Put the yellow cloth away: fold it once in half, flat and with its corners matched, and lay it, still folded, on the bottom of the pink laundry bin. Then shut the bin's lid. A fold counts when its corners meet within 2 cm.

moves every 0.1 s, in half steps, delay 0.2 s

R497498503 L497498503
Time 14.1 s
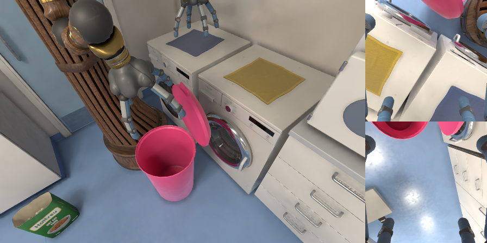C549 R470605356524597508586482452195t500390679i609500679m500609679r391500679e389571426 L512604489504598482406498465195t500610679i610500679m500390679r390500679e454558587

hold
L496496499
L494494492498502499500
L490492484496502499500e496504486
L487490478496504499500e492508482
L484488473494504498500e491508479
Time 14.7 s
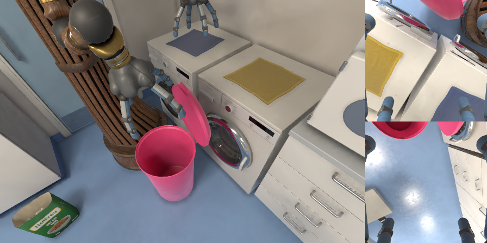C549 R470605356524597508586482452195t500390679i609500679m500609679r391500679e389571426 L512603488505598481406498466195t500610679i610500679m500390679r390500679e454558587

L479484469493504499500e488510477
L476482463493506499500e487512473
L473482461491506498500e484512470
L470480458491506498500e478514468
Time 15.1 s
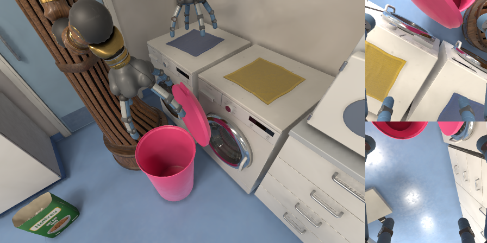C549 R470605356524597508586482452195t500390679i609500679m500609679r391500679e389571426 L508600480504597476405497469195t500610679i610500679m500390679r390500679e452560582

L467480458491506498500e475514465
L461480456491508498500e472516465
L457480458489508498500e468516464
L456482459490506499500e464518466
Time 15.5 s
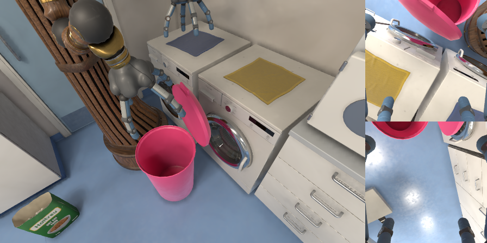C549 R470605356524597508586482452195t500390679i609500679m500609679r391500679e389571426 L501596470504595470404496474195t500610679i610500679m500390679r390500679e447563575

L453484462490506499500e461516466
L449486467490506499500e455516469
L447488473490506499500e451516471
L446494477493506499500e448516474
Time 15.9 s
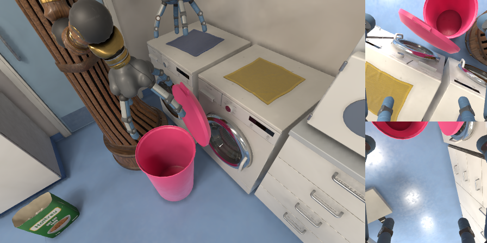C549 R470605356524597508586482452195t500390679i609500679m500609679r391500679e389571426 L492592460503593463402495479195t500610679i610500679m500390679r390500679e438567568

L445496481494506500500e447514475
L444500488494506500500e445512481
L442506497496506502500e441512489
L444510504499504502500e441512491
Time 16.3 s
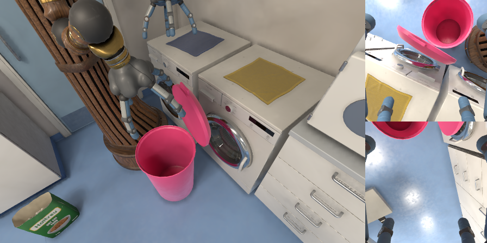C549 R470605356524597508586482452195t500390679i609500679m500609679r391500679e389571426 L482591455501591459402494484195t500610679i610500679m500390679r390500679e426570562

L442512508500504500500e442510497
L443518517502504501500
L447520525502504501500
L448524529504504501500
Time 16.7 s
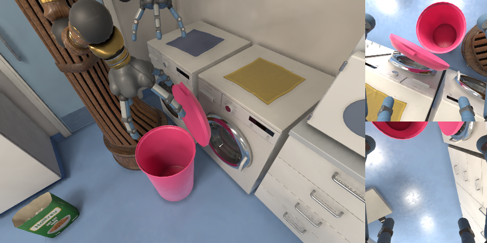C549 R470605356524597508586482452195t500390679i609500679m500609679r391500679e389571426 L468594455498590457401492488195t500610679i610500679m500390679r390500679e412573560

L450526536506504500500e450504518
L452526540506504500500e453502523
L451530550508506499500e450500531
L456530554510504501500e454498532
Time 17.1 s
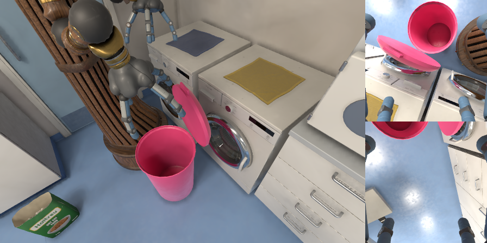C549 R470605356524597508586482452195t500390679i609500679m500609679r391500679e389571426 L458599461497591460401492491195t500610679i610500679m500390679r390500679e400574563

L464528554510504501500e464498530
L467526553510504498500e467498532
L471524555510504498500e471496533
L475522553510504498500e475496532
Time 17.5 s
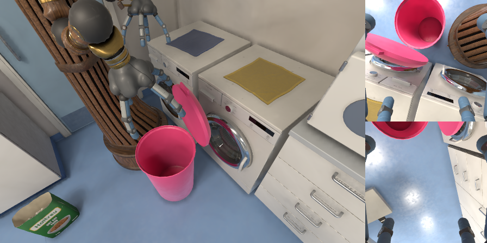C549 R470605356524597508586482452195t500390679i609500679m500609679r391500679e389571426 L448606473495594466400493494195t500610679i610500679m500390679r390500679e388574571

L478522553510504498500e479496530
L481518550510504498500e482494530
L484514547510502498500e486494528
L488514545510502498500e489496525
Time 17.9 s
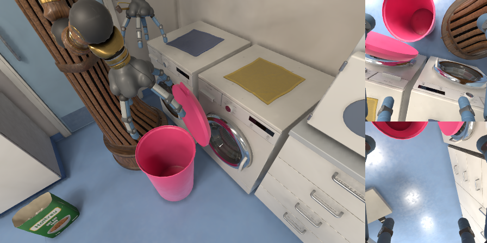C549 R470605356524597508586482452195t500390679i609500679m500609679r391500679e389571425 L444610483496596472400495496195t500610679i610500679m500390679r390500679e381573579

L489512541508502499500e492496522
L492508533506502500500e494496519
L495506527504502498500e495496515
L494504522504502498500e496498510
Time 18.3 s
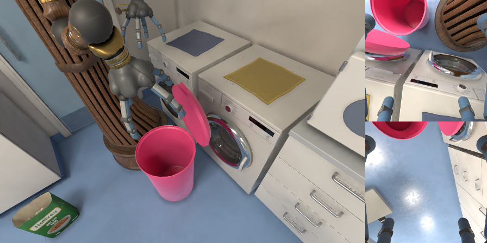C549 R470605356524597508586482452195t500390679i609500679m500609679r391500679e389571425 L441614493497598479400496498195t500610679i610500679m500390679r390500679e378572585

L497502516e499500507
L496502510
hold
L499500502501500498500
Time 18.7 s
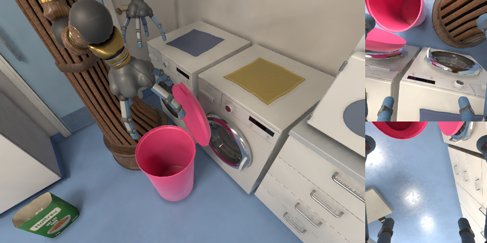C549 R470605356524597508586482452195t500390679i609500679m500609679r391500679e389571425 L441615497498598481400497499195t500610679i610500679m500390679r390500679e377571588

hold
L496498502
R505496507500502500500t500504500i496500500m500496500r504500500 Lt500496500i496500500m500504500r504500500
R522494517501506498500t500509500i491500500m500491500r509500500 Lt500490500i490500500m500510500r510500500
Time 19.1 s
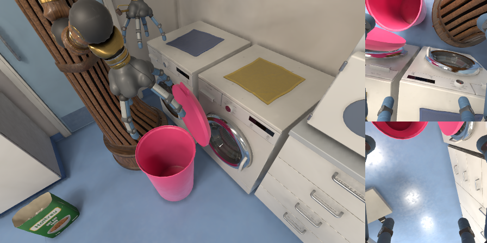C549 R470605356524597508586482452195t500390679i609500679m500609679r391500679e389571425 L441615497498598481400498499195t500610679i610500679m500390679r390500679e377571588

R543492529503510497500t500512500i489500500m500489500r512500500 Lt500488500i488500500m500512500r512500500
R567490542507516495500t500510500i489500500m500489500r511500500 Lt500490500i489500500m500511500r511500500
R580488551507520495500t500507500i489500500m500489500r511500500 Lt500493500i489500500m500511500r511500500
R583488554507520495500t500505500i489500500m500489500r511500500 Lt500495500i489500500m500511500r511500500
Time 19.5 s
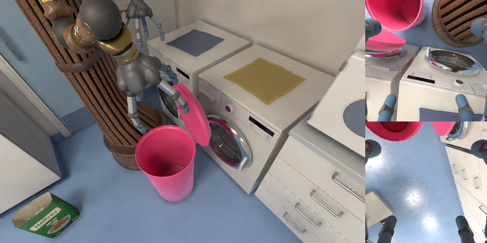C549 R478604360526596508583482446178t500401679i599500679m500599679r401500679e390571425 L440615497498598481400498499177t500599679i599500679m500401679r401500679e377571588

R586486553508520494500t500505500i489500500m500489500r511500500 Lt500495500i489500500m500511500r511500500
R588486555511522494500t500506500i489500500m500489500r511500500 Lt500494500i489500500m500511500r511500500
R586486556511522494500t500507500i489500500m500489500r511500500 Lt500493500i489500500m500511500r511500500
R585486555511520494500t500508500i489500500m500489500r511500500 Lt500492500i489500500m500511500r511500500
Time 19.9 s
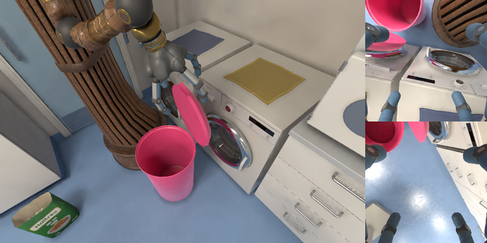C549 R497602372530595510572484433158t500409679i586500679m500586679r414500679e395570423 L441615497498598481400498499157t500591679i586500679m500414679r414500679e377571588

R586486553514520493500t500509500i489500500m500489500r511500500 Lt500491500i488500500m500512500r512500500
R586486553515522492500t500509500i489500500m500489500r511500500e532486478 Lt500491500i488500500m500512500r512500500
R588486555515522492500t500509500i488500500m500488500r512500500 Lt500491500i488500500m500512500r512500500
R586486553514522493500t500509500i488500500m500488500r512500500 Lt500491500i488500500m500512500r512500500
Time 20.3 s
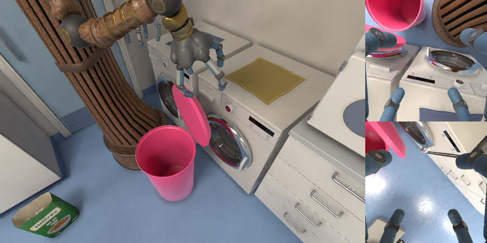C549 R517599383535593513560489420135t500419679i573500679m500573679r427500679e403568419 L441615497498598481400498499133t500581679i572500679m500428679r428500679e377571588

R586486553514522493500t500509500i488500500m500488500r512500500 Lt500491500i488500500m500512500r512500500
R586486553517522493500t500511500i488500500m500488500r512500500 Lt500489500i488500500m500512500r512500500
R585486555521520494500t500512500i487500500m500487500r513500500 Lt500488500i487500500m500513500r513500500
R586486553521520494500t500512500i487500500m500487500r513500500 Lt500488500i488500500m500512500r512500500
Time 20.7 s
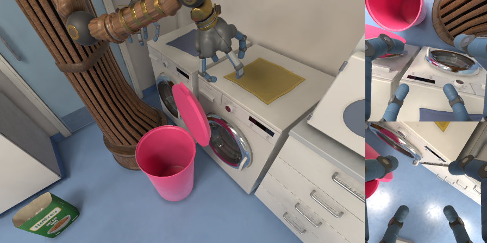C549 R537597395541590517545497411110t500430679i559500679m500559679r441500679e412564416 L441615497498598481400498499108t500570679i558500679m500442679r442500679e377571588

R586488553520522496500t500513500i487500500m500487500r513500500 Lt500487500i494500500m500506500r506500500
R586486553520522496500t500513500i487500500m500487500r513500500e553474493 Lt500487500i496500500m500504500r504500500
R586486553521522494500t500513499i487500499m500487499r513500499e555472495 Lt500495499i497500499m500503499r503500499
R586486551522522496500t500513499i494500499m500494499r506500499 Lt500492497i486500495m500514495r514500495
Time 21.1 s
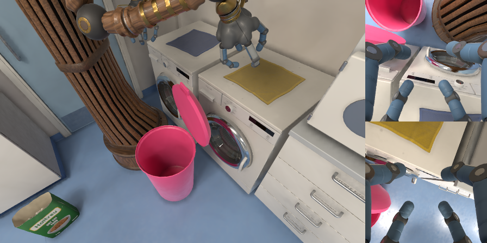C549 R556595407546586524529510405079t500446679i544500679m500544679r456500679e424559414 L441615497498598481400498499081t500554679i547500679m500454679r453500679e377571588

R586486553524520497500t500513500i494500500m500494500r505500500 Lt500496500i499500500m500501500r501500500
R586486553525520498500t500511500i497500500m500497500 Lt500495499i495500498m500506498r505500498
R586486551525520498500t500503498i491500497m500491497r509500497 Lt500503501i506500502m500494502r494500502
R584486549524520500500t500499500i499500500m500499500r501500500 Lt500500501
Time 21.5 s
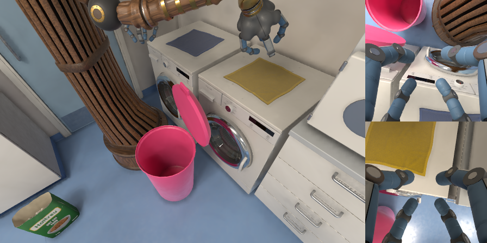C549 R574593417550581530516525404056t500460679i535500679m500535679r465500679e436552414 L441615497498598481400498499064t500546677i538500676m500462677r462500676e377571588

R576486547523518501500t500503499i496500498m500496498r504500498 Li505500502m500495502r495500502
R558488537518514500500t500511497i489500495m500489495r512500495
R537492524514510499500t500518493i478500489m500479489r522500489 Lt500499500
R515494510t500497501i505500502m500505502r495500502
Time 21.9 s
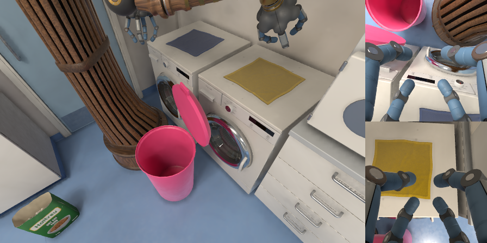C549 R592590428554576537502543410047t500464678i530500678m500530678r469500678e451543417 L441615497498598481400498499070t500546679i544500678m500457678r456500678e377571588

Rt500493504
hold
Rm500507503 L499500502
hold
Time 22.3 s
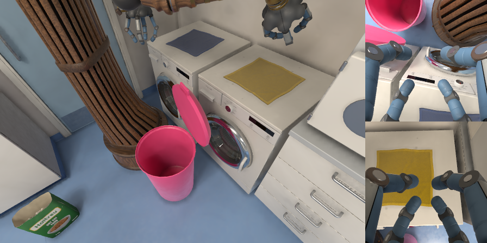C549 R598589431555573539498548412041t500468678i529500677m500529677r471500677e455540419 L440615498498598481400498499070t500545679i545500679m500456679r455500679e377571588

hold
R497498503
R496496505 L497498503
hold
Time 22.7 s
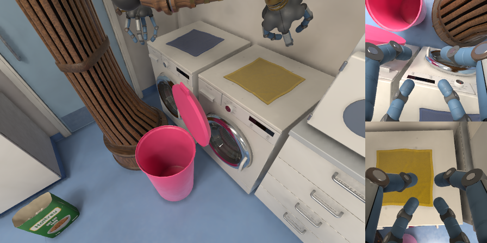C549 R598589431556573539498548412046t500467679i532500678m500533679r468500679e455540419 L441615498498598481400498499070t500545679i545500679m500456679r455500679e377571588

hold
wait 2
R499500502 L499502502
R497508500e505502494 L497510503e504510495
R496516502e505514494 L497518503e503522497
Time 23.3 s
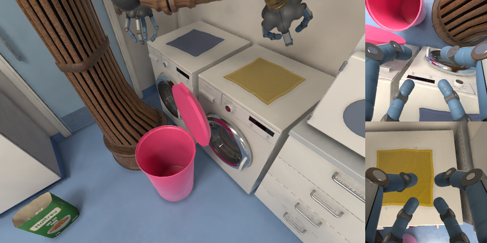C549 R598589431556573539498548412046t500467679i532500678m500533679r468500679e455540419 L441615498498598481400498499070t500545679i545500679m500456679r455500679e377571588

R496524502e504524498 L497526503e504530495
R497532503e507530501 L499532502e504536495
R497540503e507534501 L499542502e504542495
R497546503e506536502 L497548500e503542497
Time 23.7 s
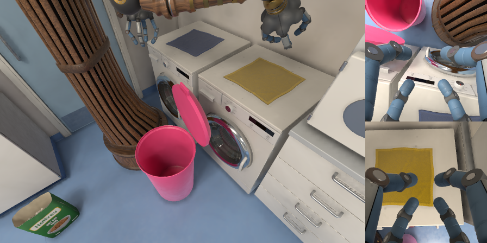C549 R597593431556573539498548412046t500467679i532500678m500533679r468500679e455544418 L441619498498598481400498499070t500545679i545500679m500456679r455500679e376575588

R499546502e506534502 L497548500e501540498
R497540503e507534501 L497542503e503540497
R497538503e506536500 L497540503e503542497
R496540502e506536500 L499540502e503542497
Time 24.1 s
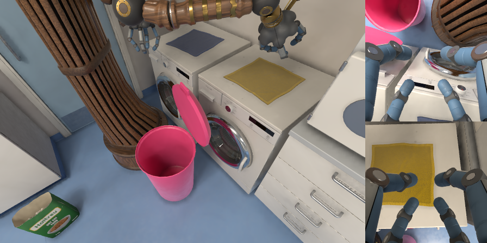C549 R598602431555573539498548412046t500467679i532500678m500533679r468500679e455553418 L441628498498598481400498499070t500545679i545500679m500456679r455500679e376583589

R497536500e507534501 L499538502e504542495
R499536502e507534501 L499538502e504542495
R497540503e507536501 L499542502e503542497
R497538503e504536501 L499540502e504542495
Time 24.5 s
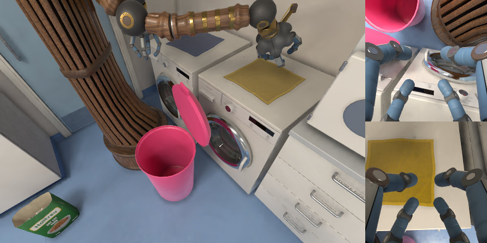C549 R598613431556573539498548412046t500467679i532500678m500533679r468500679e455561418 L441638498498598481400498499070t500545679i545500679m500456679r455500679e376592589

R497534503e506536500 L497536500e504542495
R496536502e506536500 L497538500e503542497
R497538500e506536500 L497540503e503542497
R499540502e507536501 L497542503e503542497
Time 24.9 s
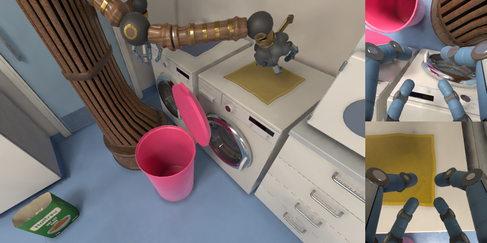C549 R598622431556573539498548412046t500467679i532500678m500533679r468500679e455571418 L441647498498598481400498499070t500545679i545500679m500456679r455500679e376601589

R499538502e507536501 L499540502e504542495
R497538503e504536501 L499540502e504542495
R497536503e506536500 L499538502e504542495
R496536502e506536500 L499538502e504542495
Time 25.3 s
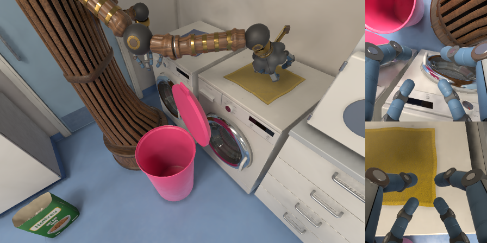C549 R598631431556573539498548412046t500467679i532500678m500533679r468500679e455580418 L440656498498598481400498499070t500545679i545500679m500456679r455500679e376610589

R497538500e506536500 L499538502e503542497
R499538502e506536500 L499540502e503542497
R499538502e506536502 L499542502e504542498
R497540503e504536501 L497542500e504542498
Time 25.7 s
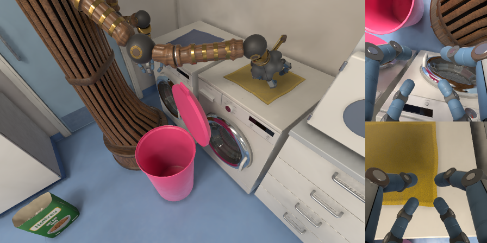C549 R597640431556573539498548412046t500467679i532500678m500533679r468500679e455589418 L441665498498598481400498499070t500545679i545500679m500456679r455500679e376619588

R497540503e504536501 L496538502e503542497
R497536500e506536500 L497538503e503542497
R496536502e506536500 L499538502e504542495
R497536503e506536500 L499538502e504542495
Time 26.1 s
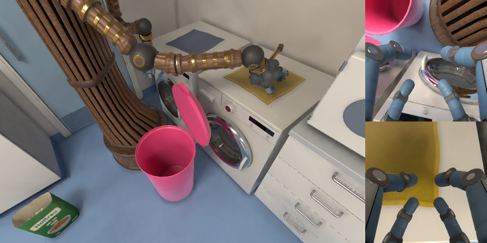C549 R598649431556573539498548412046t500467679i532500678m500533679r468500679e455598418 L440674498498598481400498499070t500545679i545500679m500456679r455500679e376628589

R499532502e506536500 L499532502e504542495
R499522502e506532500 L499526502e505540494
R499514502e506520500 L499516502e505526494
L497508500
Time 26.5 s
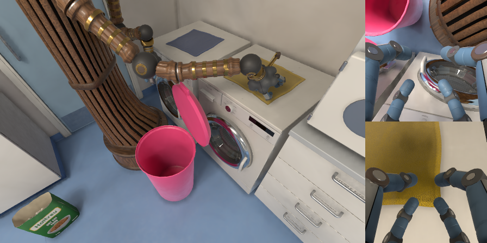C549 R598657431556573539498548412046t500467679i532500678m500533679r468500679e455607418 L441682498498598481400498499070t500545679i545500679m500456679r455500679e376638589

L497502500
hold
hold
hold
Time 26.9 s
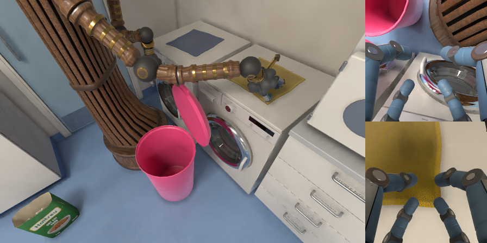C549 R598659431556573539498548412046t500467679i532500678m500533679r468500679e455610418 L440685498498598481400498499070t500545679i545500679m500456679r455500679e376641588

R499502502
R500506503
R500508506
R500508506
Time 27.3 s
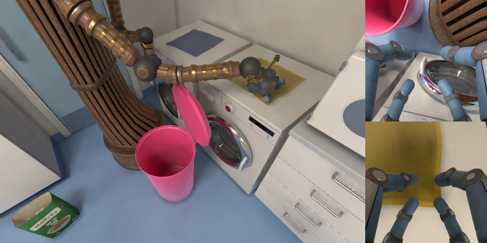C549 R598660431556573539498548412046t500467679i532500678m500533679r468500679e455610418 L440685498498598481400498499070t500545679i545500679m500456679r455500679e376641588

R502508504
R502508504
R502508504
R502508504
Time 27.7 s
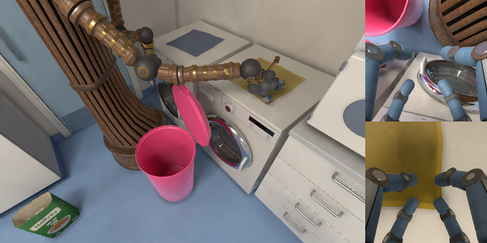C549 R599662432556573539498548412046t500467679i532500678m500533679r468500679e456609419 L440685498498598481400498499070t500545679i545500679m500456679r455500679e376641588

R502508504
R502508504
R502506504
R500506503
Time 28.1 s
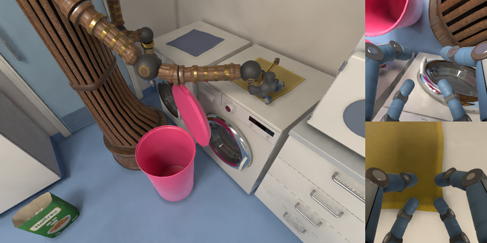C549 R599664433556573539498548412046t500467679i532500678m500533679r468500679e456609419 L440685498498598481400498499070t500545679i545500679m500456679r455500679e376641588

R499508502
R497508503
R497506503
R499506502
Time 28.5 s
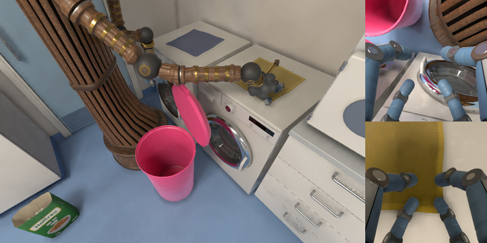C549 R600666433556573539498548412046t500467679i532500678m500533679r468500679e457608420 L440685498498598481400498499070t500545679i545500679m500456679r455500679e376641588

R499506502
R497506503
R496506502
R497506500
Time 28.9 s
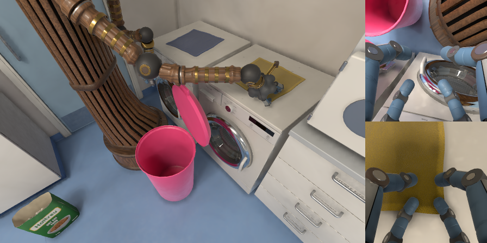C549 R600668433556573539498548412046t500467679i532500678m500533679r468500679e458608420 L440685498498598481400498499070t500545679i545500679m500456679r455500679e376641588

R499508502
R499508502
R497510500
R499498502m498503501
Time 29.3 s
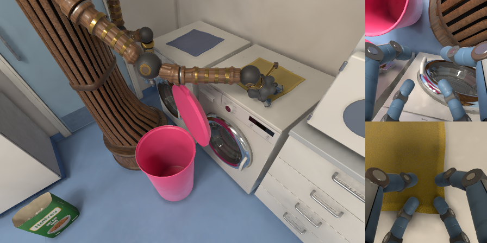C549 R600670433556573539499548412044t500467679i532500678m501531678r469499678e458608421 L440685498498598481400498499070t500545679i545500679m500456679r455500679e376641588

Rr497503502
Rm498504502
hold
Rm499504502r497502501
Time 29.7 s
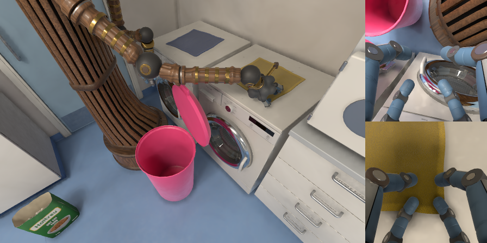C549 R600670433556573539498548412045t500467679i532500678m500531678r468500679e458608421 L441685498498598481400498499070t500545679i545500679m500456679r455500679e376641588

hold
R496502502t500503500i498500501m499499501r502501501
R493504502t500505500i496500500m500496500r505500500
R492506501t500505500i495500500m500495500r505500500
R492504501t500505500i494500500m499495500r505500500
R490502502t500505500i495500500m499496500r504501500
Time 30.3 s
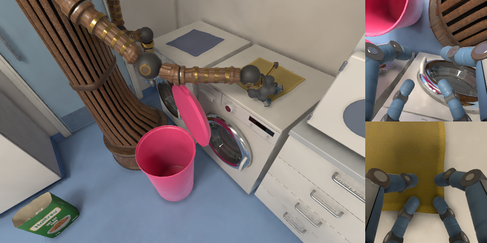C549 R600670433556573539498548412041t500470679i531500679m501530679r470500679e457608421 L440685498498598481400498499070t500545679i545500679m500456679r455500679e376641588

R490504502t500505500i495500500m499496500r504501500
R490504502t500505500i495500500m499496501r504501501
R490502502t500505500i495500500m499497501r504501501
R492502503t500505500i495500500m499496501r504501501
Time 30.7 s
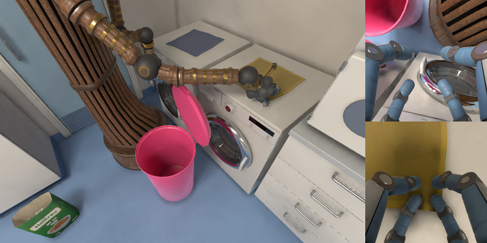C549 R598671433556573539498548412028t500476679i525500679m501523678r477499678e456610421 L440685498498598481400498499070t500545679i545500679m500456679r455500679e376641588

R492502503t500505500i494500500m498496500r505501500
R490502502t500505500i494500500m498495500r505501500
R490504502t500505500i494500500m498495500r505501500
R490504502t500506499i494500499m499496500r505501500
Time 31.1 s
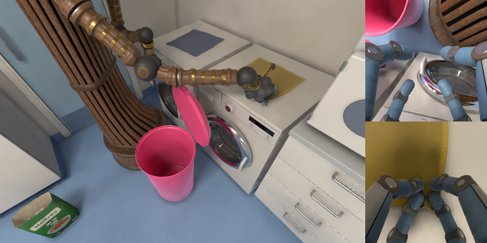C549 R597671433556573539498548412018t500481679i520500679m502518679r482499679e454611421 L440685498498598481400498499070t500545679i545500679m500456679r455500679e376641588

R490502502t500506499i494500499m498495500r505501500
R492502503t500506500i494500500m497495500r506502500
Ri494500499m497494499r506502499
R496504502t500507499i493500499m497492499r509502501
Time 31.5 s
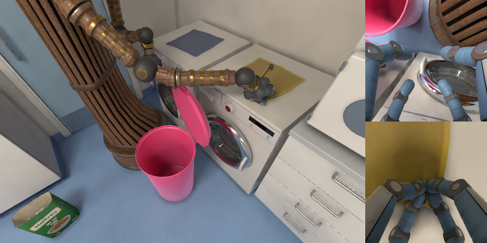C549 R595672433556573539498548412007t500487679i514500679m503514679r488498680e453613421 L440685498498598481400498499070t500545679i545500679m500456679r455500679e376641588

Rt500510499i490500500m497490500r510502499
Rt500511498m497490499r510502498
Rt500513496i487501496m496487496r511502495
Rt500522488i473502486m496474487r527502486
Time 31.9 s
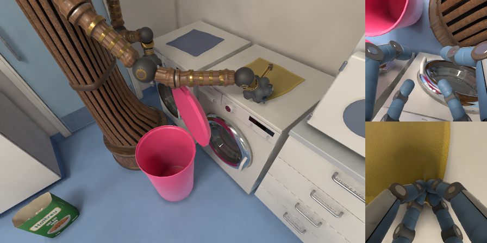C549 R595672433556573539499548412006t500487682i513499682m504513682r490498683e452613421 L440685498498598481400498499070t500545679i545500679m500456679r455500679e377641588

Rt500532480i458502473m496458474r542502473
R497508503t500540472i447502460m496448461r553503460
Rm496448460r553503460
hold
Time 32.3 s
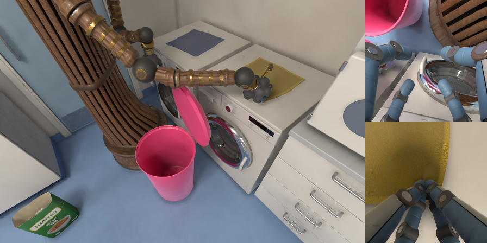C549 R595672433556573539499548412002t500488684i510498684m504510684r491497683e452613421 L440685498498598481400498499070t500545679i545500679m500456679r455500679e377641588

R497502503
R497494503
R499486502500500503500
R497476500
R497474500
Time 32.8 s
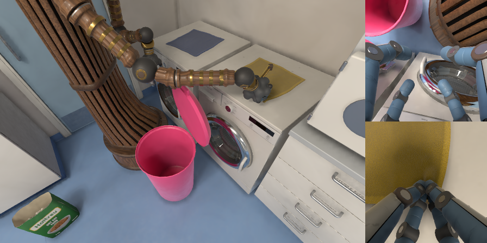C549 R595671433556573539498548412001t500489683i509498683m504510684r492498683e452613421 L441685498498598481400498499070t500545679i545500679m500456679r455500679e377641588

R496484502
hold
hold
hold
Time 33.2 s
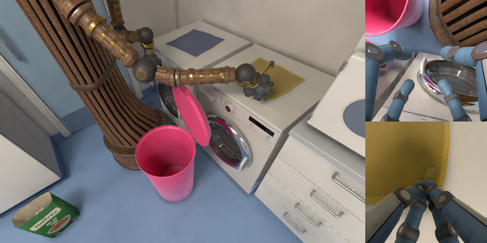C549 R595668433555574539498548412001t500489683i509498683m504510684r492498683e452613420 L440685498498598481400498499070t500545679i545500679m500456679r455500679e376641588

hold
hold
R499496502
hold
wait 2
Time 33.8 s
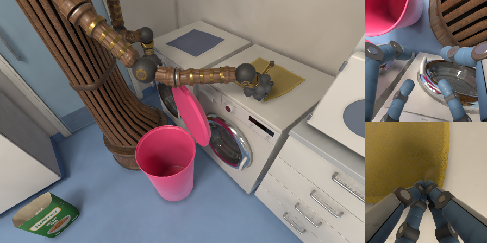C549 R595668433555574539498548412001t500489683i509498683m504510684r492498683e452613420 L440685498498598481400498499070t500545679i545500679m500456679r455500679e376641588

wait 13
R495476506498500499500
R491452511500500497500
R484436521
R477430530
R470432540
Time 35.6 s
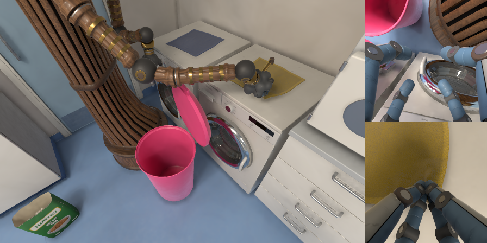C549 R594663434556573539498548412001t500489683i509498683m504510684r492498683e451614420 L441685498498598481400498499070t500545679i545500679m500456679r455500679e376641588

R467436548
R460448555
R456458560e478520510
R454470566
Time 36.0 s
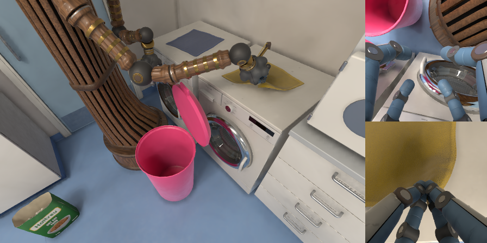C549 R588648442556573539498548412001t500489683i509498683m504510684r492498683e447618422 L440685498498598481400498499070t500545679i545500679m500456679r455500679e376641588

R452478567
R450492570
R450504567
R451516566
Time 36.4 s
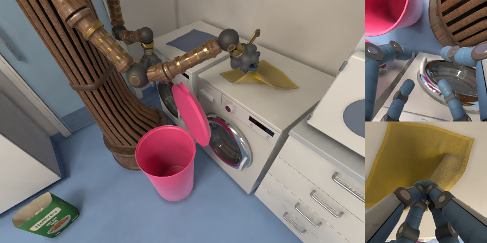C549 R578641456556573539498548412001t500489683i509498683m504510684r492498683e440624426 L440685498498598481400498499070t500545679i545500679m500456679r455500679e376641588

R453528563
R457540558
R462548549
R471546536
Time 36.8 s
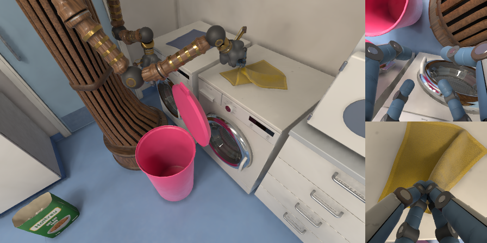C549 R568645470556573539498548412001t500489683i509498683m504510684r492498683e432631433 L440685498498598481400498499070t500545679i545500679m500456679r455500679e377641588

R480536523
R490520512
hold
hold
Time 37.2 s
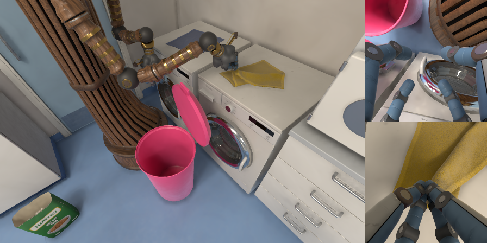C549 R562653478556573539498548412001t500489683i509498683m504510684r492498683e424635438 L440685498498598481400498499070t500545679i545500679m500456679r455500679e377641588

hold
hold
hold
R498498499
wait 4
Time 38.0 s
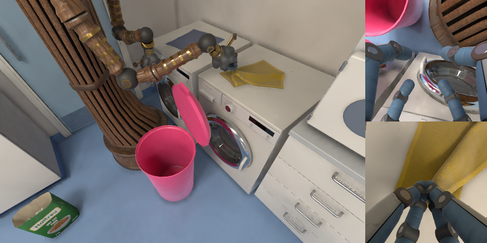C549 R562655479556573539499548412001t500489683i509498683m504510684r492498683e423635438 L440685498498598481400498499070t500545679i545500679m500456679r455500679e377641588

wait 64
R496500502
R488506514500506500500
R482512527500514500500
R477518536500518500500
R476524534498518499500
R478530531498516499500
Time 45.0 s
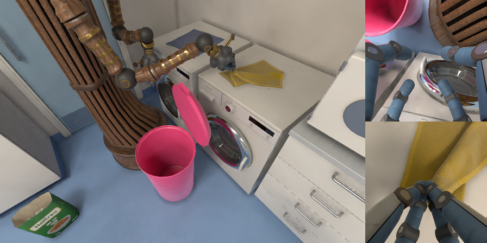C549 R559658482558573536492548413001t500489683i509498683m504510684r492498683e421636440 L440685498498598481400498499070t500545679i545500679m500456679r455500679e377641588

R482534527500514500500
R484534521500512500500
R487530515500510500500
R492518509
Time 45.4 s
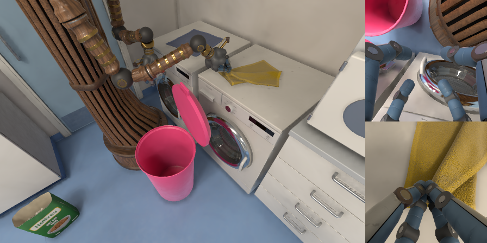C549 R556664488562573529483548414001t500489683i509498683m504510684r492498683e414639445 L440685498498598481400498499070t500545679i545500679m500456679r455500679e377641588

hold
R498498499
hold
hold
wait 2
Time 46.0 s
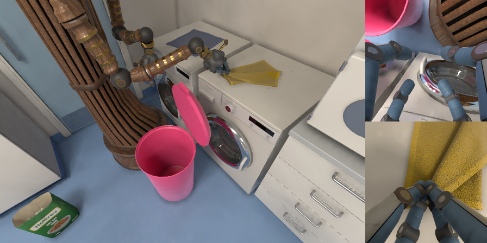C549 R554668490563573526480548415001t500489683i509498683m505510684r492498683e412640447 L440685498498598481400498499070t500545679i545500679m500456679r455500679e377641588

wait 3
R495498506
R492500512
R491502513
R492500512
R493500508
hold
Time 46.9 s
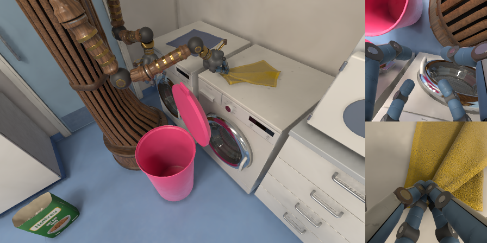C549 R553668491563573526480548415001t500489683i509498683m505510684r492498683e411640447 L440685498498598481400498499070t500545679i545500679m500456679r455500679e377641588

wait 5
Rt500537474m496449461r551502461
R499496502t500530481i456502468m496457470r542502471
R502494501t500511489i483502486m496482485r517502487
R502492501t500485495i517502497m496515494r484502496
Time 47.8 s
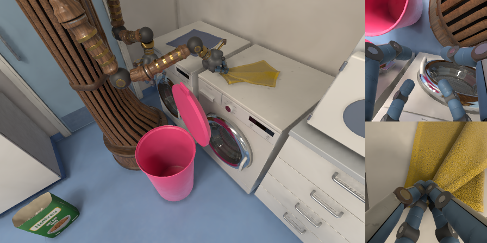C549 R553669492563573526480548415001t500489683i509498683m505510684r492498683e411640448 L440685498498598481400498499070t500545679i545500679m500456679r455500679e377641588

R502494501t500477497i520502496m496524497r474501496
R502494501t500479499i525502500m495529498r470501495
R502492501t500487500i518501500m497521499
R502492501m498508499r491500501
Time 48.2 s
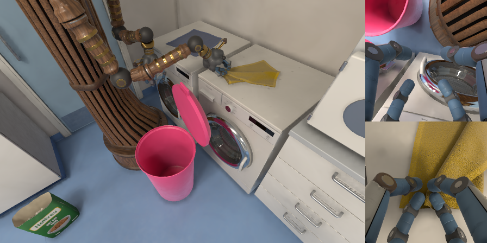C549 R554668493563573526480548415032t500473679i521500679m502524679r478500678e411640447 L440685498498598481400498499070t500545679i545500679m500456679r455500679e377641588

R502490501m499503500r500500502
R500478500500502500500m499501500
R498462496m500499500
R497454495500504500500m500498500
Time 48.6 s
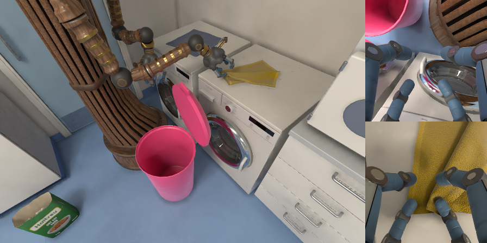C549 R554666493563573526480548415053t500465679i535500679m500537678r464500679e413640447 L440685498498598481400498499070t500545679i545500679m500456679r455500679e377641588

R501450493500506500500m500497501
R516452487500510500500e533488486
R537452479500516500500
R560460470500518500500
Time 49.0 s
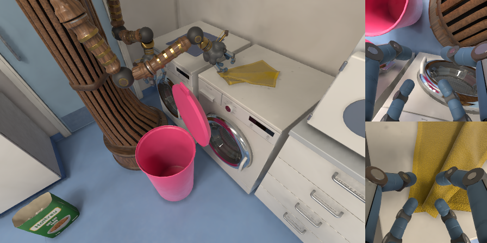C549 R555656492564573524476548416051t500465679i535500679m500536679r465500679e415639447 L440685498498598481400498499070t500545679i545500679m500456679r455500679e377641588

R577468469500516500500
R587474467498516499500
R588478465498516499500
R587486467500516500500
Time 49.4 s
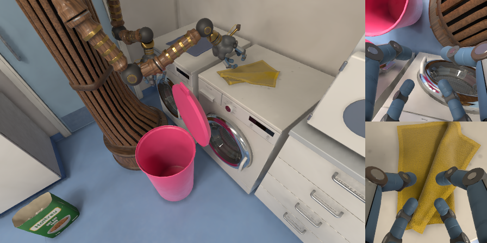C549 R570648485566573515465548419050t500465679i535500679m500535679r465500679e428634444 L441685498498598481400498499070t500545679i545500679m500456679r455500679e377641588

R587492464501518498500
R587500464500518497500e569452496
R587510464498520499500e568448498
R585520463498520499500
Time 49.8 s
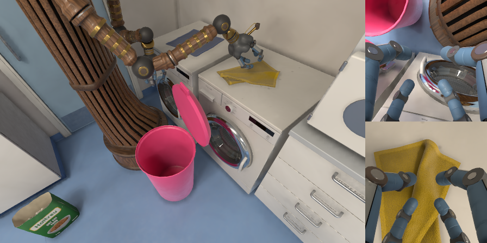C549 R590646477567574507455548425050t500465679i535500679m500535679r465500679e444624443 L440685498498598481400498499070t500545679i545500679m500456679r455500679e377641588

R581528464500520497500
R576534468501518498500
R569536472500516500500
R551530478498514499500
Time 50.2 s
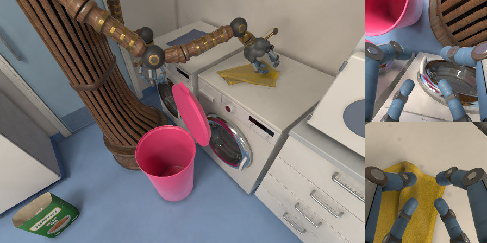C549 R609651469568573496444548432050t500465679i535500679m500535679r465500679e459612445 L441685498498598481400498499070t500545679i545500679m500456679r455500679e376641588

R533522483500510497500
R515512492
hold
hold
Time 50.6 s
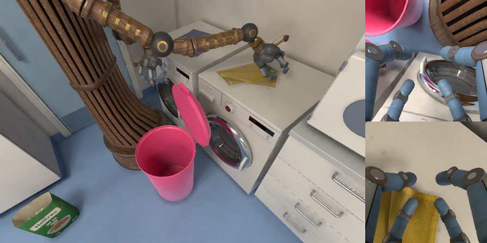C549 R620657464567573490438548438050t500465679i535500679m500535679r465500679e470600449 L441685498498598481400498499070t500545679i545500679m500456679r455500679e376641588

R497500500
hold
R497508500
R497528500
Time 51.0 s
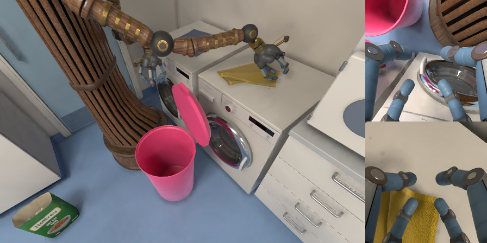C549 R620658464567573490439548437050t500465679i535500679m500535679r465500679e470600450 L440685498498598481400498499070t500545679i545500679m500456679r455500679e376641588

R497538500
R497536500
R496532499
R496526499
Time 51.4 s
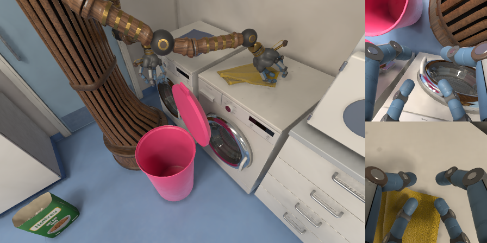C549 R620664464567573490439548437050t500465679i535500679m500535679r465500679e471599451 L441685498498598481400498499070t500545679i545500679m500456679r455500679e376641588

R497514500
R497504500
Rm500501500
hold
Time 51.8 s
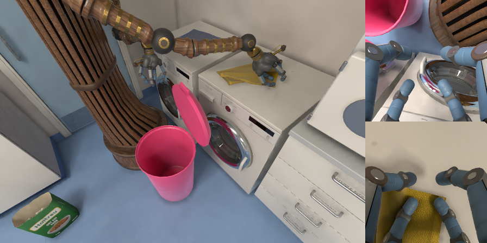C549 R620669464568573490439548437049t500465679i535500679m500534679r466500679e471598452 L440685498498598481400498499070t500545679i545500679m500456679r455500679e376641588

Rr499501500
R496500502t500505500i494500500m499496500r505501500
R495502503
R492504503t500505500
R492502503498500499500t500505500i494500499m499496500r505501500
R492502503t500505500i494500500m499497501r504501500
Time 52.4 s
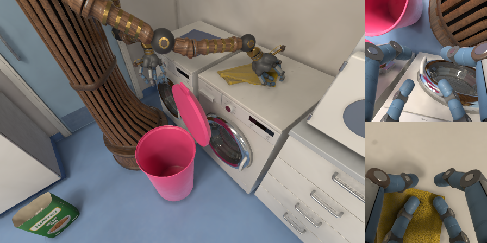C549 R620670464567573490439548437042t500469679i531500679m501531678r469499679e471598452 L440685498498598481400498499070t500545679i545500679m500456679r455500679e376641588

R492504506t500505500m499497501r504501500
R492502506t500505500i495500500m499496501r504500500
R492502506t500505500i494500499m499496500r504500500
R492502503t500505500i494500500m499496501r503500501
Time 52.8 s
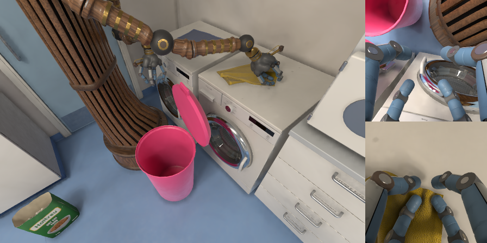C549 R619670465568573490439548437030t500475679i525500679m501525678r476500678e470600453 L440685498498598481400498499070t500545679i545500679m500456679r455500679e376641588

R493502505t500505500i495500500m499496501r503501501
R493502505t500505500i495500500m499496501r503501501
R492502506t500505500i494500499m499495500r504501500
R492504503t500505500i494500500m499495500r504501500
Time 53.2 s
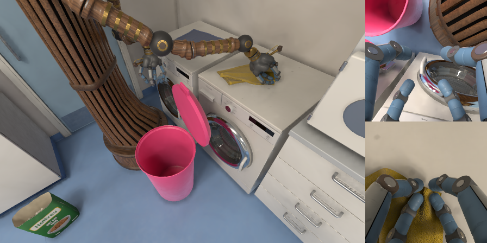C549 R618671467568573490439548437018t500481679i519500679m501519679r481499679e469601453 L440685498498598481400498499070t500545679i545500679m500456679r455500679e376641588

R492504503t500505500i495500500m499495500r504501500
R492502503t500505500i495500500m498495500r504501501
Rt500505500i494500500m498495500r504502501
R497500500t500506499i493500499m498494499r505502500
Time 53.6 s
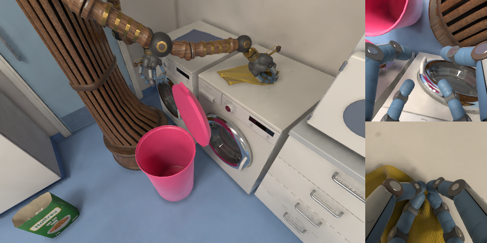C549 R617672468568573490439548437007t500487679i513500680m502514679r486498679e468602453 L440685498498598481400498499070t500545679i545500679m500456679r455500679e376641588

R498502499t500507499i491500500m498493499r507502499
R498504499t500508499i490500499m498490500r509502500
Rt500510499i489500498r510502500
Rm497489497r511503498
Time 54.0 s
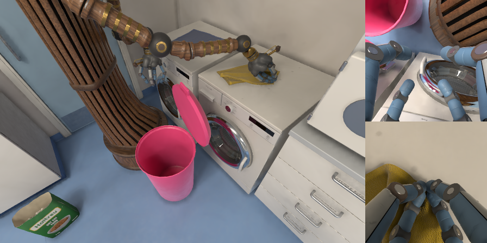C549 R616672468568573490439548437005t500488682i512500683m503513681r488498681e468603453 L440685498498598481400498499070t500545679i545500679m500456679r455500679e376641588

Rt500520489i474501487m497476488r524503487
Rt500532480i457502473m497459474r540503474
Rt500540472i446501459m497447460r552503460
R498504499
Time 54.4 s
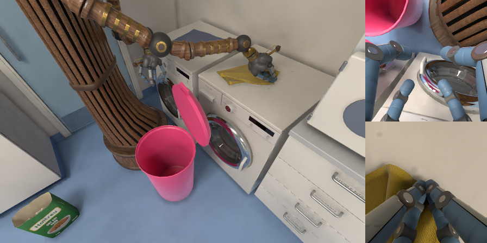C549 R616671468568573490439548437003t500488684i511499684m503511684r489497684e468603453 L440685498498598481400498499070t500545679i545500679m500456679r455500679e377641588

R498498499500502503500
R498488499
R498478499502500501500
R496474499t500538474i448501460
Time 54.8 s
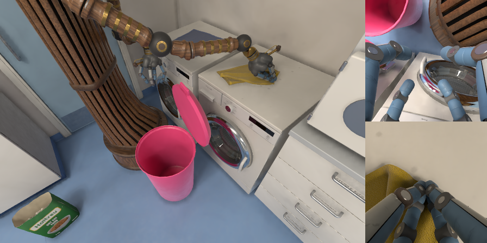C549 R616671468567573490438548438000t500490683i509499683m503510684r490498684e468602453 L441685498498598481400498499070t500545679i545500679m500456679r455500679e377641588

R496480499
hold
hold
hold
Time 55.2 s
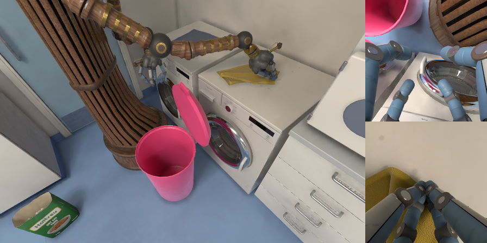C549 R616668468567574490438548438000t500490683i509499683m502510684r490498684e468603452 L440685498498598481400498499070t500545679i545500679m500456679r455500679e376641588

hold
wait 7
R499476504
R499454507
R498436517500496497500
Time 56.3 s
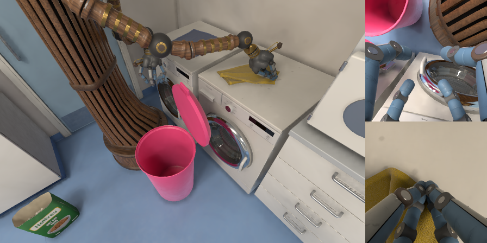C549 R616667468567574490438548438000t500490683i509499683m502510684r490498684e468603452 L440685498498598481400498499070t500545679i545500679m500456679r455500679e376641588

R496430526500494497500
R494430537500494497500
R491436547498494496500e502496504
R490444557500492494500
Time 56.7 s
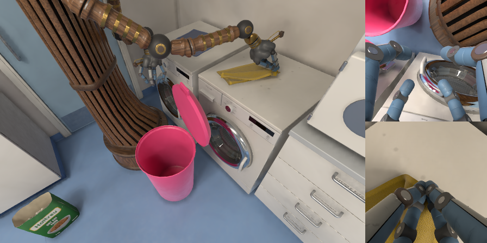C549 R616653472568572492441549436000t500490683i509499683m502510684r490498684e467604452 L440685498498598481400498499070t500545679i545500679m500456679r455500679e376641588

R490454563500490494500
R494474571500490494500
R496490575500488494500
R499504578500488494500
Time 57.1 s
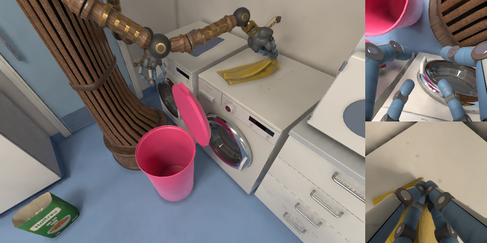C549 R615642486572570496447551432000t500490683i509499683m502510684r490498684e466605454 L440685498498598481400498499070t500545679i545500679m500456679r455500679e376641588

R500514577500488494500
R501528569502488494500
R501538559502490494500e501492535
R502538544501492496500e501492533
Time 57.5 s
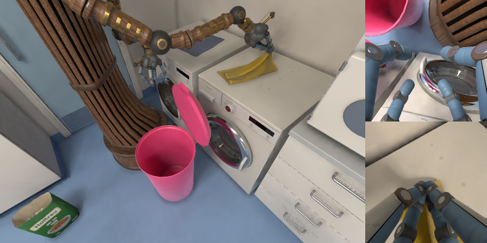C549 R615644503574567502455552427000t500490683i509499683m502510684r490498684e466604461 L441685498498598481400498499070t500545679i545500679m500456679r455500679e376641588

R501530530500494497500
R498516511
R497504503
hold
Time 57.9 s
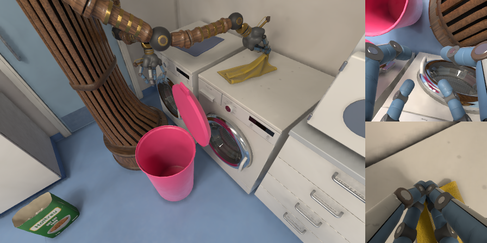C549 R616652512575565506460553426000t500490683i509499683m502510684r490498684e466602467 L441685498498598481400498499070t500545679i545500679m500456679r455500679e376641588

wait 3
R497496497
hold
R497498497
hold
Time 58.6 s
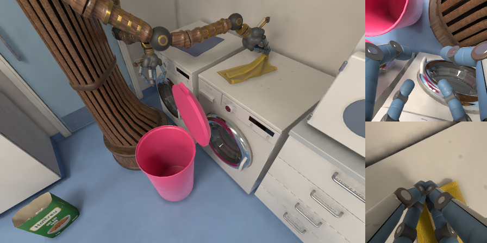C549 R616653512576565507460554425000t500490683i509499683m502510684r490498684e466602467 L441685498498598481400498499070t500545679i545500679m500456679r455500679e376641588

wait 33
R489504519502500501500
R482510540500500503500
R481510547499500504500
R482508542500502506500e501488538
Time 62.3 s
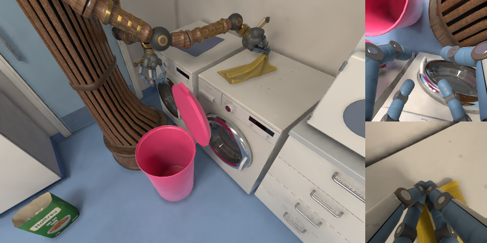C549 R615653514575565507460554426000t500490683i509499683m502510684r490498684e466602468 L441685498498598481400498499070t500545679i545500679m500456679r455500679e376641588

R488506524e498492530
hold
hold
hold
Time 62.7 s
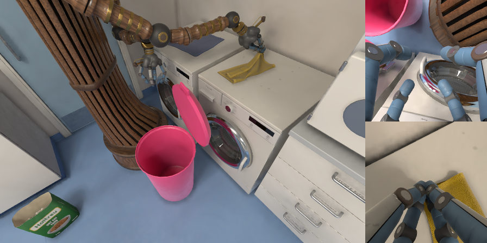C549 R612656522573568506458552426000t500490683i509499683m502510684r490498684e466601474 L440685498498598481400498499070t500545679i545500679m500456679r455500679e376641588

R497496497
hold
hold
hold
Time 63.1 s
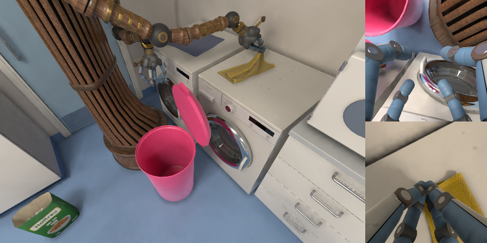C549 R612656522573568506458552426000t500490683i509499683m502510684r490498684e466601474 L441685498498598481400498499070t500545679i545500679m500456679r455500679e376641588

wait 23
L498496499t500499500i499500500m500501500r501500500
L510486498494494500500t500494500i494500500m500507500r506500500
L523474498489488501500t500488500i488500500m500512500r512500500
L535462499485480503500t500488500i488500500m500513500r512500500
L547454501480476504500t500488500i487500500m500513500r513500500
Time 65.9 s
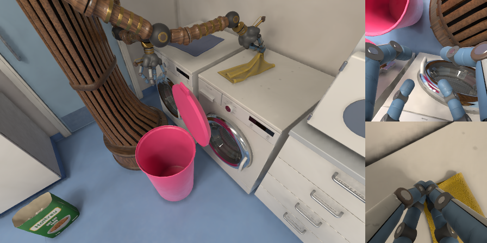C549 R612656522573568506458552426000t500490683i509499683m502510684r490498684e466601474 L442683498498598480400498497067t500544679i543500679m500457679r457500679e376641588

L553448503477474502500t500488500i487500500m500513500r513500500
L554446505477472502500t500488500i487500500m500513500r513500500
L557446507476472503500t500487499i487500499m500514499r513500499
L557446510476474503500t500494500i495500499m500504499r505500499
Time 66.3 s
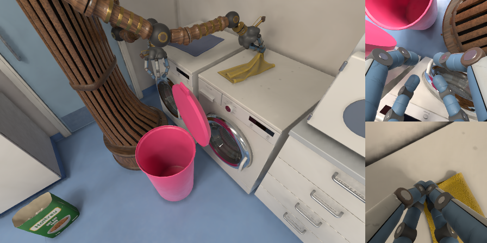C549 R612656522573568506458552426000t500490683i509499683m502510684r490498684e466601474 L451674498501594466402494481036t500528679i529500680m500472680r471500680e376641586

L561446515477474502500t500492496i487500493m500513493r513500493
L564446524477474502500t500498500i497500500m500503500r503500500
L565444532477472502500t500496500i497500501m500503501r503500501
L567446539479472503500t500499502
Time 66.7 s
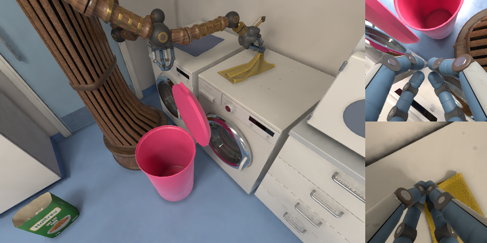C549 R612656522573568506458552426000t500490683i509499683m502510684r490498684e466601474 L465662500507587450408486463013t500517678i517500678m500484678r483500678e377642582

L567448542479474503500t500496498i494500497m500506497r506500497
L567448545476474503500t500487492i480500487m500521487r520500487
L567448548476472503500t500498499i497500498m500503498r503500498
L566448549477474502500i499500500m500501500
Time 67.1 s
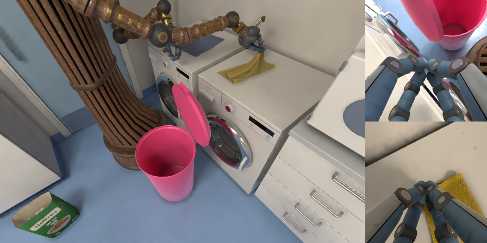C549 R612656522573568506458552426000t500490683i509499683m502510684r490498684e466601474 L480649508516577439418476448006t500513678i514500678m500487678r486500678e380643578

L565448551479474500500m500501500r501500500
L564450555480474501500
L564452558479474503500i497500499
L564454561479474503500
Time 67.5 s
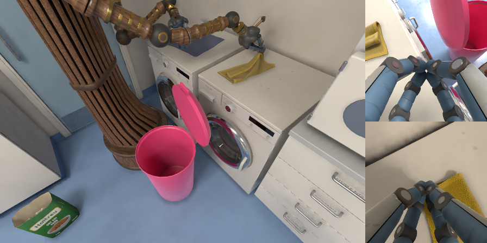C549 R612656522573568506458552426000t500490683i509499683m502510684r490498684e466602474 L496638519528566431430464438004t500512678i513500678m500488678r487500677e386644575

L561454564480476501500t500498499
L560454565480476501500
L557456565480476501500
L556460567480476501500
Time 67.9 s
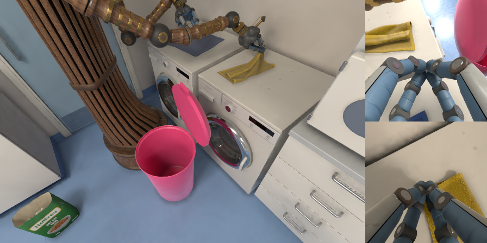C549 R612656522573568506458552426000t500490683i509499683m502510684r490498684e465602474 L511627533540556427444452432004t500512678i512500678m500488678r487500678e396644573

L555460568480476501500
L552464566483478501500
L539472552489482501500
L525480535492488501500
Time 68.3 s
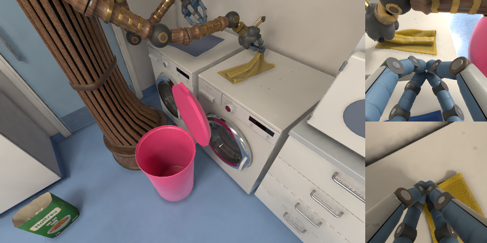C549 R612656522573568506458552426000t500490683i509499683m502510684r490498684e465602474 L523619546551547427455442432004t500512678i512500678m500488678r487500678e406644573

L511488518
hold
L497498497500498500500
hold
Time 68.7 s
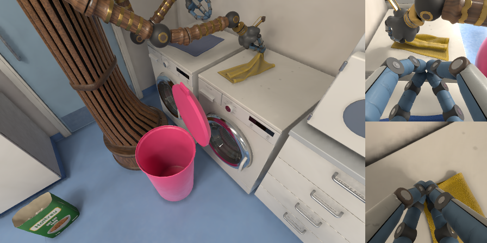C549 R612656522573568506458552426000t500490683i509499683m502510684r490498684e465602474 L532613557558541430464435433004t500512678i512500678m500488678r487500678e411643574

hold
hold
hold
L497498495
L495498493
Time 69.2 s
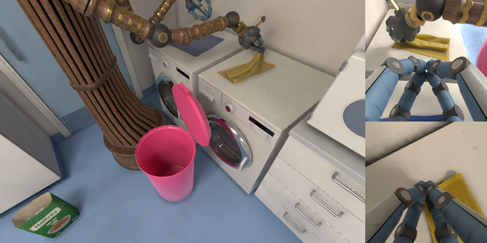C549 R612656522573568506458552426000t500490683i509499683m502510684r490498684e465602474 L532613557559541430464435432004t500512678i512500678m500488678r487500678e411644574

hold
L497496497
hold
L497498497
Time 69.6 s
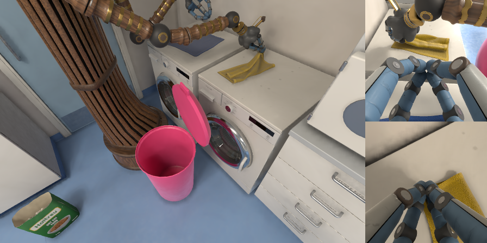C549 R612656522573568506458552426000t500490683i509499683m502510684r490498684e465602474 L531613557559541430464435432004t500512678i512500678m500488678r487500678e410644574

hold
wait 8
R510484482499500502500
R524470463499502502500
R533460444499504504500
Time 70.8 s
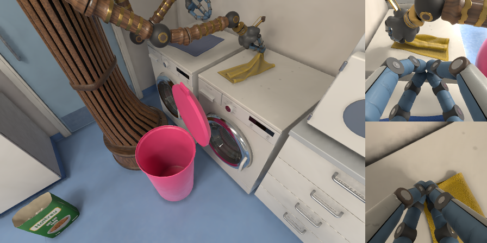C549 R612656522573568506458552426000t500490683i509499683m502510684r490498684e465602474 L531613557559541430464435432004t500512678i512500678m500488678r487500678e411644574

R532462432500504506500
R526464422500504503500
R515474415500506503500
R506484410499506502500
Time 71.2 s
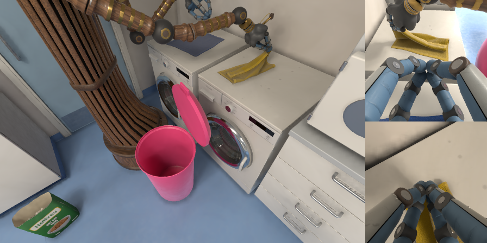C549 R619649511571570504455550426000t500490683i509499683m502510684r490498684e471596471 L531613557559541430464435432004t500512678i512500678m500488678r487500678e411644574

R503492410500506500500m498447460
R502504409500508500500
R501512413500508500500e500504463
R498518432500506500500e499502470
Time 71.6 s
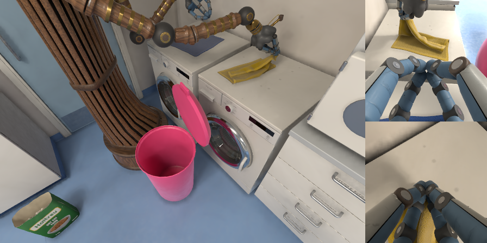C549 R622646492570571501451550428000t500490683i509499683m502510684r490498684e471597464 L531613557559541430464435432004t500512678i512500678m500488678r487500678e410644574

R496516449498504499500e499502480
R495508472
hold
R498496499
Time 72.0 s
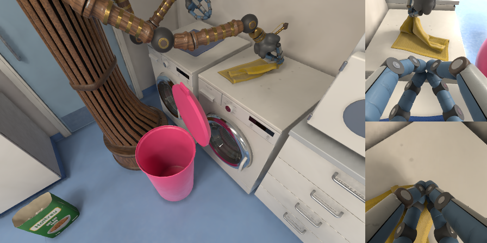C549 R622649477570571498448550431000t500490683i509499683m502510684r490498684e470600457 L531613556558541430464435432004t500512678i512500678m500488678r487500678e410643574

R498498499
hold
hold
hold
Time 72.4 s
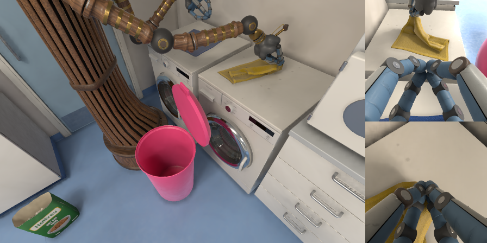C549 R622650476571571497448549430000t500490683i509499683m502510684r490498684e470600456 L531613557559541430464435432004t500512678i512500678m500488678r487500678e410644574

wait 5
R486496517501500498500
R474496536503498497500
R470498553503496497500
R475500563500494497500
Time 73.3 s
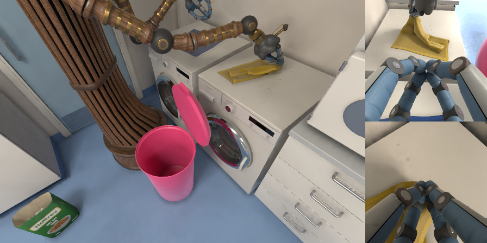C549 R622649477571570497448550431000t500490683i509499683m502510684r490498684e469601457 L531613556558541430464435432004t500512678i512500678m500488678r487500678e410643574

R485510566500494497500
R493522566501494496500
R496530563501492493500
R496532563501492493500
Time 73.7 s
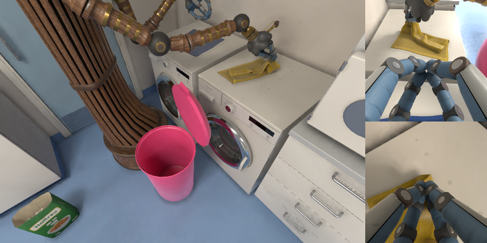C549 R617650491572569501452551429000t500490683i509499683m502510684r490498684e465605461 L531613557559541430464435432004t500512678i512500678m500488678r487500678e410643574

R493532560501492496500
R492532562501492496500
R489536559501492496500
R487534558501492496500
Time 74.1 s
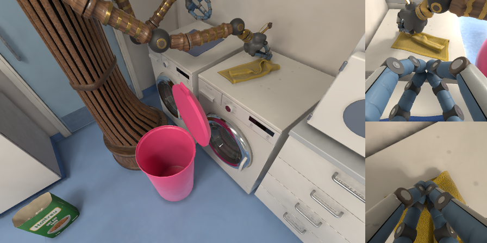C549 R617658505575566505458553427000t500490683i509499683m502510684r490498684e465604467 L531613557559541430464435432004t500512678i512500678m500488678r487500678e410643574

R486528546501492496500
R487520534
R490510518501498498500
hold
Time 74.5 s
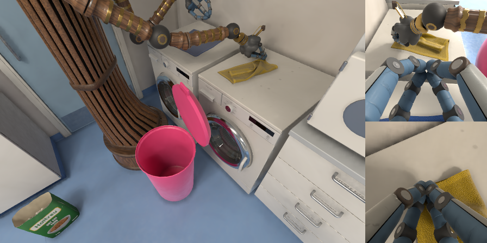C549 R615666518577564510464555425000t500490683i509499683m502509684r490498684e465603473 L531613557559541430464435432004t500512678i512500678m500488678r487500678e410644574

hold
hold
hold
hold
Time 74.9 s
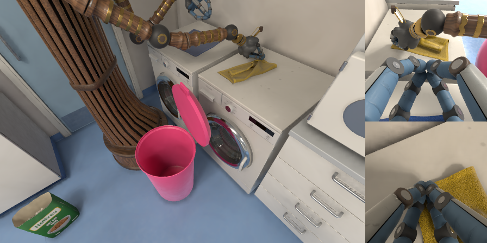C549 R614667520577563510465555425000t500490683i509499683m502509684r490498684e464603474 L531613557559541430464435432004t500512678i512500678m500488678r487500678e410644574

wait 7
R500480484499502502500 L519502493502496501500
R503464466499504502500 L545508488503490505500t500504500i504500500m500496500r497500500
R508454448499506504500 L567516481503482508500t500515501i514500501m500485501r486500501
R507452437499508507500 L581520477506478508500t500518501i521500501m500478501r479500501
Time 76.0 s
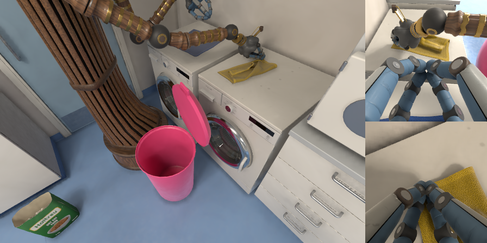C549 R614667520577563510465555424000t500490683i509499683m502509684r490498684e464603474 L532613557559541430465435432004t500512678i512500678m500488678r487500678e411643573

R509450428499510507500 L585522473506478508500t500518501i519500501m500480501r481500501
R504458425499510507500 L585524473505476510500
R503464423500510506500 L583528471506474511500
R503470420500510506500 L581528470508474509500
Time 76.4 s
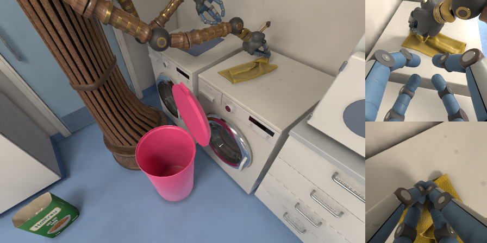C549 R617656506574567505458553426000t500490683i509499683m502509684r490498684e465604468 L550618552565548441479436426039t500530679i529500679m500471678r470500678e420642571

R500480418499508504500e510494467 L581530467506476508500
R495490417499508504500e506498463 L581532464506476508500
R491506416499506504500 L578534465506474511500
R491516418500504503500 L578536465506474511500
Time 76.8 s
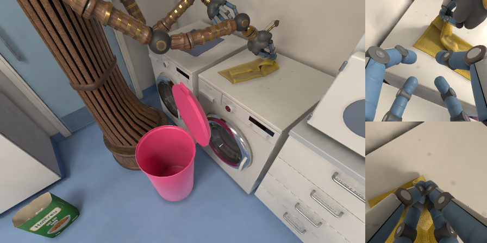C549 R617650489572570500451551429000t500490683i509499683m502509684r490498684e466604462 L570625546570555454498438422050t500535679i535500679m500465679r466500679e431639567

R492530424500504503500 L577538463506476508500
R491538431500504503500 L575540462506478508500e554472459
R489536445500502503500 L572542459506478508500
R492528461499502502500 L569544457505480507500
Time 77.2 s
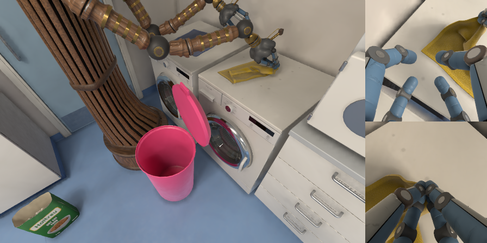C549 R616654471570572497447549431000t500490683i509499683m502509683r490498684e464607455 L588634539572563469517442420050t500535679i535500679m500465679r465500679e442635561

R494514482 L566546454505480507500
L565548453506480508500
R496496499 L560550452505480507500
L555548452505482507500
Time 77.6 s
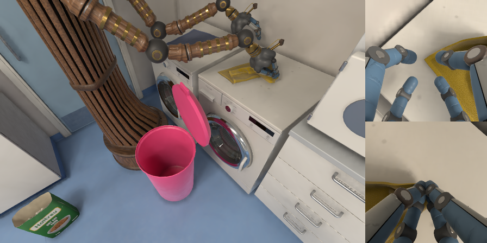C549 R615661462568573496445548432000t500490683i509499683m502509683r490498684e462609452 L604645531571568482532446422050t500535679i535500679m500465679r465500679e454628553

L543540463505486504500
L529526472503490503500
R497498500 L512514486502494501500
L501502496
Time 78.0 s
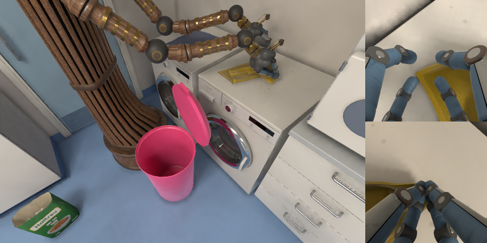C549 R615661462568573496445548432000t500490683i509499683m502509683r490498684e462609452 L617656522569572494545451425050t500535679i535500679m500465679r465500679e465618544

L496500502
hold
hold
hold
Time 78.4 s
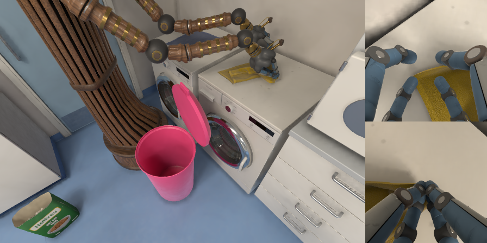C549 R615661462568573496445548432000t500490683i509499683m502509683r490498684e462609452 L618658520568573496547452426050t500535679i535500679m500465679r465500679e467616543

L499498502
L499498504
hold
hold
hold
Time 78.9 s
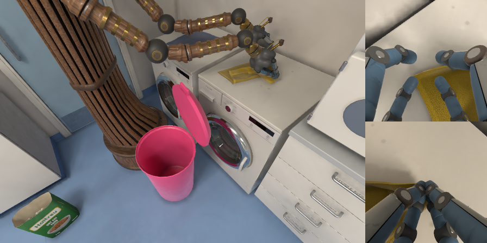C549 R615661462568573496445548432000t500490683i509499683m502509683r490498684e462609452 L619658520568573496547452426050t500535679i535500679m500465679r465500679e467616543

R497498500
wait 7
L505514491500492500500
L512530484499484502500
L509536484500482500500
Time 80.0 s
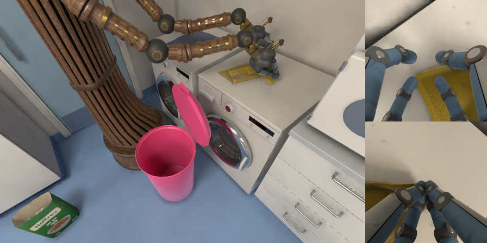C549 R615661462568573496445548432000t500490683i509499683m502509683r490498684e462609452 L619658520568573496548452427050t500535679i535500679m500465679r465500679e467616543

L504536490500486500500
L498530496500492500500
L497520500
L494512500
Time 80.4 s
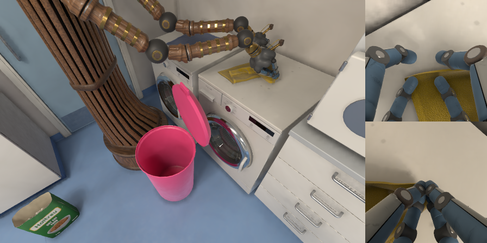C549 R615661462568573496445548432000t500490683i509499683m502509683r490498684e462609452 L621667518568573504556452433050t500535679i535500679m500465679r465500679e471612540

hold
hold
hold
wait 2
L497500500t500494500i495500500m500504500r504500500
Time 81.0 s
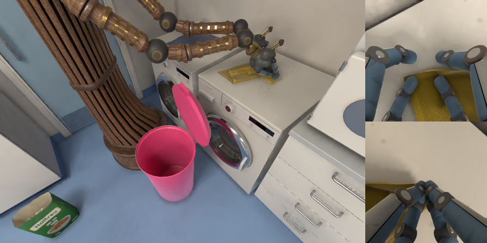C549 R615661462568573496445548432000t500490683i509499683m502509683r490498684e462609452 L621669518568573504556452433050t500535679i535500679m500465679r466500678e471611539

L494502498
L493502496t500494500i495500500m500504501
L493502496t500494500i495500500m499504501r504499501
L493502496t500494500i495500500m499504501r504499501
L491502495t500494500i495500500m499505500r504499501
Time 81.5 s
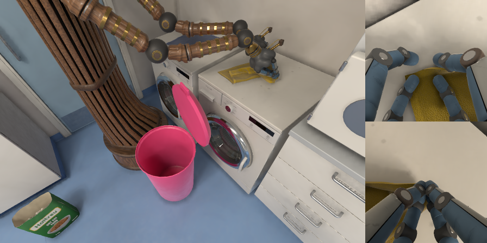C549 R615661462568573496445548432000t500490683i509499683m502509683r490498684e462609452 L620670517568573504556452433039t500529679i530500679m501470679r470501678e470612539

L493502496t500494500i495500500m499505500r505499500
L493502496t500494500i495500500m499505500r505499500
L493502496t500494500i494500500m499505500r505499500
L493502496t500494499i494500499m499505500r505499500
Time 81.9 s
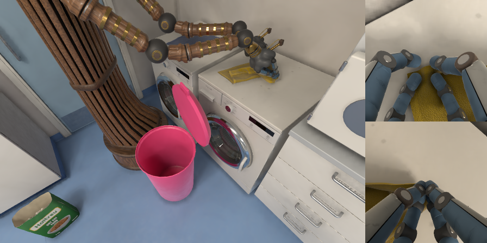C549 R615661462568573496445548432000t500490683i509499683m502509683r490498684e462609452 L619671516568573504556452433025t500521679i524500679m501476679r476501679e469613539

L493502496t500494499i494500499m499505500r505499500
L491502495t500494499i494500499m499504500r504499500
L491504495i496500500m499504500r504499500
L493508496t500496500i496500500m499504500r504499500
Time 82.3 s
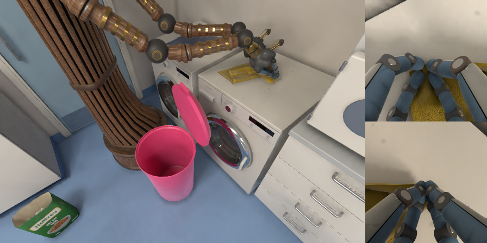C549 R615661462568573496445548432000t500490683i509499683m502509683r490498684e462609452 L618671515568573504556452433011t500513679i518500679m501483679r483501678e469613539

L493510496t500496500i496500500m499504500r504499500
L494512498t500495500i495500500m498504500r504499500
Lt500494499i494500499m497505500r504498500
Lt500493500i493500499m497505500r505498500
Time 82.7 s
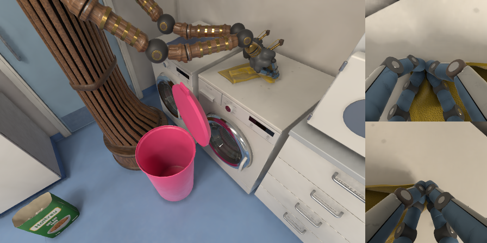C549 R615661462568573496445548432000t500490683i509499683m502509683r490498684e462609452 L617672514568573504556452433004t500510680i515500679m503487679r487502679e468614538

L497512500t500491499i492500498m497506499
R499498502 Li490500500m496502499r507498500
Li489500499r509498500
Li488500497m496502498r510498499
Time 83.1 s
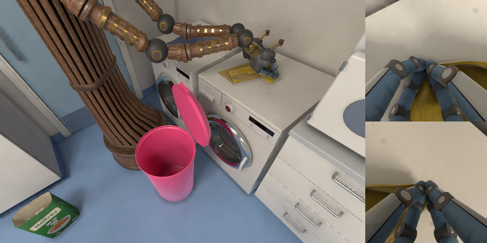C549 R615661462568573496445548432000t500490683i509499683m502509683r490498684e462609452 L617672514568573504556451433002t500509683i514500682m504487681r488502681e468614538

Lt500487494i485500492m496511495r513498494
Lt500474486i469499480m496527483r527498480
L497514503t500463477i455499466m496540470r540498466
L497506503t500459474i451500461m496544465r545498461
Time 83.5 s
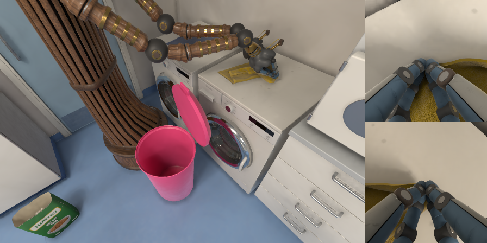C549 R615660462568573496445548432000t500490683i509499683m502509683r490498684e463608452 L617672514569573504556451433004t500511684i511500683m504487680r490502683e468614538

L496498505i452500461r545498462
L497488503t500461474
R496496499 L497478503502500501500
R496496499 L497478503
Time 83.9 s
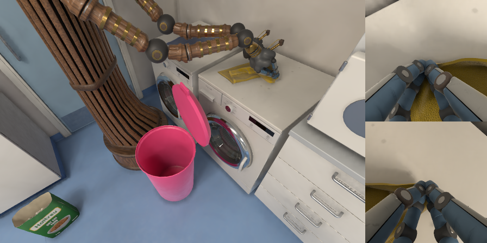C549 R615661462568573496445548432000t500490683i509499683m502509683r490498684e463609452 L617672514568573504556452433001t500509683i509500683m503488680r490502682e468614538

hold
hold
hold
hold
R497498500
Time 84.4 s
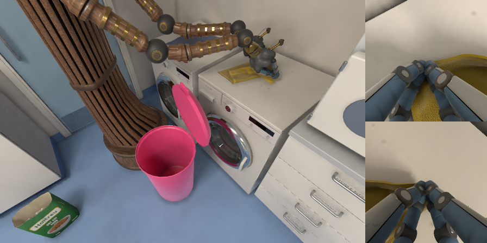C549 R615661462568573496445548432000t500490683i509499683m502509683r490498684e462609452 L617669514568574505556452433000t500508683i509499683m503488680r490501682e467614538

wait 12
R491492498501500498500 L496486502500506500500
R485484495 L496472502500512497500
R481478491501500496500 L496458505500518494500
R479472490500500494500 L495450506498524493500
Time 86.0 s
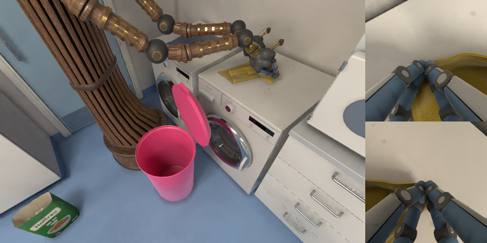C549 R614660462569573496445549432000t500490683i509499683m502509683r490498684e462610452 L617668514568574504555453432000t500508683i509499683m503488680r490501682e467614538

R475474489500500494500 L495448506498526493500
R478474492500500494500 L496450505498524493500
R482482493500502494500 L497458503500520494500
R488486495 L496472502500514497500
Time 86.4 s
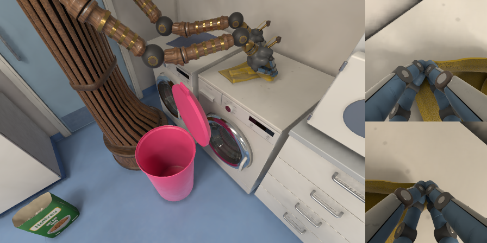C549 R610655460571570497447551432000t500490683i509499683m502509683r490498684e456615450 L616658515571570492541450424000t500508683i509499683m502488680r489501682e464618542

R493494496 L499484502498508499500
hold
hold
R497496500
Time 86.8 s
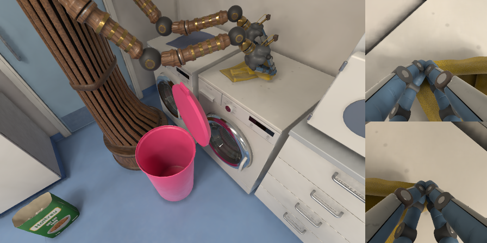C549 R608652459573568496447552433000t500490683i509499683m502509683r490498684e453618450 L616652515571568484531449420000t500508683i509499683m502488680r489501682e464619545

hold
hold
hold
hold
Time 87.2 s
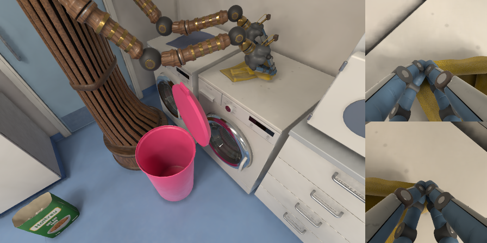C549 R608652459573568496447552433000t500490683i509499683m502509683r490498684e453618450 L616652515571568483531448420000t500508683i509499683m502488680r489501682e464619545

hold
R497498500
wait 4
R497494500 L497494500
R494478495500498497500 L494478500500502497500
R491456489500496494500 L490458499500502494500
R488434487499496492500 L489438498498502493500
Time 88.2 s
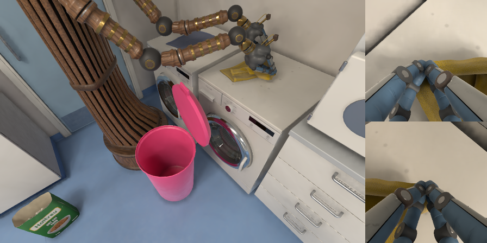C549 R608651459573568496448552432000t500490683i509499683m502509683r490498684e453618450 L616651515571568483531448420000t500508683i509499683m502488680r489501682e464619545

R485422484499496489500e494506482 L487422497498504490500
R485416484499496489500 L489416498496506489500
R487414484499494489500 L489416498496506489500
R491410487498494490500 L492414501498504490500
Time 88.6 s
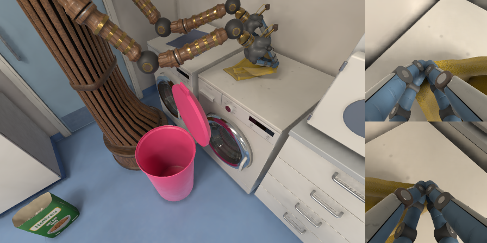C549 R605637456578563498454555431000t500490683i509499683m502509683r490498684e450620447 L614637514575563480525445420000t500508683i509499683m502488680r489501682e462621545

R491412487499496492500 L492412501499504492500
R492410485499498492500 L493410499498502493500
R492410485500498494500 L493410499498502493500
R492410485500498494500r552502460e524478484 L494412500498502493500e526480501
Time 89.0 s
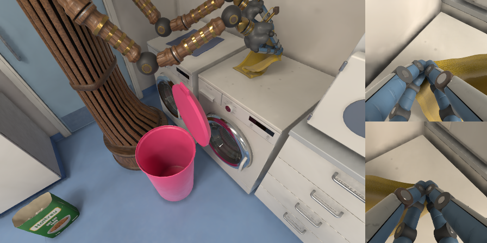C549 R603618454582557501460558429000t500490683i509498683m502509683r490498684e450620445 L612618513578558476518442421000t500508683i509499683m502488680r489501682e462620545

R493416486500498494500e523478483 L494416500500502494500
R495432490498498496500 L496432502500502497500
R497450492500500497500 L497450503500502497500
R498474493 L498474506
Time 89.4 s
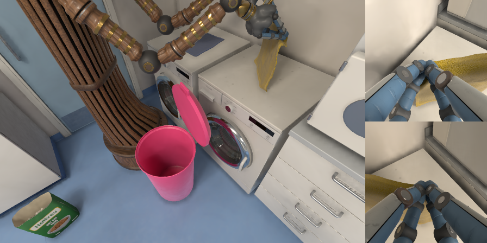C549 R602599452584553503465560428000t500490683i509498683m502509683r490498684e454617443 L611600511580554474515440421000t500508683i509499683m502488680r489501682e466617544

hold
hold
hold
hold
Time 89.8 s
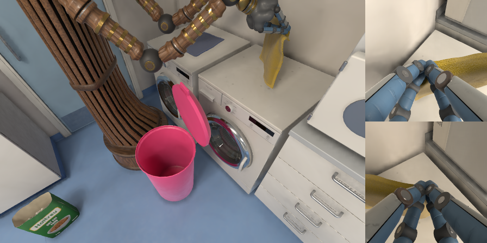C549 R602595452585553503465560428000t500490683i509498683m502509683r490498684e455615442 L611595511580553473513440421000t500508683i509499683m502488680r489501682e468615543

hold
hold
hold
hold
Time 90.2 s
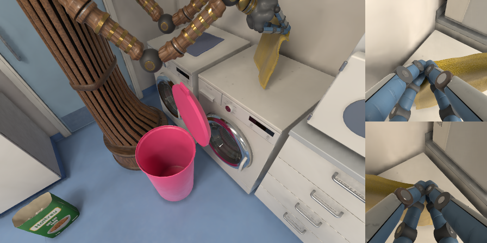C549 R602595452585553503465560428000t500490683i509498683m502509683r490498684e455615443 L611595511580553473513440421000t500508683i509499683m502488680r489501682e468615543

hold
hold
hold
hold
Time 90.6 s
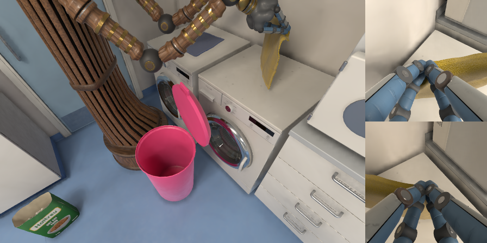C549 R602595452585553503465560428000t500490683i509498683m502509683r490498684e455615443 L611595511580553473513440421000t500508683i509499683m502488680r489501682e468615543

hold
R482516500 L483516507
R462536504 L465534507
R448550505497502500500 L448550508
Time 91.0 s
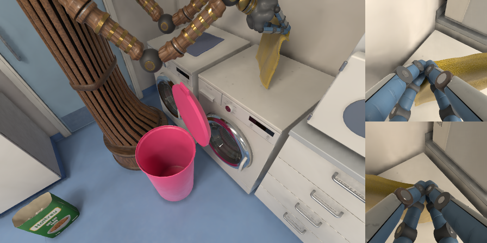C549 R602595452585553503465560428000t500490683i509498683m502509683r490498684e455615443 L611595511580553473513440421000t500508683i509499683m502488680r489501682e468615543

R441558507 L441558510
R437564509499500504500 L439564513502498501500
R437564509 L437566512502498504500
R438564507499502504500 L437566512503500505500
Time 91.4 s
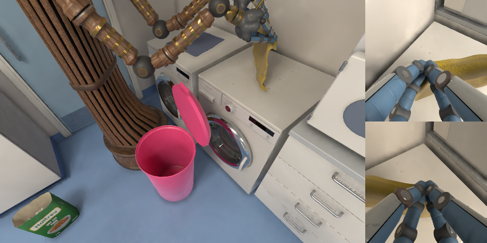C549 R591607454585553503465560428000t500490683i509498683m502509683r490498684e445624444 L599607512581553473514440421000t500508683i509499683m502488680r489501682e458624546

R435566507498502506500 L436564513503500505500
R428564509499500507500 L429562515503500505500
R423562510499500507500 L422564514502500507500
R426562510499500507500 L426564512502500507500
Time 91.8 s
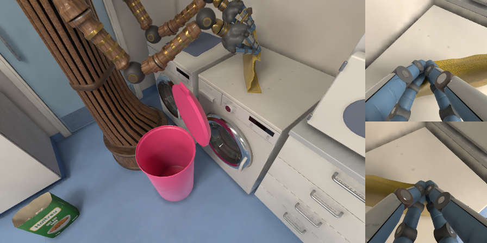C549 R577621456583556502463558428000t500490683i509498683m502509683r490498684e430632446 L586620514579556474516442420000t500508683i509499683m502488680r489501682e444633550

R435562507499500507500 L437562512502500507500
R459554504499502507500 L460554510502500507500
R486546501499502507500 L485546505503500505500
R511540496499500507500 L510540501505500507500
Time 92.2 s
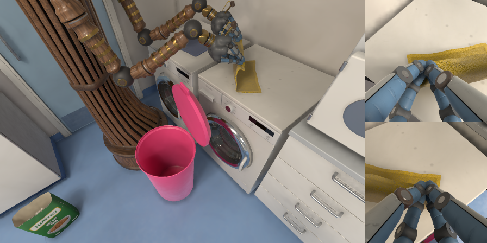C549 R562634458580560502460556428000t500490683i509498683m502509683r490498684e415639449 L571634516576560475518443420000t500508683i509499683m502488680r489501682e429639556

R529538494501500508500 L530538496503500508500
R550540491499500510500 L552540495503498508500
R566544488499500510500e566476485 L566544494503498508500
R570548486499500510500e567472484 L570550492503500508500
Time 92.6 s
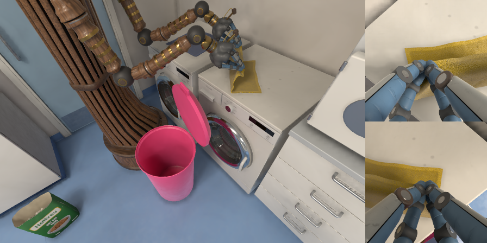C549 R566642457577564502457554428000t500490683i509498683m502509683r490498684e415639449 L575642516573564476521446419000t500508683i509499682m502488680r489501682e429639556

R564550487498500509500e563472488 L566552494503500508500
R552544489499500507500 L552544495502500507500
R536532492 L537530497502500504500
R518514494500502503500 L517516502
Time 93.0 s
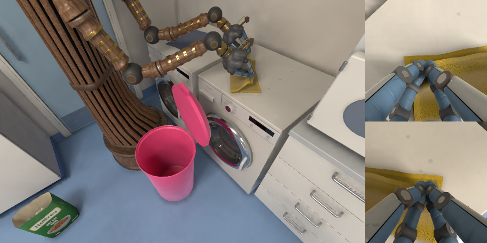C549 R581654455572569502453550427000t500490683i509498683m502509683r490498684e428634446 L590654514569569478524449418000t500508683i509499682m502488680r489501682e441634552

R503504497 L503504503502500501500
hold
R497500497498500499500
hold
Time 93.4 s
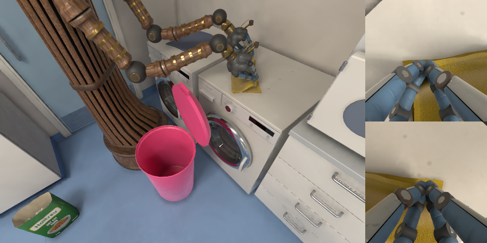C549 R585657455571571502452550428000t500490683i509498683m502509683r490498684e433631446 L593657513568570478525450417000t500508683i509499682m502488680r489501682e446632550

hold
L499500504
hold
hold
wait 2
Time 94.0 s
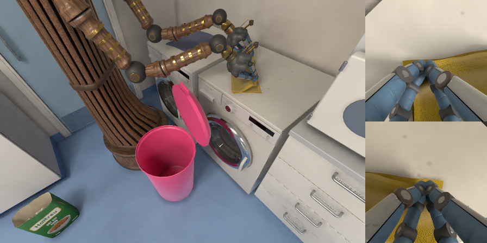C549 R584657455571570502453550427000t500490683i509498683m502509683r490498684e433631446 L593657513567570478525450417000t500508683i509499682m502488680r489501682e446631550

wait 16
R513514500500500503500 L513514503
R527530502 L526528504500500503500
R533538502500502503500 L531538503502498504500
R530540502502502504500 L530540502502498504500
R526538501500500503500 L524538503
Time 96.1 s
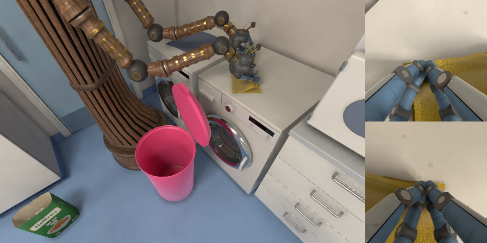C549 R588661455570571502452549428000t500490683i509498683m502509683r490498684e436630446 L597661513567571478526450417000t500508683i509499682m502488680r489501682e448630549

R520534501497500503500 L519534503502500501500
R507520501499500502500 L509520502502500501500
R500506500
hold
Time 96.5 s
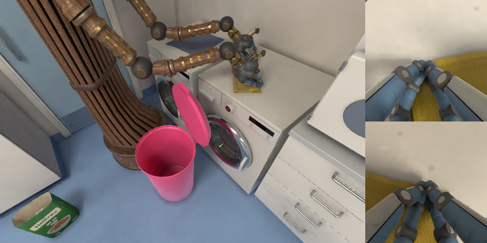C549 R594669455568573502450548428000t500490683i509498683m502509683r490498684e441626446 L602669513565573479527451417000t500508683i509499682m502488680r489501682e453627548

hold
hold
hold
hold
hold
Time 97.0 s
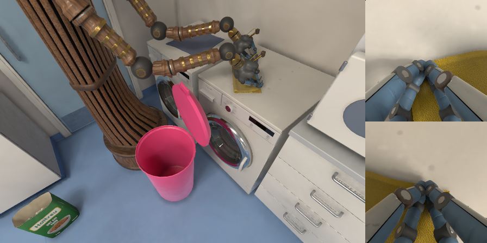C549 R594670456568573502450548428000t500490683i509498683m502509683r490498684e442626446 L602669513565573479527452417000t500508683i509499682m502488680r489501682e454627548

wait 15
R500496500t500536476r550502462 L500496500t500463475i453501462
R501494498t500527482i459502471m498459471r540502472 L502494501t500472483i460501469m498536472r538499469
R503492500t500505491i487502488m498488488r512502487 L502494501t500489491i486501489m498515488r515499486
Rt500477498i522502496m498523496r478502496 L502494501t500511496i509501495m498493497r489499498
R500494500t500473497i531502496m498532496r470503497 L501492498t500511496i517500498m498487500r484498500
R500492500t500476500m498535497r467503499 L501492498t500515499i514500498m498485501r485498499
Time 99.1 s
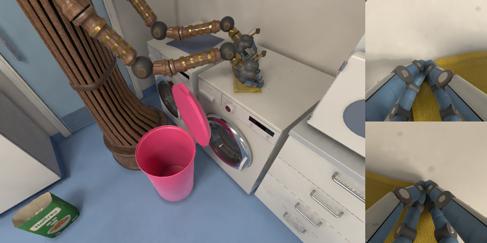C549 R595669455568573502450548428001t500488682i509498683m502509683r490497683e442626446 L603669513565573479527452417001t500509683i509500682m502488679r489502681e454626548

R502492501t500486499m499526499r478501499 L501492498t500510500m499489502r490499500
R502492501i508500500m500518499 L500490500m499496501r498500499
R497480500500500503500 L497476500r501500500
R494466500500500506500m500509501 L492460501m500501500
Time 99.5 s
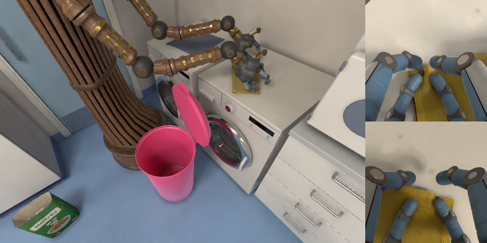C549 R595667456568573502450548428056t500462680i538500679m500538677r461500679e443625446 L604668513565573479527452417029t500523680i523500679m500475678r474500679e455626548

R492456501500502506500m500505502r501500501 L486452501
R492454501501502508500m500495502r503500501 L480448504500502500500m500501500
R489468501501504514500m500492502 L471444515500508497500
R486482504500506521500 L458442527497514495500
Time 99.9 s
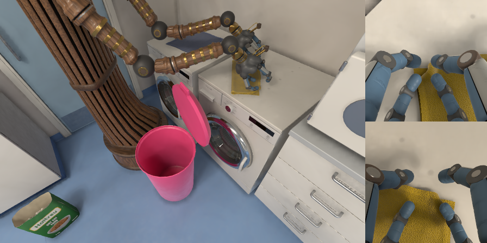C549 R595662455566575502448547428071t500459679i541500679m500550677r456500678e445624446 L602661513565573479527452417031t500525679i525500679m500474679r475500679e455626548

R482492506501508527500m500495500 L443446541495518493500
R481488507499508528500 L431448552497518492500
R475492507501508530500 L423454555497518492500
R475494507501508527500e543462500 L420458553495520493500
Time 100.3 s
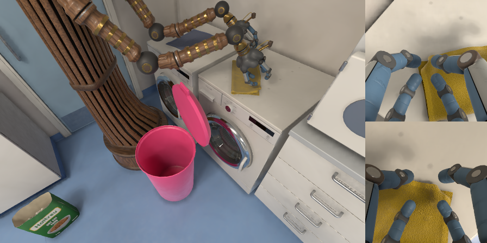C549 R592658456554584500439539431064t500459679i541500679m500542679r459500679e451619447 L594648518566570472518450415030t500525679i525500679m500475679r475500679e448631552

R479496506500506521500 L417460547495520493500
R485496503500504516500 L414464544495520493500
R490496502501502508500 L409468541494520495500
L408470536494520495500
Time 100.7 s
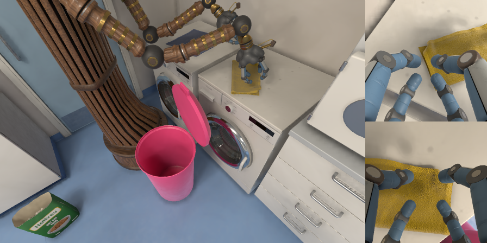C549 R586657457537593497429526435063t500459679i541500679m500541679r459500679e458613448 L576638529565565462503447415030t500525679i525500679m500475679r475500679e436637560

L407474534494520495500
L413480530494518495500
L431486522495514496500
L450492515497510497500
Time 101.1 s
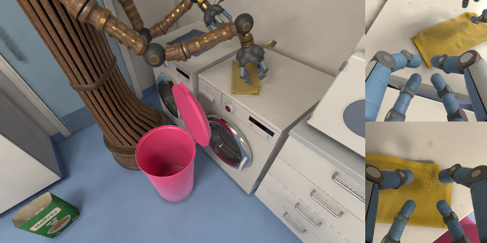C549 R585657458534594497427524435063t500459679i541500679m500541679r459500679e460612448 L557632537562560450489444418030t500525679i525500679m500475679r475500679e422642566

L474496506
hold
hold
hold
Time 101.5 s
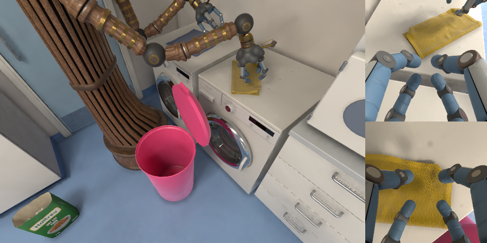C549 R585657458534594497428524435063t500459679i541500679m500541679r459500679e460612448 L545630541560558445481443420030t500525679i525500679m500475679r475500679e414643569

hold
hold
R497498500 L496498499
L496498499
hold
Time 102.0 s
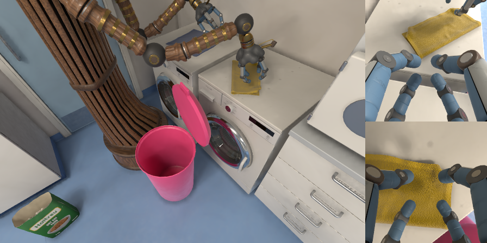C549 R585657458534594497428524435063t500459679i541500679m500541679r459500679e460612448 L545630541560558444481442420030t500525679i525500679m500475679r475500679e415643569

hold
R498498490505496497500 L515506492499498504500t500506500i506500500m500495500r495500500
R499500480509492492500 L537518482498496509500t500511500i511500500m500489500r489500500
R499502470515488489500 L558528473500494513500t500515500i515500500m500485500r485500500
R500500463520486486500 L571534467500492518500
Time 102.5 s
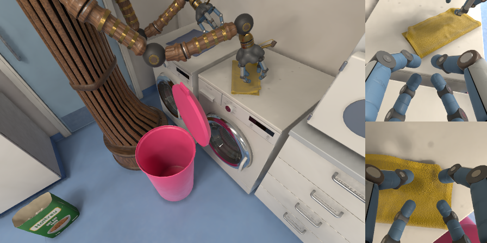C549 R585657458534594497428524435063t500459679i541500679m500541679r459500679e459612448 L546630541560558444482442420030t500525679i525500679m500475679r475500679e416643569

R500502460522484484500 L578536465499490520500
R500500460521484481500 L578538465499488520500
R500500463521484481500 L580538466500488518500
R500498466519486484500 L580538466500490518500
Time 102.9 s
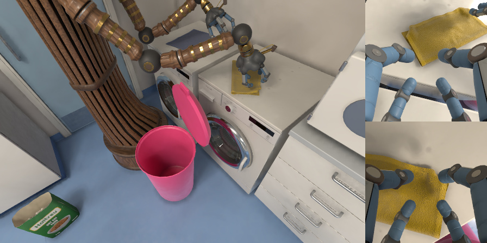C549 R586657451543589514439541432063t500459679i541500679m500541679r459500679e454617442 L562638534554565446494439421060t500540679i540500679m500460679r460500679e430639565

R498500472515490489500 L580538466499490520500
R499500480512492492500 L580538466499490520500
L578536467500490518500
L572534469501490517500
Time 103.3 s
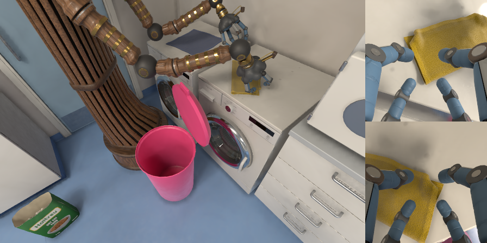C549 R587657444550581531451556433063t500459679i541500679m500541679r459500679e450620437 L580648526547572449510438422061t500541679i540500679m500460679r459500679e448632559

L555526476501490514500
L537516485501492508500
L518506494500496503500
hold
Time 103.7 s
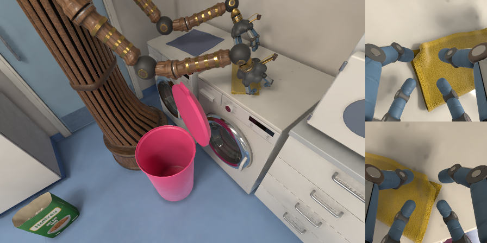C549 R587657443551579534453559434063t500459679i541500679m500541679r459500679e449620436 L595656519540578452523440423061t500541679i540500679m500460679r459500679e464621554

hold
L497500500
R499498502498500499500 L500500497
R505498512494504498500 L505498485505496497500
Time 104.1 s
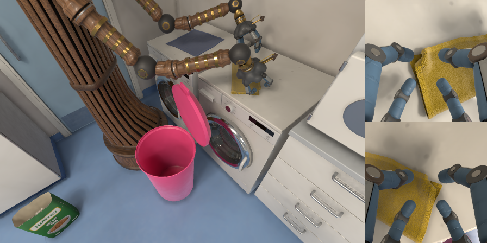C549 R587657443551579534453559434063t500459679i541500679m500541679r459500679e449620436 L598657518539579452525441424061t500541679i540500679m500460679r459500679e467619553

R512500526488508495500 L508498472512492492500
R517502536480512493500 L510502461519488487500
R517504538474514491500 L511506457522484484500
R514506536474516491500 L511506462522484484500
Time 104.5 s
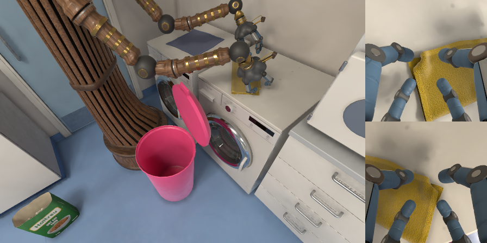C549 R589657445553580529452557433063t500459679i541500679m500541679r459500679e449620438 L599657515543579457526443422061t500541679i540500679m500460679r459500679e466619552

R507510525475516492500 L507510474522486484500
R503512515481510494500 L502512486516490487500
R499514507488506495500 L498514496509492492500
R499520502 L498520499505496497500
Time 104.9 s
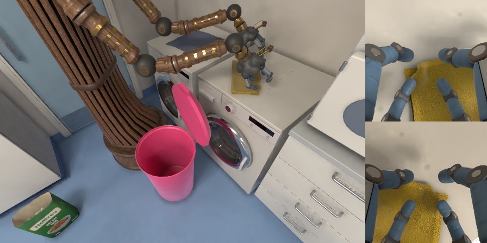C549 R592659452560580508448547429063t500459679i541500679m500541679r459500679e447622445 L603659508555580475529454416061t500541679i540500679m500460679r459500679e462621546

R499526502 L497526500
R497528500 L497526500
R496524502 L497524500
R496512502498500499500 L497512500
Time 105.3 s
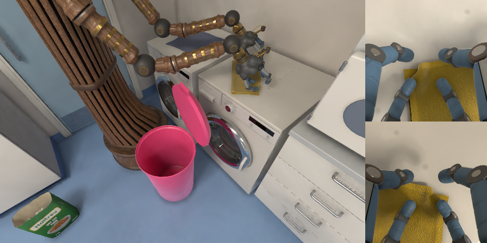C549 R593664452562579502447544428063t500459679i541500679m500541679r459500679e446623446 L603664508558579481531457415061t500541679i540500679m500460679r459500679e460622545

hold
hold
L499500502
Rt500504500i497500500m499498501r503500500 Lt500497500i498500500m500502500r502500500
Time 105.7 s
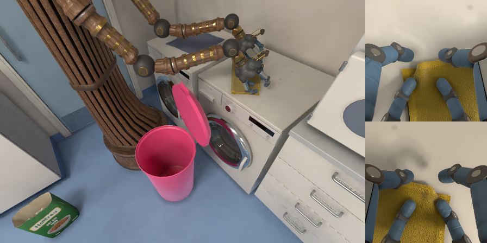C549 R593667452562579502447544427062t500459679i541500679m500540678r459500679e445624447 L603667508558579481531457415061t500541679i540500679m500460679r460500679e460622545

R497502500t500506500i495500500m499496501r505500500 L496502502t500494500i496500500m500504500r505500500
R497502500502500501500t500506500i495500500m500496500r505500500 L495502503498500499500i496500500
R494502500t500506500i495500500m500495500r505500500 L495502503t500494500i496500500m499504501r505499500
R494502500t500506500i495500500m499495500r505500500 L495502503t500495500i495500500m499504501r505499500
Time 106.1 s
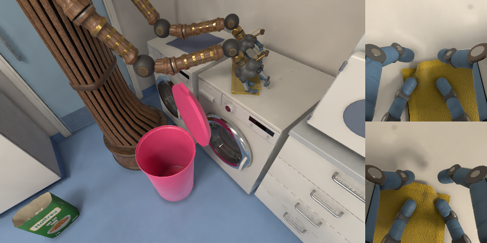C549 R592668452562579502447544427057t500462679i539500679m500539679r461500679e445624447 L603668508558579481531457415056t500538679i539500679m501462678r461501679e460622545

R494504500t500506500i495500500m499495500r505500500 L493502502t500495500m499504500r505499500
R494502500t500506500i494500500m499495500r505500500 L494502500t500495500i495500500m499505500r505499500
R494502500t500506500i494500500m499496501r505501500 L494502500t500495500i495500500m499505500r505499500
R494502500t500506500i494500500m499496501r505501500 L493502502t500495500i495500500r505500500
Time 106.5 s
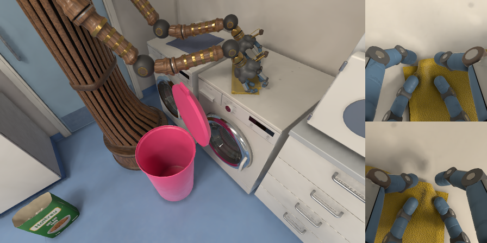C549 R592669452561579502446544428042t500470679i533500679m501532679r467499679e444624447 L602668508559579480531456415043t500531679i534500679m501468679r467501679e459623546

R492502501t500506500i494500500m499496501r506501500 L493502502t500494500i495500500m499504500r505500500
Rt500506500i494500500m499495500r506501500 L496502502t500494500i495500500m499504501r505499500
R494502500t500506500i494500500m499495500r506501500 L496502502t500494500i495500500m499504501r505499500
R494502500t500506500i494500500m499495500r506501500 L493502502t500494500i495500500m499504501r505499500
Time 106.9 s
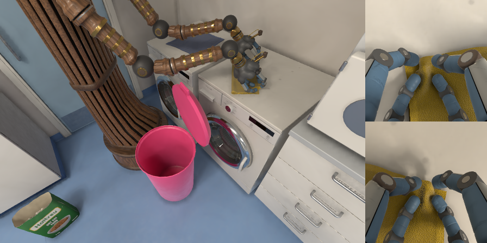C549 R591669452561579502447544428029t500477679i526500679m501526679r472499679e443625447 L601669508559579480531456415031t500525679i528500679m501474678r473501679e458624546

R493502499t500506499i494500499m499495500r507501499 L493502502t500494500i495500500m499505500r506499500
R493502499t500506499i494500499m499495500r507501499 L495502503t500494500i495500500m499505500r506499500
R494502500t500506500i494500500m499495500r507502499 L495502503t500494500i495500500m499505500r506499500
R494502500i495500500m499495500r506502499 L494504500t500494500i494500500m499505500r506499500
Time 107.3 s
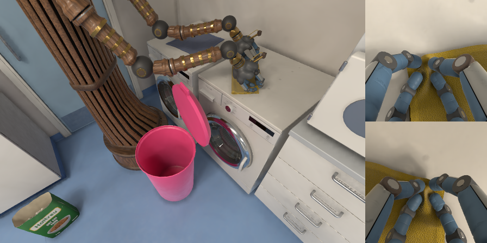C549 R590670452561579502447544428016t500485679i519500679m501520679r478498680e442626447 L600670509559579480530456415018t500517679i523500679m501479679r478501679e457625546

R494502500t500505500i495500500m499495500r506502499 L494504500t500494499i494500499m499505500r506499499
R494502500t500506499i494500499m499494499r507502499 L493502502t500494499i494500499m499505500r507499499
R496502499t500507499i494500499m498494499 Lt500494499i494500500m498505500r507498499
Rt500508500i493500499m498493499r507502499 Lt500494500m498506500r507498499
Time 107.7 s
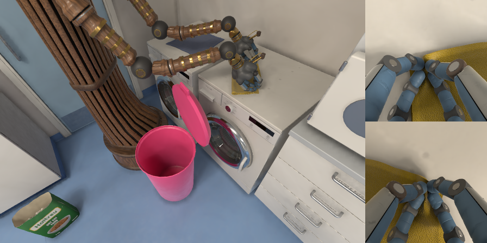C549 R589670452561579502447544428006t500490680i514500680m502515679r483498680e441626447 L599671509559579480530456415005t500511680i517500679m502486679r484502680e456625547

Ri491499500m498493499r508503498 Lt500493500i494500499m498507499r508498498
Ri490499500m498491500r509503498 Li492500499m498509501r503498498
R498494499i488499498m498496498r511503500 L500494500i491500499m498510500
R500486500r511503499 L500484500i489500500m498510498
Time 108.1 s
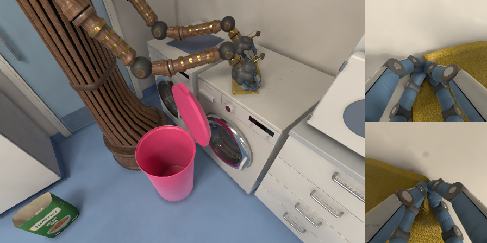C549 R588670452562579502447544428002t500492683i513501682m502513681r486497681e441627447 L598671509559578480530456416000t500507681i514500681m502488681r486502681e456626547

R502476501t500513494i484499492m498485493r517503493 L503476500i487500497r506498497
R503468500t500525487i467499481m499468483r531502478 L503468500t500483491i476500484m499524487r522499488
R503464500t500536478i452499467m498454469r544501463e515488492 L503466500t500472483i461500469m500540474r536498476e516490503
R502468501t500539474i447499460m498449461r548502456 L500468500t500463476i452500456m500551461r546498464
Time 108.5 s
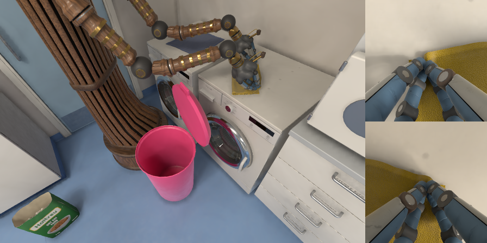C549 R589668452561579502446544428003t500491683i511501684m502514682r487499685e441626447 L599668509559579480531456415000t500507682i514500685m500491683r484502681e456625547

R500480500r548502458 Lt500465476i452501458
L500492500i453501461
Rt500537476 Li453501461
hold
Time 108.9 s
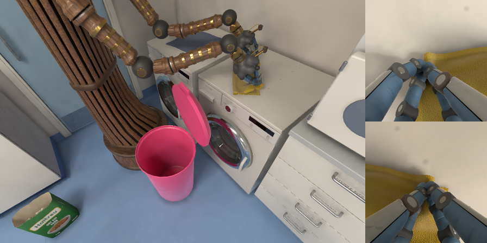C549 R589662452561579502447544428000t500494682i510501684m500510683r487498683e443625446 L600662509559578480531456415000t500504681i512499682m501491683r487502680e457624547

L497498500
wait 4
R497498500
R493494499 L497494503
R487494500498498499500 L497492503502502501500
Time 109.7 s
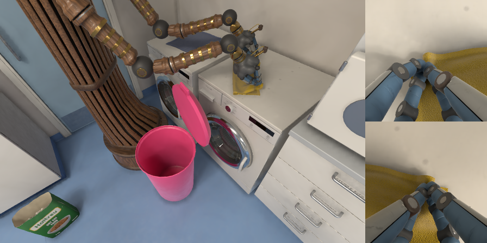C549 R589662452561579502447544428000t500495681i510503684m499510683r487498683e443625446 L600662509559579480531456415000t500504681i512499682m501491683r487501680e458624547

R483502507498496499500 L493500496502506501500
R484510518500492500500 L488510487500508500500
R488512524500490500500 L484514481500508500500
R490512523500490500500 L486512480500510500500
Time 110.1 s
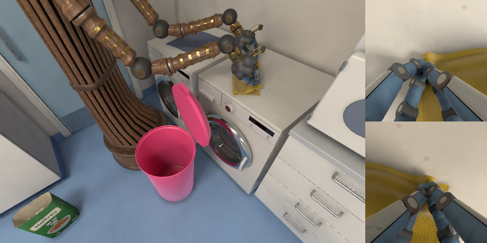C549 R587663453562579503448544426000t500495681i510503684m499510683r487498683e441626446 L599662508558579479528457414000t500504681i512499682m501491683r487501680e458624547

R490512523500488500500 L486512480498512499500
R492512525500488500500 L484512481498512499500
R492512522500488500500 L484512481500512500500
R491514519500490500500 L487512484500510500500
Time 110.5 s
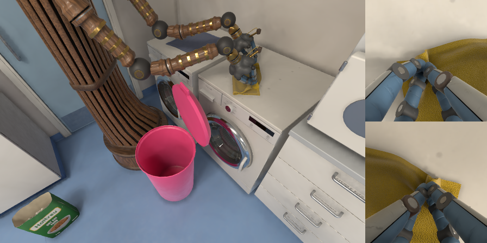C549 R585666458561579508455543422000t500495681i510503684m499510683r487498683e439628446 L596666504556579475521456413000t500504681i512499682m501491683r487501680e456625547

R495514509 L492514491
R499512502501504498500 L499512502500496500500
R500506487501510498500 L505506515500490500500
R501502474500514500500 L510502525499486502500
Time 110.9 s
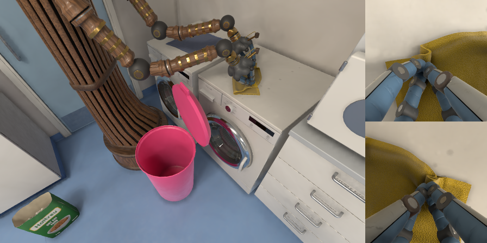C549 R584669461561579511459543420000t500495681i510503684m499510683r487498683e438628447 L594669501555579472517457412000t500504681i512499682m501491683r487501680e455626548

R503502469499516502500 L512500529500484500500
R505500473500516500500 L512500526500484500500
R504498474500516500500 L510500525500484500500
R504498474500516500500 L510498522500484500500
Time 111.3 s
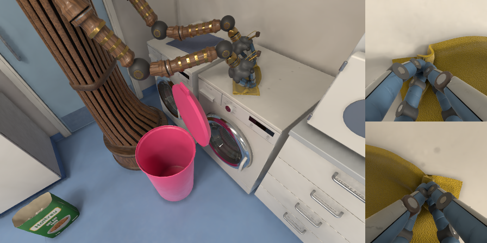C549 R585670456561579505450544425000t500495681i510503684m499510683r487498683e438628447 L597670506557579478526456414000t500504681i512499682m501491683r487501680e455626547

L507496514501490498500
R498496496
hold
hold
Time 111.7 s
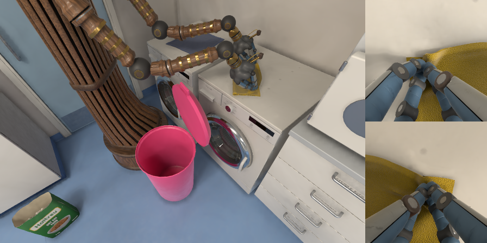C549 R586670452562579500444544430000t500495681i510503684m499510683r487498683e439628447 L599670510559579483534456417000t500504681i512499682m501491683r487501680e456625547

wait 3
R500496500 L497496500
R501488496 L495486496
R505476491497502500500 L495476490
R504470493 L497470492
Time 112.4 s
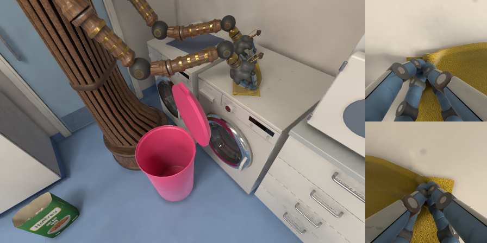C549 R586669452562579500444544430000t500495681i510503684m499510683r487498683e439628447 L599669510559579483534457416000t500504681i512499682m501491683r487501680e456625547

R498468496 L497468495
R494468498 L496466499
R493470499 L493470502
R496490502500498500500 L493490502
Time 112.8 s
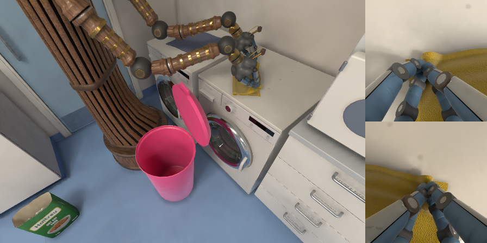C549 R587663450562579499444543430000t500496681i510503684m499510683r487498683e440627447 L598663508559579483534457416000t500504681i512499682m501491683r487501680e456625546

R497512503500496500500 L496512499500504500500
R498518509500492500500 L495518490500508500500
R497512519500488500500 L493512483500512500500
R496508526500484500500 L490508478500516500500
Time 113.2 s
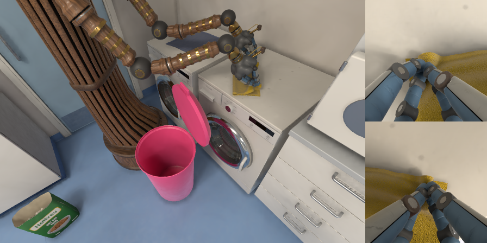C549 R586663450562579500445543428000t500496681i510503684m499510683r487498683e440627447 L597663508559579482532457416000t500504681i512499682m501491683r487501680e456625546

R494508529500484500500 L487508475500516500500
R495512527500484500500 L488512477500516500500
R496514526500486500500 L490516478500516500500
R499518520500488500500 L490518481498512499500
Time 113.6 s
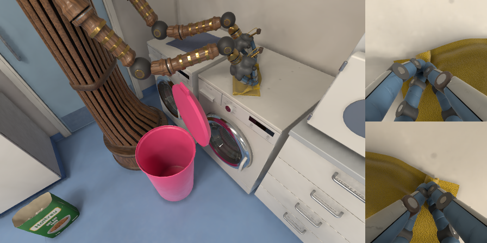C549 R586665456561579507454543422000t500496681i510503684m499510683r487498683e440627447 L596665502556579476523457413000t500504681i512499682m501491683r487501680e456625546

R497520519501488498500 L492518485498510499500
L495512490
R497502503 L497502497499502502500
Re509494492
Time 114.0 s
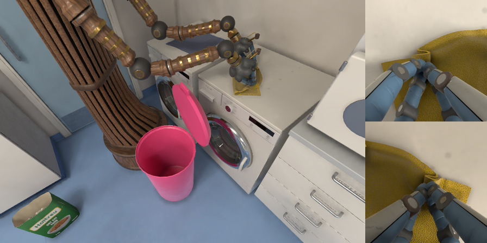C549 R586669461561579513461543419000t500495681i510503684m500510683r487498683e439627447 L594669498554579470515457411000t500504681i512499682m501491683r487501680e455626547

hold
hold
hold
Rt500534477i450497462m501453463r546502464 L500498500t500467478i455501464m499550462r542499466
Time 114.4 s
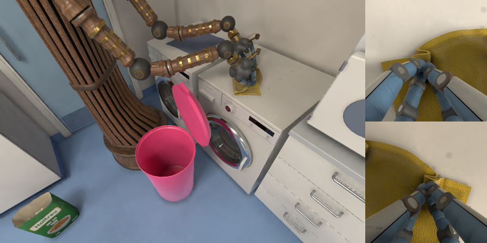C549 R586669461561579513461543419000t500495681i510503684m499510683r487498683e439627446 L594669498554579470515456411000t500504681i512499682m501491683r487501680e456625547

R502498501t500520487i465497476m501470479r532502474 L501496498t500481487i472501480m499534476r528499478
R502496501t500495496i496498491m500503494r499502493 L501494498t500507496i501501491m499502491r497499493
R502494501t500469498i525498497m500526498r476502498 L501494498t500534499i525501496m499473497r475499499
R502494501t500466499i530498496m501532498r472503500 L501494498t500535499i527501498m500466496r472498500
R502494501t500473500m501534498r471503499 L501494498m500464498r471498502
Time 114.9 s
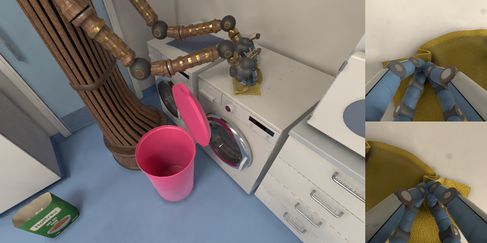C549 R586669461561579513461543419000t500492680i512502682m500511680r485497680e440627446 L595669498554579470515456411000t500506679i514499679m500491681r485502677e456625546

R502494501t500487499m500523498r483501498 L500494500t500511499m500474498r487499501
R502494501t500496499m500512499r488501499 L500494500m499484498r496500501
R502492504502500501500 L503490497m500497501
R502490504503500503500r494500501 L502488494499500502500m500505502
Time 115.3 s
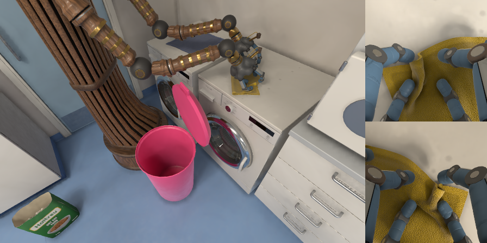C549 R587668461561579513461543419064t500460679i540500679m500544677r460500677e441627446 L595668498554579470515456411066t500540679i539500679m500455677r458500678e457624546

R506486502507500504500m500500501 L504486493495500503500m500508502
R509484502510500504500m500496501r498500501 L505486494492500506500r501500500
R511486502512500505500m500494501r503500501 L507486495489500509500
R511488502513500506500m500494501r506499501 L508486497489498509500
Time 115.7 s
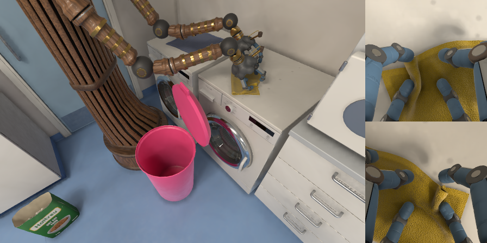C549 R588666462559579515460545420069t500459679i541500679m500548678r454501678e443625446 L596666496552579468515455412065t500541679i540500679m500456678r458500679e458623545

R513486500516502506500 L511486496488498508500
R513488500516502506500 L510488495487500509500
R513488500515500507500 L510488495488500511500
R510488501513500506500r501500500 L508488494488500511500
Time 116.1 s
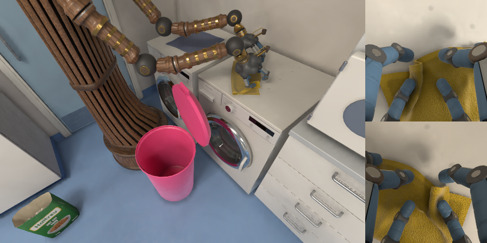C549 R592664462555580524457552426062t500459679i541500679m500541679r458500679e448622445 L598663495547580461520448417062t500541679i540500679m500459678r459500679e463620545

R510488501512500505500 L507490495489500509500
R507490501512500505500 L505490497492498506500
R506490502509500502500 L504490495493498505500
R503492503506500502500 L503492497
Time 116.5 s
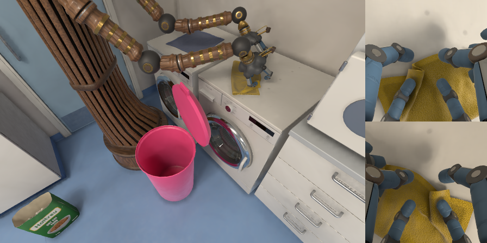C549 R594662463552580532454557432062t500459679i541500679m500541679r459500679e453617443 L601662493541579455524443421062t500541679i540500679m500459678r459500679e468615544

L500496500499500502500
hold
R499498502
hold
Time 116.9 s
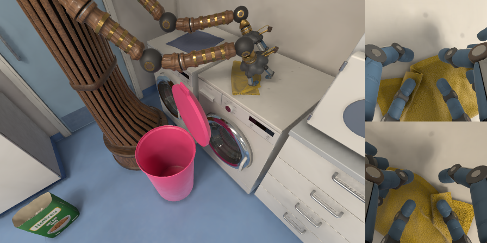C549 R595661463550579535453559434062t500459679i541500679m500541679r459500679e455615443 L601661492539579453526442423062t500541679i540500679m500459678r459500679e470614544

R499498502 L497498500
R499506502498502499500 L496504499
R499514502 L495510496498500499500
R499518502 L497514497
R498516499500500497500 L497516500
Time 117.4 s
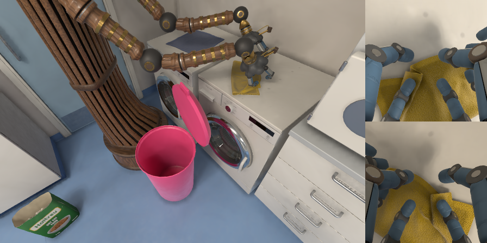C549 R596662463551579534453558434062t500459679i541500679m500541679r459500679e455615443 L601661492540579453526441423062t500541679i540500679m500459678r459500679e470614544

R497514495 L499516504
R498510490 L501514508
R500506484 L504506511m500500501
R500502484 L507502514
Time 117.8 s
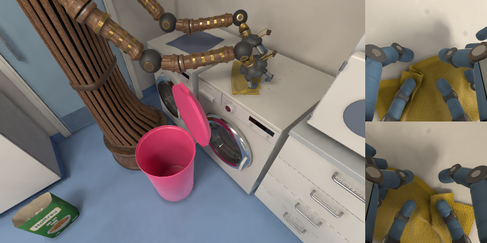C549 R596666462552579534454559434061t500459679i541500679m500540679r459500679e454616443 L601665492540579453526441423062t500541679i540500679m500459678r459500679e470614544

R499500489m500503501 L508502515
L507500514
L502498510m501497501
Rm499503501 Lm501496502
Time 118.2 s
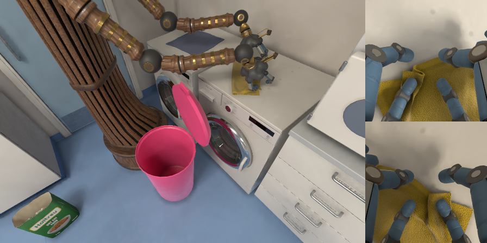C549 R596666459552579534454559434060t500459679i541500679m500539678r459500679e455616442 L603666495540579453526441423059t500541679i540500679m499462678r459500679e471613545

Rm499504501 Lm500496501
hold
R497498500m500504501 L499498502m500496501
R497498495 L501498508
R495498488 L501498514
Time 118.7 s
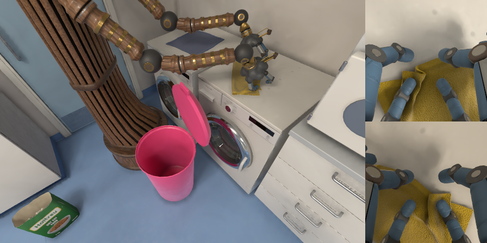C549 R596666459552579534454559434061t500459679i541500679m500540679r459500679e455616442 L604666496540579453525441423061t500541679i540500679m500460679r459500679e472613546

R493498483 L503498518m499497501
R493498483502500501500 L503498518499500502500
R493498483 L503498518m500498500
R493498483 L501500517
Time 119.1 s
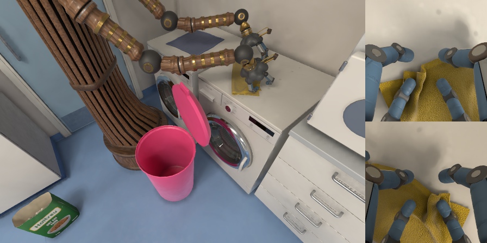C549 R595666457552579534454559434062t500459679i541500679m500541679r459500679e454616441 L604666499540579453526441423062t500541679i540500679m500459679r459500679e472613546

R493498483 L500500518
R492498485 L500498518
R492498485 L500498518
R492498485m501503501 L500498518
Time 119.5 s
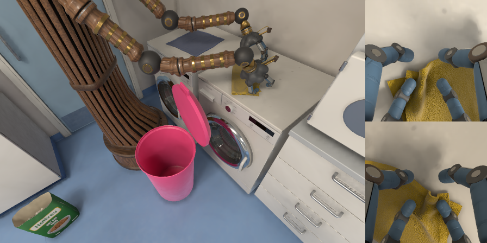C549 R594666453551579534453559434062t500459679i541500679m500541679r459500679e454616440 L605666503539579452526441424062t500541679i540500679m500459679r459500679e473612548

L499498520
R497500497 L500498518
L498498511
hold
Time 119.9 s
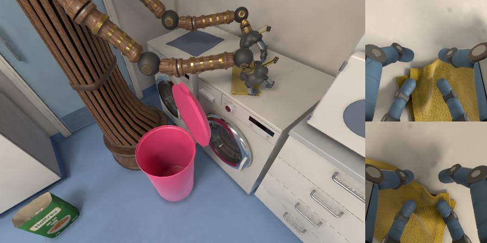C549 R593666451551579534453559434062t500459679i541500679m500541679r459500679e453617439 L605666507539579452526441424062t500541679i540500679m500459679r459500679e473613549

R497498500m500502501
hold
R497498500 L497496500
R498490499 L497486500m501500501
R497484497498500499500 L498478499
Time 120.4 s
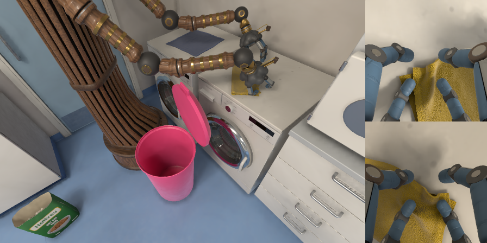C549 R593666451551579534453559434062t500459679i541500679m500541679r459500679e453617439 L605666507539579452526441424063t500541679i540500679m500458679r459500679e473613550

R498480499 L498474493501500498500m500501500
R499482504m500499499 L498476490
R502484507 L497482485m499501499
R503488508m500498499 L499488480
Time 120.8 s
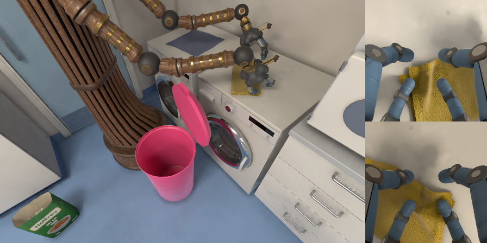C549 R593664450551579534453559434064t500459679i541500679m500543680r459500679e453617439 L606663507540579453526441423063t500541679i540500679m501458680r459500679e473613549

R504492511 L497494476
R505498512 L497500476
R502506510 L497508479
R500512506 L496514483
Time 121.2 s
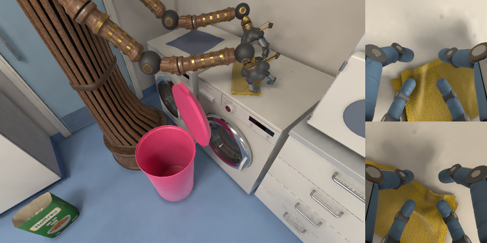C549 R595662452551579534454559434062t500459679i541500679m500541679r459500679e454616440 L606660503540579453526441423062t500541679i540500679m500459679r459500679e473612548

R499514504 L497518492
R497514500 L496520502
R497510495 L496516510500500500500
R495506490 L497510516
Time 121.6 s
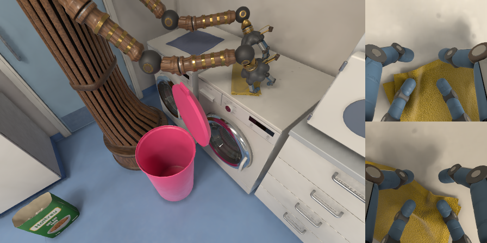C549 R595665453551579534454559434062t500459679i541500679m500541679r459500679e455616440 L605664499539579453526441423062t500541679i540500679m500459679r459500679e473611546

R493502486 L497504521
R490502484 L497500524
R490500484 L498498527
R492498485m500502501 L499498526
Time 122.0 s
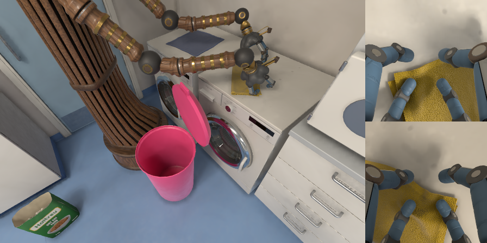C549 R595666451552579534454559434060t500459679i541500679m500539678r459500679e454616440 L605667503539579453526441423061t500541679i540500679m500460678r459500679e473612548

R495498490m500503501 L500498516
Lm501498501
Rm500503501
L497498500
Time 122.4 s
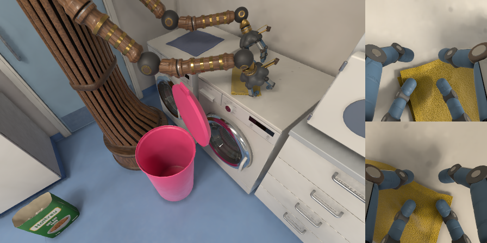C549 R594667448551579534454559434060t500459679i541500679m500539678r459500679e453617438 L606666507539579453526441423061t500541679i540500679m499460678r459500679e473613549

Rm501504501 L496498502
L493498508m501498501
R497496500 L492496512
R497482500e508492491 L494486513e506498511
R497470500497502503500m500504501 L494474510
R496462502495506506500m500502501 L492462509500506494500m500499500
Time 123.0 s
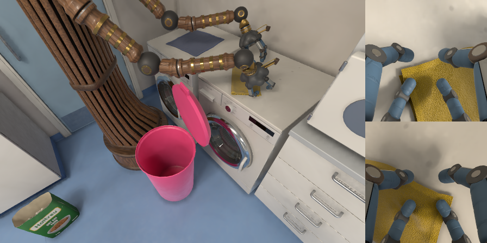C549 R594666448551579534454559434061t500459679i541500679m500540679r459500679e453616439 L605666508539579453526441423061t500541679i540500679m500460679r459500679e472613550

R493462505492510506500m500499500 L487454512499512489500m500500499
R488464508488514511500m500498499 L480450517499514486500
R480468511484518515500 L475450520500516484500m499501500
R475476513481520516500 L469456523499518483500
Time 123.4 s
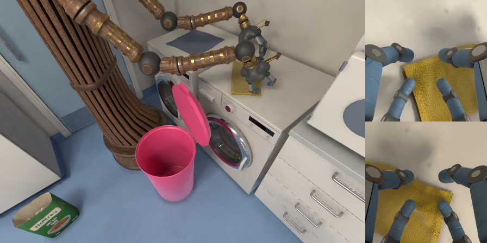C549 R593660448550582529449555434064t500459679i541500679m500543680r459500679e454616438 L603659510541577451520440422062t500541679i540500679m501458679r459500679e470616552

R473488513481520516500 L465460525497518485500
R474498512481522516500 L466468521498514487500
R478504510481522516500 L471476518499510489500
R480510511484518515500 L482486511500506494500
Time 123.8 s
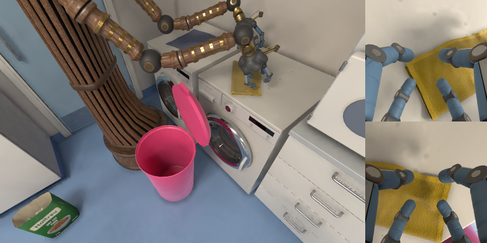C549 R588655450543589511434540437062t500459679i541500679m500541679r459500679e455616443 L597649515543572446503439421062t500541679i540500679m500459679r459500679e464621555

R482512506487514512500
R489508504492508506500
hold
hold
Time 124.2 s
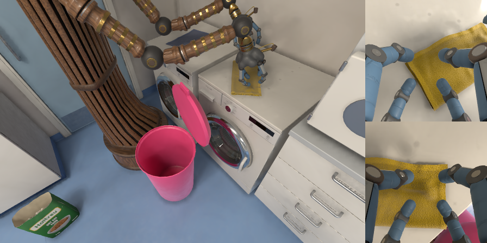C549 R584657451534594495422525443062t500459679i541500679m500541679r459500679e457614447 L593646517544569443496438421062t500541679i540500679m500459679r459500679e461624557

R494518498
R493538499
R493544499
R496536499
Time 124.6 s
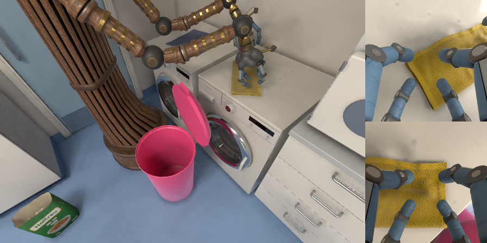C549 R583658451534594493421524444062t500459679i541500679m500541679r459500679e457614447 L594646517544569443496438421062t500541679i540500679m500459679r459500679e461624557

R497530500
R497522500
R497510500
R497502500
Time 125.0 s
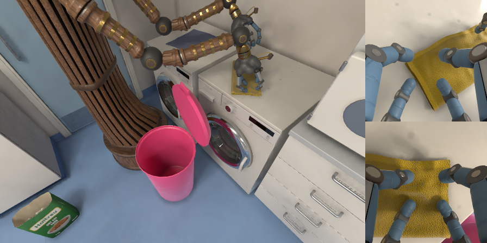C549 R583668451533594493421524444062t500459679i541500679m500541679r459500679e455616448 L594646517544570443496438421062t500541679i540500679m500459679r459500679e461624557

hold
Rm499500501r499501500
Rt500503500i496500500m499498501r502501500
R496500499t500505500i494500499m499496500r505501500
R492502501t500505500i494500499m500495500
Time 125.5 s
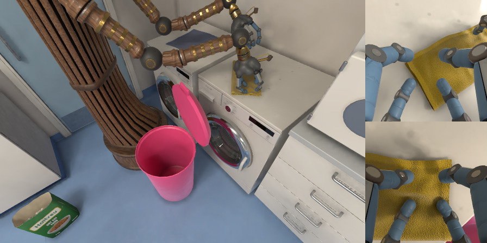C549 R582670451533594493421524443062t500459679i541500679m501541678r460499679e455616448 L593646517544569443496438421062t500541679i540500679m500459679r459500679e461624557

R492504501t500505500i494500500m500495500r504500500
R492502501t500505500i495500500m499496500r504500500
R492502501t500505500i495500500m499496500r504501500
R490502502t500505500i495500500m499496500r504501500
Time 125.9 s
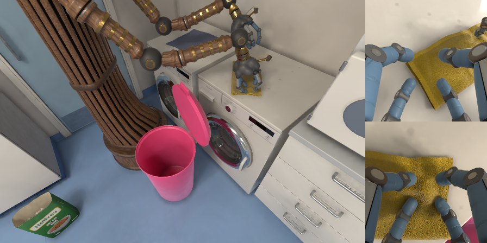C549 R582670451534594493421524443049t500466679i534500679m501535678r465499678e454617448 L594646517544569443496438421062t500541679i540500679m500459679r459500679e461624557

R490502502t500505500i495500500m499496501r504501501
R492502501t500505500i495500500m499497501r504501501
R492502501t500505500i495500500m499497501r504501501
R492502501t500505500i495500500m499496500r505501500
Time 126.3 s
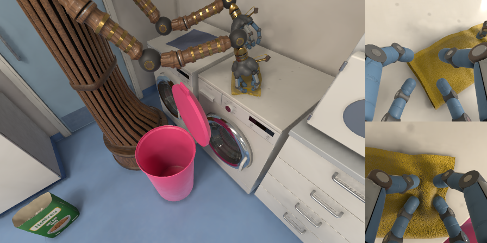C549 R580671452534594493421524444039t500471679i529500679m501530678r470499678e453618448 L594646517544569443496438421062t500541679i540500679m500459679r459500679e461624557

R492502501t500505500i495500500m499496500r505501500
R492502501t500505500i494500500m499496501r505501500
R492502501t500505500i494500500m499496501r505501500
R492504501t500505500i494500500m499496501r505501500
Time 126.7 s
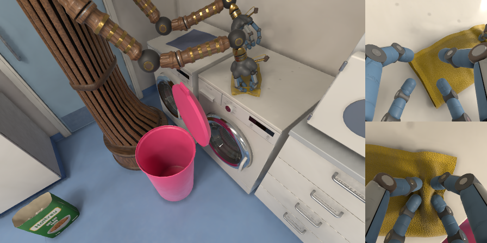C549 R579671452534594493421524443026t500478679i523500679m501524678r476499679e452619448 L593646517544569443496438421062t500541679i540500679m500459679r459500679e461624557

R492504501t500505500i494500499m499495500r505502500
R492506501t500505500i494500499m498495500r505502500
R492506501t500506500i494500499m498495500r505502500
R492506501t500506499i494500499m498495500r505503500
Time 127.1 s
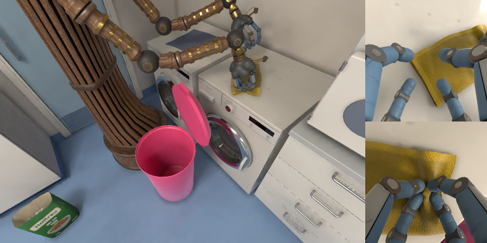C549 R578671452534594493421524443015t500484679i516500679m502518679r482498679e451620448 L593646517544569443496438421062t500541679i540500679m500459679r459500679e461624557

Rt500507499i493500499m497495500r506503500
R494506500t500503499i492500499m497499500r506503500
Ri494500498r501503499
R496508499t500515491i480499488m496482490r518504489
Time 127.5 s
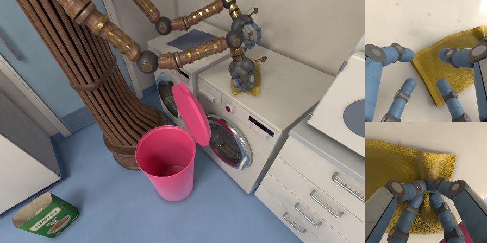C549 R577671453534594493421524443009t500486681i515500681m503516680r485497680e450620448 L593646517544569443496438421062t500541679i540500679m500459679r459500679e461624557

Rt500526484i466499475m496467478r532504477
Rt500533477i457499464m496458467r542504467
Rt500531478
Rm496459468
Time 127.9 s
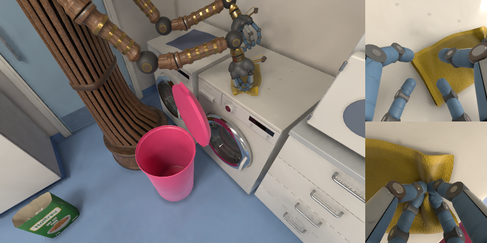C549 R577672453534594493421524443005t500489679i512502680m504514679r488496679e449621448 L593646517544569443496438421062t500541679i540500679m500459679r459500679e461624557

hold
R498498499
R498488499
R497480500
R497474500
R497482500
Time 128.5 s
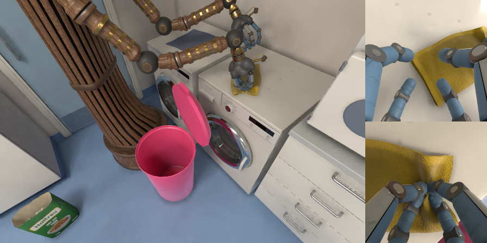C549 R577670453534594493421524443004t500490679i512502680m503513679r488496678e450620448 L594646517544570443496438421062t500541679i540500679m500459679r459500679e461624557

R498492499
hold
hold
hold
R498476509 L485486505498502496500
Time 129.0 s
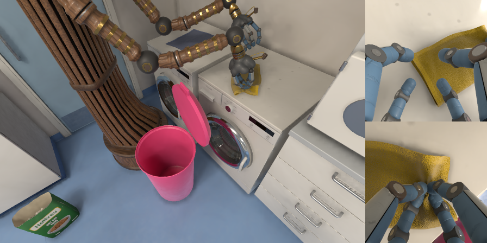C549 R576668452533594493421524443004t500490679i512503680m503513679r488496678e450620448 L593646517544569443496438421062t500541679i540500679m500459679r459500679e461624557

R500454518501500498500 L471472515497502492500
R502434525498500496500 L460464521495504488500
R504426530497500495500 L456462523495504488500
R504422532495500496500 L458462521495504488500
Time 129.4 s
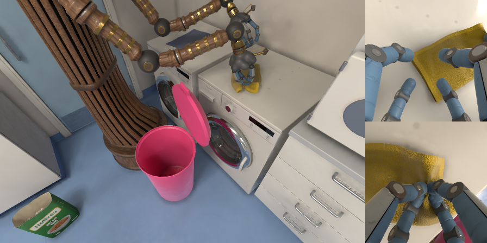C549 R577661455534594494421525444004t500490679i512503680m503513679r488496678e451620449 L590642519546567442492437422062t500541679i540500679m500459679r459500679e458626558

R504422532495500496500 L460462521495504488500
R505422534495500496500 L466468518496504489500
R505426531495500496500e529474509 L471474515497504492500
R503438527495500496500e524478505 L483484507
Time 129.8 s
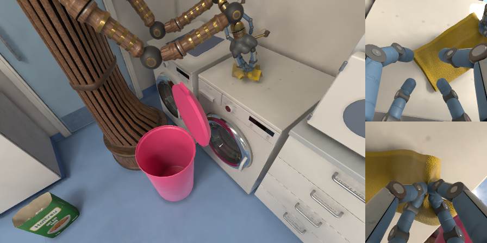C549 R578644462538592490422526443004t500490679i512503680m503513679r488496678e454617452 L581634524551560438484436425062t500541679i540500679m500459679r459500679e450631561

R501454517497500497500
R499476510498500499500
R499490502
R497498497
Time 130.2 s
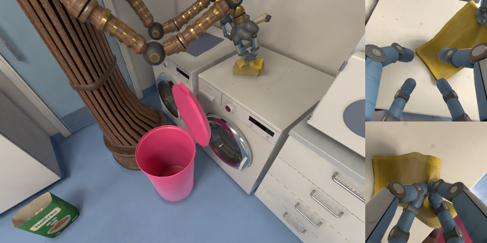C549 R579632467540591488423526442004t500490679i512503680m503513679r488496678e458613454 L579631526552558437481436426062t500541679i540500679m500459679r459500679e447633562

hold
hold
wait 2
R499478507498498499500 L478488504500502497500
R501454517498496496500 L454478510500504494500
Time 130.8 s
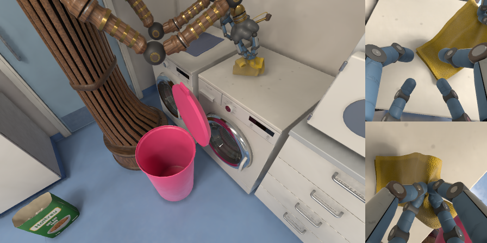C549 R579632467540591488423526442004t500490679i512503680m503513679r488496678e459613454 L579631526552558437481436426062t500541679i540500679m500459679r459500679e447633562

R502428523495496493500 L439472516499506492500
R499412523494494492500 L433472516499508492500
R500398518492490491500 L430474516499508492500
R498400509491488489500e525470495 L429478512501508490500
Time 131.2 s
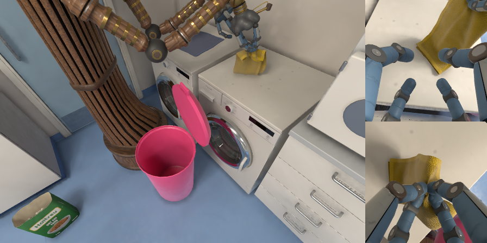C549 R580621471544589486426527439004t500490679i512503680m503513679r488496678e461610456 L569627528552555435476437427062t500541679i540500679m500459679r459500679e441636564

R495408490486484488500e519480482 L427482511501510490500
R491422471482480487500 L427482511498510490500
R486438443481478486500 L427486511498510490500
R482450421478476486500 L424488511501510490500
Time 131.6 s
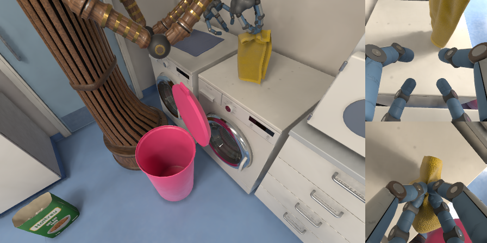C549 R580602472552584485434528431004t500490679i512503680m503513679r488496678e465605455 L555622531553552433468439428062t500541679i540500679m500459679r459500679e430640567

R476468408476478488500 L423492510501510490500
R473482403477480490500e467528440 L424496508501512490500
R470490400477482493500 L426504502507516492500
R469492399478484494500i459497466 L427508495514520496500
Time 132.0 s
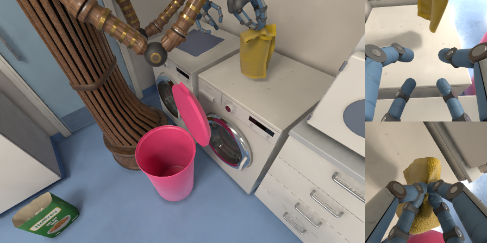C549 R577590454564575481451520415004t500490679i511503680m502513679r488496678e462609445 L537620534552548429458442430062t500541679i540500679m500459679r459500679e416643570

R467496400481486494500 L430516487515520497500
R466496399481486494500 L433522479514520499500
R463496399480486496500e457524452 L435526471514520499500
R462496401480486496500e456522454 L438528468514518499500
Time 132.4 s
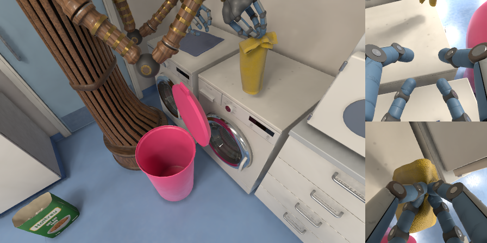C549 R570589432570568478463507407003t500490679i511503680m502514679r488496678e453616434 L522623533544553427447451431062t500541679i540500679m500459679r459500679e406644572

R458498402480488496500e455524461 L441532467514516499500
R456500404479488497500t500529479m499459468e455522466 L442534466514516499500
R454504407478488504500 L444534464514516499500
R449506409476490506500 L446534464513516500500
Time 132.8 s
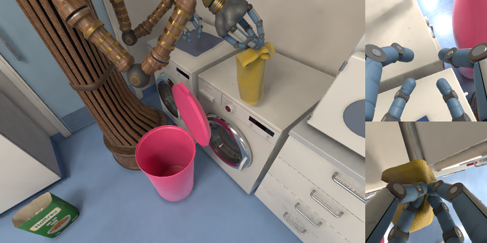C549 R562588410574562475473494404003t500491679i510503679m501514679r488496678e443622424 L508630525536560428437459434062t500541679i540500679m500459679r459500679e397644573

R444510412478490507500 L446536464511516499500
R440512416478490507500 L447536467513516498500
R436518421478490507500 L444534467514518499500
R434520424475490507500 L444536470514518499500
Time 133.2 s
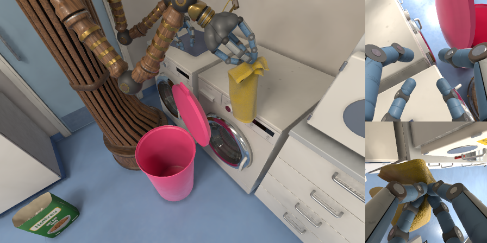C549 R551590390574561471482476405003t500491679i510504679m501514679r488495678e433626418 L496638517528567431429466438062t500541679i540500679m500459679r459500679e388644575

R427524432474490509500e439524497 L444536470515518497500
R422530440475490510500e435526505 L444536470517520499500
R417538452481488513500 L444536470517520499500
R415544464486486517500 L447538470517520499500
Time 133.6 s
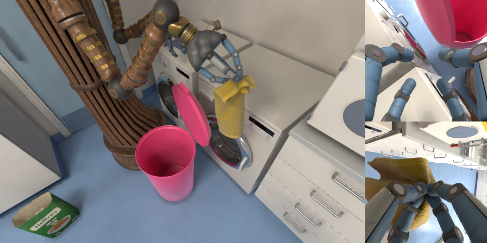C549 R535596373573560466492458410003t500491679i510504679m500514679r488495678e421631417 L484646510520574436421474445062t500541679i540500679m500459679r459500679e381643578

R414550471487486518500 L447540470517520499500
R417556476490488518500 L447540470515522497500
R419562483491488516500 L447540473518522497500
R420564489491488516500 L447542475518520497500
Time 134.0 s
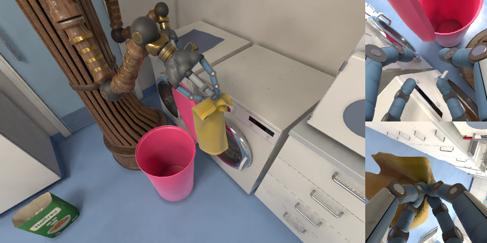C549 R517607365569564466507448415003t500491679i509504679m499514679r488495678e407637421 L472656503512582444413482455062t500541679i540500679m500459679r459500679e377642580

R419566493490488518500 L448542481517520499500
R421566500490486518500 L451542487517522499500
R424564508491484519500 L453542491518522497500
R426566518494480522500 L453540493518522497500
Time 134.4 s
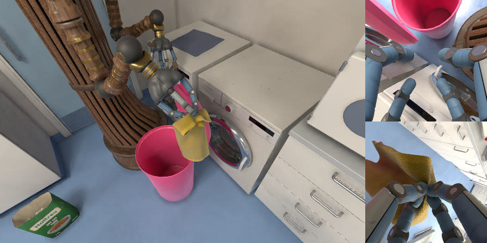C549 R499622362564570468522443420003t500491679i509504679m499514679r488495679e396642432 L460665498505589454406489468062t500541679i540500679m500459679r459500679e375641583

R430564532496476523500 L453540496518522497500
R434564543497476524500 L453540496517522499500
R437562551497476524500 L454540498517520499500
R442562558499476523500 L457540500518520497500
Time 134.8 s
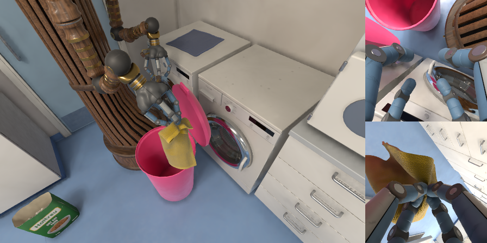C549 R483637367558578475543445428003t500491679i508504678m498514679r488494679e387644444 L450675497500594467402495483062t500541679i540500679m500459679r459500679e375641585

R445562561499478523500 L462534501515518497500
R448562563497476524500 L472526502511514499500
R451562563497474524500e474496554 L485514503507508501500
R455562559497474524500i463496468
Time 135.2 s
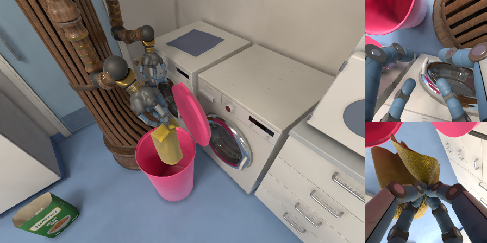C549 R472649378549585482561452437003t500491679i508504678m498514679r487494679e379644458 L442682497498597478400497496062t500541679i540500679m500459679r459500679e376641587

R465558546497474524500 L499498502500500500500
R474554536497472524500
R478552529497470521500 L497500500
R481550526497470521500
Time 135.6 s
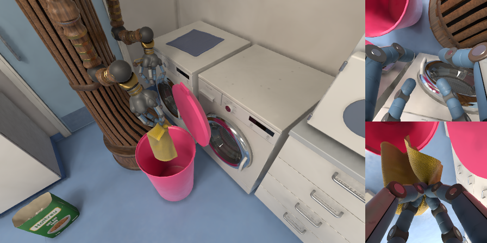C549 R461665391534593489582464455003t500491679i507504678m497513679r487494679e373643468 L440684498498598481400497499062t500541679i540500679m500459679r459500679e376641587

R483548522497470521500
R484546521496470520500i464496469
R486544519497470519500
R486542519499470520500
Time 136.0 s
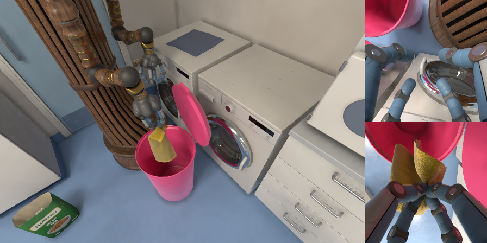C549 R457677397521597493595478476003t500491679i506504677m497513679r487493679e371642469 L440684498497598481400497499062t500541679i540500679m500459679r459500679e376641587

R488540516496470520500
R490540515496470520500
R491538513497470519500
R494536510497470519500
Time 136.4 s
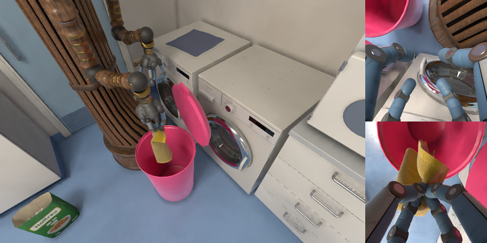C549 R454685400509599494599490496003t500491679i506504677m496513679r487493679e369643468 L440684498497598481400497499062t500541679i540500679m500459679r459500679e376641587

R495532509497472519500i465496470
R496526507497474516500
R498520506497478513500
R499512502499486510500
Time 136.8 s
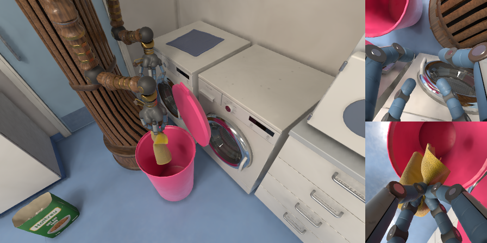C549 R452695402495600492597506521003t500491679i505504677m495513679r487493679e370643465 L440684498497598481400497499062t500541679i540500679m500459679r459500679e376641587

R499504502499494504500
hold
R499498502500498500500
hold
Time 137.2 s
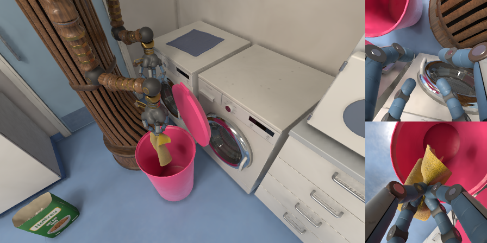C549 R452697403490599490595512530003t500491679i505504677m495513678r487493679e371643463 L440684497497598481400497499062t500541679i540500679m500459679r459500679e376641587

hold
hold
hold
hold
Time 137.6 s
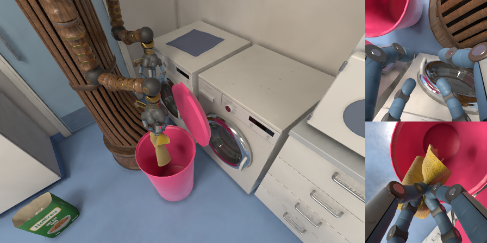C549 R452697403490599491594512531003t500491679i505504677m495513678r487493679e371643463 L440684498497598481400497499062t500541679i540500679m500459679r459500679e376641587

L500500503
hold
hold
hold
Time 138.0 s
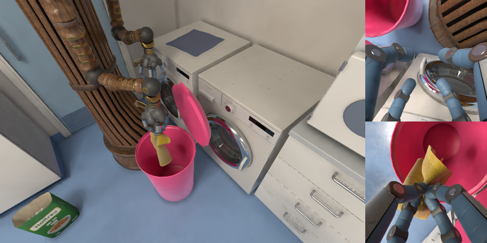C549 R452697403490599491594512530003t500491679i505504677m495513678r487493679e371643463 L440685498497598481400497499062t500541679i540500679m500459679r459500679e376641587

hold
hold
hold
hold
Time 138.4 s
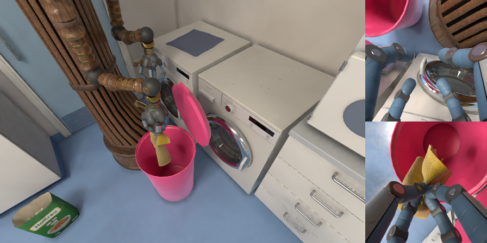C549 R452697403490599491594512530003t500491679i505504677m495513678r487493679e371643463 L440685498497598481400497499062t500541679i540500679m500459679r459500679e376641587

hold
hold
hold
hold
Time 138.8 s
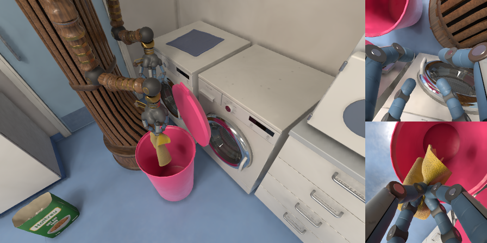C549 R452697403490599491594512530003t500491679i505504677m495513678r487493679e371643463 L440685498497598481400497499062t500541679i540500679m500459679r459500679e376641587

hold
hold
hold
hold
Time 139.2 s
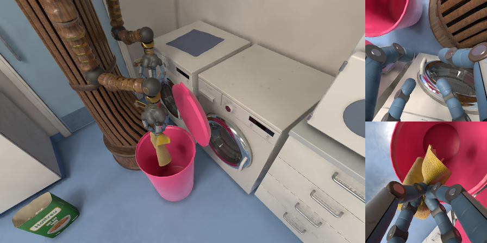C549 R452697403490599491594512530003t500491679i505504677m495513678r487493679e371643463 L440685498497598481400497499062t500541679i540500679m500459679r459500679e376641587

hold
R499500502 L498502499
R499506502e503508505 L498508499e503508503
R499516502e503518505 L499516502e503518503
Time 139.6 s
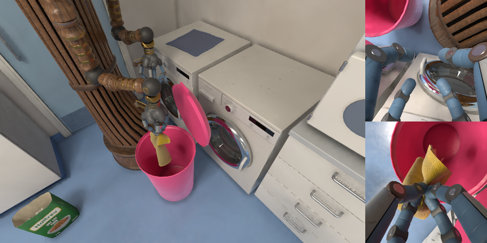C549 R452697403490599491594512530003t500491679i505504677m495513678r487493679e371643463 L440685498497598481400497499062t500541679i540500679m500459679r459500679e376641587

R497524500e502526501 L499524502e502526501
R499530502e501534498 L499530502e500532500
R499536502e501538498 L499538502e500538500
R500544500e500540500 L499544502e499540502
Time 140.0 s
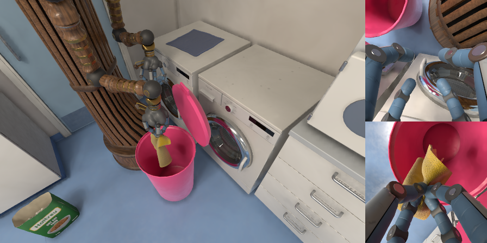C549 R452702403490599491594512531003t500491679i505504677m495513678r487493679e371647464 L440689498497598481400497499062t500541679i540500679m500459679r459500679e376644588

R498548499e500540500 L497548500e499540502
R497546500e500540500 L497546500e499540502
R499540502e500540500 L499540502e500540500
R499536502e500540500 L499538502e500540500
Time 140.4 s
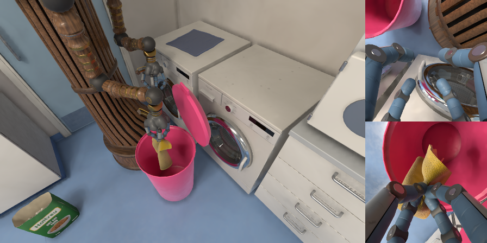C549 R452712403490599491594512530003t500491679i505504677m495513678r487493679e371655464 L440699498497598481400497499062t500541679i540500679m500459679r459500679e376653588

R499536502e500540500 L499538502e500540500
R499540502e498540499 L499540502e500540500
R499538502e501540498 L499538502e500540500
R499538502e500540500 L500538500e500540500
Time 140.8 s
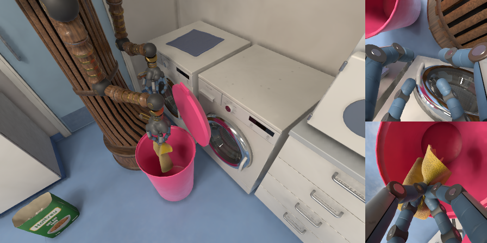C549 R452721403490599491594512530003t500491679i505504677m495513678r487493679e371664464 L440708498497598481400497499062t500541679i540500679m500459679r459500679e376662588

R498538499e501540498 L500538500e500540500
R498536499e501540498 L497538500e500540500
R499534502e501540498 L497536500e500540500
R499538502e500540500 L499540502e500540500
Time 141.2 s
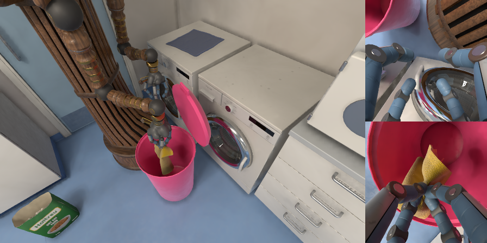C549 R452730403490599491594512530003t500491679i505504677m495513678r487493679e371673464 L440717498497598481400497499062t500541679i540500679m500459679r459500679e376670588

R499540502e500540500 L499540502e500540500
R499538502e500540500 L499538502e500540500
R499538502e500540500 L500538500e500540500
R500538500e501540498 L500538500e501540498
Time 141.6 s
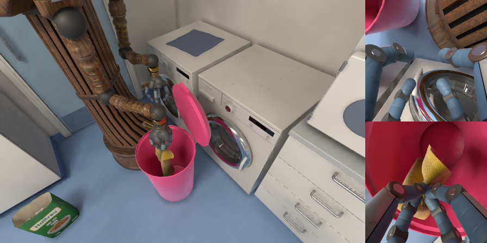C549 R452739403490599491594512530003t500491679i505504677m495513678r487493679e371682464 L440726498497598481400497499062t500541679i540500679m500459679r459500679e376679588

R500536500e501540498 L499536502e500540500
R499536502e500540500 L497538500e500540500
R497538500e500540500 L497540500e500540500
R497540500e500540500 L499540502e500540500
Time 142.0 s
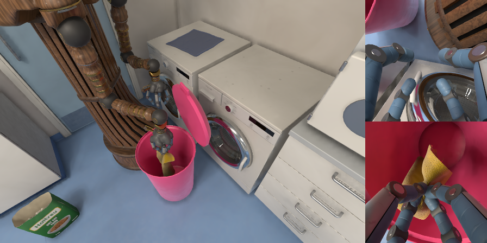C549 R452746403490599491594512530003t500491679i505504677m495513678r487493679e371690464 L440733498498598481400497499062t500541679i540500679m500459679r459500679e376688588

R500538500e501540498 L500538500e500540500
R500536500e501540498 L500536500e501540498
R499536502e500540500 L499538502e500540500
R499538502e500540500 L499540502e500540500
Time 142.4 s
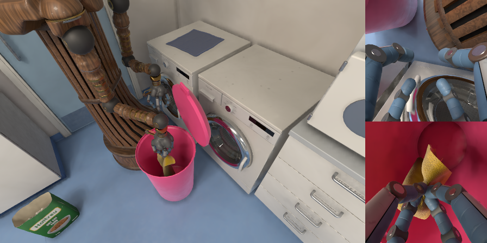C549 R452756403490599491594512530003t500491679i505504677m495513678r487493679e371699464 L440743498498598481400497499062t500541679i540500679m500459679r459500679e376697588

R499538502e500540500 L499540502e500540500
R500538500e501540498 L500538500e500540500
R500536500e501540498 L500536500e500540500
R499530502e501540498 L497530500e501540498
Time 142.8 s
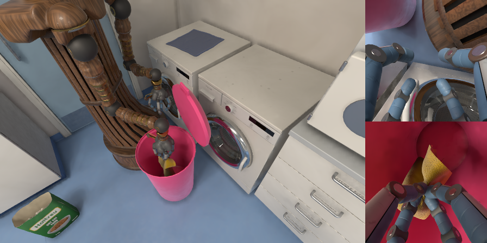C549 R452764403490599491594512530003t500491679i505504677m495513678r487493679e371708464 L440751498497598481400497499062t500541679i540500679m500459679r459500679e376706588

R499522502e501536498 L497522500e501536498
R497514500e501524498 L499516502e501524498
R500506500
L500502500
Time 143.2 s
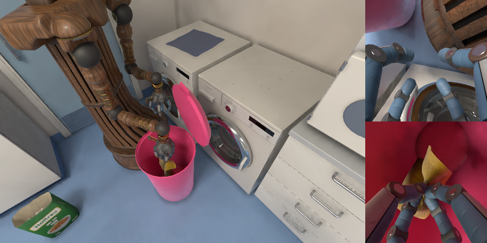C549 R452771403490599491594512530003t500491679i505504677m495513678r487493679e371717463 L440758498498598481400497499062t500541679i540500679m500459679r459500679e376714588

hold
hold
hold
hold
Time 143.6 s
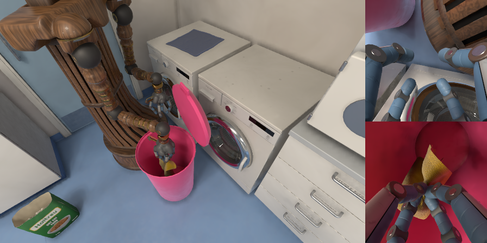C549 R452772403490599491594512530003t500491679i505504677m495513678r487493679e371718463 L440759498497598481400497499062t500541679i540500679m500459679r459500679e377715588

hold
hold
hold
hold
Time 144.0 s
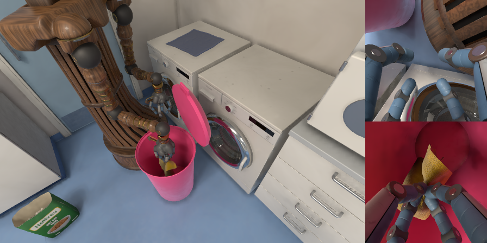C549 R452772403490599491594512530003t500491679i505504677m495513678r487493679e371718463 L440759498497598481400497499062t500541679i540500679m500459679r459500679e377715588

hold
hold
hold
hold
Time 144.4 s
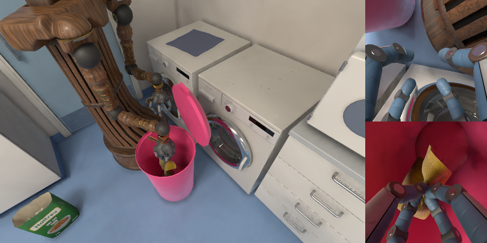C549 R452772403490599491594512530003t500491679i505504677m495513678r487493679e371718463 L440759498497598481400497499062t500541679i540500679m500459679r459500679e376715588

hold
hold
hold
hold
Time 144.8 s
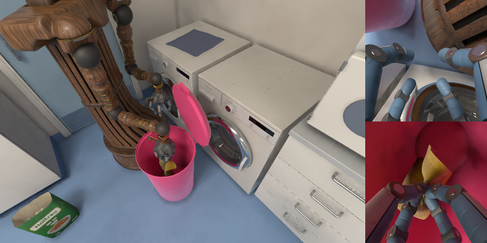C549 R452772403490599491594512530003t500491679i505504677m495513678r487493679e371718463 L440759498497598481400497499062t500541679i540500679m500459679r459500679e376715588

R486516501506502502500
R472534502510504506500
R465544501515504507500
R463550500516504509500
R466556500518504510500
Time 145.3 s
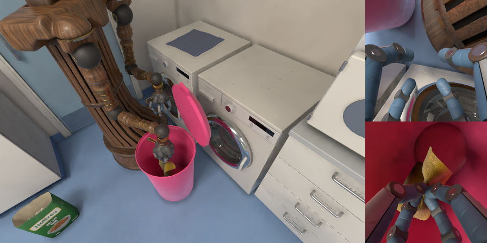C549 R449776403488599495595513530003t500491679i505504677m495513678r487493679e371718464 L440759498497598481400497499062t500541679i540500679m500459679r459500679e376715588

R469558499518504510500
R473558498517504514500
R477560496513502519500
R481560494510500522500
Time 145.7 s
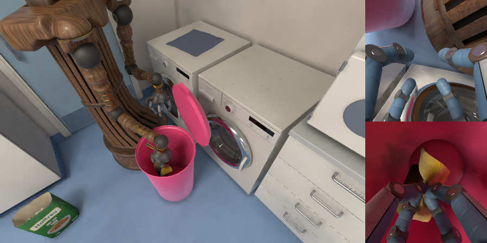C549 R441788404481598508594516528003t500491679i505504677m495513678r487493679e373718462 L440759498497598481400497499062t500541679i540500679m500459679r459500679e376715588

R484560491509500523500
R489552491509500521500
R492540493505500515500
R495522496501498508500
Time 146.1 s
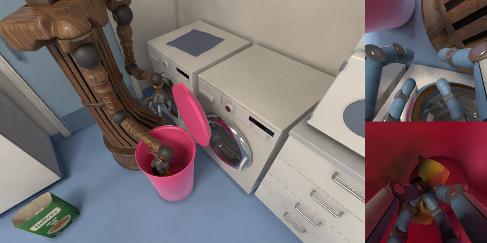C549 R436802402465592517591529529003t500491679i505503677m495513678r487493679e380719453 L440759498498598481400497499062t500541679i540500679m500459679r459500679e376715588

R498506499500498503500
hold
hold
hold
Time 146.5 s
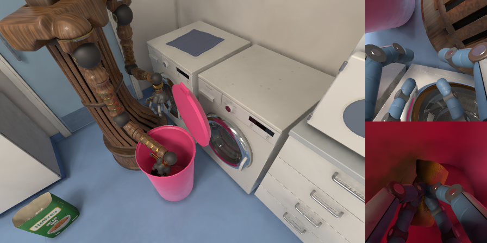C549 R435807401458588520588535531003t500491679i505503677m495513678r487493679e385719448 L440759498497598481400497499062t500541679i540500679m500459679r459500679e376715588

hold
hold
R502498501
hold
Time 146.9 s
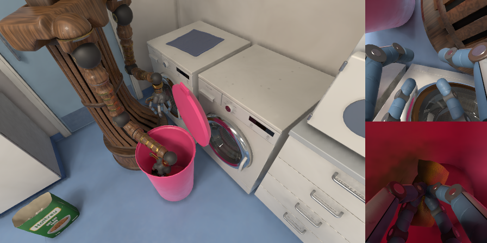C549 R435807401458589520588535531003t500491679i505503677m495513678r487493679e385719449 L440759498497598481400497499062t500541679i540500679m500459679r459500679e376715588

hold
hold
hold
hold
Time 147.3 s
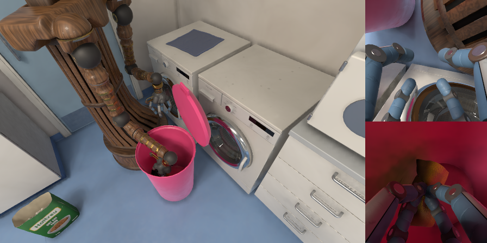C549 R435807401458589520588535531003t500491679i505503677m495513678r487493679e385719448 L440759498497598481400497499062t500541679i540500679m500459679r459500679e376715588

hold
hold
hold
hold
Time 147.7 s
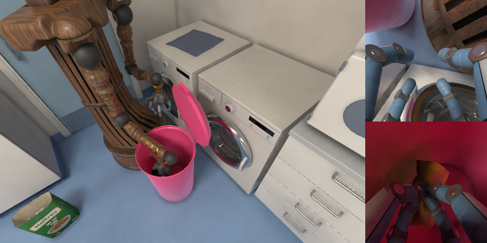C549 R435807401458589520588535531003t500491679i505503677m495513678r487493679e385719448 L440759498497598481400497499062t500541679i540500679m500459679r459500679e376715588

hold
hold
hold
hold
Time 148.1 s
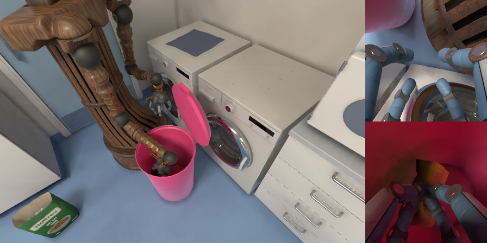C549 R435807401458589520588535531003t500491679i505503677m495513678r487493679e385719448 L440759498497598481400497499062t500541679i540500679m500459679r459500679e376715588

hold
hold
hold
hold
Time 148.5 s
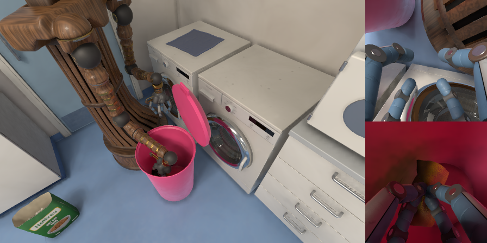C549 R435807401458589520588535531003t500491679i505503677m495513678r487493679e385719448 L440759498497598481400497499062t500541679i540500679m500459679r459500679e376715588

hold
hold
hold
hold
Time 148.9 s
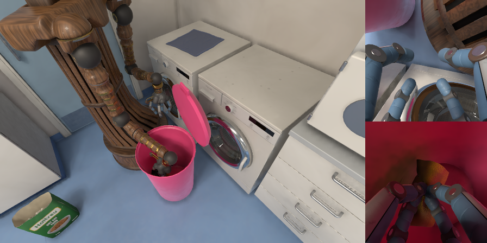C549 R435807401458589520588535531003t500491679i505503677m495513678r487493679e385719448 L440759498497598481400497499062t500541679i540500679m500459679r459500679e376715588

hold
hold
hold
hold
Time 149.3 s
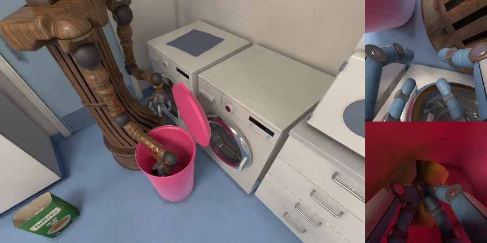C549 R435807401458589520588535531003t500491679i505503677m495513678r487493679e385719448 L440759498497598481400497499062t500541679i540500679m500459679r459500679e376715588

hold
hold
hold
hold
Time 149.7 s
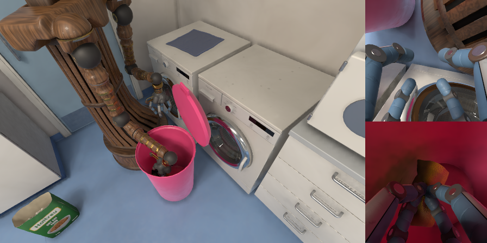C549 R435807401458589520588535531003t500491679i505503677m495513678r487493679e385719448 L440759498497598481400497499062t500541679i540500679m500459679r459500679e376715588

hold
hold
hold
hold
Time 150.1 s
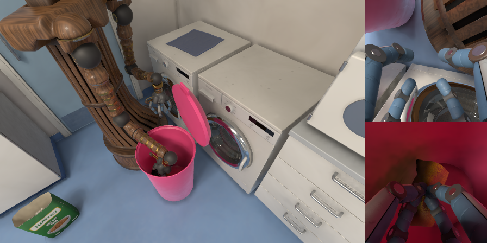C549 R435807401458589520588535531003t500491679i505503677m495513678r487493679e385719448 L440759498497598481400497499062t500541679i540500679m500459679r459500679e376715588

R497510485490498505500
R496520468481496510500
R497526463477494514500
R497532463474492515500
R498538466474494517500
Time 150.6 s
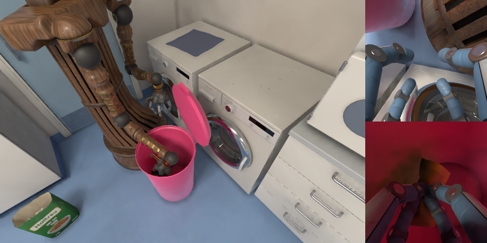C549 R435810398455588513587540529003t500491679i505503677m495513678r487493679e386719447 L440759498497598481400497499062t500541679i540500679m500459679r459500679e376715588

R499540473477496517500
R503544481481496513500
R504546493485498508500
R506546505493502502500
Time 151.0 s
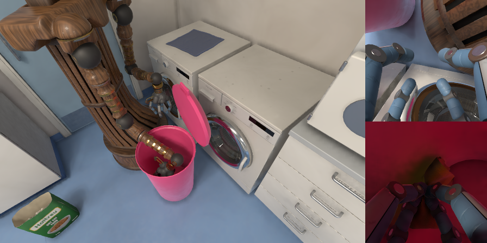C549 R434818390443582496579556524002t500491679i505503677m495513678r487493679e393718442 L440759498498598481400497499062t500541679i540500679m500459679r459500679e376715588

R512544513501504496500
R516542519505506491500
R517540523505506488500
R520538525506506487500
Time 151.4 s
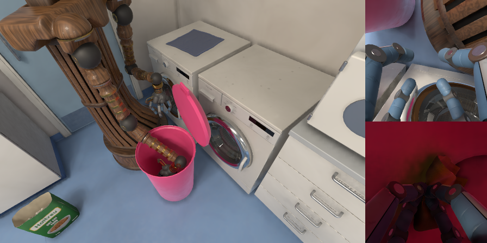C549 R436829390440580492577560520002t500491679i505503677m496513678r487493679e401716437 L440759498498598481400497499062t500541679i540500679m500459679r459500679e376715588

R522536527509506487500
R523532528510506485500
R525530529510506485500
R526530531510506485500
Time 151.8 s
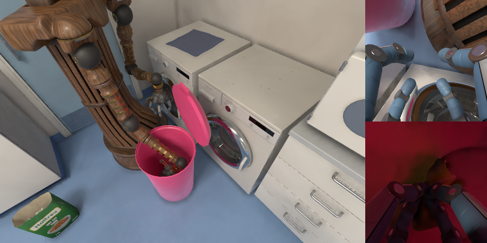C549 R440837395446584498582554520002t500491679i505503677m496513678r487493679e405715434 L440759498498598481400497499062t500541679i540500679m500459679r459500679e376715588

R526530531512506484500
R525530532512504484500
R526528531512504484500
R526526531512506484500
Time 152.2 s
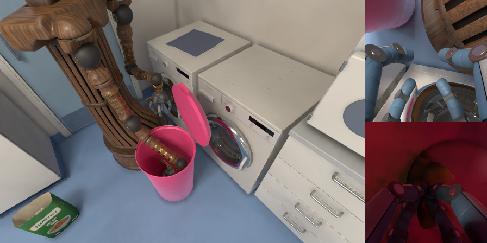C549 R446845402456590508589542520002t500491679i505503677m496513678r487493679e407714433 L440759498497598481400497499062t500541679i540500679m500459679r459500679e376715588

R526526531512506484500
R525528532512504484500
R526528531512504484500
R526526531509504481500
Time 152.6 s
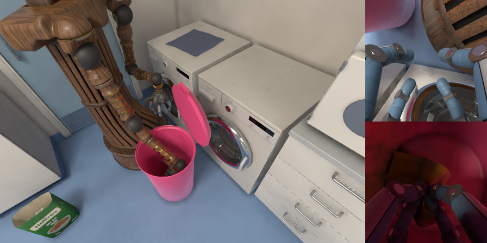C549 R453852410467593517594530519003t500491679i505503677m496513679r487493679e411713432 L440759498498598481400497499062t500541679i540500679m500459679r459500679e376715588

R525526532507504480500
R525528535506504478500
R527526534504504477500
R525528532505502476500
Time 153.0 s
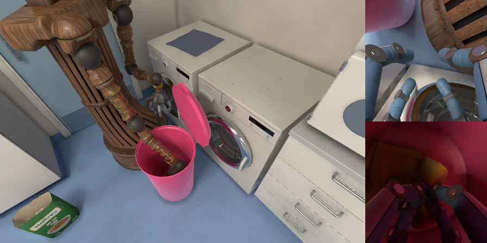C549 R459859417480595524597516518003t500491679i505504677m496513679r487493679e414712431 L440759498497598481400497499062t500541679i540500679m500459679r459500679e376715588

R525528532504502474500
R525524529500502476500
R518522529500500479500
R511512515500500487500
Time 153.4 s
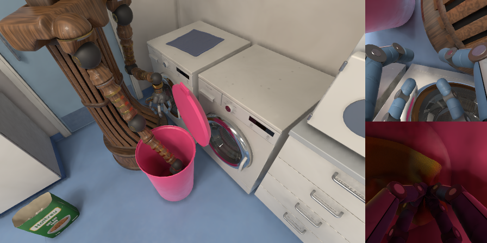C549 R465865424497596527599499517002t500491678i505504677m496514679r487493679e416711431 L440759498497598481400497499062t500541679i540500679m500459679r459500679e376715588

hold
R499498502
R499498502501500498500
hold
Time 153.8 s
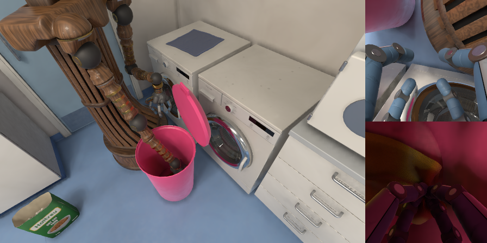C549 R468869428505596527598490517002t500492678i505504676m496514679r487494679e418711432 L440759498497598481400497499062t500541679i540500679m500459679r459500679e376715588

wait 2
Rt500527480i466496471m504460468r541505468
Rt500518487i477496481m504470478r530505478
Rt500500496i499496495m504491492r509504492
R498498499t500487500i515496502m504507499r493504499
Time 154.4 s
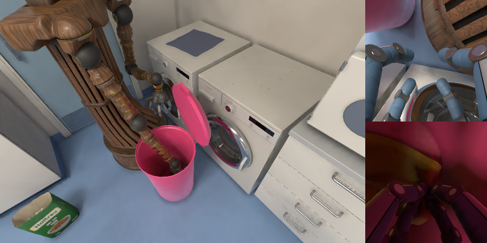C549 R468869428506596528598489517003t500492678i505504677m496514679r487493679e418711431 L440759498497598481400497499062t500541679i540500679m500459679r459500679e376715588

Rt500486501i518496503m504510500r490504500
Rt500487501i519496504m503510501r489505501
Rt500495501i509499502m502507501r492507501
Ri502500501m500502501r498504501
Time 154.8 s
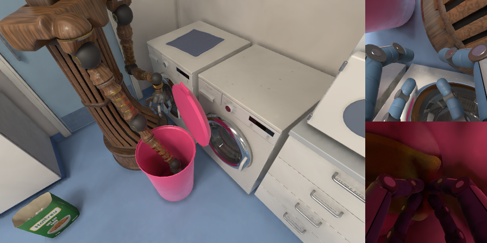C549 R468869428506596528598489517017t500481678i515501677m499519678r482495678e418711431 L440759498497598481400497499062t500541679i540500679m500459679r459500679e376715588

Rt500502500m500499500
Rt500501500m499498500r502499500
hold
R497496500
hold
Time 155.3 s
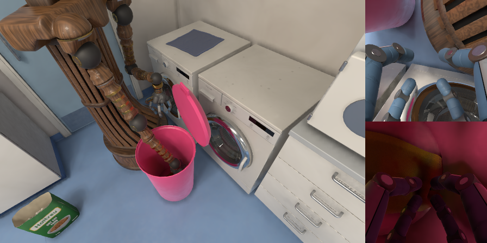C549 R468869428506596528598489517027t500477679i523500679m500524679r476501679e418711431 L440759498497598481400497499062t500541679i540500679m500459679r459500679e376715588

R497498500
R500496497
R495486493502498507500
R492474491504498514500
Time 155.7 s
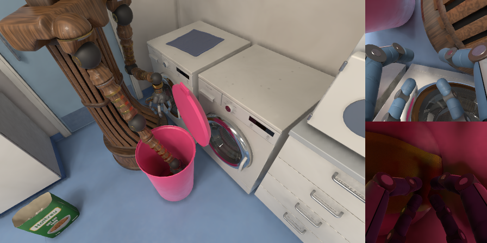C549 R468868428506596528598489517026t500477679i523500679m500523679r477500679e416711432 L440759498497598481400497499062t500541679i540500679m500459679r459500679e376715588

R495468488506498518500
R491470487506496518500
R489468480501496517500
R484466476497498516500
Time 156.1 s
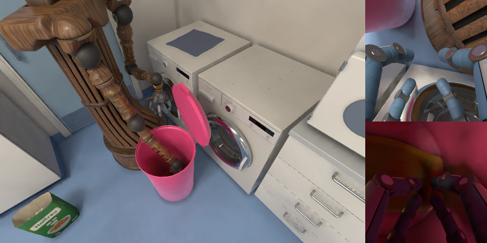C549 R466864426497595530598497518026t500477679i523500679m500523679r477500679e415712432 L440759498497598481400497499062t500541679i540500679m500459679r459500679e376715588

R481464470494498516500
R481464467494496516500
R481464467493496515500
R481464467491498513500
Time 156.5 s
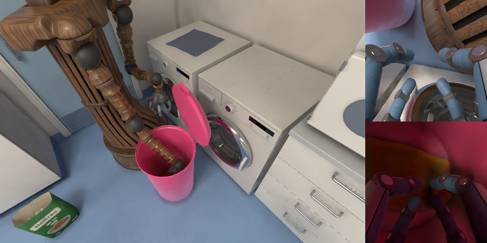C549 R463857420485595529598509519026t500477679i523500679m500523679r477500679e411713432 L440759498497598481400497499062t500541679i540500679m500459679r459500679e376715588

R479464469490498512500
R482462471490496512500
R483466477490496512500
R487472478491498508500
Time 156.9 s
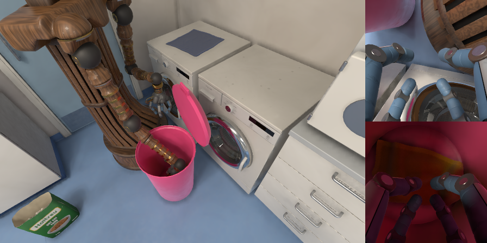C549 R458849413476594523596520520026t500477679i523500679m500523679r477500679e406715434 L440759498497598481400497499062t500541679i540500679m500459679r459500679e376715588

R492484488495498506500
R495494496
hold
hold
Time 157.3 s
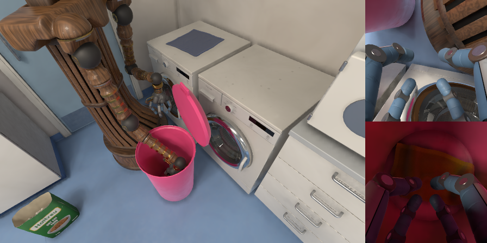C549 R455843408469594517594527521026t500477679i523500679m500523679r477500679e403716436 L440759498497598481400497499062t500541679i540500679m500459679r459500679e376715588

R488492492497500503500t500497500i503500500m500503500r497500500
R476486485496500507500t500491500i509500500m500509500r492500500
R469484481496498510500m500509500r491500500
R470484479498498511500
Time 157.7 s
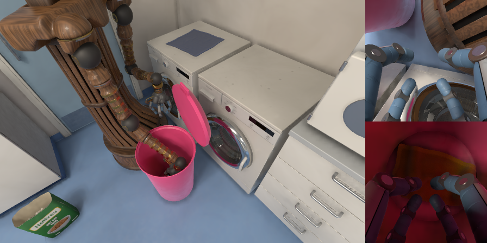C549 R455843408468594516594528521026t500477679i523500679m500523679r477500679e403716436 L440759498497598481400497499062t500541679i540500679m500459679r459500679e376715588

R469484478498498511500
R469484478497498513500
R470486479496500510500
R475488483498500509500
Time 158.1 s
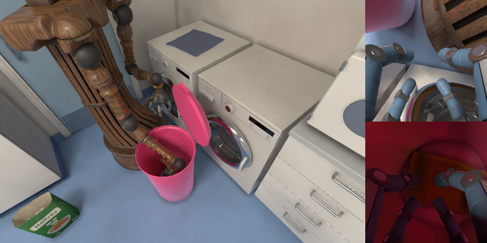C549 R448840403462591514591535521043t500468679i531500679m500531679r468500679e401716436 L440759498497598481400497499062t500541679i540500679m500459679r459500679e376715588

R485492493498498506500
hold
hold
hold
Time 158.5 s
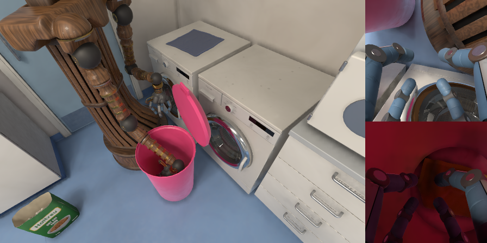C549 R442837399455588512588542521044t500468679i532500679m500532679r468500679e401716436 L440759498497598481400497499062t500541679i540500679m500459679r459500679e376715588

R511512512500506497500
R522526524500510494500
R528534532501512493500
R531536537502514491500
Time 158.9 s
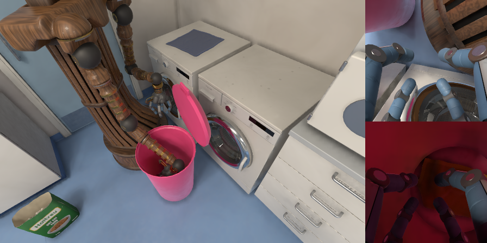C549 R443838400456589512589542520044t500468679i532500679m500532679r468500679e401716436 L440759498497598481400497499062t500541679i540500679m500459679r459500679e376715588

R533536539502514489500
R533534539502514489500
R531534540499514489500
R533534539498516487500
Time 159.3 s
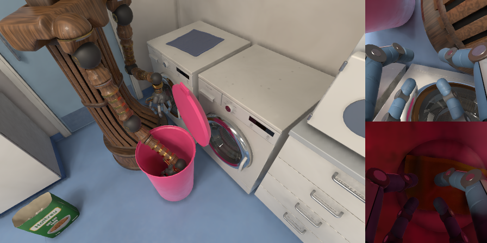C549 R450847408462591517592537511044t500468679i532500679m500532679r468500679e407714433 L440759498498598481400497499062t500541679i540500679m500459679r459500679e376715588

R530534542496516486500
R530530542495516488500
R527526539495514488500
R523520531496512489500
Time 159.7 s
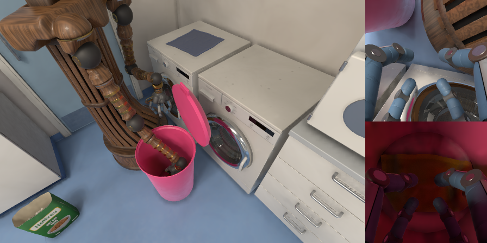C549 R457855417471594519596529500044t500468679i532500679m500532679r468500679e412713433 L440759498498598481400497499062t500541679i540500679m500459679r459500679e376715588

R511512518
R505502504500502497500
hold
hold
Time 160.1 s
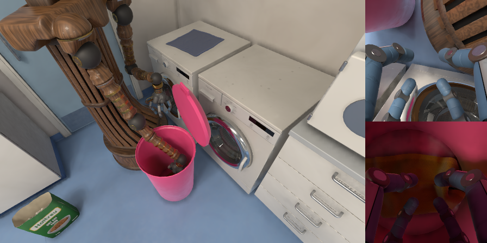C549 R462860423479596518597523491044t500468679i532500679m500532679r468500679e415712435 L440759498497598481400497499062t500541679i540500679m500459679r459500679e376715588

hold
Re494502492
hold
Re496498486
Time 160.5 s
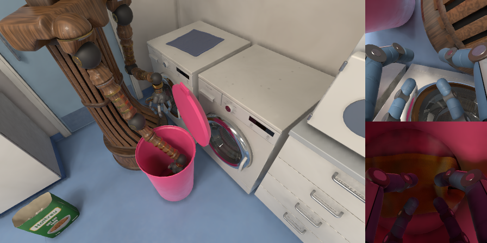C549 R462860423479596518597523491044t500468679i532500679m500532679r468500679e414712435 L440759498497598481400497499062t500541679i540500679m500459679r459500679e376715588

hold
Re500496484
hold
Re499498483
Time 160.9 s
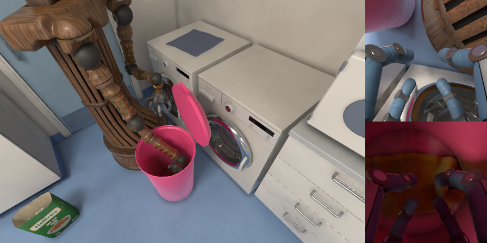C549 R462860423479596518597523491044t500468679i532500679m500532679r468500679e413713433 L440759498497598481400497499062t500541679i540500679m500459679r459500679e376715588

hold
Re500496484
Re502494483
Re502494483
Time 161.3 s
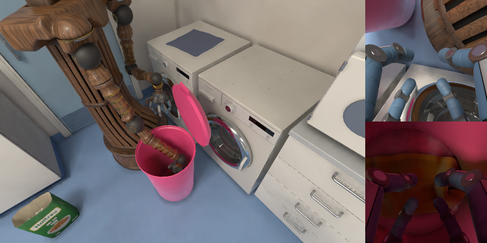C549 R462860423479596518597523491044t500468679i532500679m500532679r468500679e413712430 L440759498497598481400497499062t500541679i540500679m500459679r459500679e376716588

Re502496483
R500498500e503494481
Re504494483
R499498502500500500500e503494484
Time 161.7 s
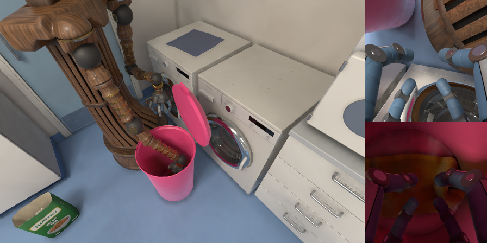C549 R462860423479596518597523491044t500468679i532500679m500532679r468500679e413712426 L440759498497598481400497499062t500541679i540500679m500459679r459500679e376715588

Re504494483
Re507492482
Re509492484
Re509492484
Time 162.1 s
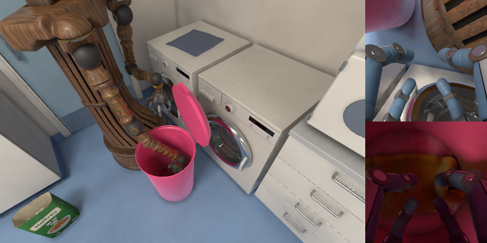C549 R462860423479596518597523491044t500468679i532500679m500532679r468500679e413710423 L440759498497598481400497499062t500541679i540500679m500459679r459500679e376716588

Re509492484
Re510490482
Re512490484
Re513490485
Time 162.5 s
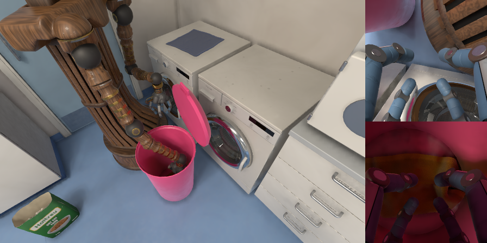C549 R462860423479596518597523491044t500468679i532500679m500532679r468500679e415709419 L440759498497598481400497499062t500541679i540500679m500459679r459500679e376715588

Re513490485
Re515490486
Re516488487
Re518488489
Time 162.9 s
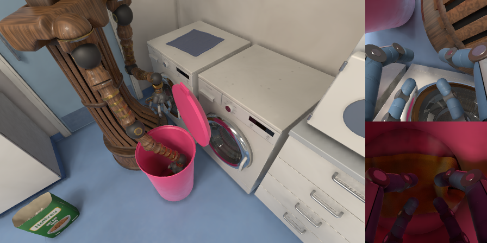C549 R462860423479596518597523491044t500468679i532500679m500532679r468500679e417707415 L440759498497598481400497499062t500541679i540500679m500459679r459500679e376715588

Re518488489
Re516488490
Re518490492
Re518488494
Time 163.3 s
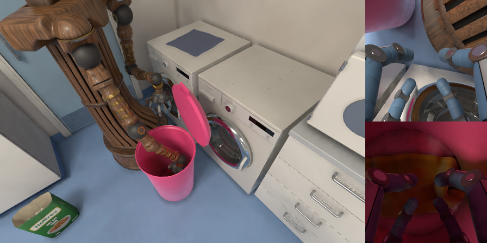C549 R462860423479596518597523491044t500468679i532500679m500532679r468500679e421704412 L440759498497598481400497499062t500541679i540500679m500459679r459500679e376715588

Re520488496
Re520488496
Re518490497
hold
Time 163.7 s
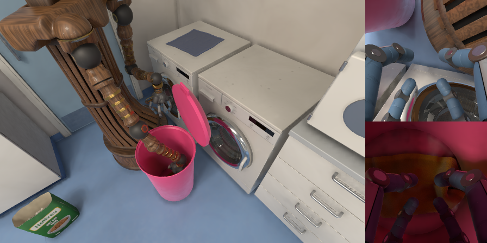C549 R462860423479596518597523491044t500468679i532500679m500532679r468500679e424702411 L440759498498598481400497499062t500541679i540500679m500459679r459500679e376715588

hold
hold
hold
R480492493500490506500t500505500i495500500m500495500r505500500
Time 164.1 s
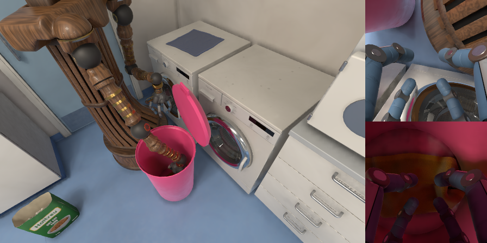C549 R462860423479596518597523491044t500468679i532500679m500532679r468500679e427701410 L440759498497598481400497499062t500541679i540500679m500459679r459500679e376716588

R461486484501480511500
R453482481501476511500t500505500i494500500m500495500r505500500e481500479
R452482479501474514500t500505500i494500500m500495500r505500500e478502483
R450482481501474514500t500505500i494500500m500495500r505500500e482504490
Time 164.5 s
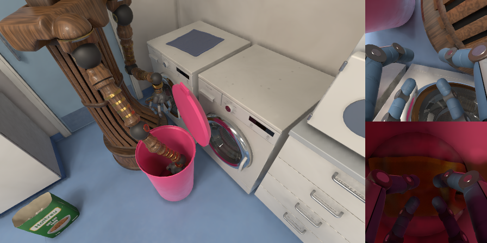C549 R456858421473595516596528500036t500472679i528500679m500528679r471500679e426700408 L440759498497598481400497499062t500541679i540500679m500459679r459500679e376715588

R449482480501474514500t500505500i494500500m500495500r505500500e487502491
R449482480500474516500t500505500i494500500m500495500r505500500e488500492
R449482480500472516500t500505500i494500499m500495500r505500500e487504494
R449482482503472515500t500505500i494500499m500495500r505500500e484504494
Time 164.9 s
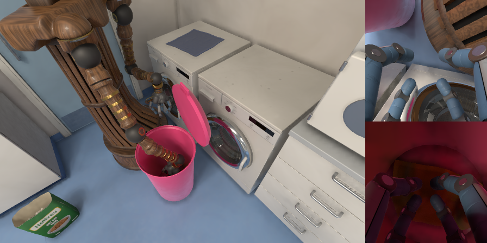C549 R445854416461591510591537519025t500478679i522500679m500523679r477500679e421700404 L440759498497598481400497499062t500541679i540500679m500459679r459500679e376715588

R449482482501474517500t500505500i494500500m500494500r506500500e481506497
R449482482500474516500t500505500i495500500m500494500r506500500e484506497
R451484484501474514500t500505500i495500500m500494500r506500500e484504497
R453484484501476514500t500505500i494500500m500494500r506500500e482506500
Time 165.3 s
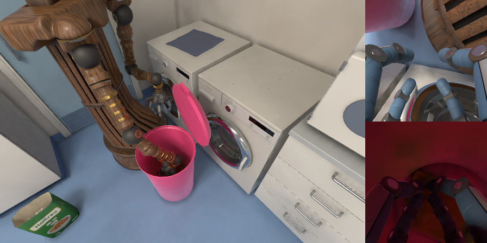C549 R433851412449586502580546538013t500484679i515500679m500517679r482500679e417701401 L440759498497598481400497499062t500541679i540500679m500459679r459500679e376715588

R461486487500480513500t500505500i494500500m500494500r506500500e480508501
R478492492499488507500t500506499i493500499m500493499r507500499e489506504
R493496496t500503499i495500498m500495498r504500498
Rt500506497i491500495m500491495r509500495
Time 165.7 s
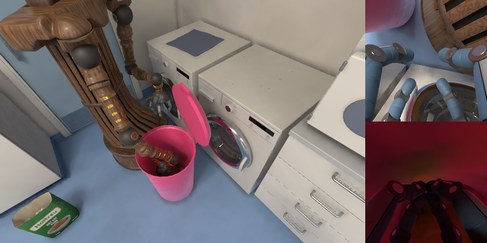C549 R424848408442581494568553550005t500488680i512500681m500512681r487500681e412702400 L440759498497598481400497499062t500541679i540500679m500459679r459500679e376715588

R500498500t500506497i490500495m500491495
hold
Rt500506497e517492499
Ri492500496e532486493
R500498500t500505497e536482492
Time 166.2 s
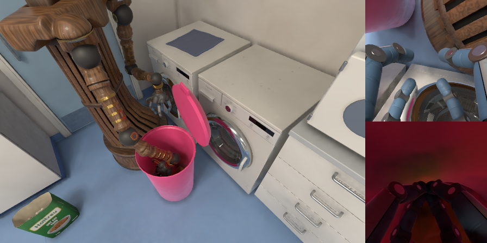C549 R423848408442581493568553551002t500489680i511500681m500511680r488500680e411702400 L440759498497598481400497499062t500541679i540500679m500459679r459500679e376715588

Re536484495
Ri492501495m500492496e537484497
Re537484500
Re530488502
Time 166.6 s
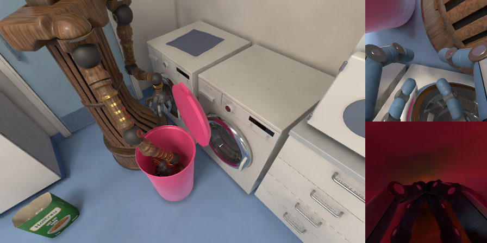C549 R423848408442581493568553551003t500489680i511500681m500511680r488500680e419698398 L440759498498598481400497499062t500541679i540500679m500459679r459500679e376715588

Rm499492496r508501496
Rt500504497i493501496
Rm499493496
hold
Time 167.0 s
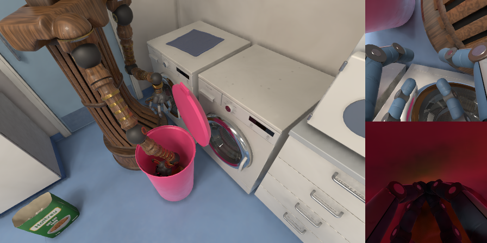C549 R424848408442581493568553551002t500489680i511501680m499511681r488500680e424696398 L440759498497598481400497499062t500541679i540500679m500459679r459500679e376715588

Rr507500496
R500500500 L499502502
R500510500m499493496e503512503 L499510502e500512500
R499524502e503526500 L499524502e501528498
R499538502e500540503 L499540502e500540500
R500548500i494501496e500550513 L500550500e499542502
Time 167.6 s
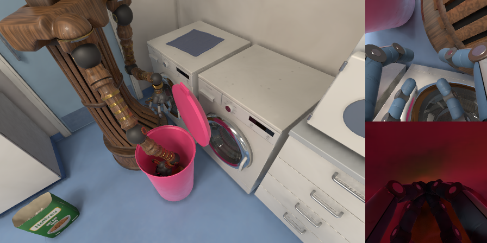C549 R424849408442581493568553551003t500489679i511501680m499511680r488500680e425697399 L440760498498598481400497499062t500541679i540500679m500459679r459500679e376716588

R500548500e500550513 L499548502e499542502
R500542500t500504497e500544506 L499542502e500542500
R501538498e500542500 L499540502e500540500
R500538500t500503498m499494496r506500496e500540500 L500538500e500540500
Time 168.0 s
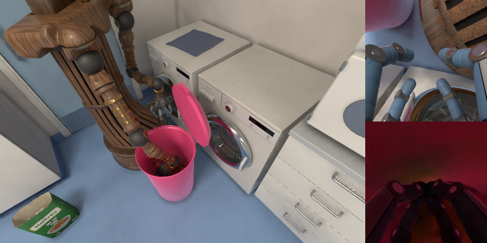C549 R423859408441581493568553551003t500489679i511501680m499511680r488500680e424707401 L440770498497598481400497499062t500541679i540500679m500459679r459500679e376725588

R500538500e500540500 L500536500e501540498
R500536500e500538497 L499536502e501540498
R500528500i494500497r506499497e502532486 L499530502e501542498
R500514500t500498500i501500500m499501500r499499500e502518483 L499516502e503530497
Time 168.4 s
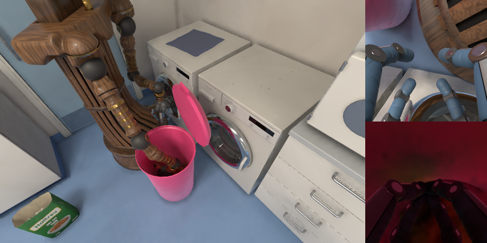C549 R424868408442581493568553551003t500489679i511501679m499512680r488500679e424716401 L440779497498598481400497499062t500541679i540500679m500459679r459500679e376734588

Rt500502500i498500500m499497500r504499500
Rm499497499
Rt500503499m499496499r505500499
Rt500501498i499500498m499498498r503500497
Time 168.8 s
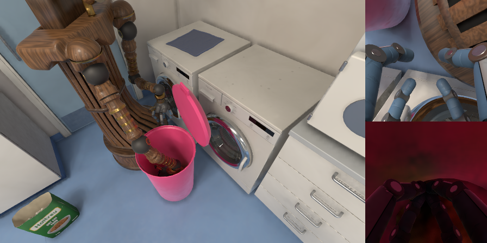C549 R424872408442581493568553551005t500487679i512500680m499512680r487499680e425720398 L440783498498598481400497499062t500541679i540500679m500459679r459500679e376740588

Rt500502497i495500496m499494496r507500495
R500508500
R498518499
R497524497498500499500i495500497e487524534
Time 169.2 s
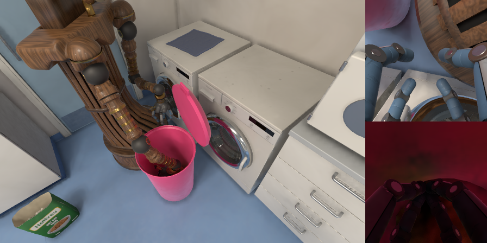C549 R424872408442581493568553551005t500487679i511500680m499512680r488499680e425720398 L440783498497598481400497499062t500541679i540500679m500459679r459500679e376740588

R498526496e483526535
R497526497r506500497e487526542
R496524499497498497500e492522543
R496516499
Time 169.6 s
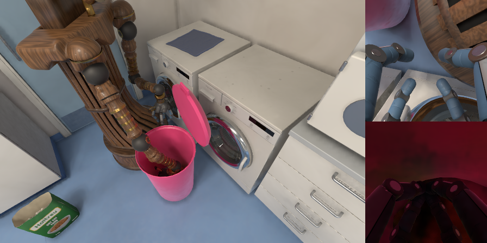C549 R423876407442581493568553551004t500487678i511500679m499511679r489499679e422725405 L440783498497598481400497499062t500541679i540500679m500459679r459500679e376740588

Rt500510495i485500492m500485491r516500491
Rt500520487i470500479m500471479r531501478
Rt500529480i460500467m500460467r542501466
Ri461500468
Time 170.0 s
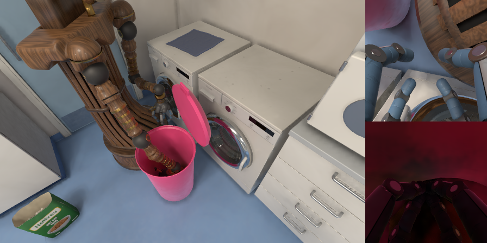C549 R423881407442581492568553550003t500488678i510500679m499511679r489499679e421728412 L440783498497598481400497499062t500541679i540500679m500459679r459500679e376740588

Ri461500468m501461468
R500500500
R501502498501502498500m501460468
R500502500
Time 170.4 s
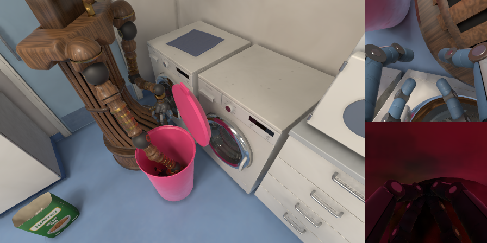C549 R423881407443582492568553550000t500490677i508500678m499509678r491499679e421728411 L440784498497598481400497499062t500541679i540500679m500459679r459500679e376740588

R498502499500500500500t500527481i461500468r541501467e493508515
R500504500e491510519
Re496508517
R500502500
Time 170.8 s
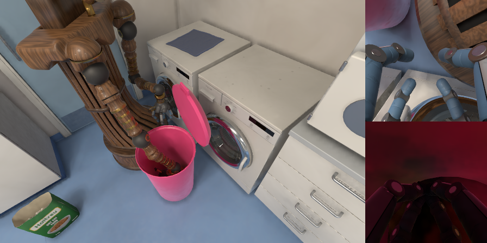C549 R423882407443582493569552551000t500490677i508500678m499509678r491499679e420729413 L440783498497598481400497499062t500541679i540500679m500459679r459500679e376740588

R500504500
R499504502
R499502502
R500502500
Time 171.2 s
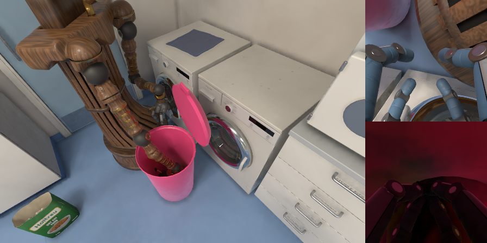C549 R423883407443582493569553550000t500490678i508501678m499509678r491499679e420730417 L440784498497598481400497499062t500541679i540500679m500459679r459500679e376740588

R500504500
R500504500
R500502500e501506520
R500502500t500528481i460500468e501504514
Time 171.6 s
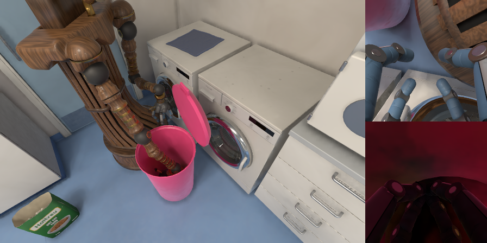C549 R423884407443582493568553550000t500490678i508500678m499509678r491499679e421731421 L440784498497598481400497499062t500541679i540500679m500459679r459500679e376740588

Rm501460468e501504508
R500498500
Rt500528480i460500467
hold
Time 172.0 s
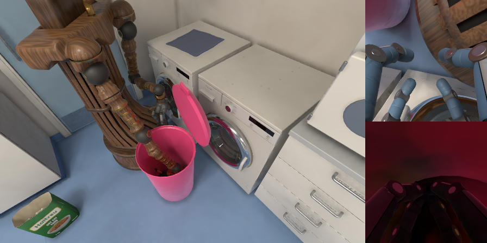C549 R423884407443582493568553550000t500490678i509500679m499508678r490499679e422732423 L440784498497598481400497499062t500541679i540500679m500459679r459500679e376740588

Rm501460467
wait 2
R501498498
R504498495
R505498494500500497500
R505496494
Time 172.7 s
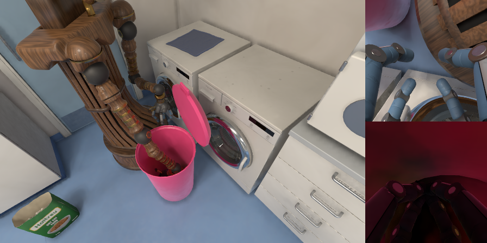C549 R423884406443582493568553551000t500490678i508500679m499509679r490499679e421732422 L440784498497598481400497499062t500541679i540500679m500459679r459500679e376740588

R508496491500500497500
R508496491500500497500
R509496489500500497500
R509496489500500497500
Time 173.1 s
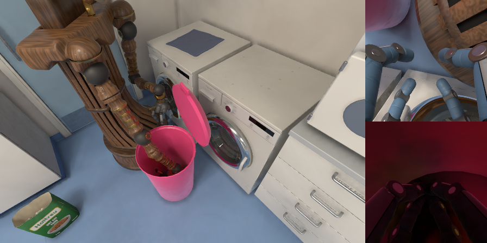C549 R425883405444583493569551551000t500490678i508500679m499509679r490499679e421731419 L440784498497598481400497499062t500541679i540500679m500459679r459500679e376740588

R511496491500500497500
R511496491500500497500
R509498492500500497500
R507498492500500497500
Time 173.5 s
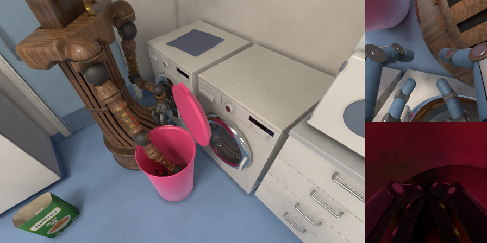C549 R427883403446584492570550551000t500490678i508500679m499509679r490499679e421730417 L440784498497598481400497499062t500541679i540500679m500459679r459500679e376740588

hold
hold
hold
hold
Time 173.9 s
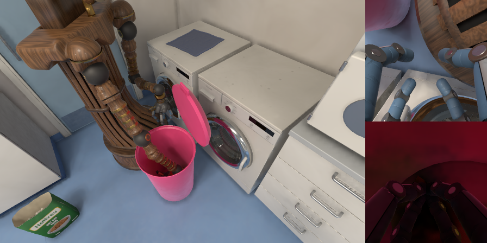C549 R428883401447584493571549551000t500490678i508500679m499509679r490499679e421730416 L440784498497598481400497499062t500541679i540500679m500459679r459500679e376740588

Re502498501
R500490500e502490501 L499490502e500490500
R500474500e502476501 L499476502e500476500
R500458500e495460488 L500460500e501464498
R500446500e488452465 L500450500e503460497
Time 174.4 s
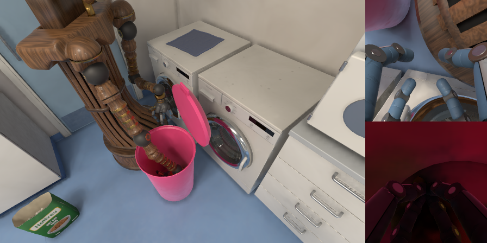C549 R428882401447585493571549551000t500490678i508500679m499509679r490499679e421729416 L440783498497598481400497499062t500541679i540500679m500459679r459500679e376739588

R500448500e490452472 L499452502e503460497
R498458499e498460496 L499458502e501460498
R497460500t500527480i461499467m502460467e500462503 L499462502e501462498
R499460502t500522484i467499474m502467474r534502473e500462503 L500462500e501462498
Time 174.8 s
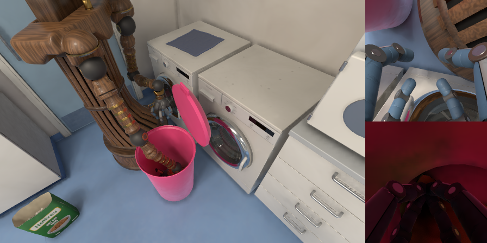C549 R429872401447585492571549551000t500490678i508500679m499509679r490499679e419720411 L440773498498598481400497499062t500541679i540500679m500459679r459500679e377731587

R500460500t500516489i475498482m503475482r526502482e502462504 L500462500e501460498
R499464502t500510493i484499489m503484489r517503489e504464511 L499464502e500460500
R500472500t500504497i493498495m504493495r508502495e512470535 L499472502e497460503
R499486502t500501498i497498497m504497497r504503497e514484539 Le499474502
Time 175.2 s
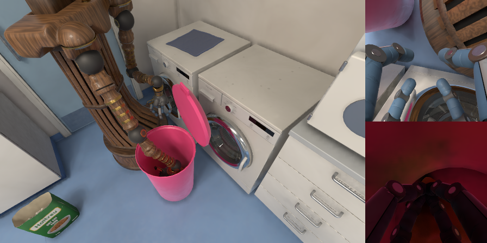C549 R429864401447585492571549551000t500490678i509500679m499509679r490499679e419711411 L440764497497598481400497499062t500541679i540500679m500459679r459500679e377722587

Rm503496497e506496518
hold
hold
hold
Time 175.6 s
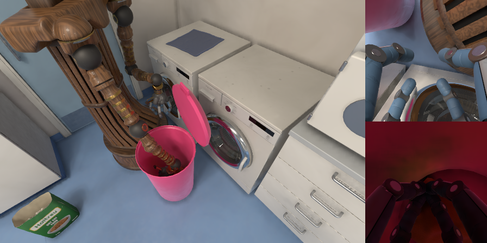C549 R428860401447584493571549551004t500488678i511499679m501512679r489500679e421707417 L440761498497598481400497499062t500541679i540500679m500459679r459500679e376717588

R519496506501502496500r504502498
R536496513499502492500i496498498m501496498
R545494515499502489500
R547496516501504490500
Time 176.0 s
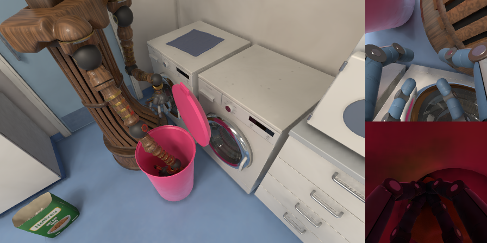C549 R429860402447585493571549551004t500487678i511499679m501512679r489500679e421707416 L440761498497598481400497499062t500541679i540500679m500459679r459500679e376717588

R544496514501504490500
R534498516499502492500
R520498507
R506498502t500502499
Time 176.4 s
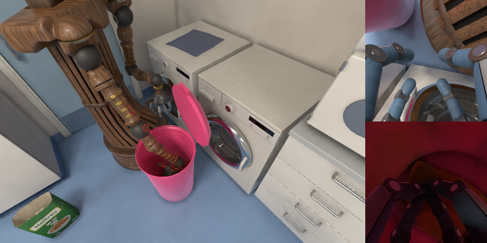C549 R440860405454589494576543549005t500487678i511499679m501512679r489500679e423706415 L440761498497598481400497499062t500541679i540500679m500459679r459500679e376717588

Ri496499498
hold
R500498500501498498500
R500498497504488501500
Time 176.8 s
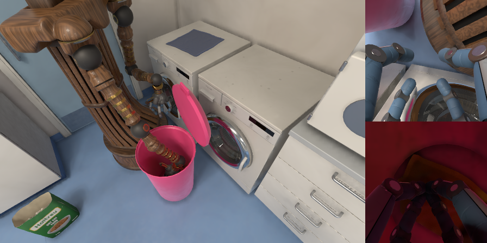C549 R443860406456589494577541548005t500487678i511499679m501512679r489500679e424706415 L440761498497598481400497499062t500541679i540500679m500459679r459500679e376717588

R498498493507476504500
R498498493510470504500
R499498492510468504500
R499498492510466504500
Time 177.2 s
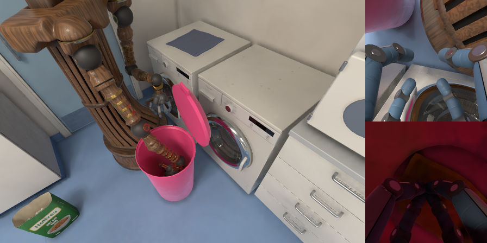C549 R443860406455589493572540557005t500487678i511499679m501512679r489500679e425706416 L440761498497598481400497499062t500541679i540500679m500459679r459500679e376717588

R498498493510466504500e506496505
R499498492510468504500
R499496492510468504500
R497498492510468504500
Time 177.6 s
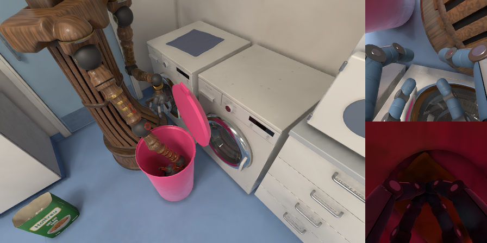C549 R442860404455589489554537576005t500487678i511499679m501512679r489500679e426706417 L440761498497598481400497499062t500541679i540500679m500459679r459500679e376717588

R498498490510466504500
R499498492510466504500
R499498492510468504500
R498498493510470504500
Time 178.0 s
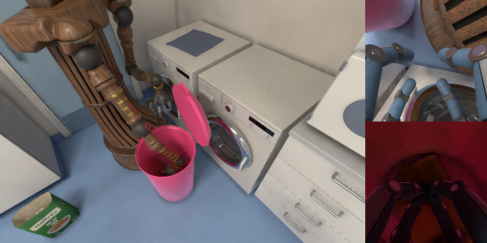C549 R442860401456588485531531590005t500487678i511499679m501512679r489500679e426705417 L440761498497598481400497499062t500541679i540500679m500459679r459500679e376717588

R500496494509474502500
R500496497504486501500
hold
R499498502
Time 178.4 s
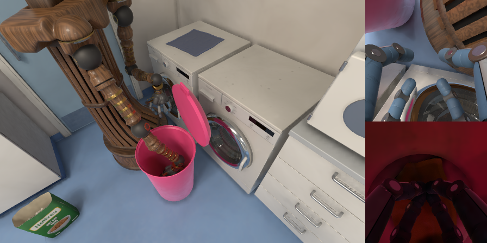C549 R442860400457589482509524597005t500487678i511499679m501512679r489500679e425705414 L440761498497598481400497499062t500541679i540500679m500459679r459500679e376717588

hold
hold
R502498504496512499500
R503498508491524495500
R505498510488528492500
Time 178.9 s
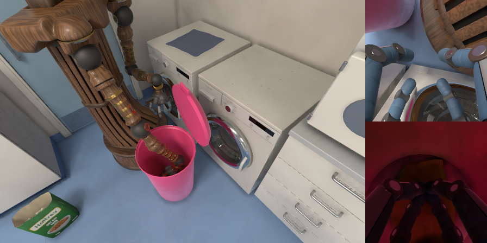C549 R442860400457589482508524597005t500487678i511499679m501512679r489500679e425705414 L440761498497598481400497499062t500541679i540500679m500459679r459500679e376717588

R508498509488530492500
R506498511488530492500
R506498511487530494500e507498504
R506498511487532494500e507498504
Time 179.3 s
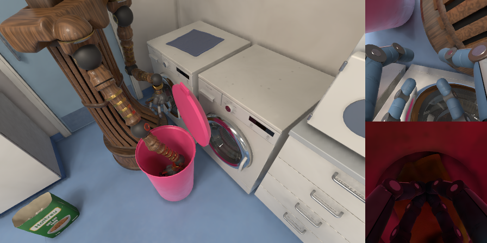C549 R444860402458589484528530591005t500487678i511499679m501512679r489500679e425705415 L440761498497598481400497499062t500541679i540500679m500459679r459500679e376717588

R506498511488532492500e503498500
R506498511488530492500i497499498
R505496510488530492500
R504498511490530494500
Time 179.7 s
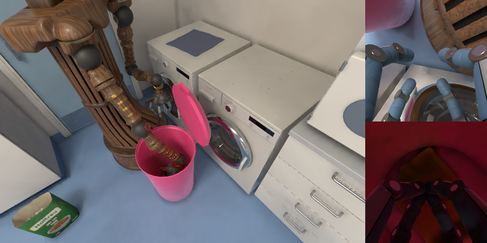C549 R445860404459590485550536578005t500487678i511499679m501512679r489500679e426705415 L440761498497598481400497499062t500541679i540500679m500459679r459500679e376717588

R506498511490530494500
R505498512488530492500
R506498511488532492500
R506498511488532492500
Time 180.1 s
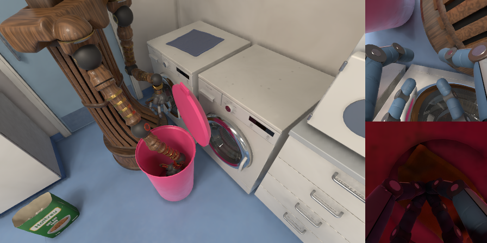C549 R446860406460591486569540561005t500487678i512499679m501512679r489500679e425705414 L440761498497598481400497499062t500541679i540500679m500459679r459500679e376717588

R505498512488530492500
R506498511488530492500
R506498511487530494500
R506498511487530494500
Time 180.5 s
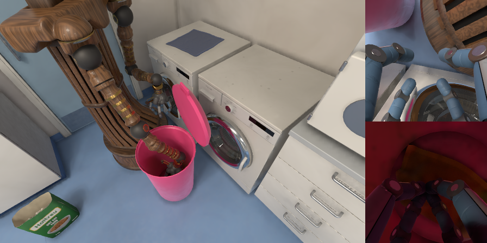C549 R448860409462592487583540539005t500487678i512499679m501512679r489500679e424705413 L440761498497598481400497499062t500541679i540500679m500459679r459500679e376717588

R504498511488530492500
R505498510490528494500e498496496
R505498510491524495500e504498498
R503498505495514496500e503498500
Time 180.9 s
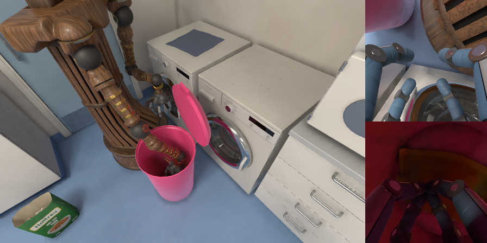C549 R449860411464592487591538514005t500487678i512499679m501512679r489500679e423705413 L440761498497598481400497499062t500541679i540500679m500459679r459500679e376717588

hold
hold
hold
hold
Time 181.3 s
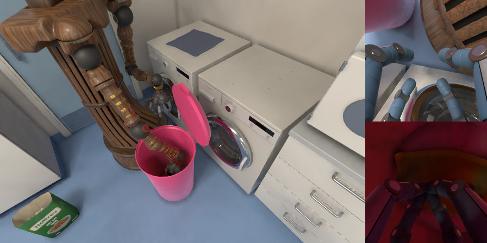C549 R450860412465593488593536502005t500487678i512499679m501512679r489500679e424705413 L440761498497598481400497499062t500541679i540500679m500459679r459500679e376717588

Ri496500498
hold
hold
hold
hold
hold
hold
Ri496499498
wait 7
Rr505502498
hold
hold
R500494503506500500500t500500499i498499499m501498498r503502498
R502492504514500499500t500490501i510499501m501509500r491502500
R502492504517502499500t500480500i526499501m501525500r474502501
R502492504518502497500t500472500i533500501m500530500r468502501
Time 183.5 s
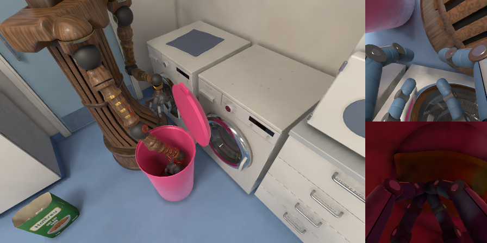C549 R450860413465593491593536504006t500486678i512499679m501512679r489500679e423704412 L440761498497598481400497499062t500541679i540500679m500459679r459500679e376717588

R500492506518500497500t500479500i525501500r475500500
R502492504518500497500i513501499
R502492507517502499500t500497500i503501499m499505500r496499499
R502492507517502499500m499501500r499499500
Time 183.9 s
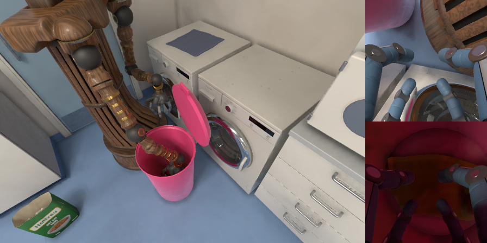C549 R451858414466594504594533508062t500459678i542499679m502540678r460502679e420704407 L440761498497598481400497499062t500541679i540500679m500459679r459500679e376717588

R502492507518500497500t500501500i499500500
R502492504518500497500m499499500
R502492504515502497500r501499500
R502492504515502497500i499500501
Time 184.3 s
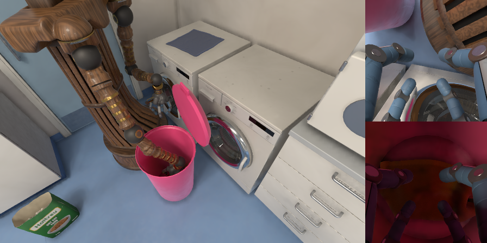C549 R451857416468593517594530512065t500458678i543499678m501543678r458501679e417704405 L440761498497598481400497499062t500541679i540500679m500459679r459500679e376717588

hold
Rt500501500i498501500m500499500
hold
hold
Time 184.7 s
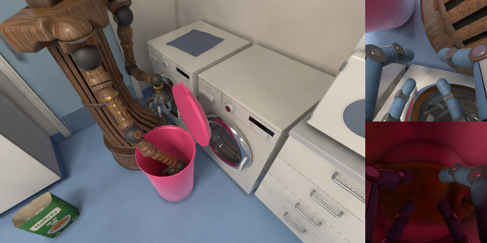C549 R452856417469592525595528514064t500458678i542499679m500542678r459500679e417704405 L440761498497598481400497499062t500541679i540500679m500459679r459500679e376717588

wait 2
Re514492496
Re523488491
Re523486491
Re522488493
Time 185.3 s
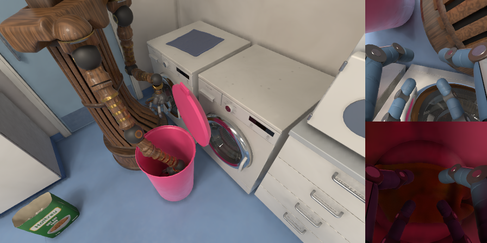C549 R452856417469592525595528514062t500459678i541500679m500541678r459500679e418704405 L440761498498598481400497499062t500541679i540500679m500459679r459500679e376717588

Re524488494
Re524490497
Re523490498
Re523490501
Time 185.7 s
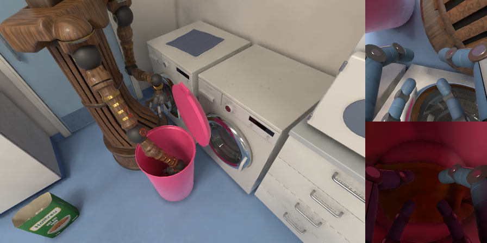C549 R452856417469592525595528514062t500459678i541500679m500541678r459500679e423701403 L440761498497598481400497499062t500541679i540500679m500459679r459500679e376717588

Re523490501
Re523492504
hold
hold
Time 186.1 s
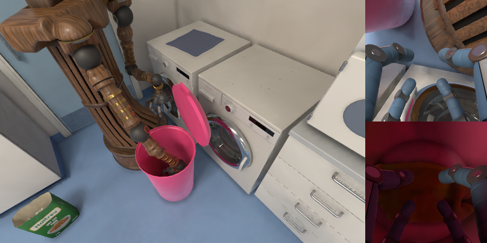C549 R452856417469592525595528514062t500459678i541500679m500541678r459500679e427698403 L440761498498598481400497499062t500541679i540500679m500459679r459500679e376717588

hold
R499500502e507502504 L499502502
R499510502e507512504 L499512502e501514498
R500526500e503530503 L499526502e501530498
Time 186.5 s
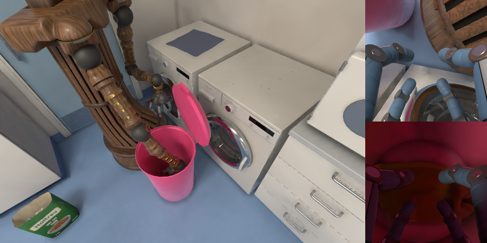C549 R452856417469592525595528513062t500459678i541500679m500541678r459500679e429697403 L440761498498598481400497499062t500541679i540500679m500459679r459500679e376717588

R499542502e498546511 L499540502e500540500
R500550500e496558529 L500550500e499542502
R500544500e497550519 L500546500e500540500
R500538500e500542506 L499540502e500540500
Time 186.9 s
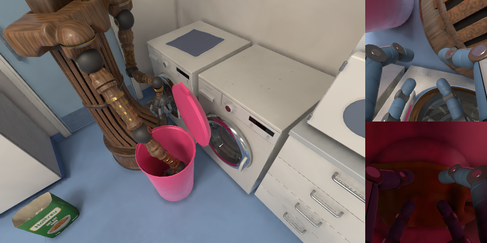C549 R452864417469592525595528514062t500459678i541500679m500541678r459500679e430703404 L440768498497598481400497499062t500541679i540500679m500459679r459500679e376722588

R500538500e502540501 L499538502e500540500
R499538502e500540500 L499538502e501542498
R500536500e500538497 L502536501e501542498
R500528500e503530481 L500530500e503542497
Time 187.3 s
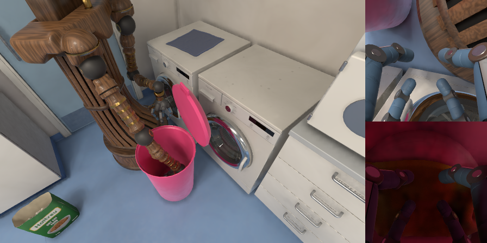C549 R452873417469592525595528514062t500459678i541500679m500541678r459500679e429713407 L440778498497598481400497499062t500541679i540500679m500459679r459500679e376731588

R500514500e505514473 L499516502e503532497
hold
hold
hold
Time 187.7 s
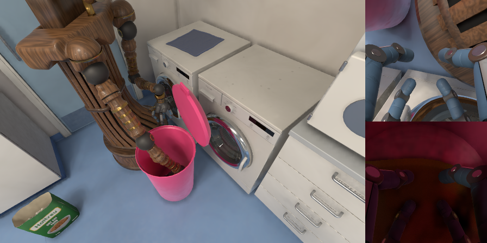C549 R452878417469592525595528513062t500459678i541500679m500541678r459500679e430719403 L440783498498598481400497499062t500541679i540500679m500459679r459500679e376739588

hold
R495486496502494504500
R492474491505488507500e497492485
R491474487503486508500e496496489
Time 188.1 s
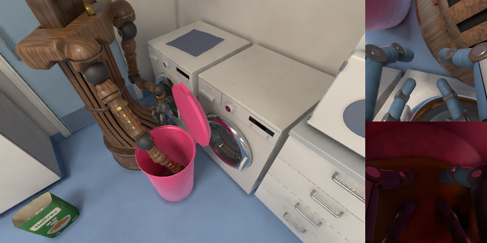C549 R452878417469592525595529514062t500459678i541500679m500541678r459500679e430719403 L440783498497598481400497499062t500541679i540500679m500459679r459500679e376739588

R486484485503484508500e497504503
R482490481501484508500e498506509
R477492478499484507500e493508508
R477494475499482507500e491508508
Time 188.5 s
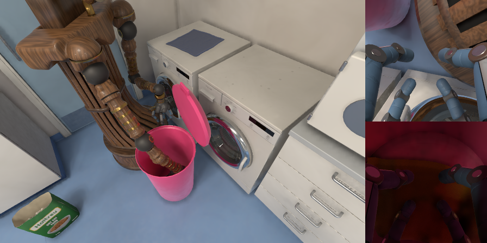C549 R449874414460589523591534526062t500459678i541500679m500541678r459500679e430718400 L440783498497598481400497499062t500541679i540500679m500459679r459500679e376739588

R475496473499482507500e489510509
R473498474498484506500e488510508
R473500474499484504500e488508508
R474502472499484504500e489510506
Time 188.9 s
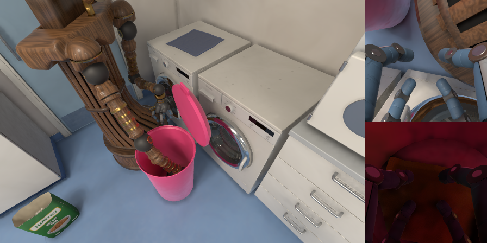C549 R443873408453587518585538537062t500459678i541500679m500541678r459500679e428720401 L440783498497598481400497499062t500541679i540500679m500459679r459500679e376739588

R475502473497484503500e488510505
R477506478497484500500e486510507
R483512483498488499500e488512514
R488520490498494496500e489518522
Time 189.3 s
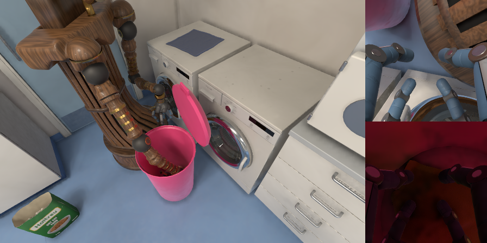C549 R438873402449586511579540547062t500459678i541500679m500541678r459500679e424722402 L440783498497598481400497499062t500541679i540500679m500459679r459500679e376739588

R494528495499500492500e488520532
R496526499502502491500e492518533
R496520499504500493500
R498510499m500500501
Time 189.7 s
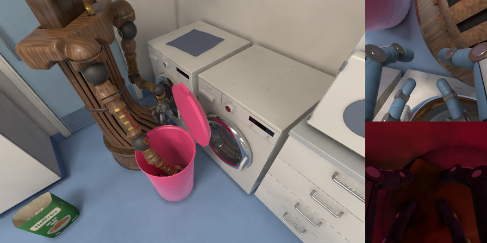C549 R435879399453587510579537549062t500459678i541500679m500541678r459500679e422725406 L440783498497598481400497499062t500541679i540500679m500459679r459500679e376739588

hold
Rm498503502
hold
Rm497505503
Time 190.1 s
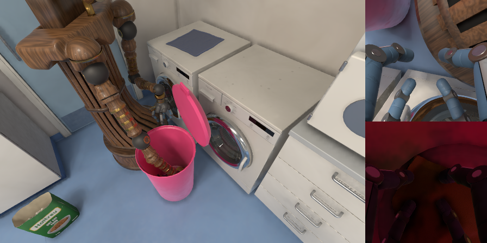C549 R435881399455589511579534550059t500459678i541500679m502538677r459500679e421727409 L440783498497598481400497499062t500541679i540500679m500459679r459500679e376739588

R499500502497500500500t500502500i497500500m498502502r503500500
R499502502t500504501i495500500m498498502r505500500
R499504502496502499500m498498501r505500500
R499504502t500504500i495500500m498498501r505500500
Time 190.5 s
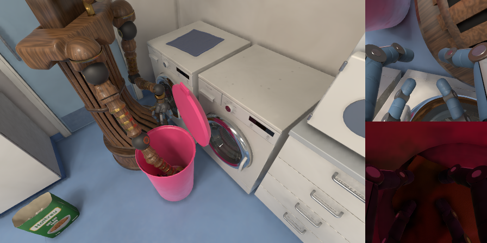C549 R436881399455589511580534550056t500460678i539500679m502536678r460500679e421727409 L440783498497598481400497499062t500541679i540500679m500459679r459500679e376739588

R502500501498500499500t500506500i495500500m498499502r505500500
R502500501498500499500t500506500i495500500m497499502r505500500
R503500500498500499500t500505500i495500500m497500502r505500500
R503502503498500499500t500506500i495500500m497499502r505500500
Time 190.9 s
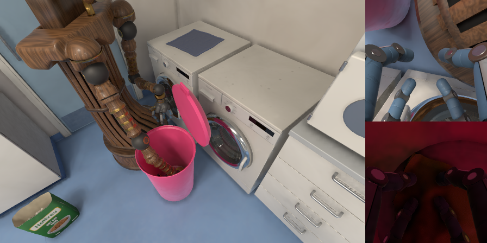C549 R436882399457590510580533549043t500466679i534500679m503530677r466500679e421727408 L440783498497598481400497499062t500541679i540500679m500459679r459500679e376739588

R503502503497500497500t500506500i495500500m497499502r505500500
R503500503t500505500i495500500m497499502r505500500
R503500500498500499500t500506500i495500500m497499502r505500500
R503502500498500499500t500506500i495500500m497499502r506500500
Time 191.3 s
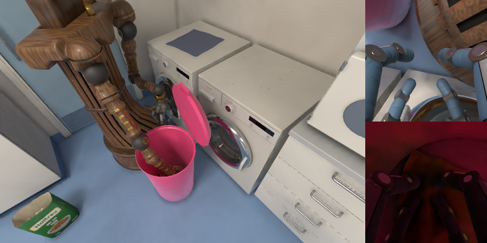C549 R437882400458590509581532549030t500474679i528500679m503524677r472500679e420726408 L440783498497598481400497499062t500541679i540500679m500459679r459500679e376739588

Rt500506500i495500500m497499502r506501500
R502500501498500499500t500506500i494500500m497499502r506501500
R504502501t500506500i494500500m497499502r506501500
R504502501498500499500t500506500i494500500m497498502r507501500
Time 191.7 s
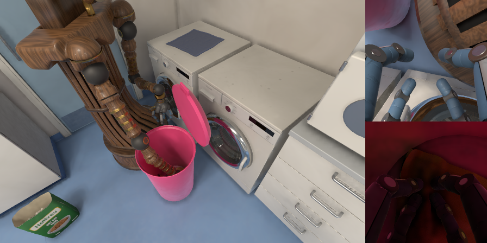C549 R438882400459591509581532549020t500480679i523500679m503519677r477499679e420727408 L440783498497598481400497499062t500541679i540500679m500459679r459500679e376739588

R503500503498500496500t500506499i494500499m496498501r507501499
R504502501t500506500i493500500m496498502r508502499
Rt500506499i493500499m496497501r508502498
Rt500507499i493500499r508502498
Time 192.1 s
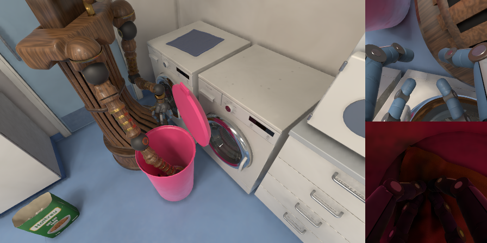C549 R439883400461592508582530549008t500487679i517500679m504515678r482498680e420726407 L440783498497598481400497499062t500541679i540500679m500459679r459500679e376739588

Rt500503498i491500498m495496501r503503498
Rm495501501
Ri490501500
Rt500503499i490501499m495499500r505504498
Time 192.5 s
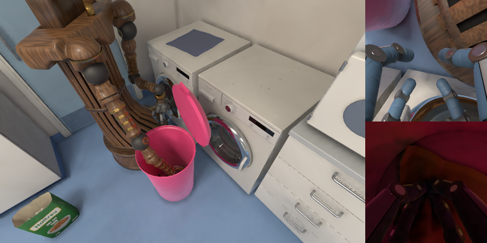C549 R440883400461592508582530549003t500489680i513499681m505512679r484496681e420726408 L440783498497598481400497499062t500541679i540500679m500459679r459500679e376739588

Rt500513493i480501486m495484491r520504489
Rt500523485i466501471m495470479r535503477
R499502502498500499500t500530478i456501459m496460468r544503466
Ri456501462r541504467
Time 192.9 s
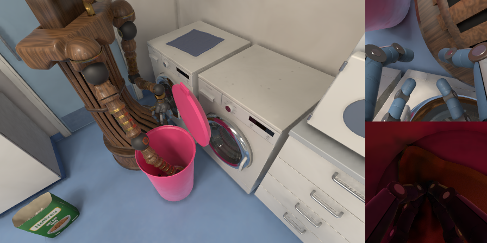C549 R440883400461592508582530549001t500491679i511499683m505511678r486496680e420726408 L440783498497598481400497499062t500541679i540500679m500459679r459500679e376739588

hold
Ri457501463
L500498500
R499492502e502494507 L500490500e501492498
R499478502e502480507 L499478502e500478500
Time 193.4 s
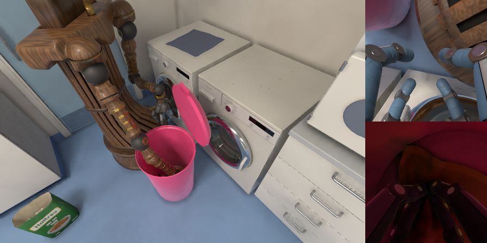C549 R440883400461592508582530549000t500492678i511499681m505511678r488497679e420726407 L440783498497598481400497499062t500541679i540500679m500459679r459500679e376739588

R499462502e500464503 L499464502e500464500
R499450502e495454488 L499452502e501458498
R500444500r540503468e490448475 L500446500e503458497
R500448500e494452482 L500450500e503460497
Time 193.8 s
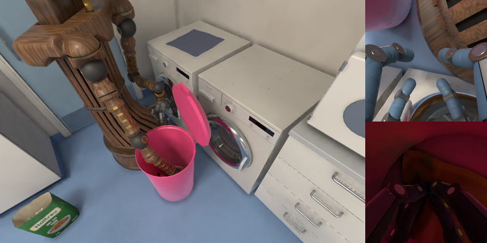C549 R440877400462592508582530549000t500492678i510499681m505511678r488497679e420722407 L440777498497598481400497499062t500541679i540500679m500459679r459500679e376735588

R500454500e500458497 L499458502e501460498
R499456502e500460503 L499460502e500460500
R499458502e502460504 L499460502e501458498
R500458500e503460503 L499458502e501460498
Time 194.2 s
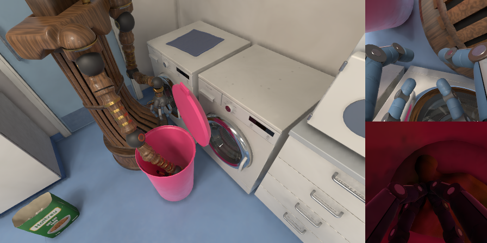C549 R440867400462592508582530549000t500492678i510499681m505511678r488497679e418711403 L440767498497598481400497499062t500541679i540500679m500459679r459500679e376726587

R500458500e502462504 L499460502e501460498
R500462500e505464515 L500464500e500460500
R499474502e515474537 L500476500e499462502
Re514488530
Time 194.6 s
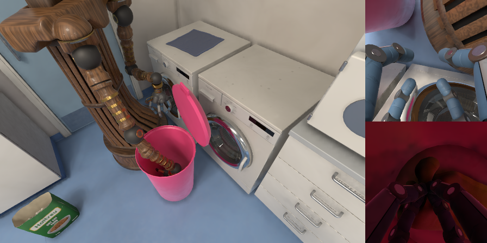C549 R440858400462592508582530549000t500492678i510499681m505511678r488497679e418702403 L440758498497598481400497499062t500541679i540500679m500459679r459500679e376717587

hold
hold
hold
hold
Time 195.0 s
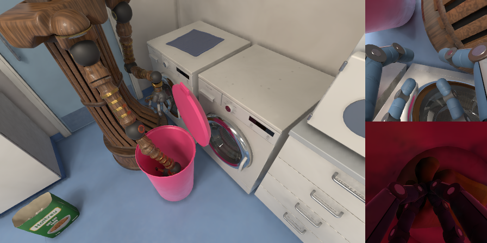C549 R440856400462592508582530549000t500492678i510499681m505511678r488497679e420699408 L440756497497598481400497499062t500541679i540500679m500459679r459500679e376712588

hold
R500496500
hold
hold
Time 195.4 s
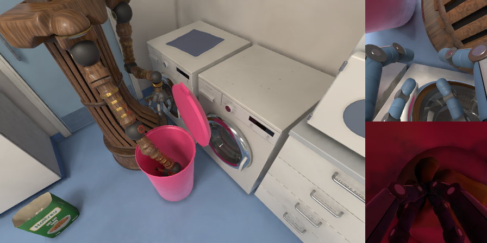C549 R440856400462592508582530549000t500492678i510499681m505511678r488497679e420699408 L440756497497598481400497499062t500541679i540500679m500459679r459500679e376712588

hold
hold
hold
hold
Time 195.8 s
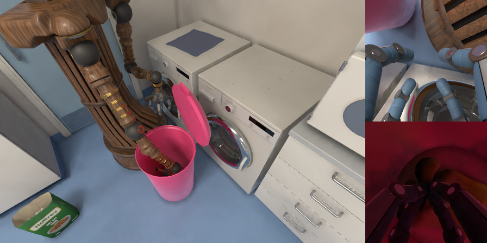C549 R440856400462592508582530549000t500492678i510499681m505511678r488497679e420699408 L440756497497598481400497499062t500541679i540500679m500459679r459500679e376712588

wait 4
L499500502
R500508500e500512503 L499510502e500512500
R500524500e500528503 L499524502e500528500
R499536502e500538500 L499536502e503540500
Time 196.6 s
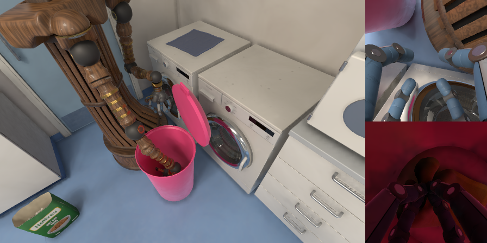C549 R440856400462592508582530549000t500492678i510499681m505511678r488497679e420699408 L440756497497598481400497499062t500541679i540500679m500459679r459500679e376712588

R500534500e500538497 L499536502e503540500
R500524500e500528497 L499524502e501528498
Re500512500 L499508502
hold
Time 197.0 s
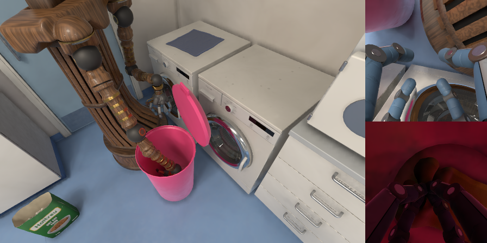C549 R440862400461592508582530549000t500492678i510499681m505511678r488497679e420706408 L440762498497598481400497499062t500541679i540500679m500459679r459500679e376719588

hold
hold
hold
hold
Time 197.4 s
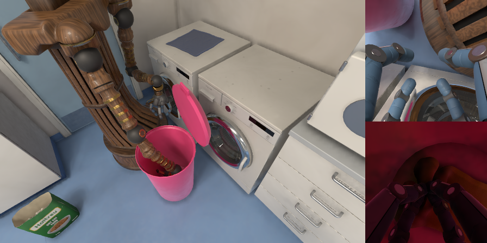C549 R440864400462592508582530549000t500492678i510499681m505511678r488497679e420707408 L440764498497598481400497499062t500541679i540500679m500459679r459500679e376720588

R498498499
R494494489496500502500
R487490481493500505500
R484488478492500506500
R486490480490502505500
hold
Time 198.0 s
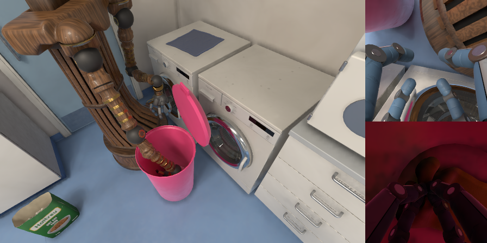C549 R439864398461592506582532548000t500492678i510499681m505511678r488497679e419707406 L440764498497598481400497499062t500541679i540500679m500459679r459500679e376720588

R497496497499500502500
hold
hold
hold
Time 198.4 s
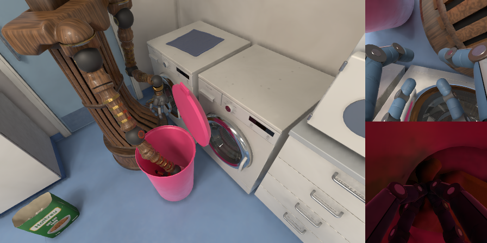C549 R436862395458591502581536546000t500492678i510499681m505511678r488497679e419706405 L440764498497598481400497499062t500541679i540500679m500459679r459500679e376720588

hold
R500502500e497506497 L499504502
R500516500e497518497 L499518502e501520498
R500532500e500534500 L500534500e501534498
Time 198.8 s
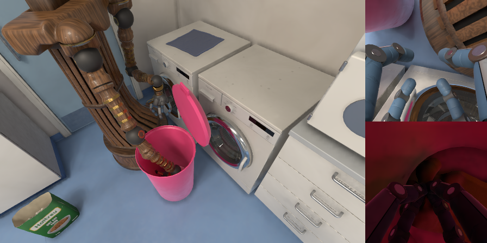C549 R436862395458591502581537546000t500492678i510499681m505511678r488497679e419706405 L440764498497598481400497499062t500541679i540500679m500459679r459500679e376720588

R500544500e505546512 L500544500e500542500
R500548500e507550519 L499548502e500542500
R500544500e504546511 L499544502e500542500
R500534500e493536481 L499534502e501542498
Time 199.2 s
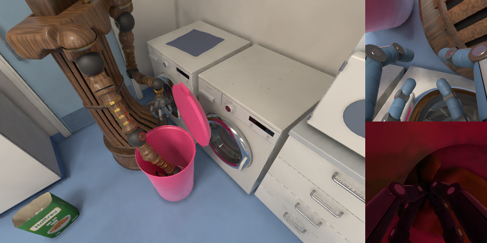C549 R436869395458591502581537546000t500492678i510499681m505511678r488497679e419713406 L440771497498598481400497499062t500541679i540500679m500459679r459500679e376727588

R500516500e491520477 L499516502e503528497
Re497506492
hold
L502502501
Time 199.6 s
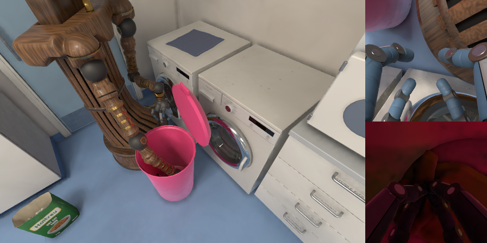C549 R436877395458590502581537546000t500492678i510499681m505511678r488497679e418721404 L440779498497598481400497499062t500541679i540500679m500459679r459500679e376735588

hold
hold
R508502509501502496500
R516506519504504493500
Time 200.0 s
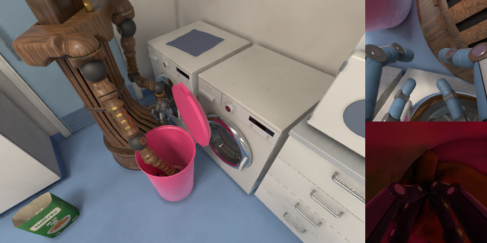C549 R436877395458591502581537546000t500492678i510499681m505511678r488497679e418721404 L440779498497598481400497499062t500541679i540500679m500459679r459500679e376735588

R519508521505506491500
R520510523505506491500
R519510524504506493500
R519510524504508493500
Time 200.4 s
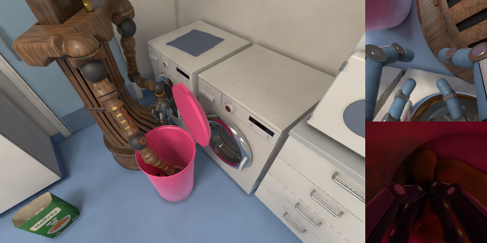C549 R439878398462592506584532545000t500492678i510499681m505511678r488497679e418722405 L440779498497598481400497499062t500541679i540500679m500459679r459500679e376735588

R519510521502508491500
R519508524502506491500
R519508524504506493500
R519506524502504494500
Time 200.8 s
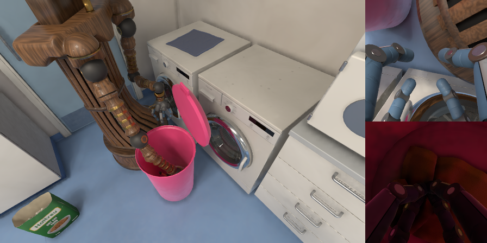C549 R444881403467594510587526541000t500492678i510499681m505511678r488497679e419723409 L440779498497598481400497499062t500541679i540500679m500459679r459500679e376735588

R510504516
hold
hold
hold
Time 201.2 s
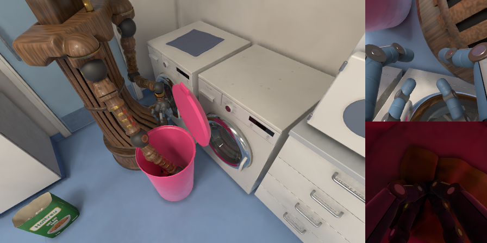C549 R448881407471595512589523539000t500492678i510499681m505511678r488497679e420723411 L440779498498598481400497499062t500541679i540500679m500459679r459500679e376735588

R497498503499502504500
R495492503498502509500
R492492501495500509500
R490492496493500508500
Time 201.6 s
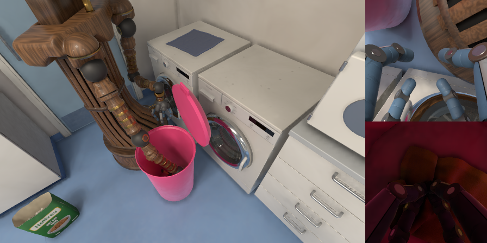C549 R448881407469594512589525538000t500492678i510499681m505511678r488497679e421723411 L440779498497598481400497499062t500541679i540500679m500459679r459500679e376735588

R484494491492500509500
R482496487491500508500
R482498484489500506500
R483498483490500505500
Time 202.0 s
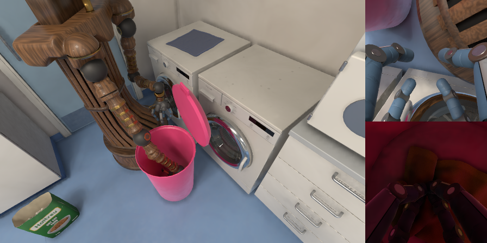C549 R445880405463593507587532536000t500492678i510499681m505511678r488497679e423723413 L440779498497598481400497499062t500541679i540500679m500459679r459500679e376735588

R482500484490500505500
R483500486489500504500
R485502484490498502500
R484502481492498501500
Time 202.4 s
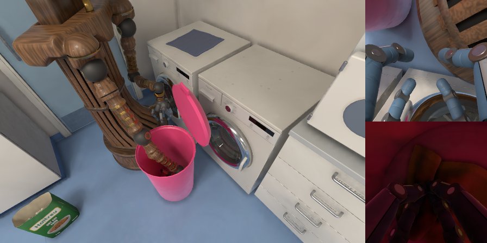C549 R441880402459591500586538533000t500492678i510499681m505511678r488497679e423724414 L440779498497598481400497499062t500541679i540500679m500459679r459500679e376735588

R485504484493500499500
R486506485494500498500
R491504492
hold
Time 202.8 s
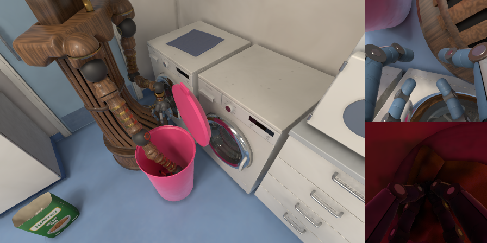C549 R438881398459591495586540532000t500492678i510499681m505511678r488497679e422724414 L440779498497598481400497499062t500541679i540500679m500459679r459500679e376735588

hold
hold
R497496500497498500500t500527480i458501465m496462470
R497494500497498503500t500517487i470501477m496473480r529503479
R497494503t500498496i497501493m496496494r506503493
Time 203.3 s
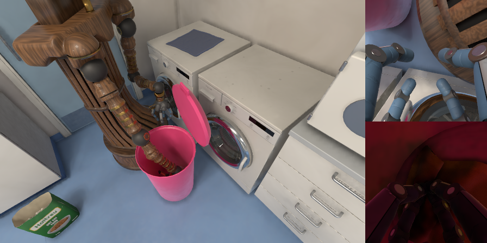C549 R437882397460591494586540531000t500492678i510499681m505510677r488497679e421724414 L440779498497598481400497499062t500541679i540500679m500459679r459500679e376735588

R499494507502500501500t500486500i516501500m496513501r489503499
R500494506t500483501i516501499m496516502r486504500
R499496507503500500500t500485503m495517503r486504501
R498496506503502503500i506500500m496514503r490502502e509498505
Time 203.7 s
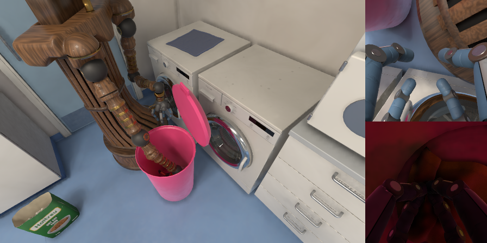C549 R437881397459591493585541532004t500489676i514499679m504513676r485497677e420724412 L440779498497598481400497499062t500541679i540500679m500459679r459500679e376735588

R499496507503502503500t500498501m497511503r498500501e510498506
R500494506e504498501
R499494504503500500500
R497496503r502500500
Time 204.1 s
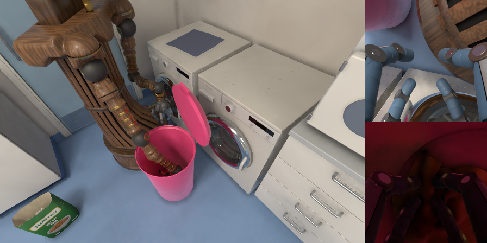C549 R437880399458590495585542532033t500474679i526500679m499527678r472501679e421723412 L440779498497598481400497499062t500541679i540500679m500459679r459500679e376735588

Rm501504502
Rm502503502
Rm502502502
Rm502501502 L499498502
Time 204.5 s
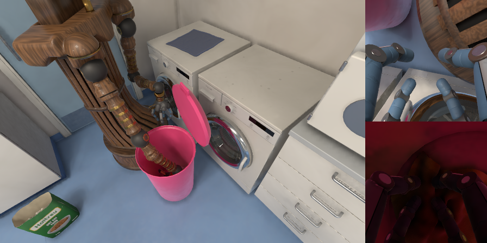C549 R437880400458591497585541533036t500474679i526500679m498529679r474500679e421723410 L440779498497598481400497499062t500541679i540500679m500459679r459500679e376735588

R500490500m502501502e505492510 L499490502e500492500
R500474500m502501501e505478510 L499476502e500476500
R500458500m502500501e502462501 L499460502e501462498
R499448502m501498499e494452482 L499450502e503458497
R499444502m500497499e491450474 L500446500e503460497
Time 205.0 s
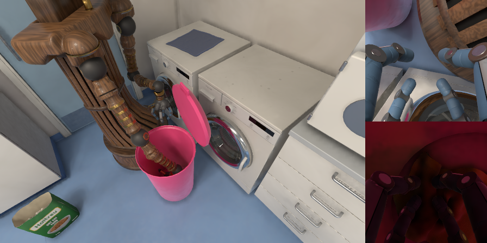C549 R437876400457590497585541533036t500474679i526500679m500529681r474500679e421720411 L440775498497598481400497499062t500541679i540500679m500459679r459500679e376732588

R499450502m499497498e495454488 L500452500e503460497
R499458502e502460507 L499458502e501460498
R500458500e503462508 L499460502e500460500
R498460499e505464512 L499464502e500460500
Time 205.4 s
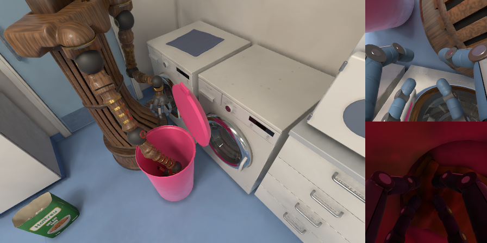C549 R437865400458591496585541533033t500474679i526500679m500527679r474500679e419710406 L440764498498598481400497499062t500541679i540500679m500459679r459500679e377723587

R498472499e513472537 L499474502e499460502
R499488502e511488533
Re504498511
hold
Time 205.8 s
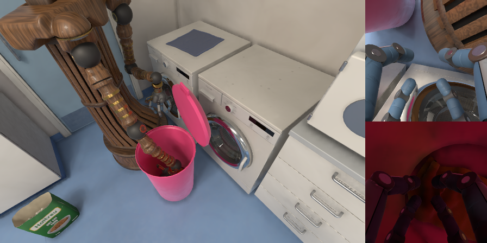C549 R437859399457590497585541533032t500474679i526500679m500526679r474500679e421702410 L440758498497598481400497499062t500541679i540500679m500459679r459500679e376714588

hold
hold
R514496512498498499500
R527498524497496497500
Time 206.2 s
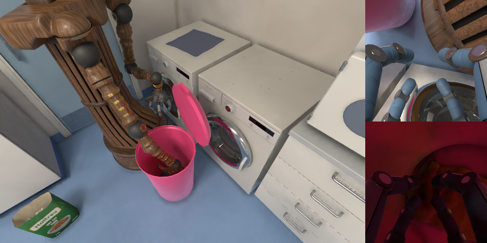C549 R437859400458590497585541533032t500474679i526500679m500526679r474500679e421702412 L440758498497598481400497499062t500541679i540500679m500459679r459500679e376713588

R535498530496496499500
R536498531497496497500
R533500532497496497500
R529500525497496497500
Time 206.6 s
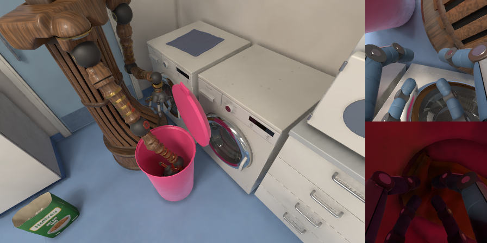C549 R443859404458591494585541534032t500474679i526500679m500526679r474500679e425702416 L440758498498598481400497499062t500541679i540500679m500459679r459500679e376713588

R515498516
hold
hold
hold
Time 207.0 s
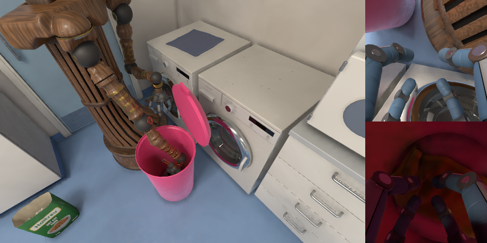C549 R448859409460591492584541535032t500474679i526500679m500526679r474500679e429702424 L440758498497598481400497499062t500541679i540500679m500459679r459500679e376713588

R509496508503506497500t500495500i505500500m500505500r494500500
R518492516508512494500t500489500i511500500m500511500r489500500
R518490519511514494500t500486500i514500500m500514500r486500500
R517492520511514494500r489500500
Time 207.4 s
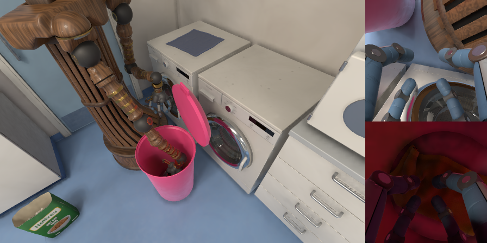C549 R449859410461592494586539533037t500471679i528500679m500528679r472500679e429702423 L440758498497598481400497499062t500541679i540500679m500459679r459500679e376713588

R519492521511516494500
R521490521511516494500
R520490520511516494500
R519490521511514494500
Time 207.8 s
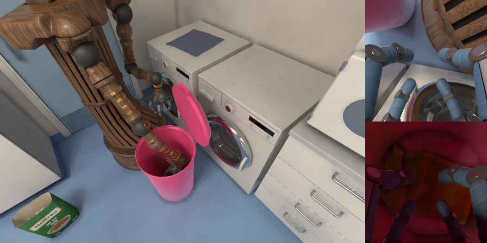C549 R454857415465594506591532526061t500459679i540500679m500540679r460500679e427701416 L440758498497598481400497499062t500541679i540500679m500459679r459500679e376713588

R520492520509514492500
R520492520509516492500
R519492521511516494500
R520492523511514494500
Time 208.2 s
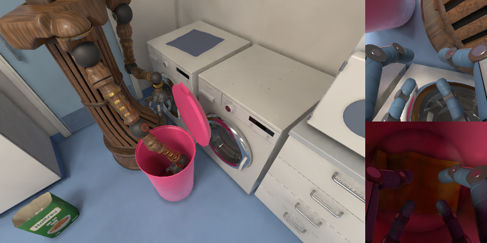C549 R459856420471594517595526518062t500459679i541500679m500540679r459500679e425701412 L440758498497598481400497499062t500541679i540500679m500459679r459500679e376713588

R519492521510514495500
R516492519510512495500
R506494511505508497500
hold
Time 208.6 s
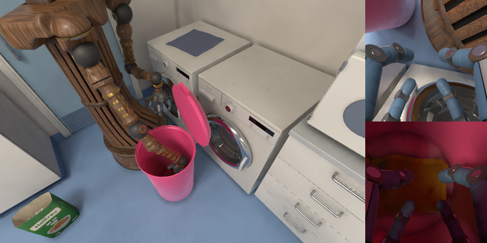C549 R463854425478594527597521509062t500459679i541500679m500540679r459500679e423701411 L440758498497598481400497499062t500541679i540500679m500459679r459500679e376713588

hold
hold
R500498500
R500500500e505498497
R500508500e505506497 L500508500e501510498
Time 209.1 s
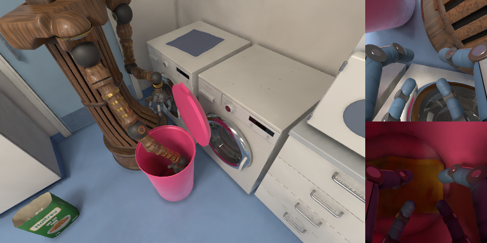C549 R464854426479594529598520507062t500459679i541500679m500540679r459500679e422701410 L440758498497598481400497499062t500541679i540500679m500459679r459500679e376713588

R500520500e503522500 L500522500e501522498
R500534500e503536505 L499536502e500534500
R500548500e510544519 L499548502e499540502
R499552502e516548530 L499552502e499542502
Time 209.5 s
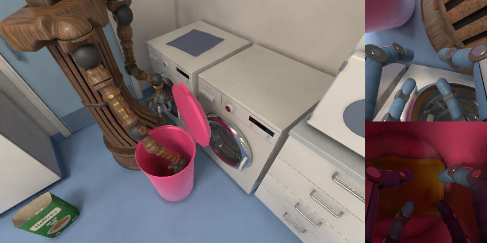C549 R464858426479594529598520507062t500459679i541500679m500540679r459500679e422703410 L440761498498598481400497499062t500541679i540500679m500459679r459500679e376716588

R499544502e507544514 L499544502e500542500
R500538500e498540499 L499538502e501542498
R501538498e500540500 L500540500e501542498
R500538500e500540500 L500540500e501542498
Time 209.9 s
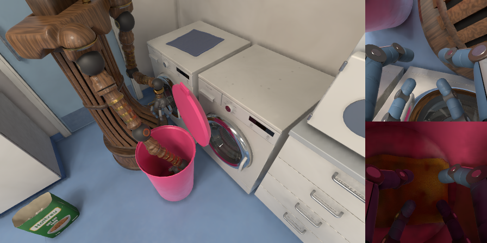C549 R464868426479593529598520507062t500459679i541500679m500540679r459500679e424713414 L440772498497598481400497499062t500541679i540500679m500459679r459500679e376725588

R500536500e495540490 L500536500e501542498
R500526500e485536468 L499526502e503542497
R500510500e487520475
Re497504495
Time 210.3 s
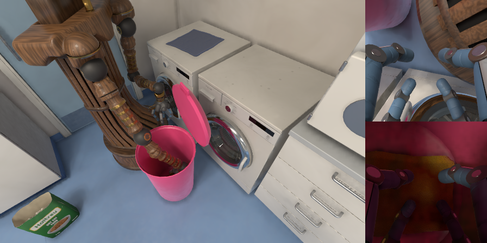C549 R464877426479594529598520507062t500459679i541500679m500540679r459500679e424722413 L440781498497598481400497499062t500541679i540500679m500459679r459500679e376734588

hold
hold
hold
R502508501497498497500
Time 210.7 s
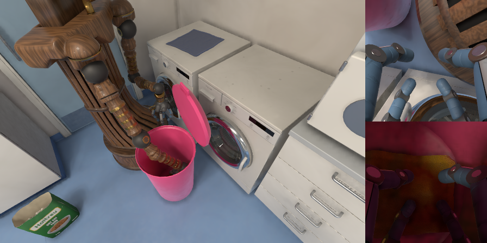C549 R464878426479594529598520507062t500459679i541500679m500540679r459500679e422724410 L440781498498598481400497499062t500541679i540500679m500459679r459500679e376737588

R503516500497498495500
R503520500495498493500
R503518500494498495500
R501510498
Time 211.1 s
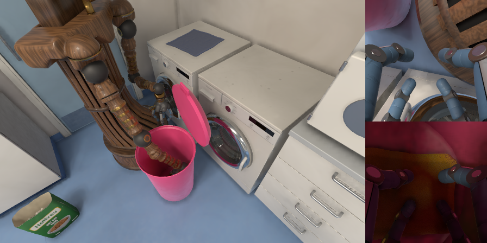C549 R464880425481594527598518507062t500459679i541500679m500540679r459500679e423725412 L440781498497598481400497499062t500541679i540500679m500459679r459500679e376737588

hold
Rr496502502
Rm499502501
Rt500504500i497500500m499499501r498502502
R499502502501500498500t500506500i495500500m499496501r501502502
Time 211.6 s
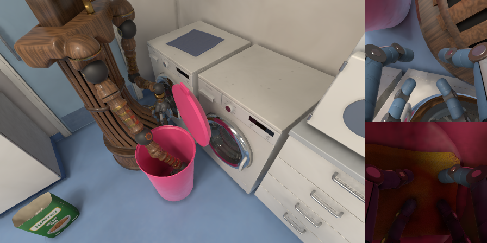C549 R465882425482595524598516508061t500459679i541500679m501540678r463498677e425726416 L440781498498598481400497499062t500541679i540500679m500459679r459500679e376737588

R502502501i495500500
R502500501501500498500t500506500i495500500m499495500r501502502
Rt500506500i495500500m499495500r501502502
R498500499t500506500i495500500m499496500r501502502
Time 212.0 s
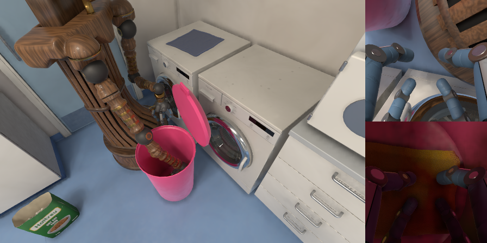C549 R466882425483595524599515508051t500465679i536500679m501535679r467498677e425726417 L440781498497598481400497499062t500541679i540500679m500459679r459500679e376737588

R500500500t500506500i494500500m499496501r502502502
R500500500500500497500t500506500i494500500m499496501r502502502
R500500500t500506500i494500500m499496501r502502502
R501502498t500506500i494500500m499495500r502502501
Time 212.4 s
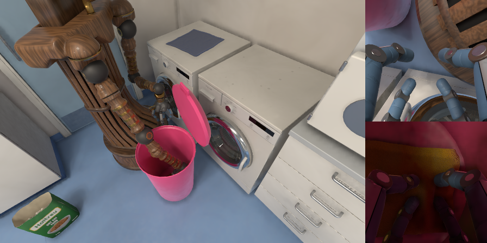C549 R466883424484596524599515508038t500472679i530500679m501530679r472498677e426726418 L440781498497598481400497499062t500541679i540500679m500459679r459500679e376737588

Rt500506500i494500500m499494500r503502501
R500500500498500499500t500506500i494500500m498495500r502502502
R500500500t500506499i494500499m498495500r502502501
R501502498t500506499i494500499m498495500r503502501
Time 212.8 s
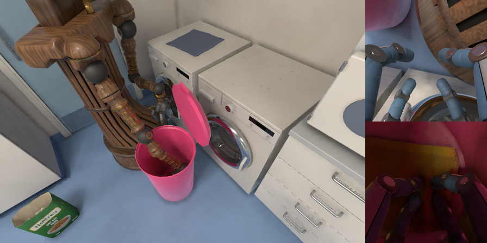C549 R467883424485596524599514508024t500480679i524500679m502524679r478498677e426726418 L440781498497598481400497499062t500541679i540500679m500459679r459500679e376737588

R501502498t500506499i494500499m498495500r503502501
R500500500t500505500i495500500m498496500
R500500500498500499500t500505500i495500500m498496500r502503501
R501500498t500505500i494500499m498495500r503503501
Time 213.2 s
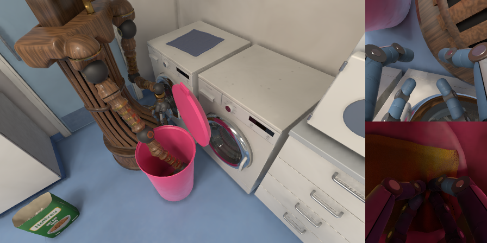C549 R468883423485596524599513508012t500486679i518500679m502518679r483497678e427726420 L440781498497598481400497499062t500541679i540500679m500459679r459500679e376737588

R501500498500500497500t500506499i493500499m498495500r503503501
Rt500502499i492500499m497494500r504503501
Ri496500498m497499499r505503500
Rt500509495i488500493m497491495r507503496
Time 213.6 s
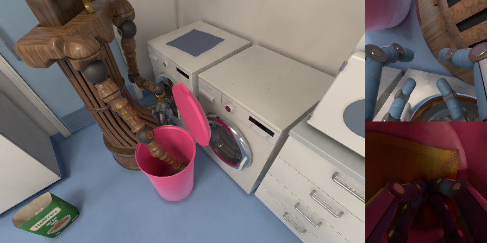C549 R468883422487596523599512508008t500488681i517501681m503515680r485497679e427726419 L440781498497598481400497499062t500541679i540500679m500459679r459500679e376737588

Rt500521488i472500482m497476484r522504485
Rt500530480i459500470m497463472r534504473
Rt500532478i456499465m497458467r538503469
Rr537503470
hold
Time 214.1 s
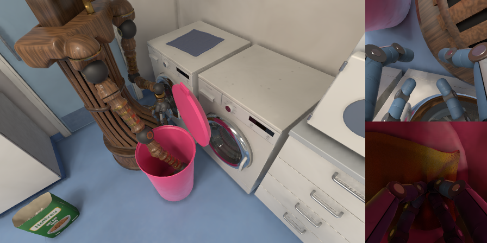C549 R469883422487596523599512508004t500491679i514502680m502514679r488497678e426726418 L440781498497598481400497499062t500541679i540500679m500459679r459500679e376737588

Rm498459468
R497492500e502494504 L500494500e501494498
R497482500e502482504 L500482500e501482498
R499468502e502470504 L499470502e500470500
R499456502e495462493 L497460500e500462500
R499446502e484456473 L499450502e503458497
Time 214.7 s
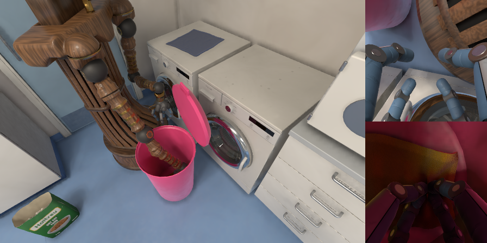C549 R468881422487596523599512508004t500491679i514502680m502514679r488498678e426724419 L440778498497598481400497499062t500541679i540500679m500459679r459500679e376735588

R497446500e484454470 L500448500e503460497
R497448500e490456481 L500452500e503460497
R500452500e498458496 L499456502e501458498
R500456500e503458505 L499458502e500458500
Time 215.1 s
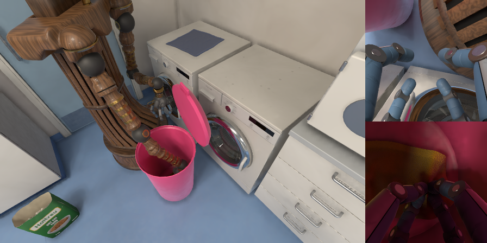C549 R468870422487596523599512508003t500491679i514503680m502514679r488498678e423715414 L440768498498598481400497499062t500541679i540500679m500459679r459500679e376727587

R499458502e505460507 L499458502e500458500
R499456502e503460503 L499458502e501460498
R500456500e503460503 L499460502e501460498
R500458500e503460505 L500462500e501460498
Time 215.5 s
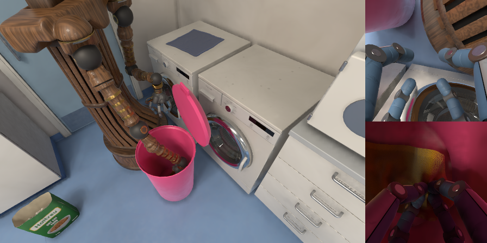C549 R468861423487596523599512508003t500491679i514503680m502514679r488498678e423705413 L440758498497598481400497499062t500541679i540500679m500459679r459500679e376717587

R499456502e502460501 L499460502e501460498
R497456500e502458501 L499458502e500460500
R498456499e503458505 L499458502e500458500
R500456500e503458508 L499458502e501458498
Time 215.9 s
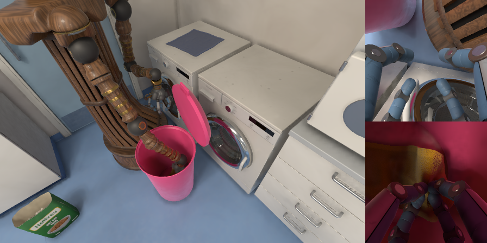C549 R468852423487596523599512508003t500491679i514503680m502514679r488498678e423696413 L440749498497598481400497499062t500541679i540500679m500459679r459500679e377708587

R500462500e511460520 L499462502e500458500
R499472502e524466542 L499472502e499462502
R499482502e518480531 L499486502e499478502
R499492502e505494510
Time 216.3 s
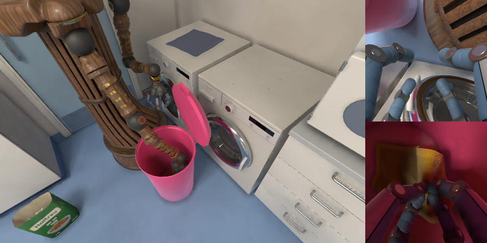C549 R468843422487596523599512508003t500491679i514503680m502514679r488498678e424687415 L440741498497598481400497499062t500541679i540500679m500459679r459500679e376699587

Re501502498
hold
hold
hold
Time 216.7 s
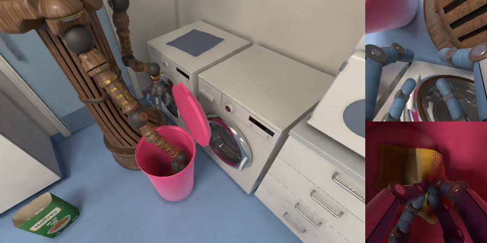C549 R468842422487596523599512508003t500491679i514503680m502514679r488498678e426685419 L440740498497598481400497499062t500541679i540500679m500459679r459500679e376696588

hold
R503484500
R502470501499500502500
R497462500500498503500
R494454500e475478425
R496446499500498503500e479472426
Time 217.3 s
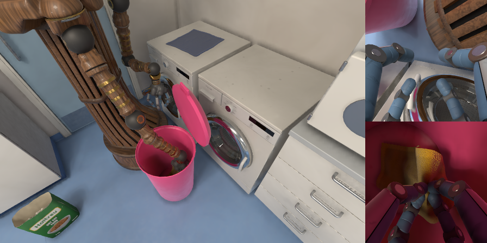C549 R469840422487596523599512507003t500491679i514503680m502514679r488498678e423683411 L440740498497598481400497499062t500541679i540500679m500459679r459500679e376696588

R494444498500498506500e483472437
R494444498500498506500e488474447
R489448491496498507500e492472451
R485450484495498509500e495472456
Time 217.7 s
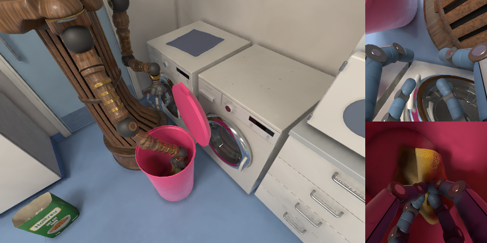C549 R468830422485596522599514509003t500491679i514503680m502514679r488498678e417678396 L440740498497598481400497499062t500541679i540500679m500459679r459500679e376696588

R480456480495498509500e497474463
R475464473494498510500
R471472469492498512500
R469480465491498511500
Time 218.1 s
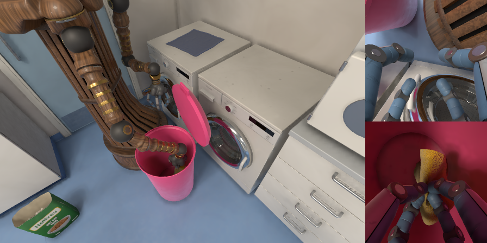C549 R465820419479596519598519510003t500491679i514502680m502514679r488498678e415672385 L440740498497598481400497499062t500541679i540500679m500459679r459500679e376696588

R469486463489498509500e495496488
R466490463490498512500e491500495
R467494461490498512500e489506501
R469498463488500511500e486510507
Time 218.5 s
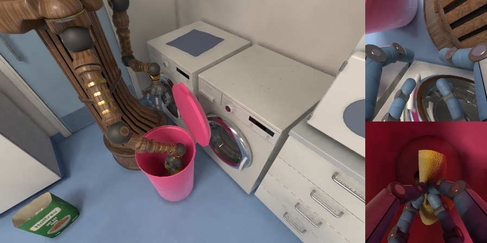C549 R457814411471595511596528510003t500491679i514502680m502514679r488497678e413668380 L440740498497598481400497499062t500541679i540500679m500459679r459500679e376696588

R468502464487500512500e493508508
R466502463487500512500e506504505
R470504464488500511500e508504507
R475504471489500509500t500530478e501510511
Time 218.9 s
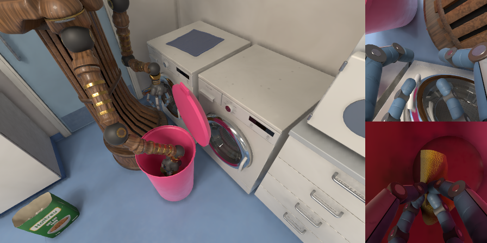C549 R450814402463593503593536507003t500491679i514502680m502514679r488497678e410670380 L440740498497598481400497499062t500541679i540500679m500459679r459500679e376696588

R486504485e498510511
hold
hold
R499498502497500500500
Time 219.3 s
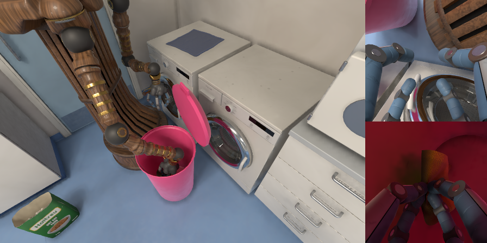C549 R445815396457590497590543504003t500491679i514502680m502514679r488497678e410671382 L440740498497598481400497499062t500541679i540500679m500459679r459500679e376696588

hold
hold
hold
hold
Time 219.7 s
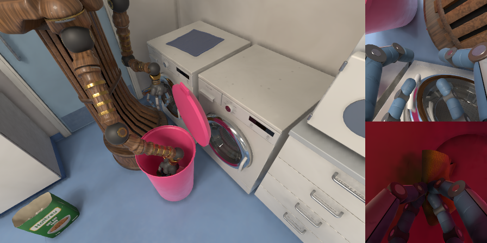C549 R444815396457590496590543504003t500491679i514502680m502514679r488497678e410671382 L440740498497598481400497499062t500541679i540500679m500459679r459500679e376696588

hold
hold
hold
hold
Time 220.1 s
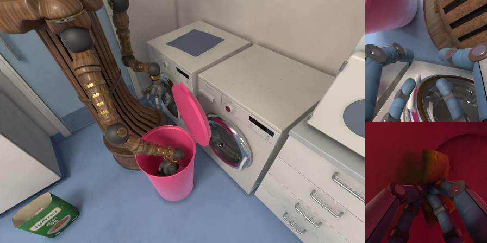C549 R444815396457590496590543504003t500491679i514502680m502514679r488497678e410671382 L440740498497598481400497499062t500541679i540500679m500459679r459500679e376696588

hold
hold
hold
hold
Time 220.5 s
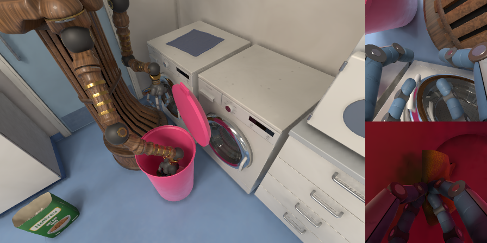C549 R444815396457590496590543504003t500491679i514502680m502514679r488497678e410671382 L440740498497598481400497499062t500541679i540500679m500459679r459500679e376696588

hold
hold
hold
hold
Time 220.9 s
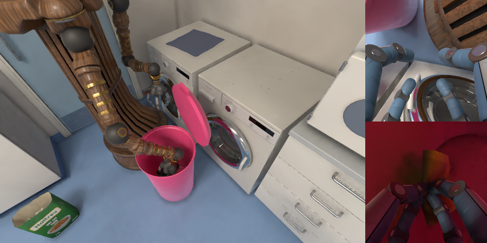C549 R444815396457590496590543504003t500491679i514502680m502514679r488497678e410671382 L440740498497598481400497499062t500541679i540500679m500459679r459500679e376696588

hold
hold
hold
hold
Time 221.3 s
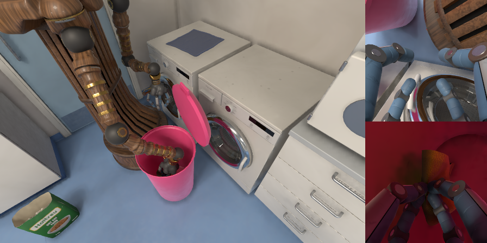C549 R444815396457590496590543504003t500491679i514502680m502514679r488497678e410671382 L440740498497598481400497499062t500541679i540500679m500459679r459500679e376696588

hold
hold
hold
hold
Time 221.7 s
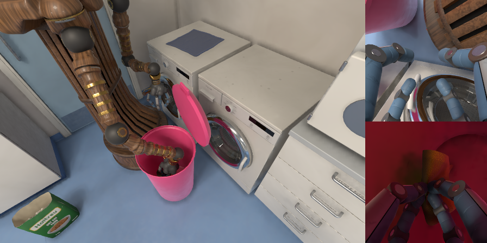C549 R444815396457590496590543504003t500491679i514502680m502514679r488497678e410671382 L440740498497598481400497499062t500541679i540500679m500459679r459500679e376696588

hold
hold
hold
hold
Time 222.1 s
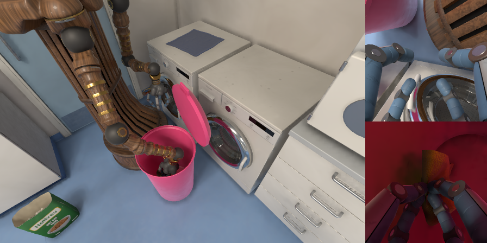C549 R444815396457590496590543504003t500491679i514502680m502514679r488497678e410671382 L440740498497598481400497499062t500541679i540500679m500459679r459500679e376696588

hold
hold
hold
hold
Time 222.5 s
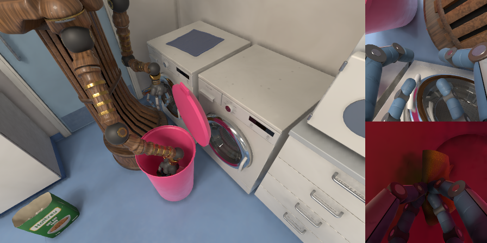C549 R444815396457590496590543504003t500491679i514502680m502514679r488497678e410671382 L440740498497598481400497499062t500541679i540500679m500459679r459500679e376696588

hold
hold
hold
hold
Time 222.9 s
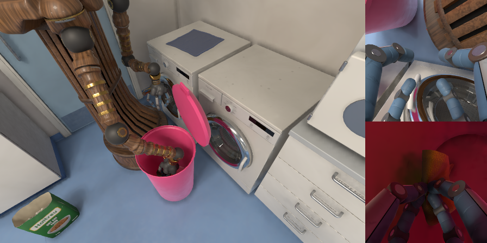C549 R444815396457590496590543504003t500491679i514502680m502514679r488497678e410671382 L440740498497598481400497499062t500541679i540500679m500459679r459500679e376696588

hold
hold
hold
hold
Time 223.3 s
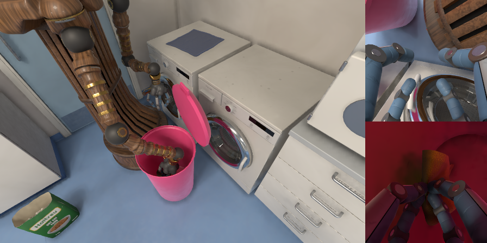C549 R444815396457590496590543504003t500491679i514502680m502514679r488497678e410671382 L440740498497598481400497499062t500541679i540500679m500459679r459500679e376696588

hold
hold
hold
hold
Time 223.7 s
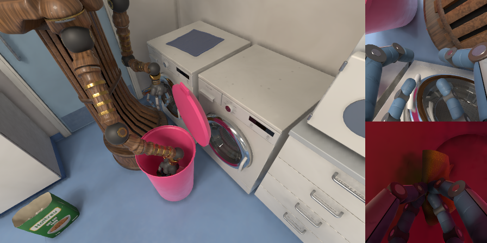C549 R444815396457590496590543504003t500491679i514502680m502514679r488497678e410671382 L440740498497598481400497499062t500541679i540500679m500459679r459500679e376696588

hold
hold
hold
hold
hold
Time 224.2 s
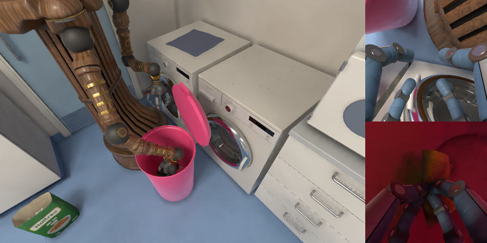C549 R444815396457590496590543504003t500491679i514502680m502514679r488497678e410671382 L440740498497598481400497499062t500541679i540500679m500459679r459500679e376696588

hold
hold
hold
hold
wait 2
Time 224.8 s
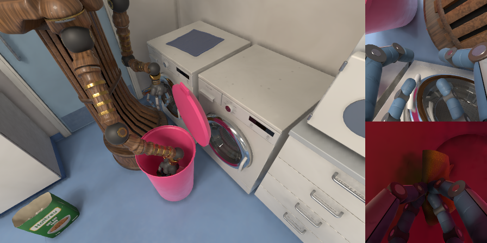C549 R444815396457590496590543504003t500491679i514502680m502514679r488497678e410671382 L440740498497598481400497499062t500541679i540500679m500459679r459500679e376696588

hold
hold
hold
hold
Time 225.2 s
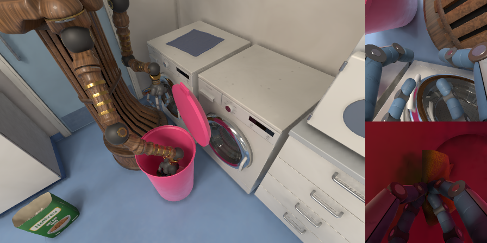C549 R444815396457590496590543504003t500491679i514502680m502514679r488497678e410671382 L440740498497598481400497499062t500541679i540500679m500459679r459500679e376696588

hold
hold
hold
hold
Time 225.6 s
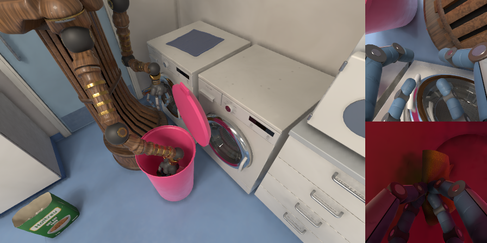C549 R444815396457590496590543504003t500491679i514502680m502514679r488497678e410671382 L440740498497598481400497499062t500541679i540500679m500459679r459500679e376696588

R498508499500498500500
R496518499500498497500
R496522499
R500518500501500496500
R517514520507500492500
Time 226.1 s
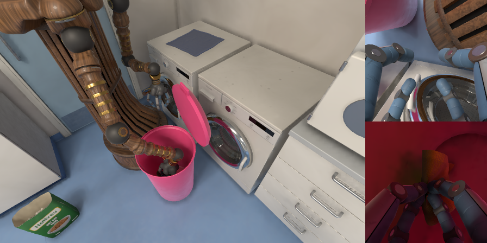C549 R444818396458591496591542505003t500491679i514502680m502514679r488497678e410672383 L440740498497598481400497499062t500541679i540500679m500459679r459500679e376696588

R534514546509500489500
R545516561513498488500
R553516564516500485500
R550520562517500483500e514516530
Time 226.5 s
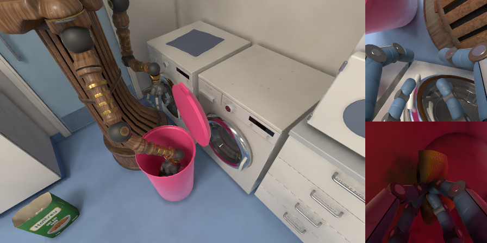C549 R449822402464593502593536507003t500491679i514502680m502514679r488497678e411675387 L440740498498598481400497499062t500541679i540500679m500459679r459500679e376696588

R545526555516500485500e517516536
R537530546516500487500
R530530536513500491500
R519528524509500492500
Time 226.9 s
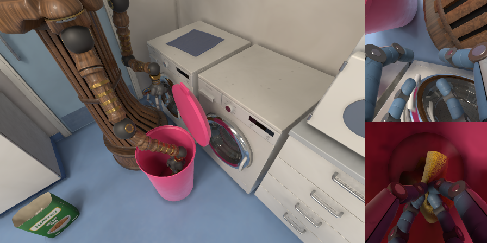C549 R460828415473595514596525511003t500491679i514502680m502514679r488497677e415678395 L440740498497598481400497499062t500541679i540500679m500459679r459500679e376696588

R511524515508500494500
R505514504
hold
R500498500
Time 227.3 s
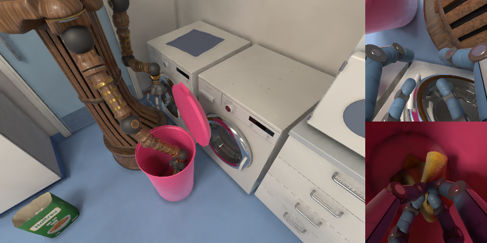C549 R464833420477595521597521513003t500491679i514503680m502514679r488498677e419682405 L440740498498598481400497499062t500541679i540500679m500459679r459500679e376696588

hold
hold
hold
hold
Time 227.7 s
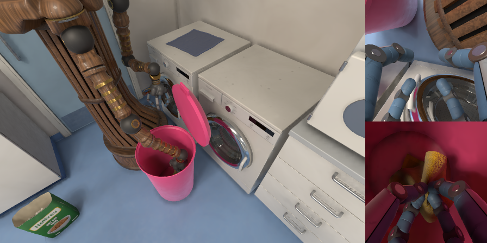C549 R464834420478595521597520513003t500491679i514503680m502514679r488498677e419682406 L440740498497598481400497499062t500541679i540500679m500459679r459500679e376696588

hold
R488498490496496502500
R477498478489492506500
R474498472487490509500
R474500472487490509500
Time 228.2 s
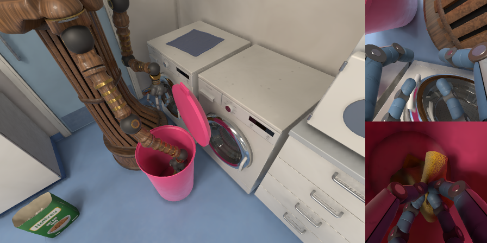C549 R463834419477595520597521514003t500491679i514503680m502514679r488497677e419682405 L440740498497598481400497499062t500541679i540500679m500459679r459500679e376696588

R471500472487490509500
R470500471487490509500
R471500472487490509500
R471498472484490510500
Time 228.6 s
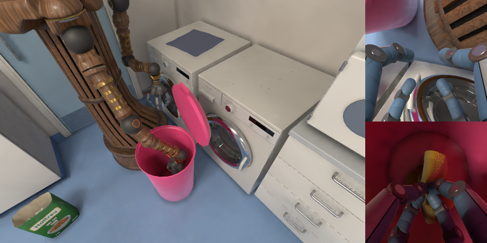C549 R457835412469595508594529518003t500491679i514502680m502514679r488497677e420682405 L440740498497598481400497499062t500541679i540500679m500459679r459500679e376696588

R471498472484490510500e515498507
R473500474484490510500e516498512
R473500474485490508500e512502513
R477500478488492508500e507504517
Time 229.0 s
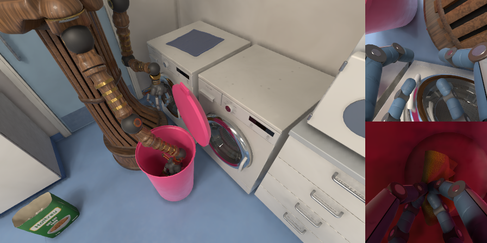C549 R450835406463593495590538522003t500491679i514502680m502514679r488497678e421681406 L440740498498598481400497499062t500541679i540500679m500459679r459500679e376696588

R486498485492494503500e505502510
R494498498496498502500e503500505
hold
hold
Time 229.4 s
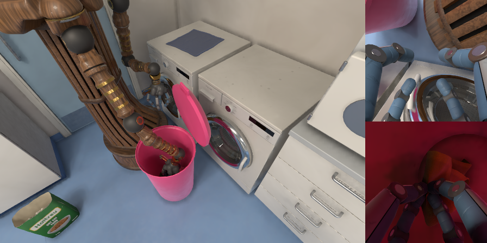C549 R446835400459590485587544523003t500491679i514502680m502514679r488497678e423682407 L440740498497598481400497499062t500541679i540500679m500459679r459500679e376696588

hold
hold
hold
hold
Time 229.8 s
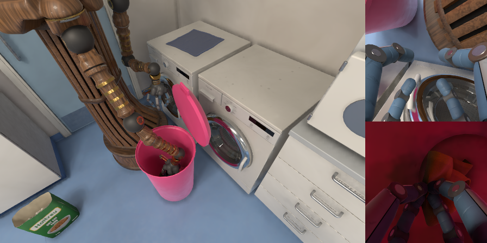C549 R446835400458590485587544523003t500491679i514502680m502514679r488497678e423682408 L440740498497598481400497499062t500541679i540500679m500459679r459500679e376696588

hold
hold
hold
hold
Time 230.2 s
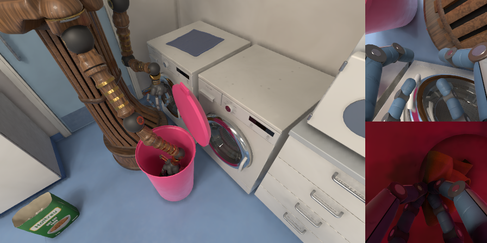C549 R446835400458590485587544523003t500491679i514502680m502514679r488497678e423682408 L440740498497598481400497499062t500541679i540500679m500459679r459500679e376696588

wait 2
R498484499497502503500
R497472497495504503500
R497468495495506503500
R495470496495506503500
R497470497495506503500
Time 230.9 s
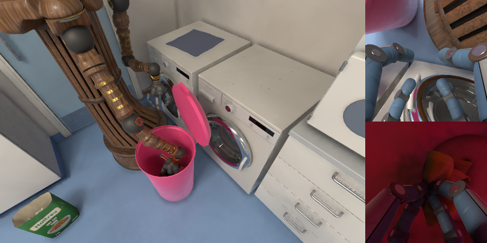C549 R445832400457589484587546520003t500491679i514502680m502513679r488497678e422681404 L440740498497598481400497499062t500541679i540500679m500459679r459500679e376696588

R496472499495506503500
R497482497
hold
R499498502500500503500
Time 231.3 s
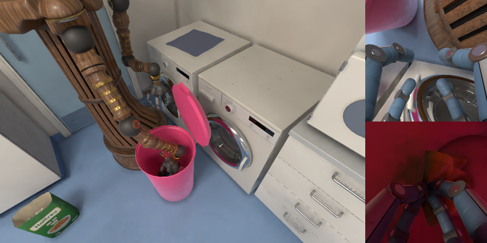C549 R445826399455587482587548515003t500491679i514502680m502513679r488497678e421678398 L440740498497598481400497499062t500541679i540500679m500459679r459500679e376696588

hold
hold
hold
hold
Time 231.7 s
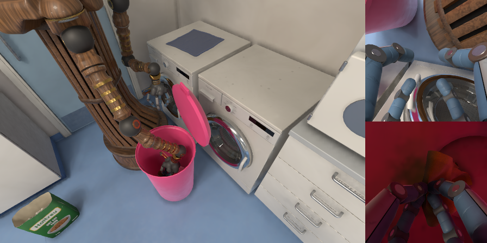C549 R445826399454587482586549515003t500491679i514502680m502513679r488497678e421678398 L440740498497598481400497499062t500541679i540500679m500459679r459500679e376696588

hold
hold
hold
hold
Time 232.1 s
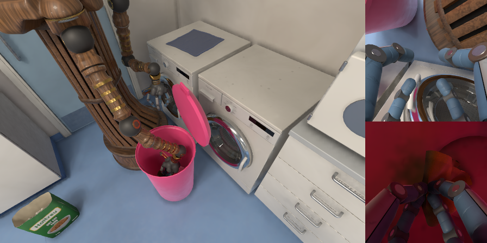C549 R445826399454587482586549515003t500491679i514502680m502513679r488497678e421678398 L440740498497598481400497499062t500541679i540500679m500459679r459500679e376696588

hold
hold
R499484502
R499470502498500499500
R498476499
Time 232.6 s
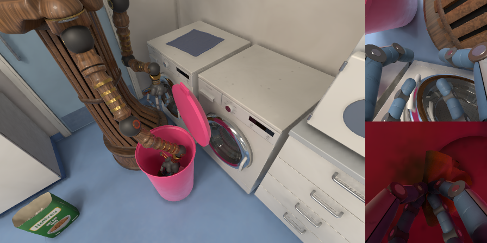C549 R444825399454587482586549515003t500491679i514502680m502513679r488497678e421678398 L440740498497598481400497499062t500541679i540500679m500459679r459500679e376696588

hold
hold
hold
hold
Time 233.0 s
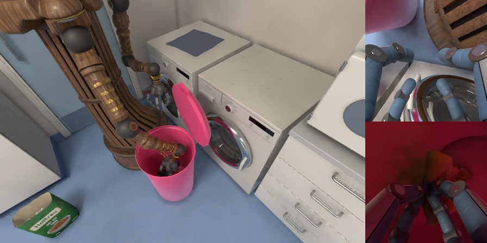C549 R444822399454587482586548515003t500491679i514502680m502513679r488497678e419676393 L440740498497598481400497499062t500541679i540500679m500459679r459500679e376696588

hold
hold
hold
hold
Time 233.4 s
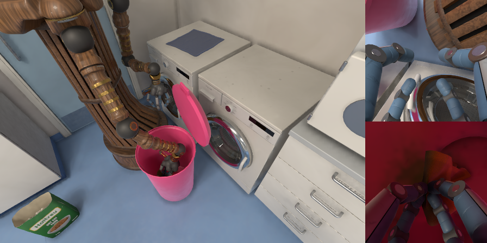C549 R444822399454587482586548514003t500491679i514502680m502513679r488497678e419676393 L440740498497598481400497499062t500541679i540500679m500459679r459500679e376696588

hold
hold
hold
hold
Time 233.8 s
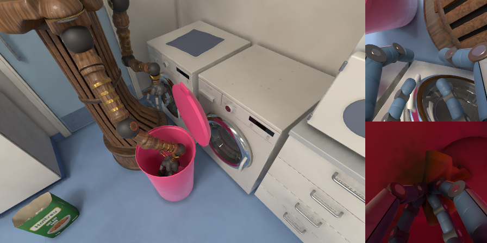C549 R444822399454587482586548514003t500491679i514502680m502513679r488497678e419676393 L440740498497598481400497499062t500541679i540500679m500459679r459500679e376696588

hold
R500484500499500502500
R502472501
R502478501
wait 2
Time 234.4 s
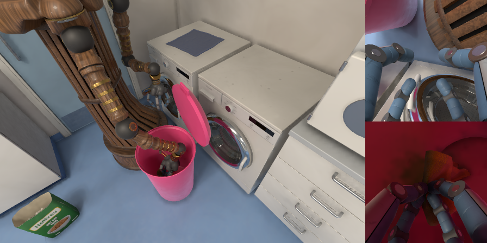C549 R445819399454587482586549514003t500491679i514502680m502513679r488497678e419674391 L440740498497598481400497499062t500541679i540500679m500459679r459500679e376696588

R499498502
hold
hold
hold
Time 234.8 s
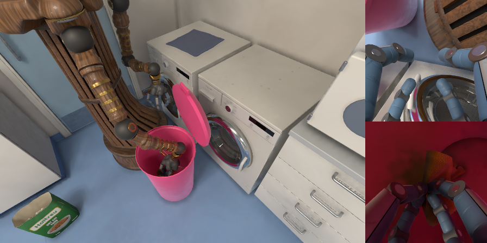C549 R445818399454587482586549514003t500491679i514502680m502513679r488497678e419674390 L440740498497598481400497499062t500541679i540500679m500459679r459500679e376696588

hold
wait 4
R500488500499502502500
R499480502499504502500
R499478502
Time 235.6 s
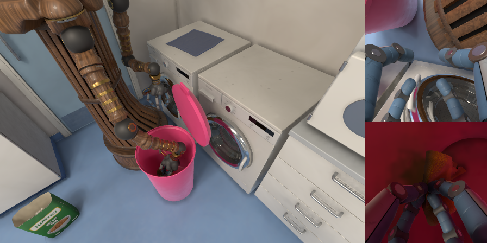C549 R444818399454587482586549514003t500491679i514502680m502513679r488497678e419674390 L440740498497598481400497499062t500541679i540500679m500459679r459500679e376696588

R497482500499502502500
R500488500
R500494500
hold
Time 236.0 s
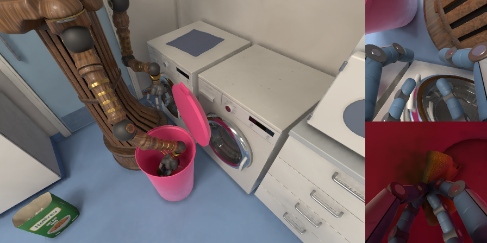C549 R444814399453586482586550512003t500491679i514502680m502513679r488497678e418672387 L440740498497598481400497499062t500541679i540500679m500459679r459500679e376696588

hold
hold
hold
hold
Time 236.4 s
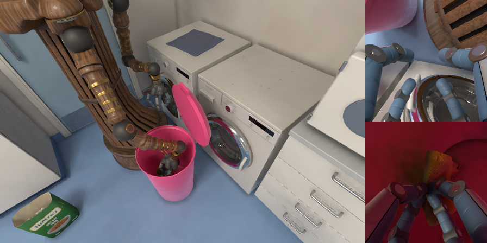C549 R444814399452586482586550512003t500491679i514502680m502513679r488497678e418672387 L440740498497598481400497499062t500541679i540500679m500459679r459500679e376696588

hold
hold
hold
hold
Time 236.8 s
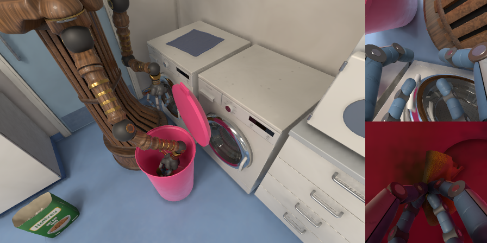C549 R444814399452586482586550512003t500491679i514502680m502513679r488497678e418672387 L440740498497598481400497499062t500541679i540500679m500459679r459500679e376696588

hold
hold
hold
hold
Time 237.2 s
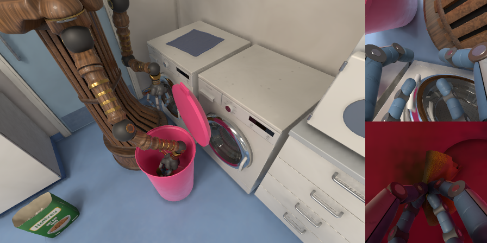C549 R444814399452586482586550512003t500491679i514502680m502513679r488497678e418672387 L440740498497598481400497499062t500541679i540500679m500459679r459500679e376696588

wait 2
R500482500497502500500
R498468499494502500500
R498464499492502501500
R498468499493504502500
R498478499496502502500
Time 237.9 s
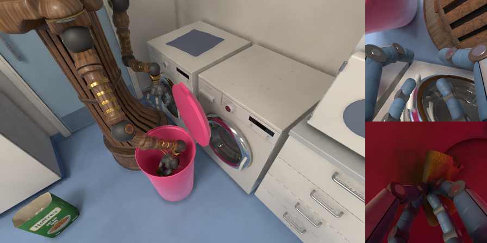C549 R444811399452586481586550510003t500491679i514502680m502513679r488497678e417670385 L440740498497598481400497499062t500541679i540500679m500459679r459500679e376696588

hold
R499498502499500502500
hold
hold
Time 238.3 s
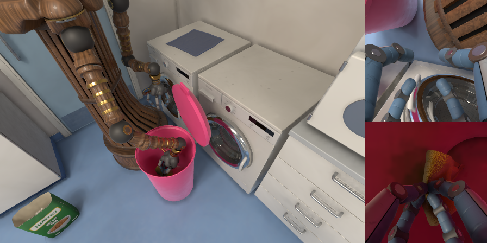C549 R444806398452585479586551507003t500491679i514502680m502513679r488497678e416669382 L440740498497598481400497499062t500541679i540500679m500459679r459500679e376696588

hold
hold
hold
hold
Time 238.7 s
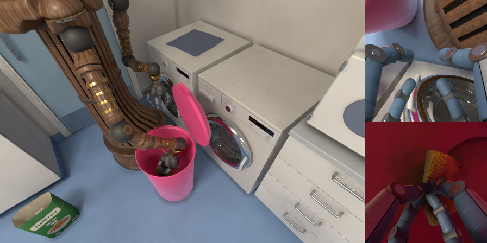C549 R444806398451585479586551507003t500491679i514502680m502513679r488497678e417669383 L440740498497598481400497499062t500541679i540500679m500459679r459500679e376696588

hold
hold
hold
hold
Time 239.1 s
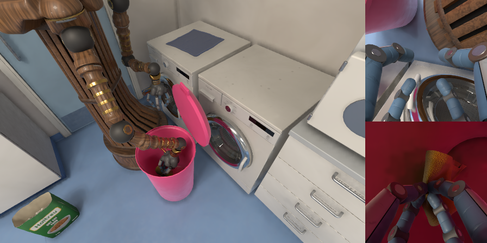C549 R444806398451585479586551507003t500491679i514502680m502513679r488497678e417669383 L440740498497598481400497499062t500541679i540500679m500459679r459500679e376696588

hold
hold
hold
hold
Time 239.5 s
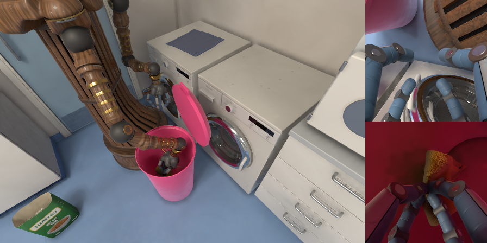C549 R444806398451585479586551507003t500491679i514502680m502513679r488497678e417669383 L440740498497598481400497499062t500541679i540500679m500459679r459500679e376696588

R485506490504490498500
R471516478510482495500e461504484
R467518471511480494500e439510485
R476518482514482493500e434516493
R525526527523494488500e462526517
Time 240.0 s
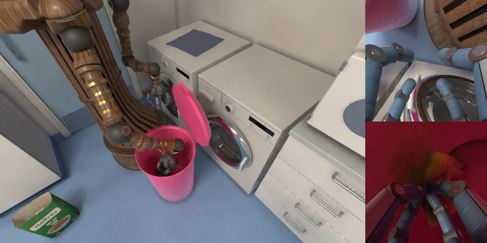C549 R441808396454586478586550515003t500491679i514502680m502513679r488497678e413669381 L440740498497598481400497499062t500541679i540500679m500459679r459500679e376696588

R576534574531506482500
R586552587531510482500
R575572575527512484500
R560578562522510484500
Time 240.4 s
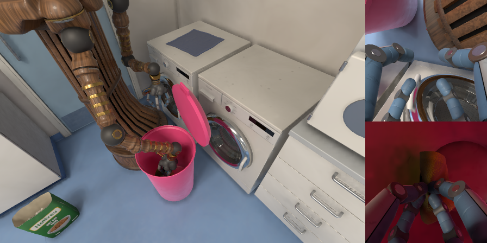C549 R447815402463592492588538527003t500491679i514503680m501514679r488497677e405674384 L440740498498598481400497499062t500541679i540500679m500459679r459500679e376696588

R539564544515508486500
R523550528509506489500
R521544521506504490500
R517540520506504490500
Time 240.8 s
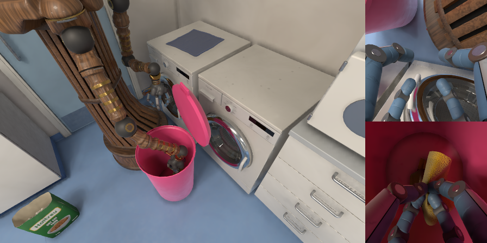C549 R460830416471595510593525526003t500491679i514503680m502514679r488497677e414683402 L440740498497598481400497499062t500541679i540500679m500459679r459500679e376696588

R507524514
R502508504
R500500500501500498500
hold
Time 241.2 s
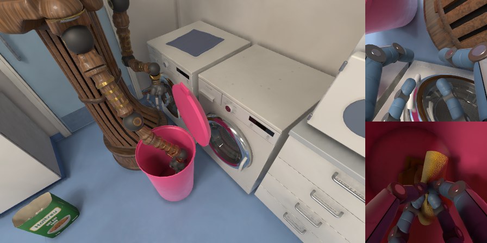C549 R463839420476596516595519524003t500491679i514503680m502514679r488498677e421685413 L440740498497598481400497499062t500541679i540500679m500459679r459500679e376696588

hold
hold
hold
hold
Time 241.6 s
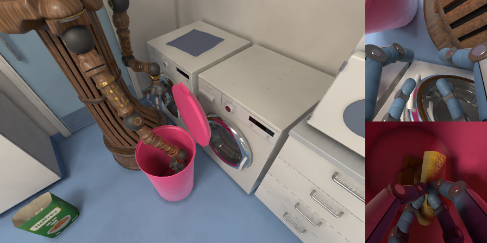C549 R463839420477596516595519524003t500491679i514503680m502514679r488498677e421685413 L440740498497598481400497499062t500541679i540500679m500459679r459500679e376696588

hold
hold
hold
hold
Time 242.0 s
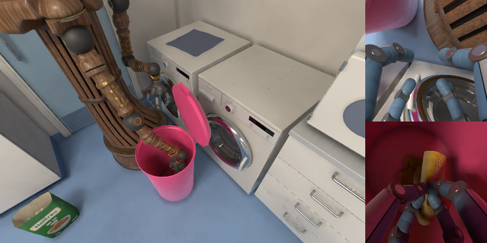C549 R463839420477596516595519524003t500491679i514503680m502514679r488498677e421685413 L440740498497598481400497499062t500541679i540500679m500459679r459500679e376696588

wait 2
R492500493500500503500
R483502486500500506500
R479502484502500507500
R482500487502500507500
R488498492
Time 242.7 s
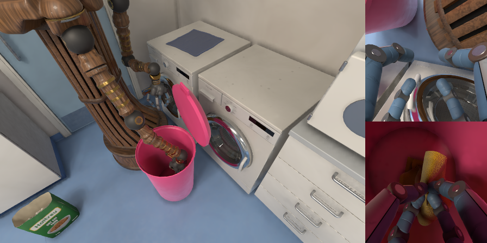C549 R462839418475595516595521524003t500491679i514503680m502514679r488498677e423685415 L440740498497598481400497499062t500541679i540500679m500459679r459500679e376696588

hold
hold
R500498500500500500500
hold
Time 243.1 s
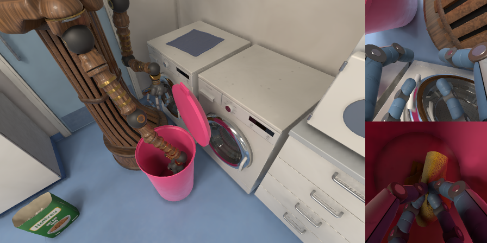C549 R459840416472594517594524524003t500491679i514503680m502514679r488498677e425685417 L440740498497598481400497499062t500541679i540500679m500459679r459500679e376696588

hold
hold
hold
R499496502
hold
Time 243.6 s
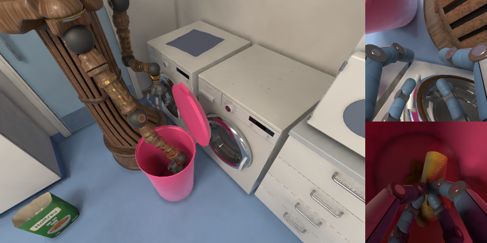C549 R459840416472594517594524524003t500491679i514503680m502514679r488498677e425685418 L440740498497598481400497499062t500541679i540500679m500459679r459500679e376696588

hold
hold
hold
R499500502e499504504 L500502500
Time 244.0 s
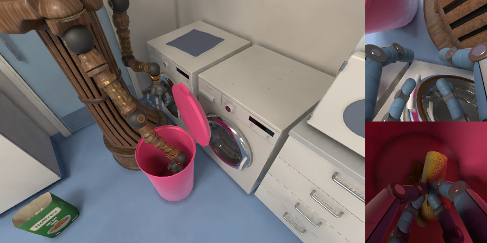C549 R459840416472594517594524524003t500491679i514503680m502514679r488498677e425685417 L440740498497598481400497499062t500541679i540500679m500459679r459500679e376696588

R499508502e500512503 L500510500e501512498
R499520502e500524500 L499522502e501524498
R501534498e505534504 L499536502e500536500
R500544500e520540525 L499546502e500542500
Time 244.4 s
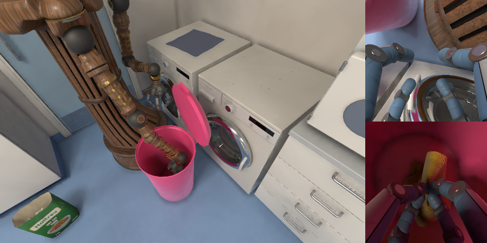C549 R459840417472594518594524524003t500491679i514503680m502514679r488498677e425686418 L440740497498598481400497499062t500541679i540500679m500459679r459500679e376697588

R500550500e539538552 L499550502e499542502
R499548502e527540539 L499548502e499542502
R500544500e508542515 L499546502e500544500
R500542500e498544499 L499542502e501544498
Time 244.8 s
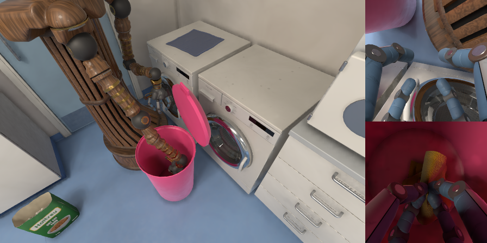C549 R459850416472594518594524524003t500491679i514503680m502514679r488498677e429694424 L440751497497598481400497499062t500541679i540500679m500459679r459500679e376705588

R500544500e498544499 L500542500e501544498
R500544500e500544503 L500542500e501544498
R500542500e502544501 L499544502e501544498
R502540501e495544493 L499542502e501544498
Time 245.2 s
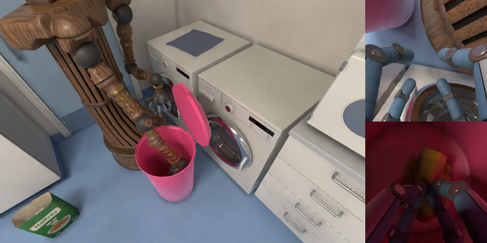C549 R459860416472594517594524524003t500491679i514503680m502514679r488498677e430704425 L440761498497598481400497499062t500541679i540500679m500459679r459500679e376715588

R502542501e497544497 L499542502e501544498
R500542500e498544499 L500542500e501544498
R498536499e478546468 L500536500e504544498
R498524499e458542445 L499524502e504538498
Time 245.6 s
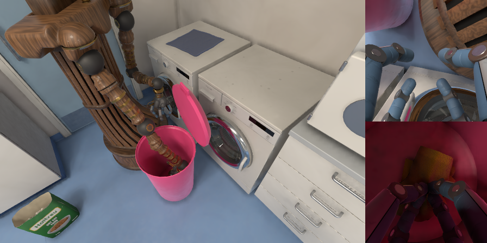C549 R459870417472594517594524524003t500491679i514503680m502514679r488498677e430714425 L440771498497598481400497499062t500541679i540500679m500459679r459500679e376725588

R497510500e473522466 L499512502e501522498
R499502502
hold
hold
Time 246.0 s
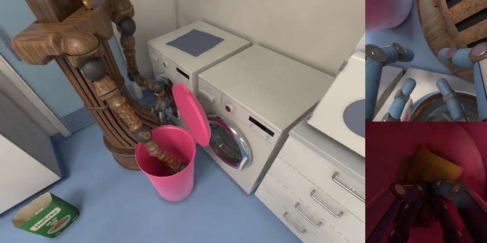C549 R459876416472594517594524524003t500491679i514503680m502514679r488498677e424722417 L440777498498598481400497499062t500541679i540500679m500459679r459500679e376733588

hold
hold
R490502494
R483504486
R479504482
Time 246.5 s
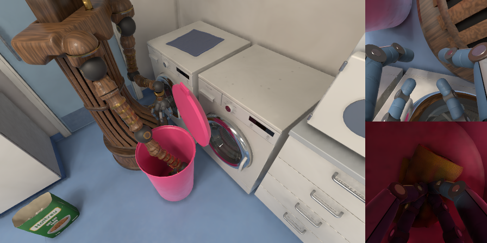C549 R459876416472594517594524524003t500491679i514503680m502514679r488497677e425722418 L440777498498598481400497499062t500541679i540500679m500459679r459500679e376733588

R477502480499500502500
R476500482496500505500
R478500483
R485500490
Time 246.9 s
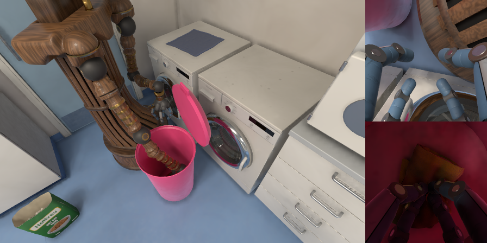C549 R455877413471594517594524524003t500491679i514503680m502514679r488498677e422722416 L440777498497598481400497499062t500541679i540500679m500459679r459500679e376733588

R491500498499500502500
hold
hold
R487500491497498503500
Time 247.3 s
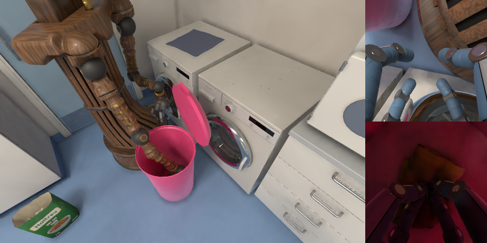C549 R452877410470594516594526524003t500491679i514503680m502514679r488498677e421722414 L440777498497598481400497499062t500541679i540500679m500459679r459500679e376733588

R478500483496496505500
R474500478493496505500
R474500478492496506500
R473500479492496506500
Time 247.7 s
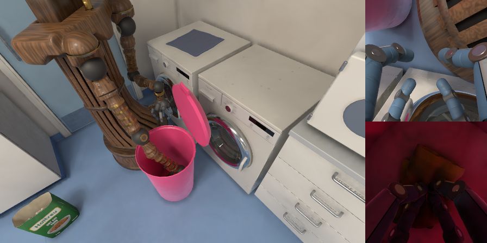C549 R450877409468594514593528524003t500491679i514503680m502514679r488497677e420722414 L440777498497598481400497499062t500541679i540500679m500459679r459500679e376733588

R473500479492494506500
R474500478492494506500
R477500480492496506500
R479500484492496506500
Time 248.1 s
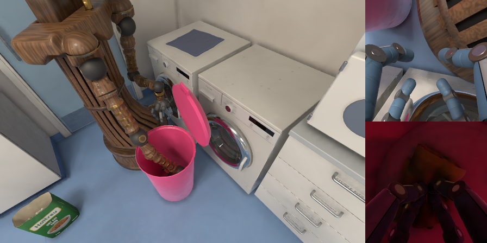C549 R445877404463593508591534526003t500491679i514503680m502514679r488497677e418723413 L440777498497598481400497499062t500541679i540500679m500459679r459500679e376733588

R484500488495496506500
R490500494
R494500498497498500500
R497500500
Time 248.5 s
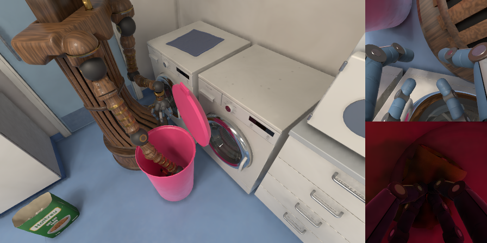C549 R441877400459591502588539527003t500491679i514503680m502514679r488497677e420723414 L440777498497598481400497499062t500541679i540500679m500459679r459500679e376733588

hold
hold
hold
R497496500e507498504 L499496502
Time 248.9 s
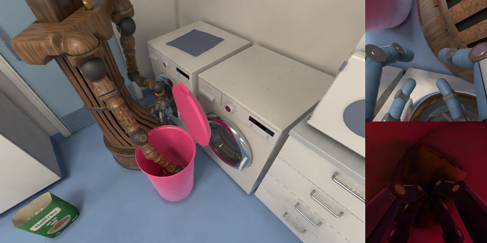C549 R441877400459591501588539527003t500491679i514503680m502514679r488497677e419723414 L440777498497598481400497499062t500541679i540500679m500459679r459500679e376733588

R497486500e507486504 L499486502e500488500
R498470499e505472504 L500472500e501472498
R498456499500500500500e497460495 L500458500e501462498
R497446500e481456479 L499448502e503458497
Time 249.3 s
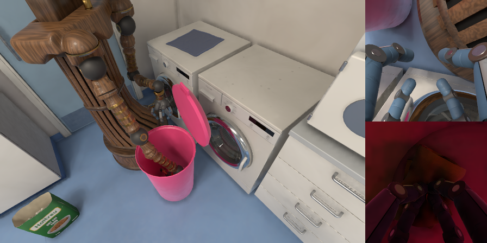C549 R441875400459591501588539527003t500491679i514503680m502514679r488497677e419721413 L440775498497598481400497499062t500541679i540500679m500459679r459500679e376732588

R499446502e480456477 L499448502e503460497
R500452500e495458493 L500454500e501460498
R500460500e509460511 L499462502e500460500
R499470502e530462536 L499474502e497458503
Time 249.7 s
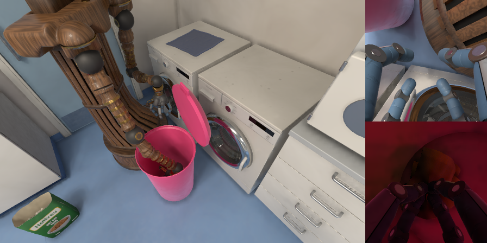C549 R440864399459591501588539527003t500491679i514503680m502514679r488497677e416712410 L440764498498598481400497499062t500541679i540500679m500459679r459500679e377723587

Re526478531
hold
L499500502
hold
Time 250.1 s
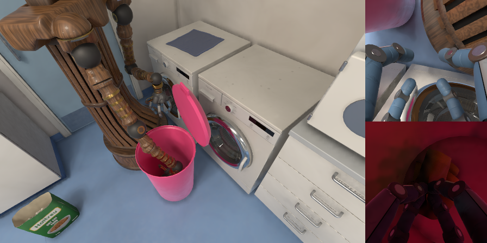C549 R440859400459591501588539527003t500491679i514503680m502514679r488497677e420705414 L440760498497598481400497499062t500541679i540500679m500459679r459500679e376715588

hold
L499498502
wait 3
R511492512505502497500
R520488523511506494500
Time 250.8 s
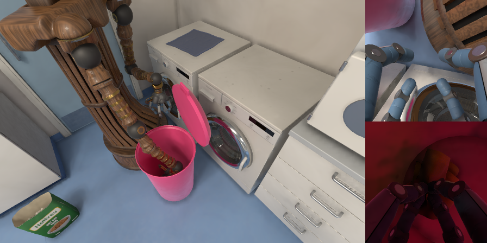C549 R440860399459591501588539527003t500491679i514503680m502514679r488497677e420705414 L440759498497598481400497499062t500541679i540500679m500459679r459500679e376715588

R525486527512508492500
R528490532513508491500
R529494533512508489500
R529498533509508489500
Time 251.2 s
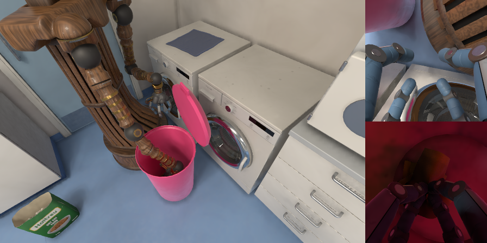C549 R444858404463592508590534526003t500491679i514503680m502514679r488497677e416705410 L440759498497598481400497499062t500541679i540500679m500459679r459500679e376715588

R532500533508508488500
R531504535508508488500
R531506535508508488500
R530506536506506487500
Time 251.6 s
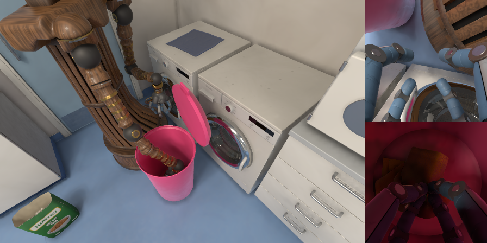C549 R452858412472594518595524522003t500491679i514503680m502514679r488498677e415705410 L440759498497598481400497499062t500541679i540500679m500459679r459500679e376715588

R529506533506506487500
R529508533506506487500
R526508531506504487500
R522508530505504488500
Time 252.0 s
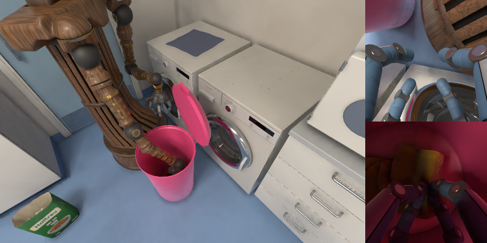C549 R459860419480595523597515519003t500491679i514503680m502514679r488498677e415706413 L440759498497598481400497499062t500541679i540500679m500459679r459500679e376715588

R513504516504504493500
R503500505
hold
R500498500
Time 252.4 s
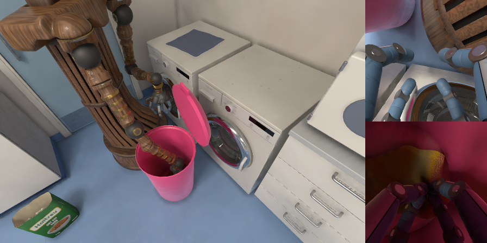C549 R464862425488595528598507516003t500492679i514503680m502514679r488498677e416707416 L440759498497598481400497499062t500541679i540500679m500459679r459500679e376715588

hold
hold
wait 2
R509502511504502493500
R517506520508504488500
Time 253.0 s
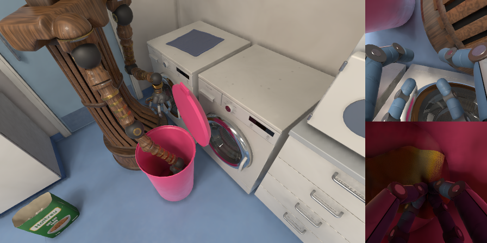C549 R464862425488595528598507516003t500492679i514503680m502514679r488498677e416707416 L440759498497598481400497499062t500541679i540500679m500459679r459500679e376715588

R517508523509506487500
R517506520509506487500
R511502512505504491500
hold
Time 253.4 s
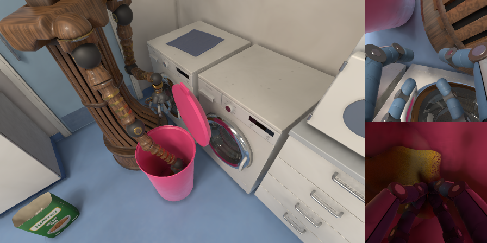C549 R467863429497594533599498513003t500492679i514503680m502514679r489498677e417708419 L440759498497598481400497499062t500541679i540500679m500459679r459500679e376715588

R500498500
hold
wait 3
R500502500e503504497 L499504502
R500516500e503516497 L499518502e501518498
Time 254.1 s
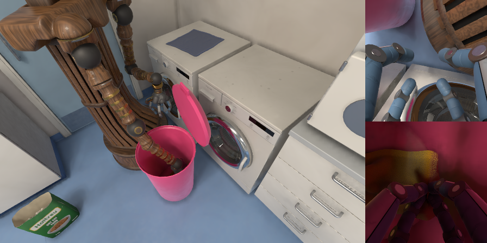C549 R468864430500594535599496512003t500492679i514503680m502514679r489498677e417708420 L440759498497598481400497499062t500541679i540500679m500459679r459500679e376715588

R500532500e504532501 L499534502e501534498
R499542502e514540512 L500542500e500542500
R500544500e523538520 L500544500e500542500
R500538500e502540501 L499538502e501540498
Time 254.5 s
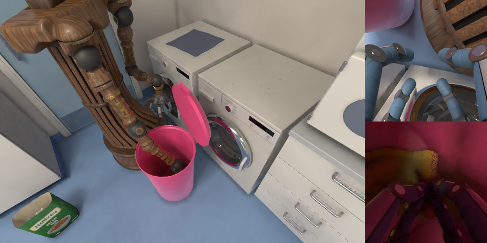C549 R468868430500594535599496512003t500492679i514503680m502514679r489498677e418712420 L440764498497598481400497499062t500541679i540500679m500459679r459500679e376719588

R500524500e477536480 L499524502e501534498
hold
hold
hold
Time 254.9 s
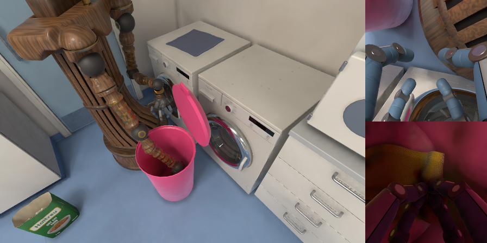C549 R468876430500594535599496512003t500492679i514503680m502514679r489498677e418720420 L440772498497598481400497499062t500541679i540500679m500459679r459500679e376728588

hold
hold
R498498499t500527480i460497468m498461469r534502473
R497498497t500514489i474497481m498475482r520502485
R495498496t500495497i497497494m498497495r500502497
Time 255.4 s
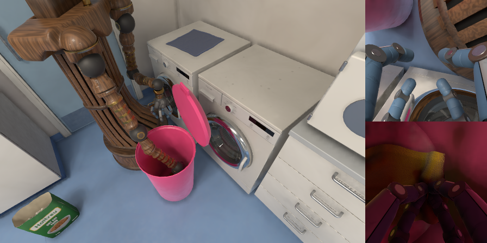C549 R468876430500594535599496512003t500492679i514503680m502514679r489498677e417720420 L440772498497598481400497499062t500541679i540500679m500459679r459500679e376728588

R495498496t500487500i509497499m498509500r489502502
R495496496t500485501i510497500m498510501r488503503
R495496496t500486502i511498501m498511501r488504503
Rt500495501i505499501m499505501r494501502
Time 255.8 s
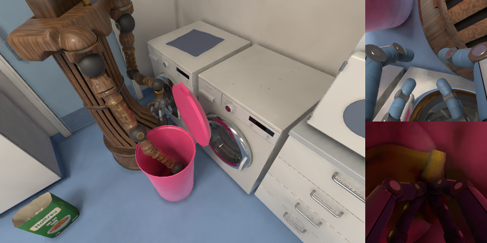C549 R468876429500594535599496512010t500486677i515501677m501516677r485497676e416721419 L440772498497598481400497499062t500541679i540500679m500459679r459500679e376728588

Rt500501500i501500500m500501500r499500500
hold
hold
Rm500499500r501500500
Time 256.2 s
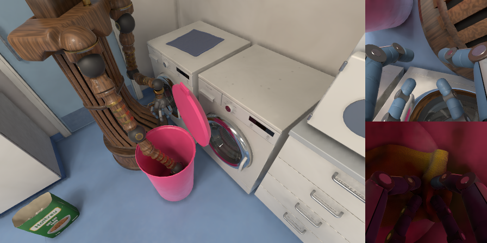C549 R467876429500594535599496512030t500475679i524500679m500525679r475500679e415721418 L440772498497598481400497499062t500541679i540500679m500459679r459500679e376728588

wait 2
R500494500e500496500 L499496502
R500482500e500484500 L499484502e500484500
R498466499e498468499 L499468502e501468498
R498452499e485460490 L500454500e501460498
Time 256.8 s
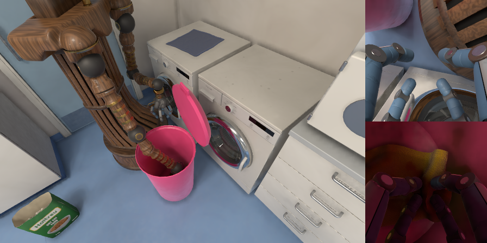C549 R467876429500594535599496512027t500477679i524500678m500523679r476500679e415721418 L440771498497598481400497499062t500541679i540500679m500459679r459500679e376728588

R499446502e475462483 L500448500e503460497
R499450502e482462490 L499452502e503460497
R499456502e496460499 L499458502e501460498
R500458500e502460501 L499460502e501460498
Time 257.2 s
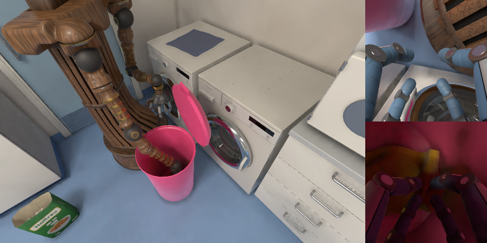C549 R467865429500594535599496512027t500477679i524500678m500523679r476500679e412713416 L440761498498598481400497499062t500541679i540500679m500459679r459500679e376720587

R500460500e506460502 L499462502e500460500
R500464500e515458510 L500466500e500460500
R499476502e531460522 L499478502e499464502
Re525478517
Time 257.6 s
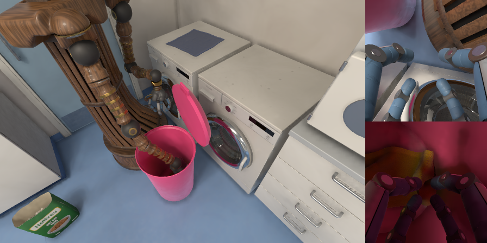C549 R467856428500594535599496512027t500477679i524500678m500523679r476500679e411704415 L440752498497598481400497499062t500541679i540500679m500459679r459500679e376711587

hold
hold
hold
R500496500
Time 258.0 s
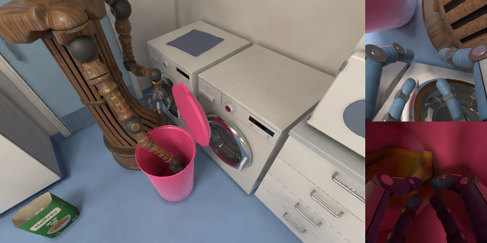C549 R467855429500594535599496512027t500477679i524500678m500523679r476500679e415699418 L440751498497598481400497499062t500541679i540500679m500459679r459500679e376706588

R495496496496500502500
R486494488488500508500 L500498500
R476492479478500516500
R471492475475500520500
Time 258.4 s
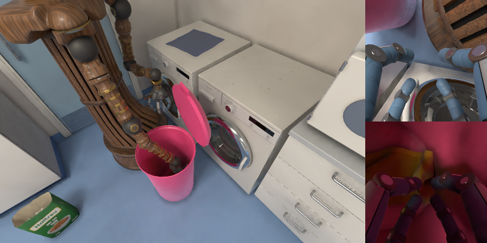C549 R466855428498595532599497512027t500477679i524500678m500523679r476500679e414700417 L440751498497598481400497499062t500541679i540500679m500459679r459500679e376706588

R468492473472500520500
R468492473470500522500
R467492471470502522500
R467494471470502522500
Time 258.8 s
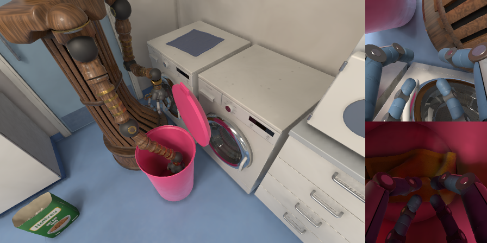C549 R460853421485598513598514511027t500477679i524500678m500523679r476500679e411699413 L440751497497598481400497499062t500541679i540500679m500459679r459500679e376707588

R470494474472500520500
R473492476476500519500
R480494483481500516500
R491496492
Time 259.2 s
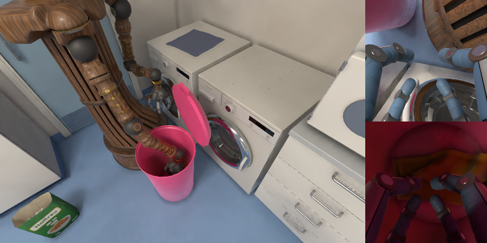C549 R452852414470595493595531505027t500477679i524500678m500523679r476500679e416698415 L440751497497598481400497499062t500541679i540500679m500459679r459500679e376707588

hold
hold
hold
R501512508502496491500t500504500i496500500m500496500r505500499
R503528518507494482500m500495500
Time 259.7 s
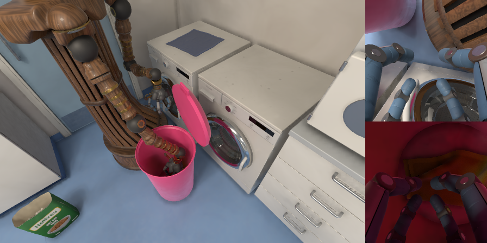C549 R450852412465593488593536503027t500477679i524500678m500523679r476500679e420698419 L440751497497598481400497499062t500541679i540500679m500459679r459500679e376707588

R503540527511492475500t500505500i496500500m500495500r505500500
R505542528511490472500t500505500i495500500m500495500r504500500
R506536526509492474500t500505500m500495500r504500500
R504530520507492480500t500505500i495500500m500495500r505500500
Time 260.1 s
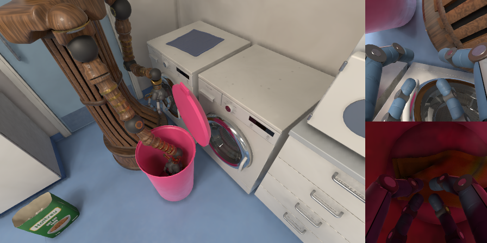C549 R451858416476597491596525509019t500481679i520500679m500519679r481500679e416700420 L440751498497598481400497499062t500541679i540500679m500459679r459500679e376707588

R502516510505496488500t500505500i495500500m500494500r505500500
R499504504t500505500i495500500m500494500r505500500
Rt500505500i495500500m500494500r506500500
Rt500505500i494500500m500493499r506500500
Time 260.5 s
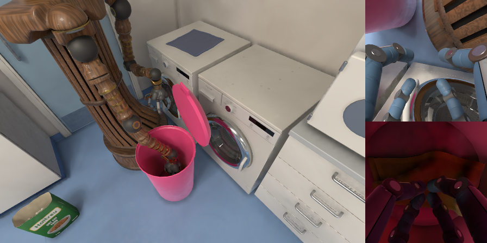C549 R453864420489599495598511515009t500486679i516500679m500515679r485500679e412702423 L440751498497598481400497499062t500541679i540500679m500459679r459500679e376707588

R500500500t500505499i493500499r507500499 L499500502
R500508500t500504499m500496498r505500498e507508498 L499510502e500510500
R500524500t500507496i491500495m500490495r510500495e504524495 L499526502e500528500
R500538500e504538501 L499538502e500540500
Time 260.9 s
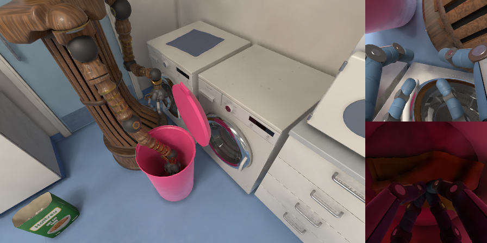C549 R453864420490599496598510515002t500490680i513500681m500511681r487500681e412702423 L440751497497598481400497499062t500541679i540500679m500459679r459500679e376707588

R499542502e503542505 L499542502e500542500
R500536500m500490495e495540496 L499536502e501540498
R500520500e494526492 L499520502e501528498
Rt500506497i492500496r509500495
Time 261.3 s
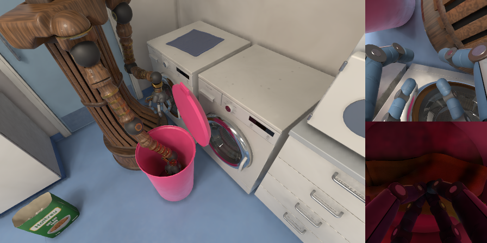C549 R453872420490599496598510515001t500490680i512500680m500511681r488500681e413709423 L440758498497598481400497499062t500541679i540500679m500459679r459500679e376714588

Rm500491495
R499498502
Rm501491495r508501495
Ri493501496
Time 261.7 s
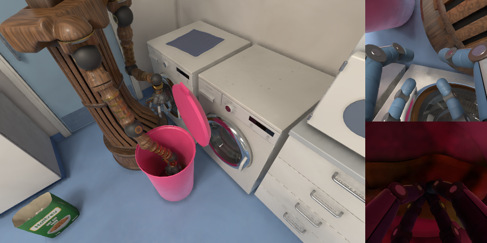C549 R453875420490599496598510514001t500490680i512500681m500510681r488500681e412712422 L440761498497598481400497499062t500541679i540500679m500459679r459500679e376717588

Rt500505497r508501496
Re511496494
Rm500492495r508501496e519492490
Rt500505497i493500496e521490491
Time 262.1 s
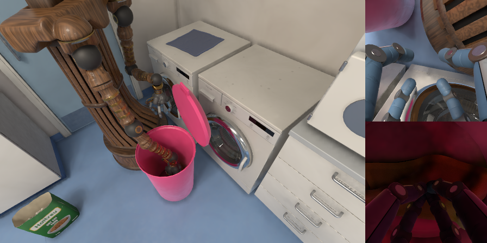C549 R453875420490599496598510514000t500491680i512500680m501510681r488501680e412712422 L440761498497598481400497499062t500541679i540500679m500459679r459500679e376717588

Re518492494
Rr507501496e518492494
Re520492496
Re521492497
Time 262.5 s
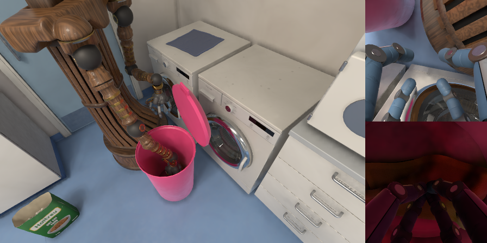C549 R453875420491599496598510514001t500490680i512500680m501511680r488501681e416710420 L440761498497598481400497499062t500541679i540500679m500459679r459500679e376717588

Rt500504497e520492499
Ri494500496m501492496
hold
hold
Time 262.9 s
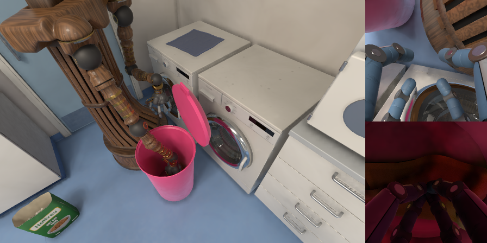C549 R453875420490599496598510514001t500490679i512500680m501511680r488501680e420709420 L440761498497598481400497499062t500541679i540500679m500459679r459500679e376717588

R499496502i494500497
R501488508510498501500m501493496
R505478515520496501500r506501497
R509470521528496501500i494499497e472494452
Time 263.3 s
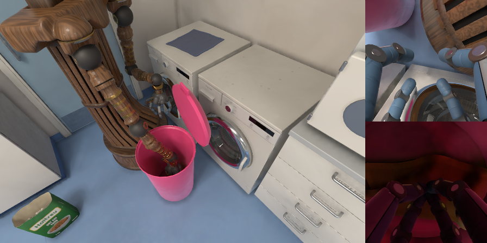C549 R453875421490599497598510515001t500490679i513500680m501510680r488501680e421708419 L440761498497598481400497499062t500541679i540500679m500459679r459500679e376717588

R510464522533496502500e465498461
R510464522533496502500r506501496
R509466523533496502500
R509470521528498501500
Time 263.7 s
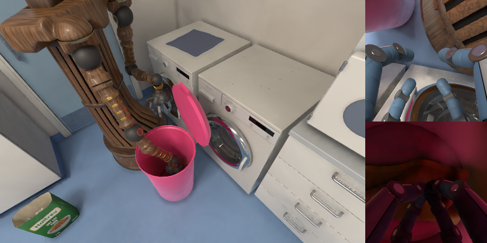C549 R455868426489598517598508520001t500490679i513500680m501510680r488501680e415707410 L440761498497598481400497499062t500541679i540500679m500459679r459500679e376717588

R507474517523498501500t500504498m500494496r506501497
R504484511513498500500
hold
Rr506501497
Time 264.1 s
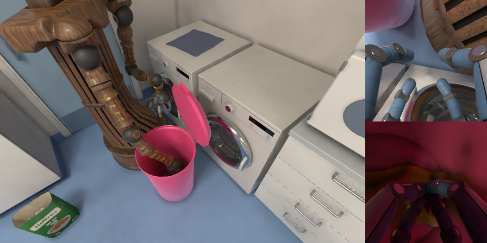C549 R457862430487593535597504523001t500490679i513500680m501510680r488501680e413707408 L440761498497598481400497499062t500541679i540500679m500459679r459500679e376717588

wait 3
R498500499
Ri495499497r505500497
hold
hold
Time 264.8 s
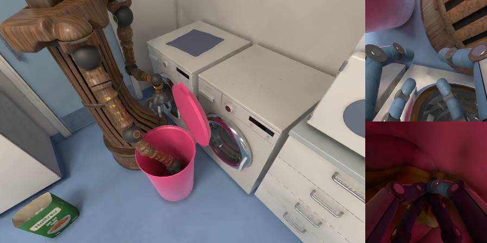C549 R456862431487592536597504523001t500490679i513500680m501510680r488501680e413707408 L440761498497598481400497499062t500541679i540500679m500459679r459500679e376717588

Rt500503498
Rt500503497e515494497
Ri495500497e524490494
Re522490493
Ri495500497e521490491
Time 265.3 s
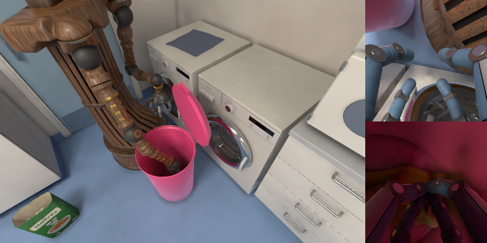C549 R456862431487592536597504523001t500490679i513499679m501510679r488501680e414707408 L440761498498598481400497499062t500541679i540500679m500459679r459500679e376717588

Re522492496
Rt500500501i499500500m500499500r502501500e521492497
Rt500499500e521492500
Rt500501500e521492500
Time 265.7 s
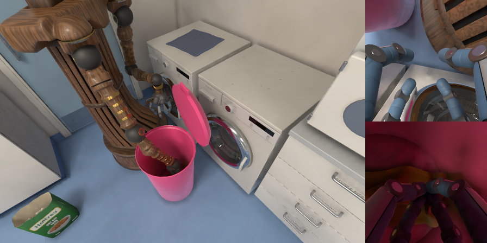C549 R456862431487593536597504523001t500489678i513499679m501510679r488501679e419704406 L440761498497598481400497499062t500541679i540500679m500459679r459500679e376717588

Rt500502499i497500499
Rt500502499
Rt500502499
Ri496500499
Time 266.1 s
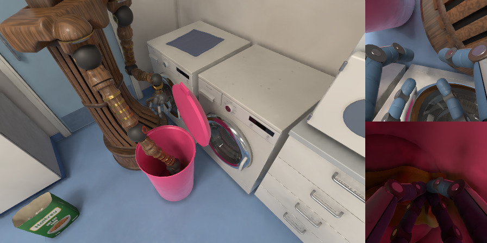C549 R456862431487592536597504523003t500489679i514499680m501511680r487501681e423702406 L440761498497598481400497499062t500541679i540500679m500459679r459500679e376717588

Rm499498499
Rm499500499
R500502500i496500499r500501499e504504501 L500504500
R500514500e504516501 L500514500e501518498
R500530500t500499498i497500497m499497497r503501497e502532501 L499530502e501532498
R499542502t500500497i496500495m499495496r506500496e500546513 L499544502e500540500
R500548500t500500498i496500496e501552527 L499550502e499540502
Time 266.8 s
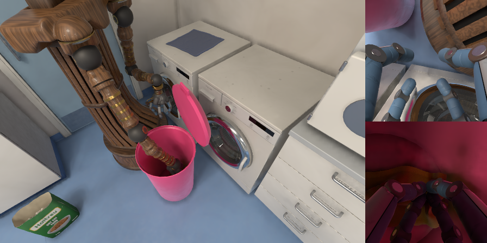C549 R456864431487592536597504523004t500489679i513500681m500513680r487502680e423704406 L440763497498598481400497499062t500541679i540500679m500459679r459500679e376718588

R500544500t500501499e501548520 L499544502e499540502
R499540502500500500500m499496498r504501498e501544508 L499540502e500540500
R500538500e500542503 L500538500e501540498
R499534502t500503499i494500497m499494497r506501497e499536492 L500534500e501540498
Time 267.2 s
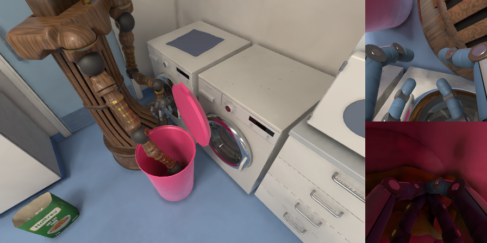C549 R456874431487592536597504523004t500488677i512499678m501511678r488501679e423714410 L440773498497598481400497499062t500541679i540500679m500459679r459500679e376727588

R500522500t500514492i478501486m499478486r522501486e500522466 L500522500e503540497
R501506498t500523485i464501474m499465474r536500473e502508473
Rt500526482i460501469m499461469r539500468e501500493 L499500502
Rr539500469
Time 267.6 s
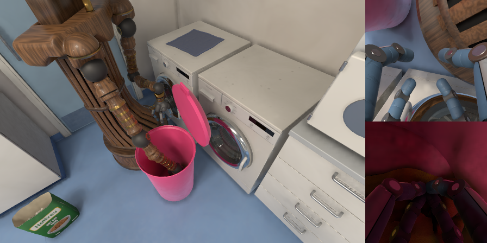C549 R456881431487592536597504523003t500488677i512499678m501511678r489501679e423721407 L440780498497598481400497499062t500541679i540500679m500459679r459500679e376736588

hold
Rt500525483
hold
R500500500i460501469m499462470r539499469
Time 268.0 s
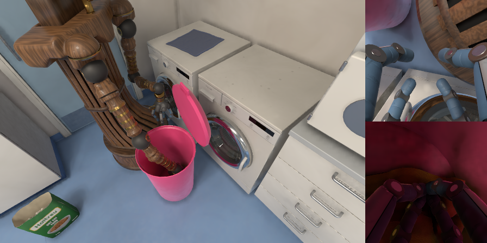C549 R456882431487592536597504523000t500491676i510499678m501509677r491501678e423721406 L440780498498598481400497499062t500541679i540500679m500459679r459500679e376736588

R501506498499500504500t500525482m499461469r539499468
R498508499i460501468
R497504500497500503500
hold
R500498500
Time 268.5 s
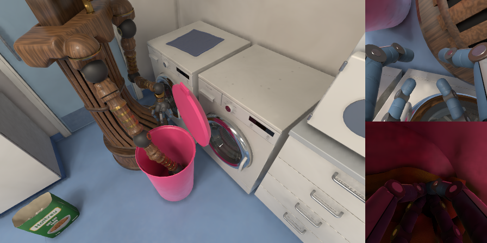C549 R456883430485592536597506523000t500491677i510499679m501509678r491501678e424723411 L440780498497598481400497499062t500541679i540500679m500459679r459500679e376736588

hold
hold
R497500497499500502500
R494500492495500503500
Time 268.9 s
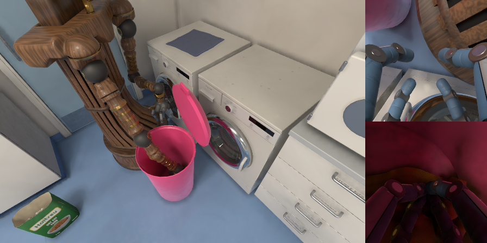C549 R456883430485592535597507523000t500491677i510499679m501509678r491501678e424723411 L440780498497598481400497499062t500541679i540500679m500459679r459500679e376736588

R492500488492502506500e498502499
R490500484491504508500e497502500
R486500485491504508500e500500503
R490500484491502508500e502498504
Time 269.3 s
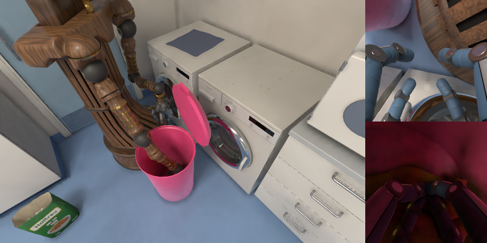C549 R455883429483593532597510522000t500491677i510499679m501509678r491501678e424723410 L440780498497598481400497499062t500541679i540500679m500459679r459500679e376736588

R490500484492502506500e503500503
R489500485492502506500e502500501
Re500500506
hold
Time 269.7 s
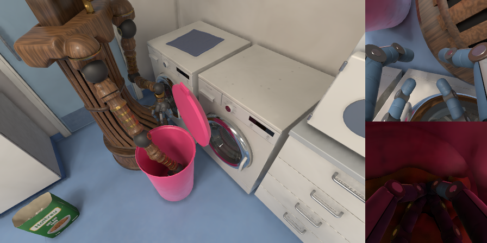C549 R453883425478594527597517519000t500491677i510499679m501509678r491501678e424723410 L440780498497598481400497499062t500541679i540500679m500459679r459500679e376737588

hold
hold
R497482500492500506500
R493466499481500513500e524466454
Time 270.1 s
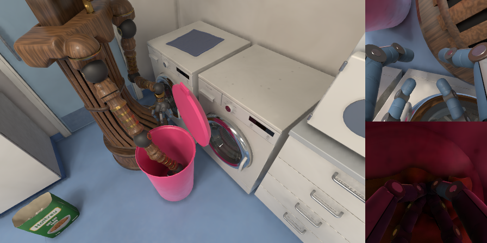C549 R452883424477594525597519518000t500491677i510499679m501509678r491501678e425723410 L440780498497598481400497499062t500541679i540500679m500459679r459500679e376736588

R485466490473502513500e527464460
R478472486469504508500e523472470
R481482486475504505500e513482482
R491492492
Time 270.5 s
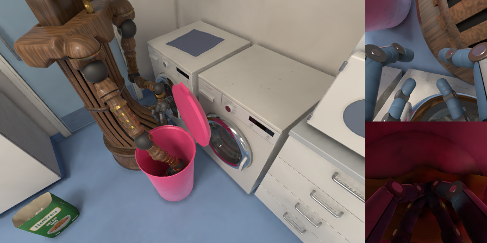C549 R450878422470595510595528513000t500491677i510499679m501509678r491501678e429717403 L440780498497598481400497499062t500541679i540500679m500459679r459500679e376736588

hold
hold
Rt500522485i465500473m498466474r535499473
R500496494497498500500t500516489i472500480m498474481r527499480
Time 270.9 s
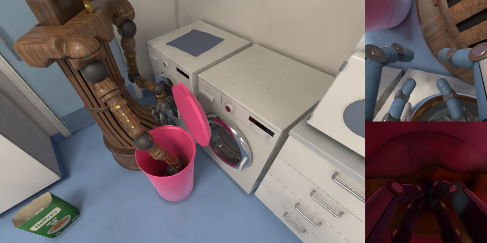C549 R448876420469595503595531510000t500491677i510499679m501509678r491501678e430714400 L440780498497598481400497499062t500541679i540500679m500459679r459500679e376736588

R496488478493492502500t500510493i481500487m498482487r519498487e499494489
R494482461489486501500t500504497i490501494m499491494r510498494e493492481
R494482449486482501500t500500499i497501498m499498498r503498498e486496480
R493484447483480504500i497502498r503498498e482502487
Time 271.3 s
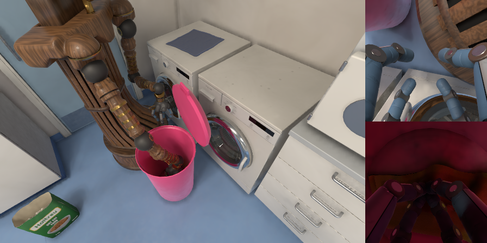C549 R447875417468595499594532513000t500490677i511499679m501509678r490500679e430714399 L440780498497598481400497499062t500541679i540500679m500459679r459500679e376736588

R490488447483478507500t500501499e481508494
R489492448486476507500e480512501
R489496451486476507500e482512506
R490496462488480505500e488512508
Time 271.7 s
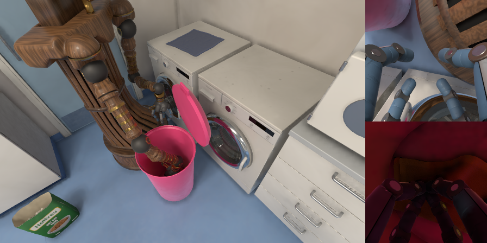C549 R445872404467593483590537524003t500488678i512499679m501511678r488499679e427714395 L440780498497598481400497499062t500541679i540500679m500459679r459500679e376736588

R494498482e493506508
Re499502504
hold
hold
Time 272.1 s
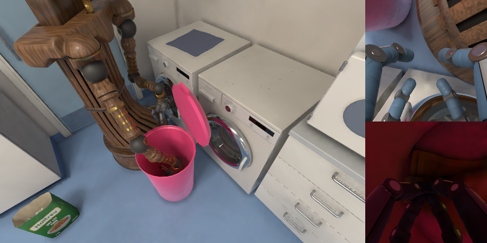C549 R444871397466591474586541531003t500488678i512499679m501511678r488499679e423716396 L440780498497598481400497499062t500541679i540500679m500459679r459500679e376736588

hold
hold
hold
hold
hold
hold
hold
hold
hold
hold
hold
Ri496501498
hold
hold
hold
hold
hold
hold
hold
hold
hold
hold
hold
hold
hold
hold
hold
hold
Rr504499497
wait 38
Rr505498498
hold
hold
hold
hold
hold
hold
R500498503
R503498521508504499500e486506501
R507498543514510499500e469514499
R511498555518516497500r504499497e459522504
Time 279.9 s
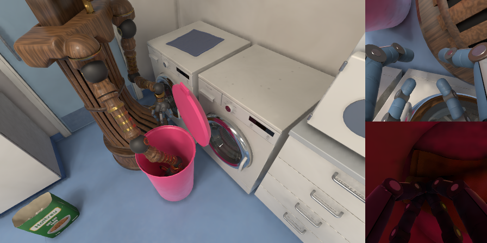C549 R444872398466591475586541531003t500488678i512499679m500511678r488499679e424716396 L440780498497598481400497499062t500541679i540500679m500459679r459500679e376736588

R513500561521518497500e464520508
R514500563524516497500
R516502564526516494500
R519508561526516494500
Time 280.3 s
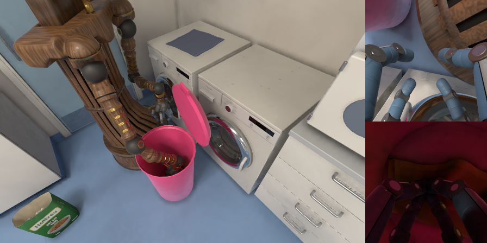C549 R446872409465593490589536527003t500488678i512499679m500510678r488499679e416719396 L440780498497598481400497499062t500541679i540500679m500459679r459500679e376736588

R517516557526514494500
R515520550522510493500
R511518539519508493500
R506510524
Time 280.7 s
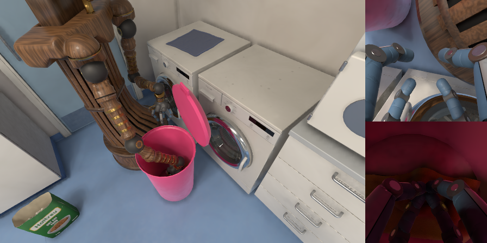C549 R451874425470594515594527523003t500488678i512499679m500510678r488499678e413723401 L440780498497598481400497499062t500541679i540500679m500459679r459500679e376736588

R502502507503502497500
hold
hold
hold
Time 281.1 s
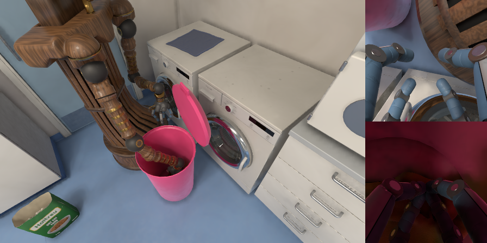C549 R452877429473594522595523522003t500488678i512499679m500510678r488499678e413725405 L440780498497598481400497499062t500541679i540500679m500459679r459500679e376736588

hold
Rm500496498
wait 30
Ri495502498e521490494
Re533482489
Re535482488
Re533484489
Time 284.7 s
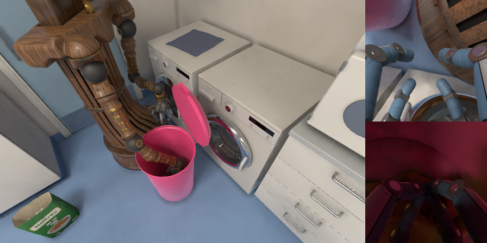C549 R452877429473594522595522522003t500488678i512499679m500510678r488499678e414724404 L440780498498598481400497499062t500541679i540500679m500459679r459500679e376736588

Re535484493
Re534484498
Re533484499
Ri496501497e534486500
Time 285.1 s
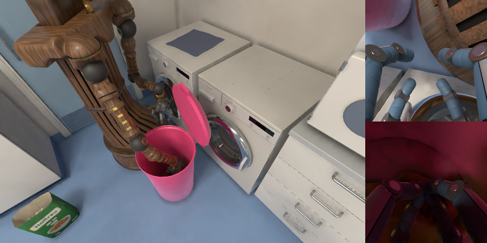C549 R452877429473594522595522522003t500488678i512499679m500511678r488499678e421720402 L440780498498598481400497499062t500541679i540500679m500459679r459500679e376736588

Re533486502
hold
hold
hold
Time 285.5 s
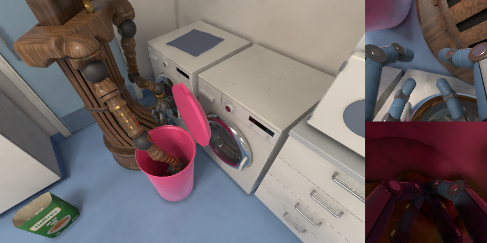C549 R452877429473594522595522522003t500488678i512499679m500511678r488499678e429716401 L440780498497598481400497499062t500541679i540500679m500459679r459500679e376736588

hold
hold
R503512503504502498500
R505526504507502498500
R500528506505502497500e475536550
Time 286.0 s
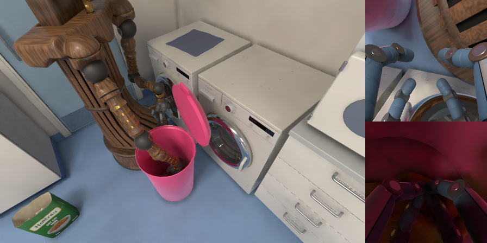C549 R452877429473594522595523522003t500488678i512499679m500510678r488499678e429716401 L440780498497598481400497499062t500541679i540500679m500459679r459500679e376736588

R497520500t500506496i488501494m500490494r511499494e480526538
R494514498t500517490i473501483m500475483r527500483e489518531
R495510496497500500500t500526482i461501469m500462470r539500469e498512527
R492506491495500503500t500526482i461501468m500462469r539500469e500508513
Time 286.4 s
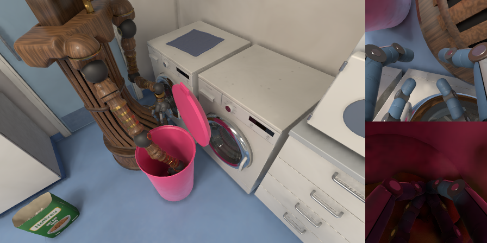C549 R452882430475593526596520521002t500488677i512499679m500510678r488499678e425723411 L440780498497598481400497499062t500541679i540500679m500459679r459500679e376736588

R489502485493502505500e499504502
R489498480493502505500t500525482m500463470e497500497
R489498480493500505500i461501469r539500469e496500499
R487500481495500503500e493502499
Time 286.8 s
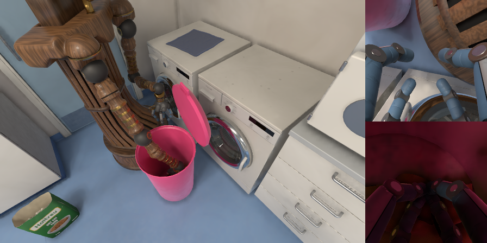C549 R451884428473593524595523520000t500490677i510499678m501508677r491500677e424725414 L440780498497598481400497499062t500541679i540500679m500459679r459500679e376737588

R486500483495502503500t500526483m499462470e491502498
R487498481e493500499
R489498482496500502500t500526482e493502499
R494500489i460501468m499462469e497502500
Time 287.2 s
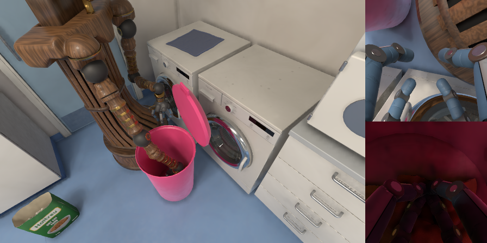C549 R448884424471593520595526519000t500491677i510499678m501508677r491500678e422725412 L440780498497598481400497499062t500541679i540500679m500459679r459500679e376737588

Rr540500468e500502503
hold
hold
R497484500i461501468r539500468
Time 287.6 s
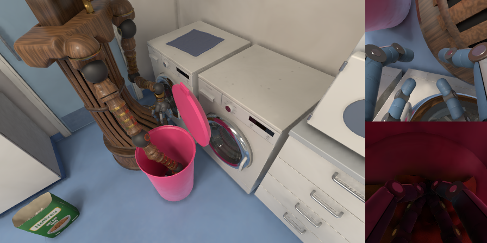C549 R447883421470593519595527518000t500491677i510499679m501508678r491500678e421725412 L440780498497598481400497499062t500541679i540500679m500459679r459500679e376736588

R497470500497500500500t500518488i470501478m499471479r530500478e473486445
R500466497489502501500t500504496i490501492m499491493r510500492e474486448
R501468496479502503500t500494501i504501499m499506500r495500499e485488463
R500472487473502503500t500494501i506501500m500507501r494500500e494490474
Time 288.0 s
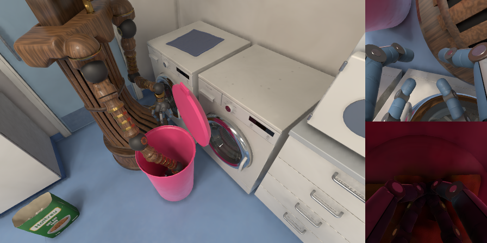C549 R446880421469594517595528517000t500491678i510499679m501509678r490500679e418723405 L440780497497598481400497499062t500541679i540500679m500459679r459500679e376736588

R503478484472504502500e498496490
R506482478472504502500e500502503
R504488477475502502500e501506511
R503492484485502503500e499506510
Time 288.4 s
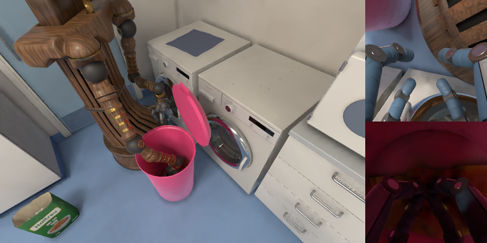C549 R447874417468595499594532509011t500485679i516500679m500515679r485500678e416721399 L440780498497598481400497499062t500541679i540500679m500459679r459500679e376736588

hold
hold
R499500502
R499498502 L499498502
R499490502e502490501 L499490502e500490500
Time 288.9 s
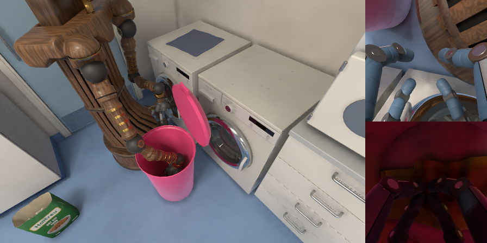C549 R447873414467594490594534504012t500484679i516500679m500516679r484500679e415722400 L440780498497598481400497499062t500541679i540500679m500459679r459500679e376736588

R500474500e502476501 L499476502e500476500
R500458500e500462497 L500460500e501464498
R500448500e497456492 L500450500e503460497
R500448500e497456492 L499448502e503460497
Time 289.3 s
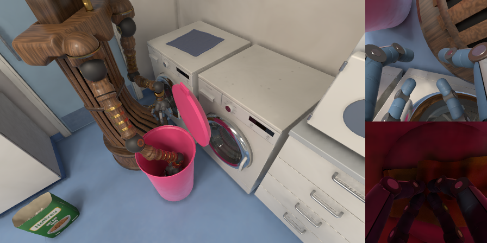C549 R447871414467594490594534505012t500484679i516500679m500516679r484500679e415719400 L440778498497598481400497499062t500541679i540500679m500459679r459500679e376734588

R500456500e500458497 L499456502e501460498
R500462500e502462504 L499462502e501460498
R500460500e502462504 L500462500e501460498
R499464502e503462508 L500464500e500460500
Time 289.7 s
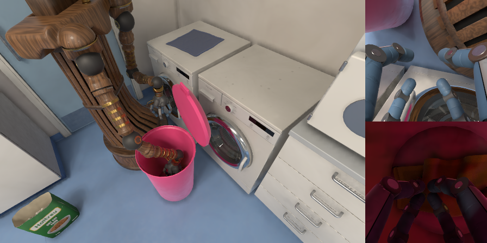C549 R447859414467594490594534505012t500484679i516500679m500516679r484500679e415709398 L440766498497598481400497499062t500541679i540500679m500459679r459500679e376725587

R500478500e507472517 L499478502e499464502
hold
R499498502
hold
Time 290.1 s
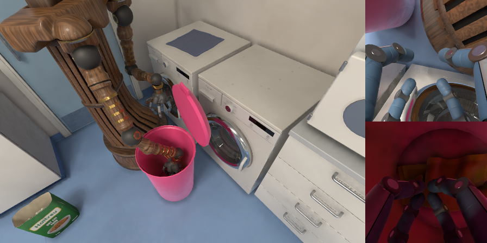C549 R447853414467594490594534505012t500484679i516500679m500516679r484500679e416702400 L440760498497598481400497499062t500541679i540500679m500459679r459500679e376717587

hold
hold
R487502500505496504500
R476506500512492508500
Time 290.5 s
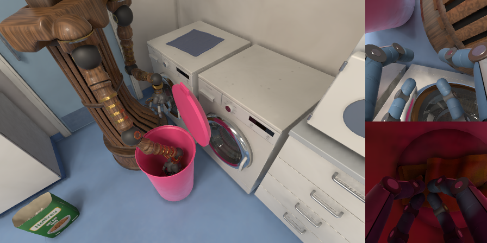C549 R447853414467594490594534505012t500484679i516500679m500516679r484500679e416702400 L440760498497598481400497499062t500541679i540500679m500459679r459500679e376716588

R473508501513490509500
R477506499512492508500
R486502501507496504500
hold
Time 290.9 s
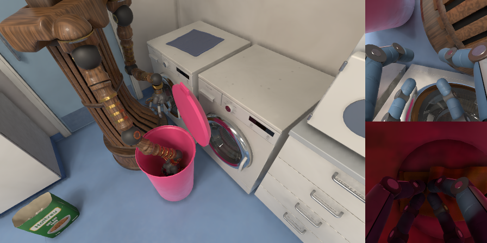C549 R443855414462592496591538513012t500484679i517500679m500516679r484500679e415702401 L440760498497598481400497499062t500541679i540500679m500459679r459500679e376716588

hold
hold
Re513496500
Re526488494
Re535484493
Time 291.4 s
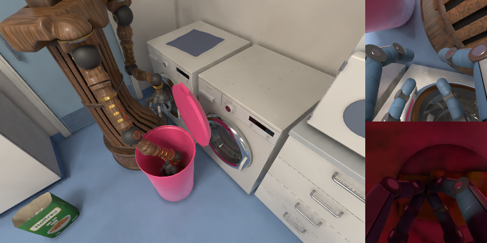C549 R441855414461592497591539515012t500484679i517500679m500516679r484500679e414703402 L440760498497598481400497499062t500541679i540500679m500459679r459500679e376716588

Re535484493
Re535484496
R500498500502500501500e536486502
Re526490504
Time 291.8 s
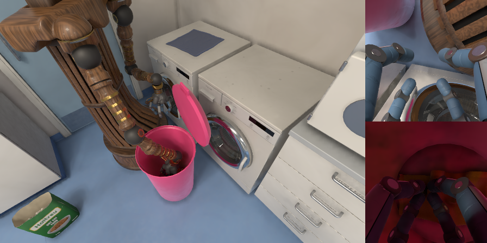C549 R441855414461592497591539514012t500484679i517500679m500516679r484500679e421699400 L440760498498598481400497499062t500541679i540500679m500459679r459500679e376716588

hold
hold
hold
L499500502
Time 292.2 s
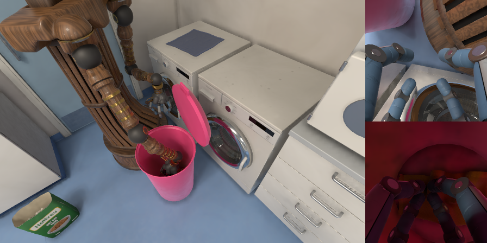C549 R442855414461592497591539515012t500484679i517500679m500516679r484500679e426697400 L440760498497598481400497499062t500541679i540500679m500459679r459500679e376716588

R500510500e500512503 L499510502e501512498
R500526500e502528501 L499526502e501528498
R499540502e499542504 L500542500e501540498
R500548500e500548513 L500550500e500542500
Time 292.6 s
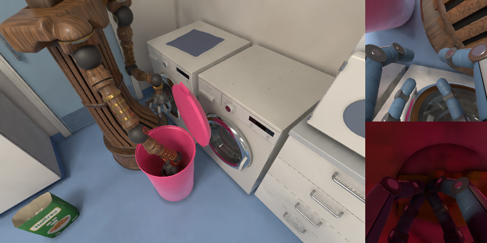C549 R442857414461592498591539515012t500484679i517500679m500516679r484500679e426698401 L440762498497598481400497499062t500541679i540500679m500459679r459500679e376717588

R500548500e498550514 L499548502e499540502
R500542500e499544507 L499542502e500540500
R499534502e501536493 L499534502e501540498
R499520502e503524479 L500520500e503538497
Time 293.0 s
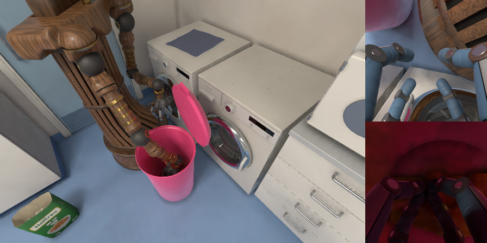C549 R442868414461592498591539515012t500484679i517500679m500516679r484500679e426708403 L440773498497598481400497499062t500541679i540500679m500459679r459500679e376726588

Re500510484
L499500502
R500498500
hold
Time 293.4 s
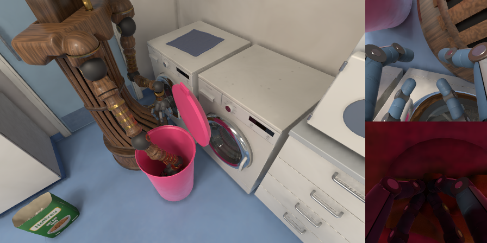C549 R441872414461592497591539515012t500484679i517500679m500516679r484500679e426714400 L440777497498598481400497499062t500541679i540500679m500459679r459500679e376733588

hold
hold
R492506491496498502500e494512513
R486512483492498506500e486522528
R486516483492500506500e489526541
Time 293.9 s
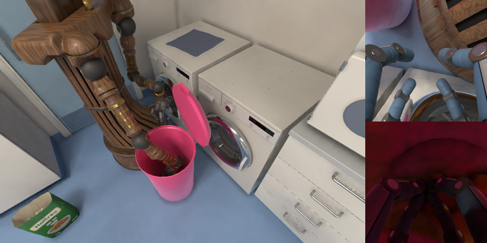C549 R441872414461592498591539515012t500484679i517500679m500516679r484500679e426714400 L440777498497598481400497499062t500541679i540500679m500459679r459500679e376733588

R488518487493498505500e495524546
R492518491495498503500e499520544
R494516495e499518538
R495514496497500500500
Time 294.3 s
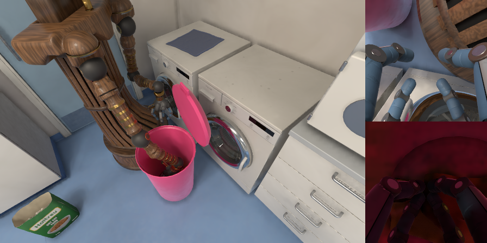C549 R439875411457590493589544514012t500484679i517500679m500516679r484500679e423719408 L440777498498598481400497499062t500541679i540500679m500459679r459500679e376733588

R495514496
hold
Rm499501500
R500500500
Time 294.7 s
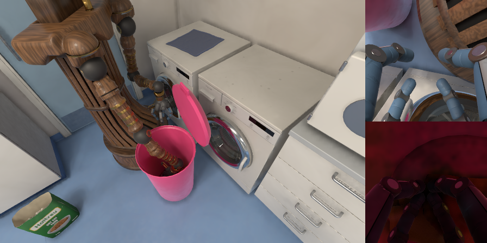C549 R437879409456589491588545513012t500484679i517500679m500515679r484500679e424722417 L440777498498598481400497499062t500541679i540500679m500459679r459500679e376733588

hold
Rm499502501
Rm500503501
R500496500 L500498500
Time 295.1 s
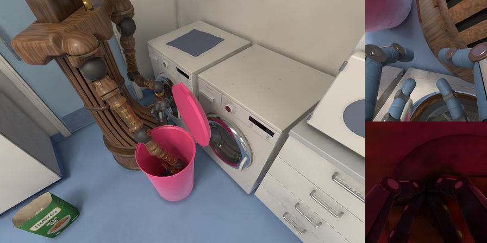C549 R437879409456589491588545513011t500484679i517500679m500515678r484500679e424722418 L440777498497598481400497499062t500541679i540500679m500459679r459500679e376733588

R500488500e502490504 L500488500e501490498
R500474500m500503502e501476508 L499474502e500474500
R497456500e500460494 L499458502e500462500
R499446502m500500501e496450478 L499450502e503458497
R500446500m500498499e496452478 L500448500e503458497
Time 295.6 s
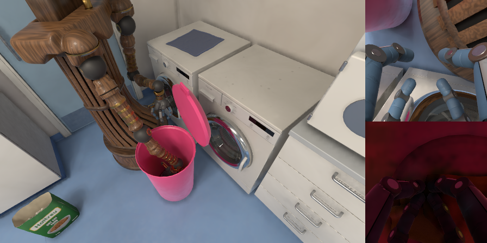C549 R437878409456589491588545513013t500484679i517500679m500516678r484500679e424720417 L440775497497598481400497499062t500541679i540500679m500459679r459500679e376730588

R499454502e500458494 L500454500e501460498
R498458499e502460507 L499460502e501460498
R500468500e507468532 L499470502e499458502
R500482500e507484538 L499486502e499472502
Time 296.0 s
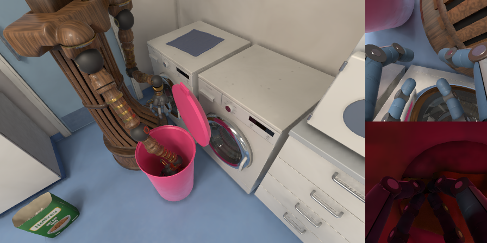C549 R437866409456589491588545513013t500484679i517500679m500517679r484500679e423709413 L440763497498598481400497499062t500541679i540500679m500459679r459500679e376721587

Re503496518
hold
hold
hold
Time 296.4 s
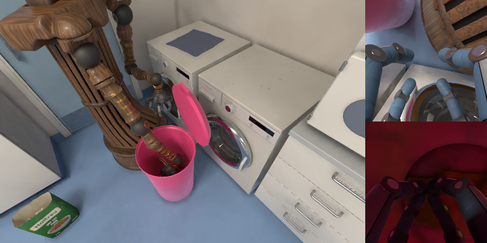C549 R437862410456589491588545513012t500484679i517500679m500516679r484500679e424705418 L440760498497598481400497499062t500541679i540500679m500459679r459500679e376715588

R515498507501500496500
R530498518502502491500
R539496523505504488500
R543496524506506487500
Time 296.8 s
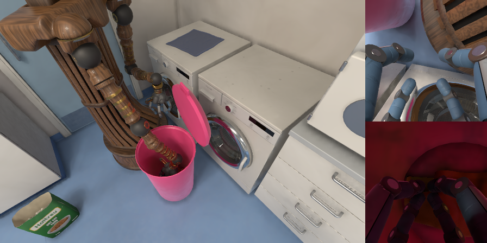C549 R439862410457590491589544513012t500484679i517500679m500516679r484500679e424705418 L440759498497598481400497499062t500541679i540500679m500459679r459500679e376715588

R539496523505504488500
R530498518504502490500
R516498509502502494500
hold
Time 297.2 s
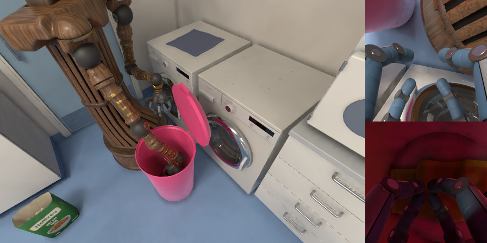C549 R448862415464593496593536512012t500484679i517500679m500516679r484500679e425703415 L440759498497598481400497499062t500541679i540500679m500459679r459500679e376715588

hold
hold
R500496500 L499496502
R500490500e501490496 L499490502e501492498
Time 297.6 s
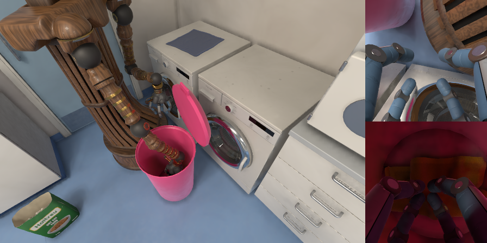C549 R450862416467594497594533511012t500484679i517500679m500516679r484500679e425703414 L440759498497598481400497499062t500541679i540500679m500459679r459500679e376715588

R500480500e501480498 L500480500e501482498
R500470500e500470503 L500472500e501470498
R499462502e500464500 L499464502e503464500
R499454502e498458487 L499456502e503462500
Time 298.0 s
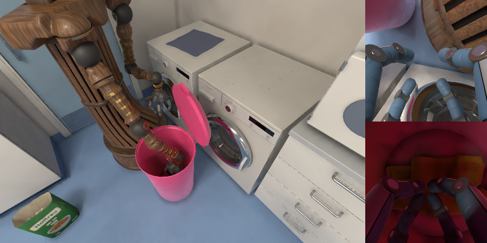C549 R450859416467594497594533511012t500484679i517500679m500516679r484500679e425701413 L440756498498598481400497499062t500541679i540500679m500459679r459500679e376714588

R499448502e496454478 L500450500e503462497
R499454502e496458489 L500454500e503462497
R500460500e500462500 L499460502e501462498
R498462499e500464506 L499464502e500462500
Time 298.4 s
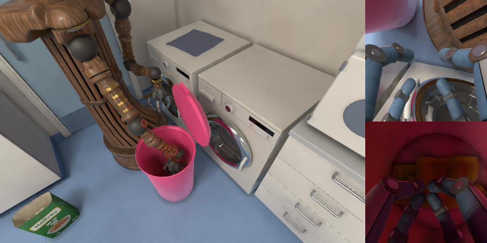C549 R450849416467594497594533511012t500484679i517500679m500516679r484500679e424692410 L440747497498598481400497499062t500541679i540500679m500459679r459500679e376706587

R498460499e500462503 L499462502e500460500
R500458500e500460500 L499460502e501460498
R500460500e502460501 L499460502e501460498
R500462500e502462504 L499462502e500460500
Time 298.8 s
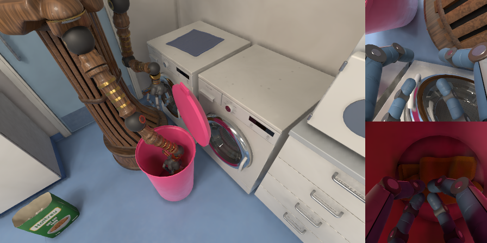C549 R450842416467594497594533511012t500484679i517500679m500516679r484500679e424684410 L440739497497598481400497499062t500541679i540500679m500459679r459500679e377697587

R499462502e502462504 L499464502e500462500
R499460502e500462503 L499464502e501462498
R500458500e498460499 L499460502e501462498
R500458500e498460499 L499458502e501462498
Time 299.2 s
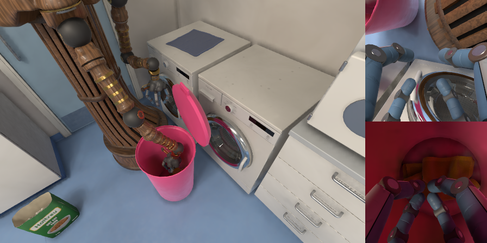C549 R450832416467594497594533511012t500484679i517500679m500516679r484500679e424675410 L440730498497598481400497499062t500541679i540500679m500459679r459500679e376689587

R500460500e500462503 L499460502e501462498
R499462502e502462507 L499464502e501462498
R499460502e500462503 L499462502e501460498
R500458500e498460499 L499458502e501460498
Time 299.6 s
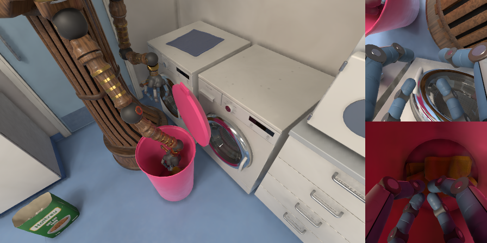C549 R450823416467594497594533511012t500484679i517500679m500516679r484500679e424667410 L440721498497598481400497499062t500541679i540500679m500459679r459500679e376680587

R500462500e502462504 L499462502e501460498
R499462502e502462504 L499464502e501462498
R499460502e500462500 L499462502e501462498
R500460500e500462503 L499462502e501462498
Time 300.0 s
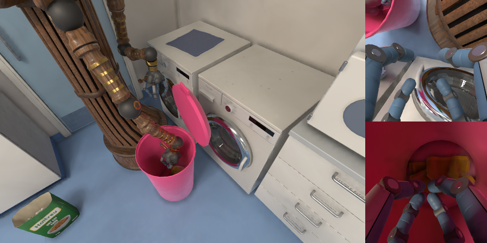C549 R450815416467594497594533511012t500484679i517500679m500516679r484500679e424658410 L440713498497598481400497499062t500541679i540500679m500459679r459500679e376672587

R500460500e500462503 L499462502e501462498
R499460502e500462500 L499460502e501462498
R499462502e500462503 L499462502e501462498
R499466502e502466513 L499468502e500462500
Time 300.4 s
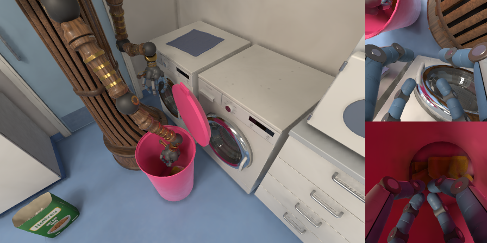C549 R450808416467594497594533511012t500484679i517500679m500516679r484500679e424650410 L440706498497598481400497499062t500541679i540500679m500459679r459500679e376663587

R499474502e506472529 L499476502e499462502
R499486502e504484522 L499486502e500476500
R499494502e501494508 Le500492500
hold
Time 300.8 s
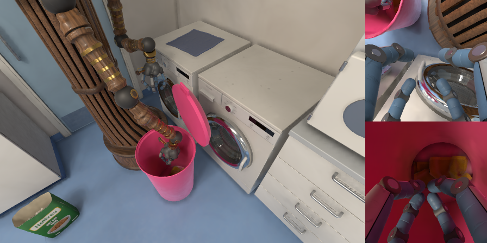C549 R450801416467594497594533511012t500484679i517500679m500516679r484500679e425642413 L440699497497598481400497499062t500541679i540500679m500459679r459500679e376655588

hold
hold
hold
R499494502e500496500 L499494502
R499486502e500488500 L499486502e501488498
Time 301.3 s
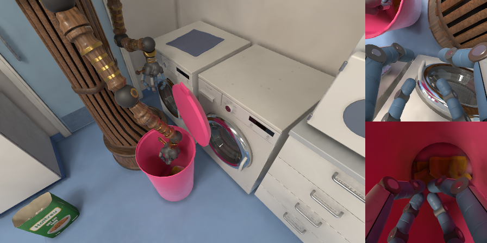C549 R450800416467594497594533511012t500484679i517500679m500516679r484500679e425642414 L440698497497598481400497499062t500541679i540500679m500459679r459500679e376654588

R500476500e500478500 L499478502e501478498
R500468500e500468503 L499468502e501468498
R499460502e500462497 L499460502e501462498
R499450502e497456485 L499452502e503462497
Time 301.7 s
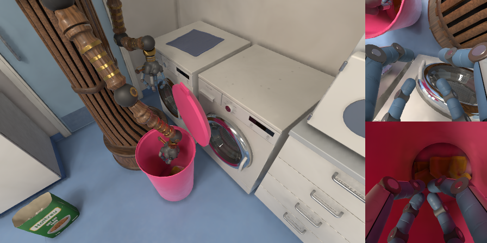C549 R450798416467594497594533511012t500484679i517500679m500516679r484500679e425639413 L440696497497598481400497499062t500541679i540500679m500459679r459500679e376652588

R499448502e496454480 L499452502e504462498
R497456500e498458493 L499456502e504462498
R498460499e502462501 L499460502e501462498
R500458500e500460500 L500460503e501462498
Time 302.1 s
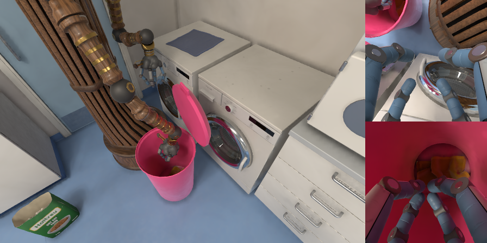C549 R450788416467594497594533511012t500484679i517500679m500516679r484500679e424630410 L440686497498598481400497499062t500541679i540500679m500459679r459500679e376644588

R499460502e502462504 L499462502e501460498
R499460502e500460503 L499460502e501460498
R499460502e500462503 L499460502e501460498
R500456500e500460497 L499458502e501460498
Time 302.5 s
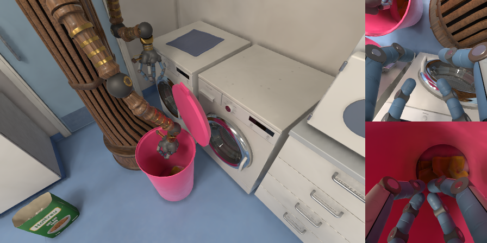C549 R450779416467594497594533511012t500484679i517500679m500516679r484500679e424621410 L440677497497598481400497499062t500541679i540500679m500459679r459500679e376635587

R500458500e500460500 L499460502e501460498
R500460500e502462504 L499462502e501460498
R497462503e502462507 L499464502e500460500
R499458502e500460500 L497460503e501460498
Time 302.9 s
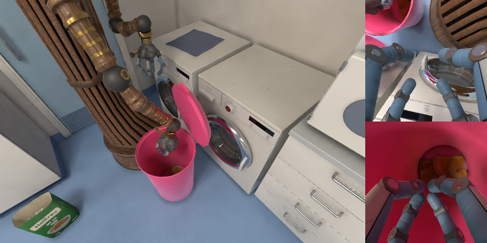C549 R450771416467594497594533511012t500484679i517500679m500516679r484500679e424613410 L440668497498598481400497499062t500541679i540500679m500459679r459500679e377626587

R499458502e500460500 L497460503e501460498
R500458500e500460500 L499458502e501460498
R499460502e502462504 L499460502e501460498
R499460502e502462504 L499462502e501460498
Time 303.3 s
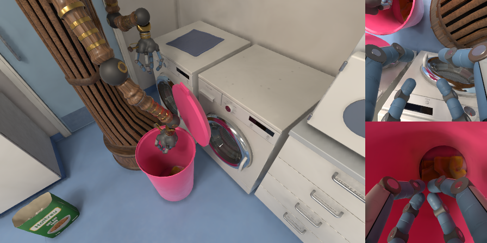C549 R450762416467594497594533511012t500484679i517500679m500516679r484500679e424604410 L440660497497598481400497499062t500541679i540500679m500459679r459500679e376618587

R499460502e502462504 L497462503e501460498
R499458502e500460500 L497458503e501460498
R499460502e502462504 L499460502e501460498
R497460500e502460504 L499462502e501460498
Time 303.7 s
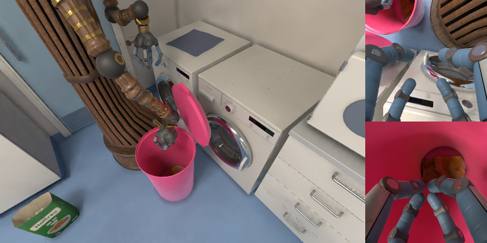C549 R450753416467594497594533511012t500484679i517500679m500516679r484500679e424596410 L440651497497598481400497499062t500541679i540500679m500459679r459500679e376609587

R499458502e502460501 L499460502e501460498
R499460502e500460503 L499460502e501460498
R499466502e502464513 L499466502e500460500
R499474502e505470528 L497474503e499462502
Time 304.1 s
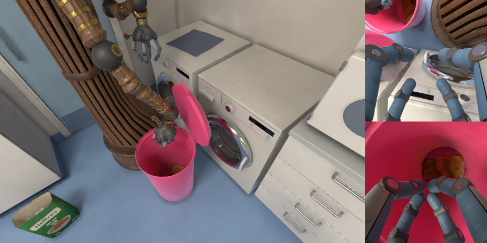C549 R450745416467594497594533511012t500484679i517500679m500516679r484500679e424587410 L440643497497598481400497499062t500541679i540500679m500459679r459500679e376600587

R499482502e503482521 L497484503e499474502
Re500492506
hold
hold
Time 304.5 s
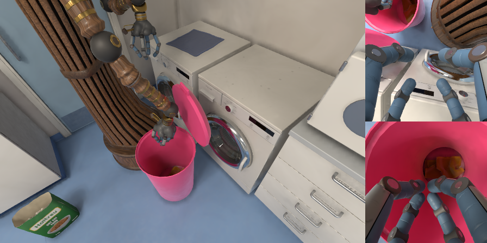C549 R450739416467594497594533511012t500484679i517500679m500516679r484500679e425581414 L440637497498598481400497499062t500541679i540500679m500459679r459500679e376593588

hold
hold
R504476493500506494500e493480447
R506454481498510490500e476462400
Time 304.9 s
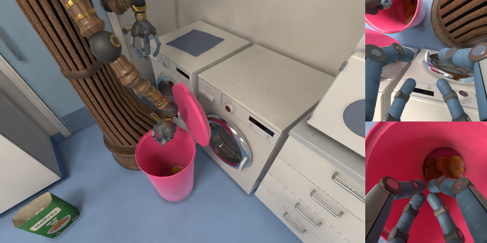C549 R450739416467594497594533511012t500484679i517500679m500516679r484500679e425581414 L440637497497598481400497499062t500541679i540500679m500459679r459500679e376593588

R503438469498514487500
R503432469496518486500
R505422467496520483500
R506410468497522482500
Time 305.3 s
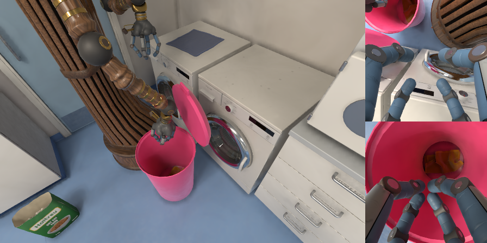C549 R451731412473596498596527505012t500484679i517500679m500516679r484500679e420574396 L440637498497598481400497499062t500541679i540500679m500459679r459500679e376593588

R509402468496524480500e445434405
R511398472496526480500
R511398478496526480500
R514398483494526479500
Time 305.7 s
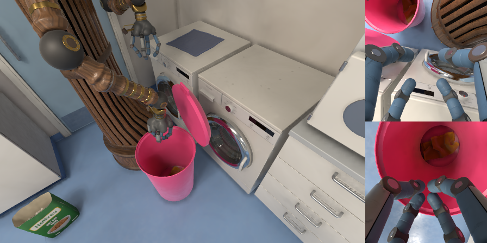C549 R454713405487599497598513488012t500484679i517500679m500516679r484500679e409561373 L440637497497598481400497499062t500541679i540500679m500459679r459500679e376593588

R516396490493526481500
R515396497489526482500e444470470
R514396502485526487500e459478480
R517396504484526488500e466486487
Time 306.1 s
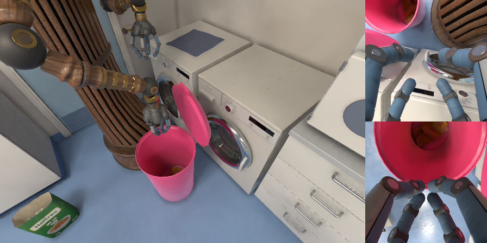C549 R457691401501600494595497469012t500484679i517500679m500516679r484500679e393551361 L440637497497598481400497499062t500541679i540500679m500459679r459500679e376593588

R516396506482526487500e474490491
R515396507482526487500
R519398509482526487500
R521406510481528489500
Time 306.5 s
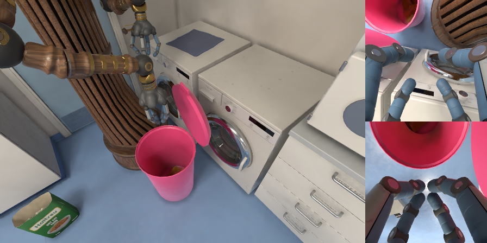C549 R461671401508598484588485454012t500484679i517500679m500516679r484500679e385547357 L440637497497598481400497499062t500541679i540500679m500459679r459500679e376593588

R525416511481528486500
R531428516482528484500e521526518
R537436521483528483500
R546440529483526480500
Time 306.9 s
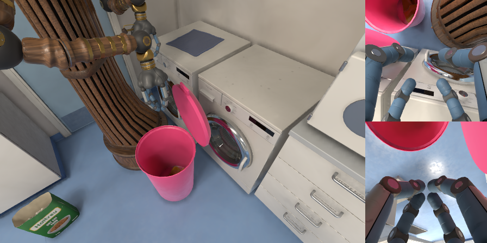C549 R466648402513594468573469439012t500484679i517500679m500516679r484500679e383549359 L440637497497598481400497499062t500541679i540500679m500459679r459500679e376593588

R555446537483526480500
R561452545484526478500
R567462550483526477500
R572472549483526477500e580548572
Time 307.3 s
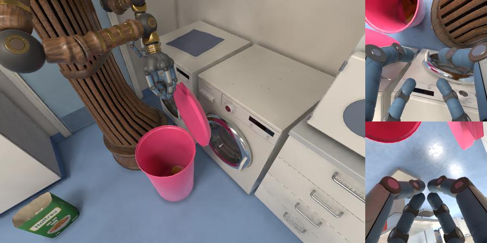C549 R474636406518588456557454432012t500484679i517500679m500516679r484500679e391557366 L440637497498598481400497499062t500541679i540500679m500459679r459500679e376593588

R576484550484524478500e581542575
R583496551490522478500e575538578
R587506552493520478500e572534578
R590512549493518478500e571526577
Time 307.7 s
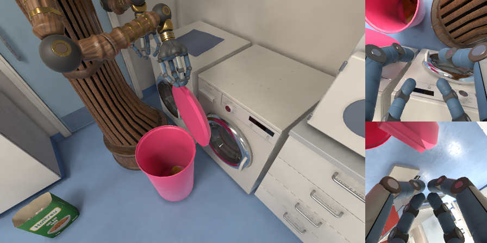C549 R490629415521579443534439428012t500484679i517500679m500516679r484500679e407568381 L440637497498598481400497499062t500541679i540500679m500459679r459500679e376593588

R583518545494516479500e563520573
R568526538494516479500e550514564
R547538528496512483500
R528552516498504490500
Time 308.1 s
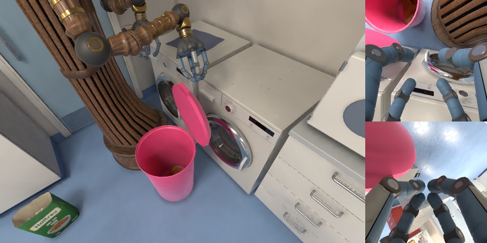C549 R511631426522572434511431428012t500484679i517500679m500516679r484500679e423574399 L440637497498598481400497499062t500541679i540500679m500459679r459500679e376593588

R513564509
R506568505e501508520
R503564503e503506515
R500554503e498506514
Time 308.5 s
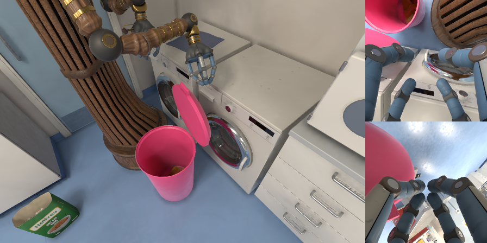C549 R519642430523569431501429429012t500484679i517500679m500516679r484500679e427577408 L440637498498598481400497499062t500541679i540500679m500459679r459500679e376593588

R497538503e498504511
R499516502
hold
R497498500
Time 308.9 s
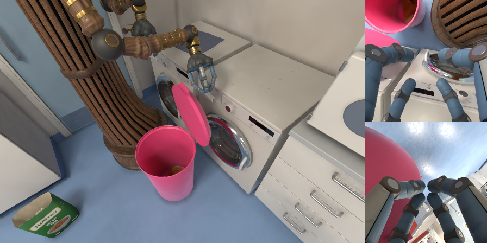C549 R520654430524569431501429430012t500484679i517500679m500516679r484500679e428578412 L440637498497598481400497499062t500541679i540500679m500459679r459500679e376593588

hold
R491500498
R477502490
R465504486
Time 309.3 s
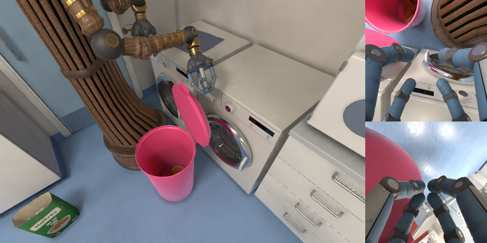C549 R520654430524569432502429429012t500484679i517500679m500516679r484500679e428578412 L440637498497598481400497499062t500541679i540500679m500459679r459500679e376593588

R460506482501500498500
R459506480
R459506483e471502475
R459508483502500501500r497499501
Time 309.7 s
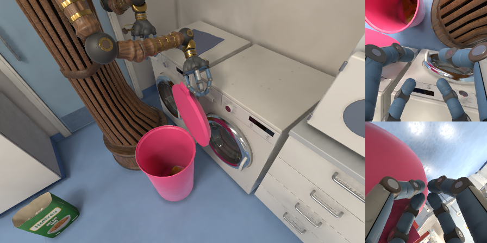C549 R514656427525569432501430429012t500484679i517500679m500516679r485500678e421580408 L440637498497598481400497499062t500541679i540500679m500459679r459500679e376593588

R459508480
R453510478500502506500r495496502
R443512472501504514500r494495503
R429512465500506521500r494494503
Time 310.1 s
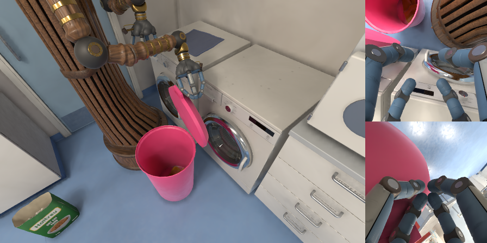C549 R506656424525570433502431428013t500484679i517500679m500516679r487503677e414580403 L440637498497598481400497499062t500541679i540500679m500459679r459500679e376593588

R421512463502508525500r494493503e470492474
R416516462503508527500e470490471
R416522459506508526500
R418528461509506526500
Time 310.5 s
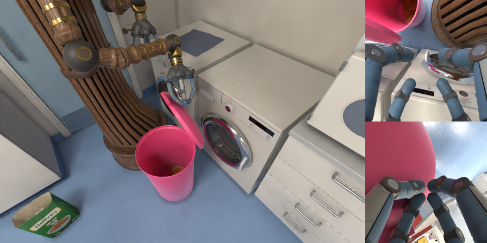C549 R490659416512573433510432427012t500484679i517500679m500516679r484499679e406579397 L440637497497598481400497499062t500541679i540500679m500459679r459500679e376593588

R421532460510506525500
R424536463510506525500r498501501
R425542464512506523500
R427546466514506520500r498502501e467490480
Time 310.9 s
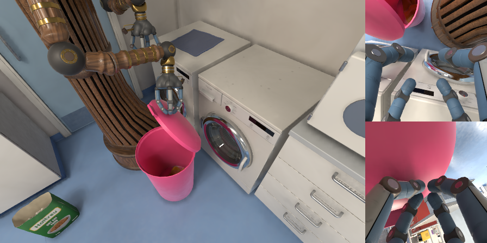C549 R472666407496578438519439423012t500484679i517500679m500516679r482497679e397578391 L440637497497598481400497499062t500541679i540500679m500459679r459500679e376593588

R429552465516504519500r499501501
R432556468516504519500r499501501
R435560468515504516500r500501500
R440562472515502513500
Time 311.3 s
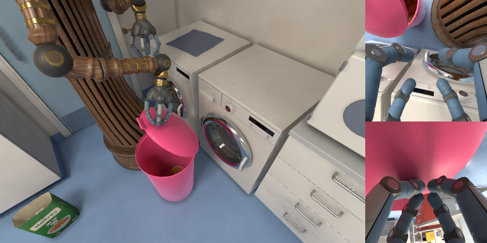C549 R455677399481582446525451417013t500484679i517500679m500516679r482499680e389576386 L440637497497598481400497499062t500541679i540500679m500459679r459500679e376593588

R443564474516502512500r502501499
R450562478513502509500
R462550483509500505500t500499501
R472540489506498502500
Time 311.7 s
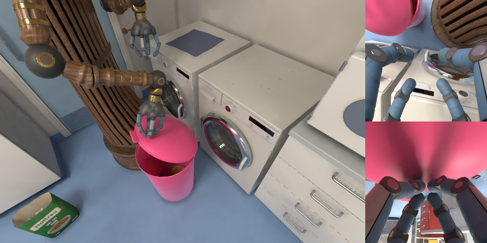C549 R442691393471585456528464411012t500484678i517500679m500516679r482500680e383575385 L440637497497598481400497499062t500541679i540500679m500459679r459500679e376593588

R477536490
R478536492502500501500
R480536493
R481536494500498500500
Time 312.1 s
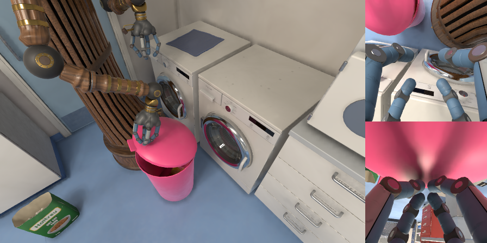C549 R435702390468586460530469410013t500484679i517500679m500516679r483500679e382576387 L440637497497598481400497499062t500541679i540500679m500459679r459500679e376593588

R482536493e508504507
R482536493501498498500
R484536494502498501500
R484538497502498501500
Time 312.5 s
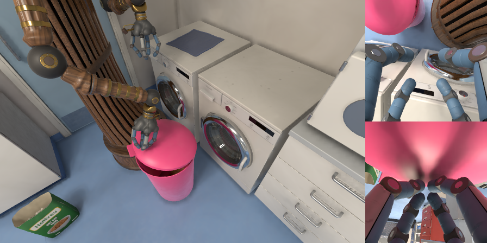C549 R431710388468586460531469410013t500484679i517500679m500516679r483500679e383578389 L440637497497598481400497499062t500541679i540500679m500459679r459500679e376593588

R486538498
R485538495500498500500
R488538495
R489538498501498498500
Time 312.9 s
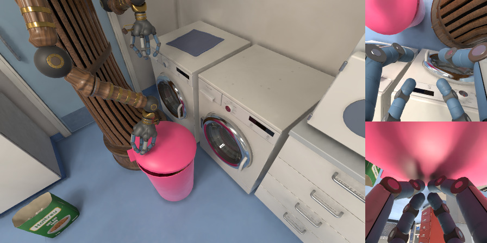C549 R427719386468586460532470410013t500484679i517500679m500516679r483500679e385580393 L440637497498598481400497499062t500541679i540500679m500459679r459500679e376593588

R490536496501498498500
R493528499
hold
R497500503
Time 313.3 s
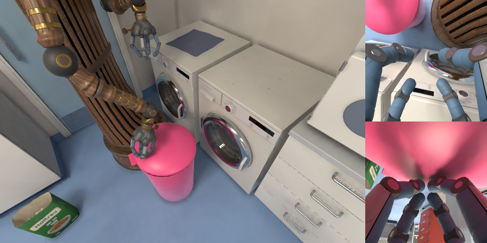C549 R425728385468586460533471410013t500484679i517500679m500516679r483500679e388583399 L440637497498598481400497499062t500541679i540500679m500459679r459500679e376593588

hold
hold
hold
hold
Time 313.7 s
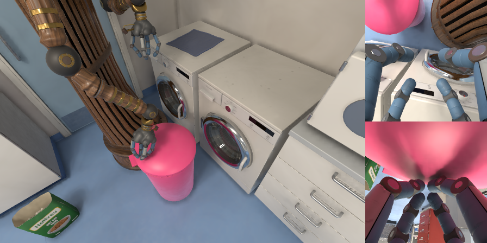C549 R425730385468586460534471410013t500484679i517500679m500516679r483500679e388584400 L440637497497598481400497499062t500541679i540500679m500459679r459500679e376593588

R500498503
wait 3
R499500502
R499504502
R499508502
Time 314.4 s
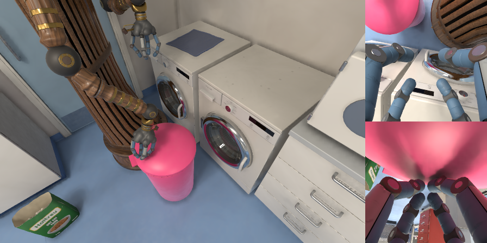C549 R425730385468586460533471410013t500484679i517500679m500516679r483500679e388584400 L440637497497598481400497499062t500541679i540500679m500459679r459500679e376593588

R499510502
R499510502
R499510502
R500510503
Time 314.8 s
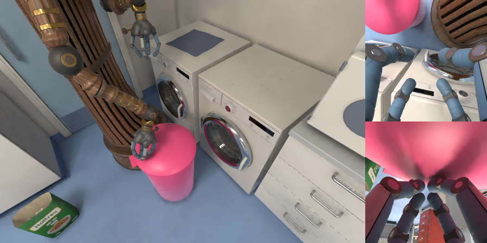C549 R425732385468586460534471410013t500484679i516500679m500516679r483500679e390585402 L440637497497598481400497499062t500541679i540500679m500459679r459500679e376593588

R499508502
R499508502i501499501
R499498502t500499500
Rt500497501i503498502
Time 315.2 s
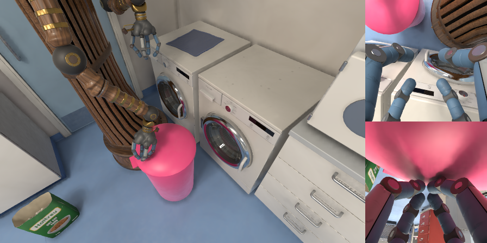C549 R425734385468586460534471410012t500485679i515501678m500516679r483500679e391586404 L440637497498598481400497499062t500541679i540500679m500459679r459500679e376593588

R498498499i503498502
Ri503498502
Ri504499502
hold
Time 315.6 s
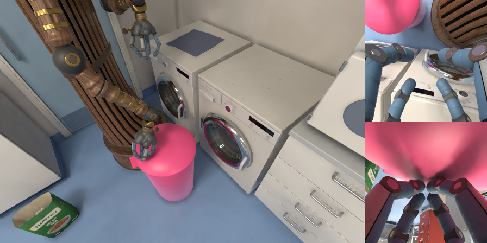C549 R425734385468586460534471410013t500484679i514500678m500516679r483500679e391586404 L440637497497598481400497499062t500541679i540500679m500459679r459500679e376593588

R500492500t500495500i510499502m500504500r496500500
R500472500t500488500i517499501m500510500r490500499
R503450500t500485500i522500500m500515500r485500500
R503428500t500484500i517501499m500518500r482500500
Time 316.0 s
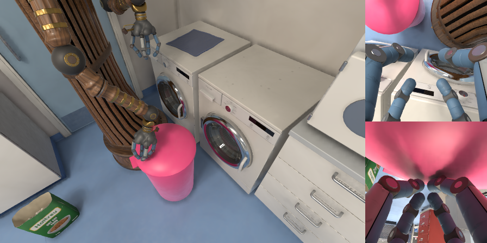C549 R425732385469586460534471410017t500481679i519499679m500518679r482500679e391586404 L440637497497598481400497499062t500541679i540500679m500459679r459500679e376593588

R507414498t500487500i512501500m500516500r484500500
R513408498r490500500e473466442
R517406499
R523406498
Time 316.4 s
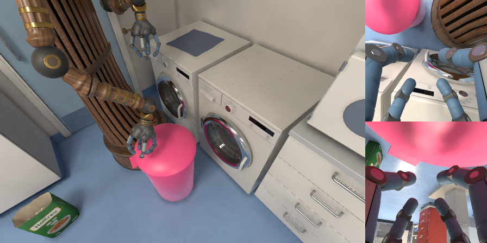C549 R427716385469586460534471410054t500462679i538500679m500536678r464500678e382580393 L440637497497598481400497499062t500541679i540500679m500459679r459500679e376593588

R530410496
R532416496
R530426496
R524444497
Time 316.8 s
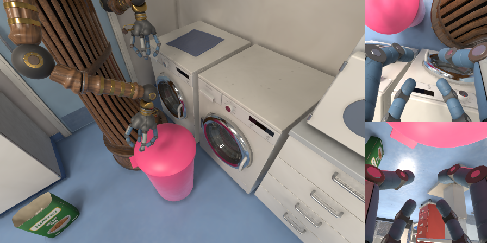C549 R432697384469587460534471410060t500460679i540500679m500540678r461500679e377573382 L440637497497598481400497499062t500541679i540500679m500459679r459500679e376593588

R517462499e512490486
R507482501
R502494501
hold
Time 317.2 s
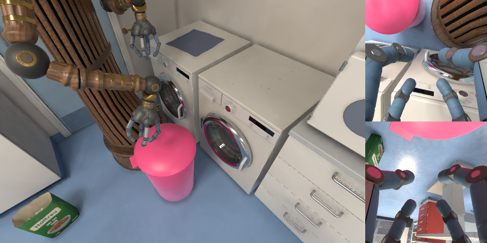C549 R437686383469586460533471410060t500460679i540500679m500540679r461500679e378570378 L440637497497598481400497499062t500541679i540500679m500459679r459500679e376593588

hold
hold
hold
hold
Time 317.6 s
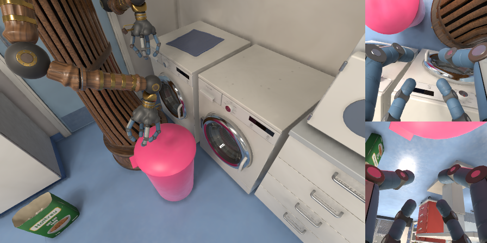C549 R437686383468586460533471410060t500460679i540500679m500540679r461500679e378569378 L440637497497598481400497499062t500541679i540500679m500459679r459500679e376593588

hold
hold
hold
hold
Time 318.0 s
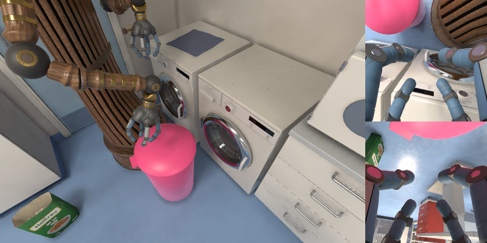C549 R437686383468586460534471410060t500460679i540500679m500540679r461500679e378569378 L440637497497598481400497499062t500541679i540500679m500459679r459500679e376593588

done
